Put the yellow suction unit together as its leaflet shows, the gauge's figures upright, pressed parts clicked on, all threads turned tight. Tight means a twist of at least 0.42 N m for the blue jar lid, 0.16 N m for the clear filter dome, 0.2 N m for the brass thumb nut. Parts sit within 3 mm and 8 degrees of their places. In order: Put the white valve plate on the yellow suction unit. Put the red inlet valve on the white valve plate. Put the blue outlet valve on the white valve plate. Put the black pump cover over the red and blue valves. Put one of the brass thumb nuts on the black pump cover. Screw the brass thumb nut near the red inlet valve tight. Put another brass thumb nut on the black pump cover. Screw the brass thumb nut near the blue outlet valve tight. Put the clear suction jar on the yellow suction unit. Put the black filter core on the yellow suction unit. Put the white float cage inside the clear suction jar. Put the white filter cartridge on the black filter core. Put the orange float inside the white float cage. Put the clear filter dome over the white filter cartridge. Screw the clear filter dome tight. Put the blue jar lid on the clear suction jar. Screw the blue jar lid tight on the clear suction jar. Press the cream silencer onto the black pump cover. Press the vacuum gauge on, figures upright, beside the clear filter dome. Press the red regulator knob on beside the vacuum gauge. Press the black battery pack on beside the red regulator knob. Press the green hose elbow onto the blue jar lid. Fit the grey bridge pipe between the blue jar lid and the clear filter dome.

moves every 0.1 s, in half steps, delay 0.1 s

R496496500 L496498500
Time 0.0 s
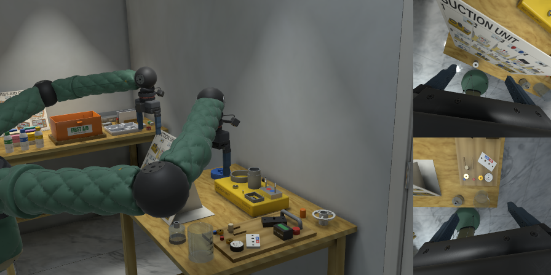C515 R503626604500600500568500427110e474590482 L440623717500600500568500427110e322587759

R496494499 L496494500
R496490499e506492511 L497488501e512498496
R498482499e506482511 L498480499e512490496
R497472501e506472513 L496474499e512482496
R496464500e506466513 L496466499e512476496
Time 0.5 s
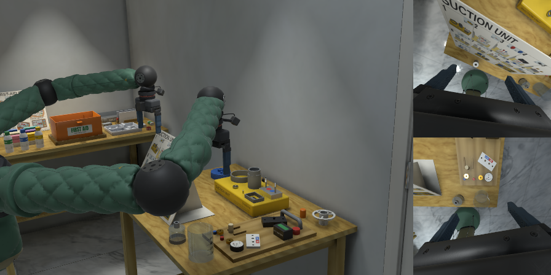C515 R503624604500600500568500427110e474589482 L440621717500600500568500427110e322585759

R496456500e506462511 L496458500e512468496
R496448500e506456511 L497450501e512462496
R498444499e506454513 L496444500e512460496
R496450499e506456513 L496450499e514464497
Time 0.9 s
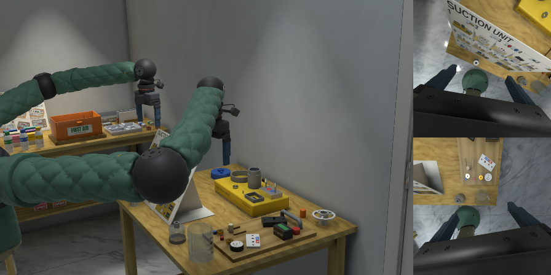C515 R503616604500600500568500427110e474581482 L440614717500600500568500427110e321578759

R497452501e506454513 L496452499e512462496
R497456501e506456513 L497458501e512466496
R496460500e506462513 L497460501e512470496
R496460500e506464511 L497462501e514472497
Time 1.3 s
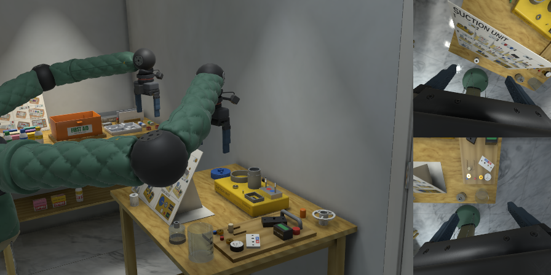C515 R504607604500600500568500427110e474572482 L440604717500600500568500427110e321569759

R496456500e506460511 L496456499e514466497
R496456499e506456511 L496456499e512464496
R496456499e506458511 L496458500e512466496
R496456500e506458513 L496458500e512466496
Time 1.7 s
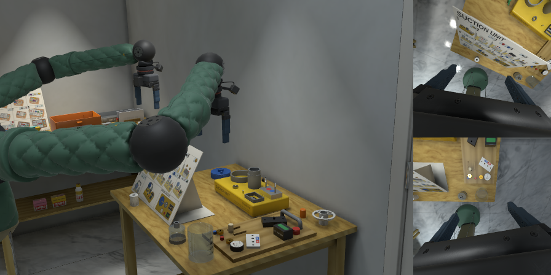C515 R503599604500600500568500427110e474565482 L440596717500600500568500427110e322561759

R497460501e508460514 L496460500e512470496
R497460501e508460514 L496460500e514470497
R496454500e506456513 L497456501e514466497
R496452500e506456513 L498452499e515462495
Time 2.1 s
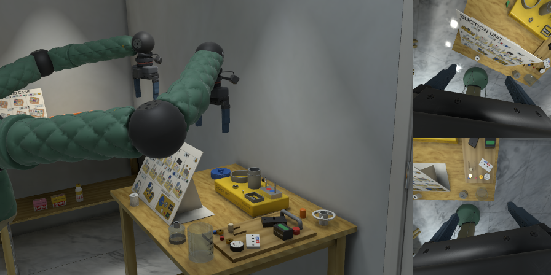C515 R504590604500600500568500427110e474555482 L440588717500600500568500427110e321551759

R496456499e506458513 L496456499e514466497
R496456499e506458513 L494458498e514466497
R496456500e508458514 L496458500e512466496
R496456500e508458514 L497458501e514466497
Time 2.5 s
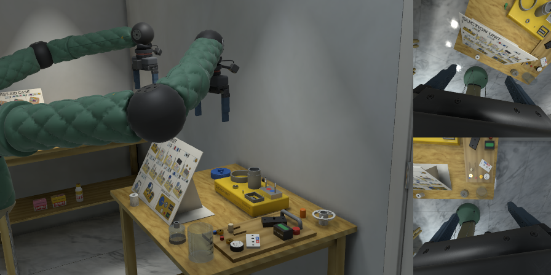C515 R503582604500600500568500427110e474548482 L440580717500600500568500427110e321545759

R496454500e508454514 L497454501e514464497
R497450501e506450513 L496450499e514458497
R496450500e506450513 L496448499e512458496
R496450499e506454513 L496450500e515462495
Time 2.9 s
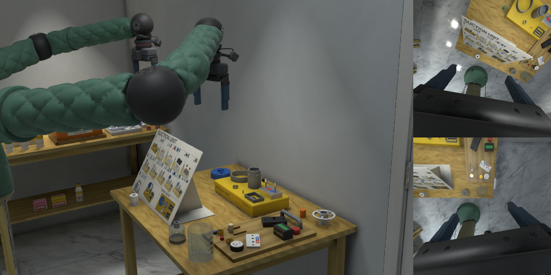C515 R504572604500600500568500427110e474537482 L440570717500600500568500427110e321533759

R496454499e508456514 L496454500e515466495
R497452501e508454514 L496456500e514464497
R496452500e508452514 L496454500e514462497
R496448500e508450514 L496450500e515458495
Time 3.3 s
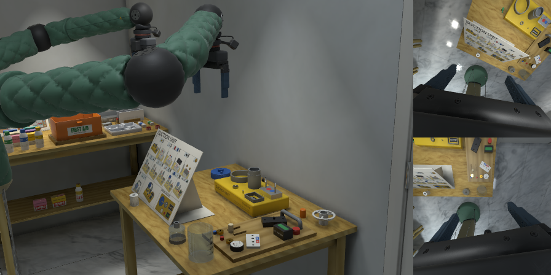C515 R504565604500600500568500427110e474530482 L440562717500600500568500427110e321527759

R496452500e506452513 L496452500e515460495
R496456500e508456514 L496458499e515466495
R496454500e508456514 L496454499e515464495
R496454500e508456514 L496454499e515464495
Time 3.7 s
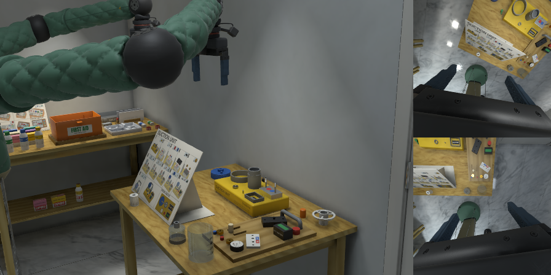C515 R503554604500600500568500427110e474519482 L440552717500600500568500427110e321515759

R496456500e508456514 L496456500e515466495
R496458499e508458514 L496460500e514468497
R496462499e508456514 L496464500e514468497
R496472500e508464514 L496472500e514474497
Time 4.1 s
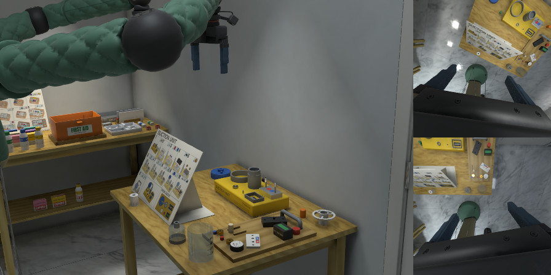C515 R504547604500600500568500427110e474513482 L440545717500600500568500427110e321509759

R496480500e508476514 L496480500e515486495
R496488500
hold
hold
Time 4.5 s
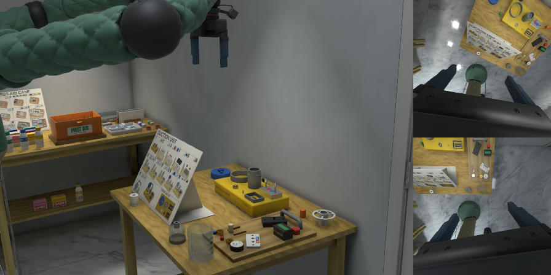C515 R503544604500600500568500427110e474508482 L440541717500600500568500427110e321505760

hold
hold
hold
B501500500
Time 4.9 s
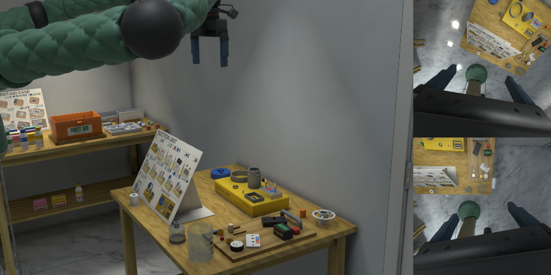C515 R504543604500600500568500427110e474508482 L440541717500600500568500427110e321505760

B503500498
L497496501 B506500497
B509500496
B512499494
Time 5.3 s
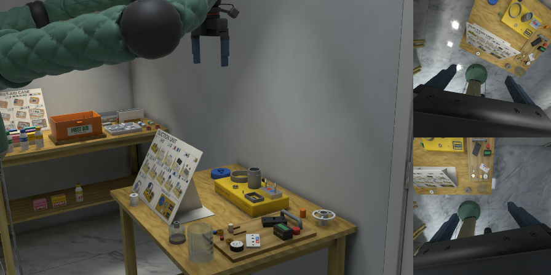C515 R505543604500600500567500426110e475508482 L441540717500600500567500426110e323505760

B514499492
B517499491
B520499491
B522499489
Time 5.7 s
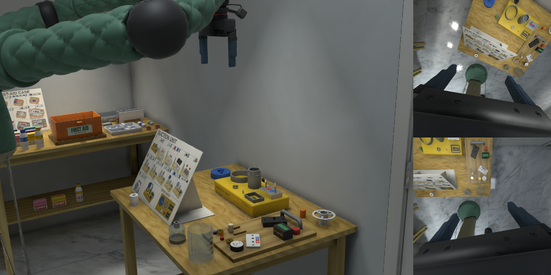C515 R510543603500600500566500425110e477508482 L450541718500600500566500425110e331505763

B524499488
B526499487
B528499486
B530498485
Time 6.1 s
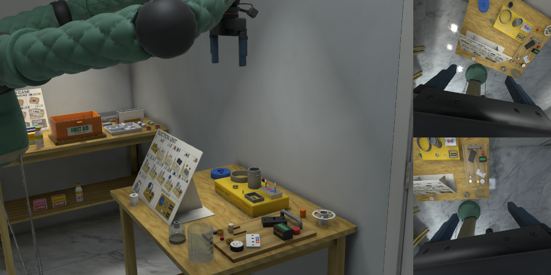C515 R519543603500600500563500422110e481508482 L462541720500600500563500422110e344505768

B531498484
B531498484
B533499483
B533499484
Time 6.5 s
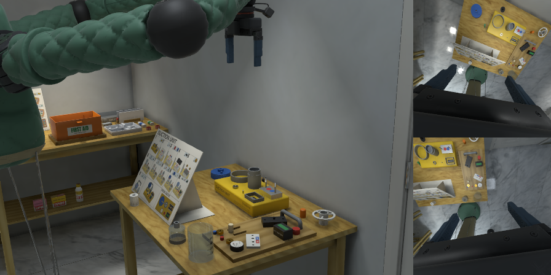C515 R530543601500600500560500420110e486508482 L479541720500600500559500420110e363505774

B533498484
B533498484
B533498483
B532499483
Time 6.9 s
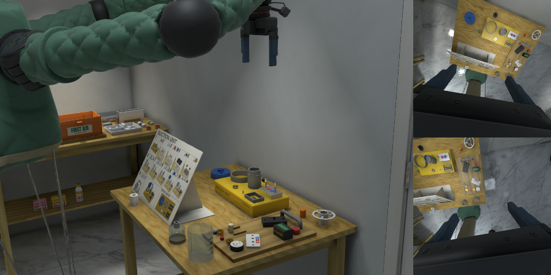C515 R541543599500600500556500417110e492508483 L495541721500600500556500417110e382505780

B531499484
B530498485
B529498486
B527499487
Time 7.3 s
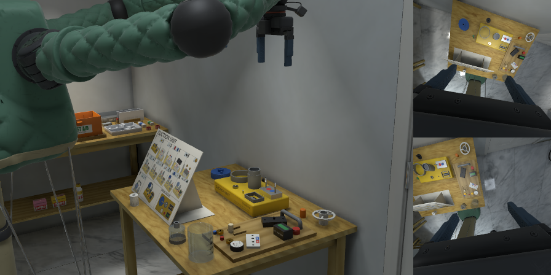C515 R551543596500600500552500415110e497508482 L511541720500600500552500415110e401505784

B525499487
B523499488
B521499490
B518499491
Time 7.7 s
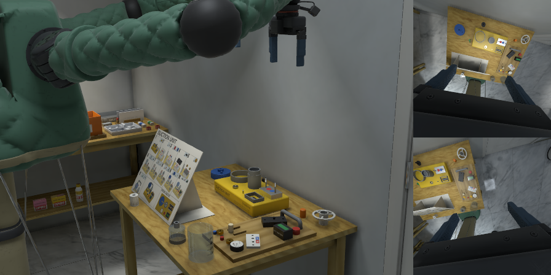C515 R559543594500600500549500413110e502508482 L524541719500600500549500413110e416505787

B515499492
B513500494
B510500495
B507500496
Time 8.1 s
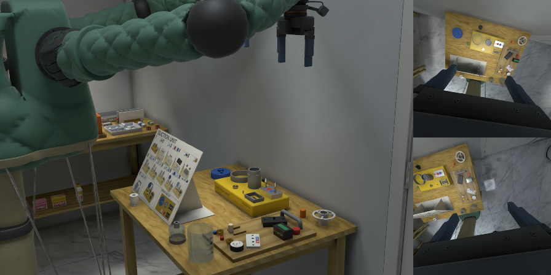C515 R564543592500600500547500412110e504508481 L531541718500600500547500412110e426504789

hold
hold
hold
E501501
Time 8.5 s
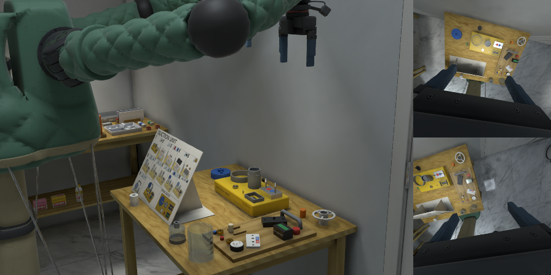C515 R565543592500600500547500412110e505508481 L533541718500600500547500412110e429504789

E517517
E545545
E576576
E593593
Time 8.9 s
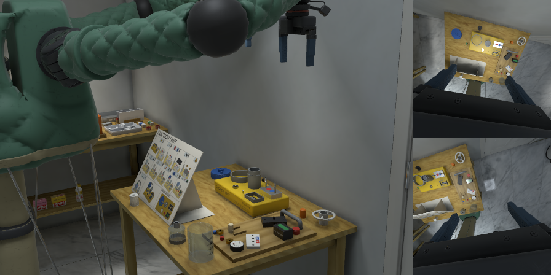C515 R565543592500600500547500412110e505508481 L533541718500600500547500412110e429505789

E588588
E563562
hold
hold
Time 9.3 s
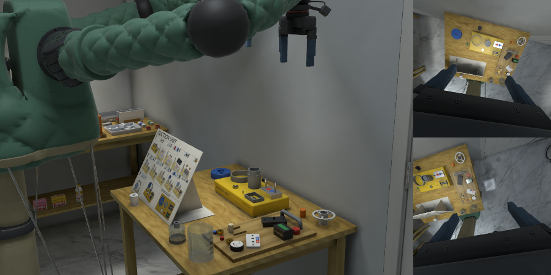C515 R565543592500600500547500412110e505508481 L533541718500600500547500412110e429505789

hold
hold
hold
hold
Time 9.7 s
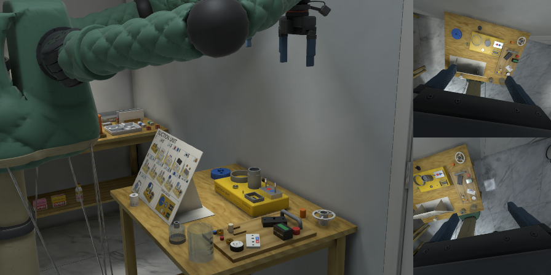C515 R565543592500600500547500412110e505508481 L533541718500600500547500412110e429505789

R491516503500502500500
R486538507500504500500
R480568513500508500500
R475588517500510500494
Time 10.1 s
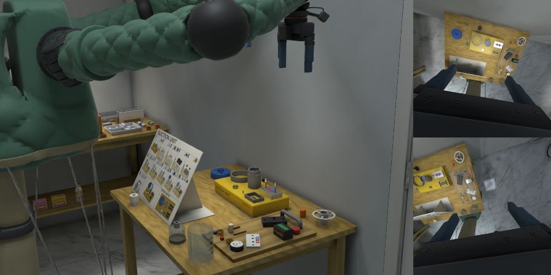C515 R564549593500600500545500411110e505509481 L533541718500600500547500412110e429505789

R470614521500514500500e513524509
R467626522500514500500e516520512
R466632523501516498500e520522520
R465632525501516498500e524524522
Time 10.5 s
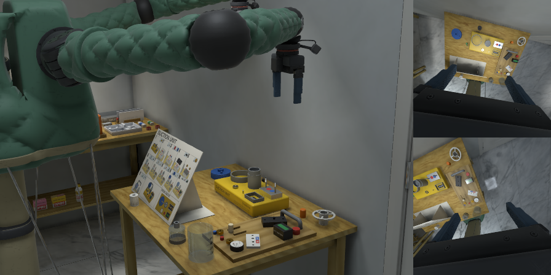C515 R558573597499600500536500407104e506514481 L533541718500600500547500412110e429505789

R463632524500516500500e527528525
R464634522500514500500e532526532
R464634522501514498500
R466634523501516498500
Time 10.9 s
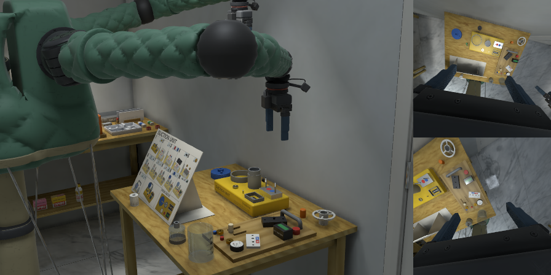C515 R551605602500600499524499403104e511521485 L533541718500600500547500412110e429505789

R466630523500516500500e540532545
R466634523500516500500e545532555
R466634523501516498500e544538557
R464636522501516498500e545546560
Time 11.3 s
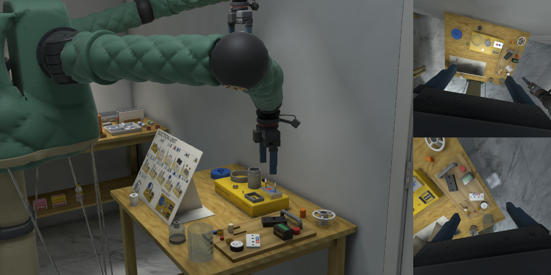C515 R546629606500600499514499401104e516526491 L533541718500600500547500412110e429505789

R464636522501516498500e543554563 L494500501e515514491
R466632523500516500500e542558568 Le515504491
R466632523500514500500e540562571
R466634523501514498500e536570573
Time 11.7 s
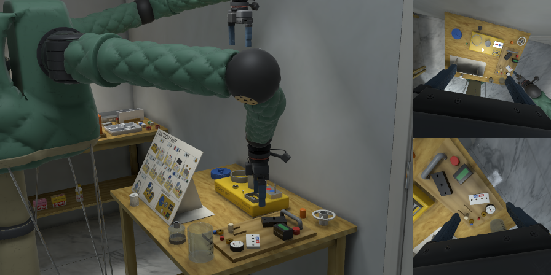C515 R538661611500600499502499400104e525539505 L533541718500600500547500412110e429504789

R472624518501512498500e529568566
R480604513501510498500e521562556
R488580507e516548546
R493556503e512534536
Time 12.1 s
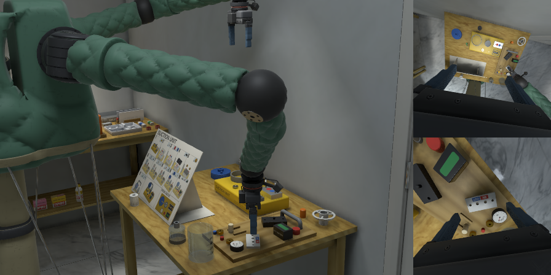C515 R534682614500600499495499400104e528548513 L533541718500600500547500412110e429504789

R497530501
R497516501
R497504501
hold
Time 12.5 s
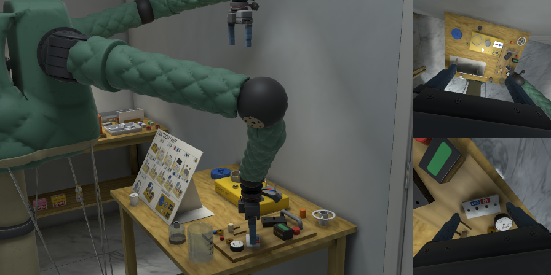C515 R534689614500600500495500400104e530553517 L533541718500600500547500412110e429505789

R497498501
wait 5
R496494500
hold
hold
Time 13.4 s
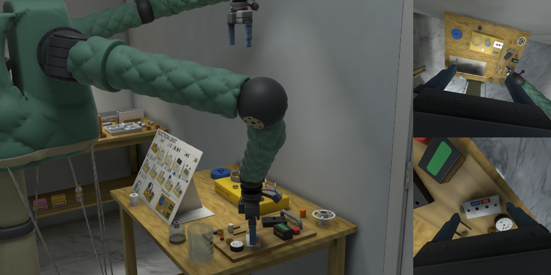C515 R534689614500600500495500400104e530553517 L533541718500600500547500412110e429505789

hold
R500510500
R503522499502498501500
R500526500
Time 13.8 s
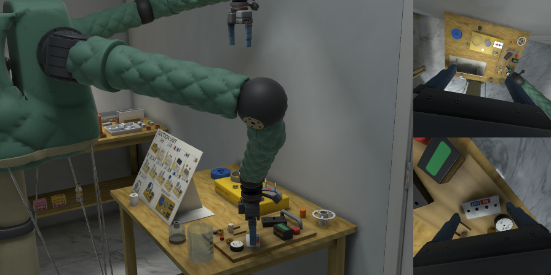C515 R535691614500600500496500400104e530554517 L533541718500600500547500412110e429505789

R498518499500500500500
R497508501
hold
hold
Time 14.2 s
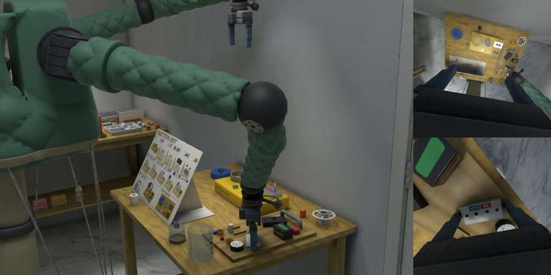C515 R535694614500600500496500400104e530556518 L533541718500600500547500412110e429505789

R497498501500500500466
R497498501
hold
hold
hold
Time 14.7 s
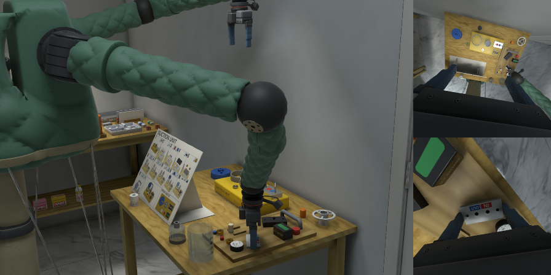C515 R535694614500600500496500400085e530556518 L533541718500600500547500412110e429505789

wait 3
R497478501
R498460503500504500500
R502444516500516500500
R506440532498532499500e511484519
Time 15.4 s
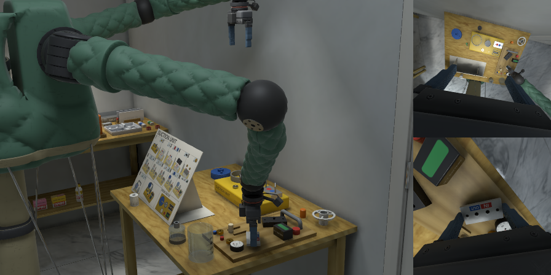C515 R535691614500600501495500400085e529554517 L533541718500600500547500412110e429505789

R513446554500550500500e517496537
R519458570500566500500e521506552
R521466578499576502500
R522464581500576500500
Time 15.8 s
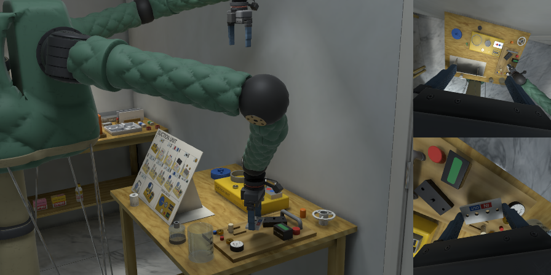C515 R538681624500600500462500407085e531552521 L532541718500600500547500412110e429505789

R523462579500578500500
R521462578501578498500e520512565
R520462580501580498500
R520462580501578498500
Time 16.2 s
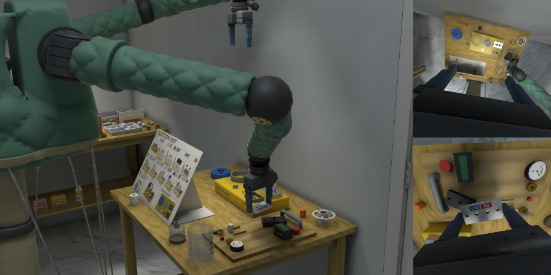C515 R543674640499600500419499441085e535554531 L533541718500600500547500412110e429504789

R522462581500578500500
R523464579500578500500
R524464582500580500500e516512579
R520464580500578500500e514508578
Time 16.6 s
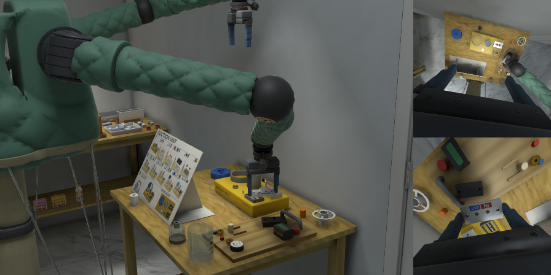C515 R548667656500600500400500493085e538556542 L533541718500600500547500412110e429504789

R522460581501578498500e513508580
R521462578500578500500
R521464578500578500500
R520464577500576500500
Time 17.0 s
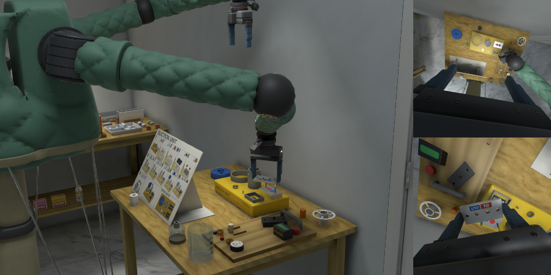C515 R553660673500600501411499547085e540557555 L533541718500600500547500412110e429504789

R518468571499570497500
R516476560499560497500
R511508543501542498500
R505536525500526500500
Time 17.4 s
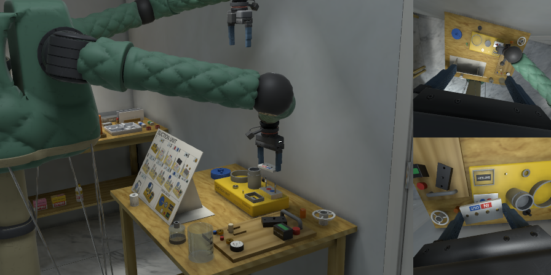C515 R558654687500600500444500583085e541558567 L533541718500600500547500412110e429504789

R501544510500512500500e494528539
R499534502e495522530
R498518499
hold
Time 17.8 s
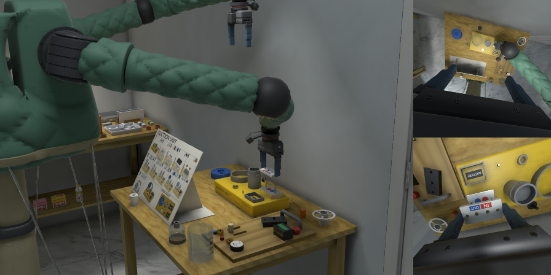C515 R559662691500600500455500589085e540562572 L533541718500600500547500412110e429504789

hold
hold
hold
hold
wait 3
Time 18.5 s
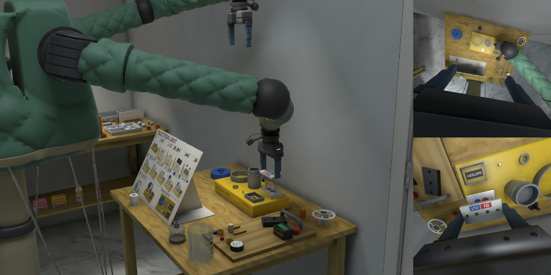C515 R559663691500600500455500589085e540563572 L533541718500600500547500412110e429504789

hold
R498500499
R499506497
R497510498
R497508498
R498506499
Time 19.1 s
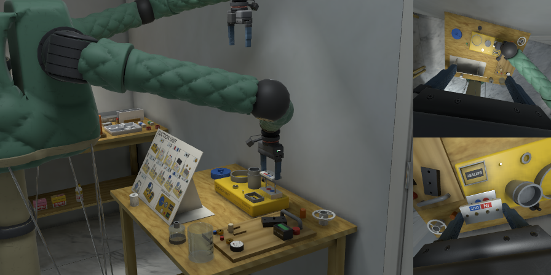C515 R559665690500600500455500589085e540563572 L532541718500600500547500412110e429504789

R500506500
R497508501
R497508501
R498508499
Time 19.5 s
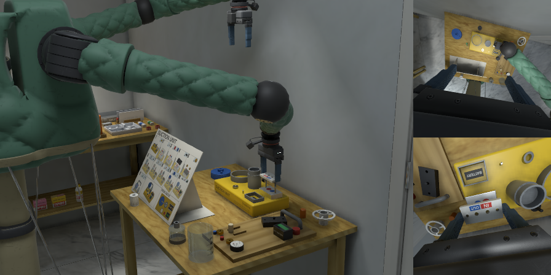C515 R559667690500600500455500589085e540565573 L532541718500600500547500412110e429504789

R498508499
R498508499
R497508501
R497508501
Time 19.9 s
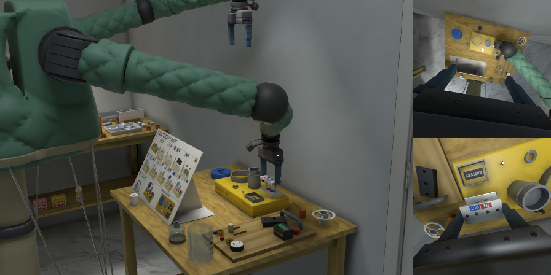C515 R559669690500600500455500589085e539566573 L532541718500600500547500412110e429504789

R496508500
R497508498
R498508499
R498508499
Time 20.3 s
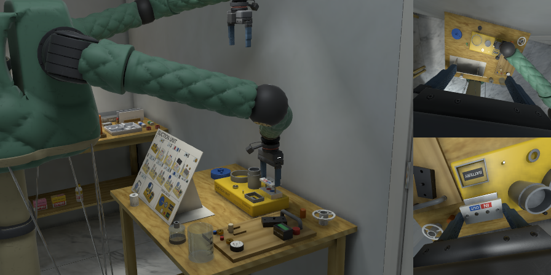C515 R559672690500600500455500589085e539567574 L532541718500600500547500412110e429504789

R497508501
R498508499
R498508499
R498508499
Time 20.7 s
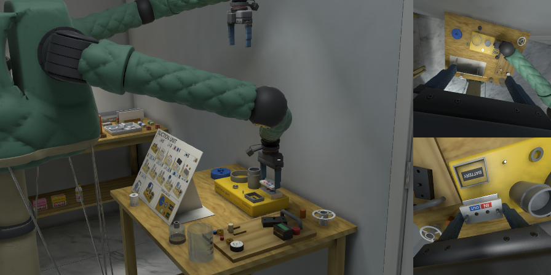C515 R559674690500600500455500589085e539569574 L532541718500600500547500412110e429504789

R497508501
R498508499
R497508498
R497508498
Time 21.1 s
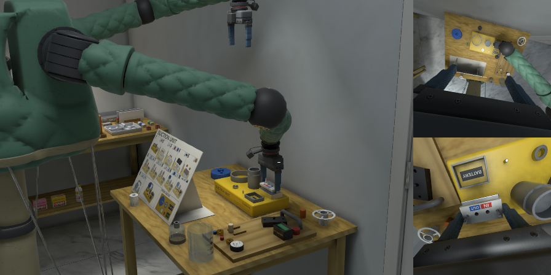C515 R559676691500600500455500589085e538570575 L532541718500600500547500412110e429504789

R497508501
R498508499
R498506499
R498504499
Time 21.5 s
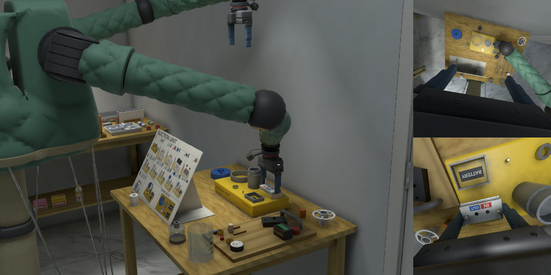C515 R559679690500600500455500589085e538571576 L532541718500600500547500412110e429504789

hold
hold
hold
R498496499500500500500
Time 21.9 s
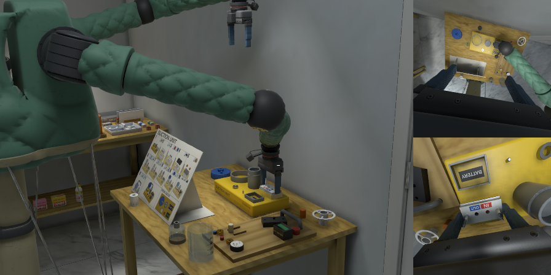C515 R559679690500600500455500589085e538571576 L532541718500600500547500412110e429504789

hold
hold
hold
R498496499500500500510
R498498499500500500509
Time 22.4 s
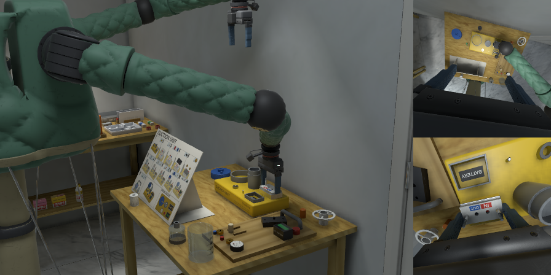C515 R559679690500600500455500589085e538571576 L533541718500600500547500412110e429504789

hold
hold
R497496501
R497486501
R496470500
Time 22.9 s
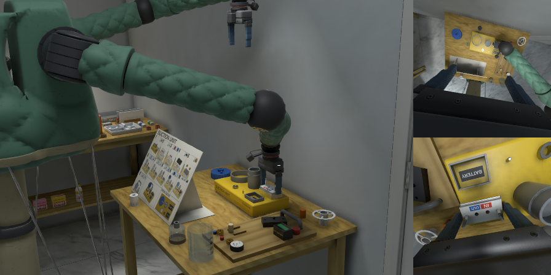C515 R559679690500600500455500589094e538571576 L532541718500600500547500412110e429504789

R487456491500494500500
R466450478500484500460
R443464463500472500460
R421484449500458500460
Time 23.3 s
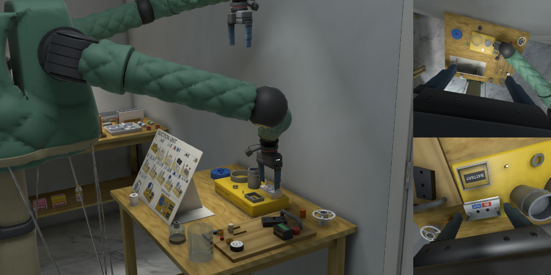C515 R556672689500600500451500587094e539567572 L533541718500600500547500412110e429504789

R402504435500448500460e499496454
R389510424500442500466e497494448
R389512417499438502500e495496445
R396514407499436502500e492498438
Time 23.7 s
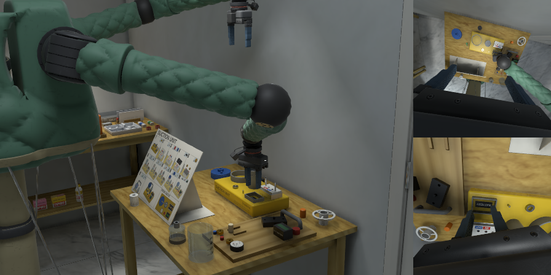C515 R538671677501600501425500566032e539564560 L532541718500600500547500412110e429504789

R411512395499434502500e490492430
R423512384499434502500e489486421
R436512373499434502500e484482414
R450512370499438502500e480478409
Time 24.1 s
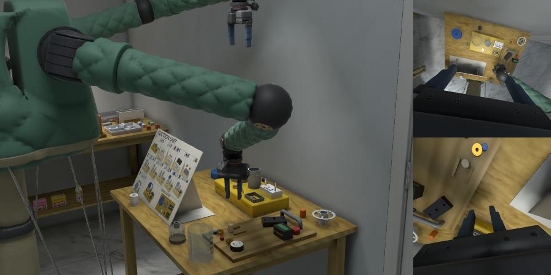C515 R518674653500600501402500519032e536561539 L532541718500600500547500412110e429504789

R462510371500440500500e476474411
R468510380500444500500
R476520401497454501500
R481534430497468501500
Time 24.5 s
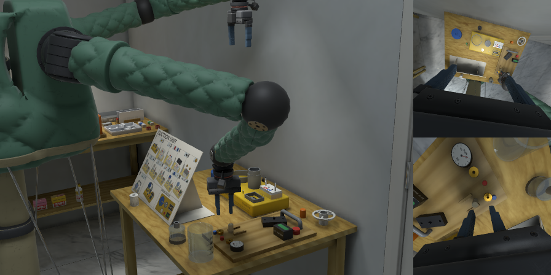C515 R511677630500600501402500482032e532556523 L533541718500600500547500412110e429504789

R487544458499482502500
R494546484500492500500
R498534496
R497520501
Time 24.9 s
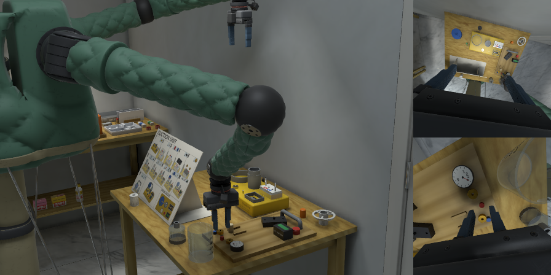C515 R509686620500600500406500466032e529560518 L533541718500600500547500412110e429505789

R497506501e506502516
R497500501
R497498501
hold
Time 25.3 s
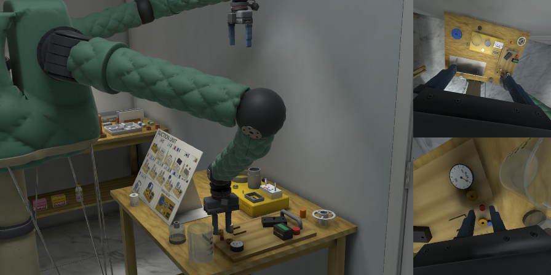C515 R509688620500600500406500467032e529560519 L533541718500600500547500412110e429504789

hold
hold
hold
R497512501
R496526502
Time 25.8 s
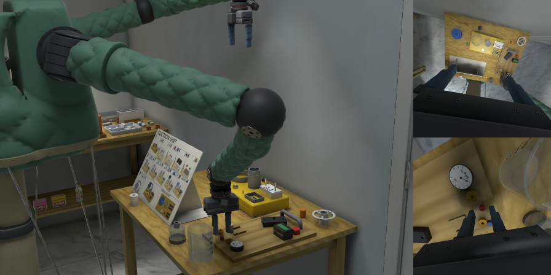C515 R509688620500600500406500467032e529560519 L533541718500600500547500412110e429504789

R497528501
R499520502
R497510501
hold
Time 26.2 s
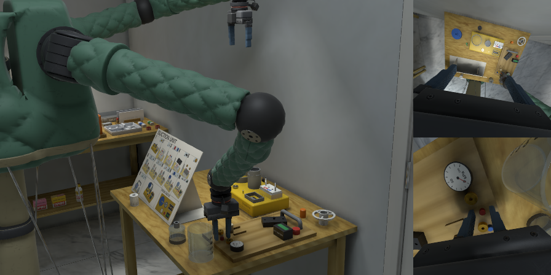C515 R509694620500600500406500467032e529563521 L533541718500600500547500412110e429504789

hold
R497496501500500500468
hold
hold
R498498499
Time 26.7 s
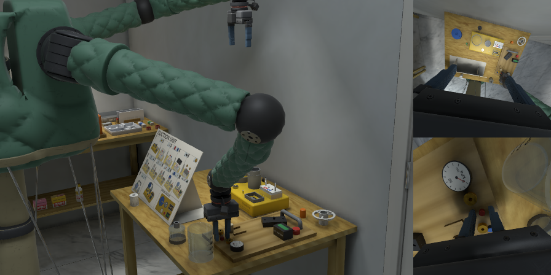C515 R509694620500600500406500467018e529563521 L533541718500600500547500412110e429504789

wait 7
R497500501
hold
hold
R497480501
R496458502e506478502
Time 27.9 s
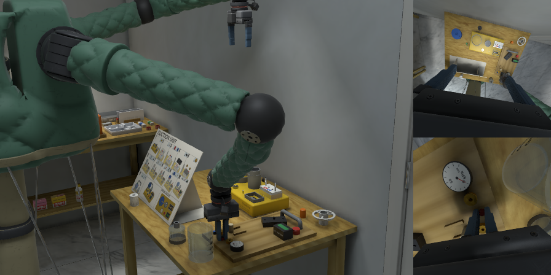C515 R509694620500600500406500467012e529563521 L533541718500600500547500412110e429504789

R502434511e509466501
R511422524e513460509
R530424553
R551440580
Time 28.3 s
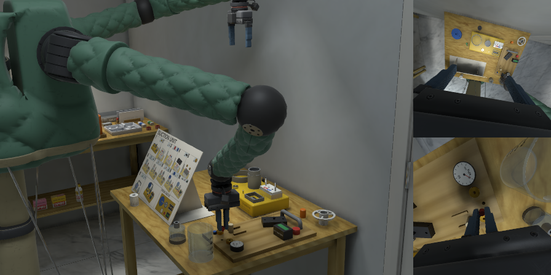C515 R510683622500600500406500467012e530557519 L533541718500600500547500412110e429505789

R566456604498500499500
R573466616e538490608
R577472621e535492613
R577472621e528496611
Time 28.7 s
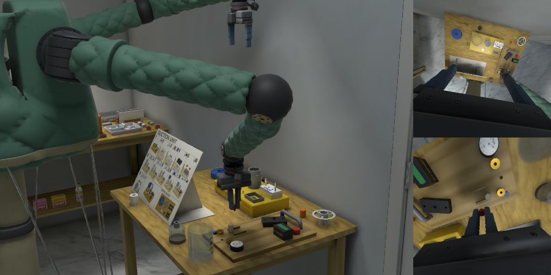C515 R523674641500600500406500467012e536553534 L533541718500600500547500412110e429505789

R575470620e522502609
R575470620e519502612
R575470620e514504616
R575472617e508510617
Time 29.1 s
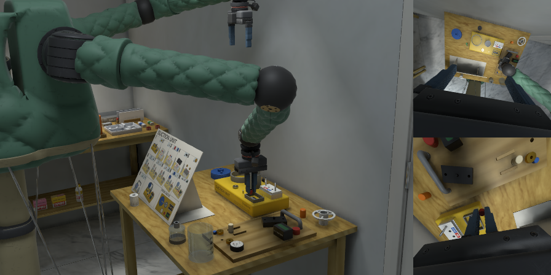C515 R539669666500600500406500467012e541551555 L533541718500600500547500412110e429504789

R568476608e503512606
R558484592e499514597
R541512562
R525536540
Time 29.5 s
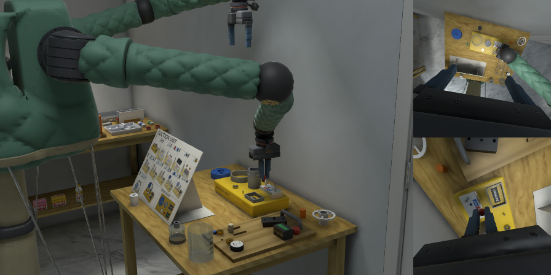C515 R554665688500600500406499467012e542552574 L533541718500600500547500412110e429504789

R509548515
R501538503
R499520497
R498506496
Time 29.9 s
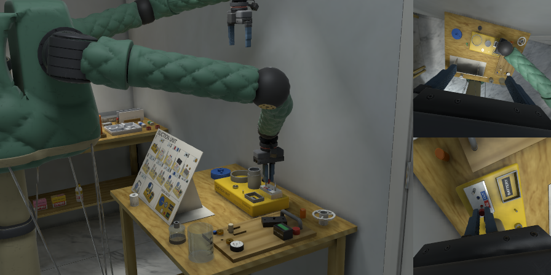C515 R557672693500600500406500467012e541557582 L532541719500600500547500412110e429504789

hold
hold
R498498499
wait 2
R499496497
hold
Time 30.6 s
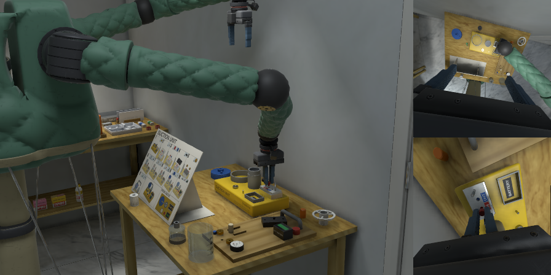C515 R557674693500600500406500467012e541558582 L532541719500600500547500412110e429504789

hold
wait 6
R498500499
R497502501
R497506501
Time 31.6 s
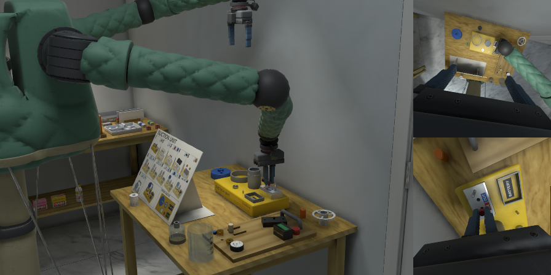C515 R558674693500600500406500467012e541558582 L532541718500600500547500412110e429504789

R497506501
R498506499
R498506499
R498506499
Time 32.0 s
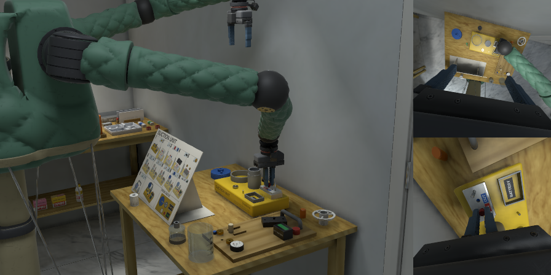C515 R557676693500600500406500467012e541559582 L532541718500600500547500412110e429504789

R498506499
R498504499
hold
hold
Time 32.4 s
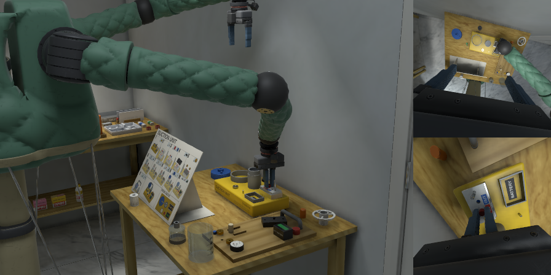C515 R558677693500600500406500467012e541560583 L532541718500600500547500412110e429504789

hold
R498498499
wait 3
R497496498
hold
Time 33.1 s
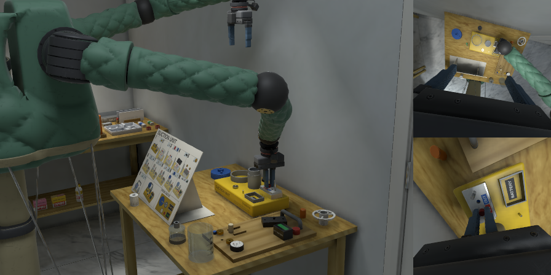C515 R558677693500600500406500467012e541560583 L532541718500600500547500412110e429504789

hold
hold
R498496499500500500510
hold
hold
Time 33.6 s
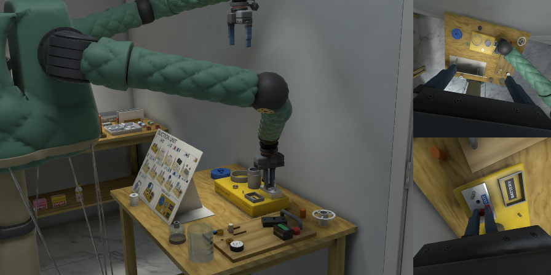C515 R558677693500600500406500467016e541560582 L532541718500600500547500412110e429504789

hold
R497494501
R497480501
R495462497503498499500
R483450482503492499500
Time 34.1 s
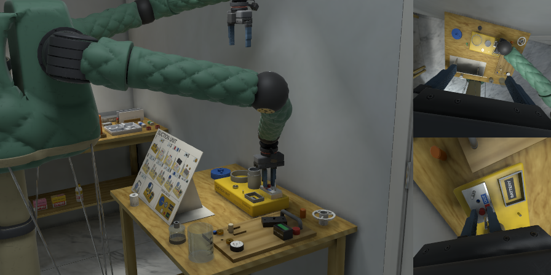C515 R557676693500600500406500467022e541559582 L532541718500600500547500412110e429504789

R465452461500484500509
R445472438499472502500
R426496419500462500500
R412516403500454500500e498500437
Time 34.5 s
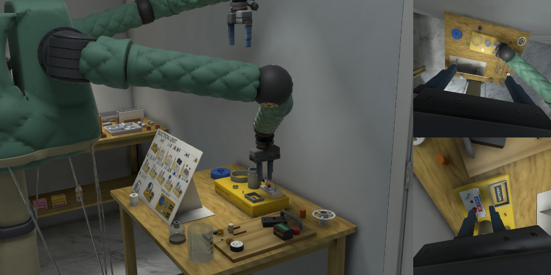C515 R551667686500600501410500456031e542553573 L532541718500600500547500412110e429504789

R405520396500450500500e496498433
R404518393499448502500e494496432
R399520390497448501500e491502432
R400518393497448501500e490502434
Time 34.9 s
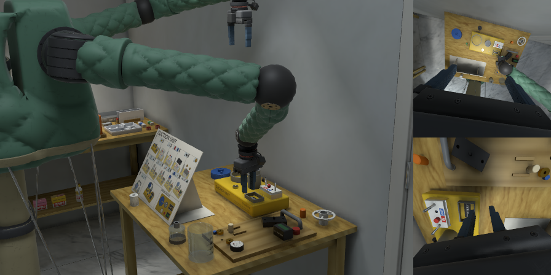C515 R533671666500600501430501429031e541551556 L532541718500600500547500412110e429504789

R398518392499448502500e487502435
R404516398499450502500e487500442
R411518405500452500500
R425528421500462500500e480532447
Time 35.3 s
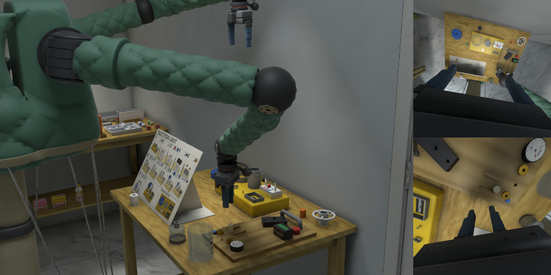C515 R511676641500600501465501406031e538551538 L533541718500600500547500412110e429505789

R445538441499472502500e478548460
R467546467497484501500
R487548487
R496536500
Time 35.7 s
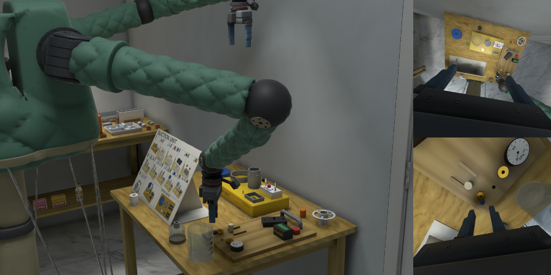C515 R502683631499600500481500402031e534558531 L532541718500600500547500412110e429505789

R498520503
R497506501
hold
hold
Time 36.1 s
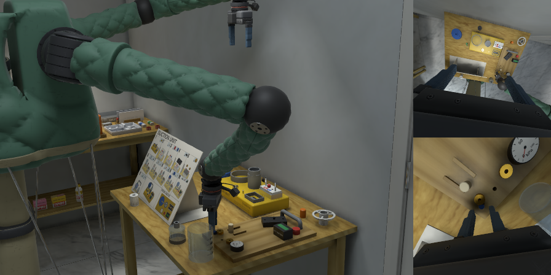C515 R502688631500600500482500402031e534561533 L533541718500600500547500412110e429505789

R497498501
hold
hold
hold
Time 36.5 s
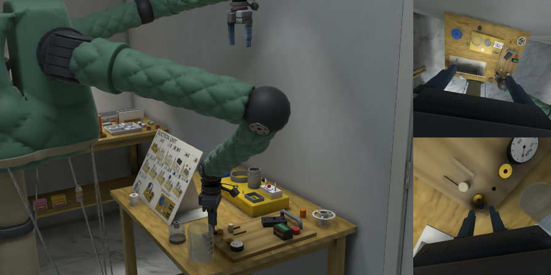C515 R501689631500600500481500402031e534561533 L533541718500600500547500412110e429505789

hold
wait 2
R497496501
hold
hold
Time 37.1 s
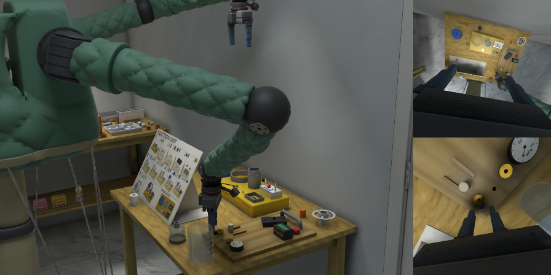C515 R501688631500600500481500402031e534561533 L533541718500600500547500412110e429505789

hold
R497498501499500494500
R497498501499500487500
R497500501496500483500
R497500501496500481500
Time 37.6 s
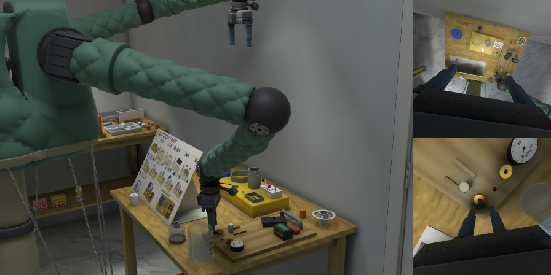C515 R502689631505600499481500402031e534562534 L533541718500600500547500412110e429505789

R497498501496500481500
R497498501496500481500
R499498502497500479500
R499500502497498479500
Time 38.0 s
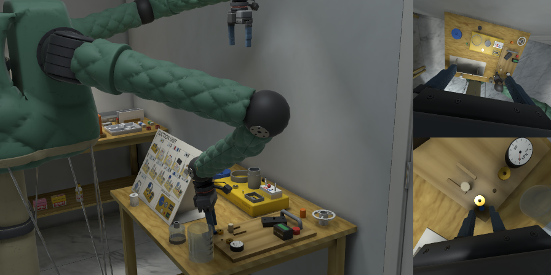C515 R502689631518598497481500402031e535564537 L533541718500600500547500412110e429505789

R498498499496498481500
R498498499496500481500
R497498501496500481500
R497498501496500481500
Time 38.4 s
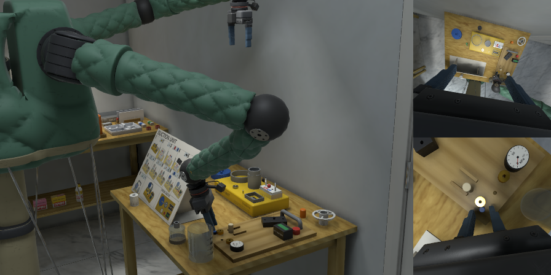C515 R502689631532595494482500402031e535568541 L533541718500600500547500412110e429505789

R497498501496500481500e503514535
R498498499497500479500
R499498502497500479500
R497498501496500481500
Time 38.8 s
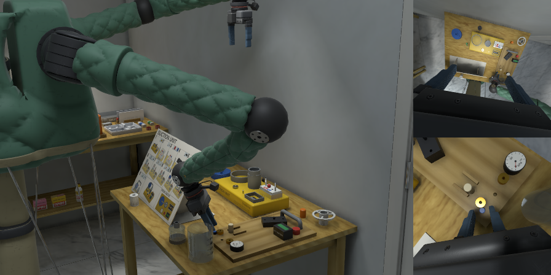C515 R502689631545589492482500402031e535571547 L533541718500600500547500412110e429504789

R497502501497500482500
R497506501496500483500
R498512499
R500516500
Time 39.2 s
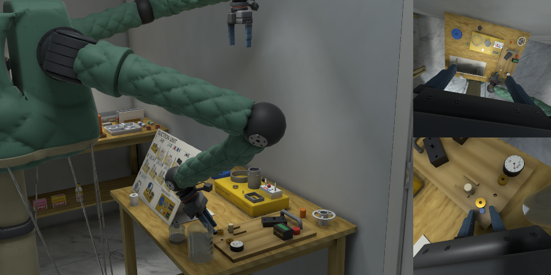C515 R502690631555583490482500402031e535575552 L533541718500600500547500412110e429505789

R498512499
hold
hold
R497498501500500500468
hold
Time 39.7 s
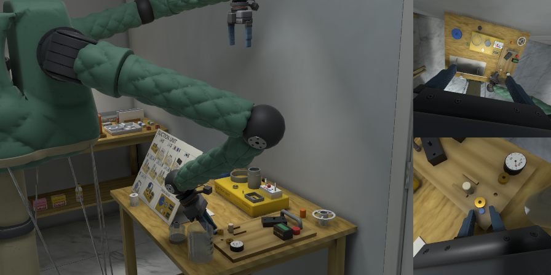C515 R502693631555583490482500402031e534577553 L533541718500600500547500412110e429505789

hold
hold
hold
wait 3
R497478501
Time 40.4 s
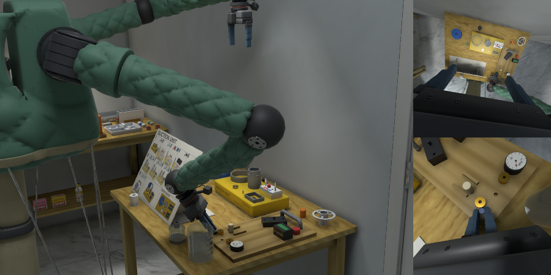C515 R502693631555583490482500402012e534577553 L533541718500600500547500412110e429505789

R497458501
R497436501
R499422502e514454493
R504410505501502498500
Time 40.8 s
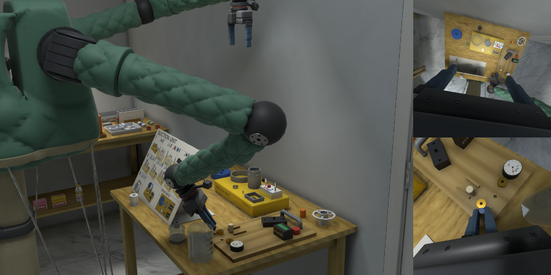C515 R502686631555583490482500402012e535573552 L533541718500600500547500412110e429505789

R509404508499504497500
R514400516498508499500
R521396523498512499500
R532390532500516500500
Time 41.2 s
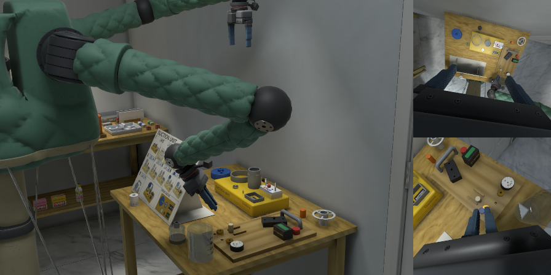C515 R505664633555583488478500402012e539560549 L533541718500600500547500412110e429505789

R541388540500518500500e513438513
R551392554500524500500e515440529
R560406562498528499500
R573434575498534499500
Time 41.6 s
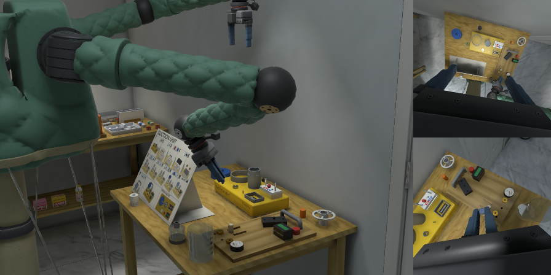C515 R514643643552583480464500407012e541548553 L533541718500600500547500412110e429505789

R582466584500538500500
R584506587500540500500
R582536583501540498500
R582556583501538498500
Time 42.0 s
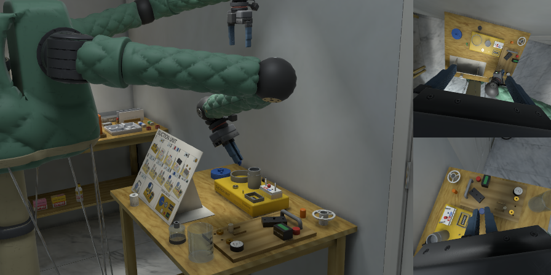C515 R529637657546583468443499418012e542548563 L533541718500600500547500412110e429505789

R578560581501536498500
R577564580501536498500
R575564579501536498500
R571562571501532498500
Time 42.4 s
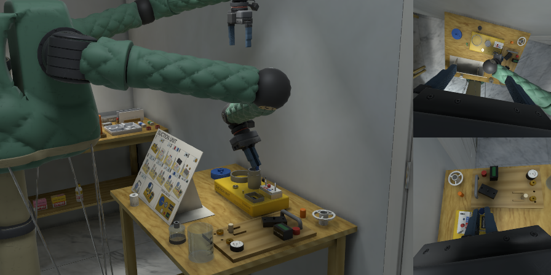C515 R546650674535583456423499436012e541558581 L533541718500600500547500412110e429505789

R560560562502528497500
R541564543502518497500
R522568521501510498500
R508556503
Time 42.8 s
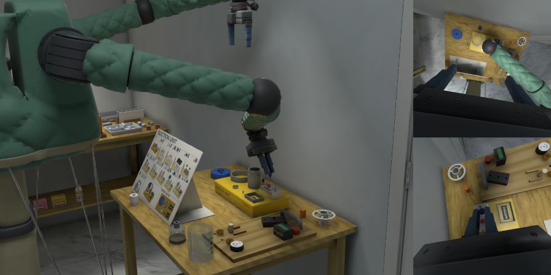C515 R559664688526583450411499454012e536569599 L532541719500600500547500412110e429504789

R501542498
R498520496
R499506497
hold
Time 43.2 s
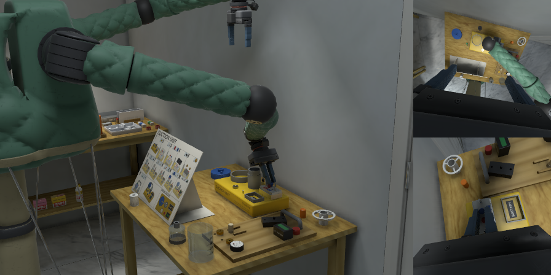C515 R560672688525583450411500455012e535572601 L532541719500600500547500412110e429504789

hold
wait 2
R498498496
hold
hold
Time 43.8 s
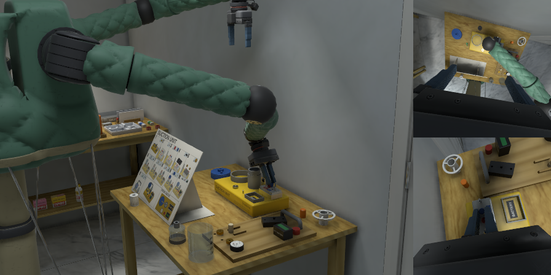C515 R560672688526583450411500455012e535572601 L532541719500600500547500412110e429505789

R499496497
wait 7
R499498497
R499502497
R499506497503500499500
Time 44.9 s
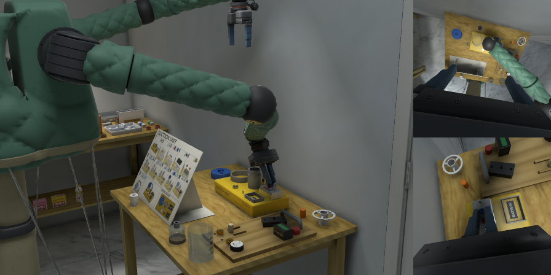C515 R560672688526583450411500455012e535572601 L532541719500600500547500412110e429504789

R499508497
R499508497
R497506498
R497506498
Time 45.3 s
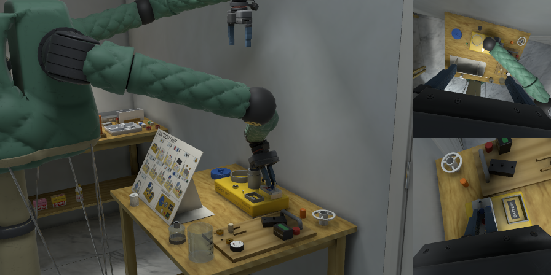C515 R560674688526583451411501455012e534573600 L532541719500600500547500412110e429504789

R498506499
R498506499
hold
hold
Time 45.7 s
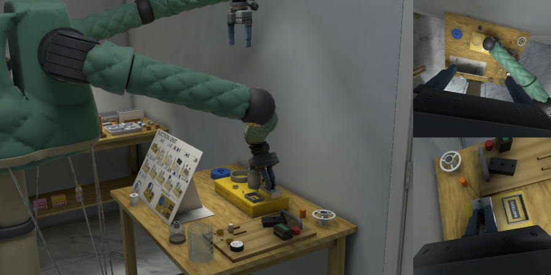C515 R560676688526583450411501455012e534574601 L532541719500600500547500412110e429504789

R499496497
hold
hold
hold
R497496498500500500510
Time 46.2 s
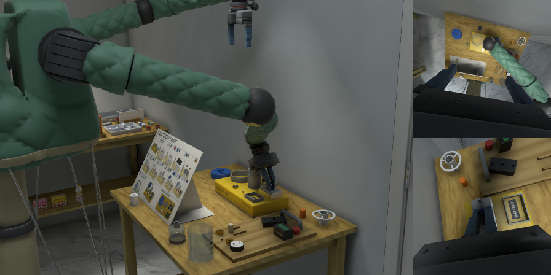C515 R560676688526583451411501455012e534574601 L532541719500600500547500412110e429505789

hold
hold
hold
hold
R498486499
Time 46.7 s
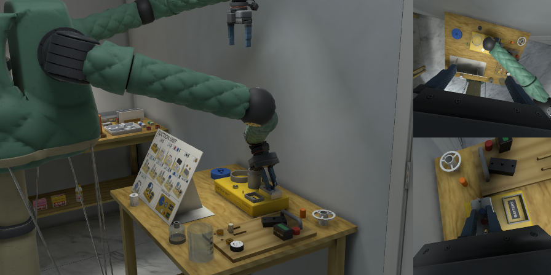C515 R560675688526583451411500455022e534574601 L532541719500600500547500412110e429504789

R498470499
R499444490503494502500
R499424476507484504540
R500432452515466510500
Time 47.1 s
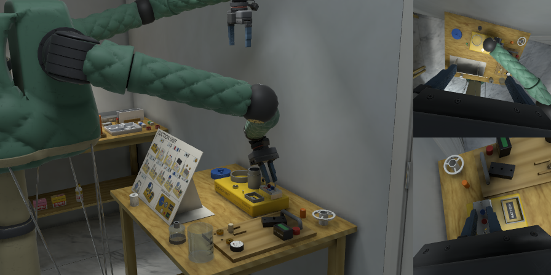C515 R560668687526584453412500452022e536571598 L532541719500600500547500412110e429504789

R498466430521446518500
R497496412524434525500
R494510406524428530500
R492514405522426533500
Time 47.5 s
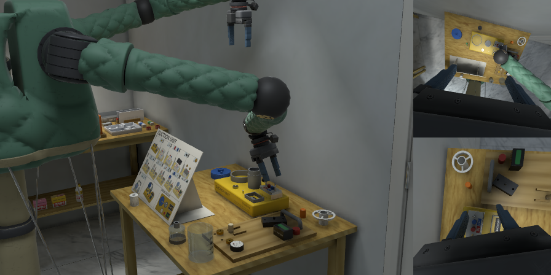C515 R559662674528593476437500422062e540562573 L532541718500600500547500412110e429504789

R490516405518426535500
R487518406512428536500
R486522410508432536500
R488540433503448528500
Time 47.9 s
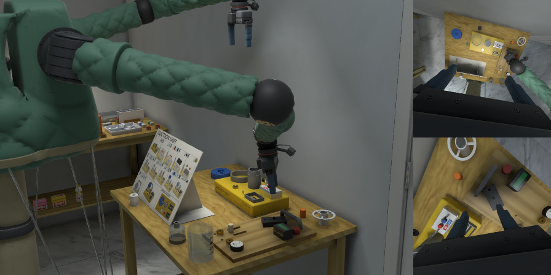C515 R558666654511599498483499401062e538558543 L533541718500600500547500412110e429505789

R493566455503468518500
R492572483500486507500
R495562492
R497540501
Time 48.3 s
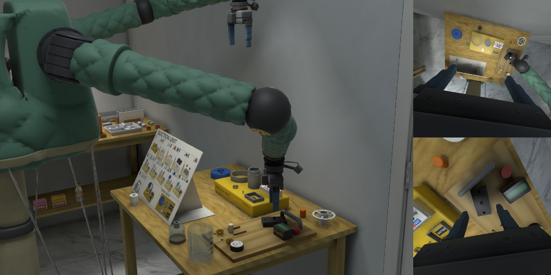C515 R556679646500600500504500400062e535562536 L533541718500600500547500412110e429505789

R498522499500500500500
R497508498e503510521
R497500498e504504519
hold
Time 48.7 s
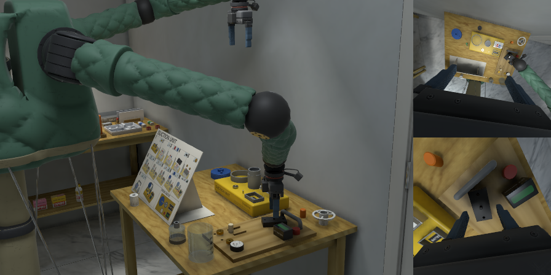C515 R557684646500600500504500400062e535565537 L533541718500600500547500412110e429505789

R497498501
hold
hold
hold
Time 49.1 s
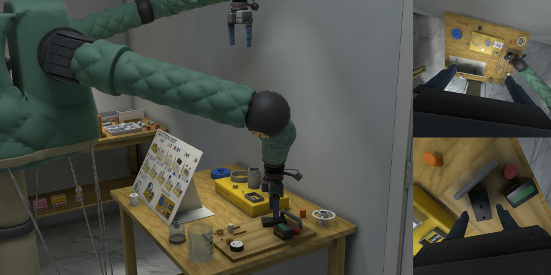C515 R557684646500600500504500400062e535565538 L533541718500600500547500412110e429505789

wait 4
R496496502
hold
hold
hold
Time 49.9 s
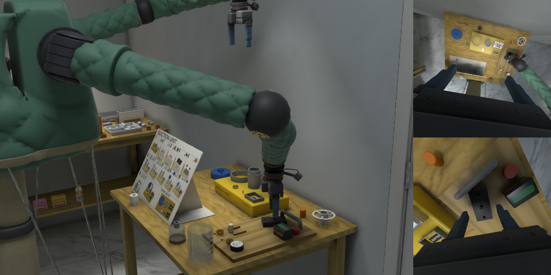C515 R556684646500600500504500400062e535565538 L533541718500600500547500412110e429505789

R498510503
R498524503
R496536502
R499536502
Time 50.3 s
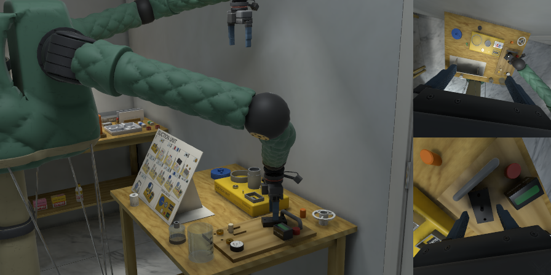C515 R556687647500600500504500400062e535566539 L533541718500600500547500412110e429505789

R499530502
R497518501
R497508501
hold
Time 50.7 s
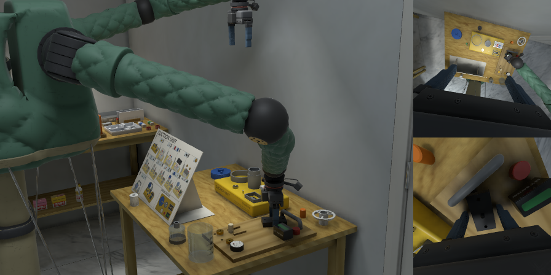C515 R557693647500600500504500400062e534570541 L533541718500600500547500412110e429505789

hold
R497496501500500500466
hold
hold
hold
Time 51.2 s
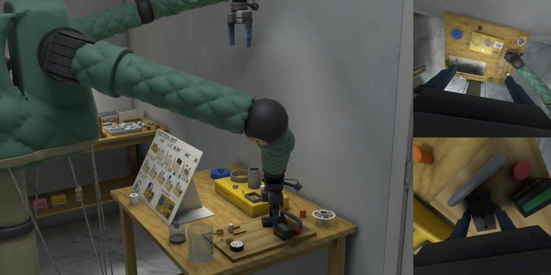C515 R557693647500600500504500400044e534570541 L533541718500600500547500412110e429505789

hold
hold
R491494496
R485492493
R487478494
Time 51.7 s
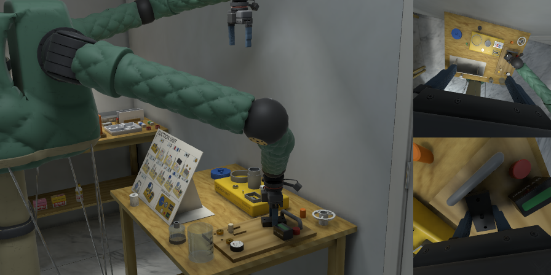C515 R556693646500600500504500400045e534570541 L533541718500600500547500412110e429505789

R494460498
R497446501
R498440503500502500500
R498434511499508502500
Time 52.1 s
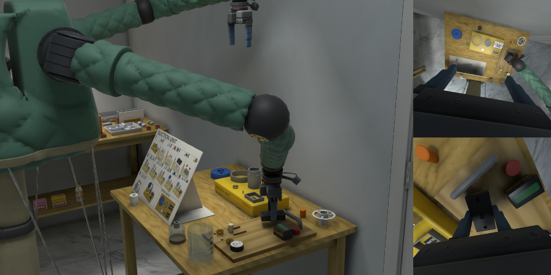C515 R555686646500600500504500400045e534567538 L533541718500600500547500412110e429505789

R501426524500516500500e513472520
R501432550498536499500e515486543
R504442579498556499500e518498568
R504448600499572502500
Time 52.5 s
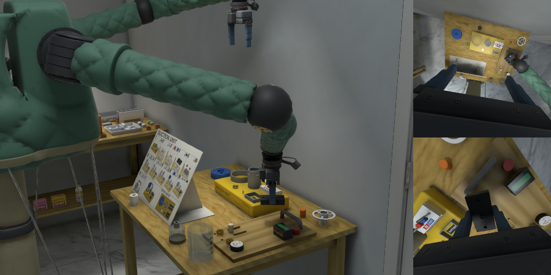C515 R556671655500600500480500402045e537561542 L532541718500600500547500412110e429505789

R506446609500578500500
R505444610500580500500
R505444608501578498500
R503450595501570498500
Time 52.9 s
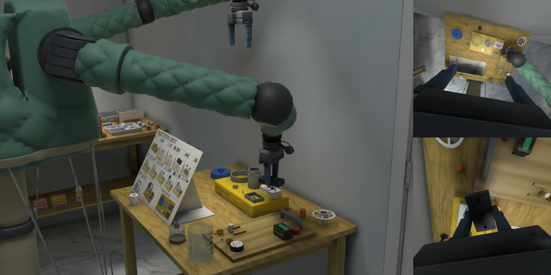C515 R558662675499600500436499423045e539562555 L533541718500600500547500412110e429505789

R502464578501558498500
R502496556500542500500
R500530533500526500500
R499542513
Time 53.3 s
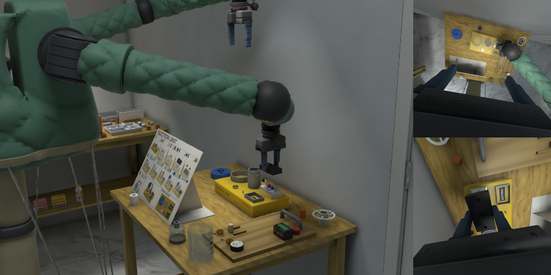C515 R558659689499600500413499451045e540563568 L532541718500600500547500412110e429504789

R497536505501504498500
R499518497
R498504499
R498496499
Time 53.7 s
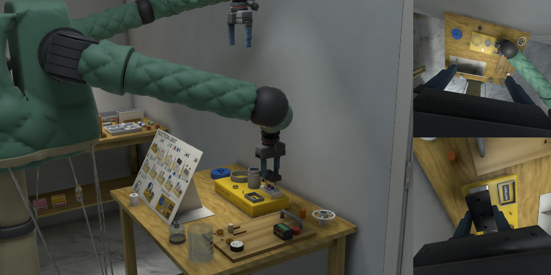C515 R559665691500600500411500455045e539568572 L533541718500600500547500412110e429505789

hold
hold
hold
hold
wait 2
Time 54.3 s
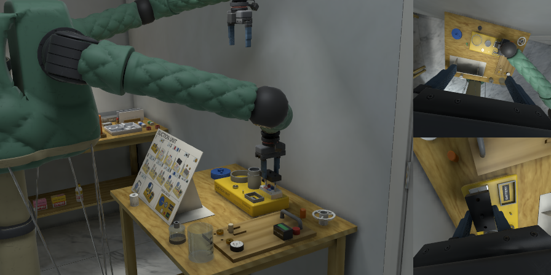C515 R559665691500600500411500455045e539568572 L532541718500600500547500412110e429505789

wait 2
R498498499
R498502499
R497506501
R497508501
R498510499
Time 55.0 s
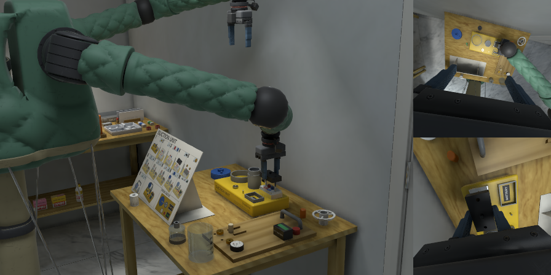C515 R559666691500600500411500454045e539568572 L532541718500600500547500412110e429505789

R498510499
R498510499e498508522
R497508501
R497508501
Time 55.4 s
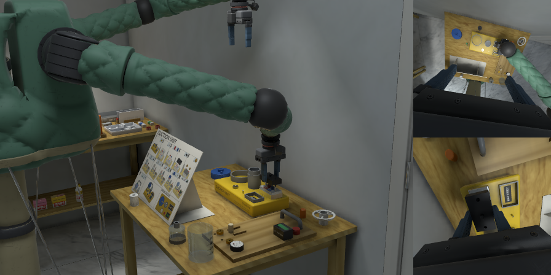C515 R559669691500600500411500455045e539569573 L533541718500600500547500412110e429505789

R496508500
R497508498
R498508499
R498510499
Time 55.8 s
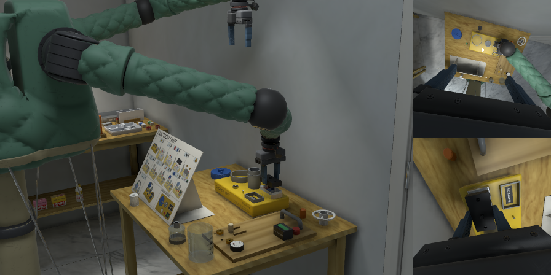C515 R559671691500600500411500455045e538570573 L532541718500600500547500412110e429505789

R497508501
R497508501
R498508499
R498508499
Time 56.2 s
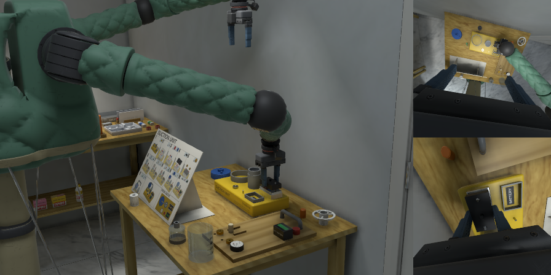C515 R559674691500600500411500454045e538571574 L532541718500600500547500412110e429505789

R498508499
R497506501
hold
R497496498
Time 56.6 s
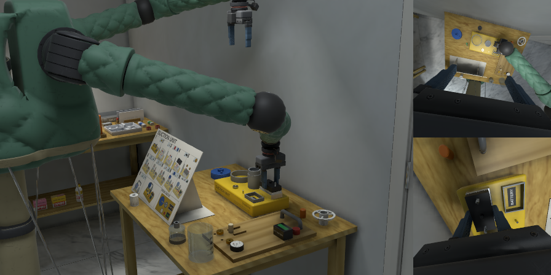C515 R559676691500600500411500455045e538572574 L532541718500600500547500412110e429505789

hold
R498496499
hold
hold
hold
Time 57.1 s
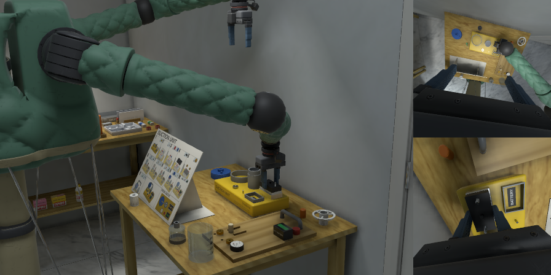C515 R559676691500600500411500455045e538572574 L532541718500600500547500412110e429505789

R498496499500500500510
R498496499500500500508
hold
hold
R497494501
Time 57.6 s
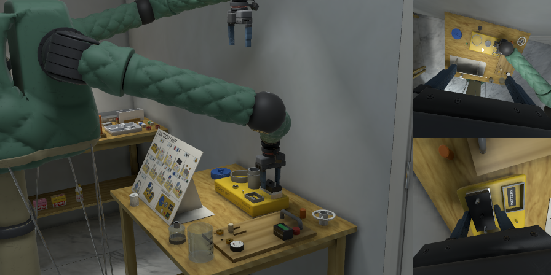C515 R559676691500600500411500455053e538572574 L532541718500600500547500412110e429505789

R497478501
R497458498
R488442485500492500500
R473444468500478500500
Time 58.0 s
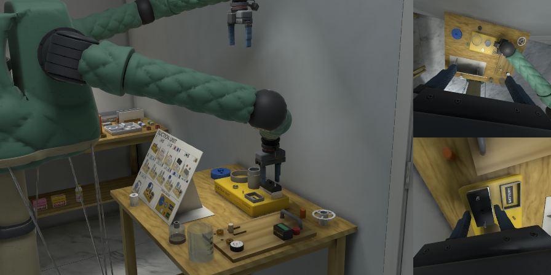C515 R559671690500600500411500454053e538570573 L533541718500600500547500412110e429505789

R452468445500460500500
R434496425500446500490
R420516406498432499500
R411520395500424500500
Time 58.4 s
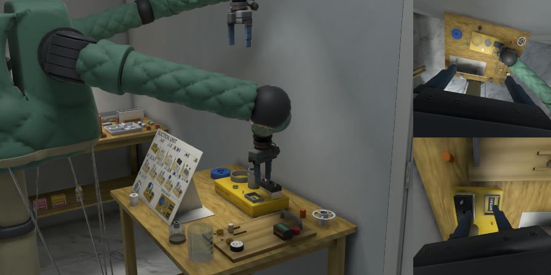C515 R548666678500600500429500429042e539566562 L532541718500600500547500412110e429505789

R408522391499420502500e491488425
R407522390499418502500
R407520393497420501500
R404522393497420501500 L496498502
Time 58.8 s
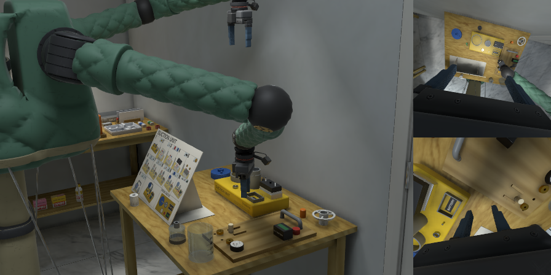C515 R530671656500600500479501402043e537563543 L533541718500600500547500412110e429505789

R410522397499422502500
R413524402500428500500e484490444
R431530422500442500500
R450540444499458502500
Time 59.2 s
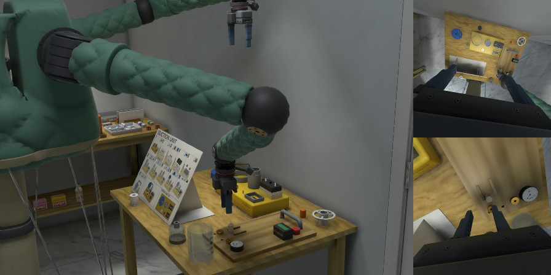C515 R512676635501600501531500405043e533560528 L532541718500600500547500412110e429505789

R472548470499476502500
R486548489
R497532501
R499518502
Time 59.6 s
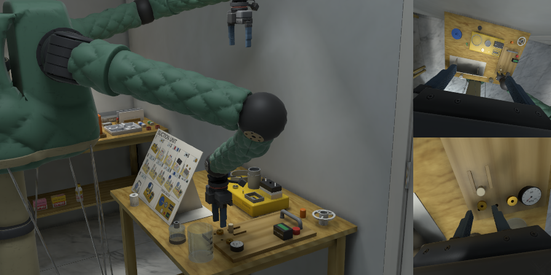C515 R507686630500600500545500411043e531563525 L533541718500600500547500412110e429505789

R497506501
hold
hold
hold
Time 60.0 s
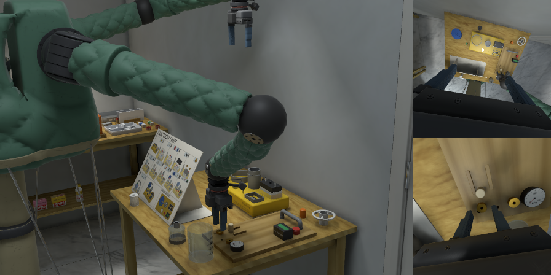C515 R507688630500600500545500411043e531565526 L533541718500600500547500412110e429505789

hold
hold
hold
hold
hold
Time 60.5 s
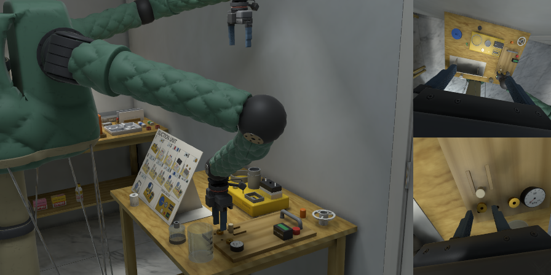C515 R507688630500600500545500411043e531565526 L533541718500600500547500412110e429505789

hold
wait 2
R497514501498500499500
R497528501
R497532501
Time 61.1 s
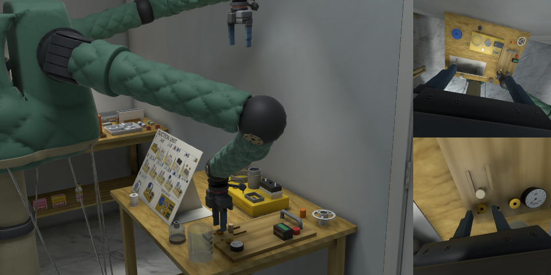C515 R507690630500600500545500411043e531565526 L532541718500600500547500412110e429505789

R497522501
R497512501
hold
hold
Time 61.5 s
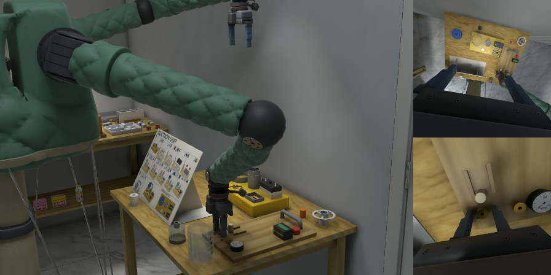C515 R507694630500600500545500411043e531569528 L533541718500600500547500412110e429505789

R498496499501500498467
hold
hold
hold
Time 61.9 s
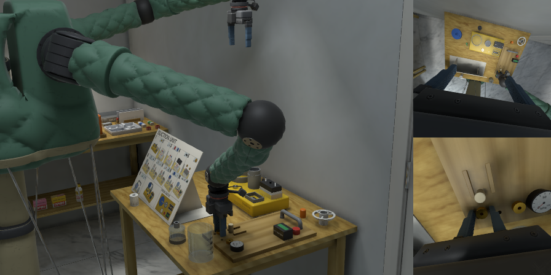C515 R508694630501600500545500411024e530569528 L533541718500600500547500412110e429505789

hold
hold
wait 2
R497478501
R498458503498498499500e508478505
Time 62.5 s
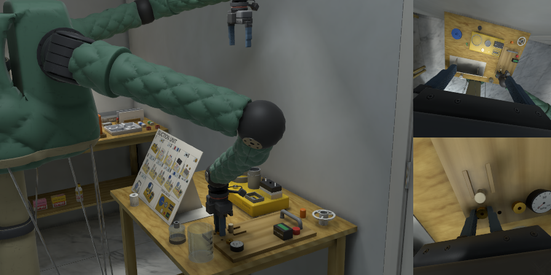C515 R508694630501600500545500411024e530569528 L533541718500600500547500412110e429505789

R504434512498496499500e513464509
R513424528499492502500e517460518
R535426553499484502500e523462541
R552436581500476500500e531464570
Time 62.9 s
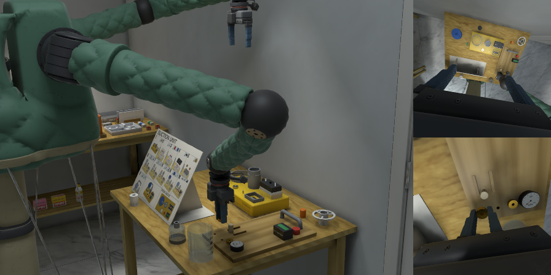C515 R511679635500600500551500414024e533560529 L532541718500600500547500412110e429505789

R567448600500472500500
R574454610500468500500
R575456612500466500500
R573456611501468498500
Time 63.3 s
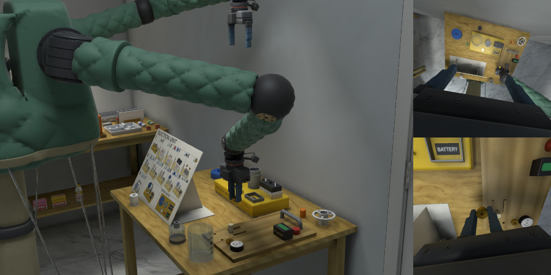C515 R526670657500600500568500427024e539554547 L533541718500600500547500412110e429505789

R573456609501468498500
R573456609501468498500e515482610
R573458609501468498500
R572458606501468498500
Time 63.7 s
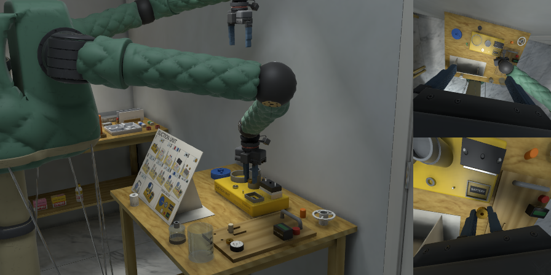C515 R540663676500600500581500442024e542550561 L533541718500600500547500412110e429505789

R563464595498472499500
R554474582498476499500
R536506554501484498500
R523534534501490498500
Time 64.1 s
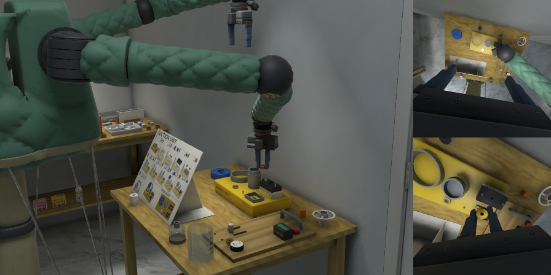C515 R553657695500600499591500458024e543548579 L533541719500600500547500412110e429505789

R510544511
R501536503501498498500
R498520496
hold
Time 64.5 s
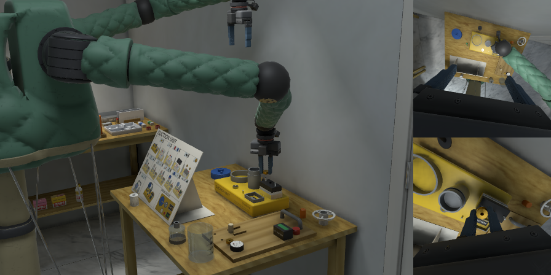C515 R555666698501600500592499461024e542553585 L532541718500600500547500412110e429504789

hold
hold
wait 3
R499498497
hold
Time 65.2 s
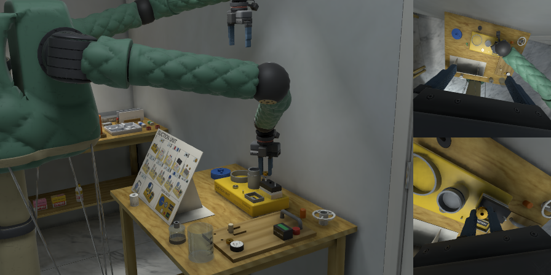C515 R555666698501600500592499461024e542554584 L532541719500600500547500412110e429505789

hold
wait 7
R497500501502500501500
R497502501
R498506499
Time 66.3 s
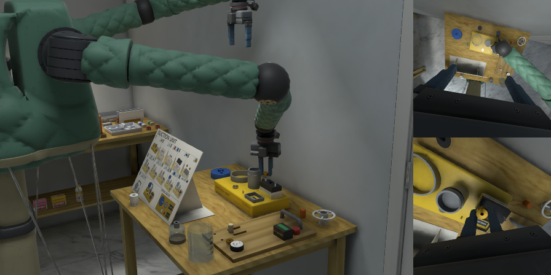C515 R555666698501600500592499461024e542554584 L532541718500600500547500412110e429504789

R498506499
R497506498
R497506498
R498506499
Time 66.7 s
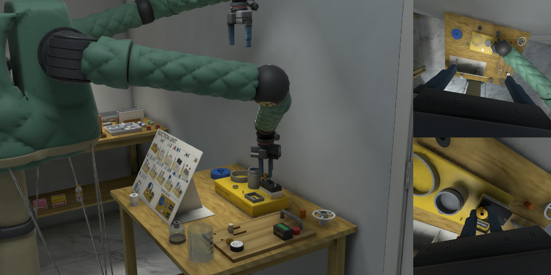C515 R555668698500600501592500461024e541555584 L532541718500600500547500412110e429504789

R498506499
R498506499
R498506499
R498504499
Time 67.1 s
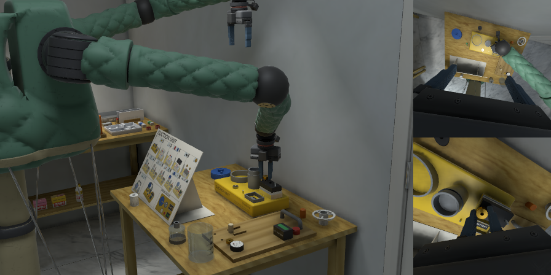C515 R555670698500600501592500461024e541556585 L532541718500600500547500412110e429504789

R498496499
hold
hold
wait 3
R498496499500544500500
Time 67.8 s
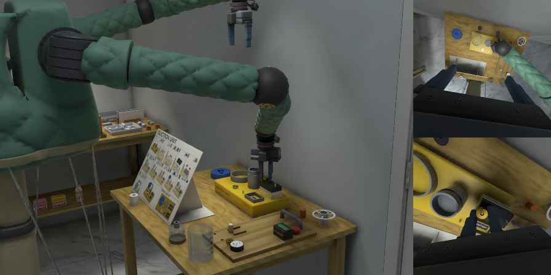C515 R555671698500600501592500461024e541557585 L532541718500600500547500412110e429505789

R498496499500588500500
R498496499500612500500
R498496499500612500500
R498496499500610500500e494520513
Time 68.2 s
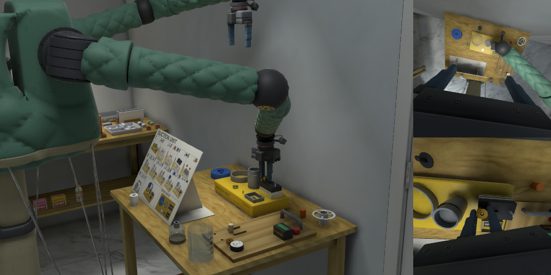C515 R555671698501600500563500422024e541558584 L532541719500600500547500412110e429504789

R498496499500612500500
R498496499500614500500
R498496499500612500500
R498496499500612500500
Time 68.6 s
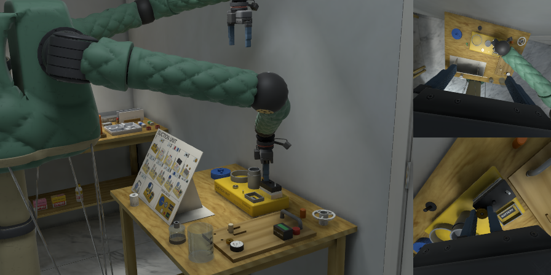C515 R555671698501600500489500401024e540561583 L532541719500600500547500412110e429504789

R498496499500614500500e494520513
R498496499500610500500
R498496499500612500500
R498496499500610500500
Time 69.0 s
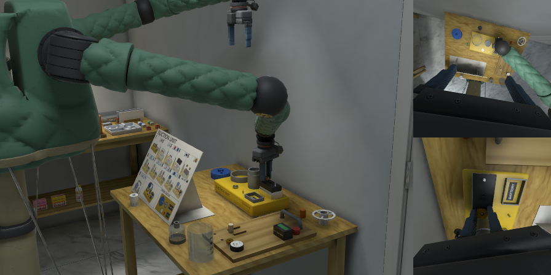C515 R555671698500600499421500438024e540563583 L532541719500600500547500412110e429505789

R498496499500612500500
R498496499500612500500
R498496499500610500500e492522512
R498496499500614500500
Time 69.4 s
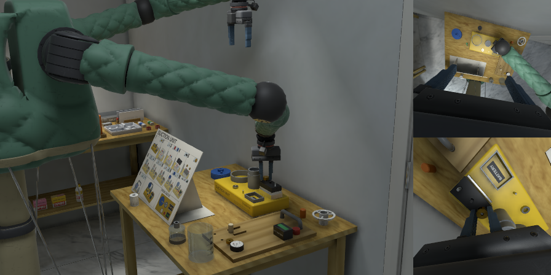C515 R555671698500600499401500512024e539567581 L532541719500600500547500412110e429505789

R498496499500614500500
R498496499500612500500
R498496499500610500500
R498496499500614500500e492524512
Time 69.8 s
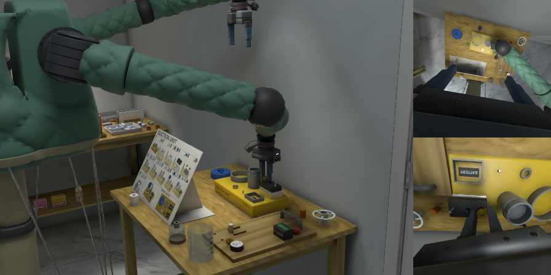C515 R555671698499600500439500579024e538570580 L532541719500600500547500412110e429504789

R498494499500612500500
R498494499500614500500
R498494499500614500500
R498494499500612500500
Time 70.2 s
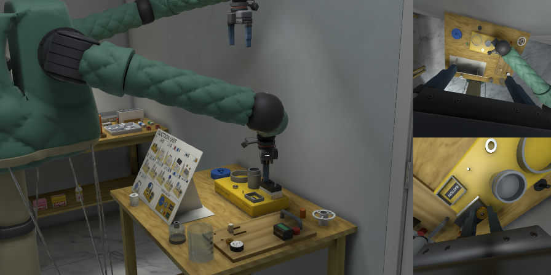C515 R555671698499600500523500597024e537575578 L532541719500600500547500412110e429505789

R498494499500612500500
R498494499500612500500e490526515
R498494499500606500500
R498494499500568500500
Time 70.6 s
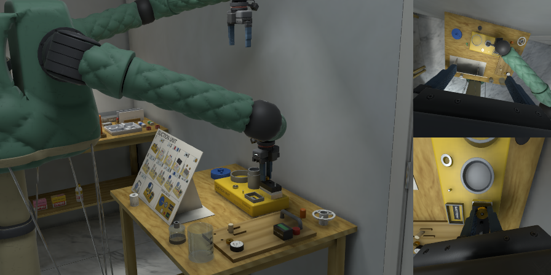C515 R555671698499600501580500560024e535579577 L532541719500600500547500412110e429504789

R498494499500526500500
hold
hold
R498496499
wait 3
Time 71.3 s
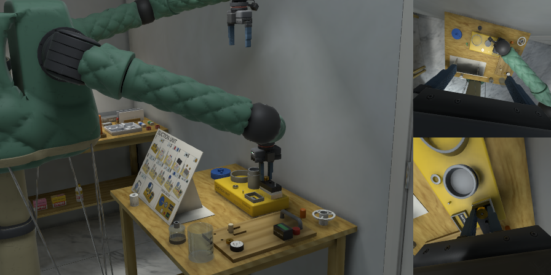C515 R555671698500600501594500533024e535581577 L532541718500600500547500412110e429504789

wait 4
R498496499500500500510
R498496499500500500507
hold
hold
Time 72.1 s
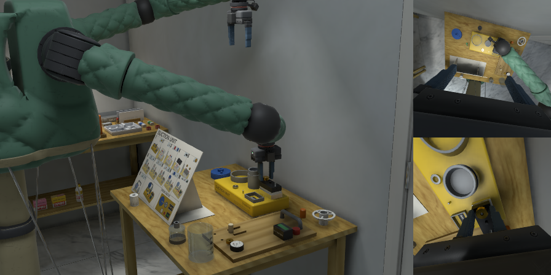C515 R555671698500600501594500533031e535581577 L532541718500600500547500412110e429505789

hold
R497498498500474500500
R496496500500430500500
R497494501500400500500
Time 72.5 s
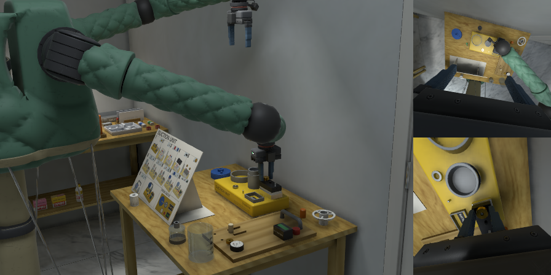C515 R555671698499600501590500545031e535580577 L532541718500600500547500412110e429505789

R497494501500390500500
R498496499500388500500
R498496499500388500500e505480525
R498498499500388500500
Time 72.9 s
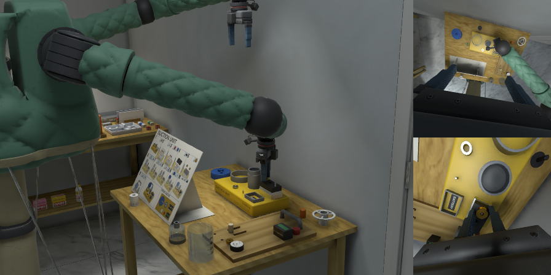C515 R555671698499600500532500595031e536576578 L532541718500600500547500412110e429504789

R498496499501388498500
R497498498500386500500
R499496497500386500500
R500494500500388500500
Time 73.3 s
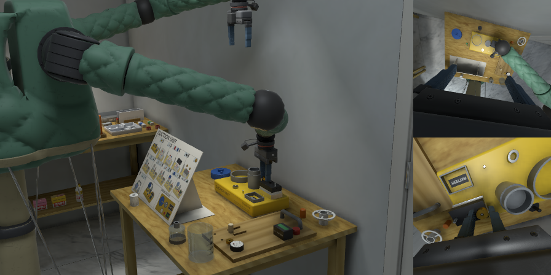C515 R555671698499600499455500589031e538572579 L532541718500600500547500412110e429504789

R498496499500388500500e502486523
R497498498500386500500
R498496499500388500500
R498496499500390500500
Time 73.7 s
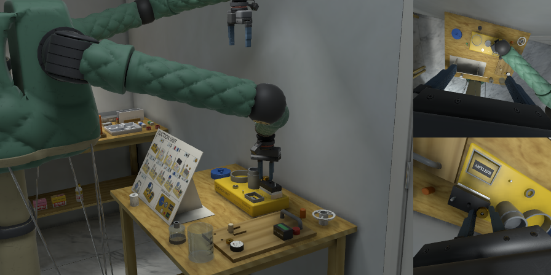C515 R555671698500600499405500531031e539567581 L532541718500600500547500412110e429504789

R497496501500386500500
R498496499500388500500
R498496499500390500500e500492522
R498496499500388500500
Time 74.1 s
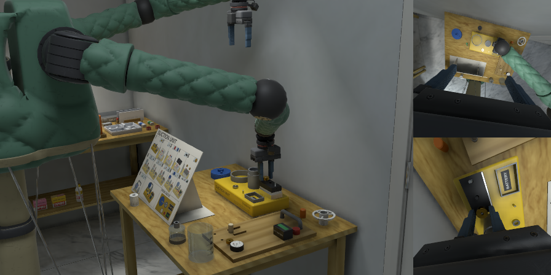C515 R555671698501600499411500454031e539565582 L532541718500600500547500412110e429504789

R497498501500388500500
R498498499500388500500
R498496499500386500500
R498496499500388500500
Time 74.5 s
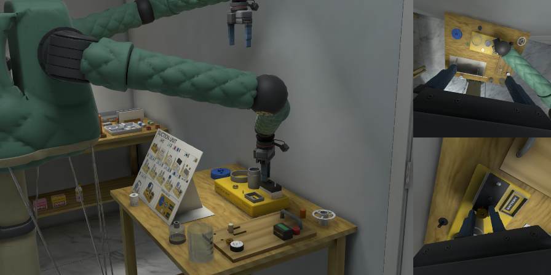C515 R555671698501600500480500402031e540561583 L532541719500600500547500412110e429504789

R498496499500386500500e499496523
R497498498499388502500
R498496499500388500500
R498496499500386500500
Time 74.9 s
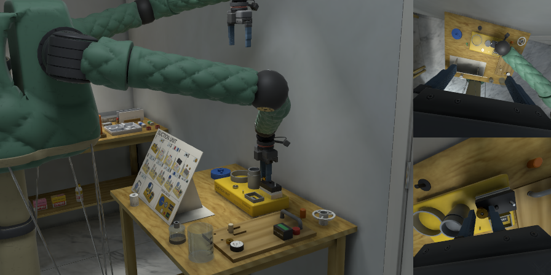C515 R555671698500600501556500417031e541558584 L532541718500600500547500412110e429504789

R498496499500388500500
R497498498500416500500
R497498498500456500500
hold
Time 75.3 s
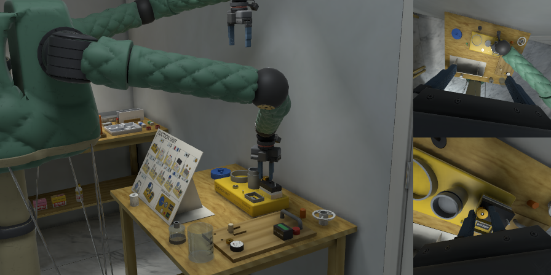C515 R555671698500600501592501460031e541557585 L532541719500600500547500412110e429504789

R498496499500500500478
hold
hold
hold
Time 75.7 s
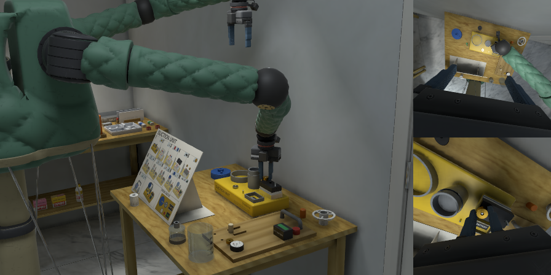C515 R555671698500600501592501462024e541557585 L532541718500600500547500412110e429504789

hold
R498498499500528500500
R498498499498570499500e495514518
R498498499498602499500
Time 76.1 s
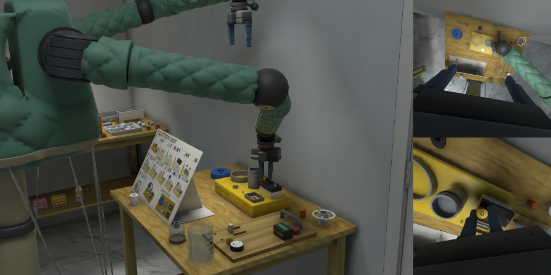C515 R555671698500600501586501450024e541558584 L532541718500600500547500412110e429504789

R498498499500610500500
R498498499500614500500
R498496499500614500500
R498496499500612500500e496516514
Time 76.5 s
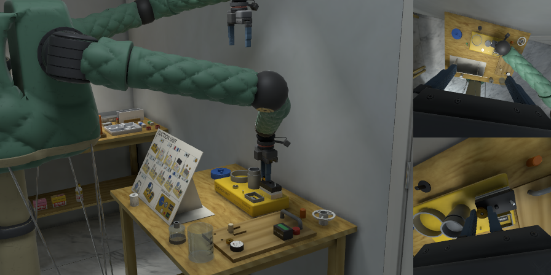C515 R555671698500600500527500404024e541559584 L532541719500600500547500412110e429504789

R498496499500614500500
R498496499498610499500
R498496499500610500500
R498496499500614500500
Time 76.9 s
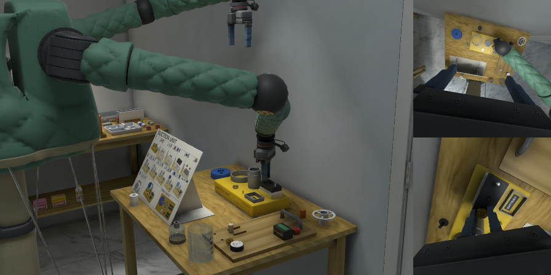C515 R555671698500600500451500413024e540561583 L532541719500600500547500412110e429505789

R498496499500614500500
R498496499500612500500
R497496501500614500500
R498496499500614500500e493522515
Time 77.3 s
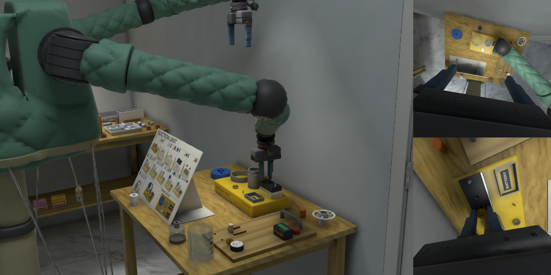C515 R555671698500600500401500485024e539566581 L532541718500600500547500412110e429505789

R498496499500612500500
R498496499500610500500
R498496499500614500500
R498496499500614500500
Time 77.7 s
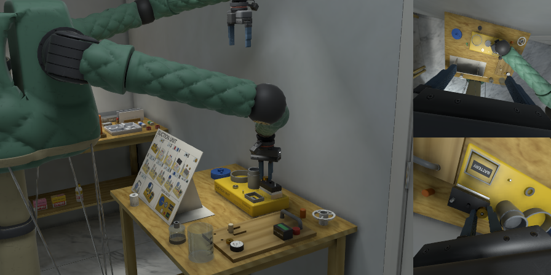C515 R555671698500600500415500552024e539568581 L532541719500600500547500412110e429504789

R498496499500610500500
R498496499500614500500e492522512
R498496499500612500500
R498496499500612500500
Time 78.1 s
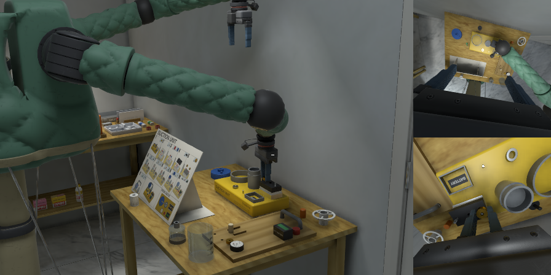C515 R555671698500600500477500597024e538572579 L532541718500600500547500412110e429504789

R498496499500612500500
R498496499500614500500
R498496499500612500500
R498496499500612500500e490526512
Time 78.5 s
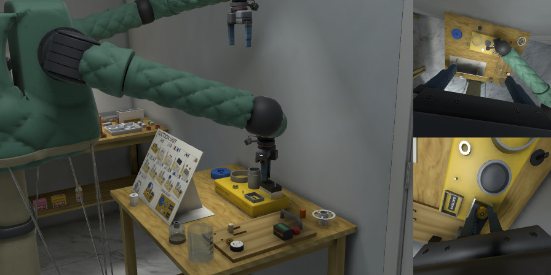C515 R555671698500600500553500585024e536576578 L532541719500600500547500412110e429504789

R498496499500614500500
R498496499500586500500
R498496499500544500500
hold
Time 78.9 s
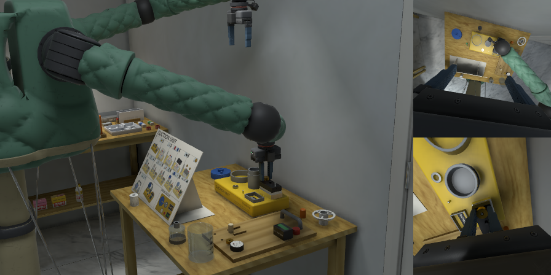C515 R555671698500600500595500532024e535580577 L532541719500600500547500412110e429504789

hold
R498496499500498500510
R498496499500498500507
hold
hold
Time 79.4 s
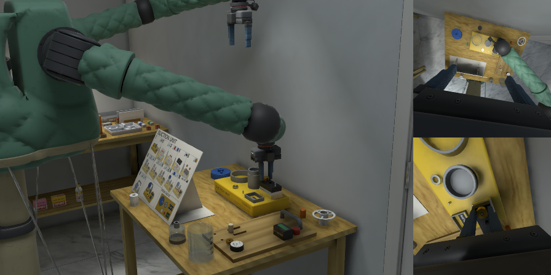C515 R555671698500600500595500532031e535580577 L532541718500600500547500412110e429504789

hold
R496496500500474500500
R496496500500430500500
R498496499500398500500
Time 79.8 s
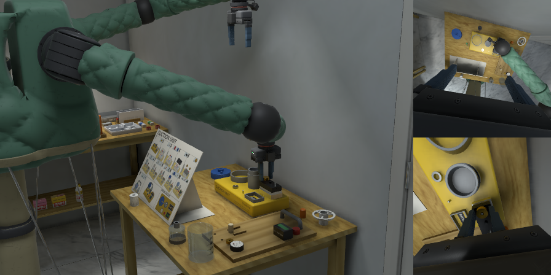C515 R555671698500600500590500544031e535580577 L532541718500600500547500412110e429504789

R498498499500388500500e506480523
R498496499500388500500
R498496499500386500500
R498496499500386500500
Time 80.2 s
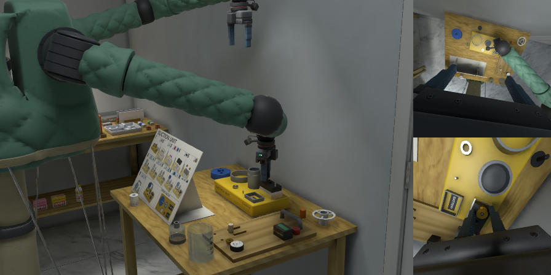C515 R555671698499600500533500594031e537575578 L532541718500600500547500412110e429505789

R498496499500386500500
R498496499500386500500
R497498498500390500500e503486525
R498496499500390500500
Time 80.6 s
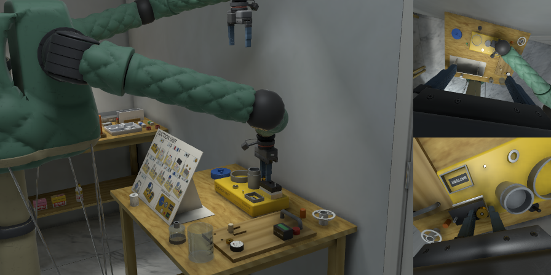C515 R555671698500600499456500590031e538572580 L532541718500600500547500412110e429505789

R498496499500386500500
R498496499500388500500
R498496499500386500500
R498496499500388500500
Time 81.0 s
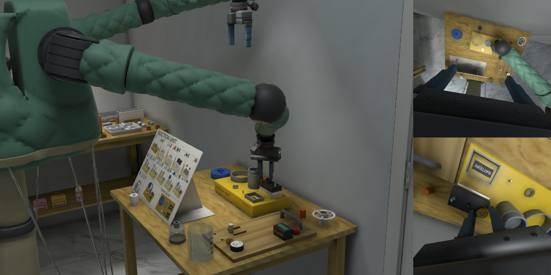C515 R555671698500600499405501531031e539567581 L532541719500600500547500412110e429504789

R498498499500388500500
R498496499500390500500e501492524
R498496499500388500500
R497496501500388500500
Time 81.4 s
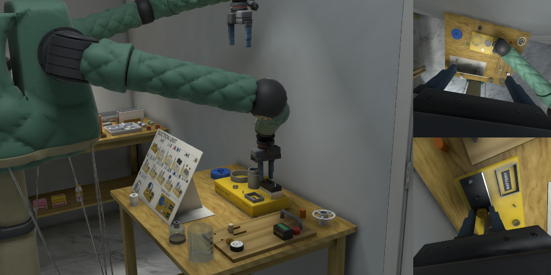C515 R555671698501600499411500454031e540564582 L532541718500600500547500412110e429504789

R496498500500388500500
R498496499500388500500
R499496497499388502500
R498496499499390502500e499494523
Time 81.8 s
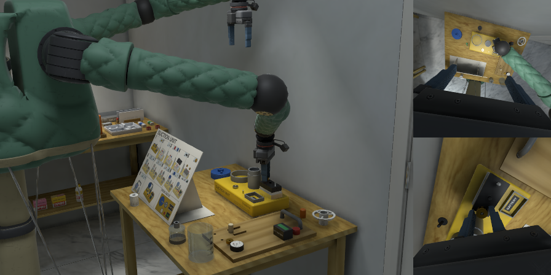C515 R555671698501600500472500404031e540561583 L532541719500600500547500412110e429504789

R497496501500390500500
R498498499500390500500
R498496499500388500500
R498496499500388500500
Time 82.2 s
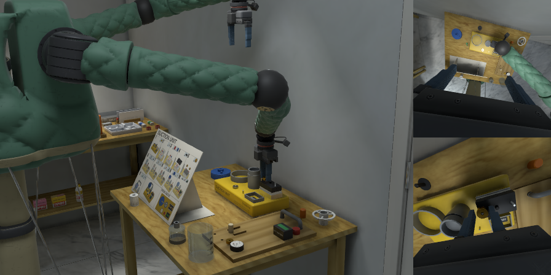C515 R555671698500600500548500412031e541559584 L532541719500600500547500412110e429505789

R497496498500388500500
R497498498500416500500
R498498499500456500500
hold
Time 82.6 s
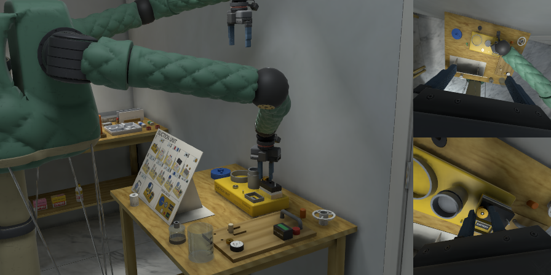C515 R555671698500600501592500461031e541557585 L532541718500600500547500412110e429505789

R498496499500500500478
hold
hold
hold
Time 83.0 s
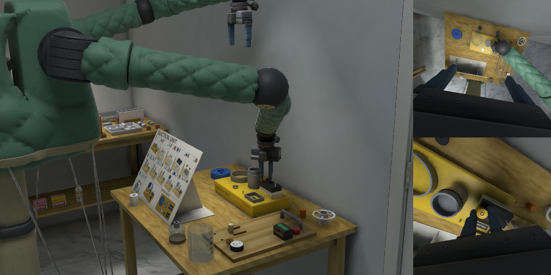C515 R555671698500600500593500462024e541557585 L532541718500600500547500412110e429505789

hold
R497496498500528500500e496508517
R497496498500570500500
R497496498500600500500
R497496498500610500500
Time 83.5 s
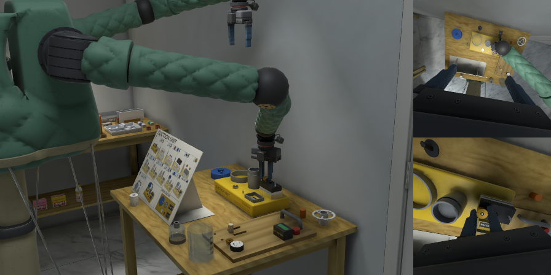C515 R555671698500600501577500436024e541557585 L532541719500600500547500412110e429504789

R497496498500614500500
R497496498500612500500
R497496498500612500500e495520516
R496496500500616500500
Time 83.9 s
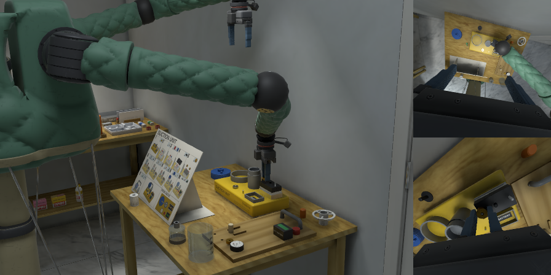C515 R555671698500600501509500400024e541560583 L532541718500600500547500412110e429504789

R496496500500614500500
R496496500500612500500
R496496500500614500500
R497496501500612500500
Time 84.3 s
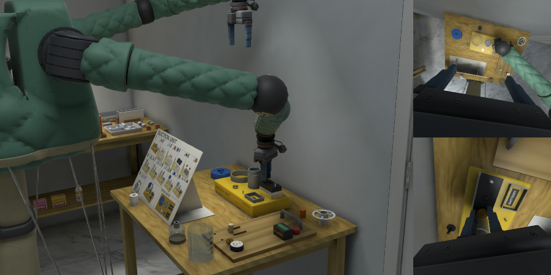C515 R555671698501600500435500424024e540562583 L532541718500600500547500412110e429504789

R497496501500614500500e493522515
R497496501500614500500
R497496501500612500500
R497496501500614500500
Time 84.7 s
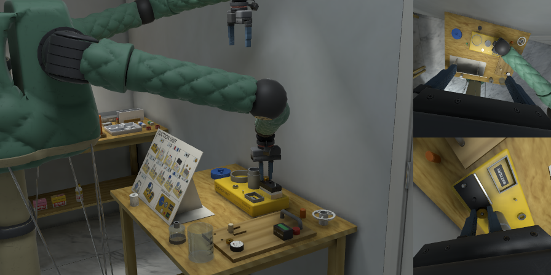C515 R555671698500600499400500503024e539566581 L532541718500600500547500412110e429504789

R497496501500614500500
R497496501500612500500e492524512
R497496501500612500500
R499496502500612500500
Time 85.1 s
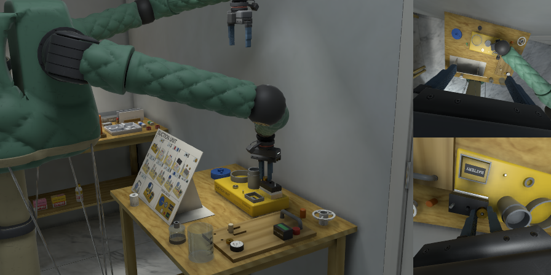C515 R555671698500600499426500567024e539568581 L532541718500600500547500412110e429504789

R500496500500612500500
R500496500501610498500
R500496500501612498500e492524509
R500496500501612498500
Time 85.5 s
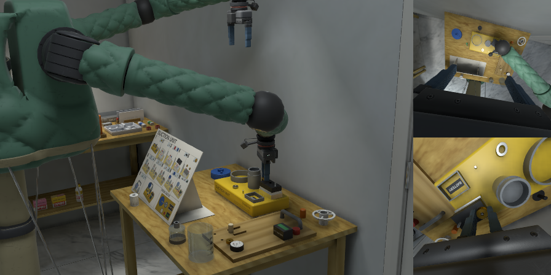C515 R555671698499600499496501600024e537573579 L532541718500600500547500412110e429504789

R500496500500612500500
R498496499500612500500
R498496499500614500500
R498496499500614500500e489526510
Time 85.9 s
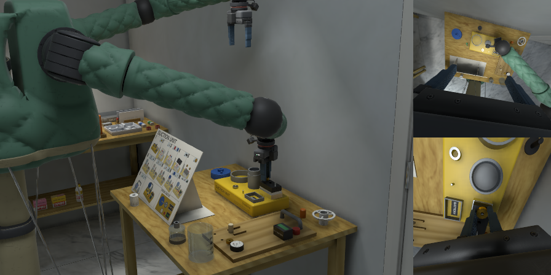C515 R555671698499600500575501566023e536578577 L532541719500600500547500412110e429505789

R498496499500586500500
R498496499500542500500
hold
hold
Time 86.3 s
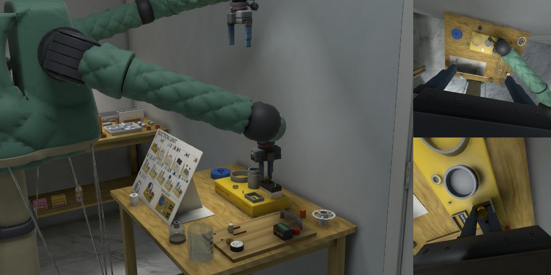C515 R555671698499600500594501533023e535580577 L532541718500600500547500412110e429504789

R498496499500500500510
R498496499500500500507
hold
R497496498500472500500
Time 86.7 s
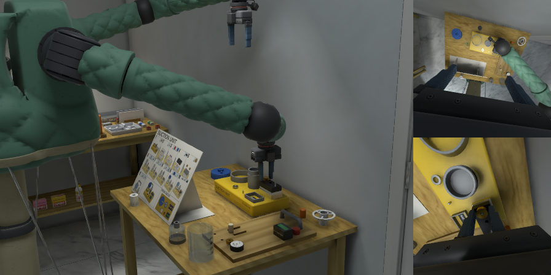C515 R555671698499600500595501533031e535580577 L532541718500600500547500412110e429504789

R497496498500428500500
R498496499501398498500
R498498499501388498500
R498496499500386500500e505482525
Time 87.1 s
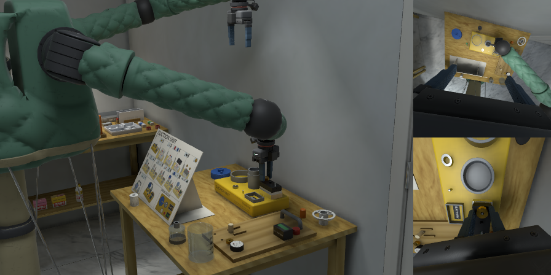C515 R555671698500600500566500575031e536578577 L532541718500600500547500412110e429504789

R497496498500388500500
R498496499500388500500
R498498499500386500500
R498496499500388500500
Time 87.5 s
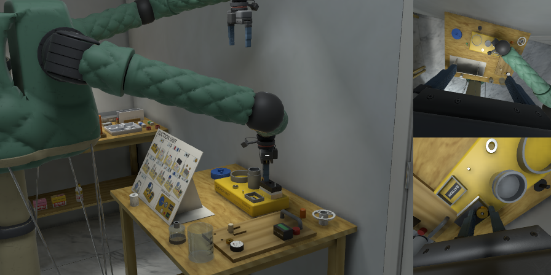C515 R555671698499600500493500600031e537573579 L532541718500600500547500412110e429505789

R498496499500388500500e503484525
R498496499500388500500
R498496499500386500500
R498496499500388500500
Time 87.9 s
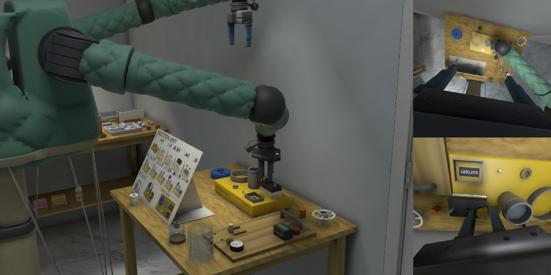C515 R555671698500600499424500565031e538569581 L532541718500600500547500412110e429504789

R498496499500390500500
R497498501500388500500
R497498498500386500500
R498496499502388501500e502490523
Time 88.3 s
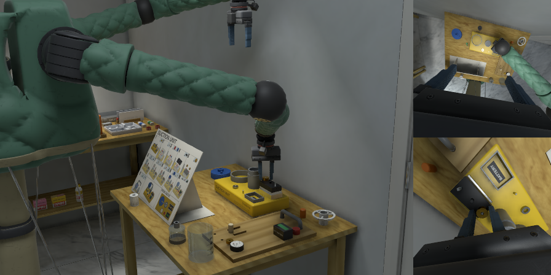C515 R555671698500600499402500482031e539565582 L532541718500600500547500412110e429504789

R498494499502388501500
R498496499500388500500
R498496499500388500500
R498496499500388500500
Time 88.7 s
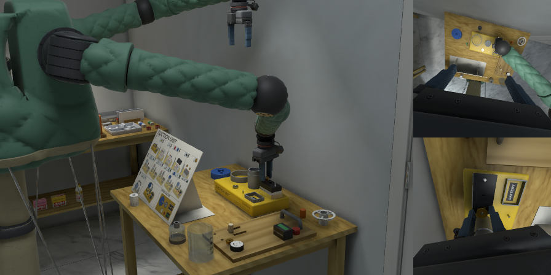C515 R555671698500600500436500423031e540562583 L532541718500600500547500412110e429505789

R498496499500388500500
R497498501500388500500
R498498499500390500500e498498525
R497498498500388500500
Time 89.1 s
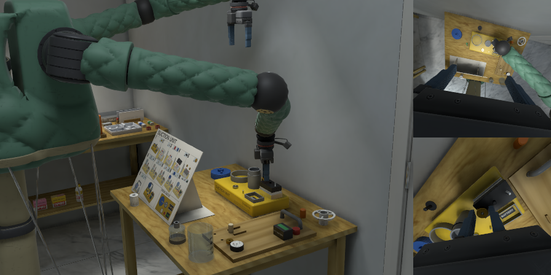C515 R555671698500600500510500400030e540560584 L532541718500600500547500412110e429505789

R498496499500386500500
R498496499500386500500
R498496499500388500500
R497496498500416500500
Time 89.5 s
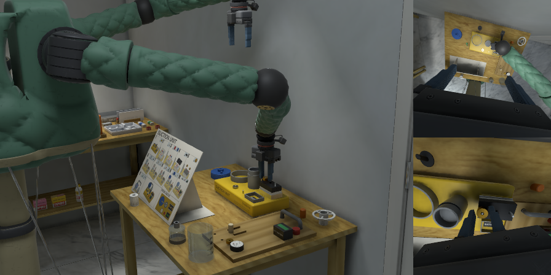C515 R555671698500600500584500445031e541557585 L532541719500600500547500412110e429504789

R497498498500458500500
hold
R498498499500498500479
hold
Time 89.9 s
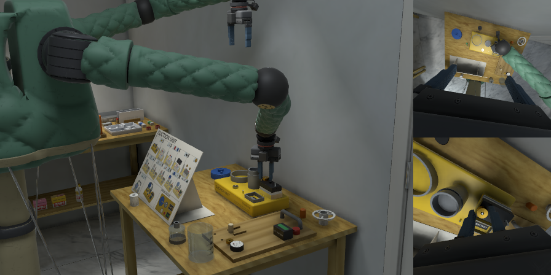C515 R555671698500600500593500462030e541557585 L532541718500600500547500412110e429504789

R498496499
hold
hold
R498496499501528498500e497506515
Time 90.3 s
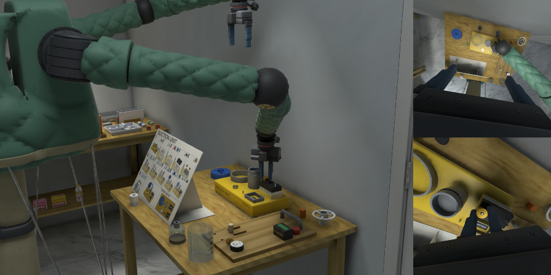C515 R555671698500600500593500463023e541557585 L532541719500600500547500412110e429504789

R498496499500572500500
R498496499500602500500
R498496499500610500500
R498496499500612500500
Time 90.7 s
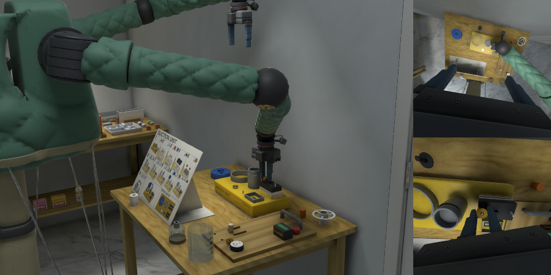C515 R555671698500600500563500422023e541557585 L532541719500600500547500412110e429505789

R498496499500614500500
R498496499500612500500
R498496499500612500500e495518516
R498496499500610500500
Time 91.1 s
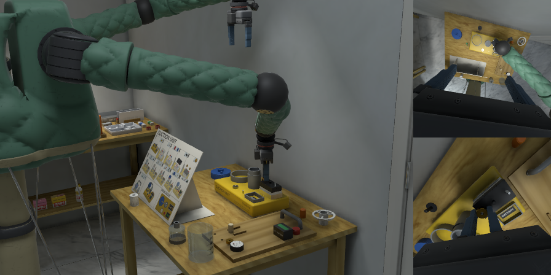C515 R555671698500600500488500401023e540560583 L532541718500600500547500412110e429505789

R497496501500612500500
R497496501500614500500
R497496501500612500500
R497496501500614500500
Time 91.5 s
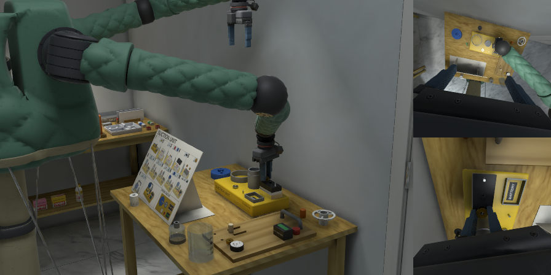C515 R555671698500600500421500439023e540562583 L532541718500600500547500412110e429504789

R498496499500612500500
R497496501500614500500e492524512
R498496499500614500500
R497496501500614500500
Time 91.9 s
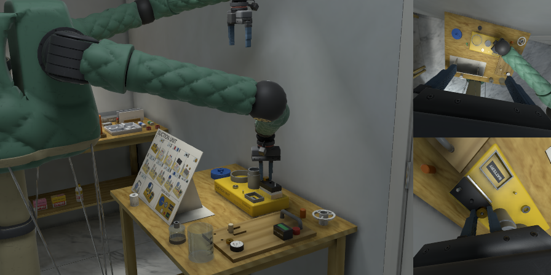C515 R555671698500600499401500513023e539566581 L532541718500600500547500412110e429504789

R497496501500614500500
R497496501500612500500e492522512
R498496499500610500500
R498496499500614500500
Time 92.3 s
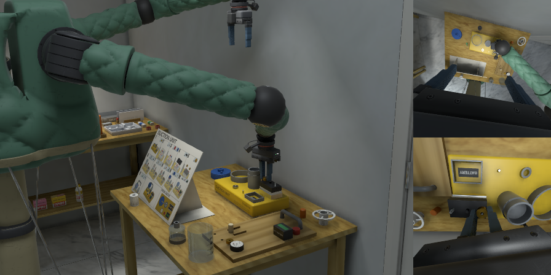C515 R555671698499600499441500581023e538569580 L532541718500600500547500412110e429504789

R498494499500612500500
R498494499500614500500
R498494499500614500500
R498494499500610500500e491524513
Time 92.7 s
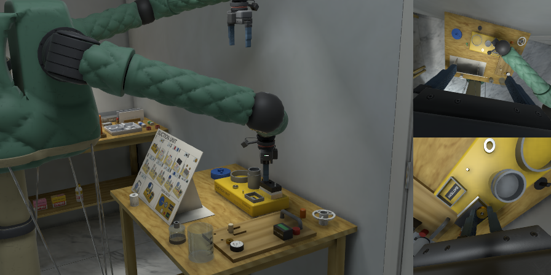C515 R555671698499600500515500599023e537573579 L532541719500600500547500412110e429504789

R498494499500614500500
R498494499500614500500
R498494499500610500500
R498494499500586500500
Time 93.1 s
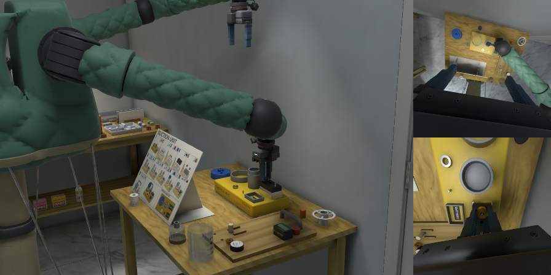C515 R555671698499600501581500558023e536577577 L532541719500600500547500412110e429504789

R498494499500542500500
hold
hold
R498494499500500500510
R498494499500500500508
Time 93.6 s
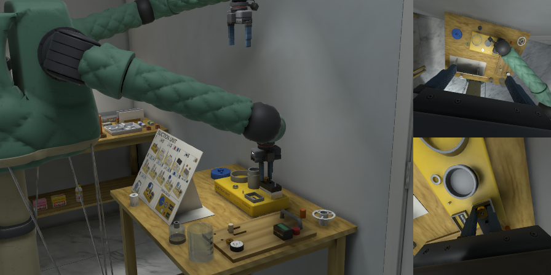C515 R555671698500600501594500533023e535580577 L532541718500600500547500412110e429504789

hold
hold
hold
R497498498500472500500
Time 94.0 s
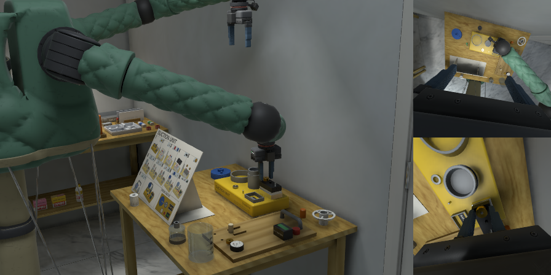C515 R555671698500600501594500533031e535580577 L532541718500600500547500412110e429504789

R497498498500430500500e505486525
R498498499500400500500
R499496502500386500500
R497496498500384500500
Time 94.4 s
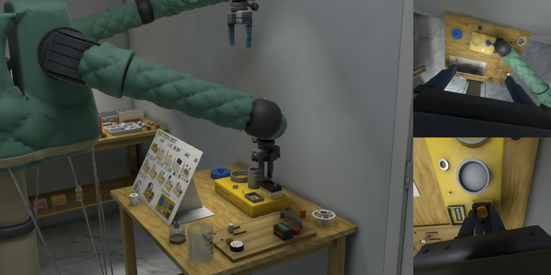C515 R555671698499600501567500575031e536576578 L532541718500600500547500412110e429504789

R497496498500386500500
R498496499501390498500
R497496501501390498500e504486527
R498496499500388500500
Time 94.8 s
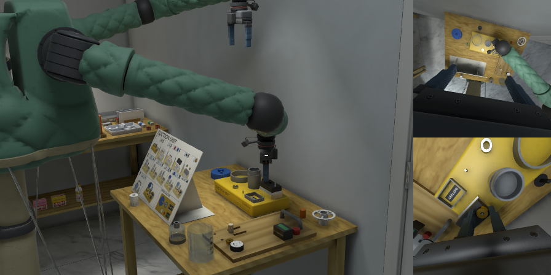C515 R555671698499600500502500600031e537573579 L532541718500600500547500412110e429504789

R499496497500388500500
R498498499500388500500
R498496499500388500500
R498496499500386500500e501488524
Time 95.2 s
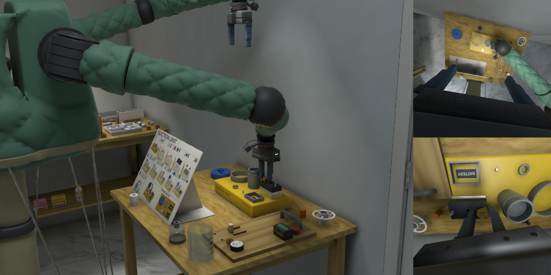C515 R555671698500600500424500565031e539568581 L532541718500600500547500412110e429505789

R498496499500386500500
R497496501500388500500
R498496499500386500500
R498496499500386500500
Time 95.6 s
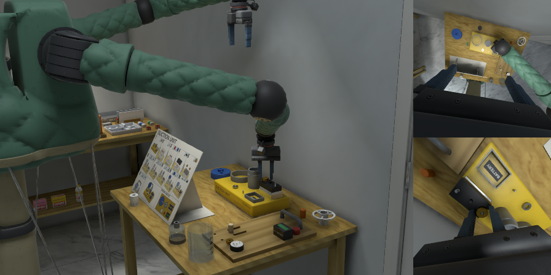C515 R555671698500600499401500490031e540564582 L532541718500600500547500412110e429504789

R497498498500388500500
R497498498500388500500e500492522
R498496499500386500500
R500494500500416500500
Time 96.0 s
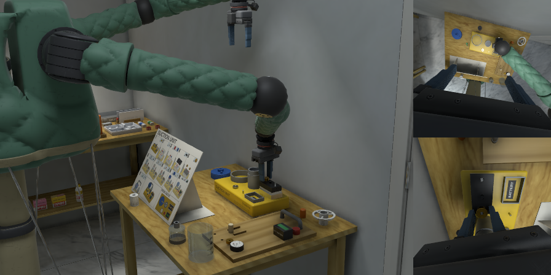C515 R555671698500600500431500428031e540562583 L532541718500600500547500412110e429505789

R497496501500456500500
hold
R497498498500500500478
hold
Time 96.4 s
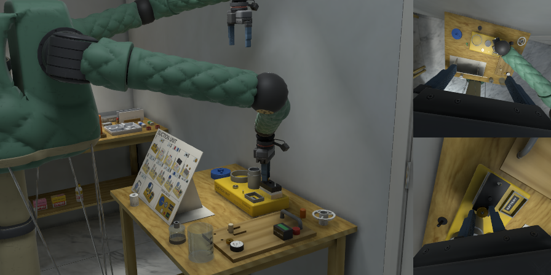C515 R555671698501600500463500407031e540560584 L532541719500600500547500412110e429505789

hold
hold
hold
R498498499500528500500
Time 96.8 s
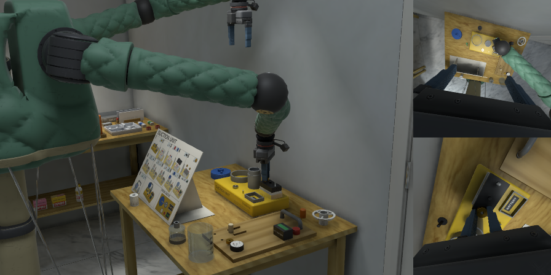C515 R555671698501600500463500407023e540561583 L532541718500600500547500412110e429505789

R498498499500570500500
R498498499500602500500
R498498499500612500500
R498496499500614500500e492524512
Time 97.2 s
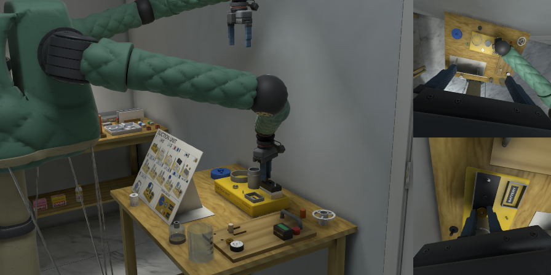C515 R555671698500600500429500430023e540562583 L532541719500600500547500412110e429505789

R498496499500614500500
R498496499500614500500
R498496499500612500500
R498496499500612500500e494520510
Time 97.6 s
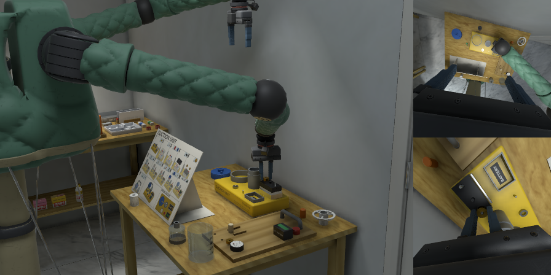C515 R555671698500600499400500503023e539566582 L532541719500600500547500412110e429504789

R498496499501612498500
R498496499501614498500
R497496498500612500500
R497496498500612500500
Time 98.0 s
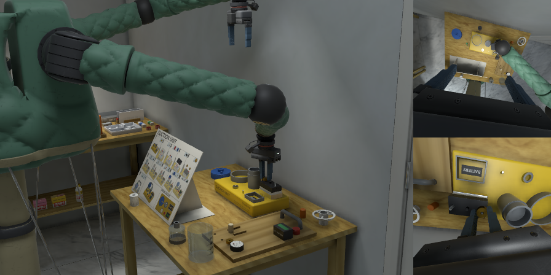C515 R555671698500600500432500573022e539569580 L532541719500600500547500412110e429504789

R497496498500614500500
R497496498500612500500e491524513
R497496501500614500500
R497496501500596500500
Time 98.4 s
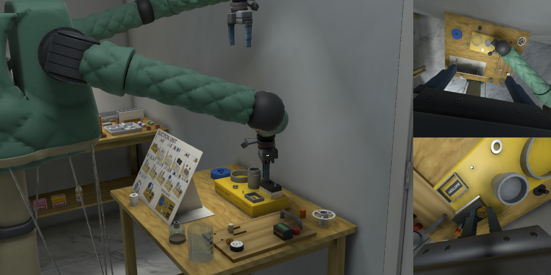C515 R555671698500600500505500600022e537573579 L532541719500600500547500412110e429504789

R497496501500570500500
R497496501500552500500
R497496501500544500500
R497496501500534500500
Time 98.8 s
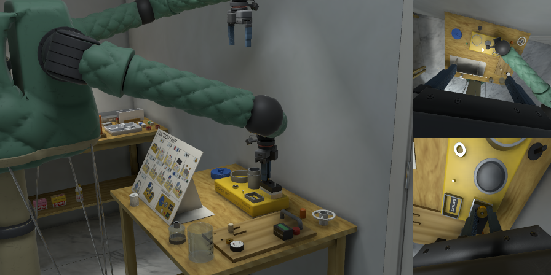C515 R555671698500600500555500584022e536576578 L532541718500600500547500412110e429504789

R498496499502520501500
hold
R498496499
R498496499498502499510
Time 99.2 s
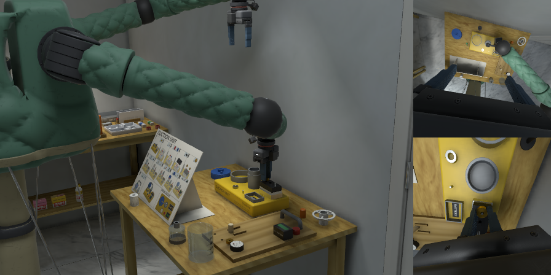C515 R555671698499600501567500574023e536577577 L532541718500600500547500412110e429504789

hold
hold
hold
hold
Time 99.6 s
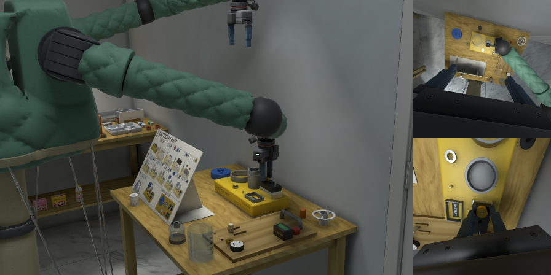C515 R555671698499600500567500574033e536577578 L532541718500600500547500412110e429504789

R497486498
R497466498
R493452488500490500500
R484452473500474500509e509474482
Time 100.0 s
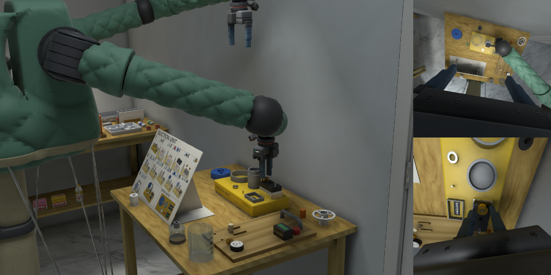C515 R555667698499600500567500574033e536575577 L532541718500600500547500412110e429504789

R476468452500454500500e509476468
R470490436500438500500e504484453
R464508422500426500500
R460512417500420500500
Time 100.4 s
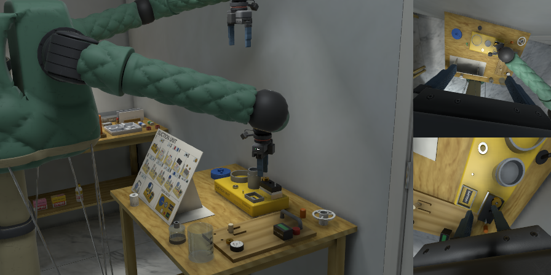C515 R549663685500600500530500595042e538569564 L532541718500600500547500412110e429504789

R459514416500418500500
R458514414500416500500 L497498501
R459514416500418500500e495484445
R459512416500418500500
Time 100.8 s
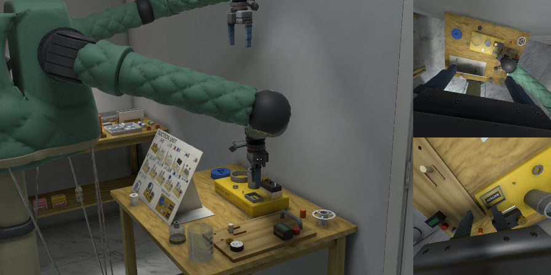C515 R542666670500600500480500598042e537567553 L532541718500600500547500412110e429505789

R459512416500418500500
R459514416498420499500
R459514416498418499500e490484449
R459514416499416502500e490478449
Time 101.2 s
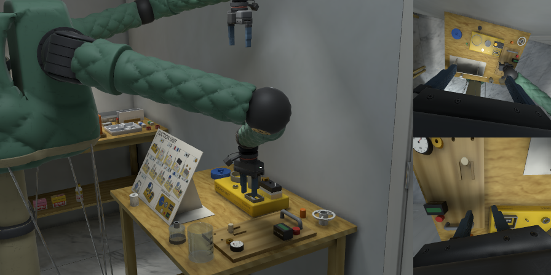C515 R534669653501600500429500570042e535563538 L533541718500600500547500412110e429505789

R459512419499418502500e489478450
R457514415500418500500e484484447
R458514418500418500500e483486449
R459514416500418500500e483480449
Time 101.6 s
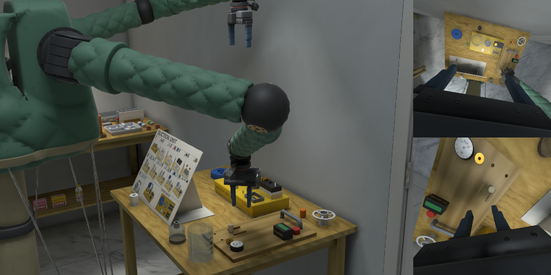C515 R526672636500600501402500520042e532558525 L533541718500600500547500412110e429505789

R458512418500418500500
R459512419500420500500
R464520430499432502500
R472534444499444502500
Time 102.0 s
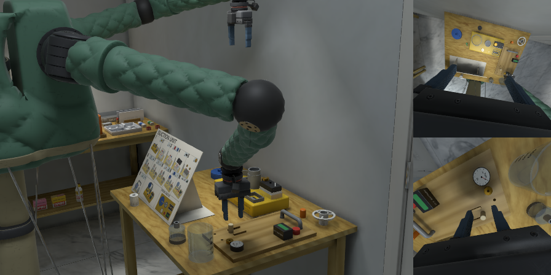C515 R518676619500600501407501463042e527554513 L532541718500600500547500412110e429505789

R478546464498462499500e501510506
R490548486
R497538498500496500500 L496498502
R498524499
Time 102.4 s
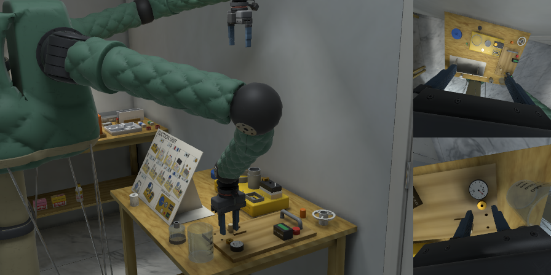C515 R515685613500600501417501444042e526555510 L533541718500600500547500412110e429505789

R497508501
hold
R496498500
hold
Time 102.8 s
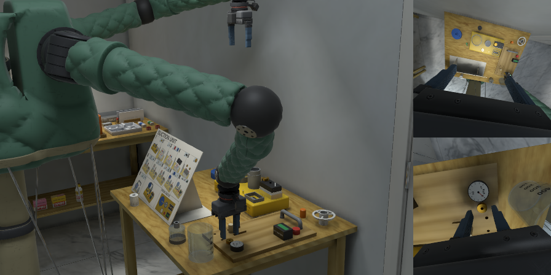C515 R515687612500600501417500444042e526557511 L532541718500600500547500412110e429505789

R497498501
hold
hold
hold
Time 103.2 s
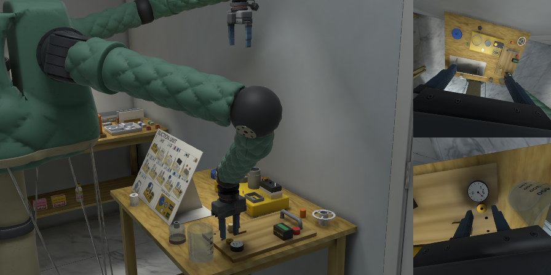C515 R515688612500600501417500444042e526557511 L532541718500600500547500412110e429505789

hold
R496496502
hold
hold
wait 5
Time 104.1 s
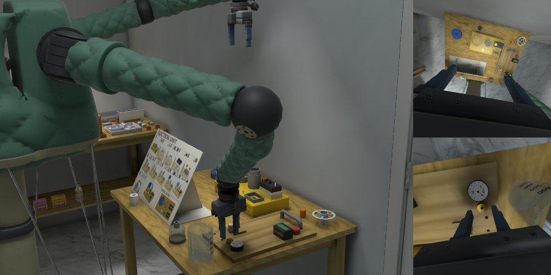C515 R515687613500600501417500444042e526557511 L532541718500600500547500412110e429505789

hold
R497514501498500499500
R497528501
R497532501
R497522501498500499500
R497510501
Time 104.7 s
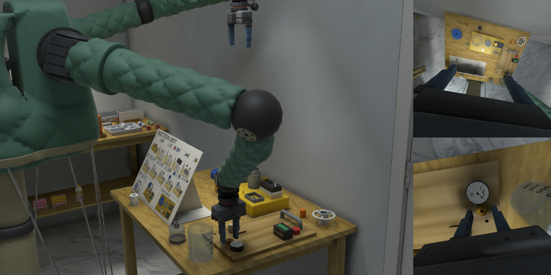C515 R515692613500600500417500444042e526560513 L532541718500600500547500412110e429505789

hold
hold
R497496501500500500467
hold
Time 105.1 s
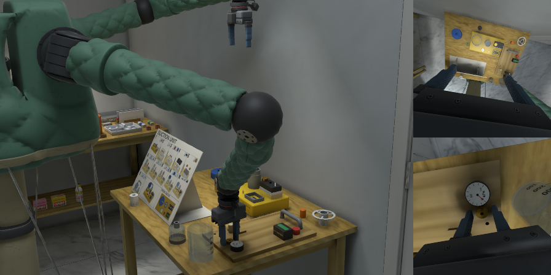C515 R515694613500600500417500444042e527561514 L532541718500600500547500412110e429505789

hold
hold
hold
hold
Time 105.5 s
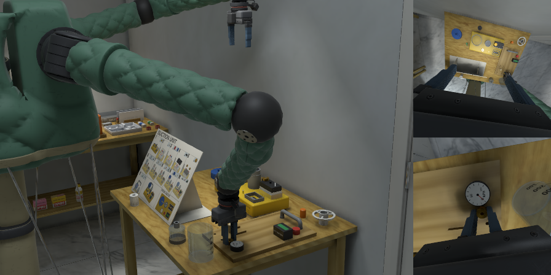C515 R515694613500600500417500444022e527561514 L533541718500600500547500412110e429505789

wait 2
R497478501e507486504
R497458501500498500500
R503440507500494500500
R510432518500486500500
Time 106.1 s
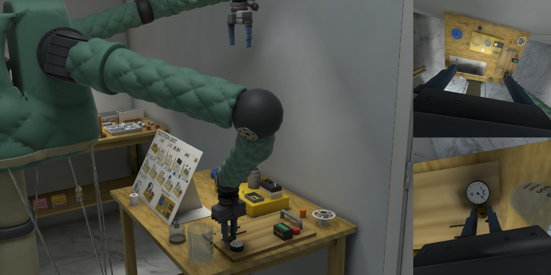C515 R515690613500600500417500444022e527558513 L533541718500600500547500412110e429505789

R527440543500464500500
R542452568500442500500e540464571
R555460588498428499500e550460596
R561460597498422499500
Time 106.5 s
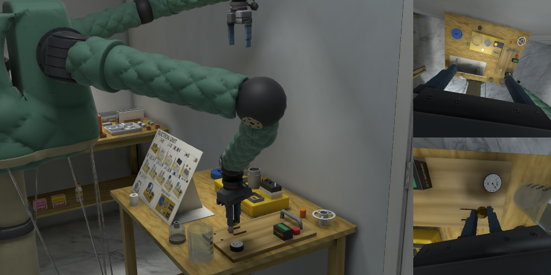C515 R520679621500600500433500425022e530551518 L532541718500600500547500412110e429505789

R562458599500418500500
R563458598500416500500
R562458597501416498500e531468603
R560458596501416498500e527470603
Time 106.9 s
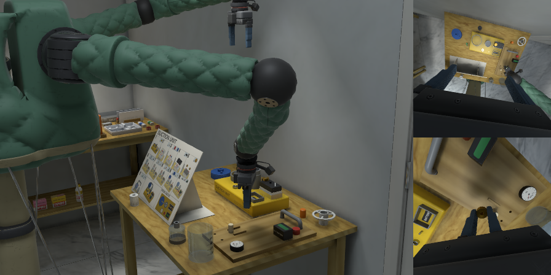C515 R536670643500600500491500400022e540542541 L533541718500600500547500412110e429505789

R562458597500416500500e522478607
R563460598500416500500
R562460599501416498500
R560462596501418498500
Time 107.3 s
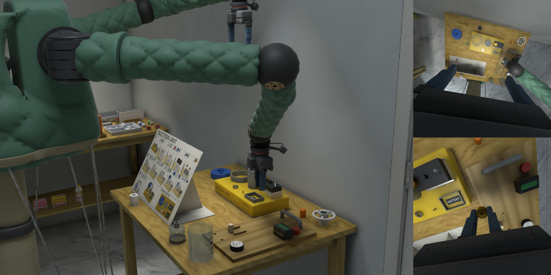C515 R549663663500600500549500413022e543536559 L532541718500600500547500412110e429504789

R557462589501424498500
R548472576500434500500
R532502554500454500500
R521532535501470498500e498538565
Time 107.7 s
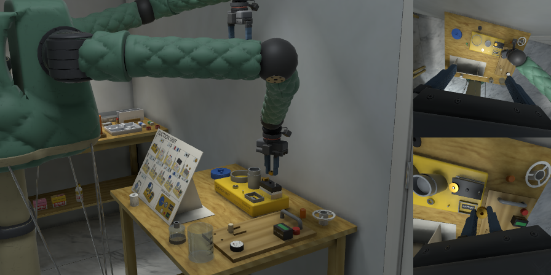C515 R559657678499600500583501444022e544536570 L533541719500600500547500412110e429504789

R509544513501486498500
R502538504501494498500
R497522498
hold
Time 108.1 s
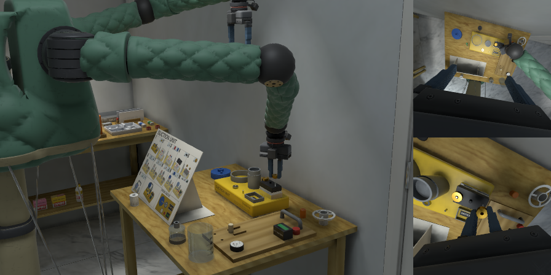C515 R562665683500600501590501456022e544540577 L532541719500600500547500412110e429504789

hold
hold
R498498499
R499498497
hold
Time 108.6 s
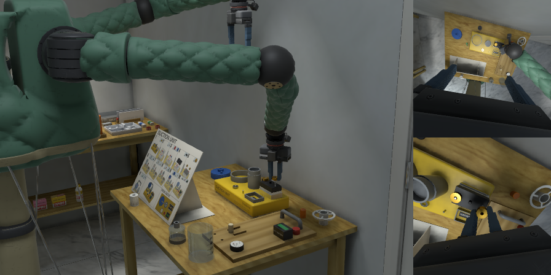C515 R562666683500600501590500456022e544541577 L532541718500600500547500412110e429504789

hold
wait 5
R498498499
R498500499
R498502499498500499500
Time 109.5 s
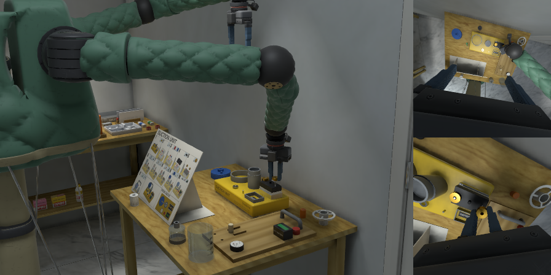C515 R563666683500600501590500456022e543541577 L532541718500600500547500412110e429504789

R497504501
R497506501
R496508500
R497508498
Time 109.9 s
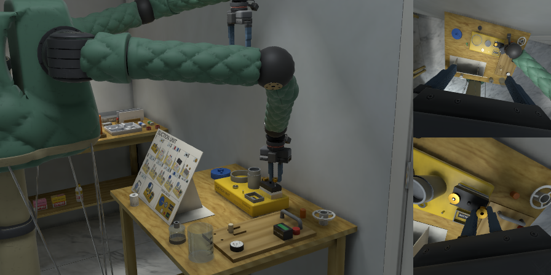C515 R563667683500600500590500456022e543542578 L532541718500600500547500412110e429504789

R498508499
R498506499
R497506501
R497506501
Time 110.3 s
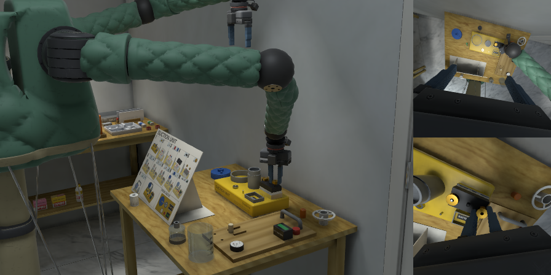C515 R562670683500600500590500456022e543543578 L532541718500600500547500412110e429504789

R498504499
R498496499
hold
hold
hold
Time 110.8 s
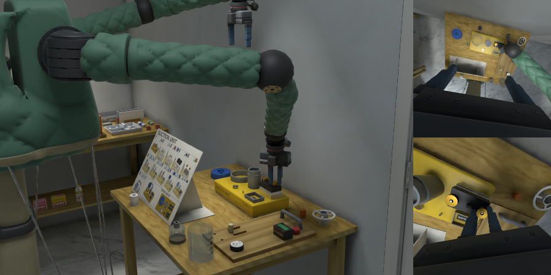C515 R562671683500600500590500456022e543544578 L532541719500600500547500412110e429504789

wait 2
R498496499500542500500
R498496499500588500500
R498496499500608500500e497516515
R498496499500612500500
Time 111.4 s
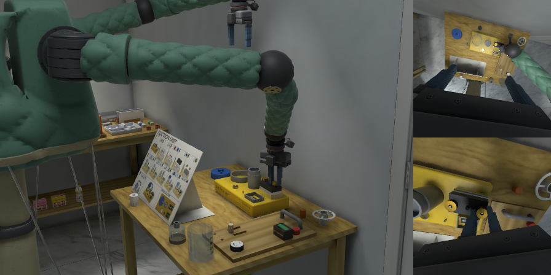C515 R562671683500600500566500425022e543545578 L532541718500600500547500412110e429504789

R498496499500610500500
R498496499500612500500e498516518
R498496499500610500500
R498496499500612500500
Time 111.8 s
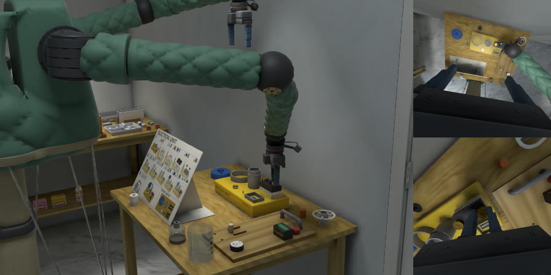C515 R562671683500600500504500400022e543545578 L532541718500600500547500412110e429504789

R498496499500612500500
R499496497500612500500e498514518
R499496497500612500500
R499496497500612500500
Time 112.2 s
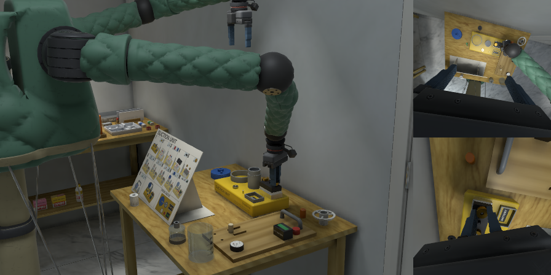C515 R562671683500600500425500434022e543545578 L532541718500600500547500412110e429504789

R498496499500614500500
R499496497500612500500e498516518
R498496499500612500500
R498496499500610500500
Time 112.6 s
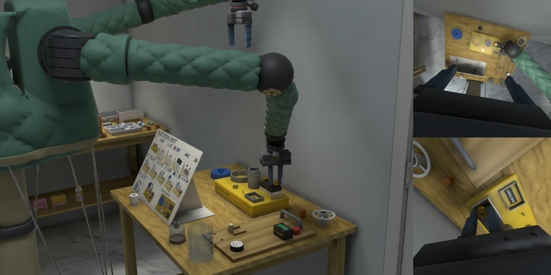C515 R562671683500600500400500498022e543546577 L532541719500600500547500412110e429504789

R497496498500612500500
R497496498500614500500e497516515
R497496498500612500500
R497496498500614500500
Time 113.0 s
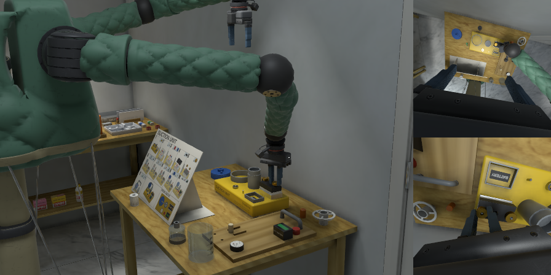C515 R563671683500600500435500576022e543546577 L532541718500600500547500412110e429504789

R497494498500614500500e498516511 L496498500
R497494498500614500500
R497494498500610500500
R498494499500612500500e497516512
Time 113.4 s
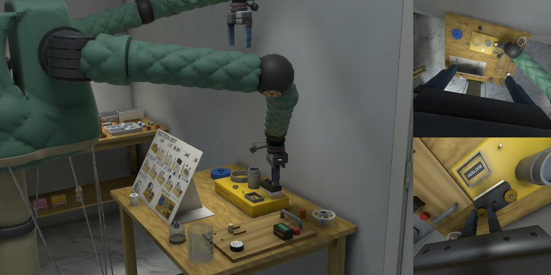C515 R563671683500600500499500600022e543547577 L532541719500600500547500412110e429505789

R498494499500612500500
R498494499500612500500e497514515
R498494499500612500500
R498494499500604500500
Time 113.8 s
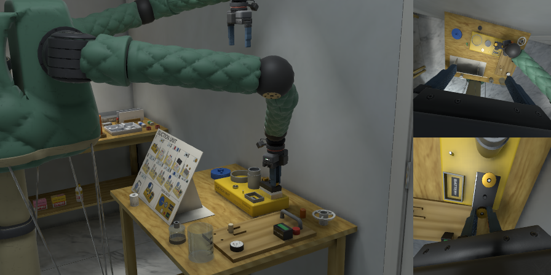C515 R563671683500600500571500571022e543548576 L532541719500600500547500412110e428504789

R498494499500568500500
hold
hold
hold
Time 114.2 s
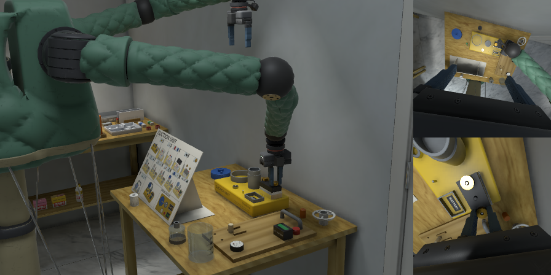C515 R562671683500600500596500528022e543549576 L532541719500600500547500412110e429504789

R497496498
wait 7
R497496498500500500510
R497496498500500500509
hold
hold
R497498501500490500500
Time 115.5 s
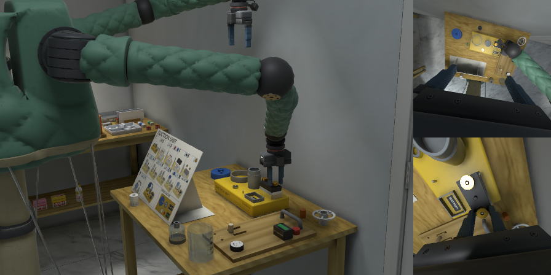C515 R562671683500600500596500528031e543549575 L532541719500600500547500412110e429504789

R499496502500452500500
R499496502500412500500
R498496499500390500500e499506521
R497496498500390500500
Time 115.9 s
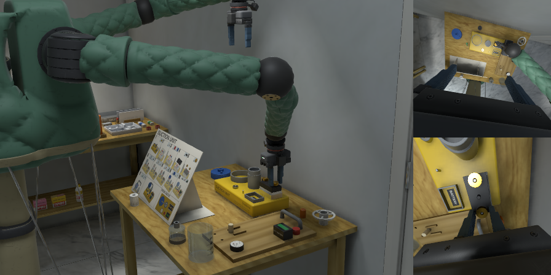C515 R563671683500600500577500564031e543548576 L532541718500600500547500412110e429504789

R497496501501388498500
R497496501501388498500
R498496499500386500500e499508521
R498496499500386500500
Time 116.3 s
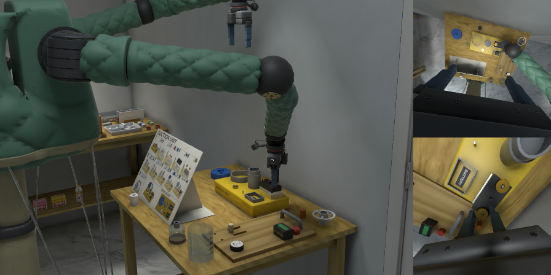C515 R562671683500600500519500598031e543548576 L532541719500600500547500412110e429504789

R497496501500388500500
R497498498500386500500
R498496499500388500500e498508518
R498496499500388500500
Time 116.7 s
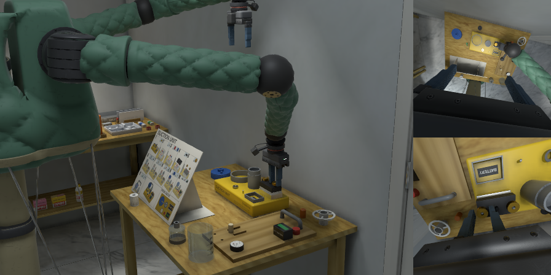C515 R562671683500600500443500582031e543547576 L532541719500600500547500412110e429505789

R497496501501388498500
R497498498500388500500
R497498498500388500500e498510518
R498498499500386500500
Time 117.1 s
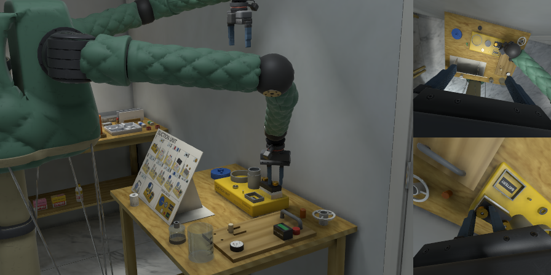C515 R562670683500600500401500517031e543547577 L532541719500600500547500412110e429505789

R498496499500386500500
R498496499500388500500e497512515
R497496501500388500500
R497496501500390500500
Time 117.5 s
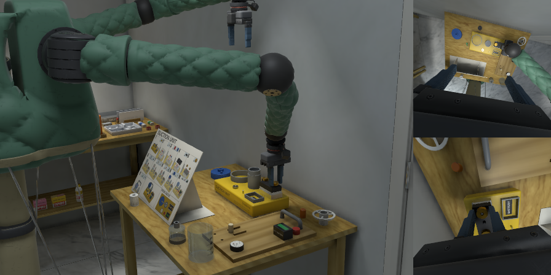C515 R563671683500600500425500433031e543546577 L532541719500600500547500412110e429504789

R497496501500386500500e498512518
R498496499500388500500
R498496499500390500500
R498496499500390500500e497510515
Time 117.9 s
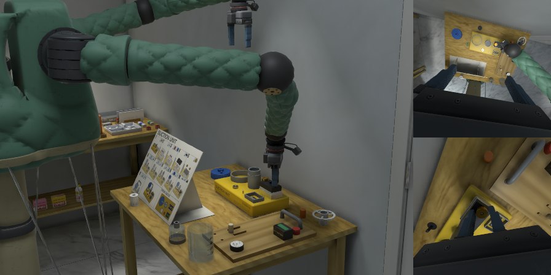C515 R562671683500600500486500401031e543545578 L532541719500600500547500412110e429505789

R498498499500386500500
R497496501500388500500
R498498499500388500500e497512515
R498496499501398498500
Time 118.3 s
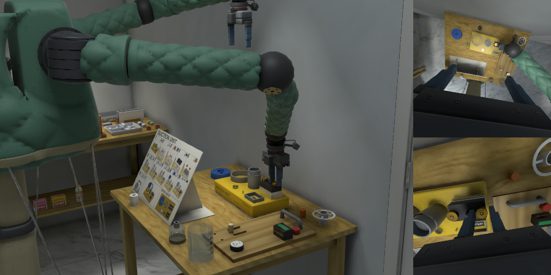C515 R563671683500600500561500420031e543545578 L532541718500600500547500412110e429505789

R497496501500438500500
R496498500500476500500
hold
R498496499500500500478
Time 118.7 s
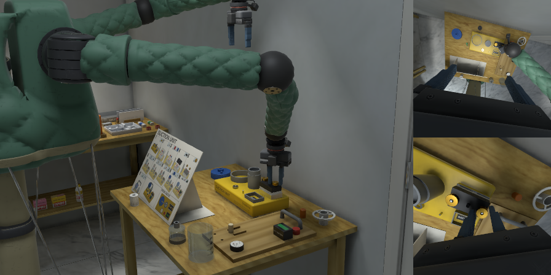C515 R562671683500600500591500458031e543545578 L532541719500600500547500412110e429505789

R498496499
hold
hold
R498498499498510499500
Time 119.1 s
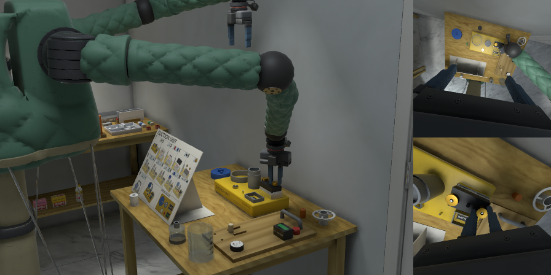C515 R562670683500600500591500458022e543545578 L532541719500600500547500412110e429505789

R498498499498548499500
R498498499500588500500e497514515
R498498499501608498500
R498498499498610499500
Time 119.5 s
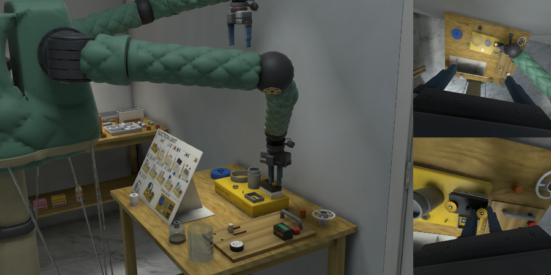C515 R562670683499600500573500431022e543545578 L532541719500600500547500412110e429505789

R498498499500614500500e497516515
R498498499500612500500
R498498499500612500500
R498496499500610500500
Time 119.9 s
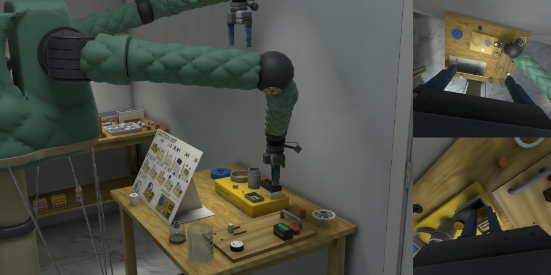C515 R562671683499600500502500400022e543545578 L532541719500600500547500412110e429504789

R498496499498610499500e497514515
R498496499498614499500
R498496499500612500500
R498496499500612500500e497514515
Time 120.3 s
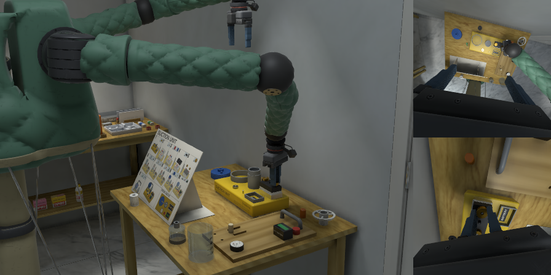C515 R562671683500600500430500428022e543546577 L532541719500600500547500412110e429505789

R498496499498612499500
R498496499498612499500
R498496499500612500500
R498496499500610500500e498514518
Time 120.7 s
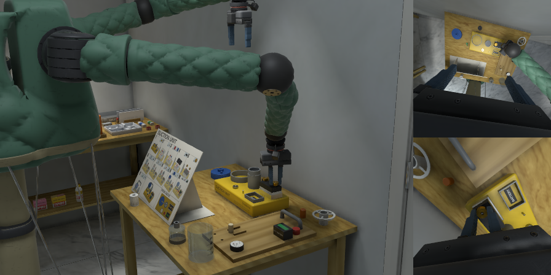C515 R562671683500600500400500500022e543546577 L532541719500600500547500412110e429504789

R498496499500614500500
R498496499500614500500
R498496499500614500500
R498496499500612500500e498516518
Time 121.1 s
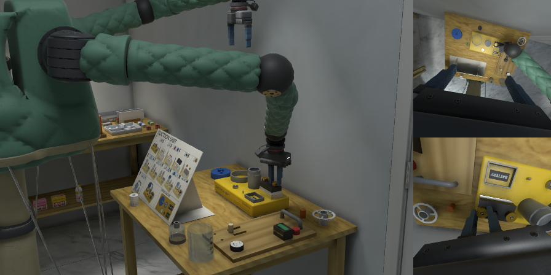C515 R562671683500600500429500571022e543547577 L532541719500600500547500412110e429504789

R498496499500612500500
R498496499500610500500
R498496499500612500500e497518515
R498496499500612500500
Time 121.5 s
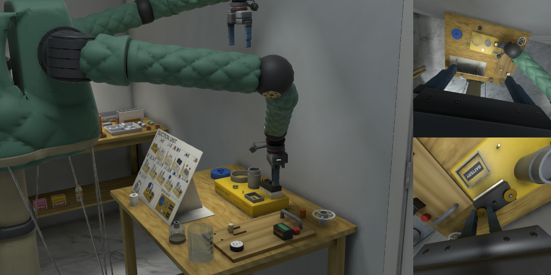C515 R562671683500600500501500600022e543548576 L532541719500600500547500412110e429504789

R498496499500612500500
R498496499500614500500e497518515
R498496499500614500500
R498496499500602500500
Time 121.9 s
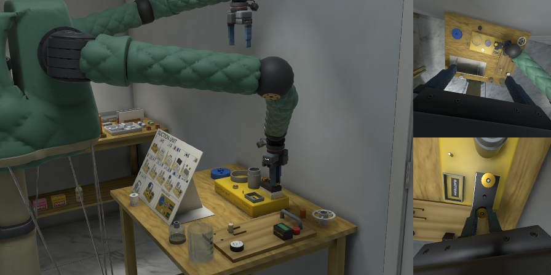C515 R562671683500600500579500562022e543548576 L532541719500600500547500412110e429504789

R498496499500562500500
R498496499500526500500
hold
hold
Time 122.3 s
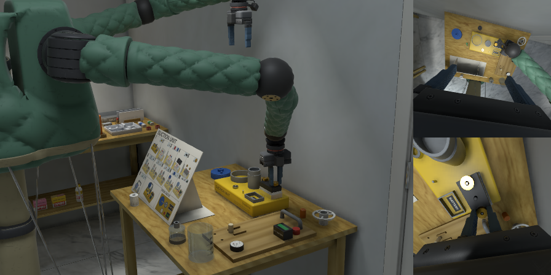C515 R562671683500600500596500528022e543549575 L532541719500600500547500412110e429504789

R498496499500498500510
R498496499500498500509
hold
hold
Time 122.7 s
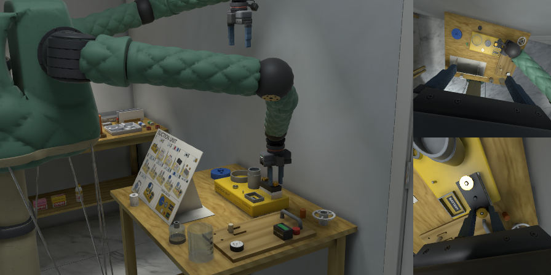C515 R563671683500600500596500527032e543549575 L532541719500600500547500412110e429504789

R496496500500490500500
R496496500500452500500e499506521
R498496499500412500500
R498498499500390500500
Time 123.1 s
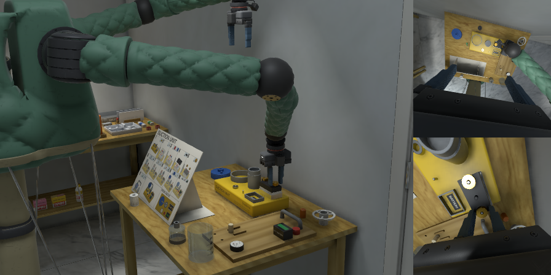C515 R562671683500600500592500540031e543549575 L532541718500600500547500412110e429504789

R498498499500388500500
R497496501501388498500e499506521
R497496501501388498500
R497496501500388500500
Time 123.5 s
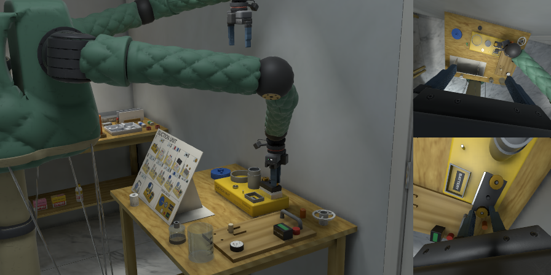C515 R563671683500600500527500596031e543547576 L532541719500600500547500412110e429504789

R497498498500388500500
R498496499500388500500e498508518
R498496499500388500500
R497496501500388500500
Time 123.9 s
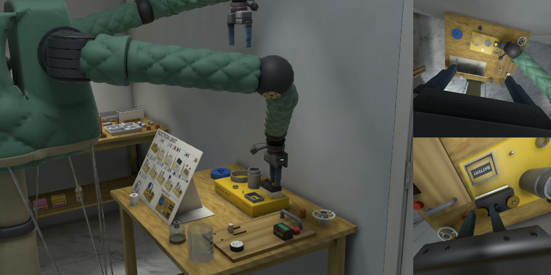C515 R562671683500600500460500591031e543547576 L532541719500600500547500412110e429504789

R497498498500390500500e498512518
R498496499501386498500
R498496499501386498500
R497498498500390500500e498512518
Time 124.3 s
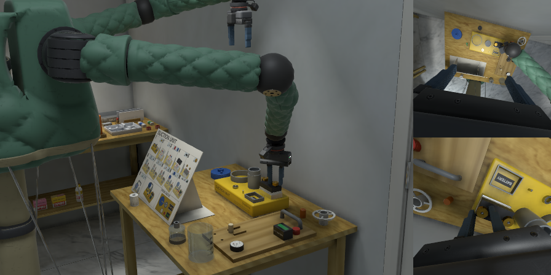C515 R563670683500600500406500535031e543546577 L532541719500600500547500412110e429504789

R497498498500388500500
R497496501500388500500
R498496499500388500500
R498496499500388500500e498510518
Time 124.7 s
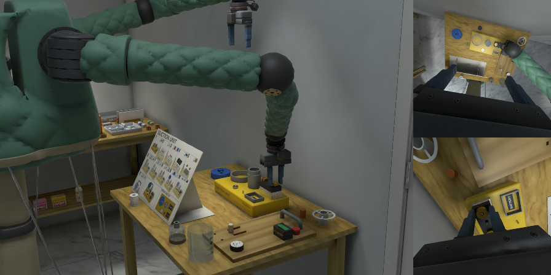C515 R562671683500600500410500457031e543546577 L532541719500600500547500412110e429504789

R498498499500386500500
R497496501500388500500
R497496501500388500500e498512518
R498496499500386500500
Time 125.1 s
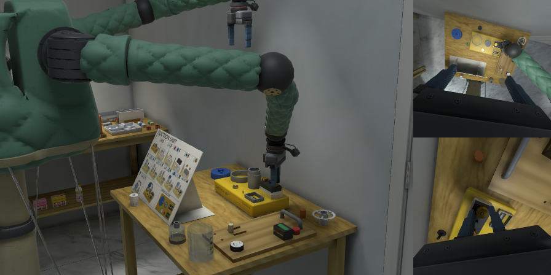C515 R563671683499600500466500406031e543546577 L532541719500600500547500412110e429505789

R498496499500388500500
R498496499500388500500e497510519
R498498499501386498500
R497496501501386498500
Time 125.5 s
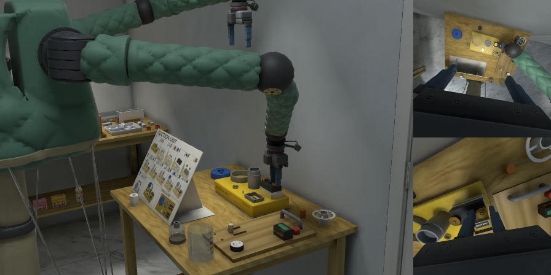C515 R563671683499600500543500410031e543545578 L532541719500600500547500412110e429505789

R496498500500398500500
R497496501498436499500
hold
hold
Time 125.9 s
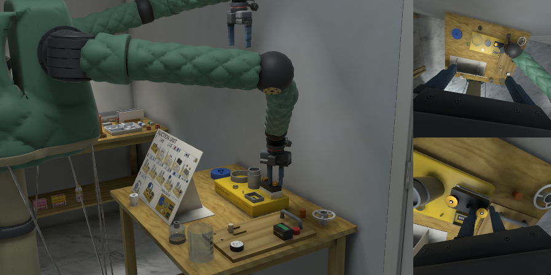C515 R563670683500600500590500456031e543545578 L532541719500600500547500412110e429504789

R498496499500500500478
hold
hold
hold
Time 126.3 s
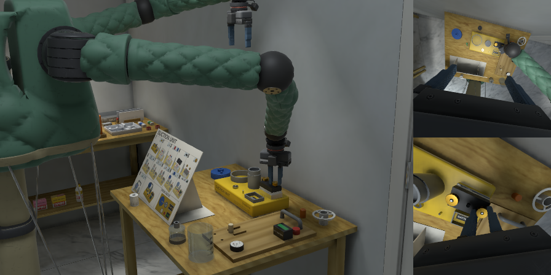C515 R562671683500600500591500458023e543545578 L532541719500600500547500412110e429504789

R498496499500512500500
R498496499500550500500e498512518
R498496499500588500500
R498496499500606500500
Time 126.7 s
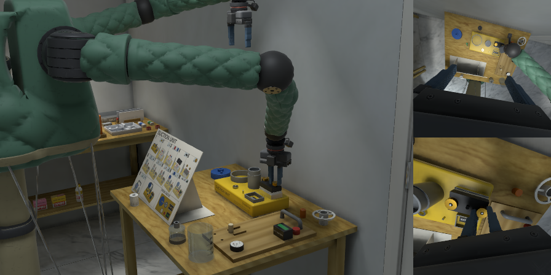C515 R562671683500600500579500439022e543545578 L532541719500600500547500412110e429504789

R498496499500612500500e498516511
R498496499500612500500
R498496499500612500500
R498496499500614500500e497514515
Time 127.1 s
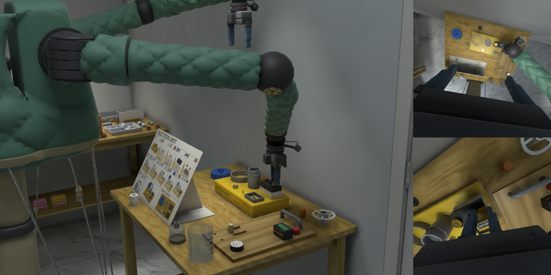C515 R562671683500600500513500401022e543545578 L532541719500600500547500412110e429505789

R498496499500612500500
R498496499500614500500
R498496499500612500500
R498496499498612499500e497514515
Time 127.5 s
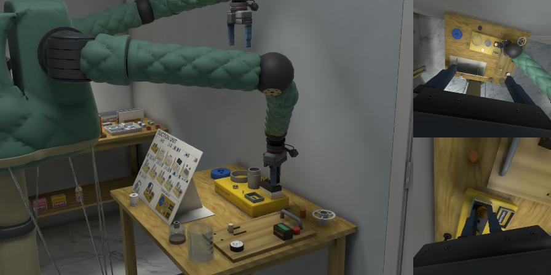C515 R562671683500600500438500422022e543546577 L532541719500600500547500412110e429505789

R498496499498612499500
R498496499500614500500e498512518
R498496499500612500500
R498496499500610500500
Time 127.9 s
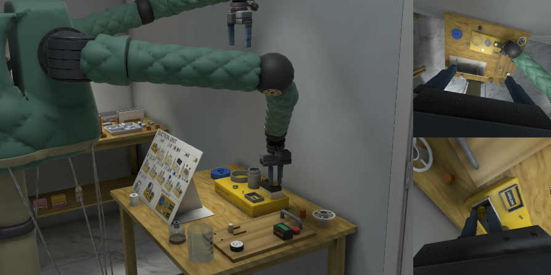C515 R562671683500600500401500488022e543546577 L532541719500600500547500412110e429505789

R498496499500614500500
R498496499500614500500e497514515
R498496499500614500500
R498496499500612500500
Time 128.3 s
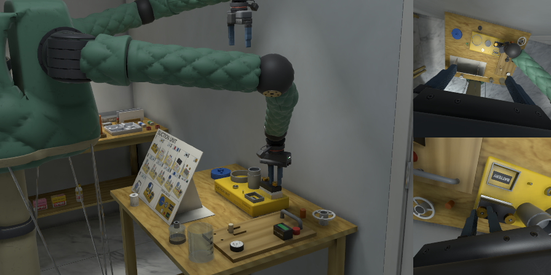C515 R562671683500600500422500563022e543547577 L532541719500600500547500412110e429504789

R498496499500614500500
R498496499500614500500e497514515
R498496499500610500500
R498496499500612500500
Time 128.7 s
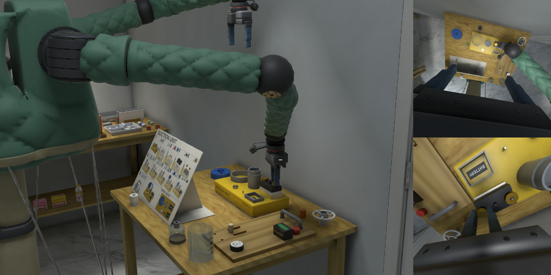C515 R562671683500600500491500600022e543547576 L532541719500600500547500412110e429504789

R498496499500612500500e497518515
R498496499500612500500
R498496499500610500500
R498496499500610500500e497516515
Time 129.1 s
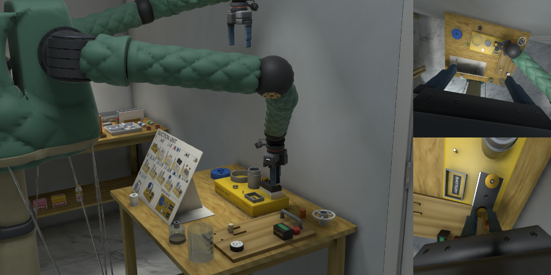C515 R562671683500600500564500577022e543548576 L532541719500600500547500412110e429504789

R498496499500604500500
R498496499500564500500
R498496499500526500500
hold
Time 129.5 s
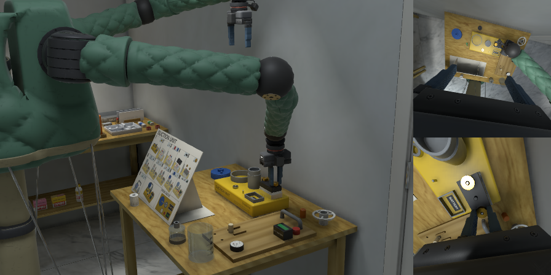C515 R562671683500600500596500529022e543549576 L532541719500600500547500412110e429504789

hold
R498496499500500500510
R498496499500500500509
hold
hold
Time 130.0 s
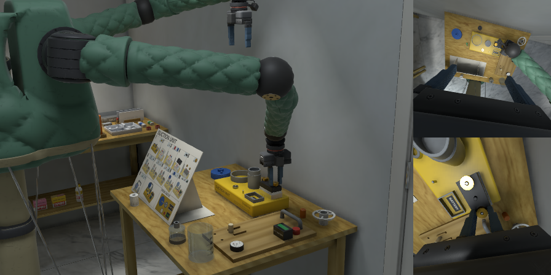C515 R563671683500600500596500528031e543549576 L532541719500600500547500412110e429504789

R497496498500490500500
R497496498500450500500
R497496501500412500500e498506518
R497498501500392500500
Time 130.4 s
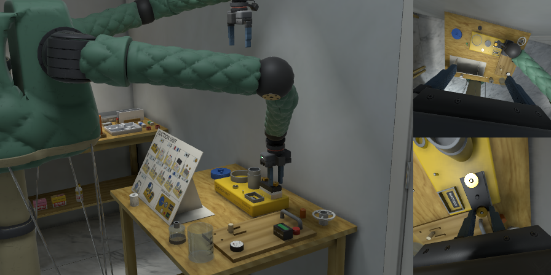C515 R563671683500600500583500556031e543548576 L532541718500600500547500412110e429505789

R497496501500388500500
R498496499500386500500
R498496499500390500500e499508521
R498498499500388500500
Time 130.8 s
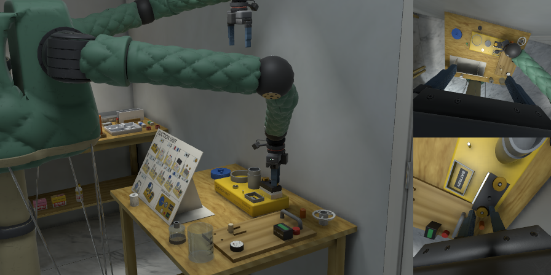C515 R563670683500600500527500596031e543548576 L532541719500600500547500412110e429505789

R497496501501388498500
R496498500500388500500e497510515
R496496500500388500500
R497496501500388500500
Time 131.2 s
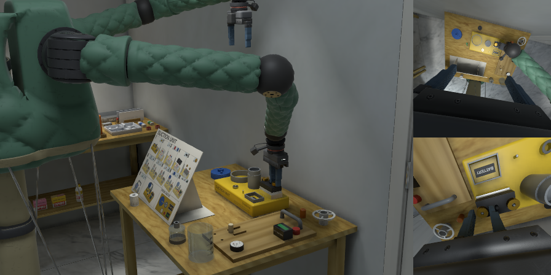C515 R562671683500600500451500587031e543547576 L532541718500600500547500412110e429505789

R498498499500388500500e497510515
R498498499500388500500
R498496499500386500500
R497496498500386500500e498510518
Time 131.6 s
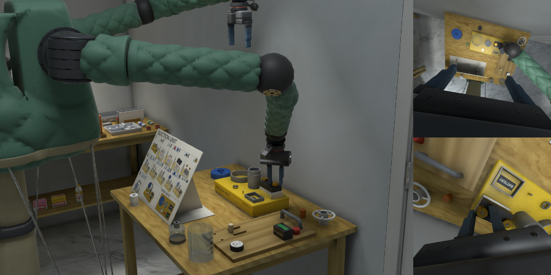C515 R563671683500600500403500526031e543546577 L532541719500600500547500412110e429505789

R497496498500388500500
R498496499500390500500
R498498499500388500500
R498496499500386500500e498512518
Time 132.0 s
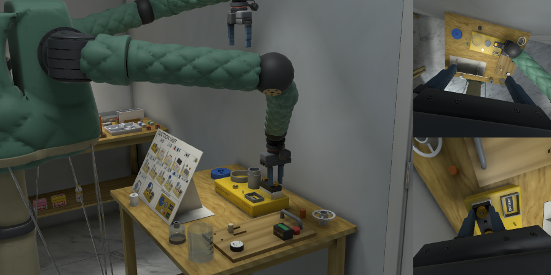C515 R563671683500600500414500449031e543546577 L532541719500600500547500412110e429505789

R497496501500388500500
R497496501500390500500
R498498499500388500500e497512515
R498496499500386500500
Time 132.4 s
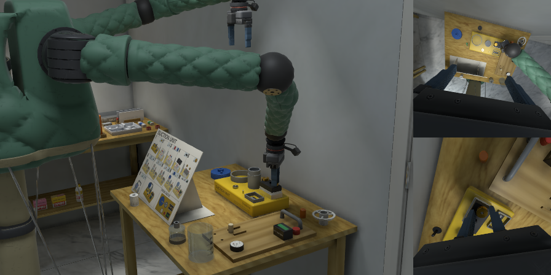C515 R562671683500600500476500403031e543546578 L532541719500600500547500412110e429505789

R497496501500388500500
R497496501500388500500e497512515
R498498499500388500500
R498496499500390500500e498510518
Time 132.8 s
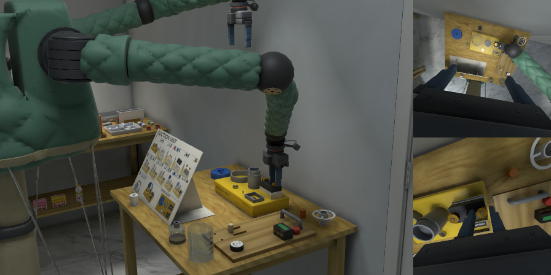C515 R563670683500600500553500415031e543545578 L532541719500600500547500412110e429505789

R497498498500400500500
R497496501500436500500
R498498499500476500500
R498496499
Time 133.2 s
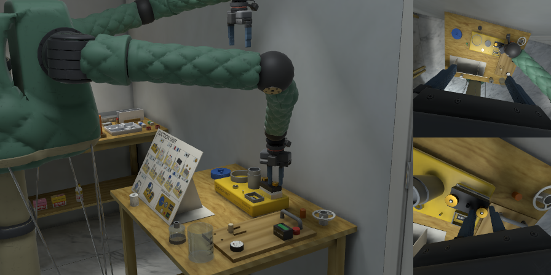C515 R562671683500600500590500457031e543545578 L532541719500600500547500412110e429505789

R498496499500500500478
hold
hold
hold
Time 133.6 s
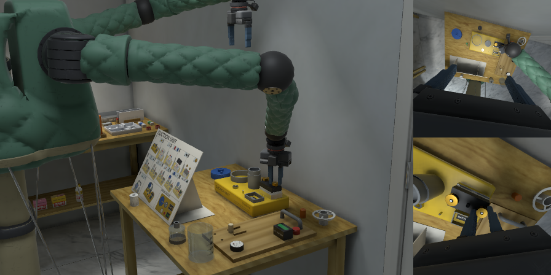C515 R562670683500600500591500458023e543545578 L532541719500600500547500412110e429505789

R498498499501510498500
R498498499501550498500
R498498499500588500500e497512515
R498498499500608500500
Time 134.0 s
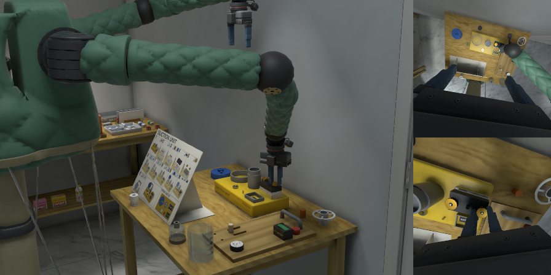C515 R562671683500600500579500439022e543545578 L532541719500600500547500412110e429505789

R498498499500612500500
R498496499500612500500
R498496499500612500500e498514518
R498496499500612500500
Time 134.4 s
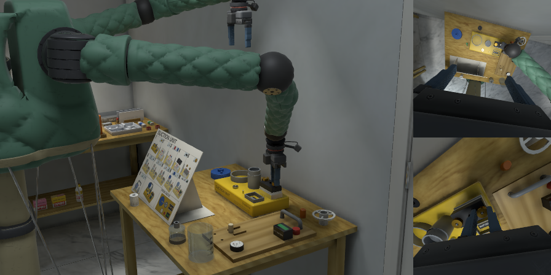C515 R562671683500600500513500401022e543545577 L532541719500600500547500412110e429505789

R498496499500614500500
R498496499500610500500
R498496499500612500500e497514515
R498496499500610500500
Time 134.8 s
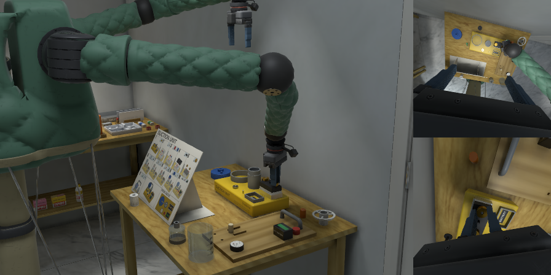C515 R562671683500600500438500421022e543546577 L532541719500600500547500412110e429505789

R498496499500614500500
R498496499500612500500e497516515
R498496499500612500500
R498496499500614500500
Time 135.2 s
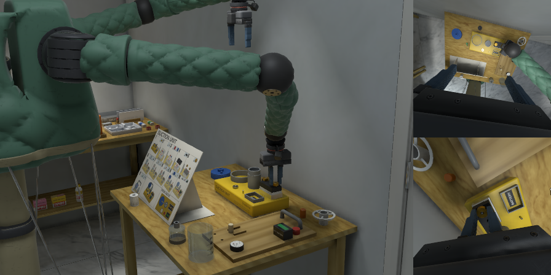C515 R562671683500600500401500489022e543546577 L532541719500600500547500412110e429504789

R498496499500612500500e498516518
R498496499500612500500
R498496499500614500500
R498496499500614500500
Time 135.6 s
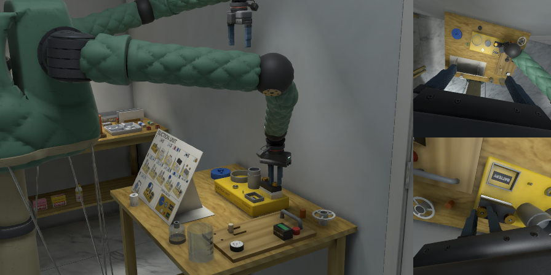C515 R562671683500600500430500571022e543547577 L532541719500600500547500412110e429504789

R498496499500612500500e497516515
R498496499500610500500
R498496499500610500500
R498496499500612500500e497518515
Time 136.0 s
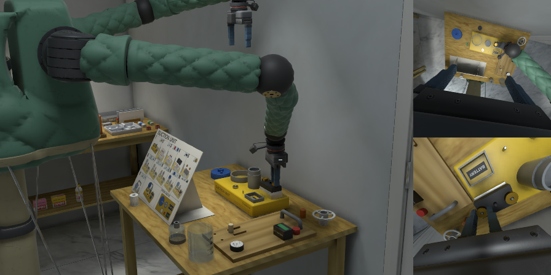C515 R562671683500600500491500600022e543547577 L532541719500600500547500412110e429504789

R498496499500614500500
R498496499500614500500
R498496499500614500500e497516515
R498496499500614500500
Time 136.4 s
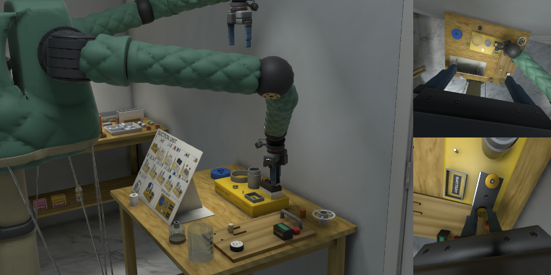C515 R562671683500600500573500569022e543548576 L532541719500600500547500412110e429504789

R498496499500600500500
R498496499500564500500
R498496499500524500500
hold
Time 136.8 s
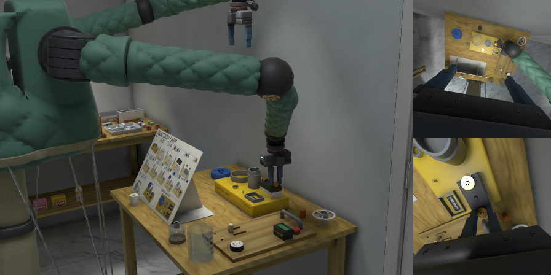C515 R562671683500600500596500528022e543549575 L532541719500600500547500412110e429504789

hold
R498496499500500500510
R498496499500500500509
hold
hold
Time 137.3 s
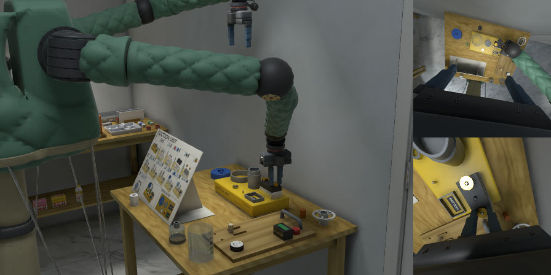C515 R563671683500600500596500527030e543549575 L532541719500600500547500412110e429504789

R497496498500488500500
R496496500500450500500e499506521
R496496500501410498500
R497498501501390498500
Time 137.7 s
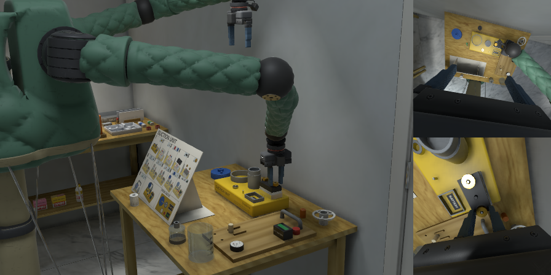C515 R563670683500600500588500547031e543548576 L532541718500600500547500412110e429504789

R498498499500386500500
R497496501500386500500e499508521
R498496499500386500500
R498496499501388498500
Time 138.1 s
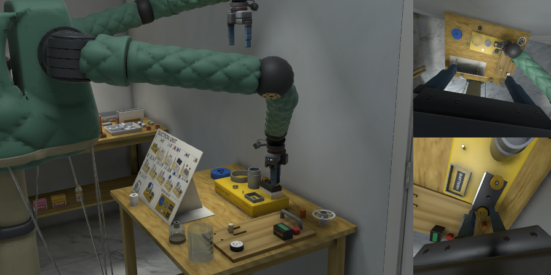C515 R562671683500600500526500596031e543547576 L532541718500600500547500412110e429505789

R498496499501388498500e499510521
R497496501500386500500
R497496501500388500500
R497500498500388500500
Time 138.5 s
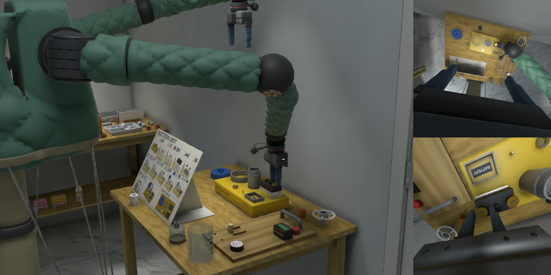C515 R563670683500600500450500587031e543547577 L532541718500600500547500412110e429504789

R497498498500386500500e498510518
R498496499500386500500
R498496499501386498500
R498496499501386498500e498510518
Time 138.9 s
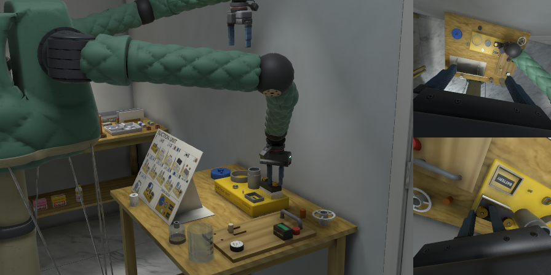C515 R563671683499600500406499533031e543546577 L532541718500600500547500412110e429505789

R497496498500388500500
R497496501500388500500
R498498499500386500500
R498496499500388500500e499510521
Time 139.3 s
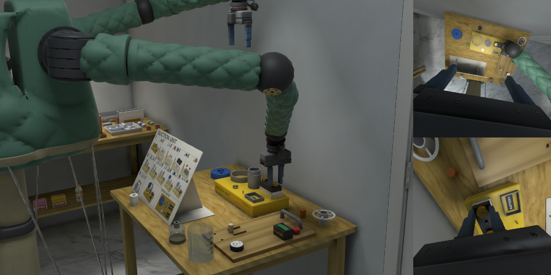C515 R562671683500600500415500447031e543546577 L532541719500600500547500412110e429504789

R498496499500396500500
R497496501500434500500
hold
hold
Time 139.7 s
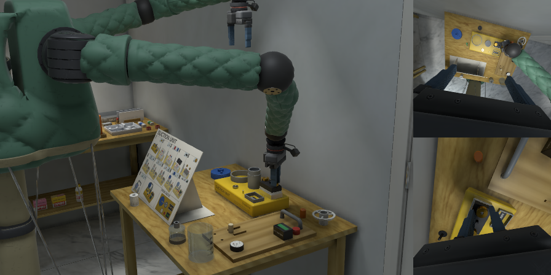C515 R563671683499600500458500409031e543545578 L532541719500600500547500412110e429505789

R498498499500500500478
hold
hold
R496496500
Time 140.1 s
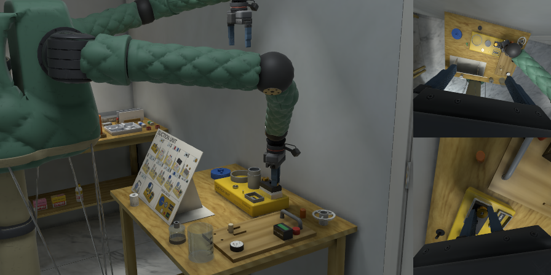C515 R563671683499600500459500409023e543545578 L532541719500600500547500412110e429505789

hold
hold
R498496499500510500500
R498496499500550500500
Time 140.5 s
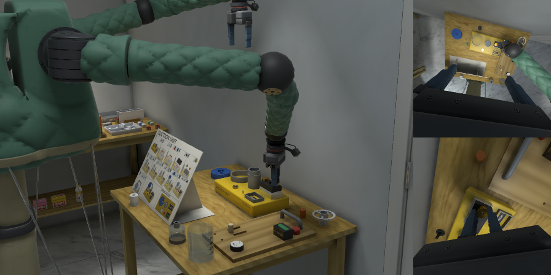C515 R563671683499600500459500409022e543545578 L532541719500600500547500412110e429505789

R498496499498590499500
R498496499498610499500e497514515
R498496499500612500500
R497496501500614500500
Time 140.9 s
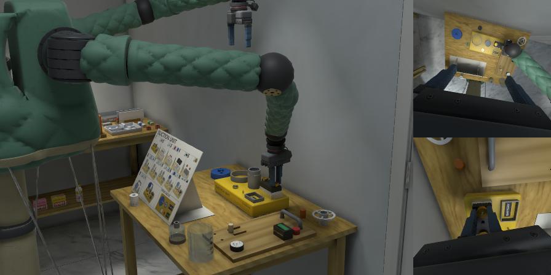C515 R563671683499600500414500448022e543546577 L532541718500600500547500412110e429505789

R498496499500616500500e497514515
R498496499498614499500
R498496499498614499500
R498496499500612500500
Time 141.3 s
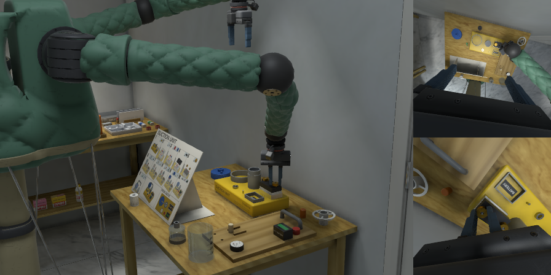C515 R562671683500600500403500526022e543546577 L532541718500600500547500412110e429504789

R498496499501614498500e498514511
R498496499500614500500
R498496499500614500500
R498494499500612500500e498514518
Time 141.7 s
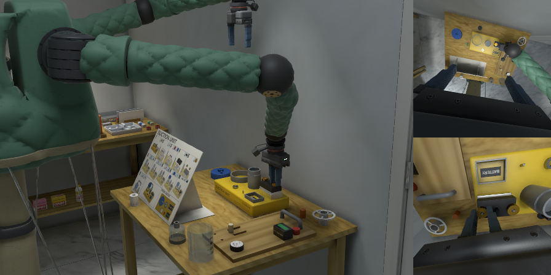C515 R562671683500600500452499587022e543547577 L532541719500600500547500412110e429505789

R498494499498614499500
R498494499498612499500
R498494499500608500500
R498494499500584500500
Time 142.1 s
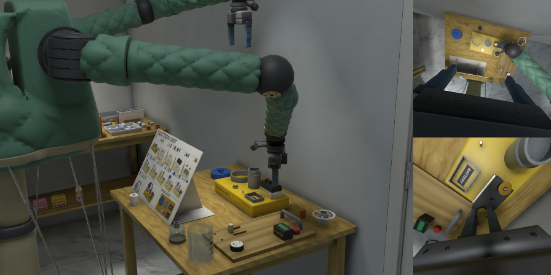C515 R562671683500600500537500593022e543548576 L532541719500600500547500412110e429504789

R499494497500560500500e498512518
R499494497500546500500
R498494499498538499500
R498494499498524499500
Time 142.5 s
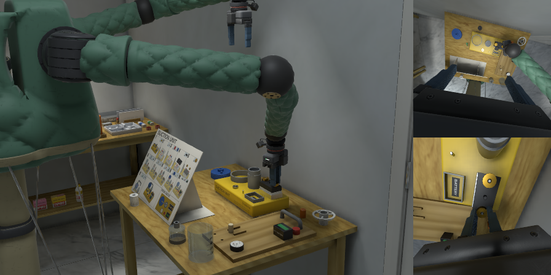C515 R562671683500600501565500576022e543548576 L532541719500600500547500412110e429504789

hold
hold
R499494497500502500510
hold
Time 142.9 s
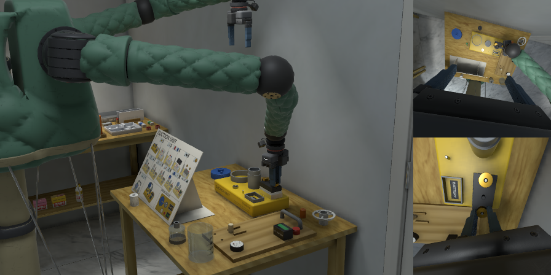C515 R562671683500600500570500571022e543548576 L532541719500600500547500412110e429504789

hold
hold
hold
R497486501
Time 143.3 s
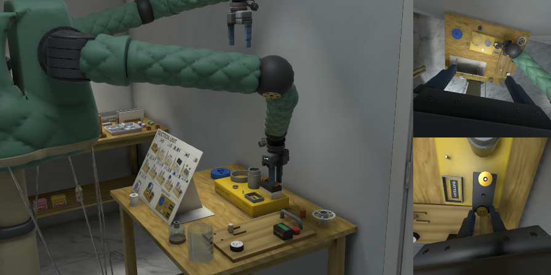C515 R563670683500600500571500571032e543548576 L532541718500600500547500412110e429504789

R497468501
R487450487
R470446469500500500540
R450458444500500500540
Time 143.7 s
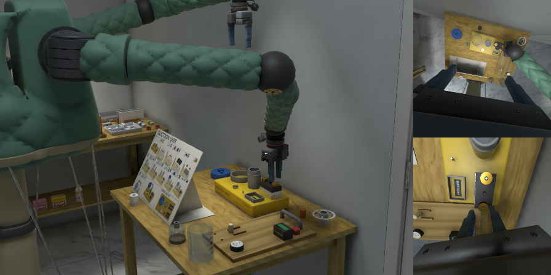C515 R561664681500600500571500571032e543545574 L532541719500600500547500412110e429504789

R434474422500502500540e499482442
R420490403500502500540e495490430
R412494396500502500529e491492421
R407496390499502502500e487500413
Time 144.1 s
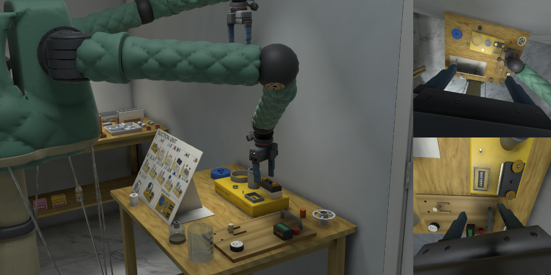C515 R548659665501600501571499570073e543538559 L532541718500600500547500412110e429504789

R407496390499502502500e484498414
R406494392499502502500e477514407
R404496391499502502500e467536393
R404496391499504502500e462532392
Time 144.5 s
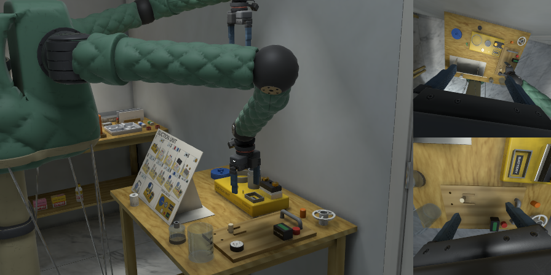C515 R529659643500600501572499569101e539537537 L532541718500600500547500412110e429505789

R405496389e453536392
R404494391e447534390
R407494390498502499500e444524395
R408494396e445510408
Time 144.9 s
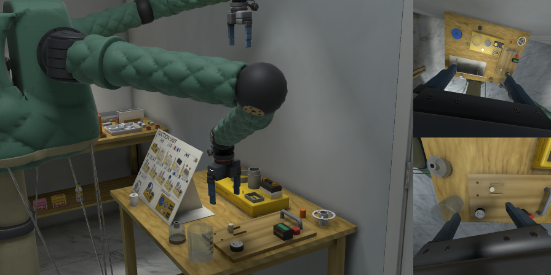C515 R508658617500600501574499567101e525545506 L532541718500600500547500412110e429505789

R413496402499502502500e444504417
R426508419499502502500e448514429
R445522438e455528445
R466536461
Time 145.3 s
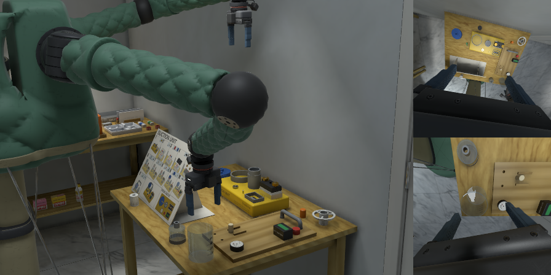C515 R494659601500600500575500567101e516546493 L532541718500600500547500412110e429505789

R484542485
R494538498e503526507
R497524501e496528502
R497510501
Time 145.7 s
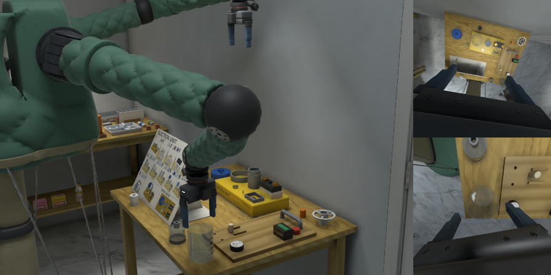C515 R491668598500600500575500566101e512553489 L533541718500600500547500412110e429505789

hold
R496498500
hold
R497500501
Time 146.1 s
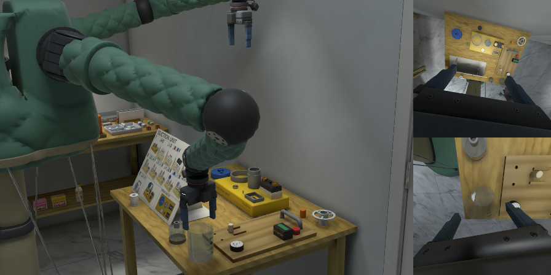C515 R491668598500600500575500566101e511554488 L532541718500600500547500412110e429505789

hold
hold
hold
R497496501
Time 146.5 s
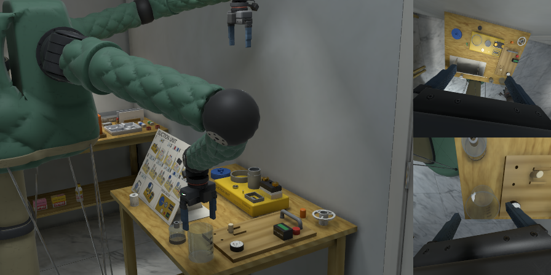C515 R491668598500600500575500566101e511554489 L533541718500600500547500412110e429505789

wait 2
R496496502
hold
R496496502
hold
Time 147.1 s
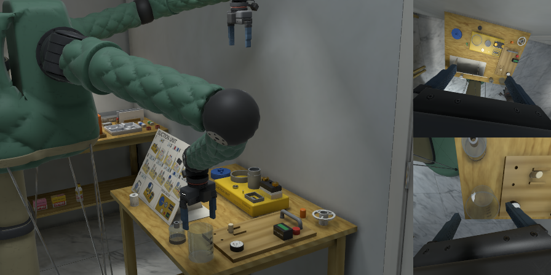C515 R491668598500600500575500566101e511554489 L532541718500600500547500412110e429505789

hold
R497514501
R498532499
R498546499
R500546500
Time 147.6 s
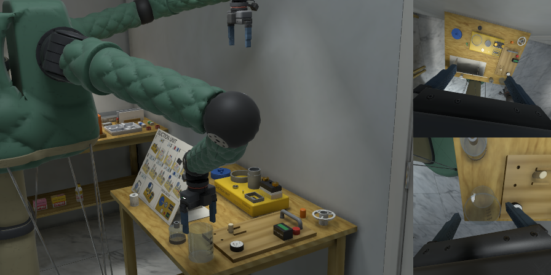C515 R491672598500600500575500566101e512556490 L532541718500600500547500412110e429505789

R497538501
R497526501e511512519
hold
R497502501
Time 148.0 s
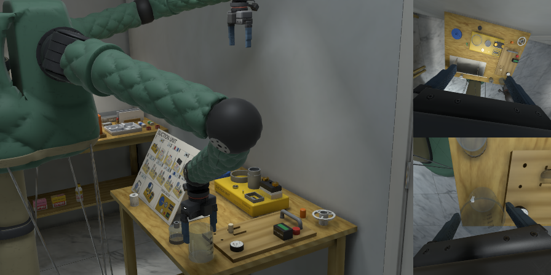C515 R491680598500600500575500566101e513560492 L533541718500600500547500412110e429505789

R497498501
R497498501500500500466
hold
hold
hold
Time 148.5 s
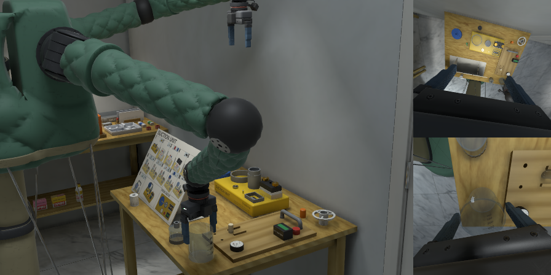C515 R491680598500600500575500566082e513560493 L532541718500600500547500412110e429505789

hold
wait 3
R497480501 L485508509
R498460506 L469522518
R504444524 L450542534
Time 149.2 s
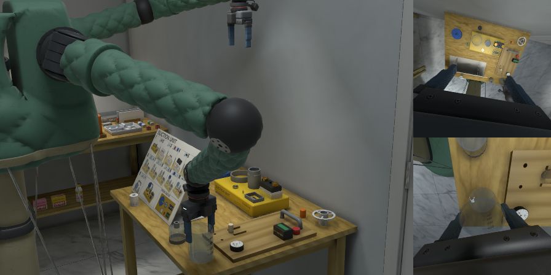C515 R492678598500600500575500566082e513558492 L531542719500600500547500412110e426506791

R509440546e526488533 L435556546
R518448578e547496564 L420572558
R527460603e560504591 L412578562
R535464620e566508609 L408584565
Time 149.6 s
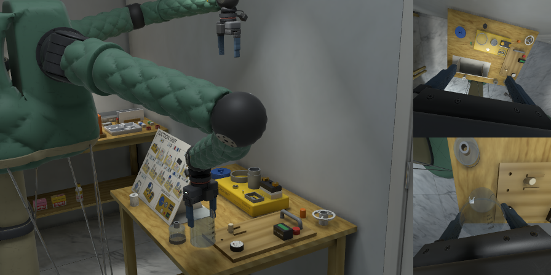C515 R494669606500600500575500566082e517557497 L520553727500600500547500412110e416512799

R537464624e562504614 L409582563
R538462626501500498500e557504618 L409584560
R535462627e552504623 L407582559
R535462627e545504622 L406582561
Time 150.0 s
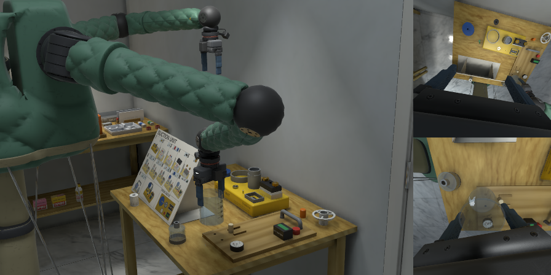C515 R502662632500600500575500566082e529558519 L502571740500600500547500412110e396521809

R536462630e542498624 L405582563
R538462629e535496623 L407586564
R536464625e529494618 L411582561
R538462626 L411584561
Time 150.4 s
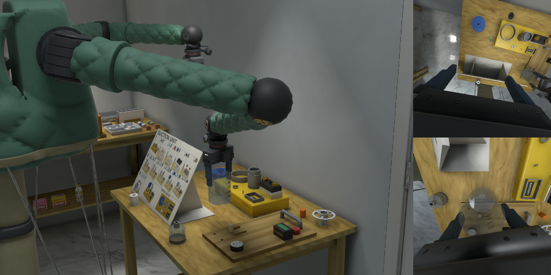C515 R510654661500600500575500566082e539557548 L481590755500600500547500412110e367531815

R539462627 L409584560
R537464624 L412582560
R537464624e507494619 L414578556
R537462624e502490623 L424568548
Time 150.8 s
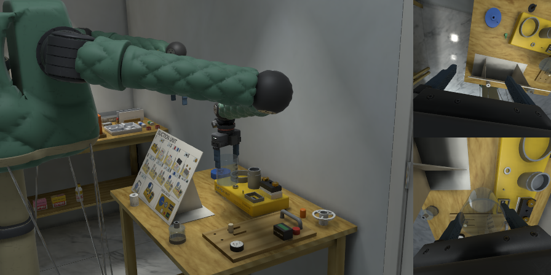C515 R517648685500600500575500566082e541556566 L465606767500600500547500412110e350536816

R539460625e497490624 L435558542
R539462625e490496622 L453542529
R540464626e485496623 L469526518
R537474616501498498500 L487508506
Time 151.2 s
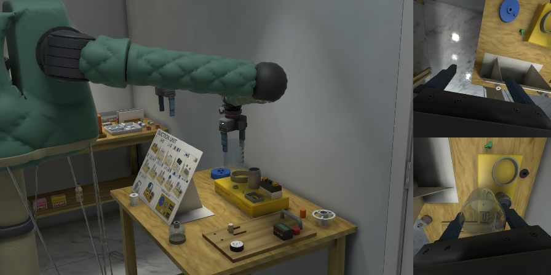C515 R525641711500600500575500566082e541554589 L452619776500600500547500412110e334538815

R533486607
R525524580 L499496494
R515562547
R505584518
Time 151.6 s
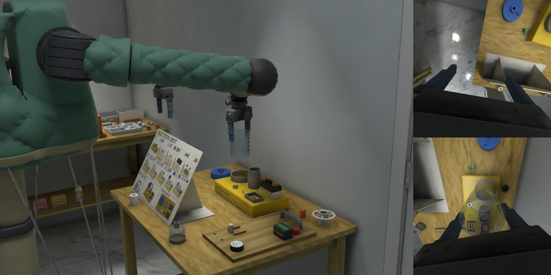C515 R532642734500600499574501567082e536557612 L450621777500600500547500412110e332539815

R502582501
R499566494
R499542494
R499518497
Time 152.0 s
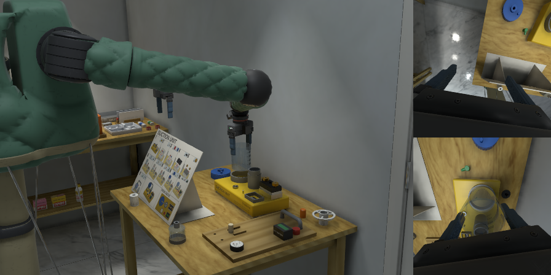C515 R533656736500600500574500567082e534563614 L450621777500600500547500412110e332539815

hold
hold
hold
hold
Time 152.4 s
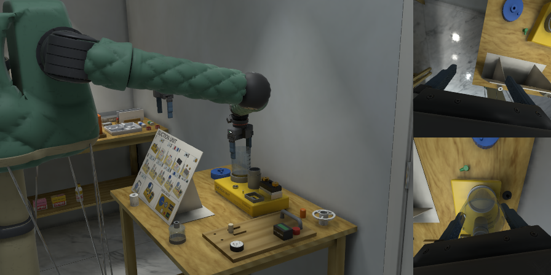C515 R533659736501600500574500567082e533565614 L450621777500600500547500412110e332539815

hold
R499498494 L499496494
R501498491 L499494494
L499494494
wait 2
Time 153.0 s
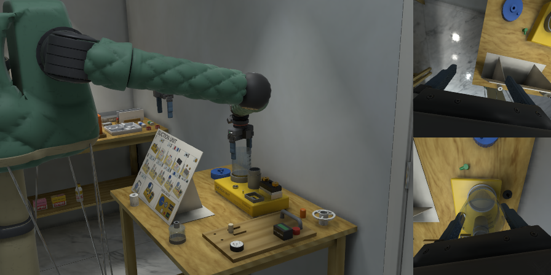C515 R533659735501600500574500567082e533565613 L450620777500600500547500412110e332539815

hold
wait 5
R499498497
R498502499502502501500
R497506498
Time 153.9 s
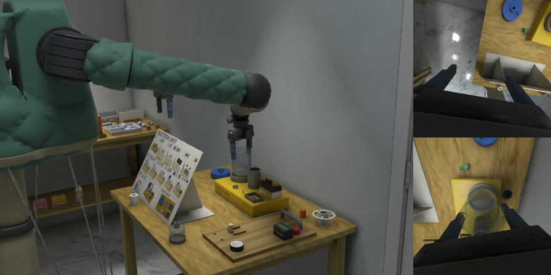C515 R533659736500600500574500567082e533565614 L450620777500600500547500412110e332539815

R497508498
R499508497
R499508497
R499506497
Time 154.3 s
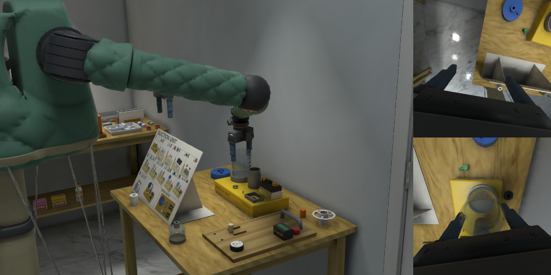C515 R533661736500600500575500566082e533567614 L450620777500600500547500412110e332539815

R498506496
R498506496
R499508497
R498508499
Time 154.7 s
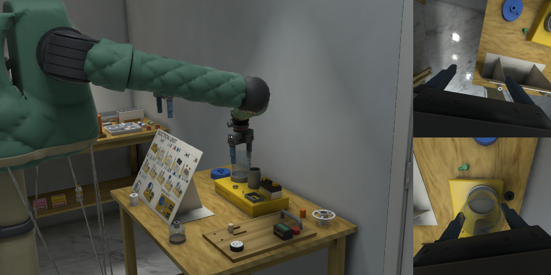C515 R533664736500600501575500566082e533568614 L450620777500600500547500412110e332539815

R499508497
R498506496
R499506497
R499504497
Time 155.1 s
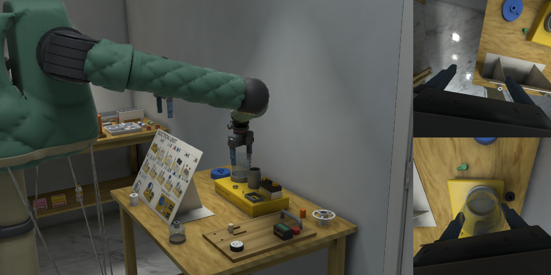C515 R533666736500600501575500566082e532569614 L450620777500600500547500412110e332539815

R498502496
hold
hold
hold
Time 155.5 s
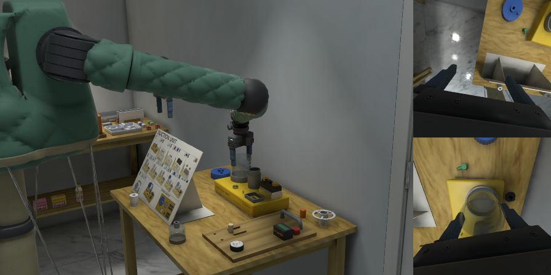C515 R533666736500600500575500566082e532569615 L450620777500600500547500412110e332539815

R499496497
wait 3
R498496496500500500510
hold
hold
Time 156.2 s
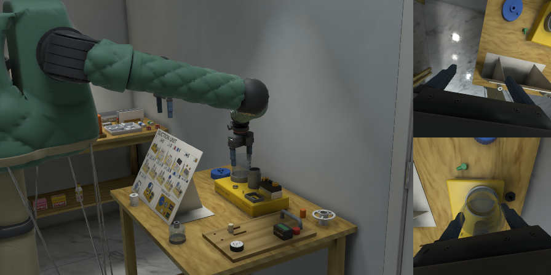C515 R533666736500600500575500566092e532569614 L450620777500600500547500412110e332539815

hold
hold
R499484497 L512502496
R499466497 L530510498
R499442497 L558524499501498498500
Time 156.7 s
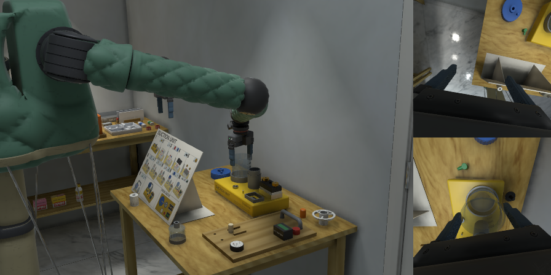C515 R533663735500600500575500566092e532568614 L453621776500600500547500411110e336539815

R499428494 L583536501502496497460
R503422473 L607548500502496497460
R505434444 L623552501502498497460e633534497
R507450407 L630556498502496497460e640534490
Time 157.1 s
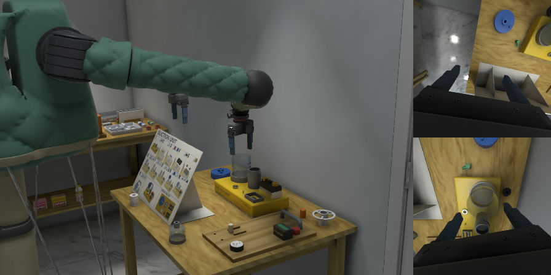C515 R533651732500600500575500566092e535563611 L470630777501600501549500413085e349543816

R507462381 L632556494503496495460e637536483
R509466363 L629558488503496495460e635542475
R508466358 L626558481503496495500e636548466
R508466358 L624558473503496495500e633544460
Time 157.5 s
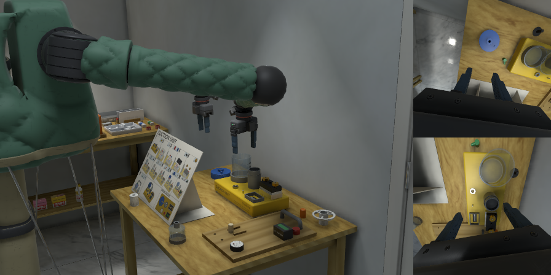C515 R535644709500600501575499566092e541556588 L497642776503600502551500414034e376550813

R509470353 L625564464504496493500
R511470357e497480379 L621560456504496493500
R512468356e491474370 L618560445503496495500
R511466357e484474378 L614558438503496495500
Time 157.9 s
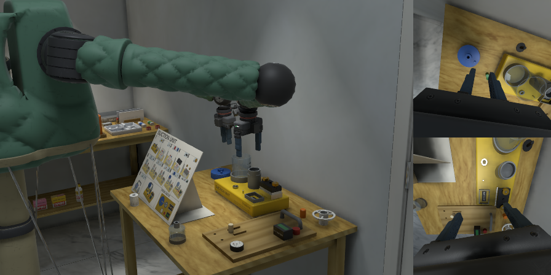C515 R538637677500600501575499566092e541549553 L525657768506600504554500416030e406560801

R510468354e475478372 L614558430503496495500
R510468354e468476372 L609556427503496495500
R508470358 L602554430503498495500
R508468358 L587556442503498495500
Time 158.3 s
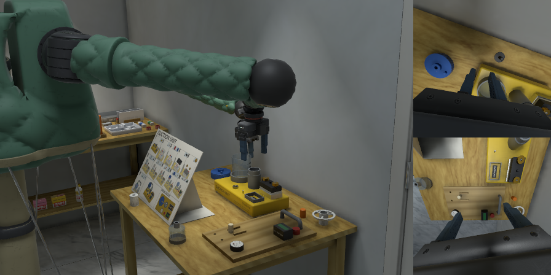C515 R540631647500600501575499566092e534543524 L548669753508600506556500417030e429569786

R509468361 L566560457
R509468361e440476386 L537560476
R507468367 L514552493
R508468377 L499540502
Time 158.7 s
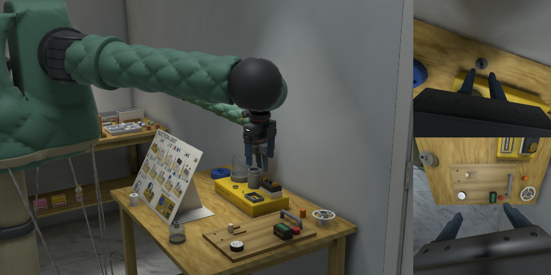C515 R543626622500600501575499566092e524540503 L557680747509599507556500417030e438575776

R505474392 L496522502
R503480418 L499508502
R502486444
R502492471
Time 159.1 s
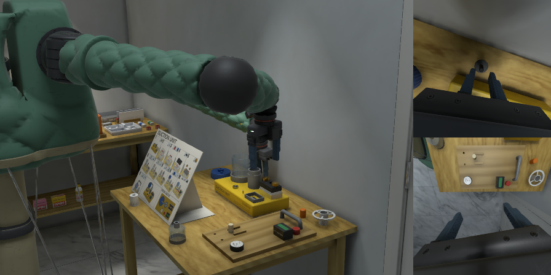C515 R544621602500600501575499567092e510537484 L557685747509599507556500417030e439579773

hold
L496498502
hold
hold
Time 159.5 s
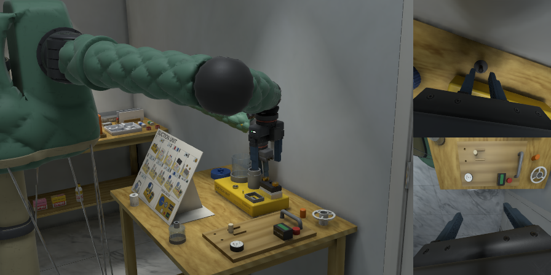C515 R545621599500600501575500566092e507537481 L558685747509599507556500417030e439579773

hold
R496496500
hold
R496496502 L496498502
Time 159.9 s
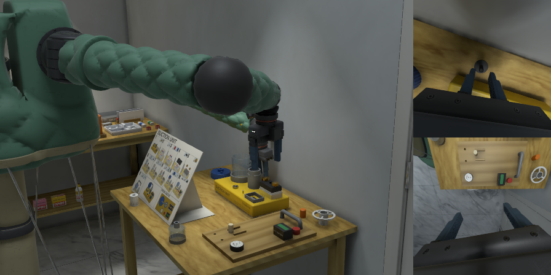C515 R544621599500600500575500566092e507536481 L557685747510599507556500417030e439579773

R494496506 L495498504
hold
hold
hold
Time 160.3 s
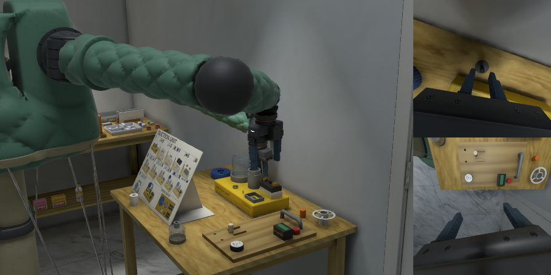C515 R544621600500600500575500566092e508537481 L557685748509599507556500417030e438579773

L496508502501498498500
L498518503
L498528503
L499528502
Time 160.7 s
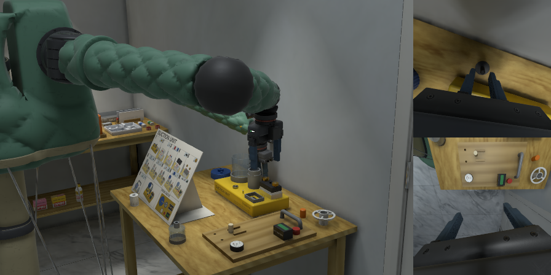C515 R544621600500600500575500566092e508537481 L557688748510599507557500418030e438580773

L497532505501500498500
L497532508502500497470
L498530511
hold
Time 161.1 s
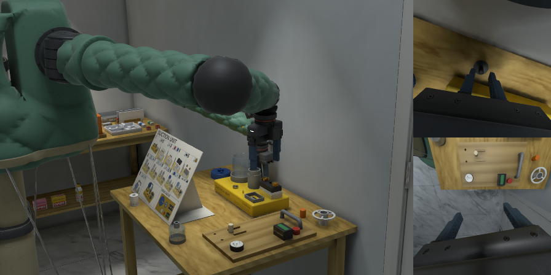C515 R544621599500600501575500566092e508537482 L557689747507600503557498418027e440582770

hold
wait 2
L495526511510500492530
hold
hold
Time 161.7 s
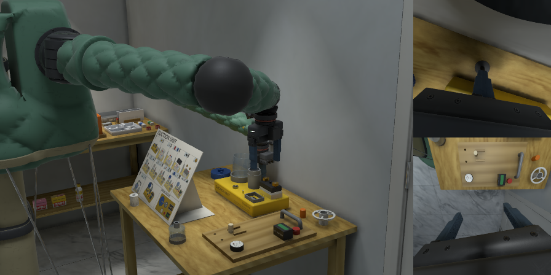C515 R544621600500600500575500566092e508537482 L558689747506600503558499418000e440582770

hold
hold
hold
L496516509
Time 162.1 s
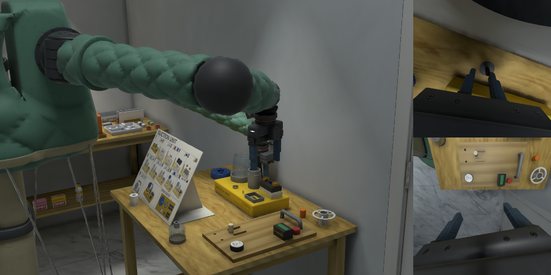C515 R544621600500600500575500566092e508537482 L558689747506600503558499418030e440582770

L496500509
L496474509509504489500
L496444507509508489500
L497426505511518486500
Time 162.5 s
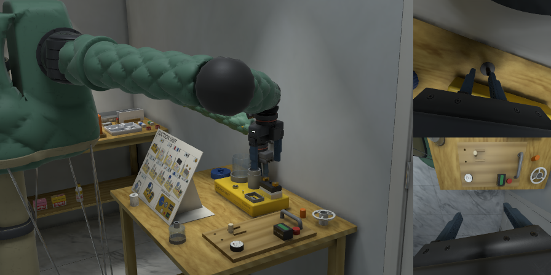C515 R545621600500600500575500567092e508537482 L557687748509599505557499418030e439581772

L495430504514532478500
R494496498 L492464505514536478500
L493506503511530483500
L500534500506518490500
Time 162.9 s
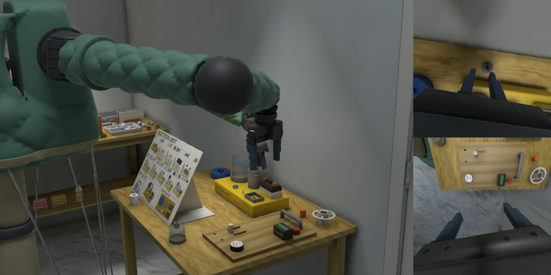C515 R544620600500600501575500566092e508536481 L557677749523597511539501408030e433573781

L501540503502508494500
L500530500
L497514501
L496502500
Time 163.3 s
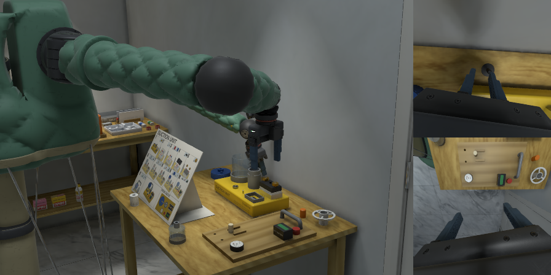C515 R544621600500600500575500566092e508537482 L557684749527596511533501406030e433576780

L494500501
hold
hold
hold
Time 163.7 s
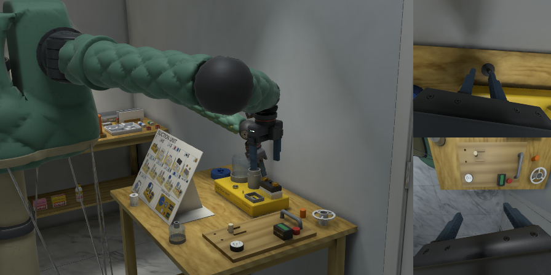C515 R544621600500600500575500566092e508537481 L557684749527596511533501406030e432577780

hold
hold
L497478501
L497454501
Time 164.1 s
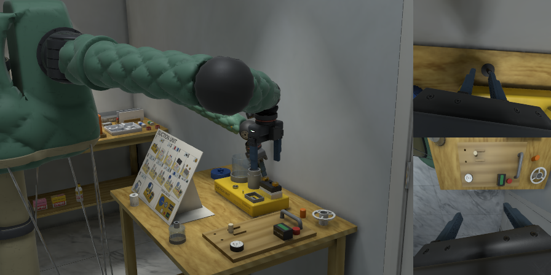C515 R544621600500600500575500566092e508537481 L557684749527596511533501406030e432577780

L498422499501494498500
L498410499501482498500
L502418497503458495500
L506440494505436492500
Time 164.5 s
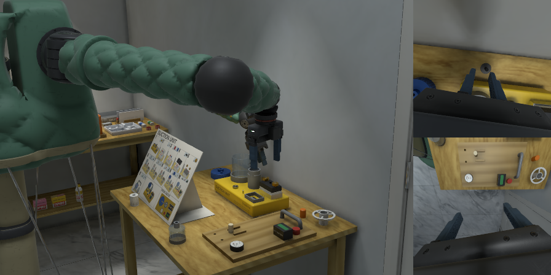C515 R544621600500600500575500566092e508537481 L558670749527595514541501409030e431571783

L506466490506422490500
L507476493508416491500
L505482492510416492500
L504486491512416493500
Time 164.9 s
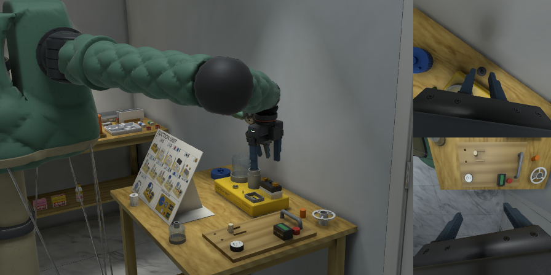C515 R544621600500600500575500566092e508537481 L559663747521593532583501444030e436569779

L501510491513422494500
L497542491511436498500
L494572494507460497500
L496584500504482498500
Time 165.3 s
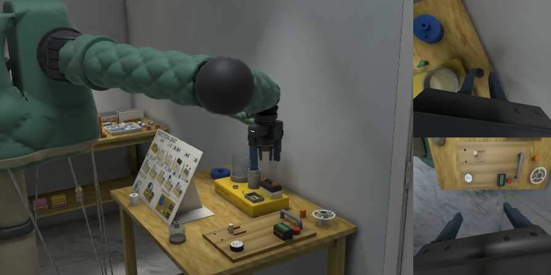C515 R544621600500600500575500566092e508537482 L560668745504589545600501491030e446574768

L496578502
L498558499500500500500
L497534501
L497516501
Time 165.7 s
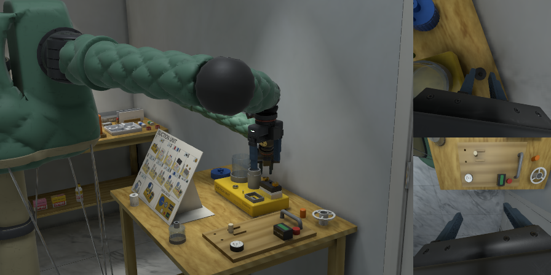C515 R544621600500600500575500566092e508537482 L560683745502589546600501495030e448583761

L497504501
L497502501
hold
hold
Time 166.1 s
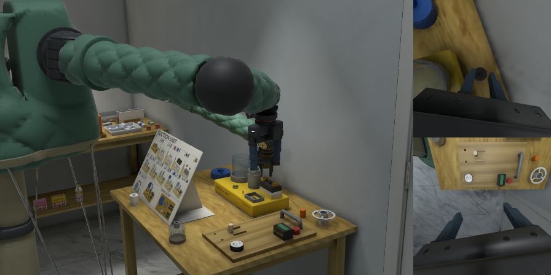C515 R544621600500600500575500566092e508537481 L560684745502589546600500495030e449584760

hold
L496516500
L496534500
L497538498
L497526501
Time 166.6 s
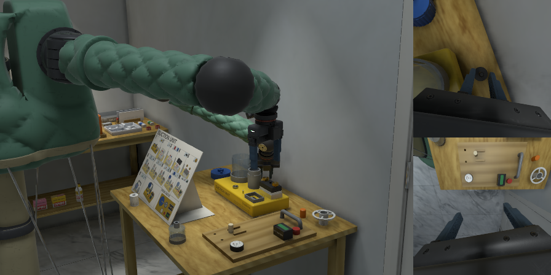C515 R544621600500600500575500566092e508537482 L560688745502589546600501495030e449586758

L497510501
hold
hold
L497498501501500498470
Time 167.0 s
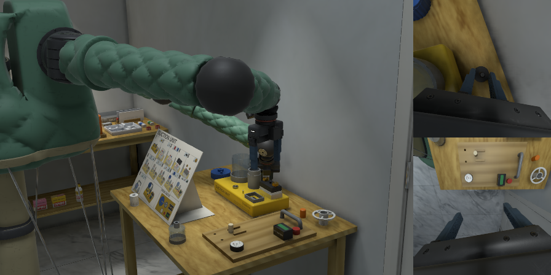C515 R544621600500600500575500566092e508537482 L560692745502589546600500495030e449588756

L497498501
L497498501500500500500
L497496501
hold
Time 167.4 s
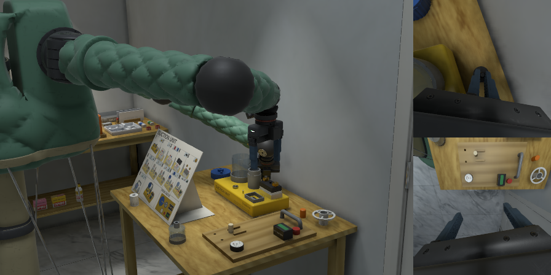C515 R544621600500600500575500566092e508537482 L560692745502589546600500495011e449588756

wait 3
L497480501
L497460498
L499432494
L500416488e507474507
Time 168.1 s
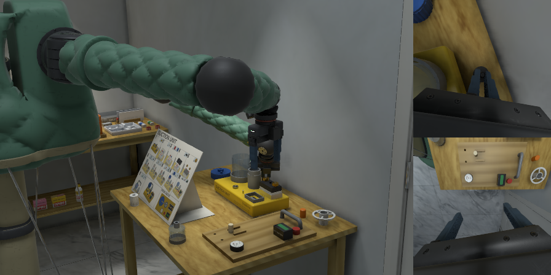C515 R544621600500600500575500566092e508537482 L560689745502589546600500495011e449586758

L503392481
L503376469
L498370458
L484378444
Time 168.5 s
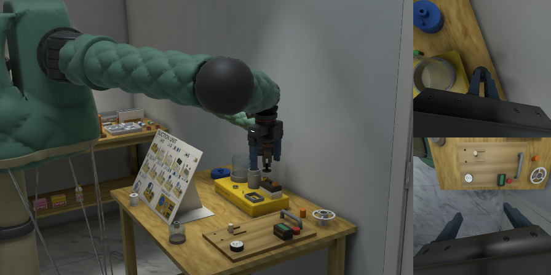C515 R544621600500600500575500566092e508537481 L561665740503589546600500494011e449574765

L462406423
L441438407
L432468406
L436488418e504520486
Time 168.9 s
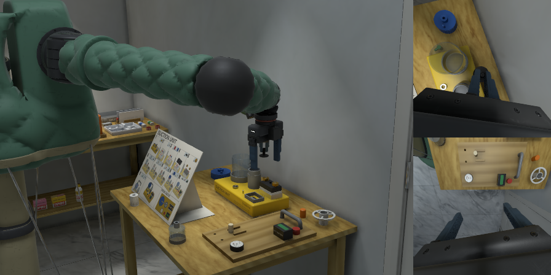C515 R544621600500600501575500566092e508537481 L555650726503589546600500494011e449569768

L454518442
L469542463
L484548485
L493538496
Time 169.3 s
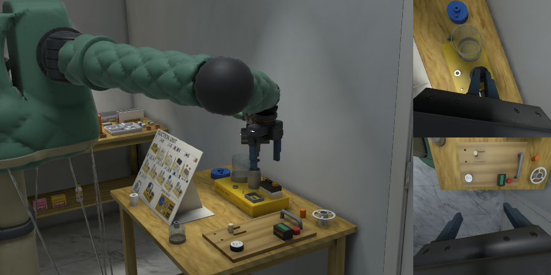C515 R544621600500600500575500566092e508537482 L545652713502589546600500495011e448573766

L497518501
L497504501
hold
hold
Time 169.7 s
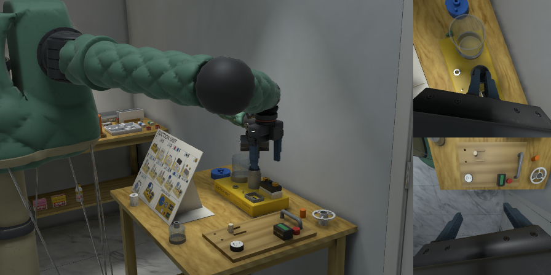C515 R544621600500600500575500566092e508537482 L545657713502589546600500495011e448575765

hold
hold
hold
hold
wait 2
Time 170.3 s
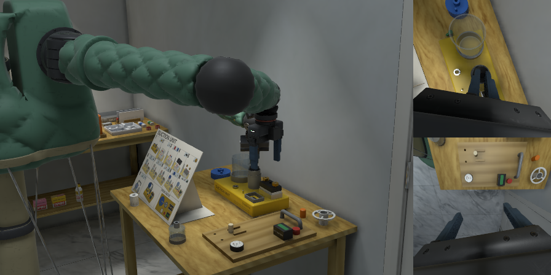C515 R544621600500600500575500566092e508537482 L545657713502589546600500495011e448575765

L497500501
L498504499
L497508498
L497508498
L497508501
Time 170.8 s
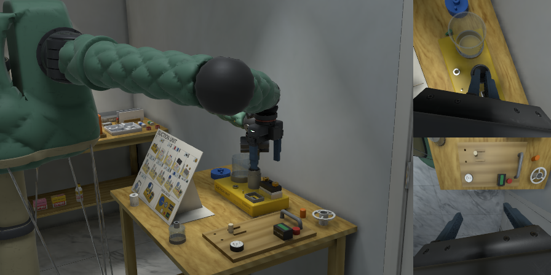C515 R544621600500600500575500566092e508537482 L545659712502589546600500495011e448576765

L497508501
L497508501
L497508501
L497506501
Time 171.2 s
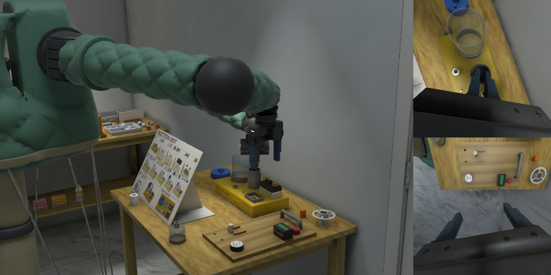C515 R544621600500600500575500566092e508537482 L545661712502589546600500495011e448577764

L496508502
L496508502
L497508501
hold
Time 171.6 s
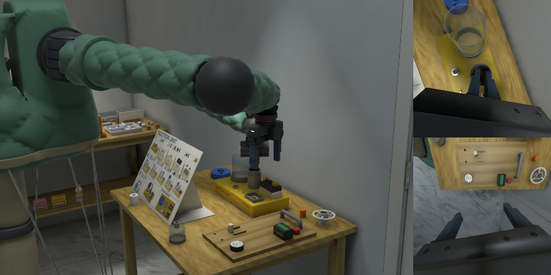C515 R544621600500600500575500566092e508537482 L545663713502589546600500495011e448578764

hold
hold
L497498501500500500500
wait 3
L497498501500500500510
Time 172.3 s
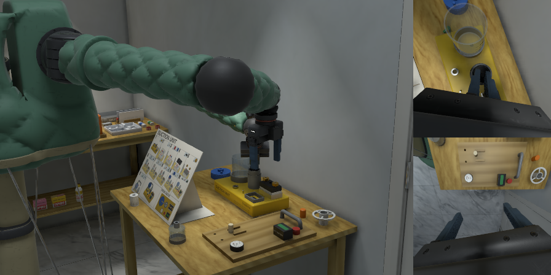C515 R544621600500600500575500566092e508537482 L545663712502588547600500495011e448578763

hold
hold
hold
R500500504 L496490502
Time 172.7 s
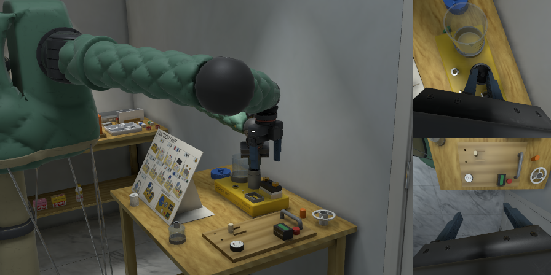C515 R544621600500600500575500566092e508537482 L545664712502588547600500495021e449578763

R510508514 L496474502498500499500
R526522526500502500500 L492454505
R544538543 L485434509498498499500
R559552557500504500460 L468428520496500500500
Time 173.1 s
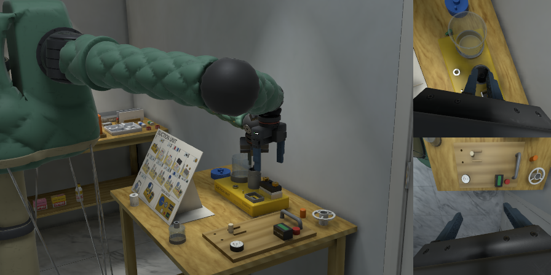C515 R548624603500600501575500566092e511538485 L544658713503589546600500495021e448576765

R572564570498504499460e569528597 L441440540490500501500
R581572578498506499460e569532607 L414454559487500501500
R584572580499506497462e565538613 L393464574484500502500
R582572579501506498500e556546612 L384462577483500501500
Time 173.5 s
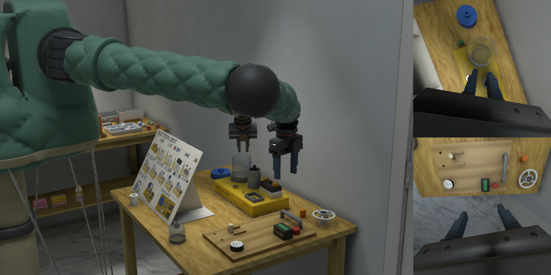C515 R564638618499600500577501563056e523543501 L532647722503592540600499495021e438570778

R583574577501506498500e554546620 L378462579483498501500
R587576579501506498500 L377460578482498503500
R586574577 L381462578483500504500
R586574577501504498500 L382462581483500504500
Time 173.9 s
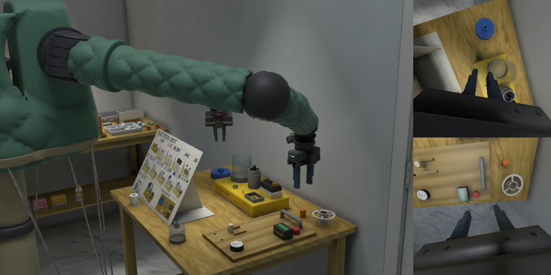C515 R584656636499600500580501560051e534553528 L505638740502596527600499495021e405564801

R583572575499506497500 L383464579482500503500
R576570567499506497500 L381462578483500501500
R558572554 L380462580483500501500
R539568535501502498500e502550596 L381460578483500501500
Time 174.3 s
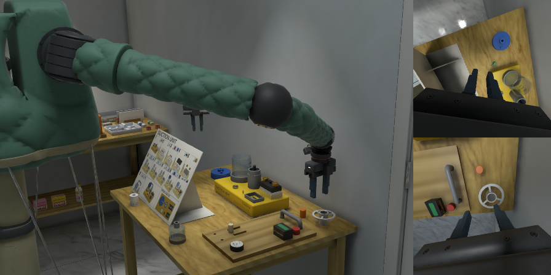C515 R599672649499600499582501557051e538564550 L482631755502599516600499495021e374558812

R518562516 L378458579482498503500
R505542503 L386460574482498503500
R498528496 L402466563484500502500
R500514496 L420472551489500502500
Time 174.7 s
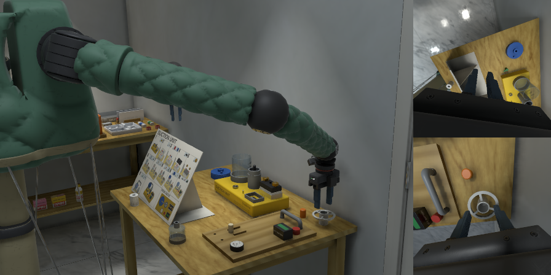C515 R601681652499600500582501557051e538568557 L461624770501600505600499496021e348551815

R502506497 L444480535492500502500
L464488522
R501500498 L485494509
hold
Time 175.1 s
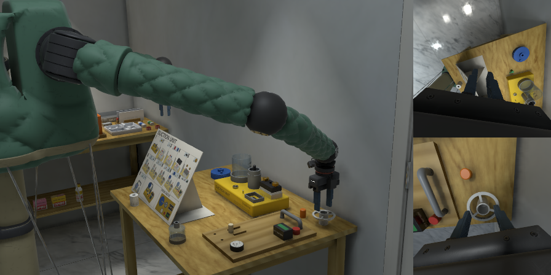C515 R602683652499600500582501557051e537570558 L450621777500600500600500495021e331546814

L499496497
L499496497500500500500
hold
L498496496
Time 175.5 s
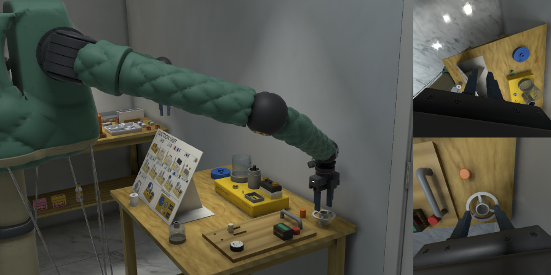C515 R602683652499600500582501557051e537570558 L450621777500600500600500495021e330545814

hold
hold
R500498496 L500498496
R502500494 L502498494
L502496494
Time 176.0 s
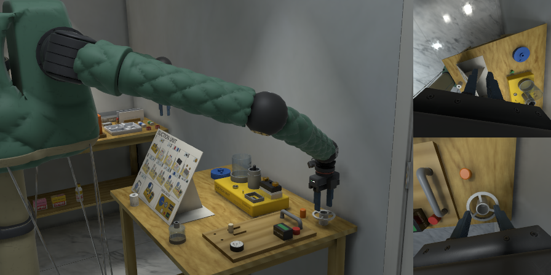C515 R602683652499600500582501557051e537570558 L450621777500600500600500495021e330545814

hold
hold
hold
R499508497501502498500
R502522497
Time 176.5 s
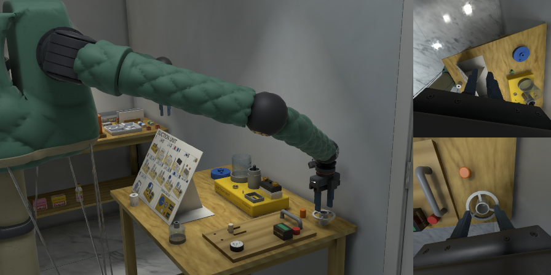C515 R602683651499600500582501557051e537570558 L451621776500600500600500495021e331546814

R500526496
R499518497
R498506499
hold
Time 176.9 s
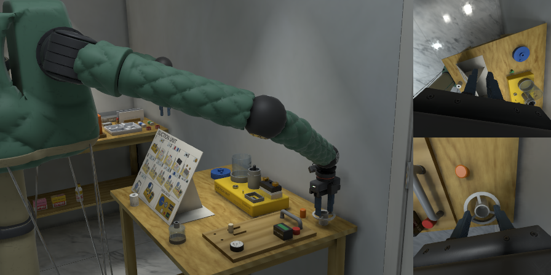C515 R603688651500600500583500556051e537573559 L451621776500600500600500495021e331546814

hold
R499496497500500500466
hold
hold
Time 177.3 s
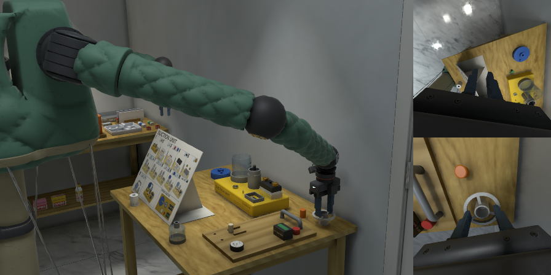C515 R603688651500600500583500556032e537573560 L451621776500600500600500495021e331546814

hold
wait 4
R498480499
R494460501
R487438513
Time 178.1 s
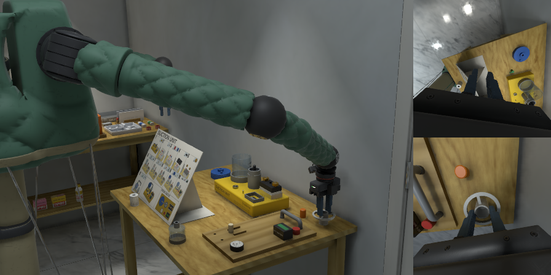C515 R603687651500600500583500556032e537572559 L451621776500600500600500495021e331546814

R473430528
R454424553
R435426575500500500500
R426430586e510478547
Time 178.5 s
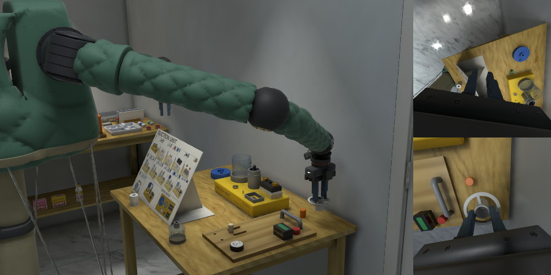C515 R596672660500600500583500556033e539564558 L451621776500600500600500495021e331545814

R425428587e512472555
R424426589
R420428591
R419436593
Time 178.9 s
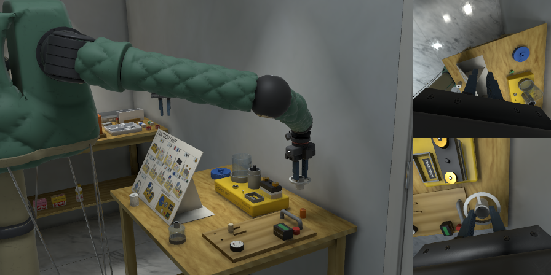C515 R583660676501600500583499556032e541559564 L451621777500600500600500495021e331546814

R418446595
R415452600
R414458601e498494596
R410470604
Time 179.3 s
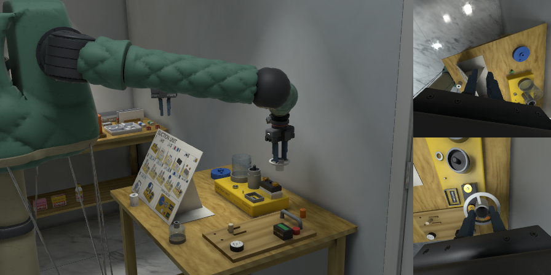C515 R564648699500600500583500556032e542555581 L451621776500600500600500495021e331546814

R411478602
R410484604
R414486601
R424492589
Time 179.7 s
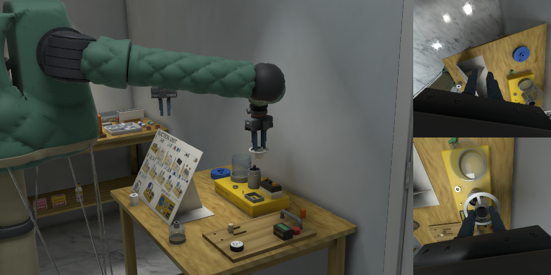C515 R548644718500600500583500556032e540555595 L451621777500600500600500495021e331546814

R436498573
R455522547
R472544525e478530553
R487550509
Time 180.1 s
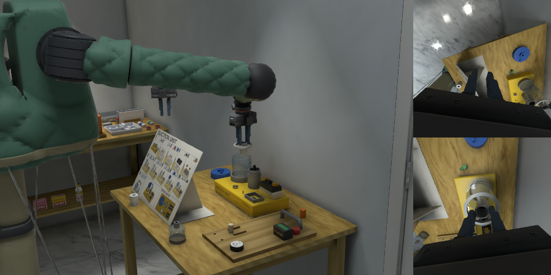C515 R535645734500600500583500556032e536558610 L451621777500600500600500495021e331546814

R496536502
R499518497
R499504497
hold
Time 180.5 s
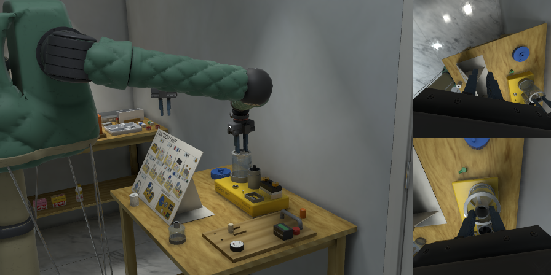C515 R533653735500600500583500556032e534562613 L451621776500600500600500495021e331546814

hold
hold
hold
hold
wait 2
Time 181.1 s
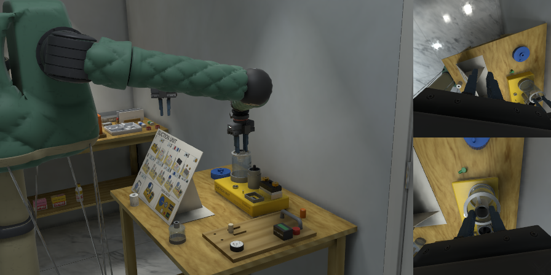C515 R533654736500600500583500556032e534562613 L451621776500600500600500495021e331546814

hold
R498500496
R499504494500498500500
R499506494
R500506496
R499506497
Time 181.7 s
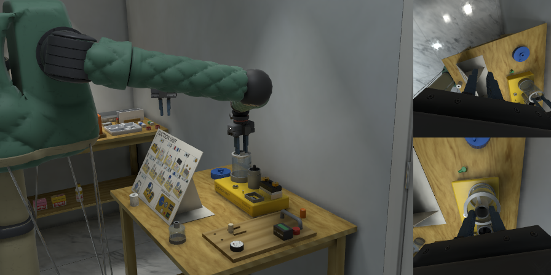C515 R533655735500600500582500557032e534562613 L451621776500600500600500495021e331546814

R499506497
R499506497
R499506497
hold
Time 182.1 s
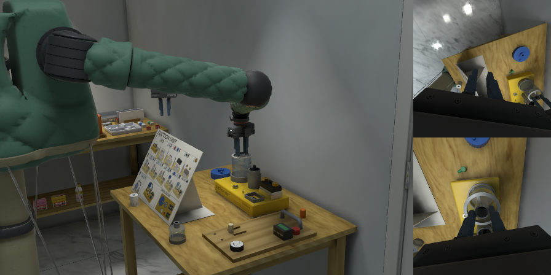C515 R533657735500600500582500557032e534563613 L451621776500600500600500495021e331546814

hold
R499496497
hold
hold
hold
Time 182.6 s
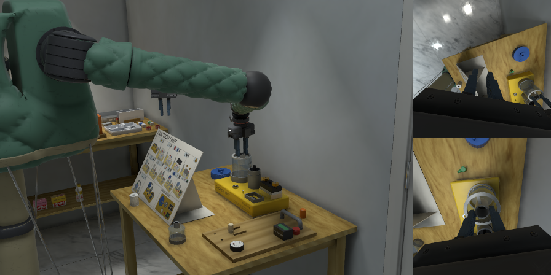C515 R533657735500600500582500557032e534564613 L451621776500600500600500495021e331546814

R498496496500500500510
R498496496500500500509
hold
hold
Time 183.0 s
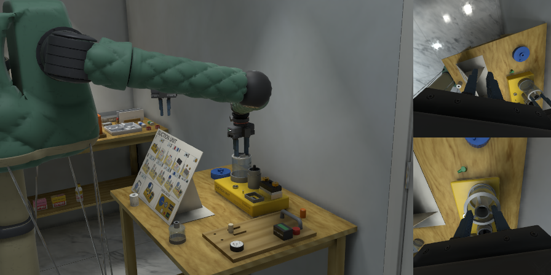C515 R533657735500600500582500557041e534563613 L451621776500600500600500495021e331546814

R499492497
R499478497
R496456495
R485430493501498498500
R464416489501494498513
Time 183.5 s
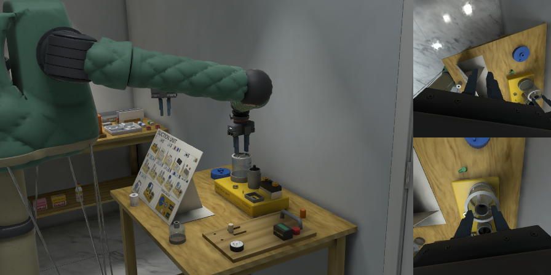C515 R533653735500600500582500557041e535561613 L451621776500600500600500495021e331546814

R429418481500488500500
R399432473499484502500
R381450466499480502500e503478502
R370458466500478500500
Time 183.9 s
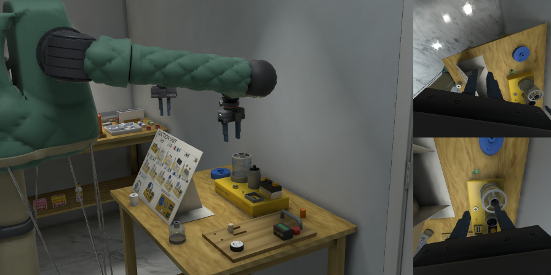C515 R521638732501600500578499563054e537554609 L451621776500600500600500495021e331546814

R368462465500478500500
R368462465499478502500
R366460464499478502500
R365464463499478502500e491496532
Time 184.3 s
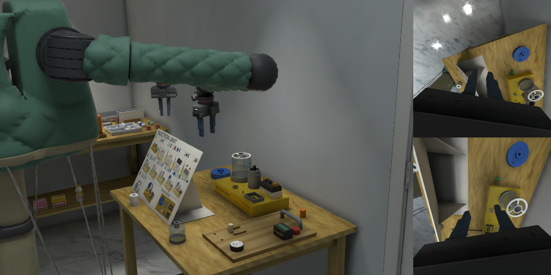C515 R495630725501600500567499574054e538550609 L451621776500600500600500495021e331546814

R362470463499478502500e488496540
R365484463499478502500e485504545
R363506465500478500500e481518552
R368530465500478500500e476534556
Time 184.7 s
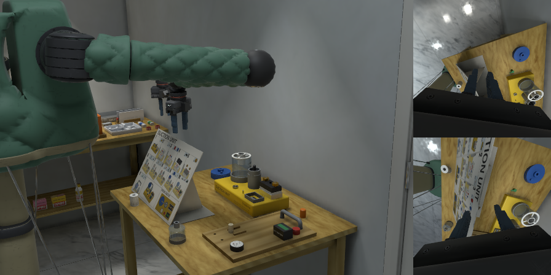C515 R464624718501600500553499584054e535549618 L451621776500600500600500495021e331546814

R377554466499480502500e470550557
R387572468499482502500e468560553
R400588471501484503500e461572549
R406598473502484501500e462572544
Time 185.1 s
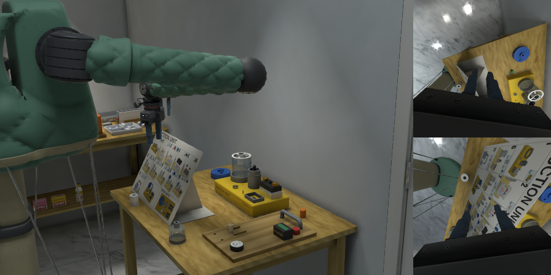C515 R442634712501600500543500590054e531556626 L451621776500600500600500495021e332546814

R414606475500486500500
R426604479500488500500
R446602484500492500500e463574521
R467600488502494501500e467576503
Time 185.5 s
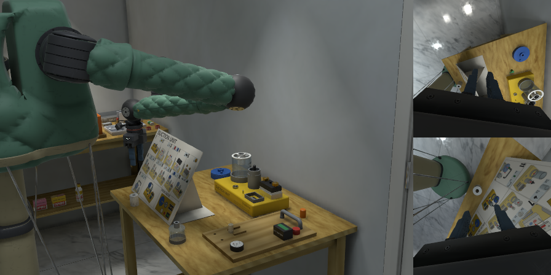C515 R425656708500600500533500594054e522572634 L451621776500600500600500495021e332546814

R484596492e469598475
R494586494e472594466
R499566497e474582467
R499546497e476566470
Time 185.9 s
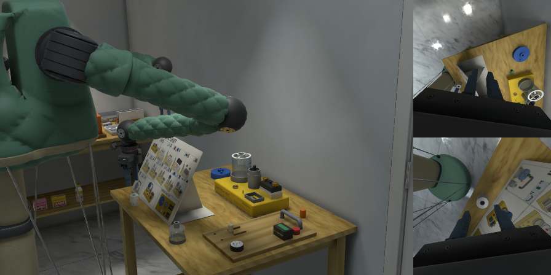C515 R420676707500600500531500595054e516589631 L451621776500600500600500495021e332546814

R499528497e482544479
R499512497e492516495
Re496504502
R499500497
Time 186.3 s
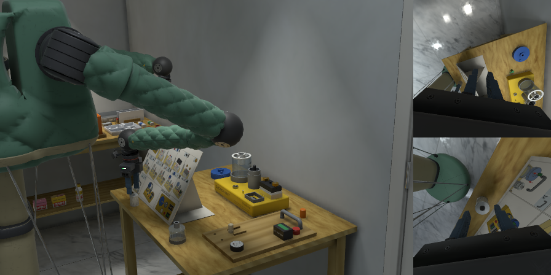C515 R420683707500600500531500595054e513599627 L451621776500600500600500495021e332546814

hold
R499500497
hold
hold
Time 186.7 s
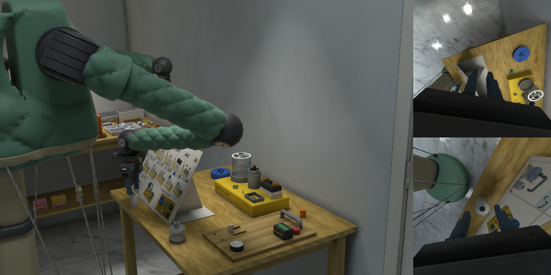C515 R420683707500600501531500595054e513599626 L451621776500600500600500495021e332546814

hold
R499510497498500499500
R501524498
R499534497
R499534497
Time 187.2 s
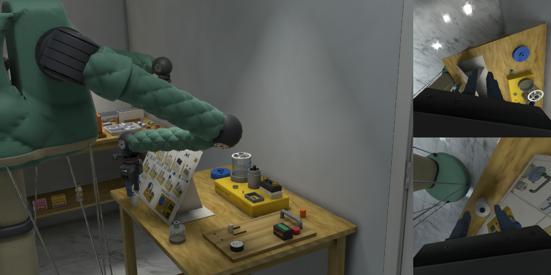C515 R420687707500600500531500595054e512601626 L451621776500600500600500495021e332546814

R499528497
R499518497
hold
R499500497
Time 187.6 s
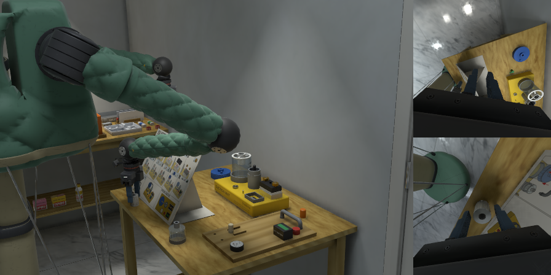C515 R420692707500600500531500595054e510603626 L451621776500600500600500495021e332546814

R499498497500500500466
hold
hold
hold
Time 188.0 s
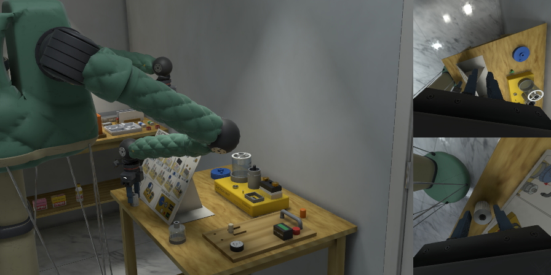C515 R420693706500600500531500595035e510604626 L451621776500600500600500495021e332546814

hold
hold
R499478497e505486510
R499456497e511476512
R500428500e516466512
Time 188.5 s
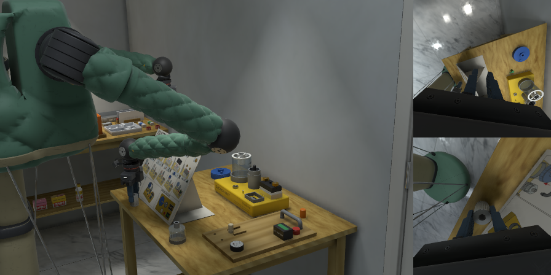C515 R420692706500600500531500595035e511603626 L451621776500600500600500495021e332546814

R501410498e519460512
R505394496e524450511
R511390498e528446508
R524384499e532438502
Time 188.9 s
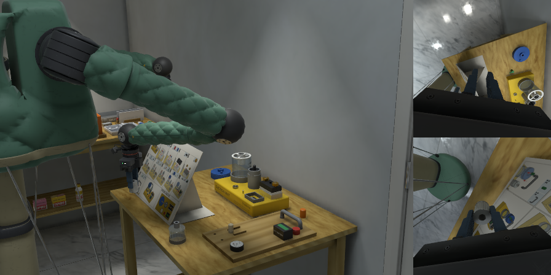C515 R421675707500600500531500595035e515595627 L451621776500600500600500495021e332546814

R540384500e537432495
R557384501
R571386500
R583388501
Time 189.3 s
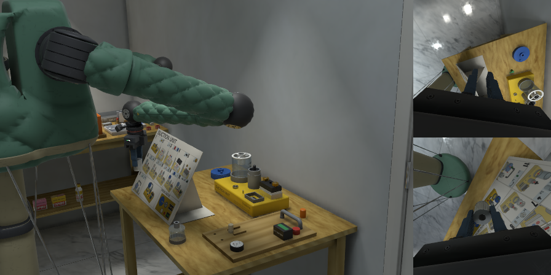C515 R429652707500600500531500595035e523581626 L451621776500600500600500495021e332546814

R593394500e544420457
R603400502e544416450
R609414504e538428444
R621434504
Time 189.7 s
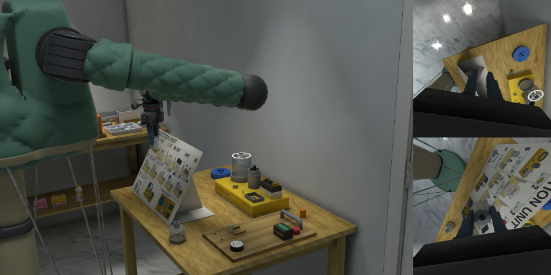C515 R448630708500600500531500595035e533565616 L451621776500600500600500495021e332546814

R631450503501500498500
R638472503
R641490503
R641506503e511490450
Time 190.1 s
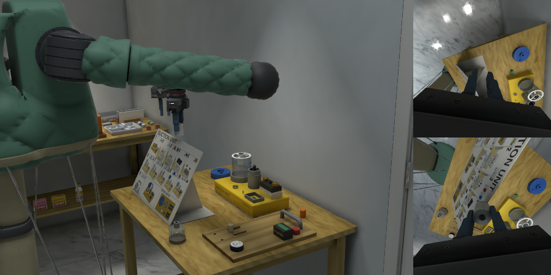C515 R474619709500600500531500595035e539555601 L451621776500600500600500495021e332546814

R643514504e508492458
R637518505e505496470
R635518504e503500476
R638518503e502502482
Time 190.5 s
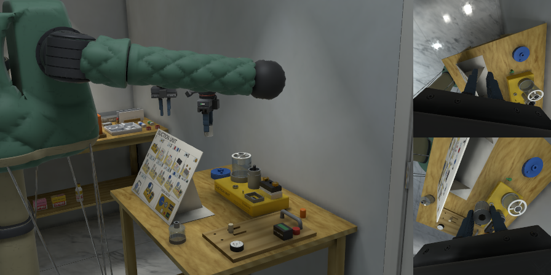C515 R503622710500600500531500595035e541553591 L451621776500600500600500495021e331546814

R641520503e500506493
R631526503e498510503
R622538502
R590560501
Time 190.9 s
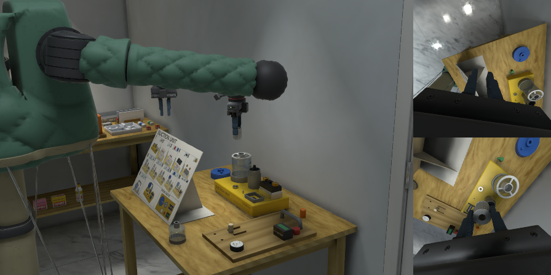C515 R531627712500600500531500595035e542553586 L451621776500600500600500495021e331546814

R555582500
R523592498
R506588499
R496568500
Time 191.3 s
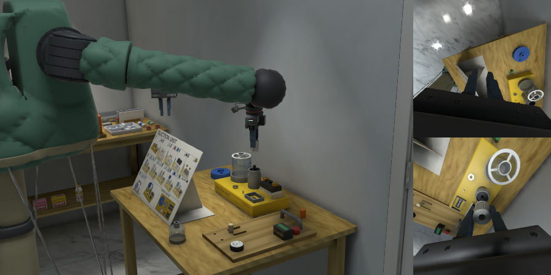C515 R545644712500600500531500595035e540562588 L451621776500600500600500495021e331546814

R494546498
R498520496
R498506496
hold
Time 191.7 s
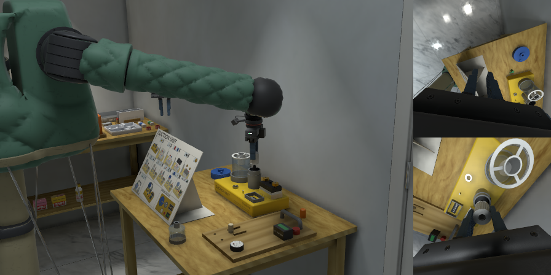C515 R545653712500600500531500595035e539565589 L451621776500600500600500495021e331546814

hold
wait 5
R499498497
R499502497
R498506496
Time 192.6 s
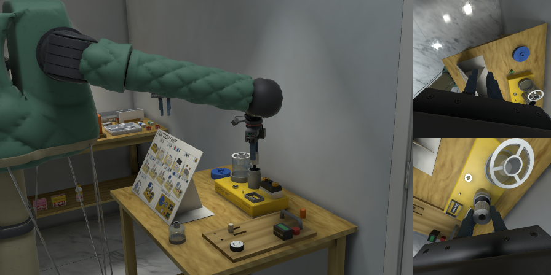C515 R545654712500600500531500595035e539566589 L451621776500600500600500495021e331546814

R498508496
R499508497
R499508497
R498508496
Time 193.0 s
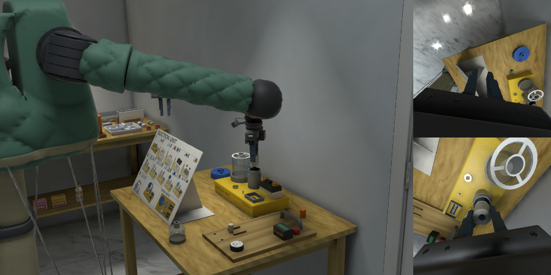C515 R545656712500600500531500595035e538566589 L451621776500600500600500495021e331546814

R498508496
R499508497
R499508497
R499510497
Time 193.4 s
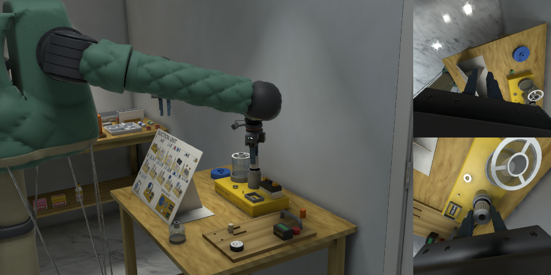C515 R545658712500600500531500595035e538568589 L451621776500600500600500495021e331546814

R499508497
R499508497
R498506499
R497508498
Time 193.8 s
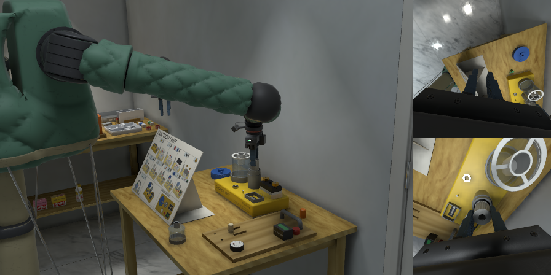C515 R545660712500600500531500595035e538569590 L451621776500600500600500495021e331546814

R498508496
R499508497
R499508497e495506518
R498506499
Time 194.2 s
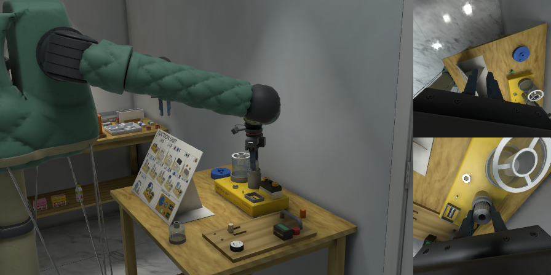C515 R545663712500600500531500595035e537570590 L451621776500600500600500495021e331546814

hold
hold
hold
R499500497502500501510
hold
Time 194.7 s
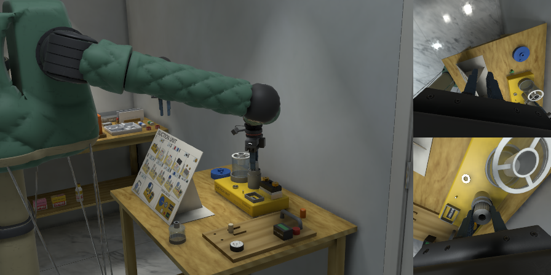C515 R545663712500600500531500595035e537570591 L451621776500600500600500495021e331546814

R499500494500500500500
hold
R499488497
R499470497
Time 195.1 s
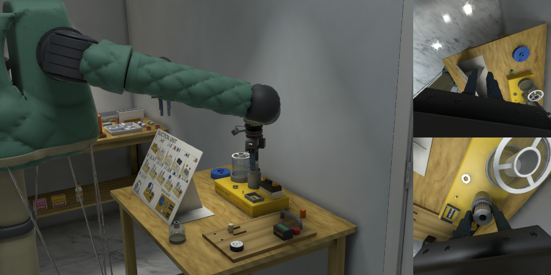C515 R545663712500600500531500595045e537570590 L451621776500600500600500495021e331546814

R500450496
R505434489
R518442476
R539472454
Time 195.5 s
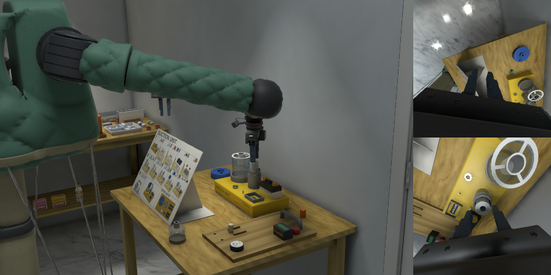C515 R546653711500600500531500595045e539566588 L451621776500600500600500495021e331546814

R557506434500500500496
R574528414
R580538404e499512450
R583540401e497510448
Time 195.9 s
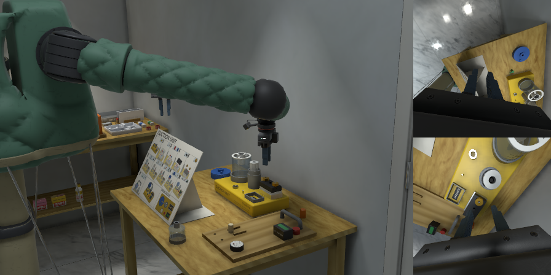C515 R558656697500600500531500595041e540565578 L451621776500600500600500495021e331546814

R585540400e495514452
R584538402e494516458
R583544404e492520464
R570548417500500500500e492522478
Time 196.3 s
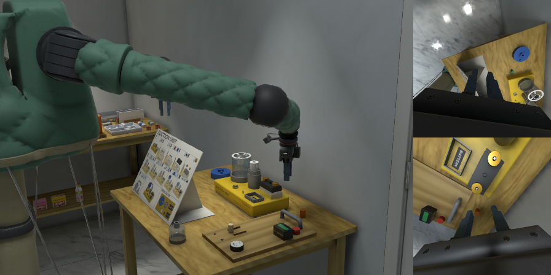C515 R576664677500600500531500595041e539566564 L451621776500600500600500495021e331545814

R555560433
R531568463500500500500
R511570483
R502560494
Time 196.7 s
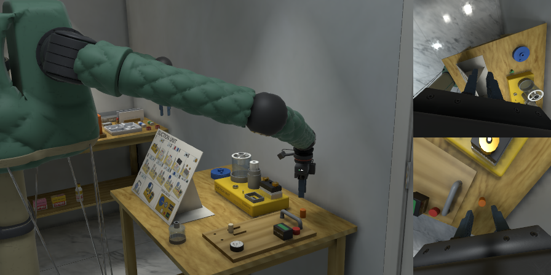C515 R586678667499600500531500595041e537570559 L451621776500600500600500495021e331546814

R499540497
R499522497
R498510496
R499502497
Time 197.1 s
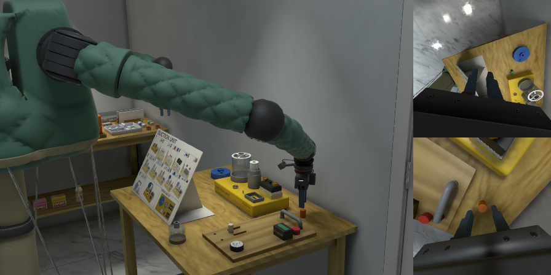C515 R586686666500600500531500595041e536576562 L451621776500600500600500495021e331546814

hold
R499498497
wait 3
R501508498
R504520498
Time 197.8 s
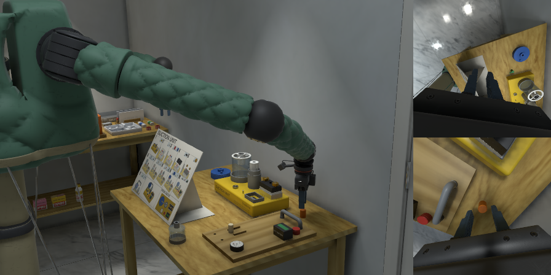C515 R586686666500600500531500595041e536576562 L451621776500600500600500495021e331546814

R502524497
R501516498
R498506499
hold
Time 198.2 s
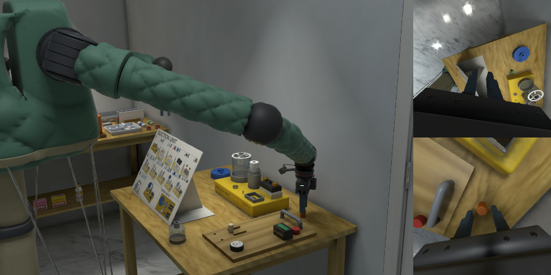C515 R587690666500600500531500595041e535578564 L451621776500600500600500495021e331546814

R498498496
R498498496500500500468
hold
hold
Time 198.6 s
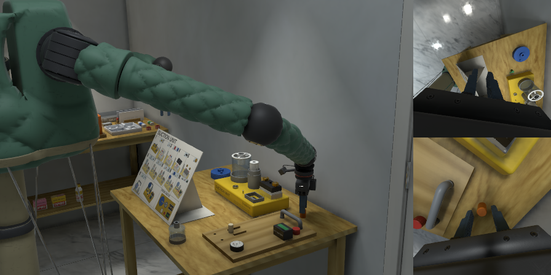C515 R586691666500600500531500595041e535579564 L451621776500600500600500495021e331546814

hold
hold
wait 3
R499480497
R498460499
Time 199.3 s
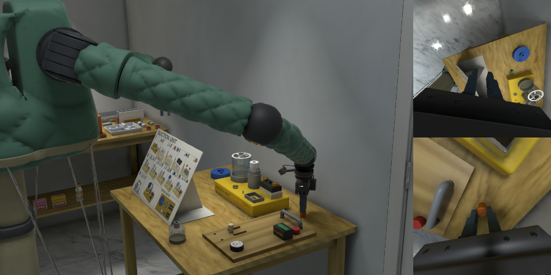C515 R586691666500600500531500595021e535579564 L451621776500600500600500495021e331546814

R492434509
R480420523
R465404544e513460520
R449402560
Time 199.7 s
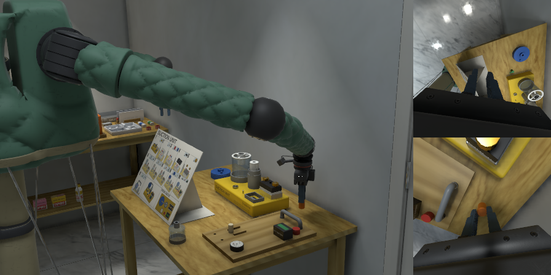C515 R585680669500600500531500595021e537573562 L451621776500600500600500495021e331546814

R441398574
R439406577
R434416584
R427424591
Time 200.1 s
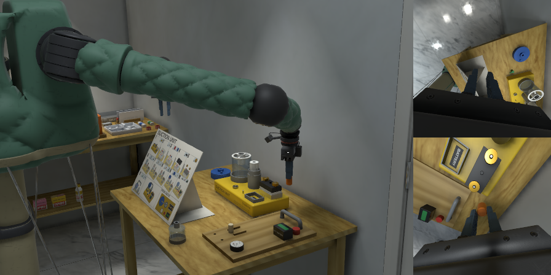C515 R574661682500600500531500595022e539565566 L451621777500600500600500495021e331546814

R423438593e503486585
R422446600e499490594
R418454602e494494601
R417460603e490498605
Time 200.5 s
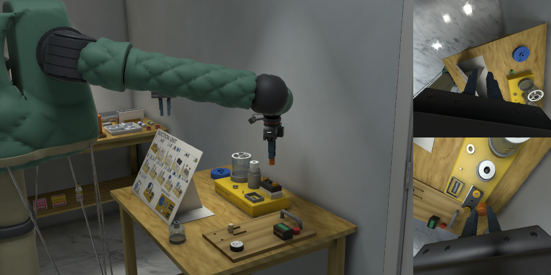C515 R559648702500600500531500595021e541561580 L451621776500600500600500495021e331545814

R418460602e486500607
R420462598e482500605
R428466587e481500597
R443476570503502499500e480502582
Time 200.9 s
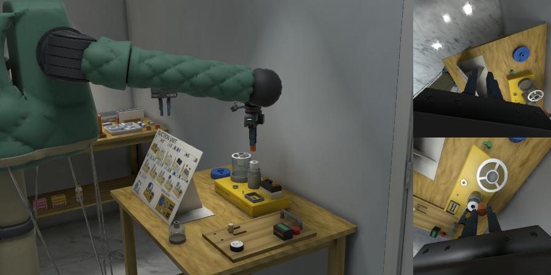C515 R542640724500600500531500595021e539559599 L451621777500600500600500495021e331546814

R460506548
R476536527
R489546510
R496536502
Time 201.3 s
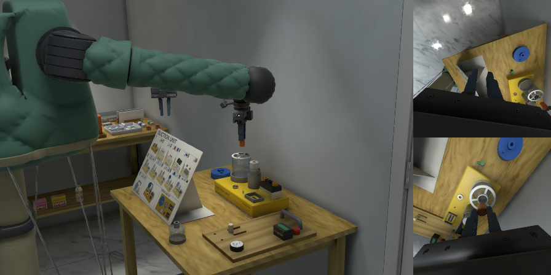C515 R534641735500600500532500595021e536560609 L451621776500600500600500495021e331546814

R500518496500500500500
hold
hold
hold
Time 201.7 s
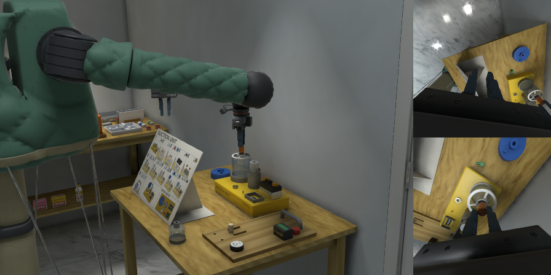C515 R533646736500600500532500595021e535563610 L451621776500600500600500495021e331546814

hold
hold
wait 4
R499498497
R499502497
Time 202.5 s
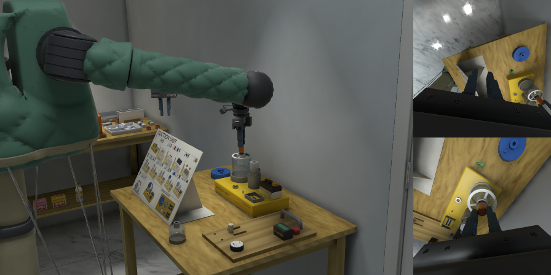C515 R533646736500600500532500595021e535563610 L451621776500600500600500495021e331546814

R499506497500498500500
R499508497
R499508497
R498508496
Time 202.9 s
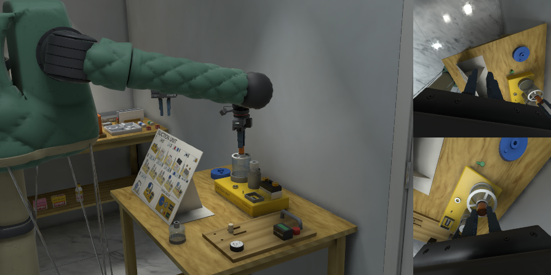C515 R533648736500600500531500595021e535564611 L451621776500600500600500495021e331546814

R498508496
R499508497
R499508497
R499508497
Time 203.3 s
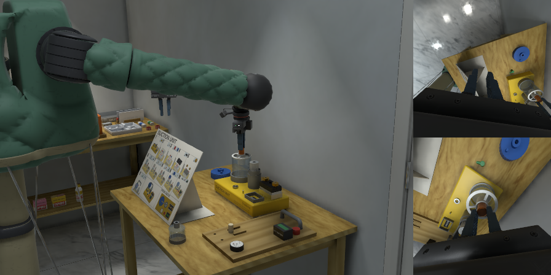C515 R533650736500600500531500595021e534565611 L451621776500600500600500495021e331546814

R498508496
R499506497
R499506497
R499506497
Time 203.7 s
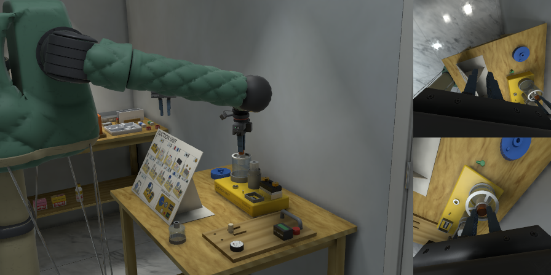C515 R533653735500600500531500595021e534566611 L451621776500600500600500495021e331546814

R498508496
R497508498
R498506499
hold
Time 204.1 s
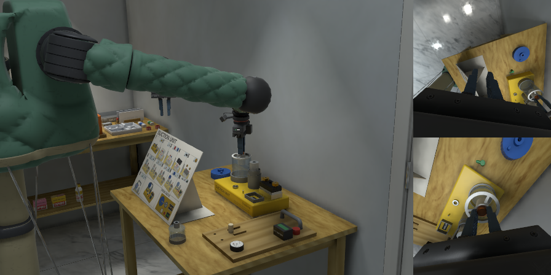C515 R533655736500600500531500595021e533568611 L451621776500600500600500495021e331546814

hold
hold
R498496496500500500510
hold
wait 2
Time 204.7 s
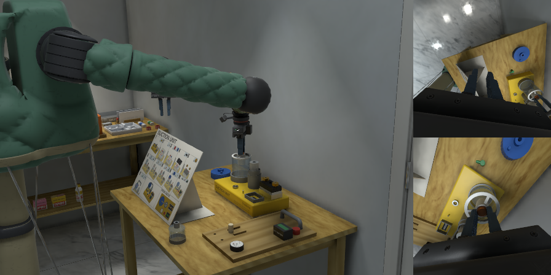C515 R533655736500600500531500595031e533568612 L451621776500600500600500495021e331546814

R500488496
R500468496500498500500
R501456484500488500500
R499460461500468500500
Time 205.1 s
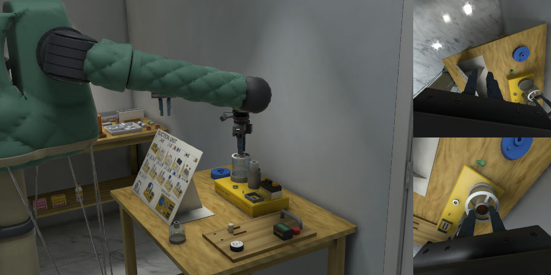C515 R533653735500600500530500595031e534567611 L451621776500600500600500495021e331546814

R502478435500448500540
R504496417500432500540
R504506405500422500540
R502510404500418500521e514488433
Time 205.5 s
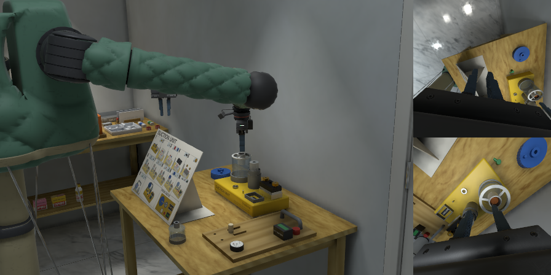C515 R534648724500600500497500600054e538562600 L451621776500600500600500495021e331546814

R503510402500414500500e513486432
R502508404500416500500e510486433
R502510401499416502500
R503510400499414502500
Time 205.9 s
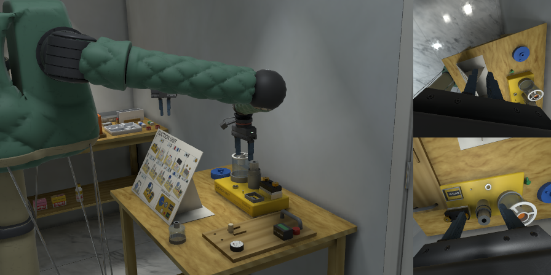C515 R534651705500600500442500582075e541559583 L451621776500600500600500495021e331546814

R503510402500416500500
R502508404500416500500
R498508404500414500500e500480433
R491510411500416500500
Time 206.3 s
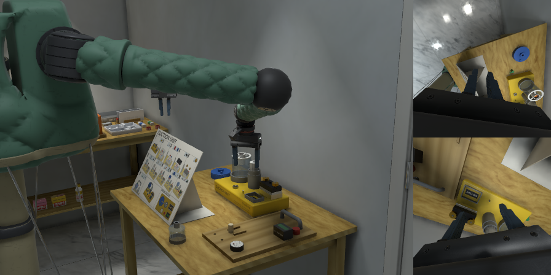C515 R535653685500600500406500534075e542555565 L451621776500600500600500495021e331546814

R482510413500416500500
R474510419500416500500
R466510423498414499500e495486456
R457510430497416501500e497482465
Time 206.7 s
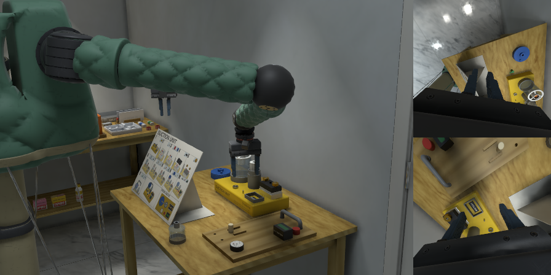C515 R532656668500600501403500475075e541551551 L451621776500600500600500495021e331546814

R447510435499416502500e496484469
R439510439499416502500
R431510444500416500500
R422510448500416500500
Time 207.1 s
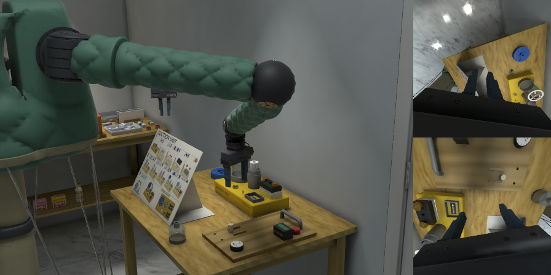C515 R522658655500600500434500425075e539548542 L451621776500600500600500495021e331546814

R415512450500416500500e500492493
R414510452499416502500e502488504
R415510455499414502500e504488505
R415510455500414500500e503492509
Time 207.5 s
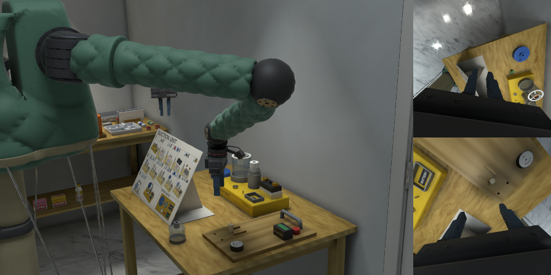C515 R506661645500600500488500401075e539546539 L451621776500600500600500495021e331546814

R414510452500418500500e497514498
R413510451499416502500e493530488
R413510451499416502500e487548480
R415512455500416500500e487550482
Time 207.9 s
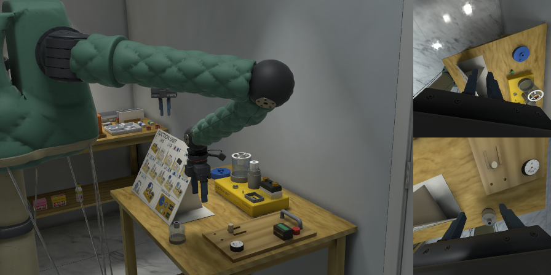C515 R489663636500600500546500411075e538548537 L451621777500600500600500495021e331546814

R424516459500424500500e486550489
R434528465500436500500e491544499
R452540474500456500500e488552497
R475548487500478500500e485554493
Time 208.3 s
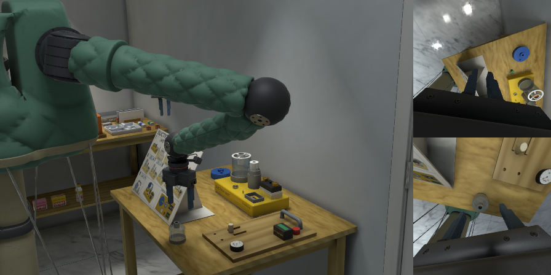C515 R473667628500600500585500448075e535558533 L451621776500600500600500495021e331546814

R493544493
R499528497
R499514497500500500500
R499506497
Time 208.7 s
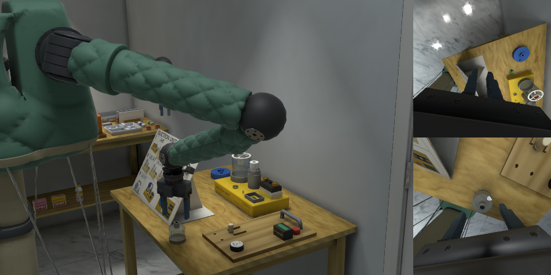C515 R470676627500600500590500457075e533566533 L451621776500600500600500495021e331546814

hold
hold
hold
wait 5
R499512497
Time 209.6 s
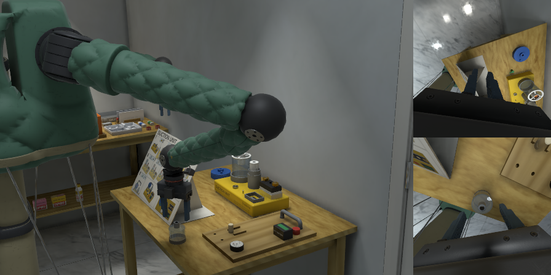C515 R470677627500600500590500457075e533566533 L451621776500600500600500495021e331546814

R499528497
R498540499
R500544500
R499548497
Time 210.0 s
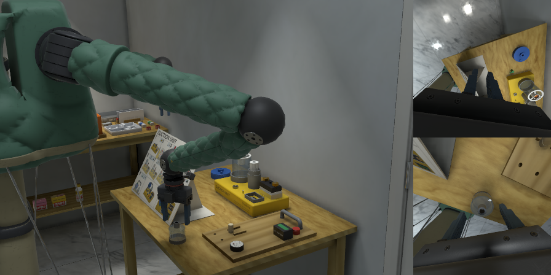C515 R470683627500600500590500457075e532571534 L451621776500600500600500495021e331546814

R500546496
R498534496
R499522497
hold
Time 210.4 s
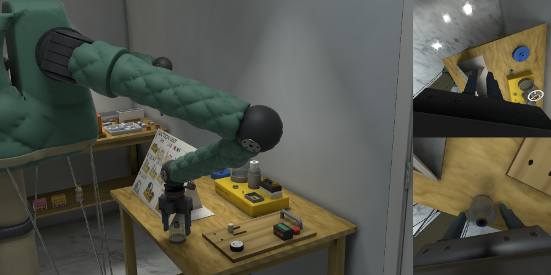C515 R470691627500600500590500457075e531575536 L451621776500600500600500495021e331546814

hold
hold
R498498499503500499466
hold
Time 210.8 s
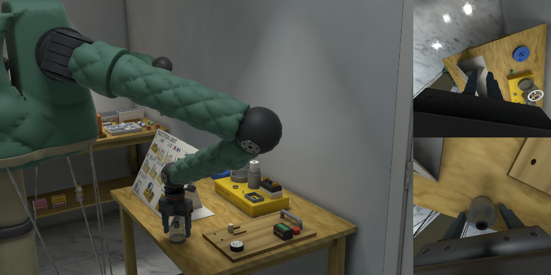C515 R470692627500600500590500457075e531575536 L451621776500600500600500495021e331546814

R498500496500500500500
hold
R499498497
hold
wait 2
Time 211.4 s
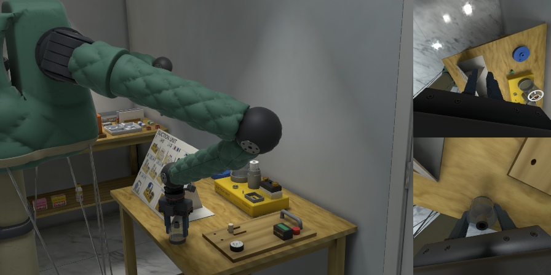C515 R470692627500600500590500457056e531575535 L451621776500600500600500495021e331546814

R499480497
R503460499
R520442510
R541436524500498500500
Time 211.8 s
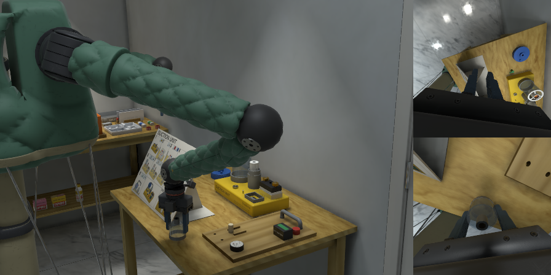C515 R472686628500600500590500457056e532571534 L451621776500600500600500495021e331546814

R568436542500496500500e525436521
R590442556e527434529
R605444565500496500500e526434533
R608446565500496500500e521444535
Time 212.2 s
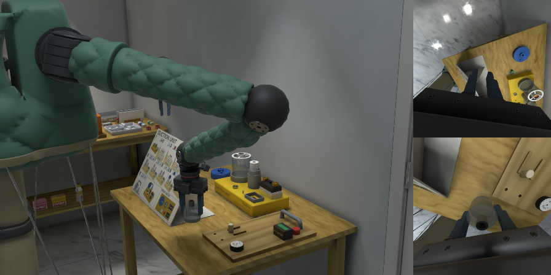C515 R486675637500600500591500459056e535562537 L451621776500600500600500495021e331546814

R611442571e522442540
R603442573501496498500
R597440579
R596438588500496500500
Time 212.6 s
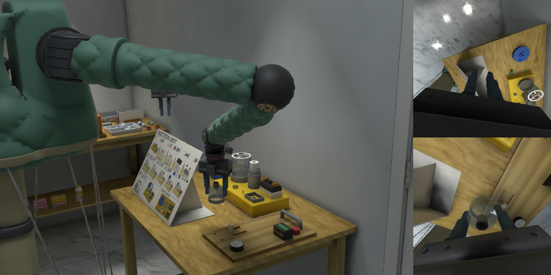C515 R508664652500600500592500461056e539550544 L451621776500600500600500495021e331546814

R586440596500496500500
R582440602501496498500
R572440606501496498500e513474591
R566440612501496498500e510476599
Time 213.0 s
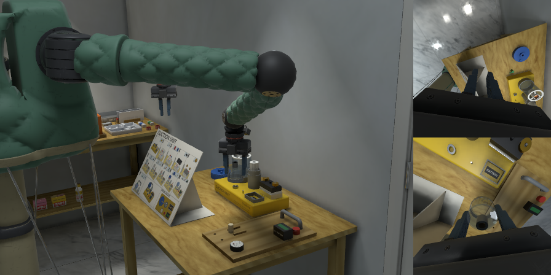C515 R525652672500600500593500464056e542543556 L451621777500600500600500495021e331546814

R559438616501496498500e506480609
R552444612500496500500
R550446611501496498500
R547464601501496498500
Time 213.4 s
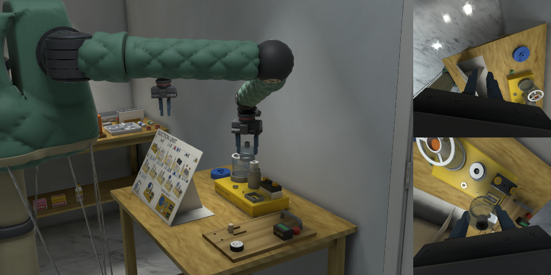C515 R538641696500600500594500466056e544538576 L451621777500600500600500495021e331545814

R537504583
R525552557
R513582528
R505584508
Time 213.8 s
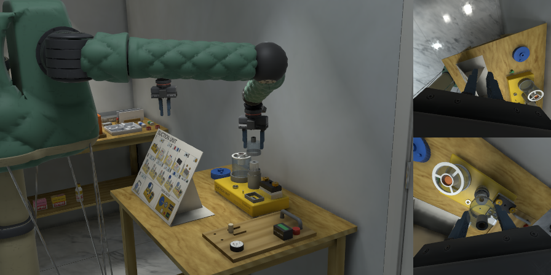C515 R545644712500600500595500468056e542541592 L451621777500600500600500495021e331546814

R499568494
R497546493e492530523
R498522496
hold
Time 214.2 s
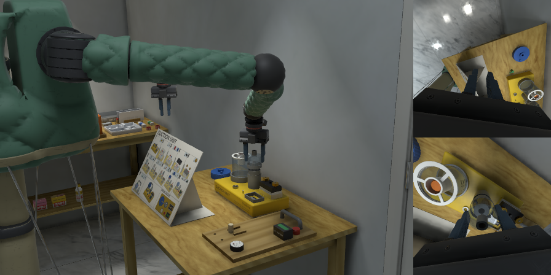C515 R545657712500600500595500468056e541549595 L451621776500600500600500495021e331546814

hold
hold
hold
hold
hold
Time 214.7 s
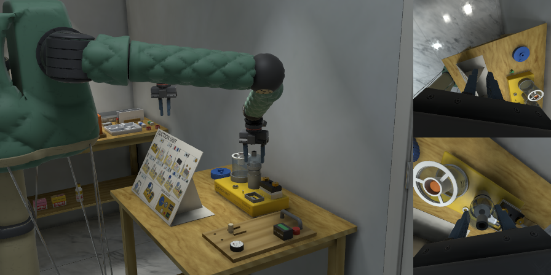C515 R545658712501600500595500468056e541549596 L451621776500600500600500495021e331546814

hold
R498496496500498500500
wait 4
R499498497
R499502497500502500500
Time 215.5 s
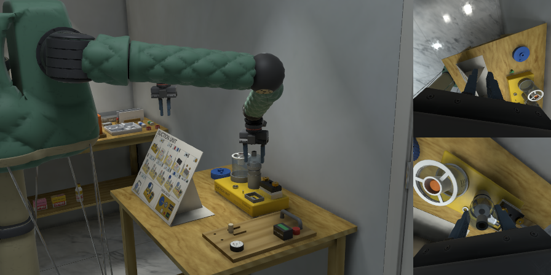C515 R545658712500600500595500469056e541549596 L451621776500600500600500495021e331546814

R499506497
R499508497
R499508497
R498510496
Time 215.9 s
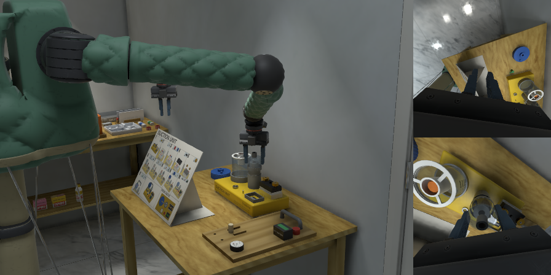C515 R545659712500600500595500468056e541550597 L451621776500600500600500495021e331546814

R498508496
R498504496
R499496497500500500500
hold
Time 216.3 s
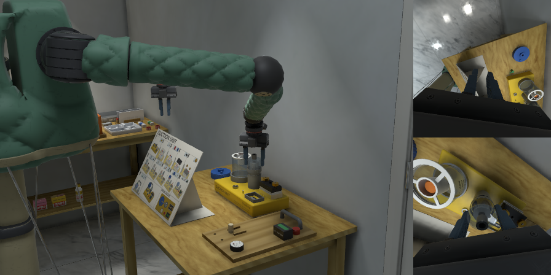C515 R545661712500600500595500468056e541551597 L451621776500600500600500495021e331546814

hold
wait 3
R499496497500544500500
R499496497500588500500
R499496497500610500500
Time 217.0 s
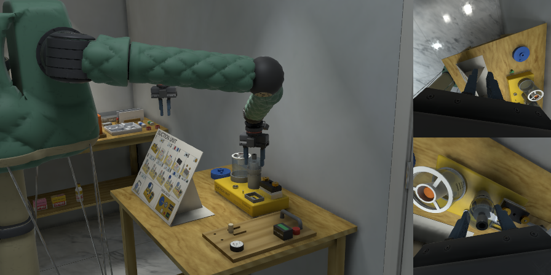C515 R545661712500600500587500450056e540551596 L451621776500600500600500495021e331546814

R499496497500612500500
R499496497500610500500e495518516
R499496497500610500500
R499496497500612500500
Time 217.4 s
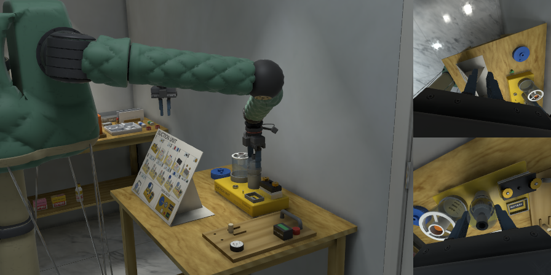C515 R545661712500600500526500403056e540553596 L451621776500600500600500495021e331546814

R499496497500612500500
R499496497500612500500e495516516
R499496497500614500500
R499496497500612500500
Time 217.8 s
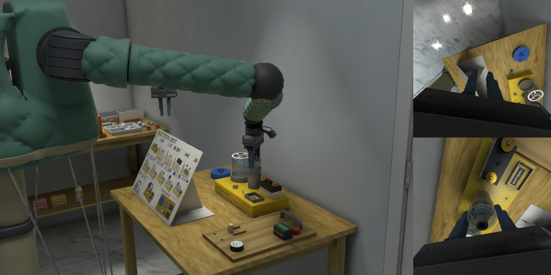C515 R545661712500600500449500414056e540555595 L451621776500600500600500495021e331546814

R499496497500610500500
R499496497500612500500
R499496497500612500500e494518513
R499496497500612500500
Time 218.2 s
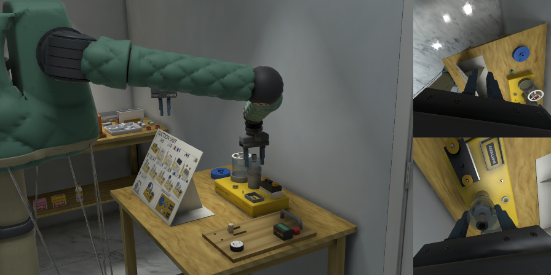C515 R545661712500600500403500475056e540558594 L451621776500600500600500495021e331546814

R499496497500614500500
R499496497500614500500
R499496497500612500500
R499496497500612500500e494520513
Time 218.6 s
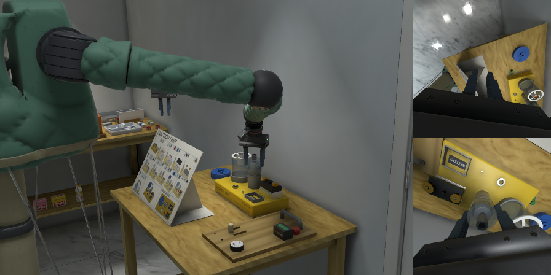C515 R545661712500600500415500552056e539560593 L451621776500600500600500495021e331546814

R499496497500610500500
R499496497500612500500
R499496497500610500500
R499496497500610500500
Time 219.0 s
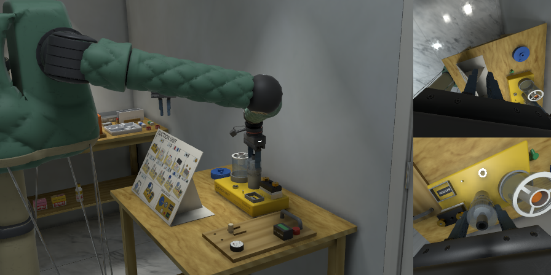C515 R545661712500600500477500597056e539564592 L451621776500600500600500495021e331546814

R499496497500612500500e492520512
R499496497500612500500
R499496497500610500500
R499496497500614500500
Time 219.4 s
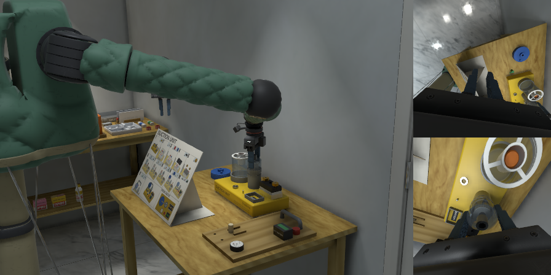C515 R545661712500600500552500585056e538567591 L451621776500600500600500495021e331546814

R499496497500606500500
R499496497500570500500
hold
hold
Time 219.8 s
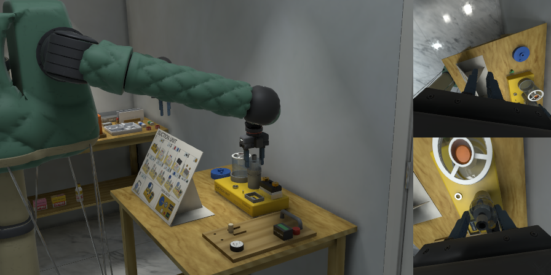C515 R545661712500600500592500540056e537571590 L451621776500600500600500495021e331546814

hold
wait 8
R499496497500500500510
R499496497500500500508
hold
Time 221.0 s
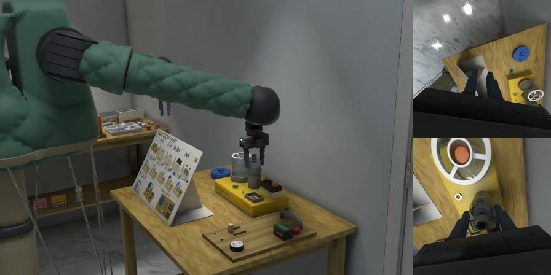C515 R545661712500600500592500540060e537571590 L451621776500600500600500495021e331546814

hold
R498498496500490500500
R498498496500452500500
R499498497500414500500
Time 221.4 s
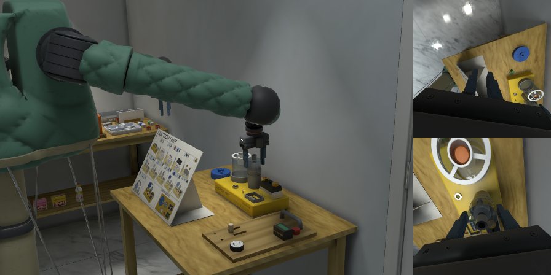C515 R545661712500600500591500542064e537571590 L451621776500600500600500495021e331546814

R499496497500394500500
R499496497500388500500
R499496497500388500500e501486524
R498496499500388500500
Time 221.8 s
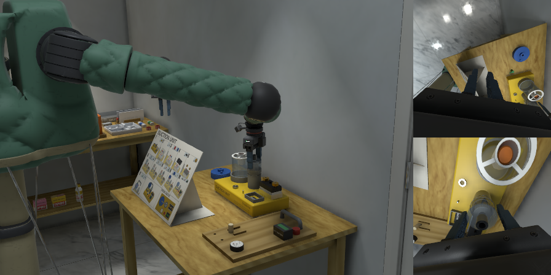C515 R545661712500600499544501590064e538568591 L451621776500600500600500495021e331546814

R499496497500390500500
R499496497502386501500
R499496497502386501500e500486522
R498498496500388500500
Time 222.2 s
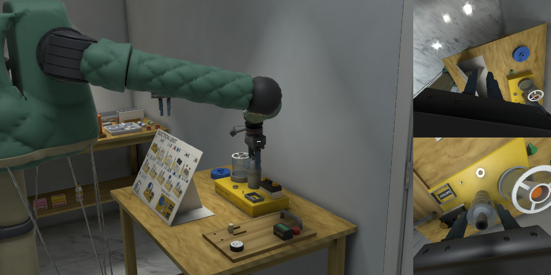C515 R545661712500600499466501594064e539564592 L451621776500600500600500495021e331546814

R499496497500388500500
R499496497500388500500
R499496497500390500500
R499498497500390500500
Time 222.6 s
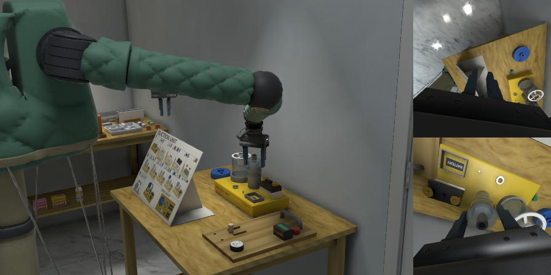C515 R545661712500600499409500542064e539561593 L451621776500600500600500495021e331546814

R499498497500386500500
R499496497502388501500e499492521
R499494497502390501500
R499496497500388500500
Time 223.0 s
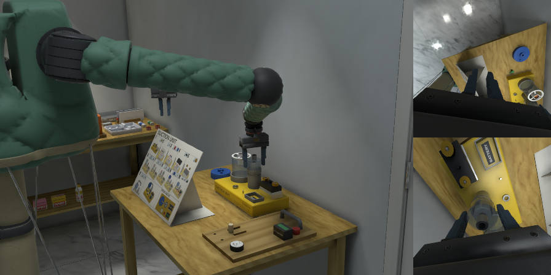C515 R545662712500600500406500465064e540558594 L451621776500600500600500495021e331546814

R498498496500386500500
R498496496500386500500
R499496497500388500500
R499498497500390500500e497496519
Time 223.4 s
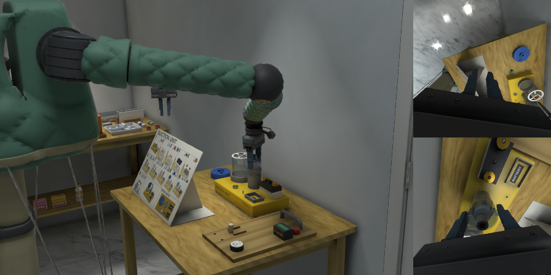C515 R545661712500600500460500408064e540556595 L451621776500600500600500495021e331546814

R499498497500388500500
R499496497500388500500
R497496498500388500500
R498496496500388500500
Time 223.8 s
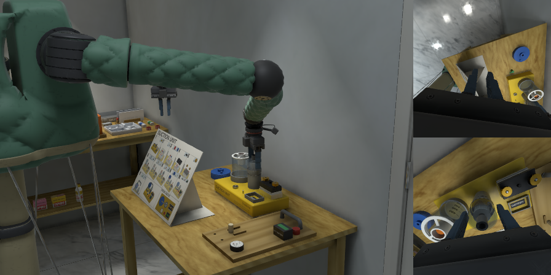C515 R545661712500600500546500411064e540553596 L451621776500600500600500495021e331546814

R498498496500390500500
R499498497500398500500
R498496499500436500500e496502521
hold
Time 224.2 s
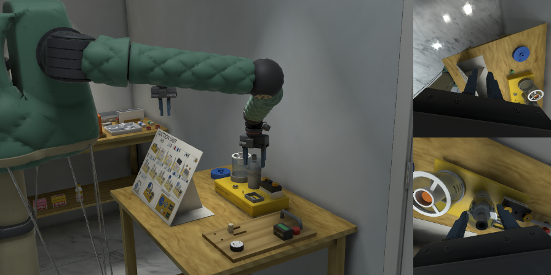C515 R545661712500600500591500459064e540553596 L451621776500600500600500495021e331546814

hold
R499498497500500500477
hold
hold
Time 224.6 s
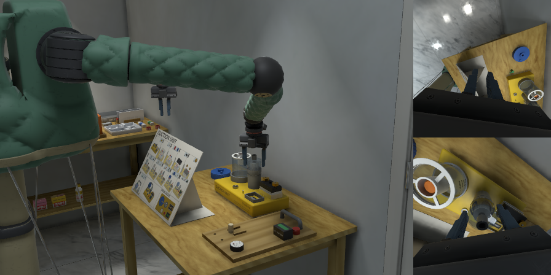C515 R545661712500600500595500469057e540552597 L451621776500600500600500495021e331546814

hold
R499498497500510500500
R499498497500548500500
R499498497500588500500
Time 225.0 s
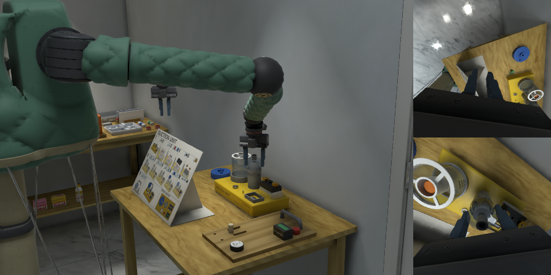C515 R545661712500600500595500467057e540552597 L451621776500600500600500495021e331546814

R499498497500610500500
R499498497500612500500e495512511
R498498496500614500500
R498498496500614500500
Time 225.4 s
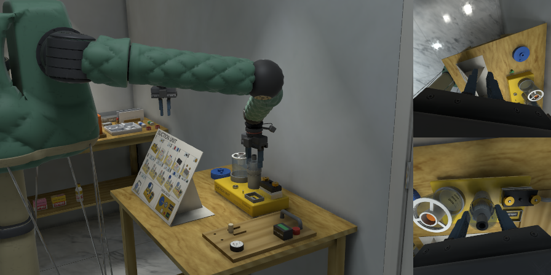C515 R545661712500600500552500415057e540553596 L451621776500600500600500495021e331546814

R499498497500610500500
R499498497500610500500
R499498497500614500500
R499498497500612500500
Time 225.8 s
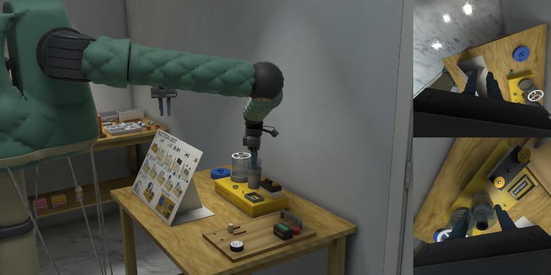C515 R545661712500600500475500403057e540555595 L451621776500600500600500495021e331546814

R499498497500614500500e494516513
R498498499500612500500
R498498499500612500500
R498498499500612500500
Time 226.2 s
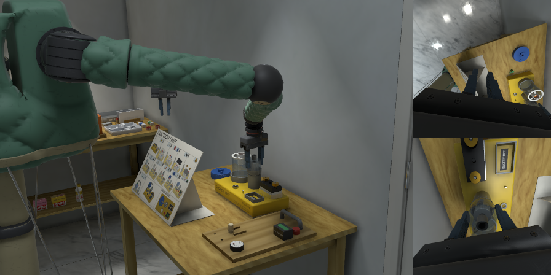C515 R545662712500600500413500450057e540557594 L451621776500600500600500495021e331546814

R499498497500610500500
R499498497500612500500
R501498498500612500500
R501498498500614500500e494518513
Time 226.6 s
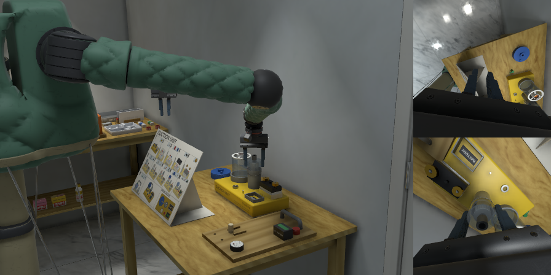C515 R545662712500600500406500535057e539561593 L451621776500600500600500495021e331546814

R501498498500614500500
R501498498500614500500
R501498498500614500500
R501498498500612500500
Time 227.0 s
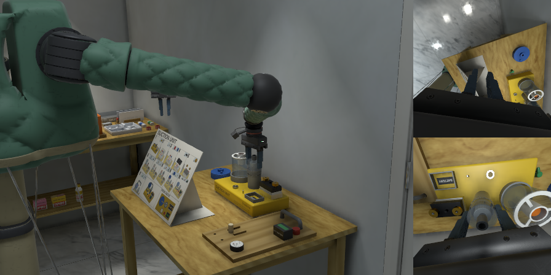C515 R545662712500600500451500587057e539563592 L451621776500600500600500495021e331546814

R501498498500614500500
R501498498500612500500e492520512
R501498498500610500500
R501498498500614500500
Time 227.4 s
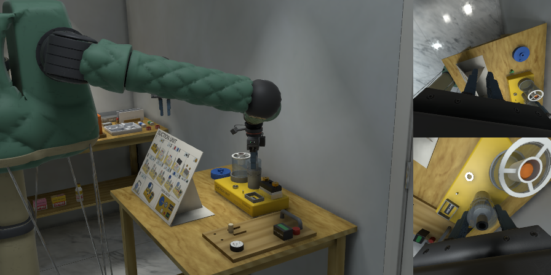C515 R545662712500600500527500596057e538567591 L451621776500600500600500495021e331546814

R500498496500612500500
R500498496500602500500
R500498496500562500500
R500498496500524500500
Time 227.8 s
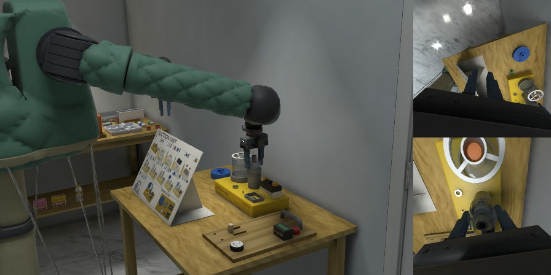C515 R545662712500600500587500549057e537571590 L451621777500600500600500495021e331546814

hold
hold
R500498496500498500510
R500498496500498500507
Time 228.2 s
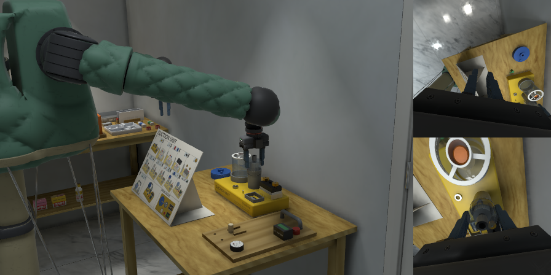C515 R545662712500600500592500539057e537572590 L451621776500600500600500495021e331546814

hold
hold
R497496498500490500500
R497496498500452500500
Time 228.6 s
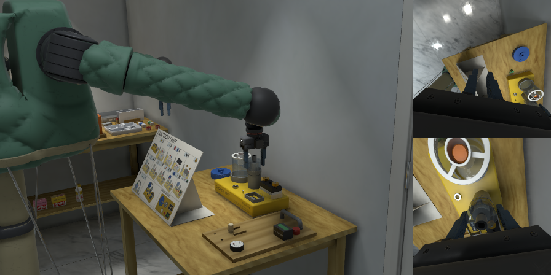C515 R545662712500600500592500540064e537572590 L451621776500600500600500495021e331546814

R498496499500412500500e501486524
R499496497500392500500
R499496497500386500500
R498498496500390500500
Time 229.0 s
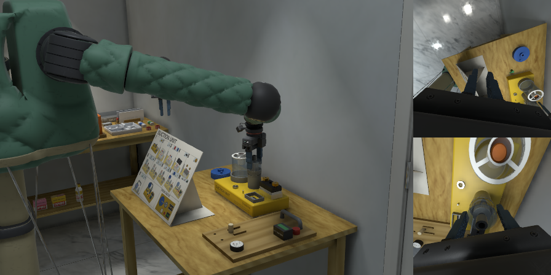C515 R545662712500600500552501585064e538569591 L451621776500600500600500495021e331546814

R499496497500388500500
R499496497500386500500e500484522
R499496497500390500500
R499496497502390501500
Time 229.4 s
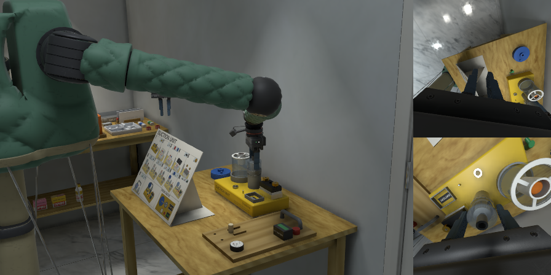C515 R545662712500600499476501597064e538565592 L451621776500600500600500495021e331546814

R499498497500386500500
R499496497500388500500
R499496497500386500500
R499496497502386501500e500488519
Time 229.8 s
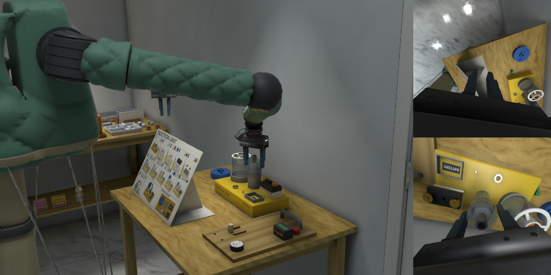C515 R545662712500600499414501551064e539562593 L451621776500600500600500495021e331546814

R499498497500388500500
R498498496500390500500
R499496497500390500500
R499496497500388500500
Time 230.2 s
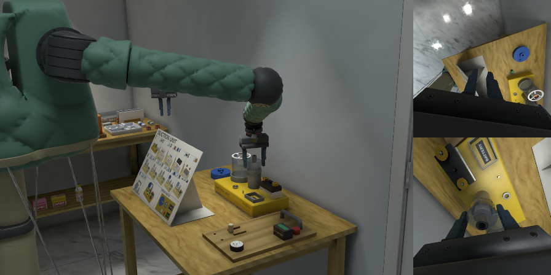C515 R545662712500600500403500474064e540559594 L451621776500600500600500495021e331546814

R499496497500388500500
R498498496500388500500
R498496496500388500500e498494522
R499496497500388500500
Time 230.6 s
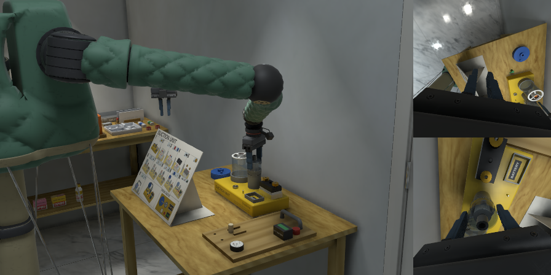C515 R545662712501600500460500409064e540556595 L451621776500600500600500495021e331546814

R498496499500388500500
R498498499500386500500
R499498497500386500500
R499496497500390500500
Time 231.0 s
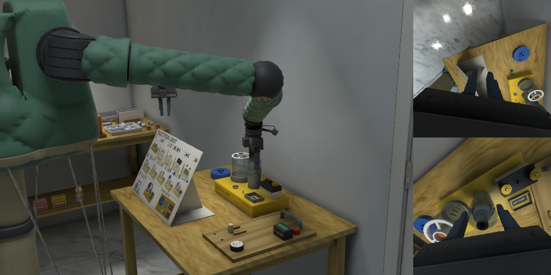C515 R545662712501600500537500407064e540554596 L451621776500600500600500495021e331546814

R498498496499388502500
R498496496500388500500e497498519
R499498497500398500500
R499496497500436500500
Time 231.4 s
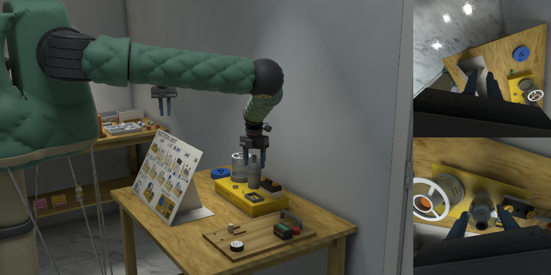C515 R545662712500600501591500459064e540552597 L451621776500600500600500495021e331546814

R499496497500476500500
hold
R499496497500500500478
hold
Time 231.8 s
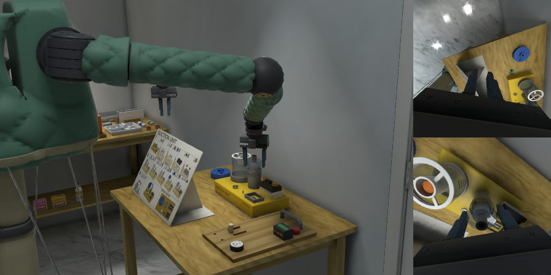C515 R545662712500600500595500470064e540552597 L451621776500600500600500495021e331546814

hold
hold
R499498497500510500500
R499498497500548500500
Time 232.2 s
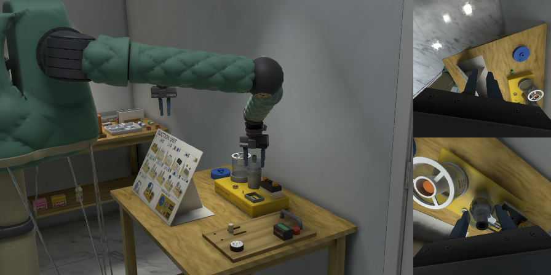C515 R545662712500600500595500469057e540552597 L451621776500600500600500495021e331546814

R499498497500588500500
R499498497500608500500
R499498497500612500500e495512511
R499498497500612500500
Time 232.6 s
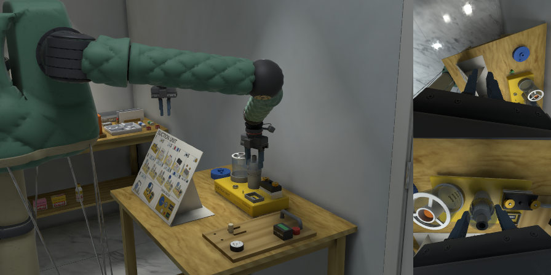C515 R545662712500600500561500420057e540553596 L451621776500600500600500495021e331546814

R499498497500612500500
R499498497500612500500
R499498497500612500500
R499498497500614500500
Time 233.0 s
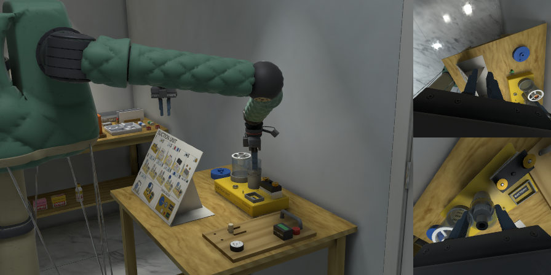C515 R545662712500600500476500403057e540555595 L451621776500600500600500495021e331546814

R499498497500612500500
R499498497500612500500e494516513
R499498497500610500500
R499498497500612500500
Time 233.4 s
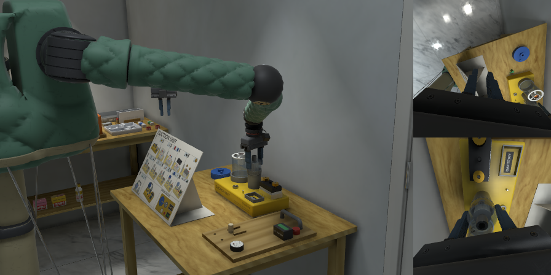C515 R545662712500600500420500441057e540557595 L451621776500600500600500495021e331546814

R499498497500612500500
R499498497500612500500
R499498497500614500500
R499498497500612500500e494518513
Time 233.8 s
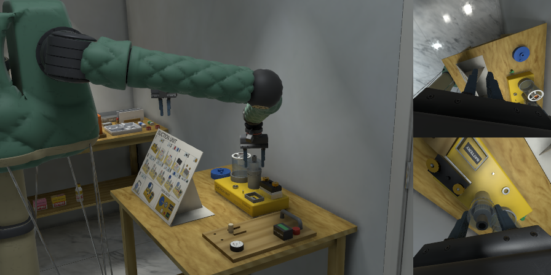C515 R545662712500600500403500525057e539561593 L451621776500600500600500495021e331546814

R499498497500614500500
R499498497500612500500
R499498497500610500500
R501498498500610500500
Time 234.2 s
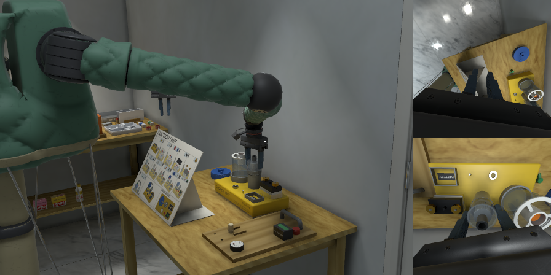C515 R545662712500600500442500581057e539563593 L451621776500600500600500495021e331546814

R501498498500614500500
R499498497500612500500e492522512
R499498497500610500500
R499498497500614500500
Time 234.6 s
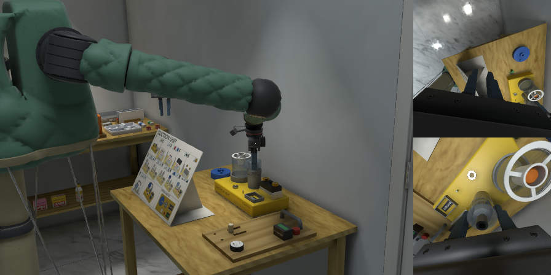C515 R545662712500600500517500598057e538566592 L451621776500600500600500495021e331546814

R499498497500614500500
R499498497500614500500e491524511
R499498497500600500500
R499498497500562500500
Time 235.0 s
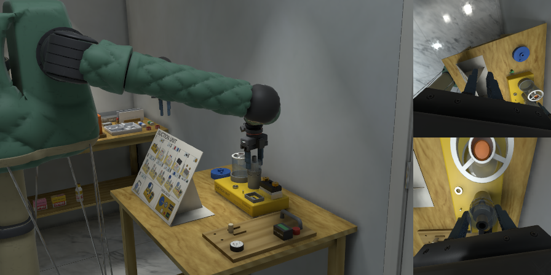C515 R545663712500600500582500557057e537570590 L451621776500600500600500495021e331546814

R499498497500524500500
R499498497500504500500
hold
R499498497500500500510
R499498497500500500507
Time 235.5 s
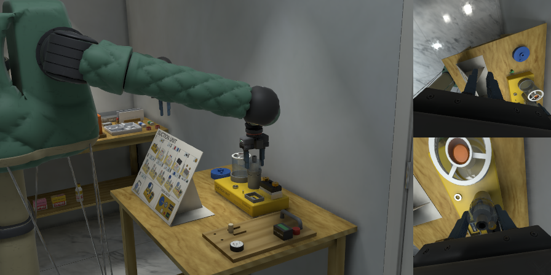C515 R545663712499600500592500540057e537572590 L451621776500600500600500495021e331546814

hold
hold
R498496496500490500500
R498496496500454500500
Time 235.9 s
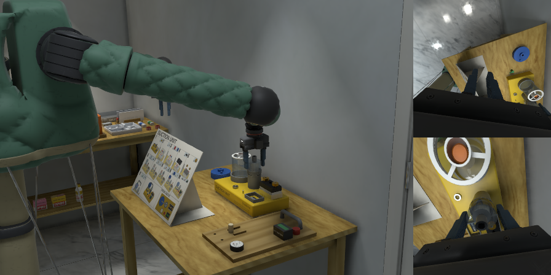C515 R545663712499600500592501540064e537572590 L451621776500600500600500495021e331546814

R499496497500418500500
R499496497500400500500
R499496497500396500500e502484523
R499496497502396501500
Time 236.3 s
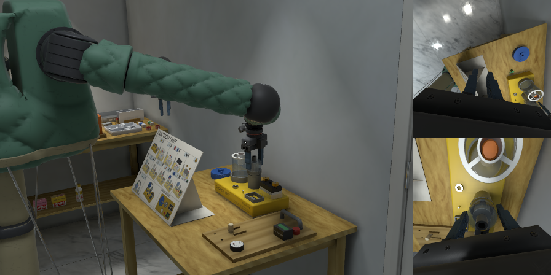C515 R545663712500600499563501578064e537569591 L451621776500600500600500495021e331546814

R498496499502396501500
R498498496500396500500
R499496497501396498500
R499496497500396500500e499488521
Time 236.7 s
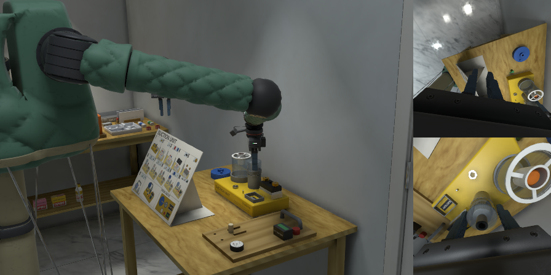C515 R545663712500600499495501600064e538566592 L451621776500600500600500495021e331546814

R499498497500396500500
R499496497500398500500
R500498496500396500500
R499496497500396500500
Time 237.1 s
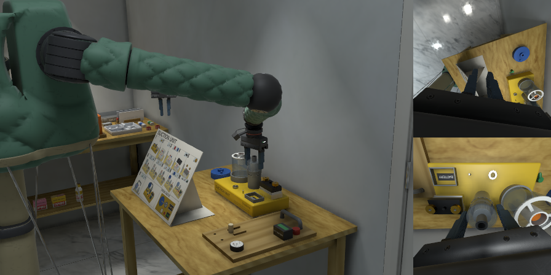C515 R545663712500600499429501570064e539563593 L451621776500600500600500495021e331546814

R499496497500406500500e499492521
R498496496502442501500
R499496497502478501500
hold
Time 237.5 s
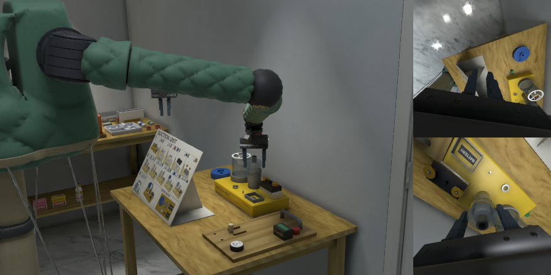C515 R545663712500600500401500516064e539560594 L451621776500600500600500495021e331546814

R499496497500500500478
hold
hold
hold
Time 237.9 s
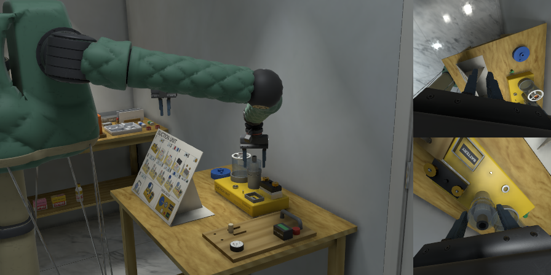C515 R545663712500600500401500514058e539560594 L451621776500600500600500495021e331546814

R499498497500510500500
R499498497500544500500
R499498497500580500500
R499498497500596500500
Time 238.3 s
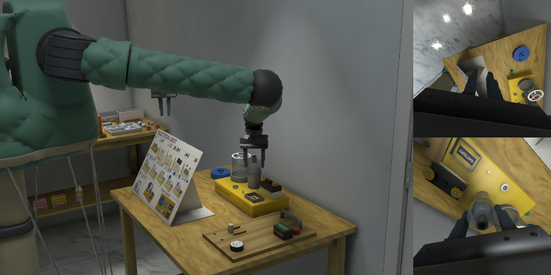C515 R545663712500600500404500527057e539560594 L451621776500600500600500495021e331546814

R499498497500600500500
R499498497500600500500e493518515
R499498497500602500500
R499498497500602500500
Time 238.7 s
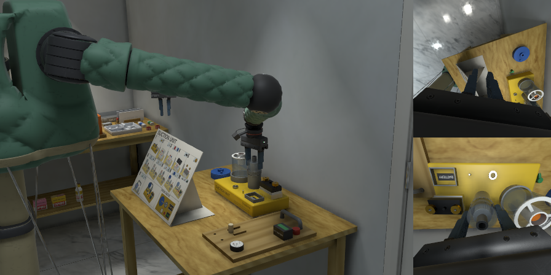C515 R545663712500600500450500587057e539564593 L451621776500600500600500495021e331546814

R499498497500602500500
R499498497500602500500
R499498497500594500500
R499498497500568500500
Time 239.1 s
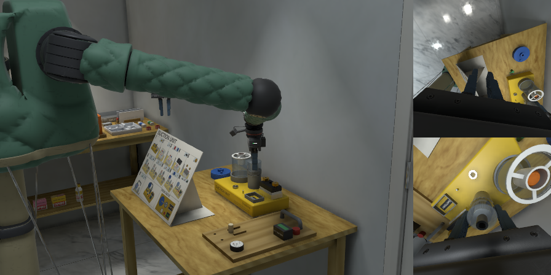C515 R545663712500600500511500599057e538567591 L451621776500600500600500495021e331546814

R499498497500542500500
R499498497500532500500e496506517
R499498497500528500500
R499498497500528500500
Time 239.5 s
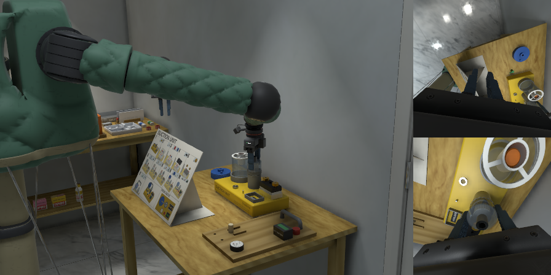C515 R545663712500600500547500588057e538568591 L451621776500600500600500495021e331546814

R499498497500526500500
R499498497500518500500
hold
hold
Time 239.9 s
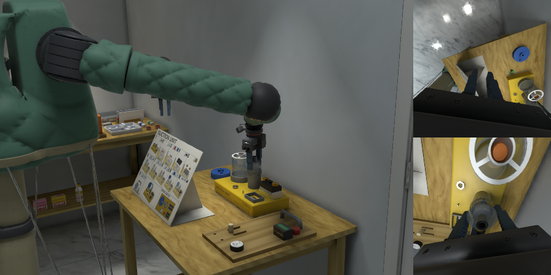C515 R545663712500600500561500579057e538569591 L451621776500600500600500495021e331546814

R499498497500502500510
R499498497500502500509
hold
hold
R499492497
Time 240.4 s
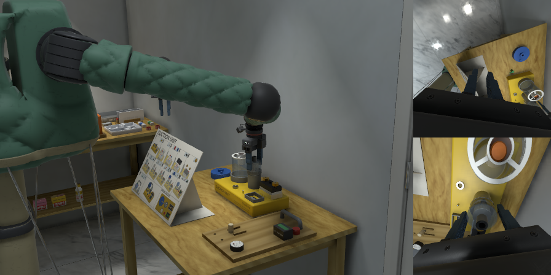C515 R545663712500600500562500579066e537569591 L451621776500600500600500495021e331546814

R498474496
R498454499
R497434501
R493426507
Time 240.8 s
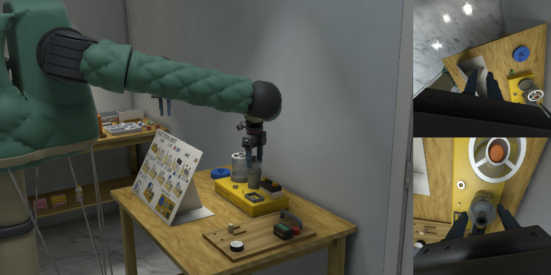C515 R545659712500600500562500579066e538567590 L451621776500600500600500495021e331546814

R482438531500502500500
R468458560500504500540
R453478591500506500540
R445490607500508500540e470508624
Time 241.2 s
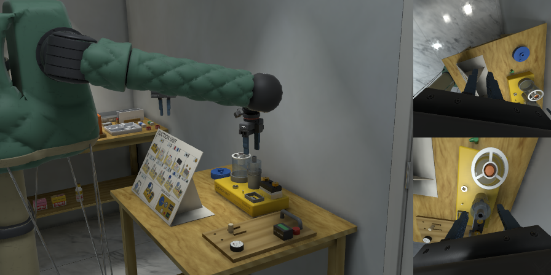C515 R542647719500600500563500578066e539562595 L451621776500600500600500495021e331546814

R440504616500510500532
R439514618500510500500
R439532618500508500500
R444548609501508498500
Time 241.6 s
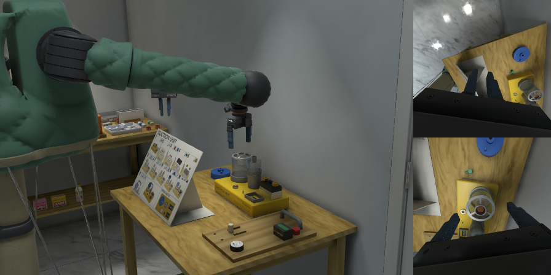C515 R530648743499600499568501574110e532564618 L451621777500600500600500495021e331546814

R444566606501508498500
R447576601501508498500
R449578594501508498500
R454576587501508498500
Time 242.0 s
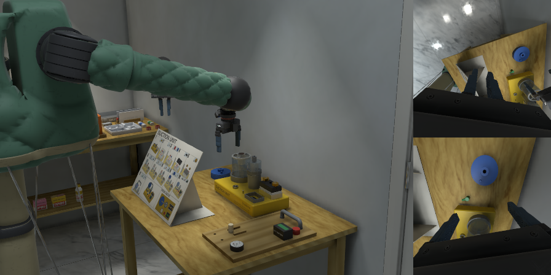C515 R519661765499600499572501570110e518572642 L451621776500600500600500495021e331546814

R463578569
R475576546501504498500
R489564517
R497548501
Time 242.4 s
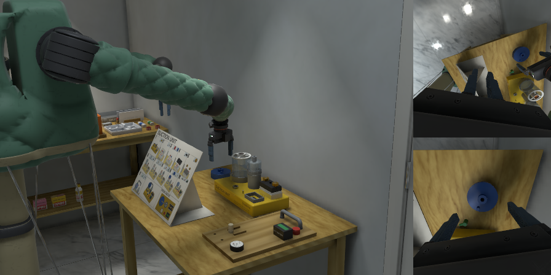C515 R511679781499600498575502566110e498583662 L451621777500600500600500495021e332546814

R504528493
R499516494
R498504496
hold
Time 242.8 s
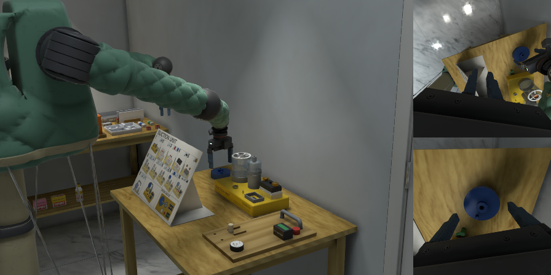C515 R511684781500600499575501566110e496585662 L451621776500600500600500495021e332546814

R499496497
hold
hold
hold
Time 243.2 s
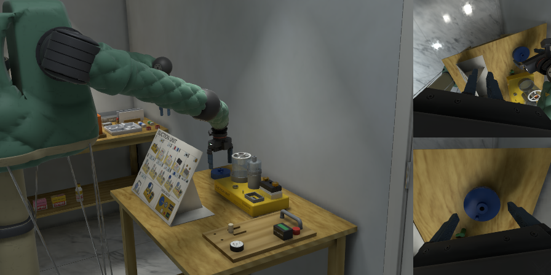C515 R511685781500600499575501566110e495585663 L451621777500600500600500495021e332546814

hold
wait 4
R498500496503506499500
R498504496503512499500
R498508496503516499500
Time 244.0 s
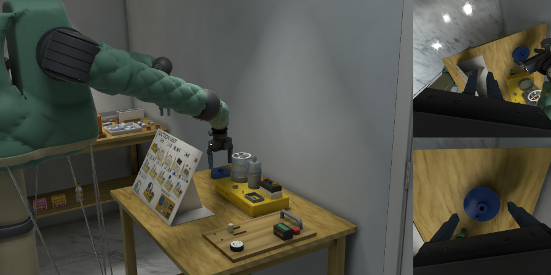C515 R511685781500600500577500564110e495586662 L451621776500600500600500495021e332546814

R498514496500516500500
R499528494500512500500
R496540495
R496540495
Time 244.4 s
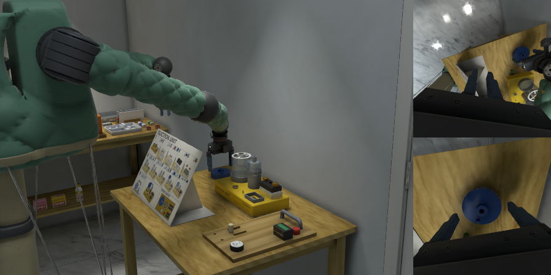C515 R511691781500600500582500557110e492589664 L451621776500600500600500495021e332546814

R499526494
R499510494
R499500494
hold
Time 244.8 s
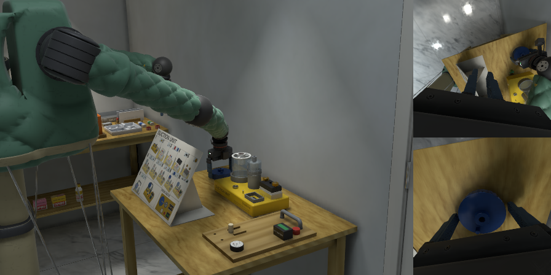C515 R511696781500600500582500557110e489591665 L451621777500600500600500495021e332546814

R499494494500500500468
hold
hold
hold
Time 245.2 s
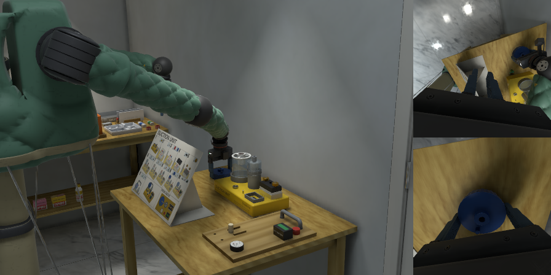C515 R511696781500600500582500557093e489591665 L451621776500600500600500495021e332546814

hold
hold
R498476496
R498456496501496498500
R504438491501480498500
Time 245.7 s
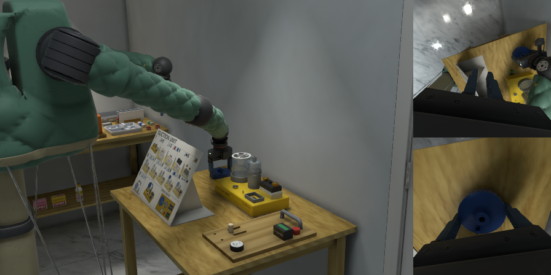C515 R511695781500600500582500557092e489590665 L451621776500600500600500495021e332546814

R505434484500460500500
R510440478499440502500
R509448475500424500500
R510454473500418500500
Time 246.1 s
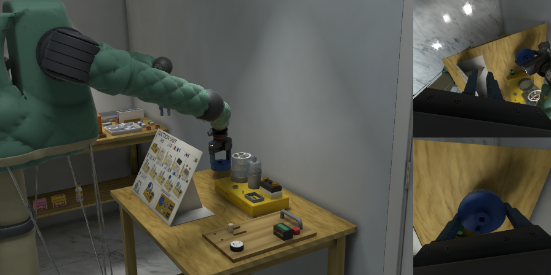C515 R513682778500600500560500580092e502583657 L451621776500600500600500495021e332546814

R511456472500416500500
R511456472499416502500
R511456472499416502500
R511454472500418500500
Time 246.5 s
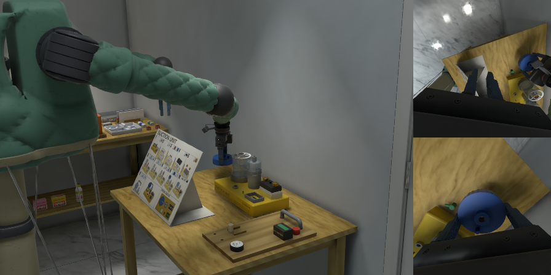C515 R515675774500600500512500599092e508578652 L451621776500600500600500495021e332546814

R511456472500418500500
R511456472500418500500
R510456473499418502500
R511456472500416500500
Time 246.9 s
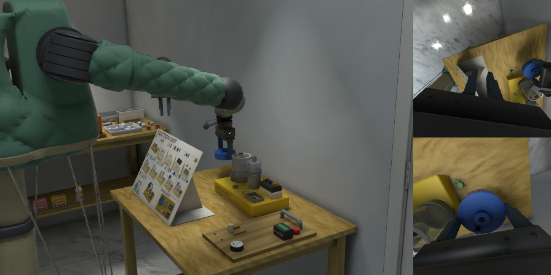C515 R517667769500600500455500589092e515572647 L451621776500600500600500495021e332546814

R511456472500416500500
R512458470500418500500
R511458472499418502500
R511464472499418502500
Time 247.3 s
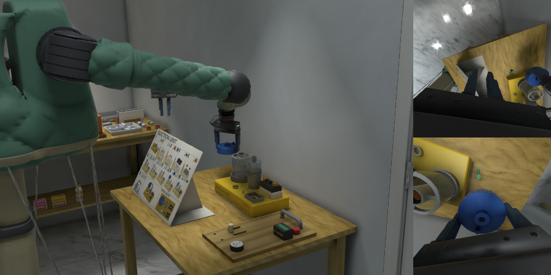C515 R520658763500600500409500542092e522564640 L451621776500600500600500495021e331546814

R511468472500416500500
R511470472500418500500
R511474472500416500500
R510476473500416500500
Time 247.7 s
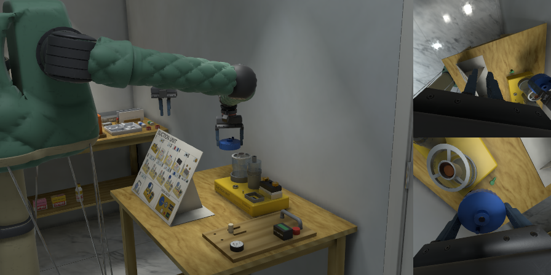C515 R522653758500600500400500492092e525561636 L451621776500600500600500495021e331546814

R510478473500418500500 L500498496
R511482472499418502500 L513506491493498500500
R511486472499416502500 L529518485484494499500
R513490473500418500500 L551534476474492500500
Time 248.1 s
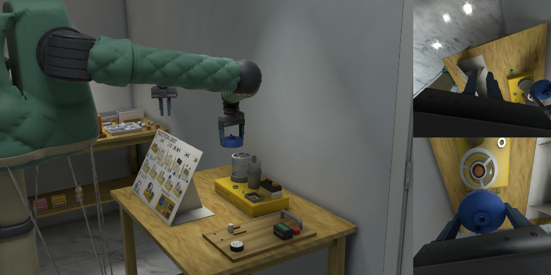C515 R524649753500600499422500437092e529557631 L452621776500600498600500496021e332546814

R513490473500418500500 L568548468464490501540
R511488472500418500500 L586560458453486499540
R511488472500418500500 L597566456447482497540
R509488470500418500500 L604568453444482495540
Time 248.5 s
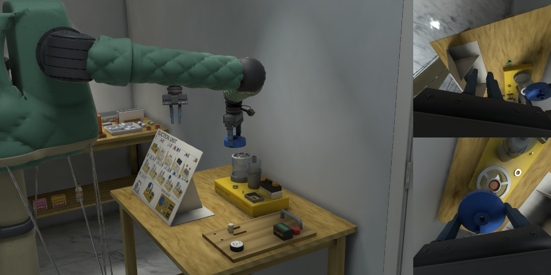C515 R528647747500600499477500403092e532554625 L468633769502595469600500505035e348557814

R508490472500418500500 L606566454445482493540
R509488470500416500500 L609568453443482492540
R511488472500416500500 L610566454443482489500e591602461
R510488473500418500500 L607566455445482486500
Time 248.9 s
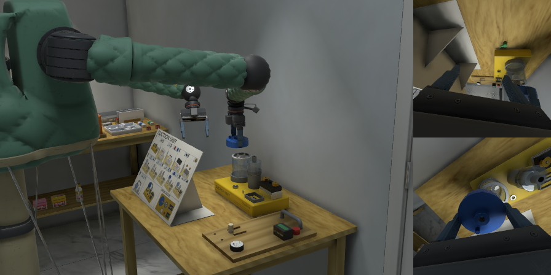C515 R530646743501600500528500404092e534552621 L487645762509579439599501515104e360570810

R510488473500418500500 L608566458446482484500
R510490473500422500500 L607564459446482484500
R509494475500426500500e501498498 L607562459447480483500
R506520480498446499500 L593552467455482485500
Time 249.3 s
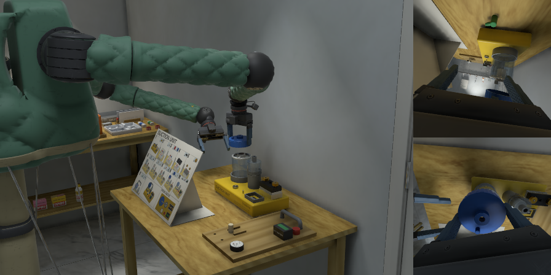C515 R532644737501600500580500440092e536549615 L513661753525544414596500528104e379598795

R504542486498466499500 L575542472464486486500
R500548493500482500500 L553530480474490488500
R498538496 L533518486482494491500
R499518497 L516504494
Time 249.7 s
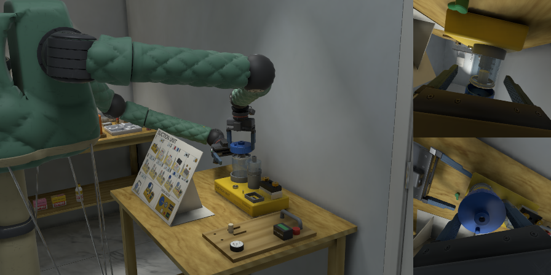C515 R533651735501600500591499460092e536552615 L526669748535522409593500536104e388610785

L503500495497498498500
R499496497 L499496497500498500500
hold
hold
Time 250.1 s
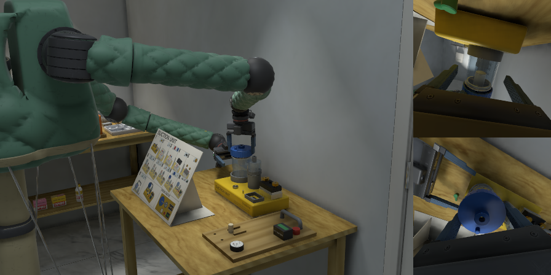C515 R533654735501600500592499460092e535553616 L528670747537517409593500538104e390612782

hold
hold
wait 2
L503498485
L508500472
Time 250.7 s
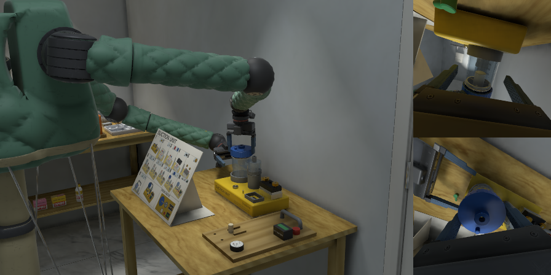C515 R533654735501600500592499460092e535553616 L528670747537517409593500538104e390612782

L514504459
L517504459
L518506454
L516504456
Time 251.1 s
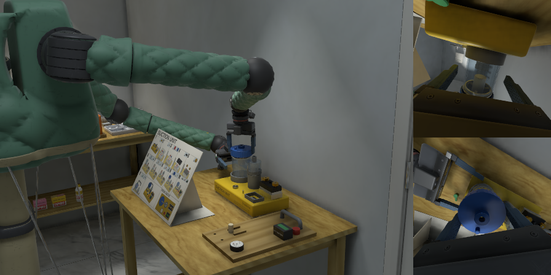C515 R533654735501600500592499460092e535553616 L531672740537517409593500538104e393615779

L512504463e535506479
L508500472
L504498483
hold
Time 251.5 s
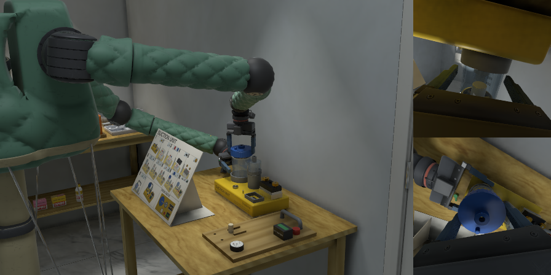C515 R533654735501600500592499460092e535554616 L534673734537517409593500538104e395615778

hold
L499496497
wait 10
R498500496500498500500
R498502496
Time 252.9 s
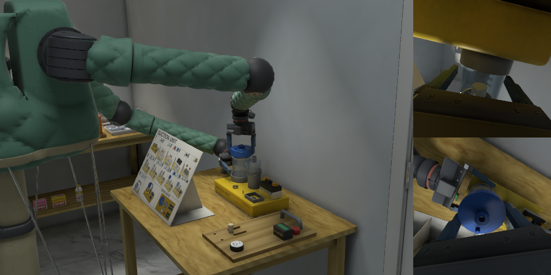C515 R533654735501600500592499460092e535554616 L534673733537517409593500538104e395615778

R498504496
R497504498
R497506498
R498506496
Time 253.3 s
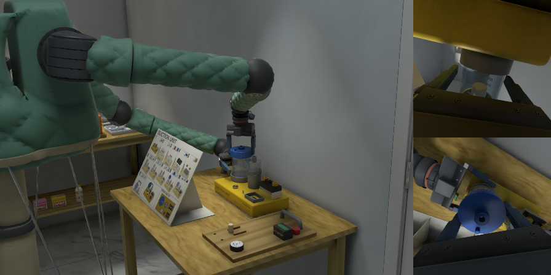C515 R533656735501600500592499461092e535554616 L534673733537517409593500538104e395615778

R499506497
R499506497502500501500
hold
hold
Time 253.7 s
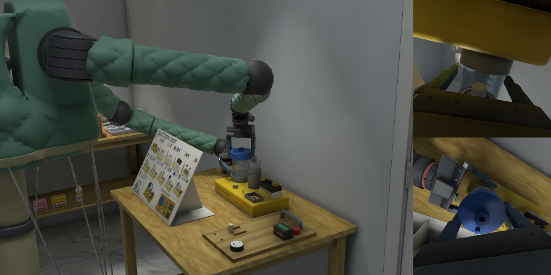C515 R533657735500600500592500461092e535555616 L534673733537517409593500538104e395615778

hold
R497500498500500500500 L499496497500500500468
hold
hold
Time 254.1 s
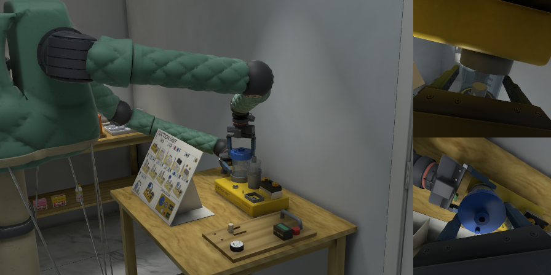C515 R533657735500600500592500461092e535556616 L534673733537517409593500538088e395615778

R499500497
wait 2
R499500497500524500500
R499500497500568500500
R499500497500604500500
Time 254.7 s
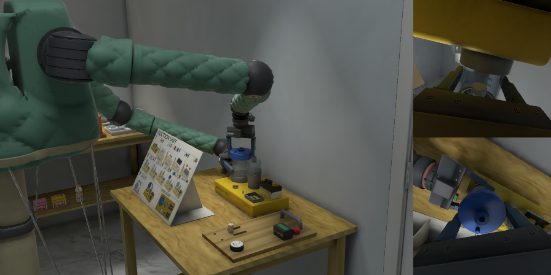C515 R533657735500600500587500451092e535556616 L534673733537517409593500538082e395615778

R499500497500618500500
R499500497500620500500
R500500496500618500500
R500500496500622500500e491520513
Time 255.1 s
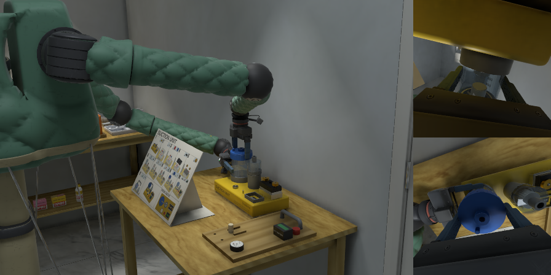C515 R533657735500600500525500403092e534559615 L534673733537517409593500538082e395615778

R500500496500622500500
R499500494500620500500
R499500494500620500500
R500500496500618500500
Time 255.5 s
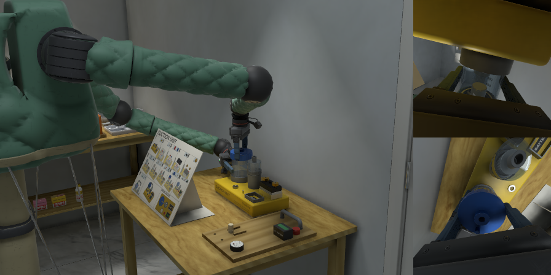C515 R533658735500600500453500412092e534560615 L534673733537517409593500538082e395615778

R500500496500618500500
R499500494500620500500
R499500494500620500500
R499500494500620500500
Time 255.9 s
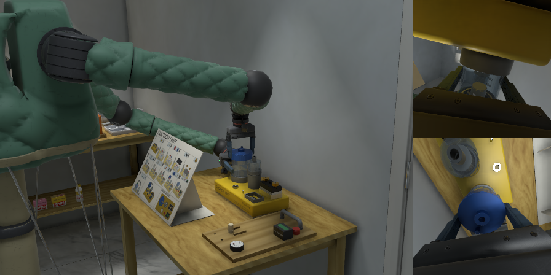C515 R533658735500600500403500475092e534563614 L534673733537517409593500537082e395615778

R499500494500618500500e491524511
R499500494500618500500
R498500496500618500500
R498500496500620500500
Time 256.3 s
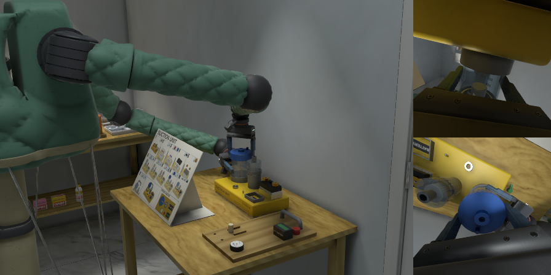C515 R533658735500600500416500555092e533566613 L534673733537517409593500537082e395615778

R498500496500620500500
R498500496500620500500
R496500495500618500500e487526509
R498500496500618500500
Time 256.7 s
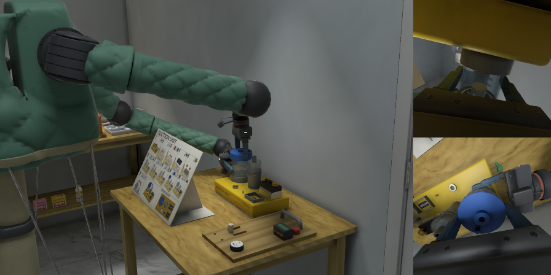C515 R533658735500600500485500599092e532571612 L534673733537517409593500537082e395615778

R498500496500618500500
R498500496500618500500
R498500496500618500500
R497500498500594500500
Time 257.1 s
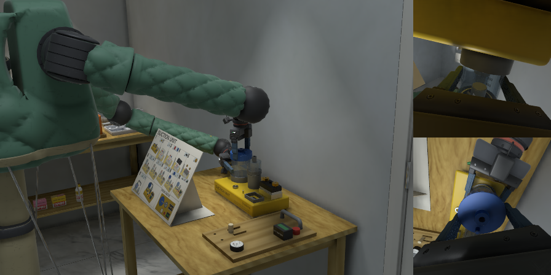C515 R533658735500600500563500578092e531575611 L534673733537517409593500537082e395615778

R497500498500550500500
hold
hold
hold
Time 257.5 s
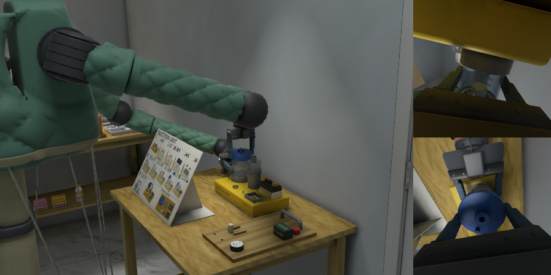C515 R533658735500600500590500544092e530578610 L534673733537517409593500537082e395615778

R499496497500500500500
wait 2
R498496496
R498496496500500500510
R498496496500500500508
hold
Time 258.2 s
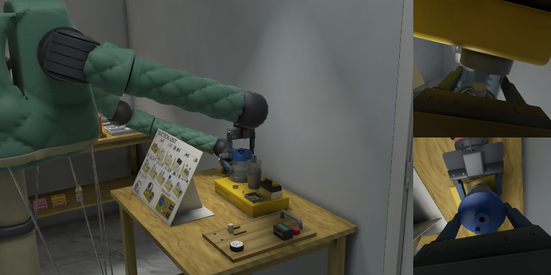C515 R533658735500600500590500544100e530578610 L534673733537517409593500538082e395615778

hold
R499498497500484500500
R498500499500442500500
R500500500500406500500
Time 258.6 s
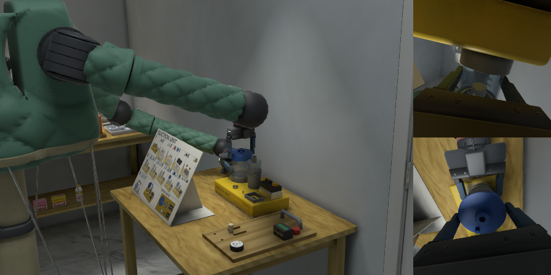C515 R533658735500600500586500551100e530578610 L534673733537517409593500538082e395615778

R500498500502390501500
R499496497502388501500
R498496496500388500500
R499496497501388498500
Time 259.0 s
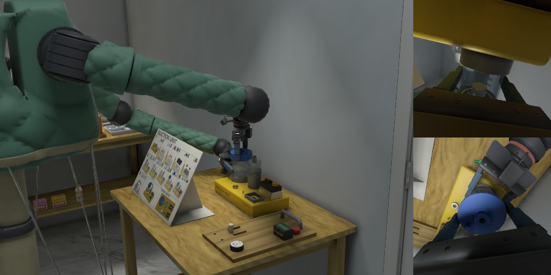C515 R533659735499600500526500597100e531574611 L534673733537517409593500538082e395615778

R498498499500388500500
R499496497500386500500
R499496497500390500500
R500496496502388501500
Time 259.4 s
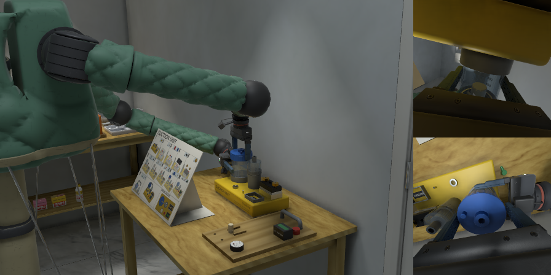C515 R533659736500600499449500586100e532570613 L534673733537517409593500538082e395615778

R498498496500386500500
R498496496500388500500
R498494499500388500500e496488521
R499496497500388500500
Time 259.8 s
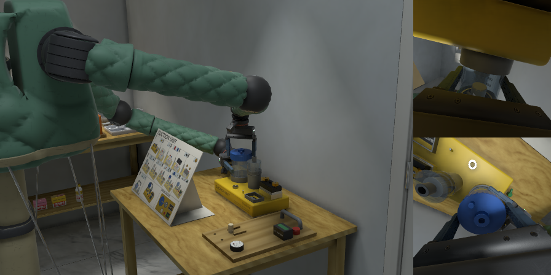C515 R533659735500600499403500524100e533567613 L534673733537517409593500538082e395615778

R499496497500388500500
R499498494500386500500
R499496497500388500500
R499496497500388500500
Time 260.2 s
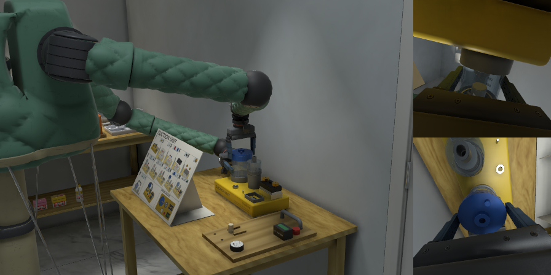C515 R533659735501600500415500448100e534563614 L534673733537517409593500538082e395615778

R499496497500388500500
R498498496500386500500
R498496496500388500500
R498496499499388502500
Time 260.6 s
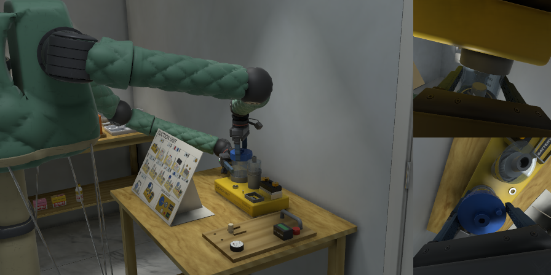C515 R533659735501600500477500403100e534561615 L534673733537517409593500538082e395615778

R499496497499388502500
R498496499500390500500
R499496497500386500500
R499496497500386500500
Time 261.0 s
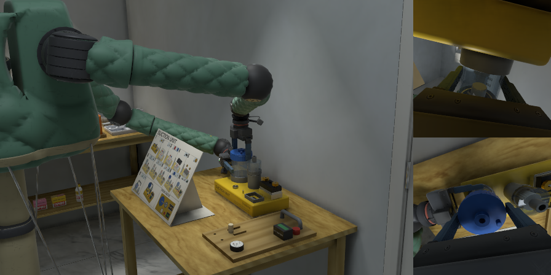C515 R533659736500600500562500422100e534558616 L534673733537517409593500538082e395615778

R498498496500390500500e494498517
R498498496500404500500
R498496499500446500500
hold
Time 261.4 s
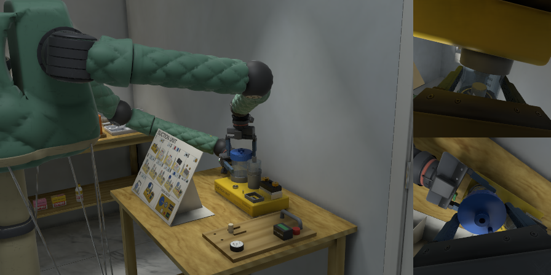C515 R533659735500600500596500471100e534556617 L534673733537517409593500538082e395615778

R499496497500498500500
R498496496500500500478
hold
R499496497
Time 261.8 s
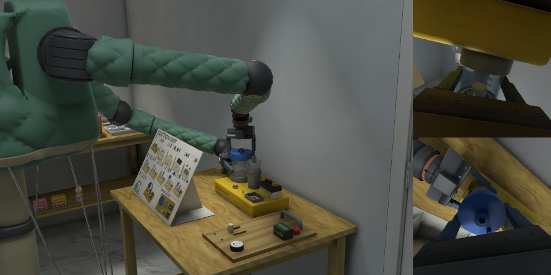C515 R533659735500600500597500474092e534556617 L534673733537517409593500538082e395615778

hold
R499496497500516500500
R499496497500558500500
R499496497501594498500
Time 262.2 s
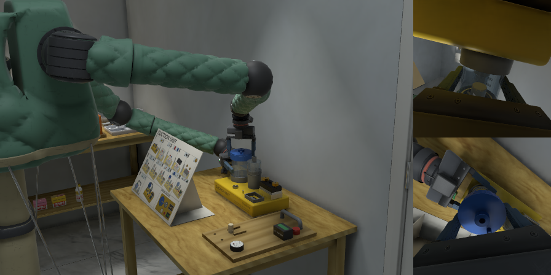C515 R533659736500600500594500466091e534556617 L534673733537517409593500537082e395615778

R499496497501608498500
R498498496500612500500
R498498496500614500500
R499498497501614498500
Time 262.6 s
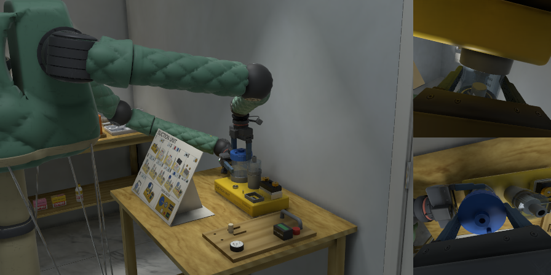C515 R533659735500600500544500410091e534558616 L534673733537517409593500537082e395615778

R499496497501610498500
R499496497501614498500e492518512
R499498497500612500500
R499496497500612500500
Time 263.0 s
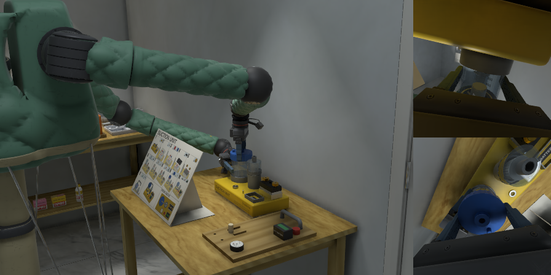C515 R533659736500600500458500409091e534561615 L534673733537517409593500538082e395615778

R499496497501612498500
R499498497501612498500
R498498496500612500500
R499496497500614500500
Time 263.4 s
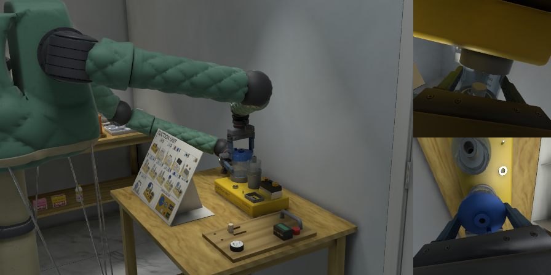C515 R533659736500600500410500457091e534563614 L534673733537517409593500538082e395615778

R499496497500612500500
R499498497500612500500e490518512
R499498497500610500500
R499496497500612500500
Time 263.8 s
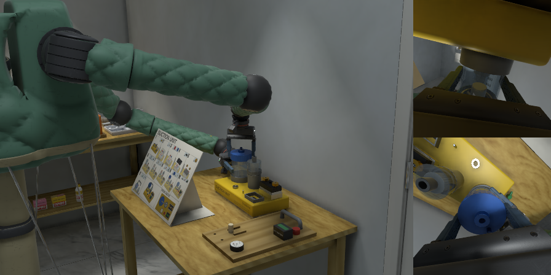C515 R533659735500600500406500534091e533566613 L534673733537517409593500538082e395615778

R499498497500614500500
R499496497500614500500
R499496497500614500500
R499498497500612500500
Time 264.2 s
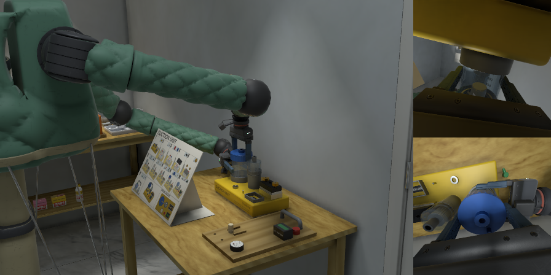C515 R533659735500600500459500591091e532569613 L534673733537517409593501538082e395615778

R499498497500612500500
R499496497500610500500 L498498499501500498500
R498496496500614500500
R499496497500612500500
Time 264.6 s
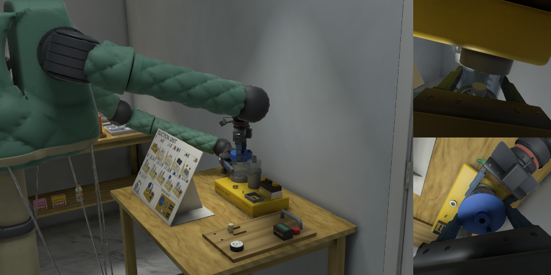C515 R533659735500600500536500593091e531574611 L534673733537517409593500537082e395615778

R499496497500612500500e487526513
R499496497500596500500
R499496497500554500500
hold
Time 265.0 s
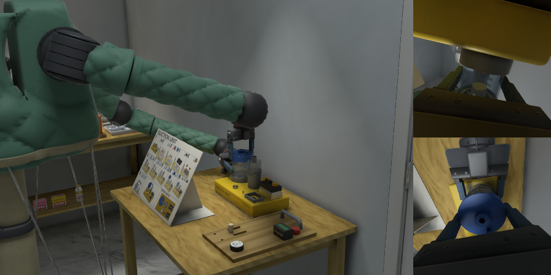C515 R533660735500600500588500547091e530578611 L534673733537517409593500537082e395615778

hold
R498496496500500500510
R498496496500500500509
hold
hold
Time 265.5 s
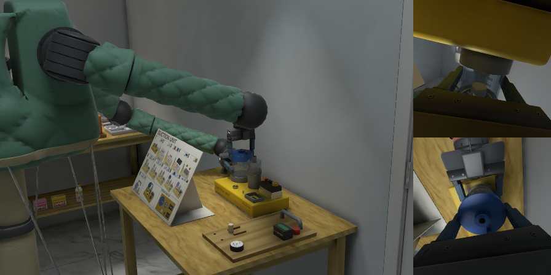C515 R533660736500600500590500544091e530579611 L534673733537517409593500537082e395615778

R499496497502498501500
R499498497502464501500
R499498497500420500500
R498496499500394500500
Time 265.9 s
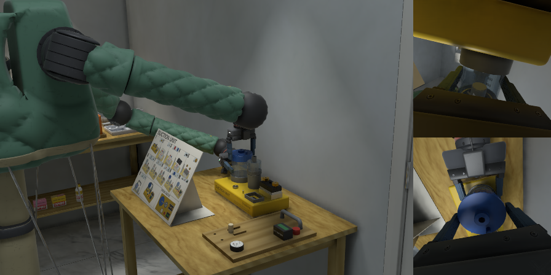C515 R533660735500600500585500552100e530579610 L534673733537517409593500538082e395615778

R498494499500384500500
R498496496500384500500
R498496496500386500500
R499496497500386500500
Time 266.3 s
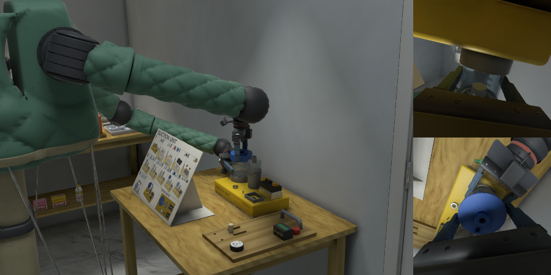C515 R533660735500600500514500599100e531573612 L534673733537517409593500538082e395615778

R499496497500384500500e499482521
R499498497500386500500
R499496497502384501500
R498498496502386501500
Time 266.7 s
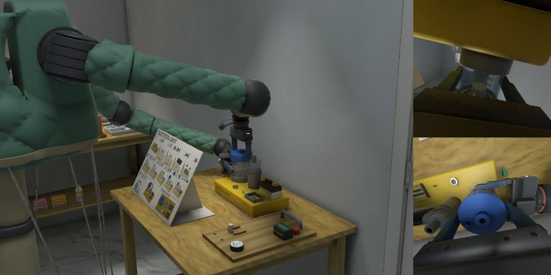C515 R533659736500600499446500584100e532569613 L534673733537517409593500538082e395615778

R499496497500388500500
R499496497500384500500
R499496497500386500500
R499496497500386500500
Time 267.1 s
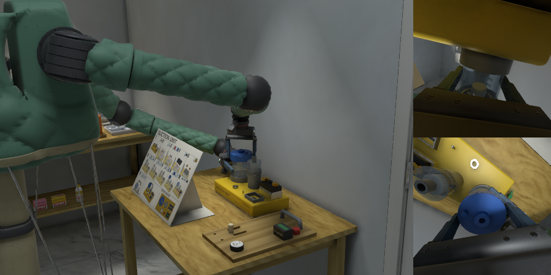C515 R533660735500600499400500508100e533565614 L534673733537517409593500538082e395615778

R498496496500386500500
R499496497502386501500
R499496497502388501500
R499496497500386500500
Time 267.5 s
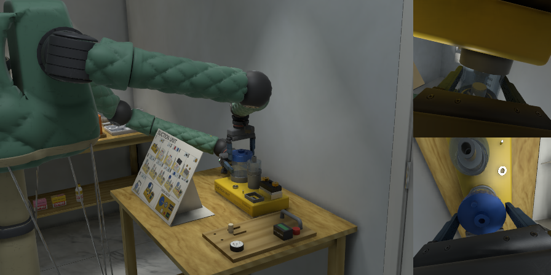C515 R533660735500600500425500434100e534563615 L534673733537517409593500538082e395615778

R498496496500384500500e496488521
R498496499500384500500
R498496499500386500500
R499498497500422500500
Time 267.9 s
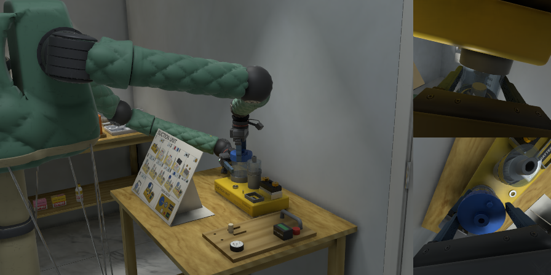C515 R533659735500600500486500401100e534559616 L534673733537517409593500538082e395615778

R499496497500464500500
hold
R498496496500500500477
R498498496
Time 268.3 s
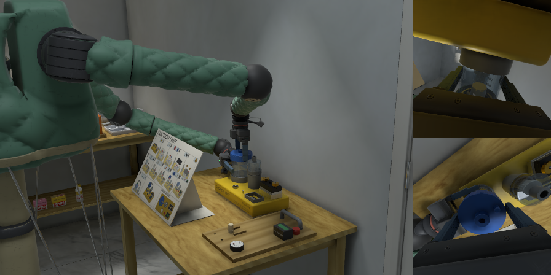C515 R533659736500600500522500402100e534558616 L534673733537517409593500538082e395615778

hold
hold
R499498497500504500500
R499498497500532500500
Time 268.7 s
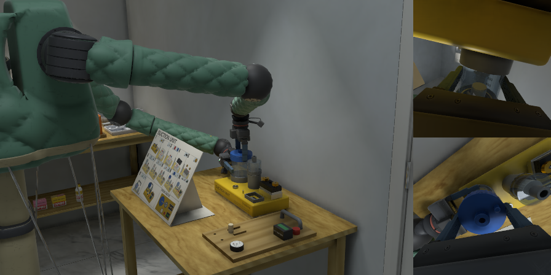C515 R533659736500600500521500402093e534558616 L534673733537517409593500538082e395615778

R498498496500570500500
R498498496500592500500
R499498497500600500500
R499498497500600500500
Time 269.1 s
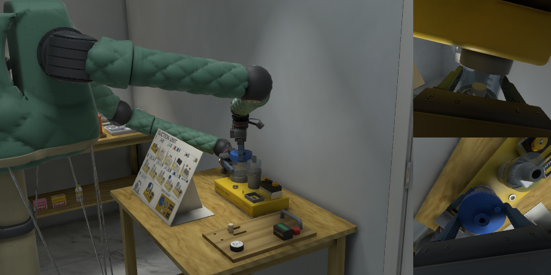C515 R533659735500600500481500402093e534560616 L534673733537517409593500537082e395615778

R499498497500600500500
R499498497500600500500
R499498497500598500500
R498498496500572500500
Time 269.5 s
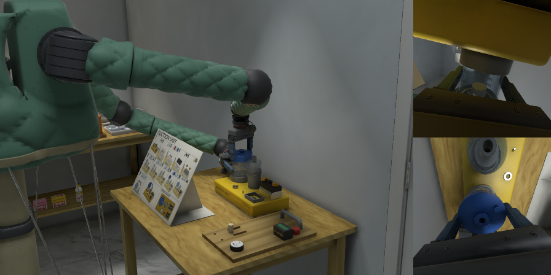C515 R533660736500600500421500438093e534562615 L534673733537517409593500537082e395615778

R499498497500540500500
R499498497500522500500
R499498497500516500500
R499498497500516500500
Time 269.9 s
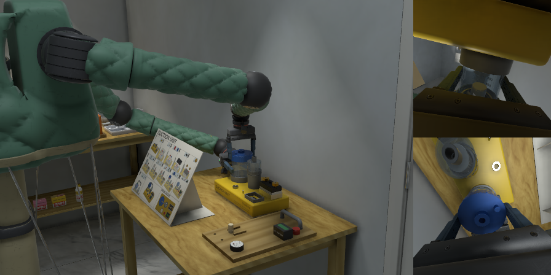C515 R533660736500600500405500470093e533564615 L534673733537517409593500537082e395615778

R499498497500516500500
R499498497500514500500
R499498497500514500500
R499498497500516500500
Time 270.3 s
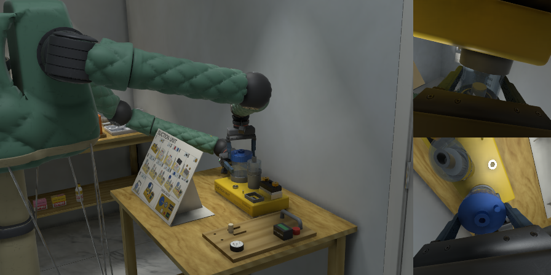C515 R533660736500600500402500481093e533564614 L534673733537517409593500537082e395615778

R499498497500516500500
R498498496500516500500
R498498496500516500500
R499498497500514500500
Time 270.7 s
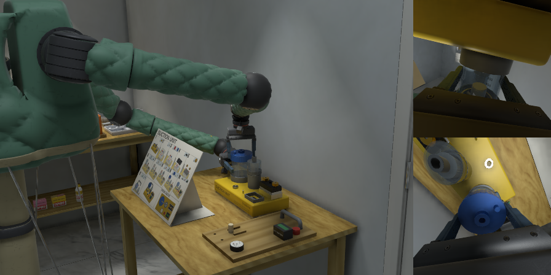C515 R533660736500600500400500492093e533565614 L534673733536517408593500537082e396615778

R499498497500512500500
hold
R498496496500498500500 L498496496500500500500
hold
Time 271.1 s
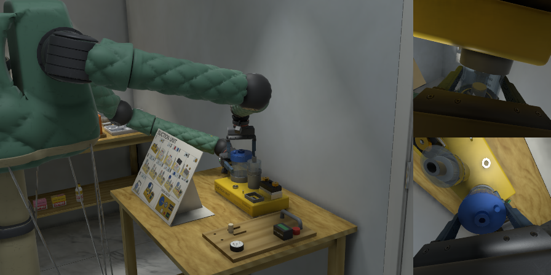C515 R533660736500600500400500497093e533565614 L534673733536517408593500536082e396615778

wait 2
R499496497
R499496497500500500500
R499496497500504500500
R499496497500508500500
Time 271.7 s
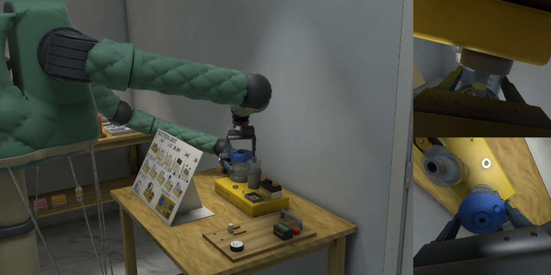C515 R533660735500600500400500496093e533565614 L534673733536517408593500537082e396615778

R499496497500510500500 L499496497
R499496497501510498500
hold
R499496497
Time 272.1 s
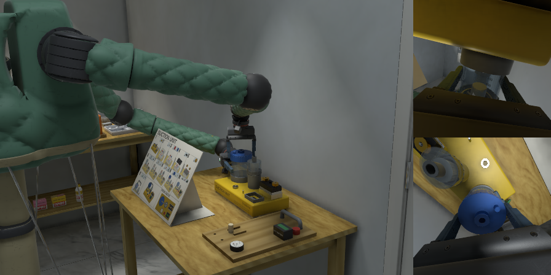C515 R533660735500600499400500499093e533565614 L534673733534517407594500534082e397615777

hold
hold
R499496497500506500510 L499496497500494500522
hold
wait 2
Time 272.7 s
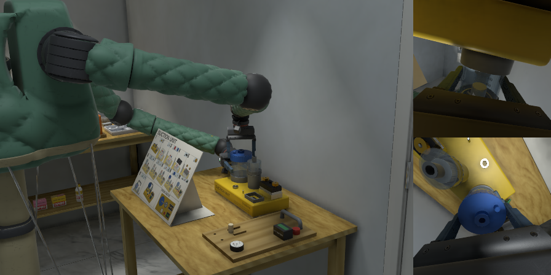C515 R533660735499600499400499500098e533565614 L534673733534517408594500535090e396615777

R499498497
hold
R499488497 L497496505
R498470496 L490492522
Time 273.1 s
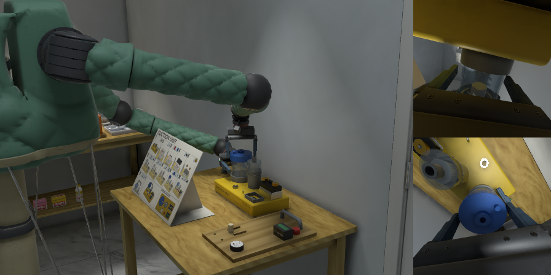C515 R533660735500600499400500502103e533565614 L534673733536517408593500537104e396615778

R499444494 L484488540
R498420489500498500500 L478486553
R493418467500496500500 L475484560
R486448429500494500500 L472482563502502501500
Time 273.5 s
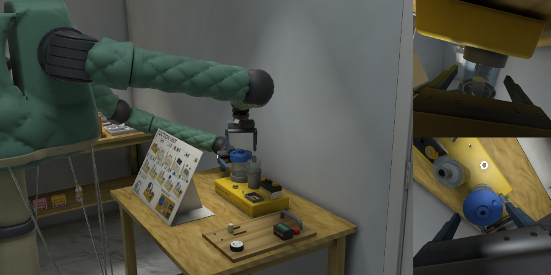C515 R533650735500600500400500502103e535560612 L531671741536517408593500537104e393614780

R484484392500490500460 L463476557508504503500
R480518368500488500460 L445466545522506507500
R478536360502488501460 L422452536536510511500
R477542362501488503460 L404440531546514513500e439398580
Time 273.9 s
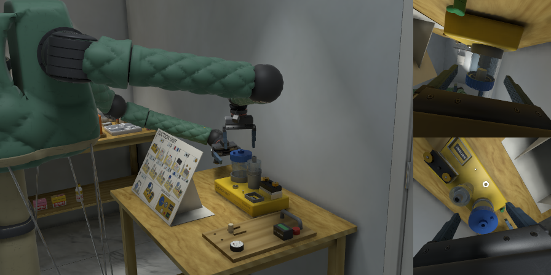C515 R530645716500600500400500496099e540556593 L523667753534524409594500535104e386607787

R477544359499486502460 L388430533554516516500
R475542361500486500473e498512396 L382428531559518516500
R477542362500488500500e493510396 L382428531560518515500
R479546358499488502500e488510393 L383426534561518513500
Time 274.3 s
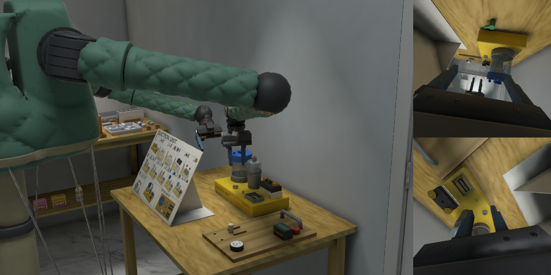C515 R525654689500600501401500486036e541559568 L502655759521557421597499525104e369584804

R478546357499486502500e483510394 L385424535560518510500
R479542363500486500500e479506396 L387424535561520508500
R479542363500488500500e475504398 L386422536561520508500
R478540367500488500500 L388422537561518506500
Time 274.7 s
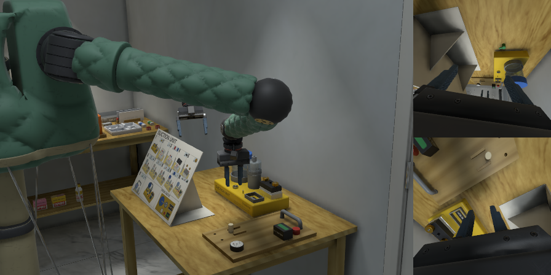C515 R521663660500600501403500477036e538559544 L479640766508586450599497512104e352561813

R480542383499490502500 L396426536557516503500
R484548407497492501500 L408434531549514501500
R490554439500494500500 L430448524539512502500
R496556469 L452464519527508503500
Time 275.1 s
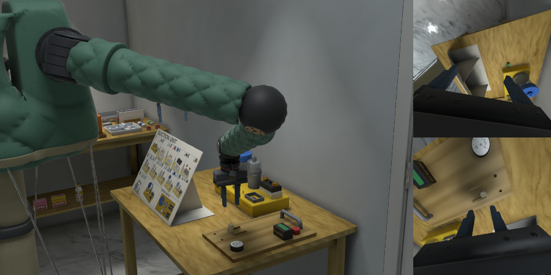C515 R517673636500600500405500470036e531560525 L458625774503599487600497500104e335548814

R501544491 L475478510515504503500
R502528501 L489490502506502502500
R500512500
R497504498 L497496498
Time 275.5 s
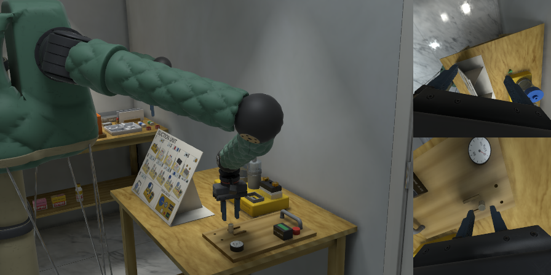C515 R517682633500600500405500469036e530565523 L451621777502600500600498496104e330545814

hold
hold
R498498496
hold
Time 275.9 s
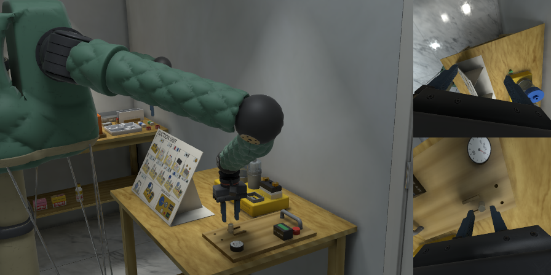C515 R517683633500600500405500469036e530565523 L451621777502600500600498496104e330545814

hold
hold
hold
R500514500498498499500e508506522
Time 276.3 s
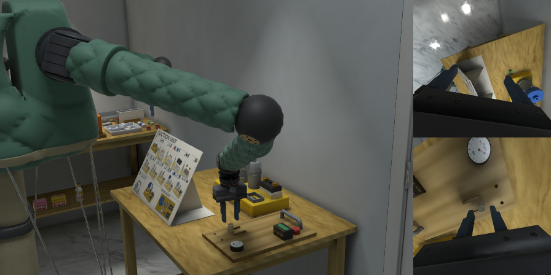C515 R517683633500600500405500469036e530565523 L451621777502600500600498496104e330545814

R502532501498496499500e508514529
R500534500e504518527
R499526497500498500500e503514518
R499514497
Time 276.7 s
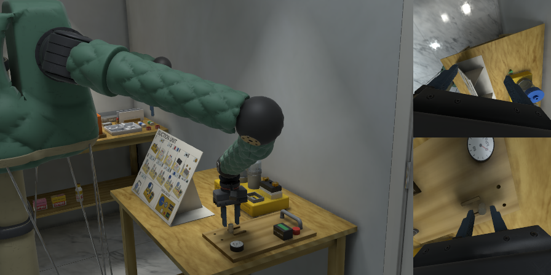C515 R517688633500600499406500467036e530567526 L451621777502600500600498496104e330545814

hold
hold
R499496497500500500464
hold
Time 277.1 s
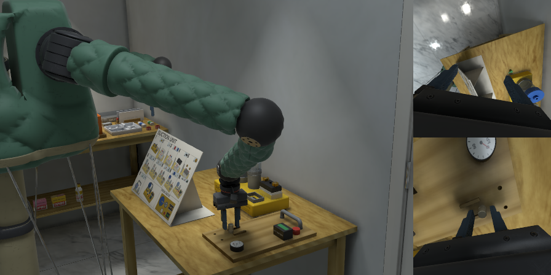C515 R517690633500600499406500467036e530568527 L451621777502600500600498496104e330545814

hold
hold
hold
hold
R499480497
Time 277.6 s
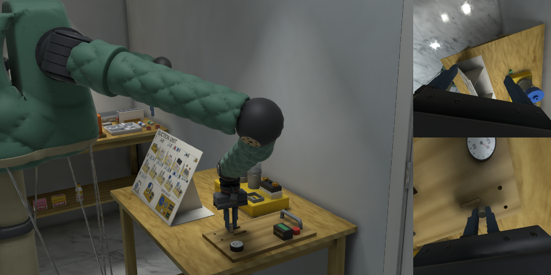C515 R517690633500600499406500467016e530568527 L451621777502600500600498496104e330545814

R500460500
R510440514
R521434530
R540440556
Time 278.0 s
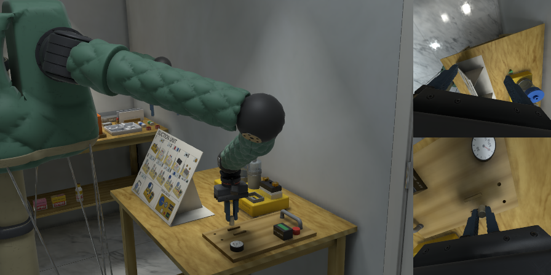C515 R519682635500600500406500467016e531565526 L451621777502600500600498496104e330545814

R560446581e530480572
R570450598e533482590
R578446607e531482596
R577446606501500498500e525486597
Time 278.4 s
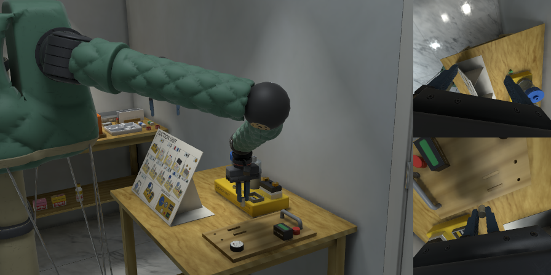C515 R533670655500600499406499467016e537559541 L451621777502600500600498496104e330545814

R578446605e523484601
R576444604
R574446602
R566452590
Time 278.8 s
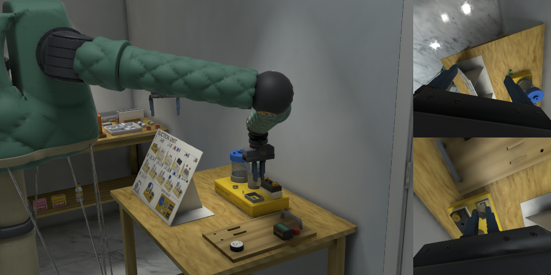C515 R547661674500600499406500467016e540556555 L451621777502600500600498496104e330545814

R558464580
R541498555
R524530532
R511544512
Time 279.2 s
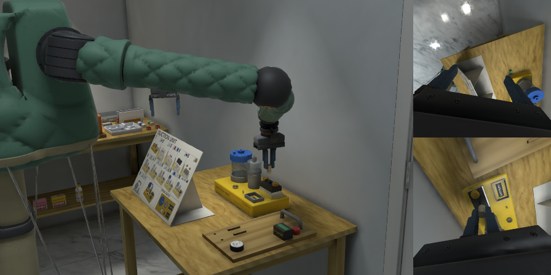C515 R558657689500600499406500467016e542555570 L451621777502600500600498496104e330545814

R502536501
R500520496
hold
hold
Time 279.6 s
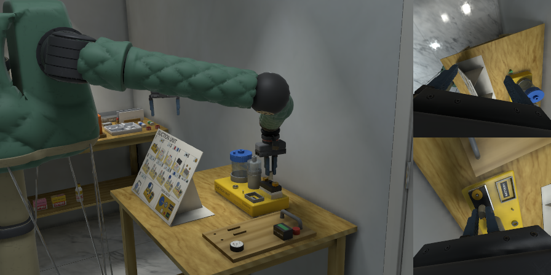C515 R559663690500600500406500467016e541559574 L451621777502600500600498496104e330545814

hold
hold
hold
hold
hold
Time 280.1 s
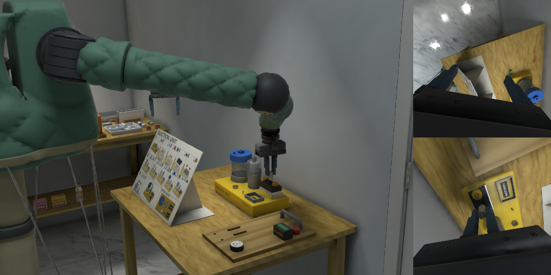C515 R559663690500600500406500467016e541560574 L451621777502600500600498496104e330545814

hold
R498500496
R499504497
R499508497
R499508497
R499510497
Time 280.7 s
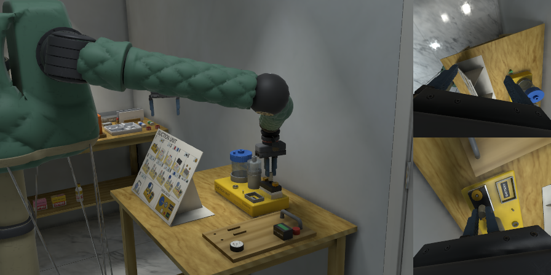C515 R559665690500600500406500467016e541560574 L451621777502600500600498496104e330545814

R499510497
R499510497
R499508497
R499508497
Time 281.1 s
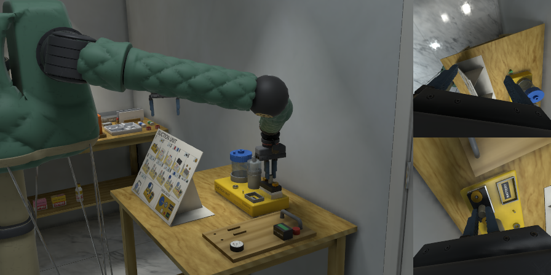C515 R559667690500600500406500467016e540562575 L451621777502600500600498496104e330545814

R498512496
R498516496
R498520496
R499524497
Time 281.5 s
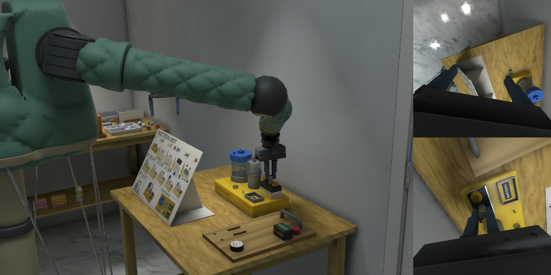C515 R559668690501600500406500467016e540562575 L451620777502600500600498496104e330545814

R499498497
hold
hold
hold
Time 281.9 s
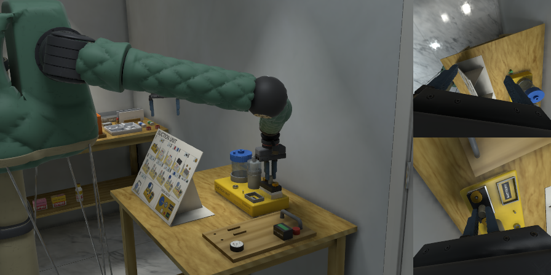C515 R559668690500600499406500467016e540562575 L451621777502600500600498496104e331546814

hold
hold
R499494497
R499492497
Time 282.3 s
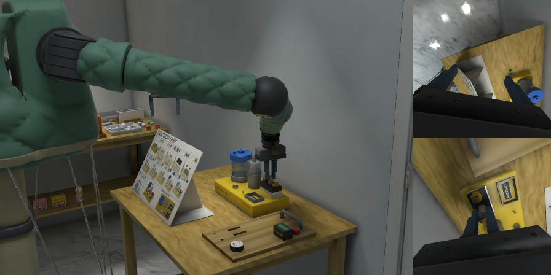C515 R559668690500600500406500467016e540562575 L451621777502600500600498496104e330545814

R498490499
hold
hold
R498496496
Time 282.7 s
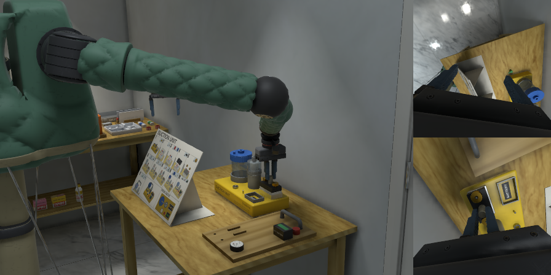C515 R559668690500600499406500467016e540562575 L451621777502600500600498496104e330545814

hold
hold
hold
hold
hold
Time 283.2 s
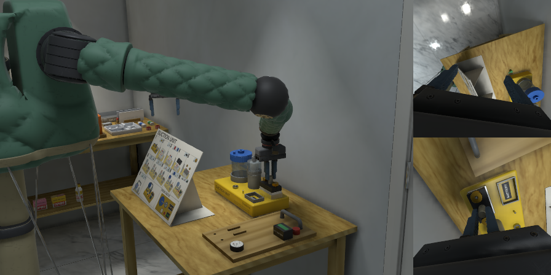C515 R559668690501600500406500467016e540562574 L451621777502600500600498496104e330545814

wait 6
R498496496500500500510
hold
hold
R499498497
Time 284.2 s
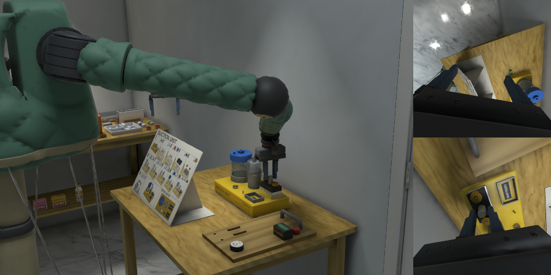C515 R558668690501600500406500467026e540562574 L451621777502600500600498496104e330545814

R499496497
R499478497
R500456496
R493444481498490499500
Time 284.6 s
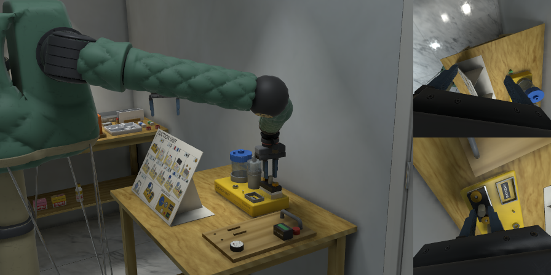C515 R559665690501600500406500467026e541562574 L451621777502600500600498496104e330545814

R480448457497476501538
R468474427496460500500
R458500402493446496500
R450522382492432495500
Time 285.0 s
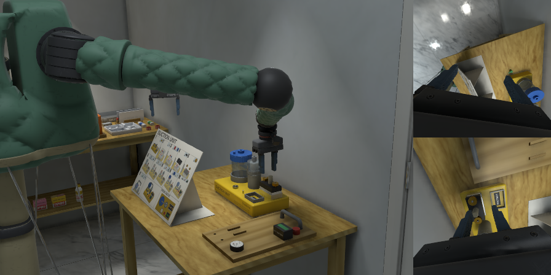C515 R554658680502600498414500448054e542555566 L451621777502600500600498496104e330545814

R448526374493426493500e491488421
R445528367494422494500e488482411
R444526369495422492500
R443526366495422492500
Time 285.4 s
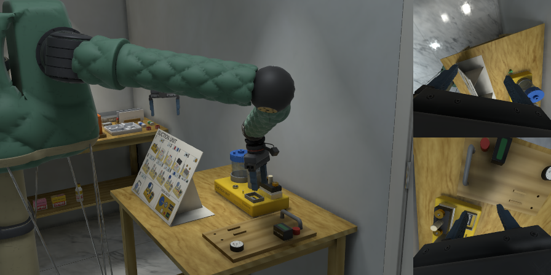C515 R544664655509599496453501412064e540552547 L451621777502600500600498496104e330545814

R445526372497424491500
R445528372497424491500e467488400
R443528371499422490500e461482399
R444528373501424491500e444500383
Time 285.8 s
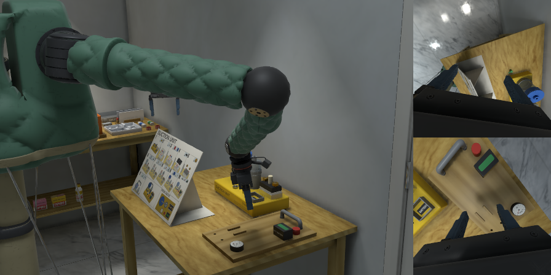C515 R532669629517598501506500400064e533549524 L451621777502600500600498496104e330545814

R446526384503430492500e433514379
R455534404502442494500e436526400
R467542426503454495500e450524430
R483550460502474497500e479526477
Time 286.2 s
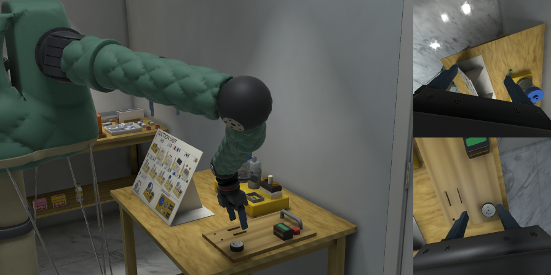C515 R522677606520597513553500415064e518551496 L451620776502600500600498496104e330545814

R493550486
R498536499
R499518502
R498504499
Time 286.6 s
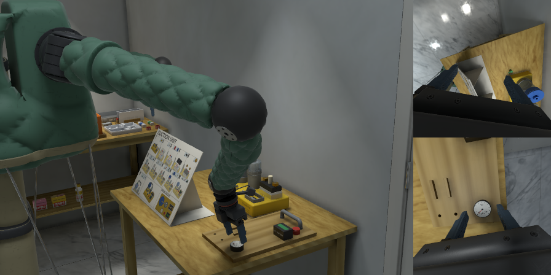C515 R521685604520597514557500418064e517555496 L451621777502600500600498496104e330546814

R497500498
hold
hold
hold
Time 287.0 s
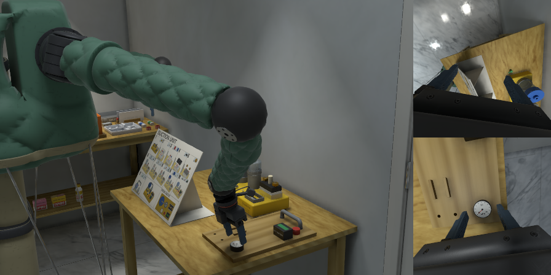C515 R521686604520597514556500417064e517555496 L451620776502600500600498496104e330545814

R500500500
hold
hold
hold
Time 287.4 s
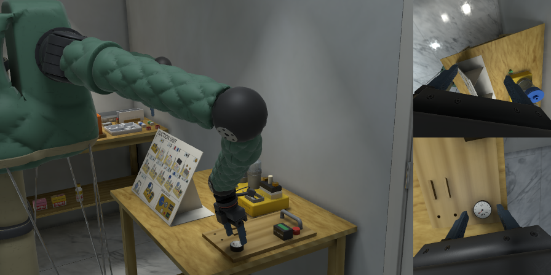C515 R521686604520597514556500417064e517555496 L451621777502600500600498496104e330546814

hold
hold
R498498499
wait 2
R498508499
R498520499
R498530499
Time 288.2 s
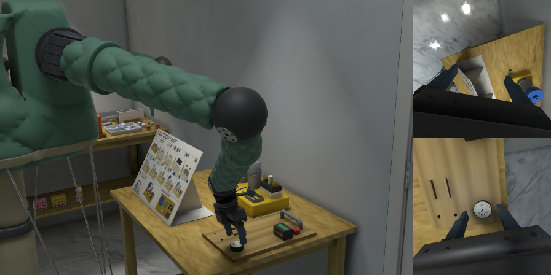C515 R521686604520597514556500417064e517556497 L451621777502600500600498496104e330546814

R498530499
R498524499
R498514499
R498506499
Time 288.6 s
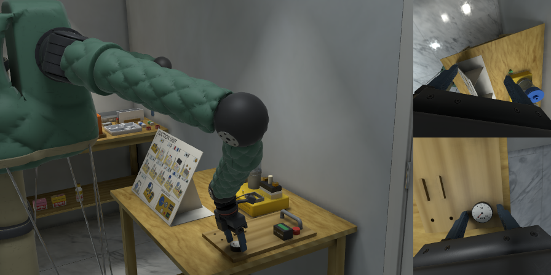C515 R521693604520597514556500417064e518559499 L451621777502600500600498496104e330546814

hold
hold
R498498499500500500466
hold
hold
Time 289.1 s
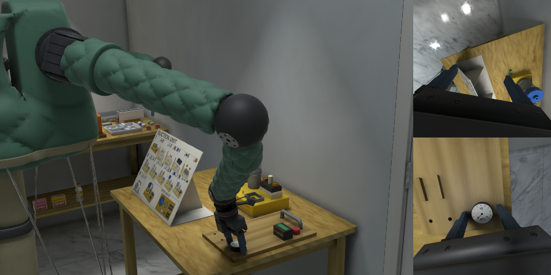C515 R521694604520597514556500417064e518560499 L451621777502600500600498496104e330545814

hold
hold
hold
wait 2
R499480497
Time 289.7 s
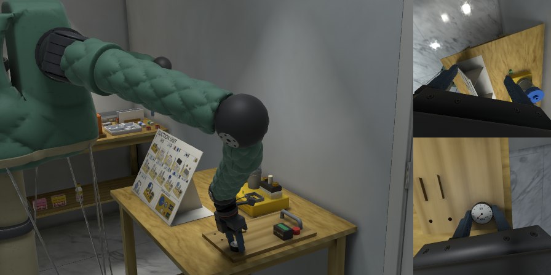C515 R521694604520597514556500417044e518560499 L451621777502600500600498496104e330545814

R500462500
R502446516e512472508
R506442535e522476526
R519452567e536490554
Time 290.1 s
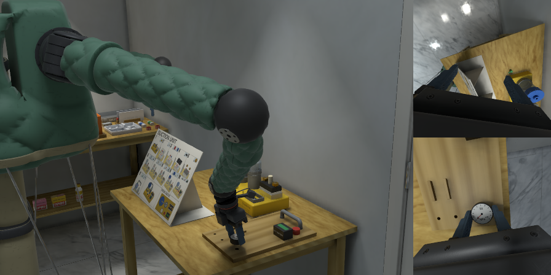C515 R522685607520597514556500417044e519555499 L451620776502600500600498496104e330545814

R526468593
R530478617
R534478629
R536476633498502499500
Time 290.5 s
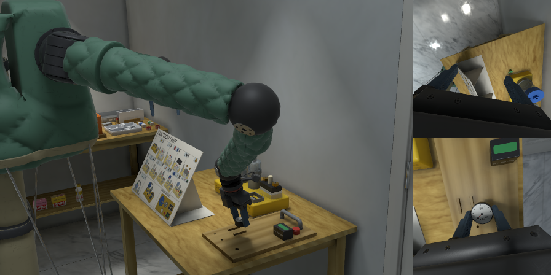C515 R527680626519597514556500417044e526556511 L451621777502600500600498496104e330546814

R534476631e549506627
R532476628e542504627
R533474630e537502628
R528476630e529506625
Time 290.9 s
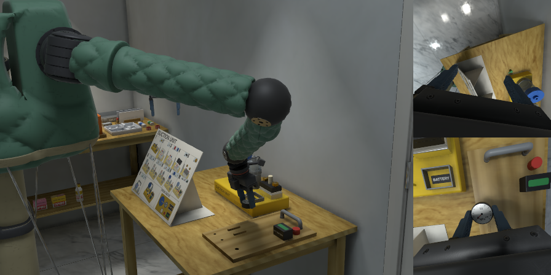C515 R534676653520597512555499417044e536557535 L451621777502600500600498496104e330545814

R521476634502502501500e523508631
R503476633
R485476631
R465476625501500498500
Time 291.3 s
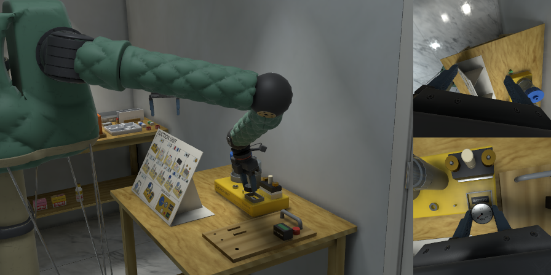C515 R537672681519597512555500416044e541558559 L451621777502600500600498496104e330545814

R453478617501502498500
R450482603
R454490587
R472516555
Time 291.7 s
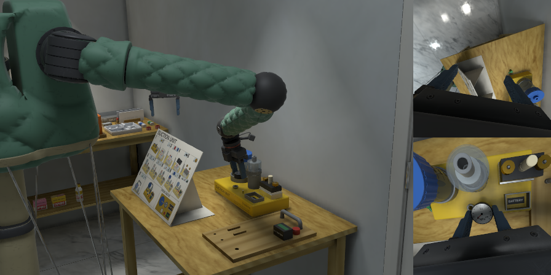C515 R528668704520597512554500416044e540561582 L451621777502600500600498496104e330545814

R482540531
R492548512
R496534502e490522527
R499520494
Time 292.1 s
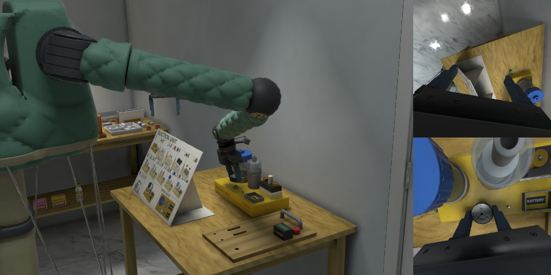C515 R525676711520597512554500416044e538566592 L451621777502600500600498496104e330545814

hold
hold
R498496499
hold
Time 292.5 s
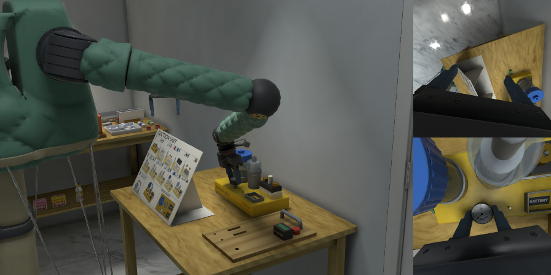C515 R525678711520597513554500416044e538567593 L451621777502600500600498496104e330545814

hold
hold
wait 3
R499500497
R500504496501498498500
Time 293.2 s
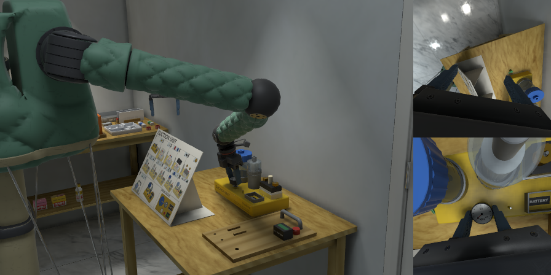C515 R525678711520597513554500416044e538567593 L451621777502600500600498496104e330545814

R500506496
R499506497
R499508497
R499510497
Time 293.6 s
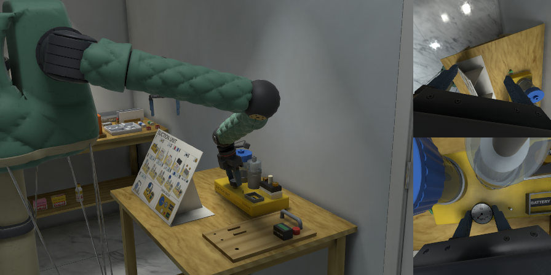C515 R525680711520597513555500416044e537568593 L451621777502600500600498496104e330545814

R499508497
R499508497
R499512497
R499516497
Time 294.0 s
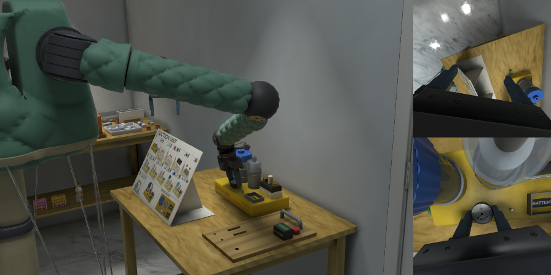C515 R525681711520597513555500416044e537569593 L451620777502600500600498496104e330545814

R499520497
R499524497
R501498498
R499498497
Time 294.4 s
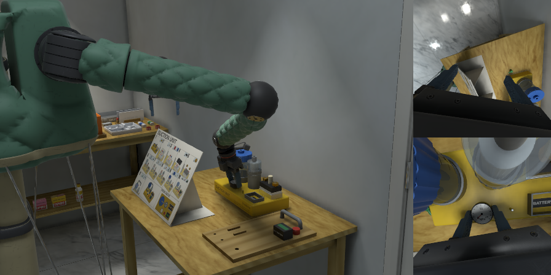C515 R525681711521597513555500416044e537569593 L451620776502600500600498496104e331545814

hold
hold
hold
hold
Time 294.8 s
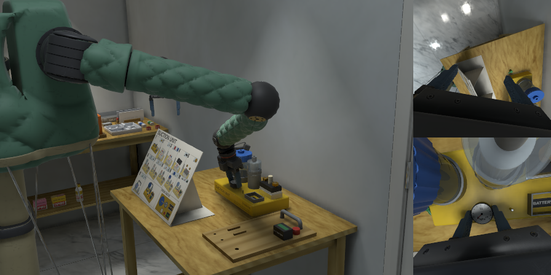C515 R525681711520597513555500416044e537569593 L451621777502600500600498496104e330545814

R499494497
R499492497
R499490497
hold
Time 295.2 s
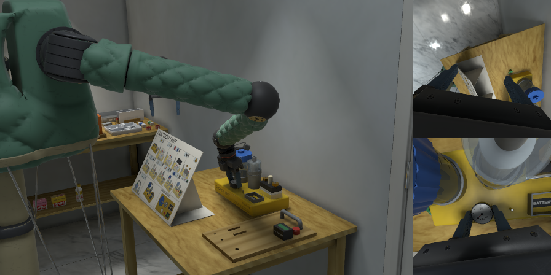C515 R525681711520597513555500416044e537569593 L451621777502600500600498496104e330545814

hold
R498496496
hold
hold
hold
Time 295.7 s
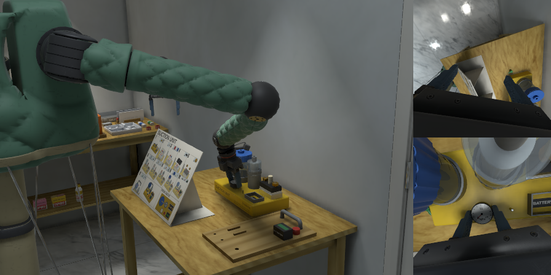C515 R525681711520597513555500416044e537569593 L451621777502600500600498496104e330545814

R499496497
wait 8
R499496497500500500510
hold
hold
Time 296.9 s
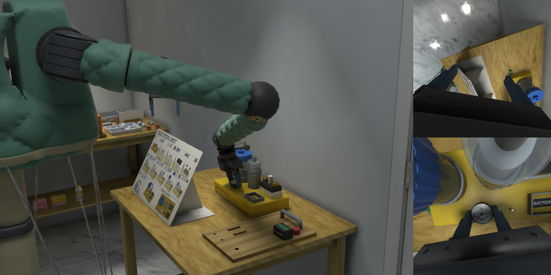C515 R525681711520597513555500416044e537569593 L451621777502600500600498496104e330545814

hold
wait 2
R498488496
R498466496
R505448489
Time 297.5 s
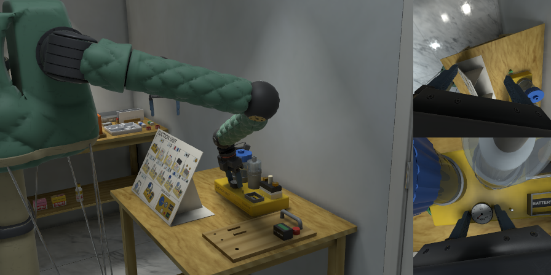C515 R525681711520597513555500416054e537568593 L451621777502600500600498496104e330545814

R516440472499500502500
R527452446497500505492
R542474420496498507500
R556498398496498507500
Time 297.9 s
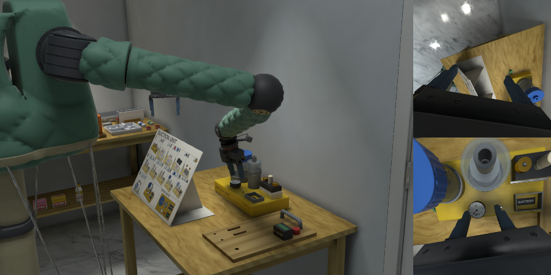C515 R528670706519597512555500416054e540562586 L451621777502600500600498496104e330545814

R564508382495500508500
R567508377495500508500
R571508372493500507500
R569508373495498508500e495484416
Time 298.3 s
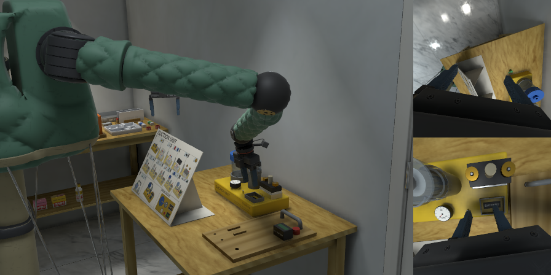C515 R541671684514599509555500417046e541558566 L451621777502600500600498496104e330545814

R572506370494498510500e493482419
R570506376494500510500e489486424
R571508372493500507500e487490428
R568508375493500507500
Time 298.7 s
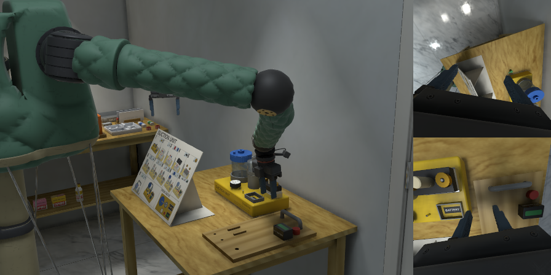C515 R557674655506600504556500417046e538553542 L451621777502600500600498496104e330545814

R565506380495500508500
R555512395495500508500
R544526417
R527538446498498503500
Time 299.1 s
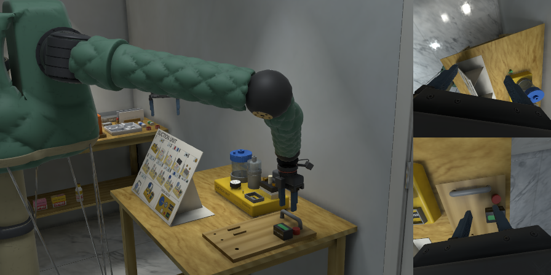C515 R570676632501600501556500417046e535553530 L451620777502600500600498496104e330545814

R512544474
R503538495
R498528499e506516528
R498512499
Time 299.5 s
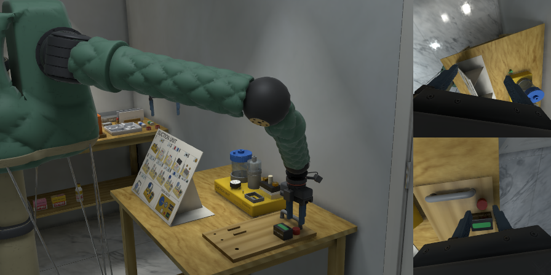C515 R573684627500600500557500418046e534556530 L451621777502600500600498496104e330545814

R498502499
hold
hold
hold
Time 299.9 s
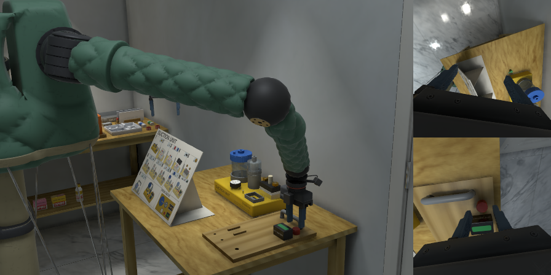C515 R573686627500600500557500418046e535556531 L451621777502600500600498496104e330545814

hold
R501518498
R503534499500502500500
R501538498
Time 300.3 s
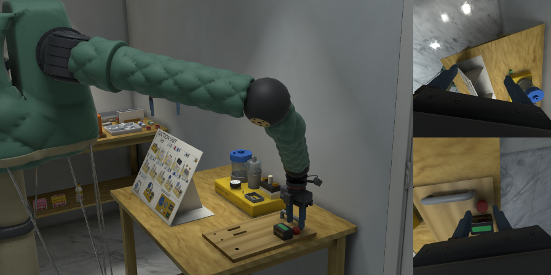C515 R573687628500600500557500418046e535557532 L451621777502600500600498496104e330545814

R499528497
R498516496
hold
hold
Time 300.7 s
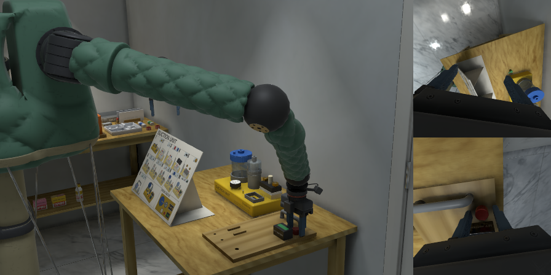C515 R573694628500600500556500417046e535561534 L451621777502600500600498496104e330545814

R499496497500500500466
hold
hold
hold
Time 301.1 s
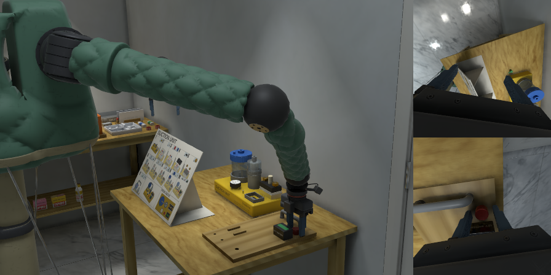C515 R573694628500600500556500417041e535561534 L451621777502600500600498496104e330545814

hold
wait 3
R497480501
R494460506500498500500
R483446527500496500500
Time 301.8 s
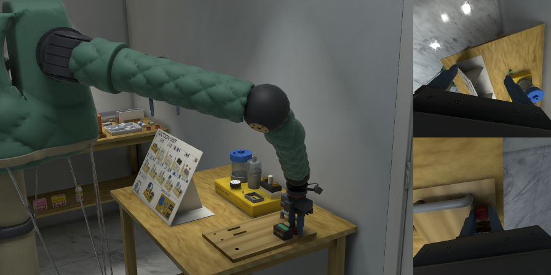C515 R573692628500600500556500417026e535559533 L451621777502600500600498496104e330545814

R465448551500494500500
R447456582500490500500e519492560
R436460604500488500500e522496581
R429466618500486500500e522502595
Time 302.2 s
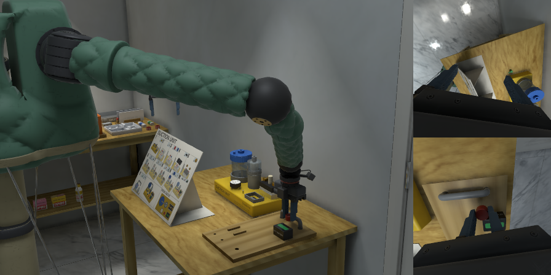C515 R566682640500600500561500421026e538556541 L451620776502600500600498496104e330545814

R425466621500486500500
R426466619500488500500
R426464619500488500500
R426466619500486500500e510504611
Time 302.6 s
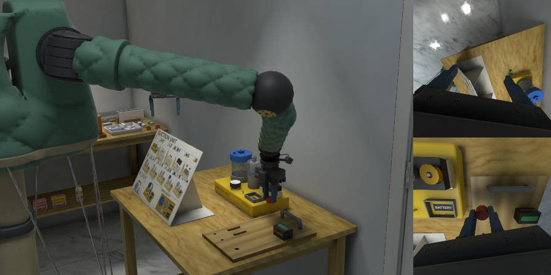C515 R553677662500600499567499426026e540556554 L451621777502600500600498496104e330545814

R426466614502486501500e506502613
R434470603502488501500
R444478588500490500500
R459506564500492500500
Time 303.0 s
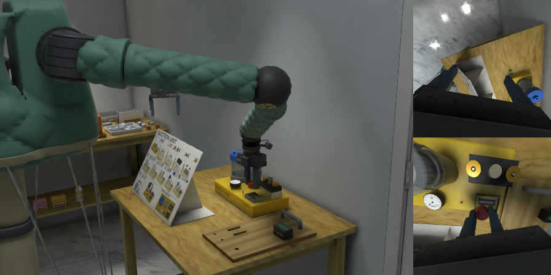C515 R538670686500600500573500432026e542555574 L451621777502600500600498496104e330545814

R475534539
R489546514502498501500
R494538501
R500520496
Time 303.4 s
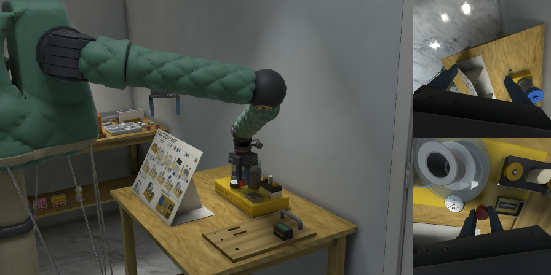C515 R532677696499600499576500435026e540561585 L451621777502600500600498496104e330545814

R499506497501500498500
hold
hold
hold
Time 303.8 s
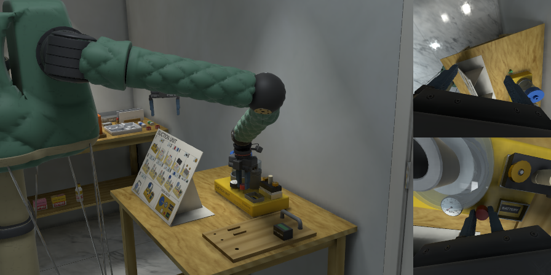C515 R532678696500600500576500435026e540561585 L451621777502600500600498496104e330545814

hold
hold
hold
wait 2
R498502496
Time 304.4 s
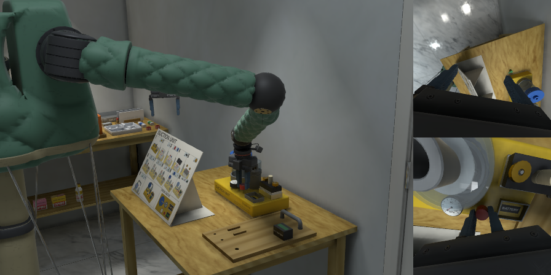C515 R532678696500600500576500435026e540561585 L451621777502600500600498496104e330545814

R498506496
R498508496
R499508497
R499510497
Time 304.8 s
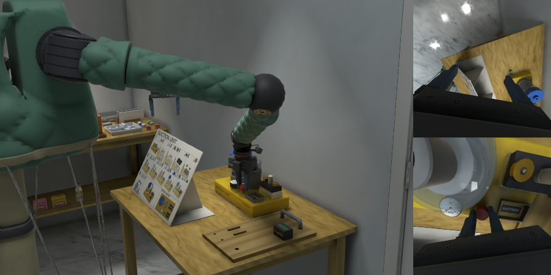C515 R532680696500600500576500435026e540562585 L451621777502600500600498496104e330545814

R499510497
R499508497
R499506497
R499508497
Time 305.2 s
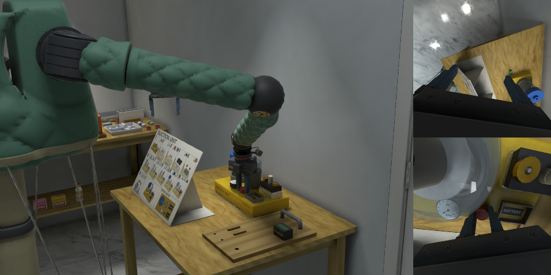C515 R532682696500600500576500435026e539564586 L451621777502600500600498496104e330545814

R499510497
R499510497
R499514497
R498520496
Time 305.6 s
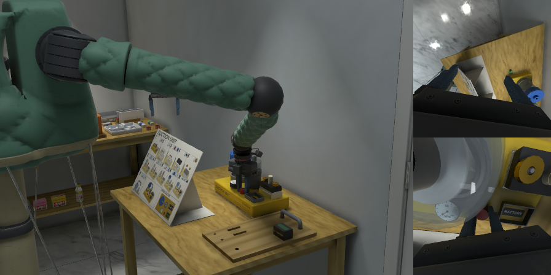C515 R532683696500600500576500435026e539564586 L451620777502600500600498496104e330545814

R499524497
R501498498
R499498497
hold
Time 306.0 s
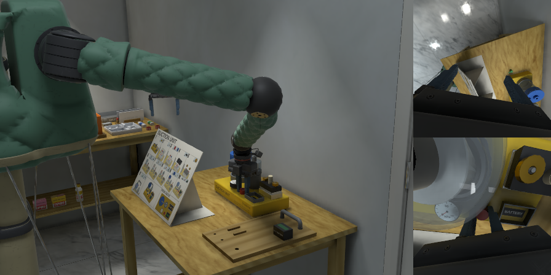C515 R532684696500600500576500435026e539565586 L451621777502600500600498496104e331545814

hold
hold
hold
R499494497
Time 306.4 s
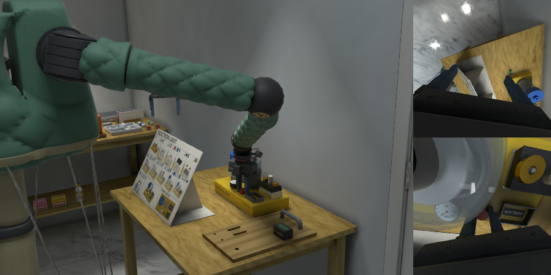C515 R532684696500600500576500435026e539565586 L451621777502600500600498496104e330545814

R499492497
R499490497
hold
hold
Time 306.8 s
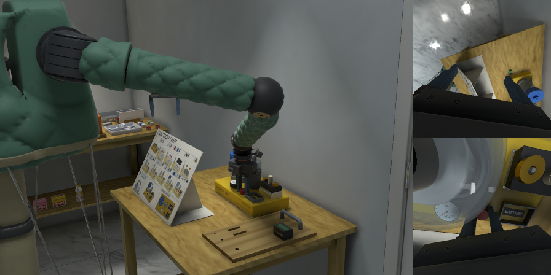C515 R532684696500600500576500435026e539565586 L451621777502600500600498496104e330545814

R498496496
hold
hold
hold
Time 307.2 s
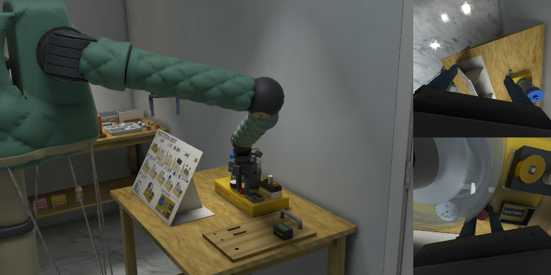C515 R532684696500600500576500435026e539565586 L451621777502600500600498496104e330545814

R499496497
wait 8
R499496497500500500510
hold
hold
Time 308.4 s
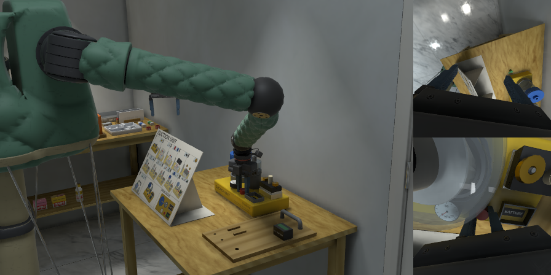C515 R532684696500600500576500435028e539565586 L451621777502600500600498496104e330545814

hold
R498488496
R498468496
R502448489500502500500
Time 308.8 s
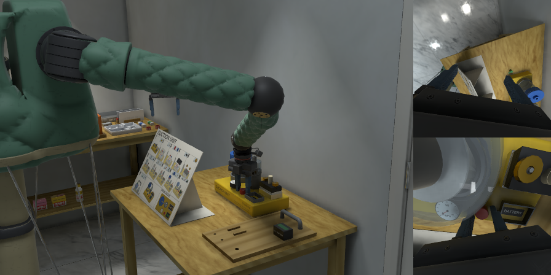C515 R532682696500600500576500435036e539564586 L451621777502600500600498496104e330545814

R511438472500504500500
R520448446500508500500
R531470418500512500500
R542488394500514500540
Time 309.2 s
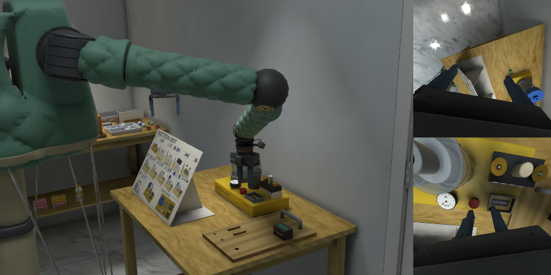C515 R536671686500600500573500431036e541557574 L451621777502600500600498496104e330545814

R546498377500516500540
R550498370500518500540e494488399
R550498366500518500534e489484398
R552498367500518500500
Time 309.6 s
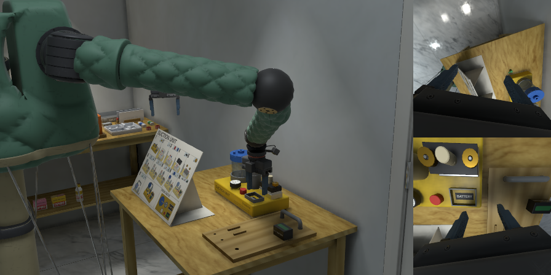C515 R546671661500600500564500423076e540553551 L451621776502600500600498496104e330545814

R553498365500520500500
R549498372500518500500
R547498376500516500500e474492414
R540506393500514500500e480494439
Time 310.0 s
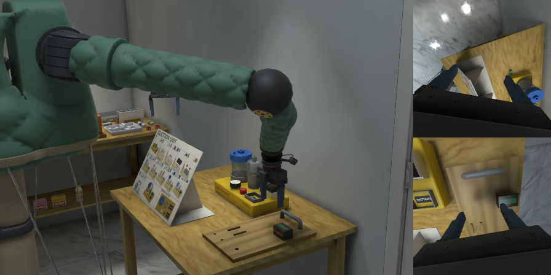C515 R555671638500600500555500416078e536551533 L451621777502600500600498496104e330545814

R532522421500512500500
R519538448500508500500
R507546474
R501540491
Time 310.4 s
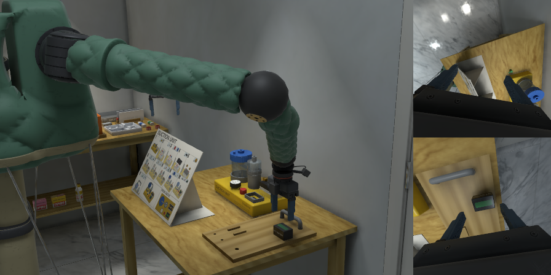C515 R561677623500600500549500413078e532551522 L451620776502600500600498496104e330545814

R498522499
R499510497
hold
R497500498
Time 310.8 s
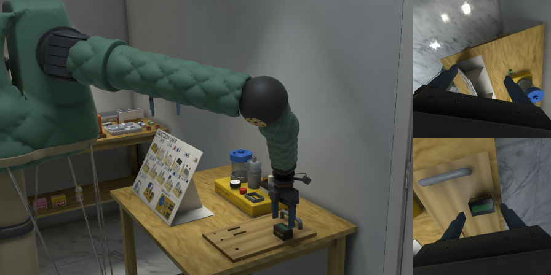C515 R561682623500600500549500413078e532554523 L451621777502600500600498496104e330545814

hold
R498500499
hold
hold
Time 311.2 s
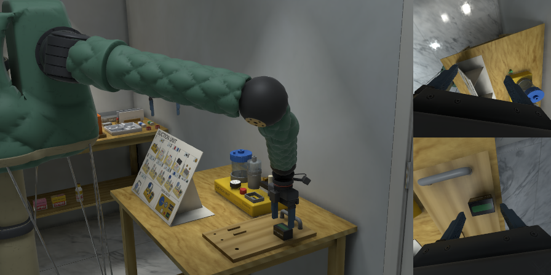C515 R561682623500600500549500413078e532554523 L451621777502600500600498496104e330545814

hold
R499508497
R501520498
R501530498
R500530500
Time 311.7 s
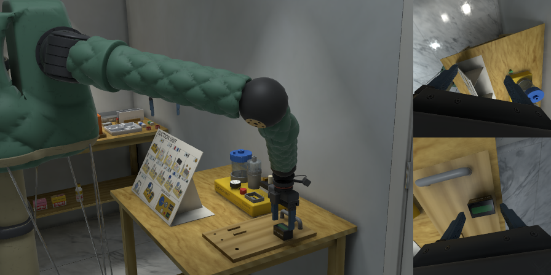C515 R561684623500600500549500413078e532555524 L451621777502600500600498496104e330545814

R498524499
R497516498
hold
hold
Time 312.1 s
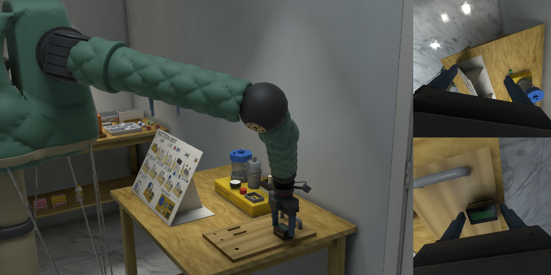C515 R561690623500600500549500413078e532558526 L451621777502600500600498496104e330545814

hold
R499498497500500500466
hold
hold
hold
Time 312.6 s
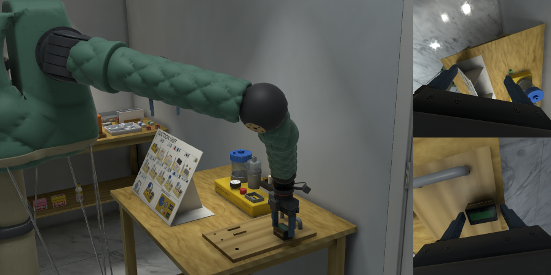C515 R561690623500600500549500413078e532559526 L451621777502600500600498496104e330545814

hold
hold
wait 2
R498480499
R498460503
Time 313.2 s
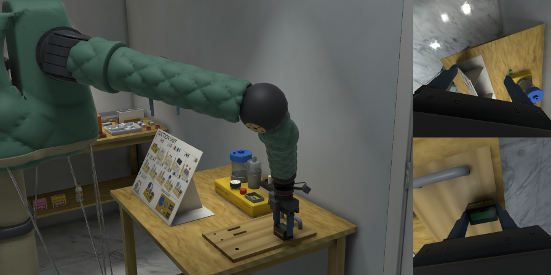C515 R561690623500600500549500413059e532559526 L451621777502600500600498496104e330545814

R492442523500502500500e511476516
R481438547
R470444580
R462454604
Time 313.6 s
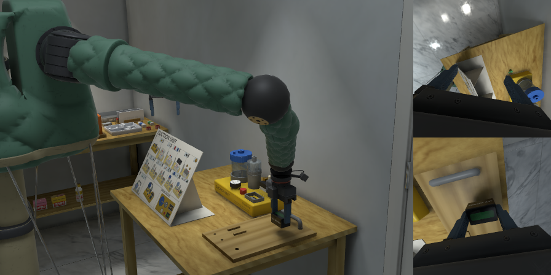C515 R559679630500600500548500412059e533554526 L451620776502600500600498496104e330545814

R456460619500502500500
R456458628e528504608
R454458627500502500500e526500614
R454456627500502500500e521504618
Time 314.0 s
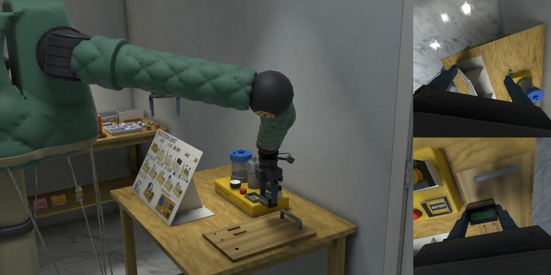C515 R551672655500600500547500412059e538554542 L451621777502600500600498496104e330545814

R459462612e515506607
R467472593502502501500e509508594
R475504565
R484534540
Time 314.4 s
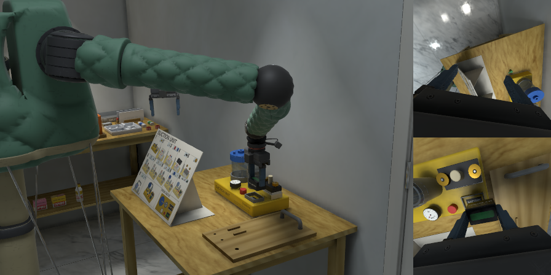C515 R543666677500600500546500411059e542553561 L451621777502600500600498496104e330545814

R492544516
R498536503
R499520497
hold
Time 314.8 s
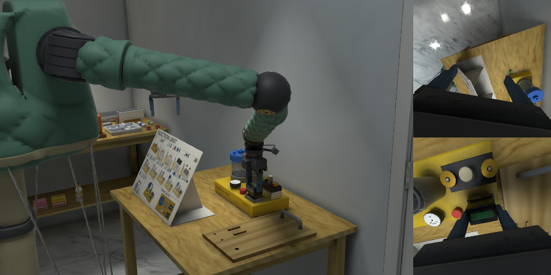C515 R542674681499600500546500411059e541558568 L451621777502600500600498496104e330545814

hold
hold
hold
hold
hold
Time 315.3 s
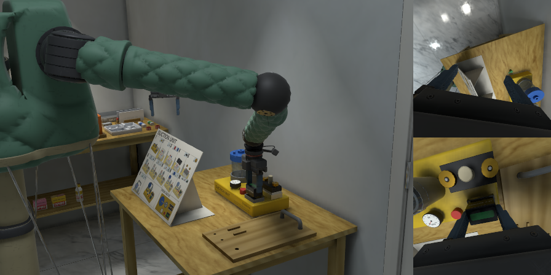C515 R542674681500600500546500411059e541559569 L451621777502600500600498496104e330545814

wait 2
R498498496
R498502496499502497500
R499506497
R498510499
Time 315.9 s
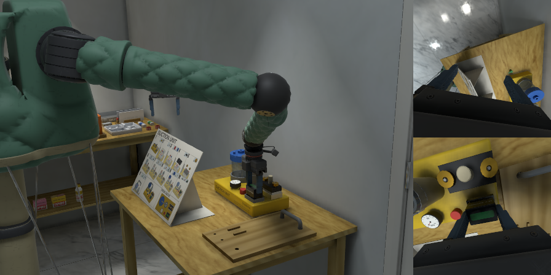C515 R542675681500600500545499411059e541559569 L451621777502600500600498496104e330545814

R499510497
R498508496
R499506497
R498508499
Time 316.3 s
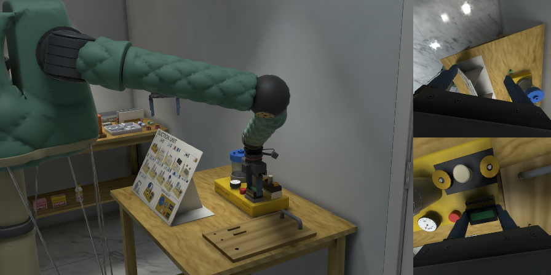C515 R542678681501600500545499411059e541561569 L451621777502600500600498496104e330545814

R498510499
R498508499
R499508497
R499512497
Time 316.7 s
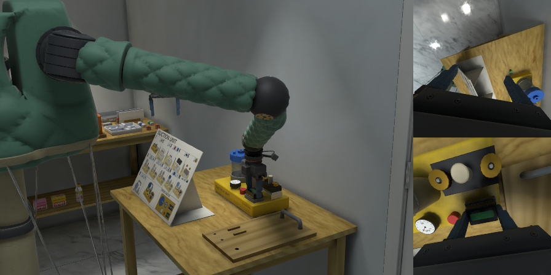C515 R542680681500600500545499411059e540562570 L451621777502600500600498496104e330545814

R499516497
R499522497
R499524497
R499498497
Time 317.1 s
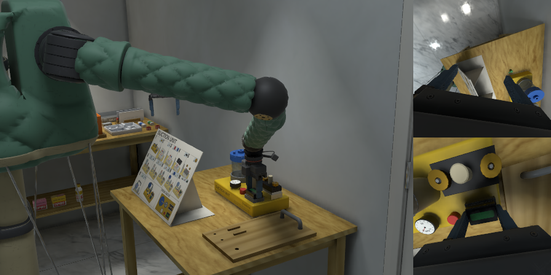C515 R542680681500600500545500411059e540562570 L451620776502600500600498496104e330545814

hold
hold
hold
hold
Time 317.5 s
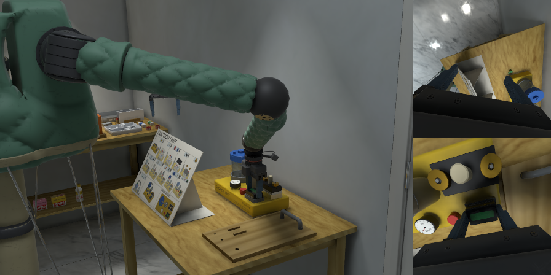C515 R542680681500600500545500411059e540562570 L451621777502600500600498496104e330545814

hold
R499494497
R499490497
hold
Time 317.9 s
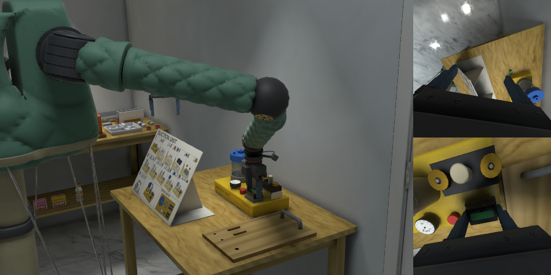C515 R542680681500600500545500411059e540562570 L451621777502600500600498496104e330545814

hold
hold
R498494496
hold
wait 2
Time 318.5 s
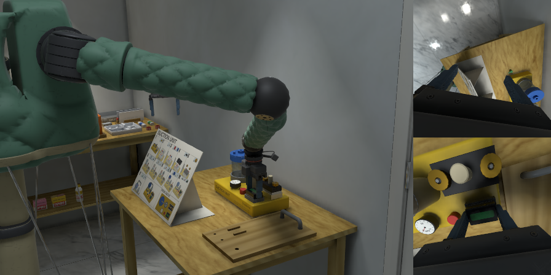C515 R542680681500600500545500411059e540562570 L451621777502600500600498496104e330545814

R498496496500500500510
R498496496500500500509
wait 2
R499490497
R501472498
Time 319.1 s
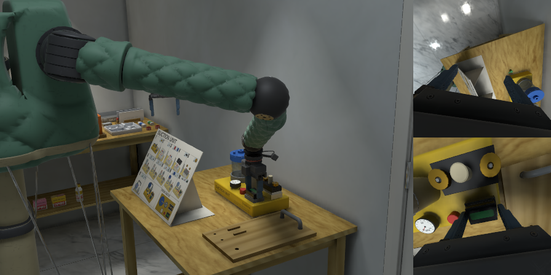C515 R542680680500600500545500411068e540562569 L451621777502600500600498496104e330545814

R499446502500498500500
R491424506
R475418520500496500500
R452432545500492500500
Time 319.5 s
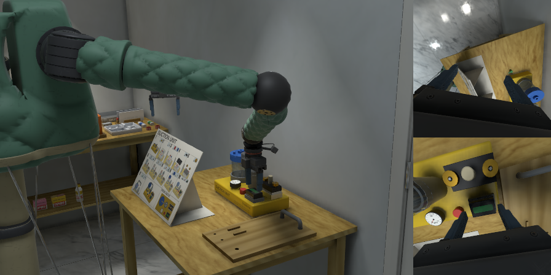C515 R541670681500600500546500411068e541557568 L451621777502600500600498496104e330545814

R430456572500490500460
R413478591500486500460e497506605
R408494598500486500460e490514615
R403498602500484500500e484520621
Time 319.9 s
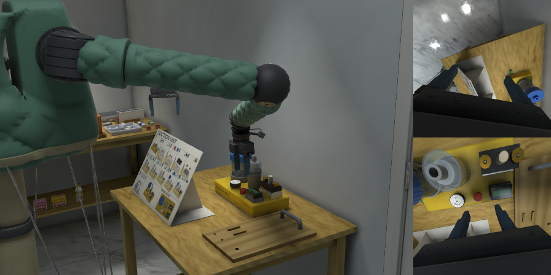C515 R529661695501600500552500414045e542554579 L451621777502600500600498496104e330545814

R408500603500484500500e478522619
R416498608500484500500e471524626
R436496618502484501500e463522631
R470498624502486501500
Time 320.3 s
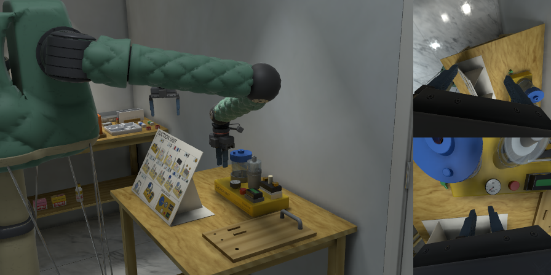C515 R509661720501600499562499421027e537558609 L451621777502600500600498496104e330545814

R496504628502486501500
R512522615501488498500
R517542592501490498500
R514562556
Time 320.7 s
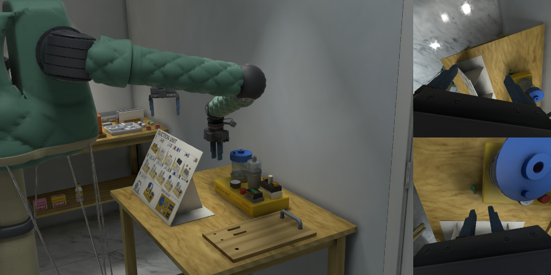C515 R508664745500600499569499428027e527563630 L451621777502600500600498496104e331545814

R508576524
R503578502
R500574496
R500560496
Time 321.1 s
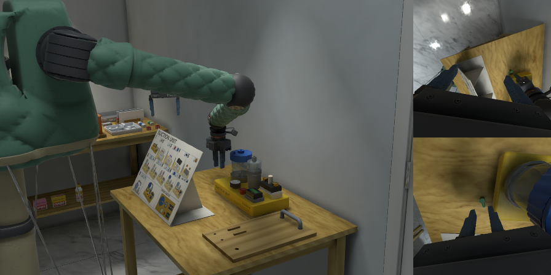C515 R509678751500600499570499429027e523570635 L451621777502600500600498496104e331545814

R499542497
R499526497
R499512497
R500502496
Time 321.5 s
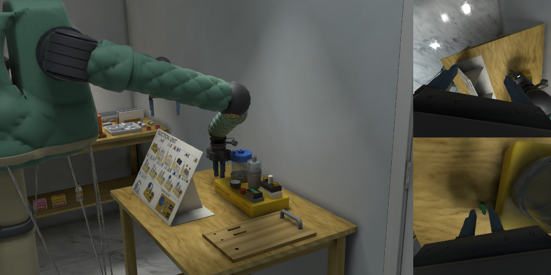C515 R509688751500600500570500429027e520576636 L451621777502600500600498496104e330545814

hold
R499498497
R499498497
hold
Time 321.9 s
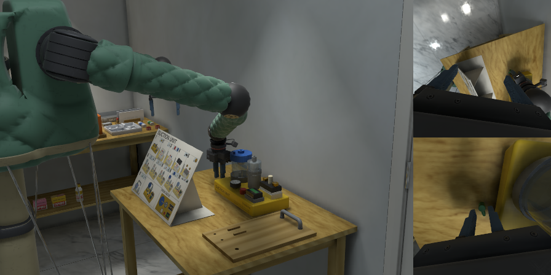C515 R509689750500600500570500429027e519577636 L451621777502600500600498496104e331545814

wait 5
R500494496
hold
R499496497
hold
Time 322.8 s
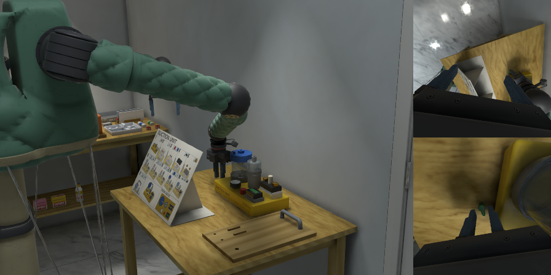C515 R510688750501600500570500429027e520576636 L451621777502600500600498496104e331545814

hold
R499504497500496500500
R499516497502492501500
R499528497
R499532497
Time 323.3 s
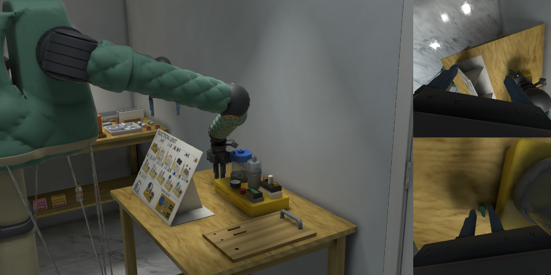C515 R510690750500600500572500430027e519578636 L451621777502600500600498496104e331545814

R499526497500498500500
R498518496
hold
R499500497
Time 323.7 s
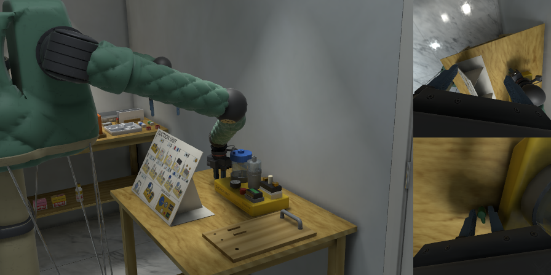C515 R510696750500600500573500432027e517581637 L451621777502600500600498496104e331545814

R501496498500500500473
R499496497
hold
hold
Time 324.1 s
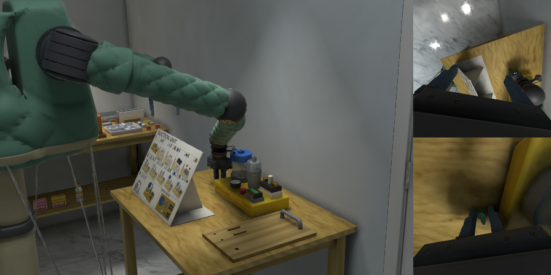C515 R510697750500600500573500432024e517581638 L451621777502600500600498496104e331545814

hold
hold
R499476497
R499454497
R501432498
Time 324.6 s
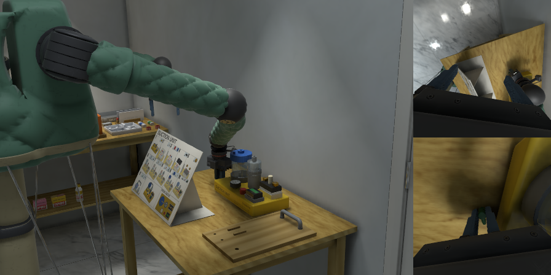C515 R509696750500600500573500432017e517581637 L451621777502600500600498496104e331545814

R497420498
R498412496
R499408497
R499410497
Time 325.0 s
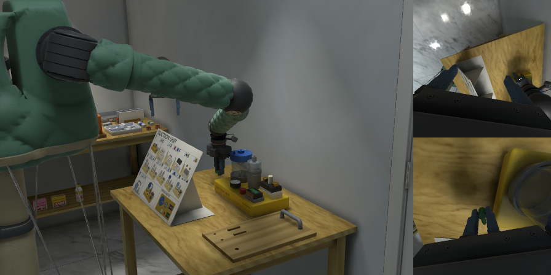C515 R510681750500600500573500432017e522572635 L451621777502600500600498496104e331545814

R500410496500502500500
R509406487500506500500
R518400476500512500500
R533400457499522502500
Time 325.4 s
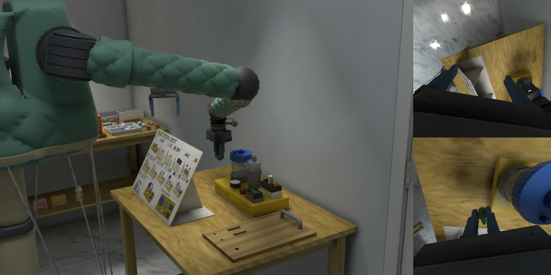C515 R510662750500600500572500430017e527561631 L451621777502600500600498496104e331545814

R549404439499532502500
R555418429500536500500
R550440433500534500500
R541482448498526499500
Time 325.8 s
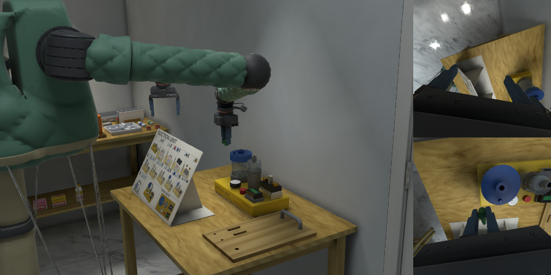C515 R519644739500600501557500418017e535550618 L451621777502600500600498496104e331545814

R527520465497518501500
R511538483
R504536493
R499522497
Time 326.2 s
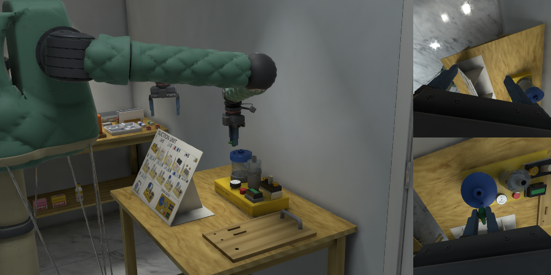C515 R525645732500600499545500411017e537551611 L451621777502600500600498496104e330545814

hold
hold
hold
hold
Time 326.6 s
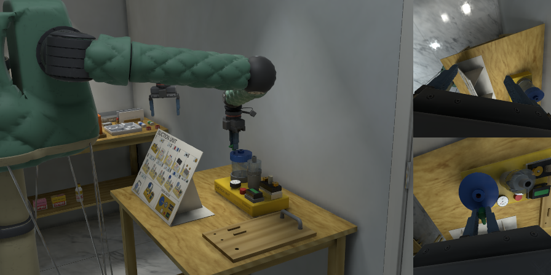C515 R526648732500600499545499411017e537552611 L451621777502600500600498496104e330545814

hold
hold
hold
hold
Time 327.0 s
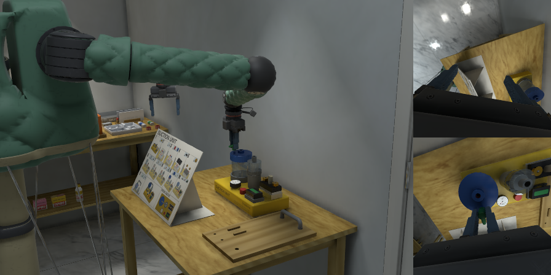C515 R526648732500600499545500411017e537552611 L451621777502600500600498496104e330545814

hold
R499498497
R498500499502498501500
R498504499
R498508499
R499510497
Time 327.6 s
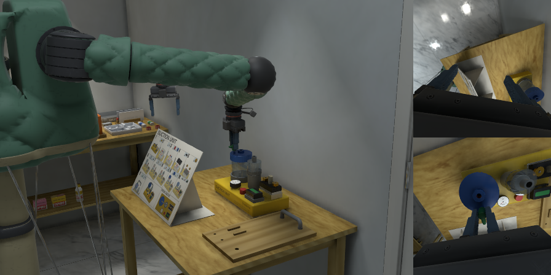C515 R526649732500600500546500411017e537553611 L451621777502600500600498496104e330545814

R499510497
R499508497
R498508496
R499508497
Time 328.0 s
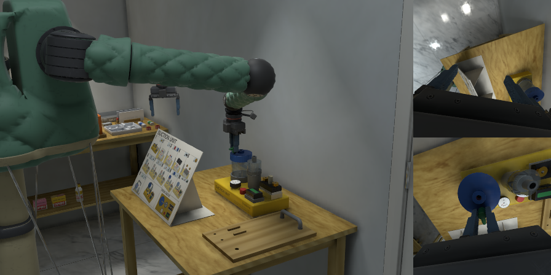C515 R526652732499600500546500411017e536555612 L451621777502600500600498496104e330545814

R499508497
R498508499
R499514497
R499518497
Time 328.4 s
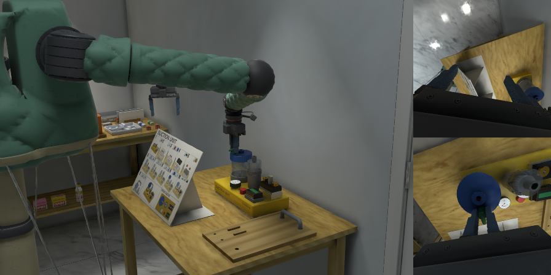C515 R526653732500600500546500411017e536555612 L451620777502600500600498496104e330545814

R499524497
R499528497
R501496498
hold
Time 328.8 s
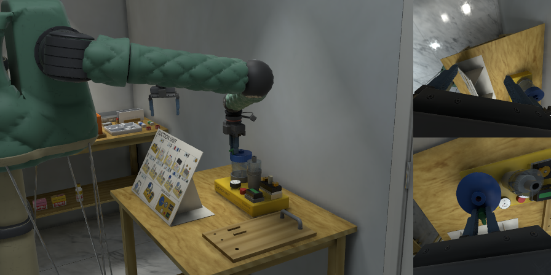C515 R526653732500600500546500411018e536556612 L451620776502600500600498496104e331545814

hold
hold
hold
hold
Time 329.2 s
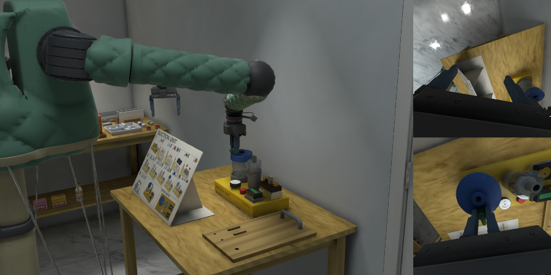C515 R526653732499600500546500411017e536556612 L451621777502600500600498496104e330545814

R495490497501498498500
hold
R499498497
R501502498
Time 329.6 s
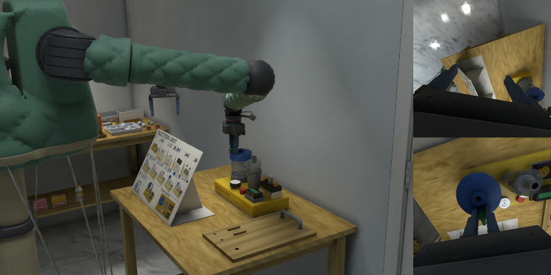C515 R525652732500600500546500411017e536555612 L451620777502600500600498496104e330545814

R499502497
hold
hold
hold
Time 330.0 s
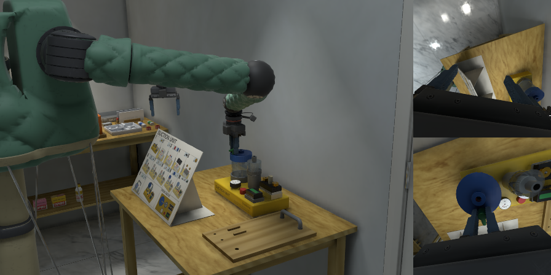C515 R526653732500600500546500411017e536555612 L451621777502600500600498496104e330545814

R499496497500500500510
R499496497500500500509
hold
hold
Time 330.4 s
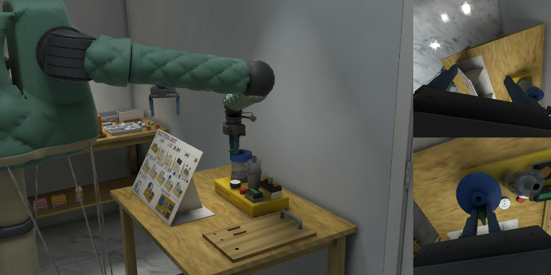C515 R526653732500600500546500411026e536556612 L451621777502600500600498496104e330545814

R499494497
R499478497
R499456497
R502426494500504500500
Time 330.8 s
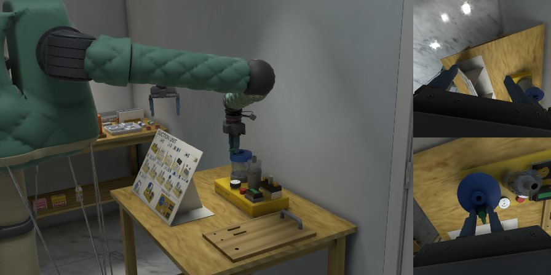C515 R526651732500600500546500411026e536555612 L451621777502600500600498496104e330545814

R506410483500508500500
R523414453500522500500
R538442422500538500507
R554488397500552500500
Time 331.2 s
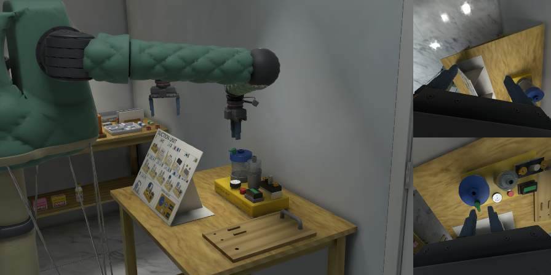C515 R529635726500600500537500407026e539546606 L451621777502600500600498496104e330545814

R561528387500558500500
R560554384500558500500e507526414
R561556387500558500500
R560558384500560500500
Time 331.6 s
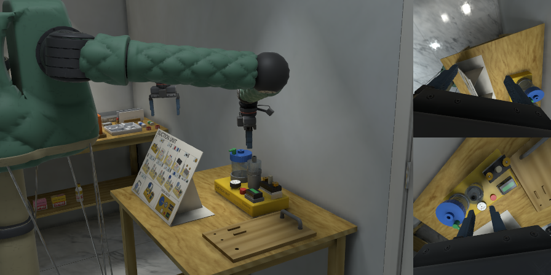C515 R543642701500600500492500400033e543548580 L451620776502600500600498496104e330545814

R560558384500560500500
R560558384500560500500
R563558384500560500500
R561558382500560500500e488526426
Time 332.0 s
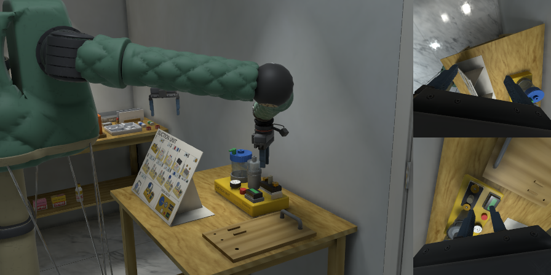C515 R554653681500600500456500410033e542552565 L451621777502600500600498496104e330545814

R561558382500560500500
R560554389500558500500
R555554395500554500500
R544558417500542500500
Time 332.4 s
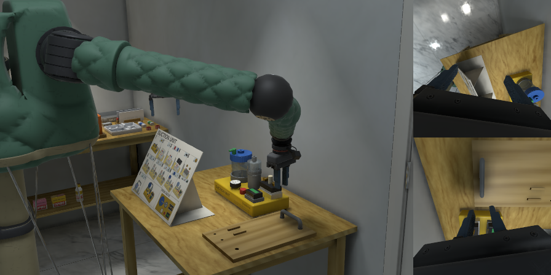C515 R566665658500600500423500436033e539557547 L451621777502600500600498496104e330545814

R532564435500532500500
R516558468501518498500
R504548486
R498532499
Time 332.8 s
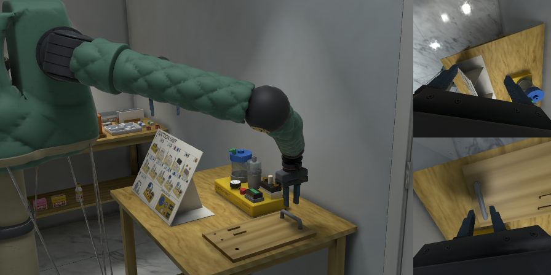C515 R572678648500600500412500452033e536563540 L451621777502600500600498496104e330545814

R498518499
R499506497
hold
hold
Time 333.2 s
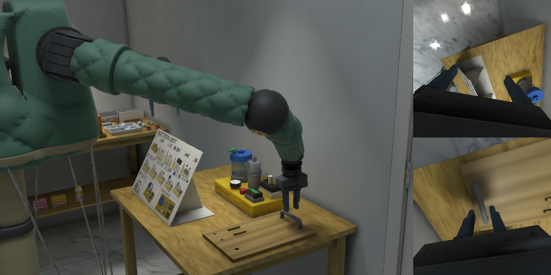C515 R572682648500600500412501452033e535565541 L451621777502600500600498496104e330545814

hold
R498498499
hold
hold
hold
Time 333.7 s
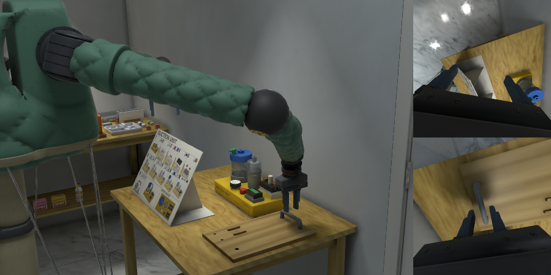C515 R572682648500600500412501452033e536565541 L451621777502600500600498496104e330545814

R499508497499498502500e504506524
R498520499
R498528499
R498530499
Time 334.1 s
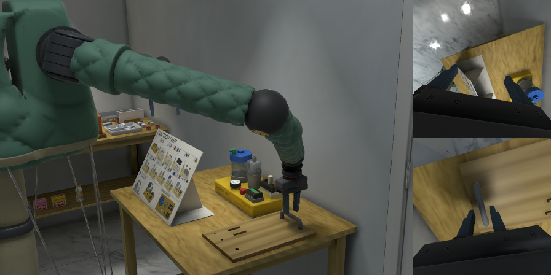C515 R572685648500600500413500452033e536566543 L451621777502600500600498496104e330545814

R499522497
R498514499
hold
hold
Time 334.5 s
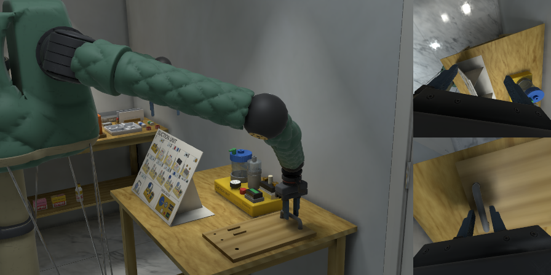C515 R572689648500600500413500451033e535568545 L451621777502600500600498496104e330545814

R499498497
R499498497500500500467
hold
hold
hold
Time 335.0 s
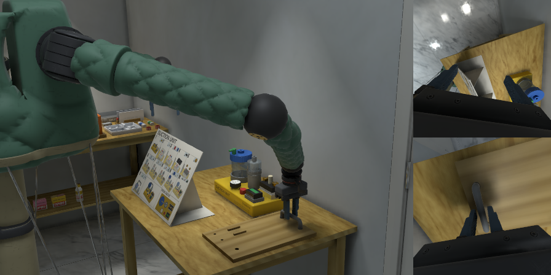C515 R572689648500600500413499451015e535569545 L451621777502600500600498496104e330545814

hold
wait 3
R499478497
R499458497
R497436501
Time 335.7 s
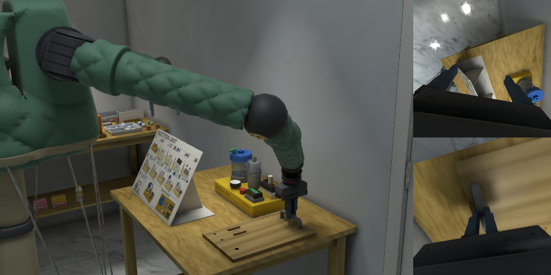C515 R572688648500600500413499451013e535568545 L451621777502600500600498496104e330545814

R493422507
R488410526
R479404544e514464526
R470400569500502500500e519462548
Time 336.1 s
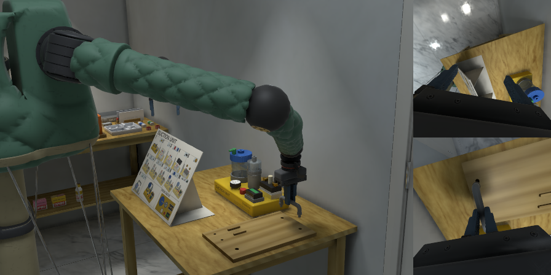C515 R571674650500600500413500452013e536562541 L451621777502600500600498496104e330545814

R461402587
R454404597
R456408595
R454412601
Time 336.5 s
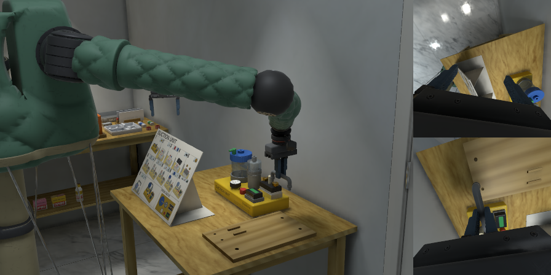C515 R564654667500600500412500452013e540554550 L451621777502600500600498496104e330545814

R451420606500502500500
R449434610e510486611
R446446617e505488618
R445460622e499498628
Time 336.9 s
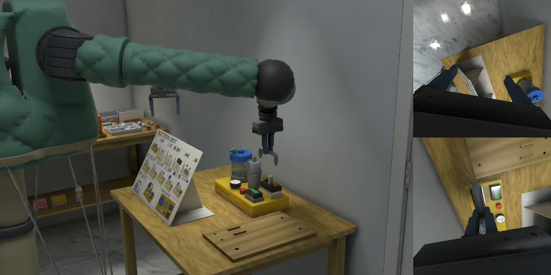C515 R554638689500600500412500453013e543549567 L451621777502600500600498496104e330545814

R444470624503502499500e493502629
R449478610
R455488592
R470514562
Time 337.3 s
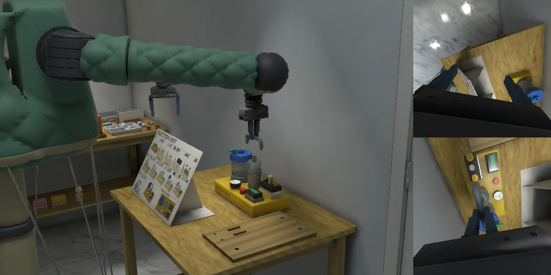C515 R543632714500600500411500454013e542547590 L451621777502600500600498496104e330545814

R482540536
R492548512
R499536502
R498520499
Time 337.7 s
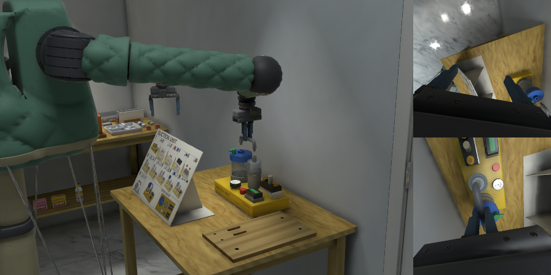C515 R539638724500600500411500454013e540551600 L451621777502600500600498496104e330545814

hold
hold
hold
hold
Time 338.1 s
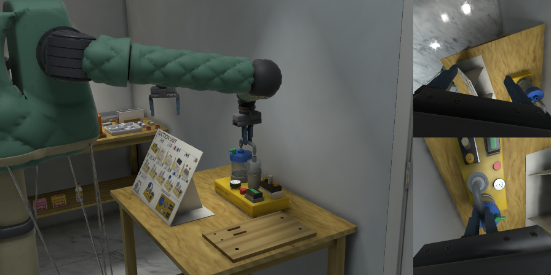C515 R539641724500600500411500454013e539553600 L451621777502600500600498496104e330545814

hold
hold
R500496496500502500500
hold
R498498496
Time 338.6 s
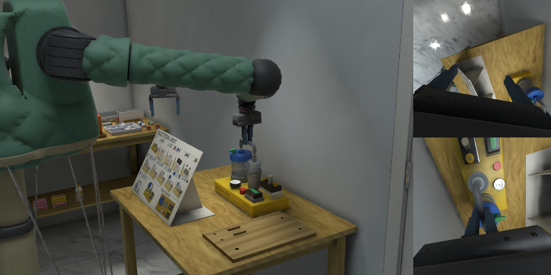C515 R539641724500600500411500454013e539553600 L451621777502600500600498496104e330545814

R498502496
R498506496498500499500
R499508497
R499510497
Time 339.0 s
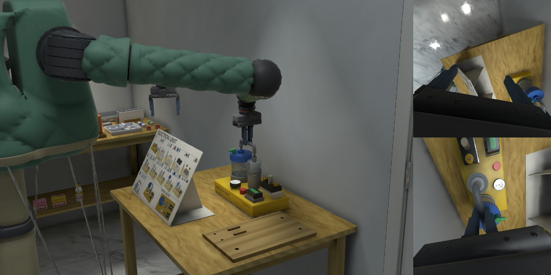C515 R539642724500600500411500455013e539553601 L451621777502600500600498496104e330545814

R499510497
R498508496
R498508496
R498508496
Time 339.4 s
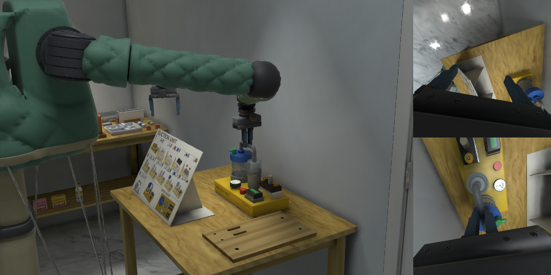C515 R539645724501600499411500455013e539555601 L451621777502600500600498496104e330545814

hold
R499500497
hold
hold
R499496497
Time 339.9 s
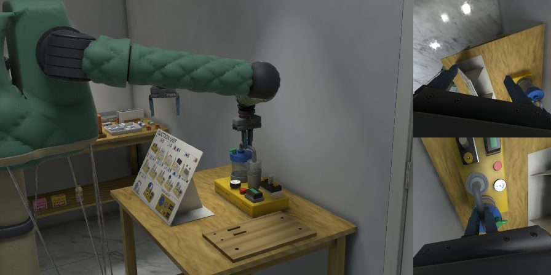C515 R539646724501600499411500455013e539555602 L451621777502600500600498496104e330545814

hold
hold
hold
R498496496500500500514
hold
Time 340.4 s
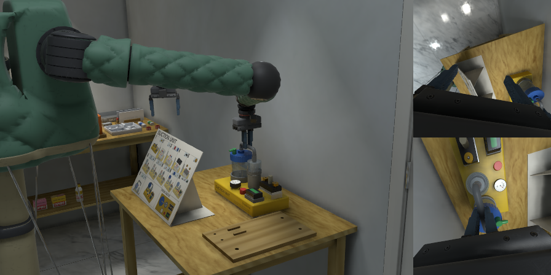C515 R539646724501600499411500455014e539555601 L451621777502600500600498496104e330545814

hold
R499498497
hold
R499488497
R498472496
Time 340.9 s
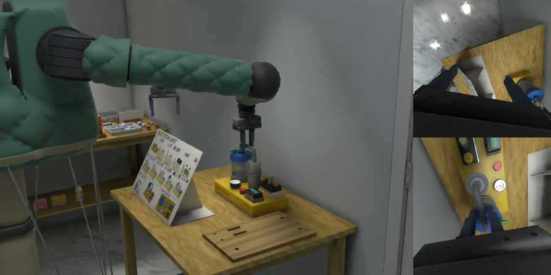C515 R539646724500600499411500455027e539555602 L451621777502600500600498496104e330545814

R496448495
R493426493
R475414484
R449414472500500500540
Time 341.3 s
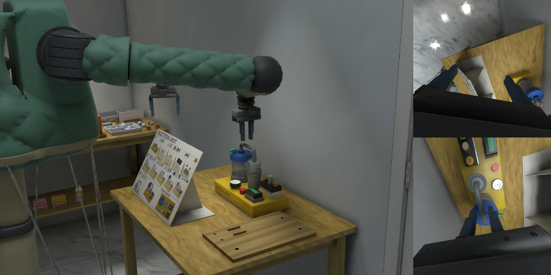C515 R538635723501600499411500455027e540551600 L451621777502600500600498496104e330545814

R424424459502500501540
R406440449499500502540
R408456448499500502540
R414464452499500502530e504486483
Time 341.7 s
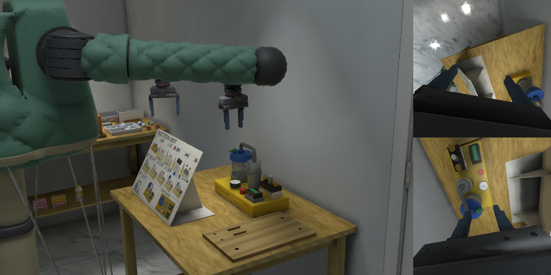C515 R522621715501600500411500455061e542543593 L451621777502600500600498496104e330545814

R436474463
R457482475
R475490487
R488494492
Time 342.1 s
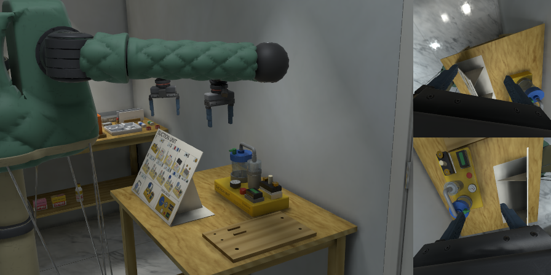C515 R510616709500600499411500455080e543540588 L451621777502600500600498496104e330545814

hold
hold
hold
hold
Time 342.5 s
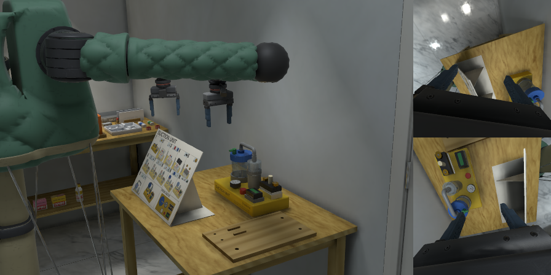C515 R510616709500600499411500455080e543540588 L451621777502600500600498496104e330545814

hold
hold
hold
hold
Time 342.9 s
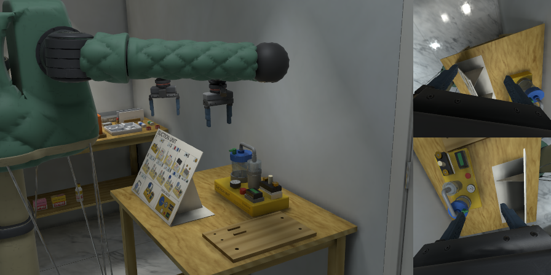C515 R510616709500600499411500455080e543540588 L451621777502600500600498496104e330545814

done
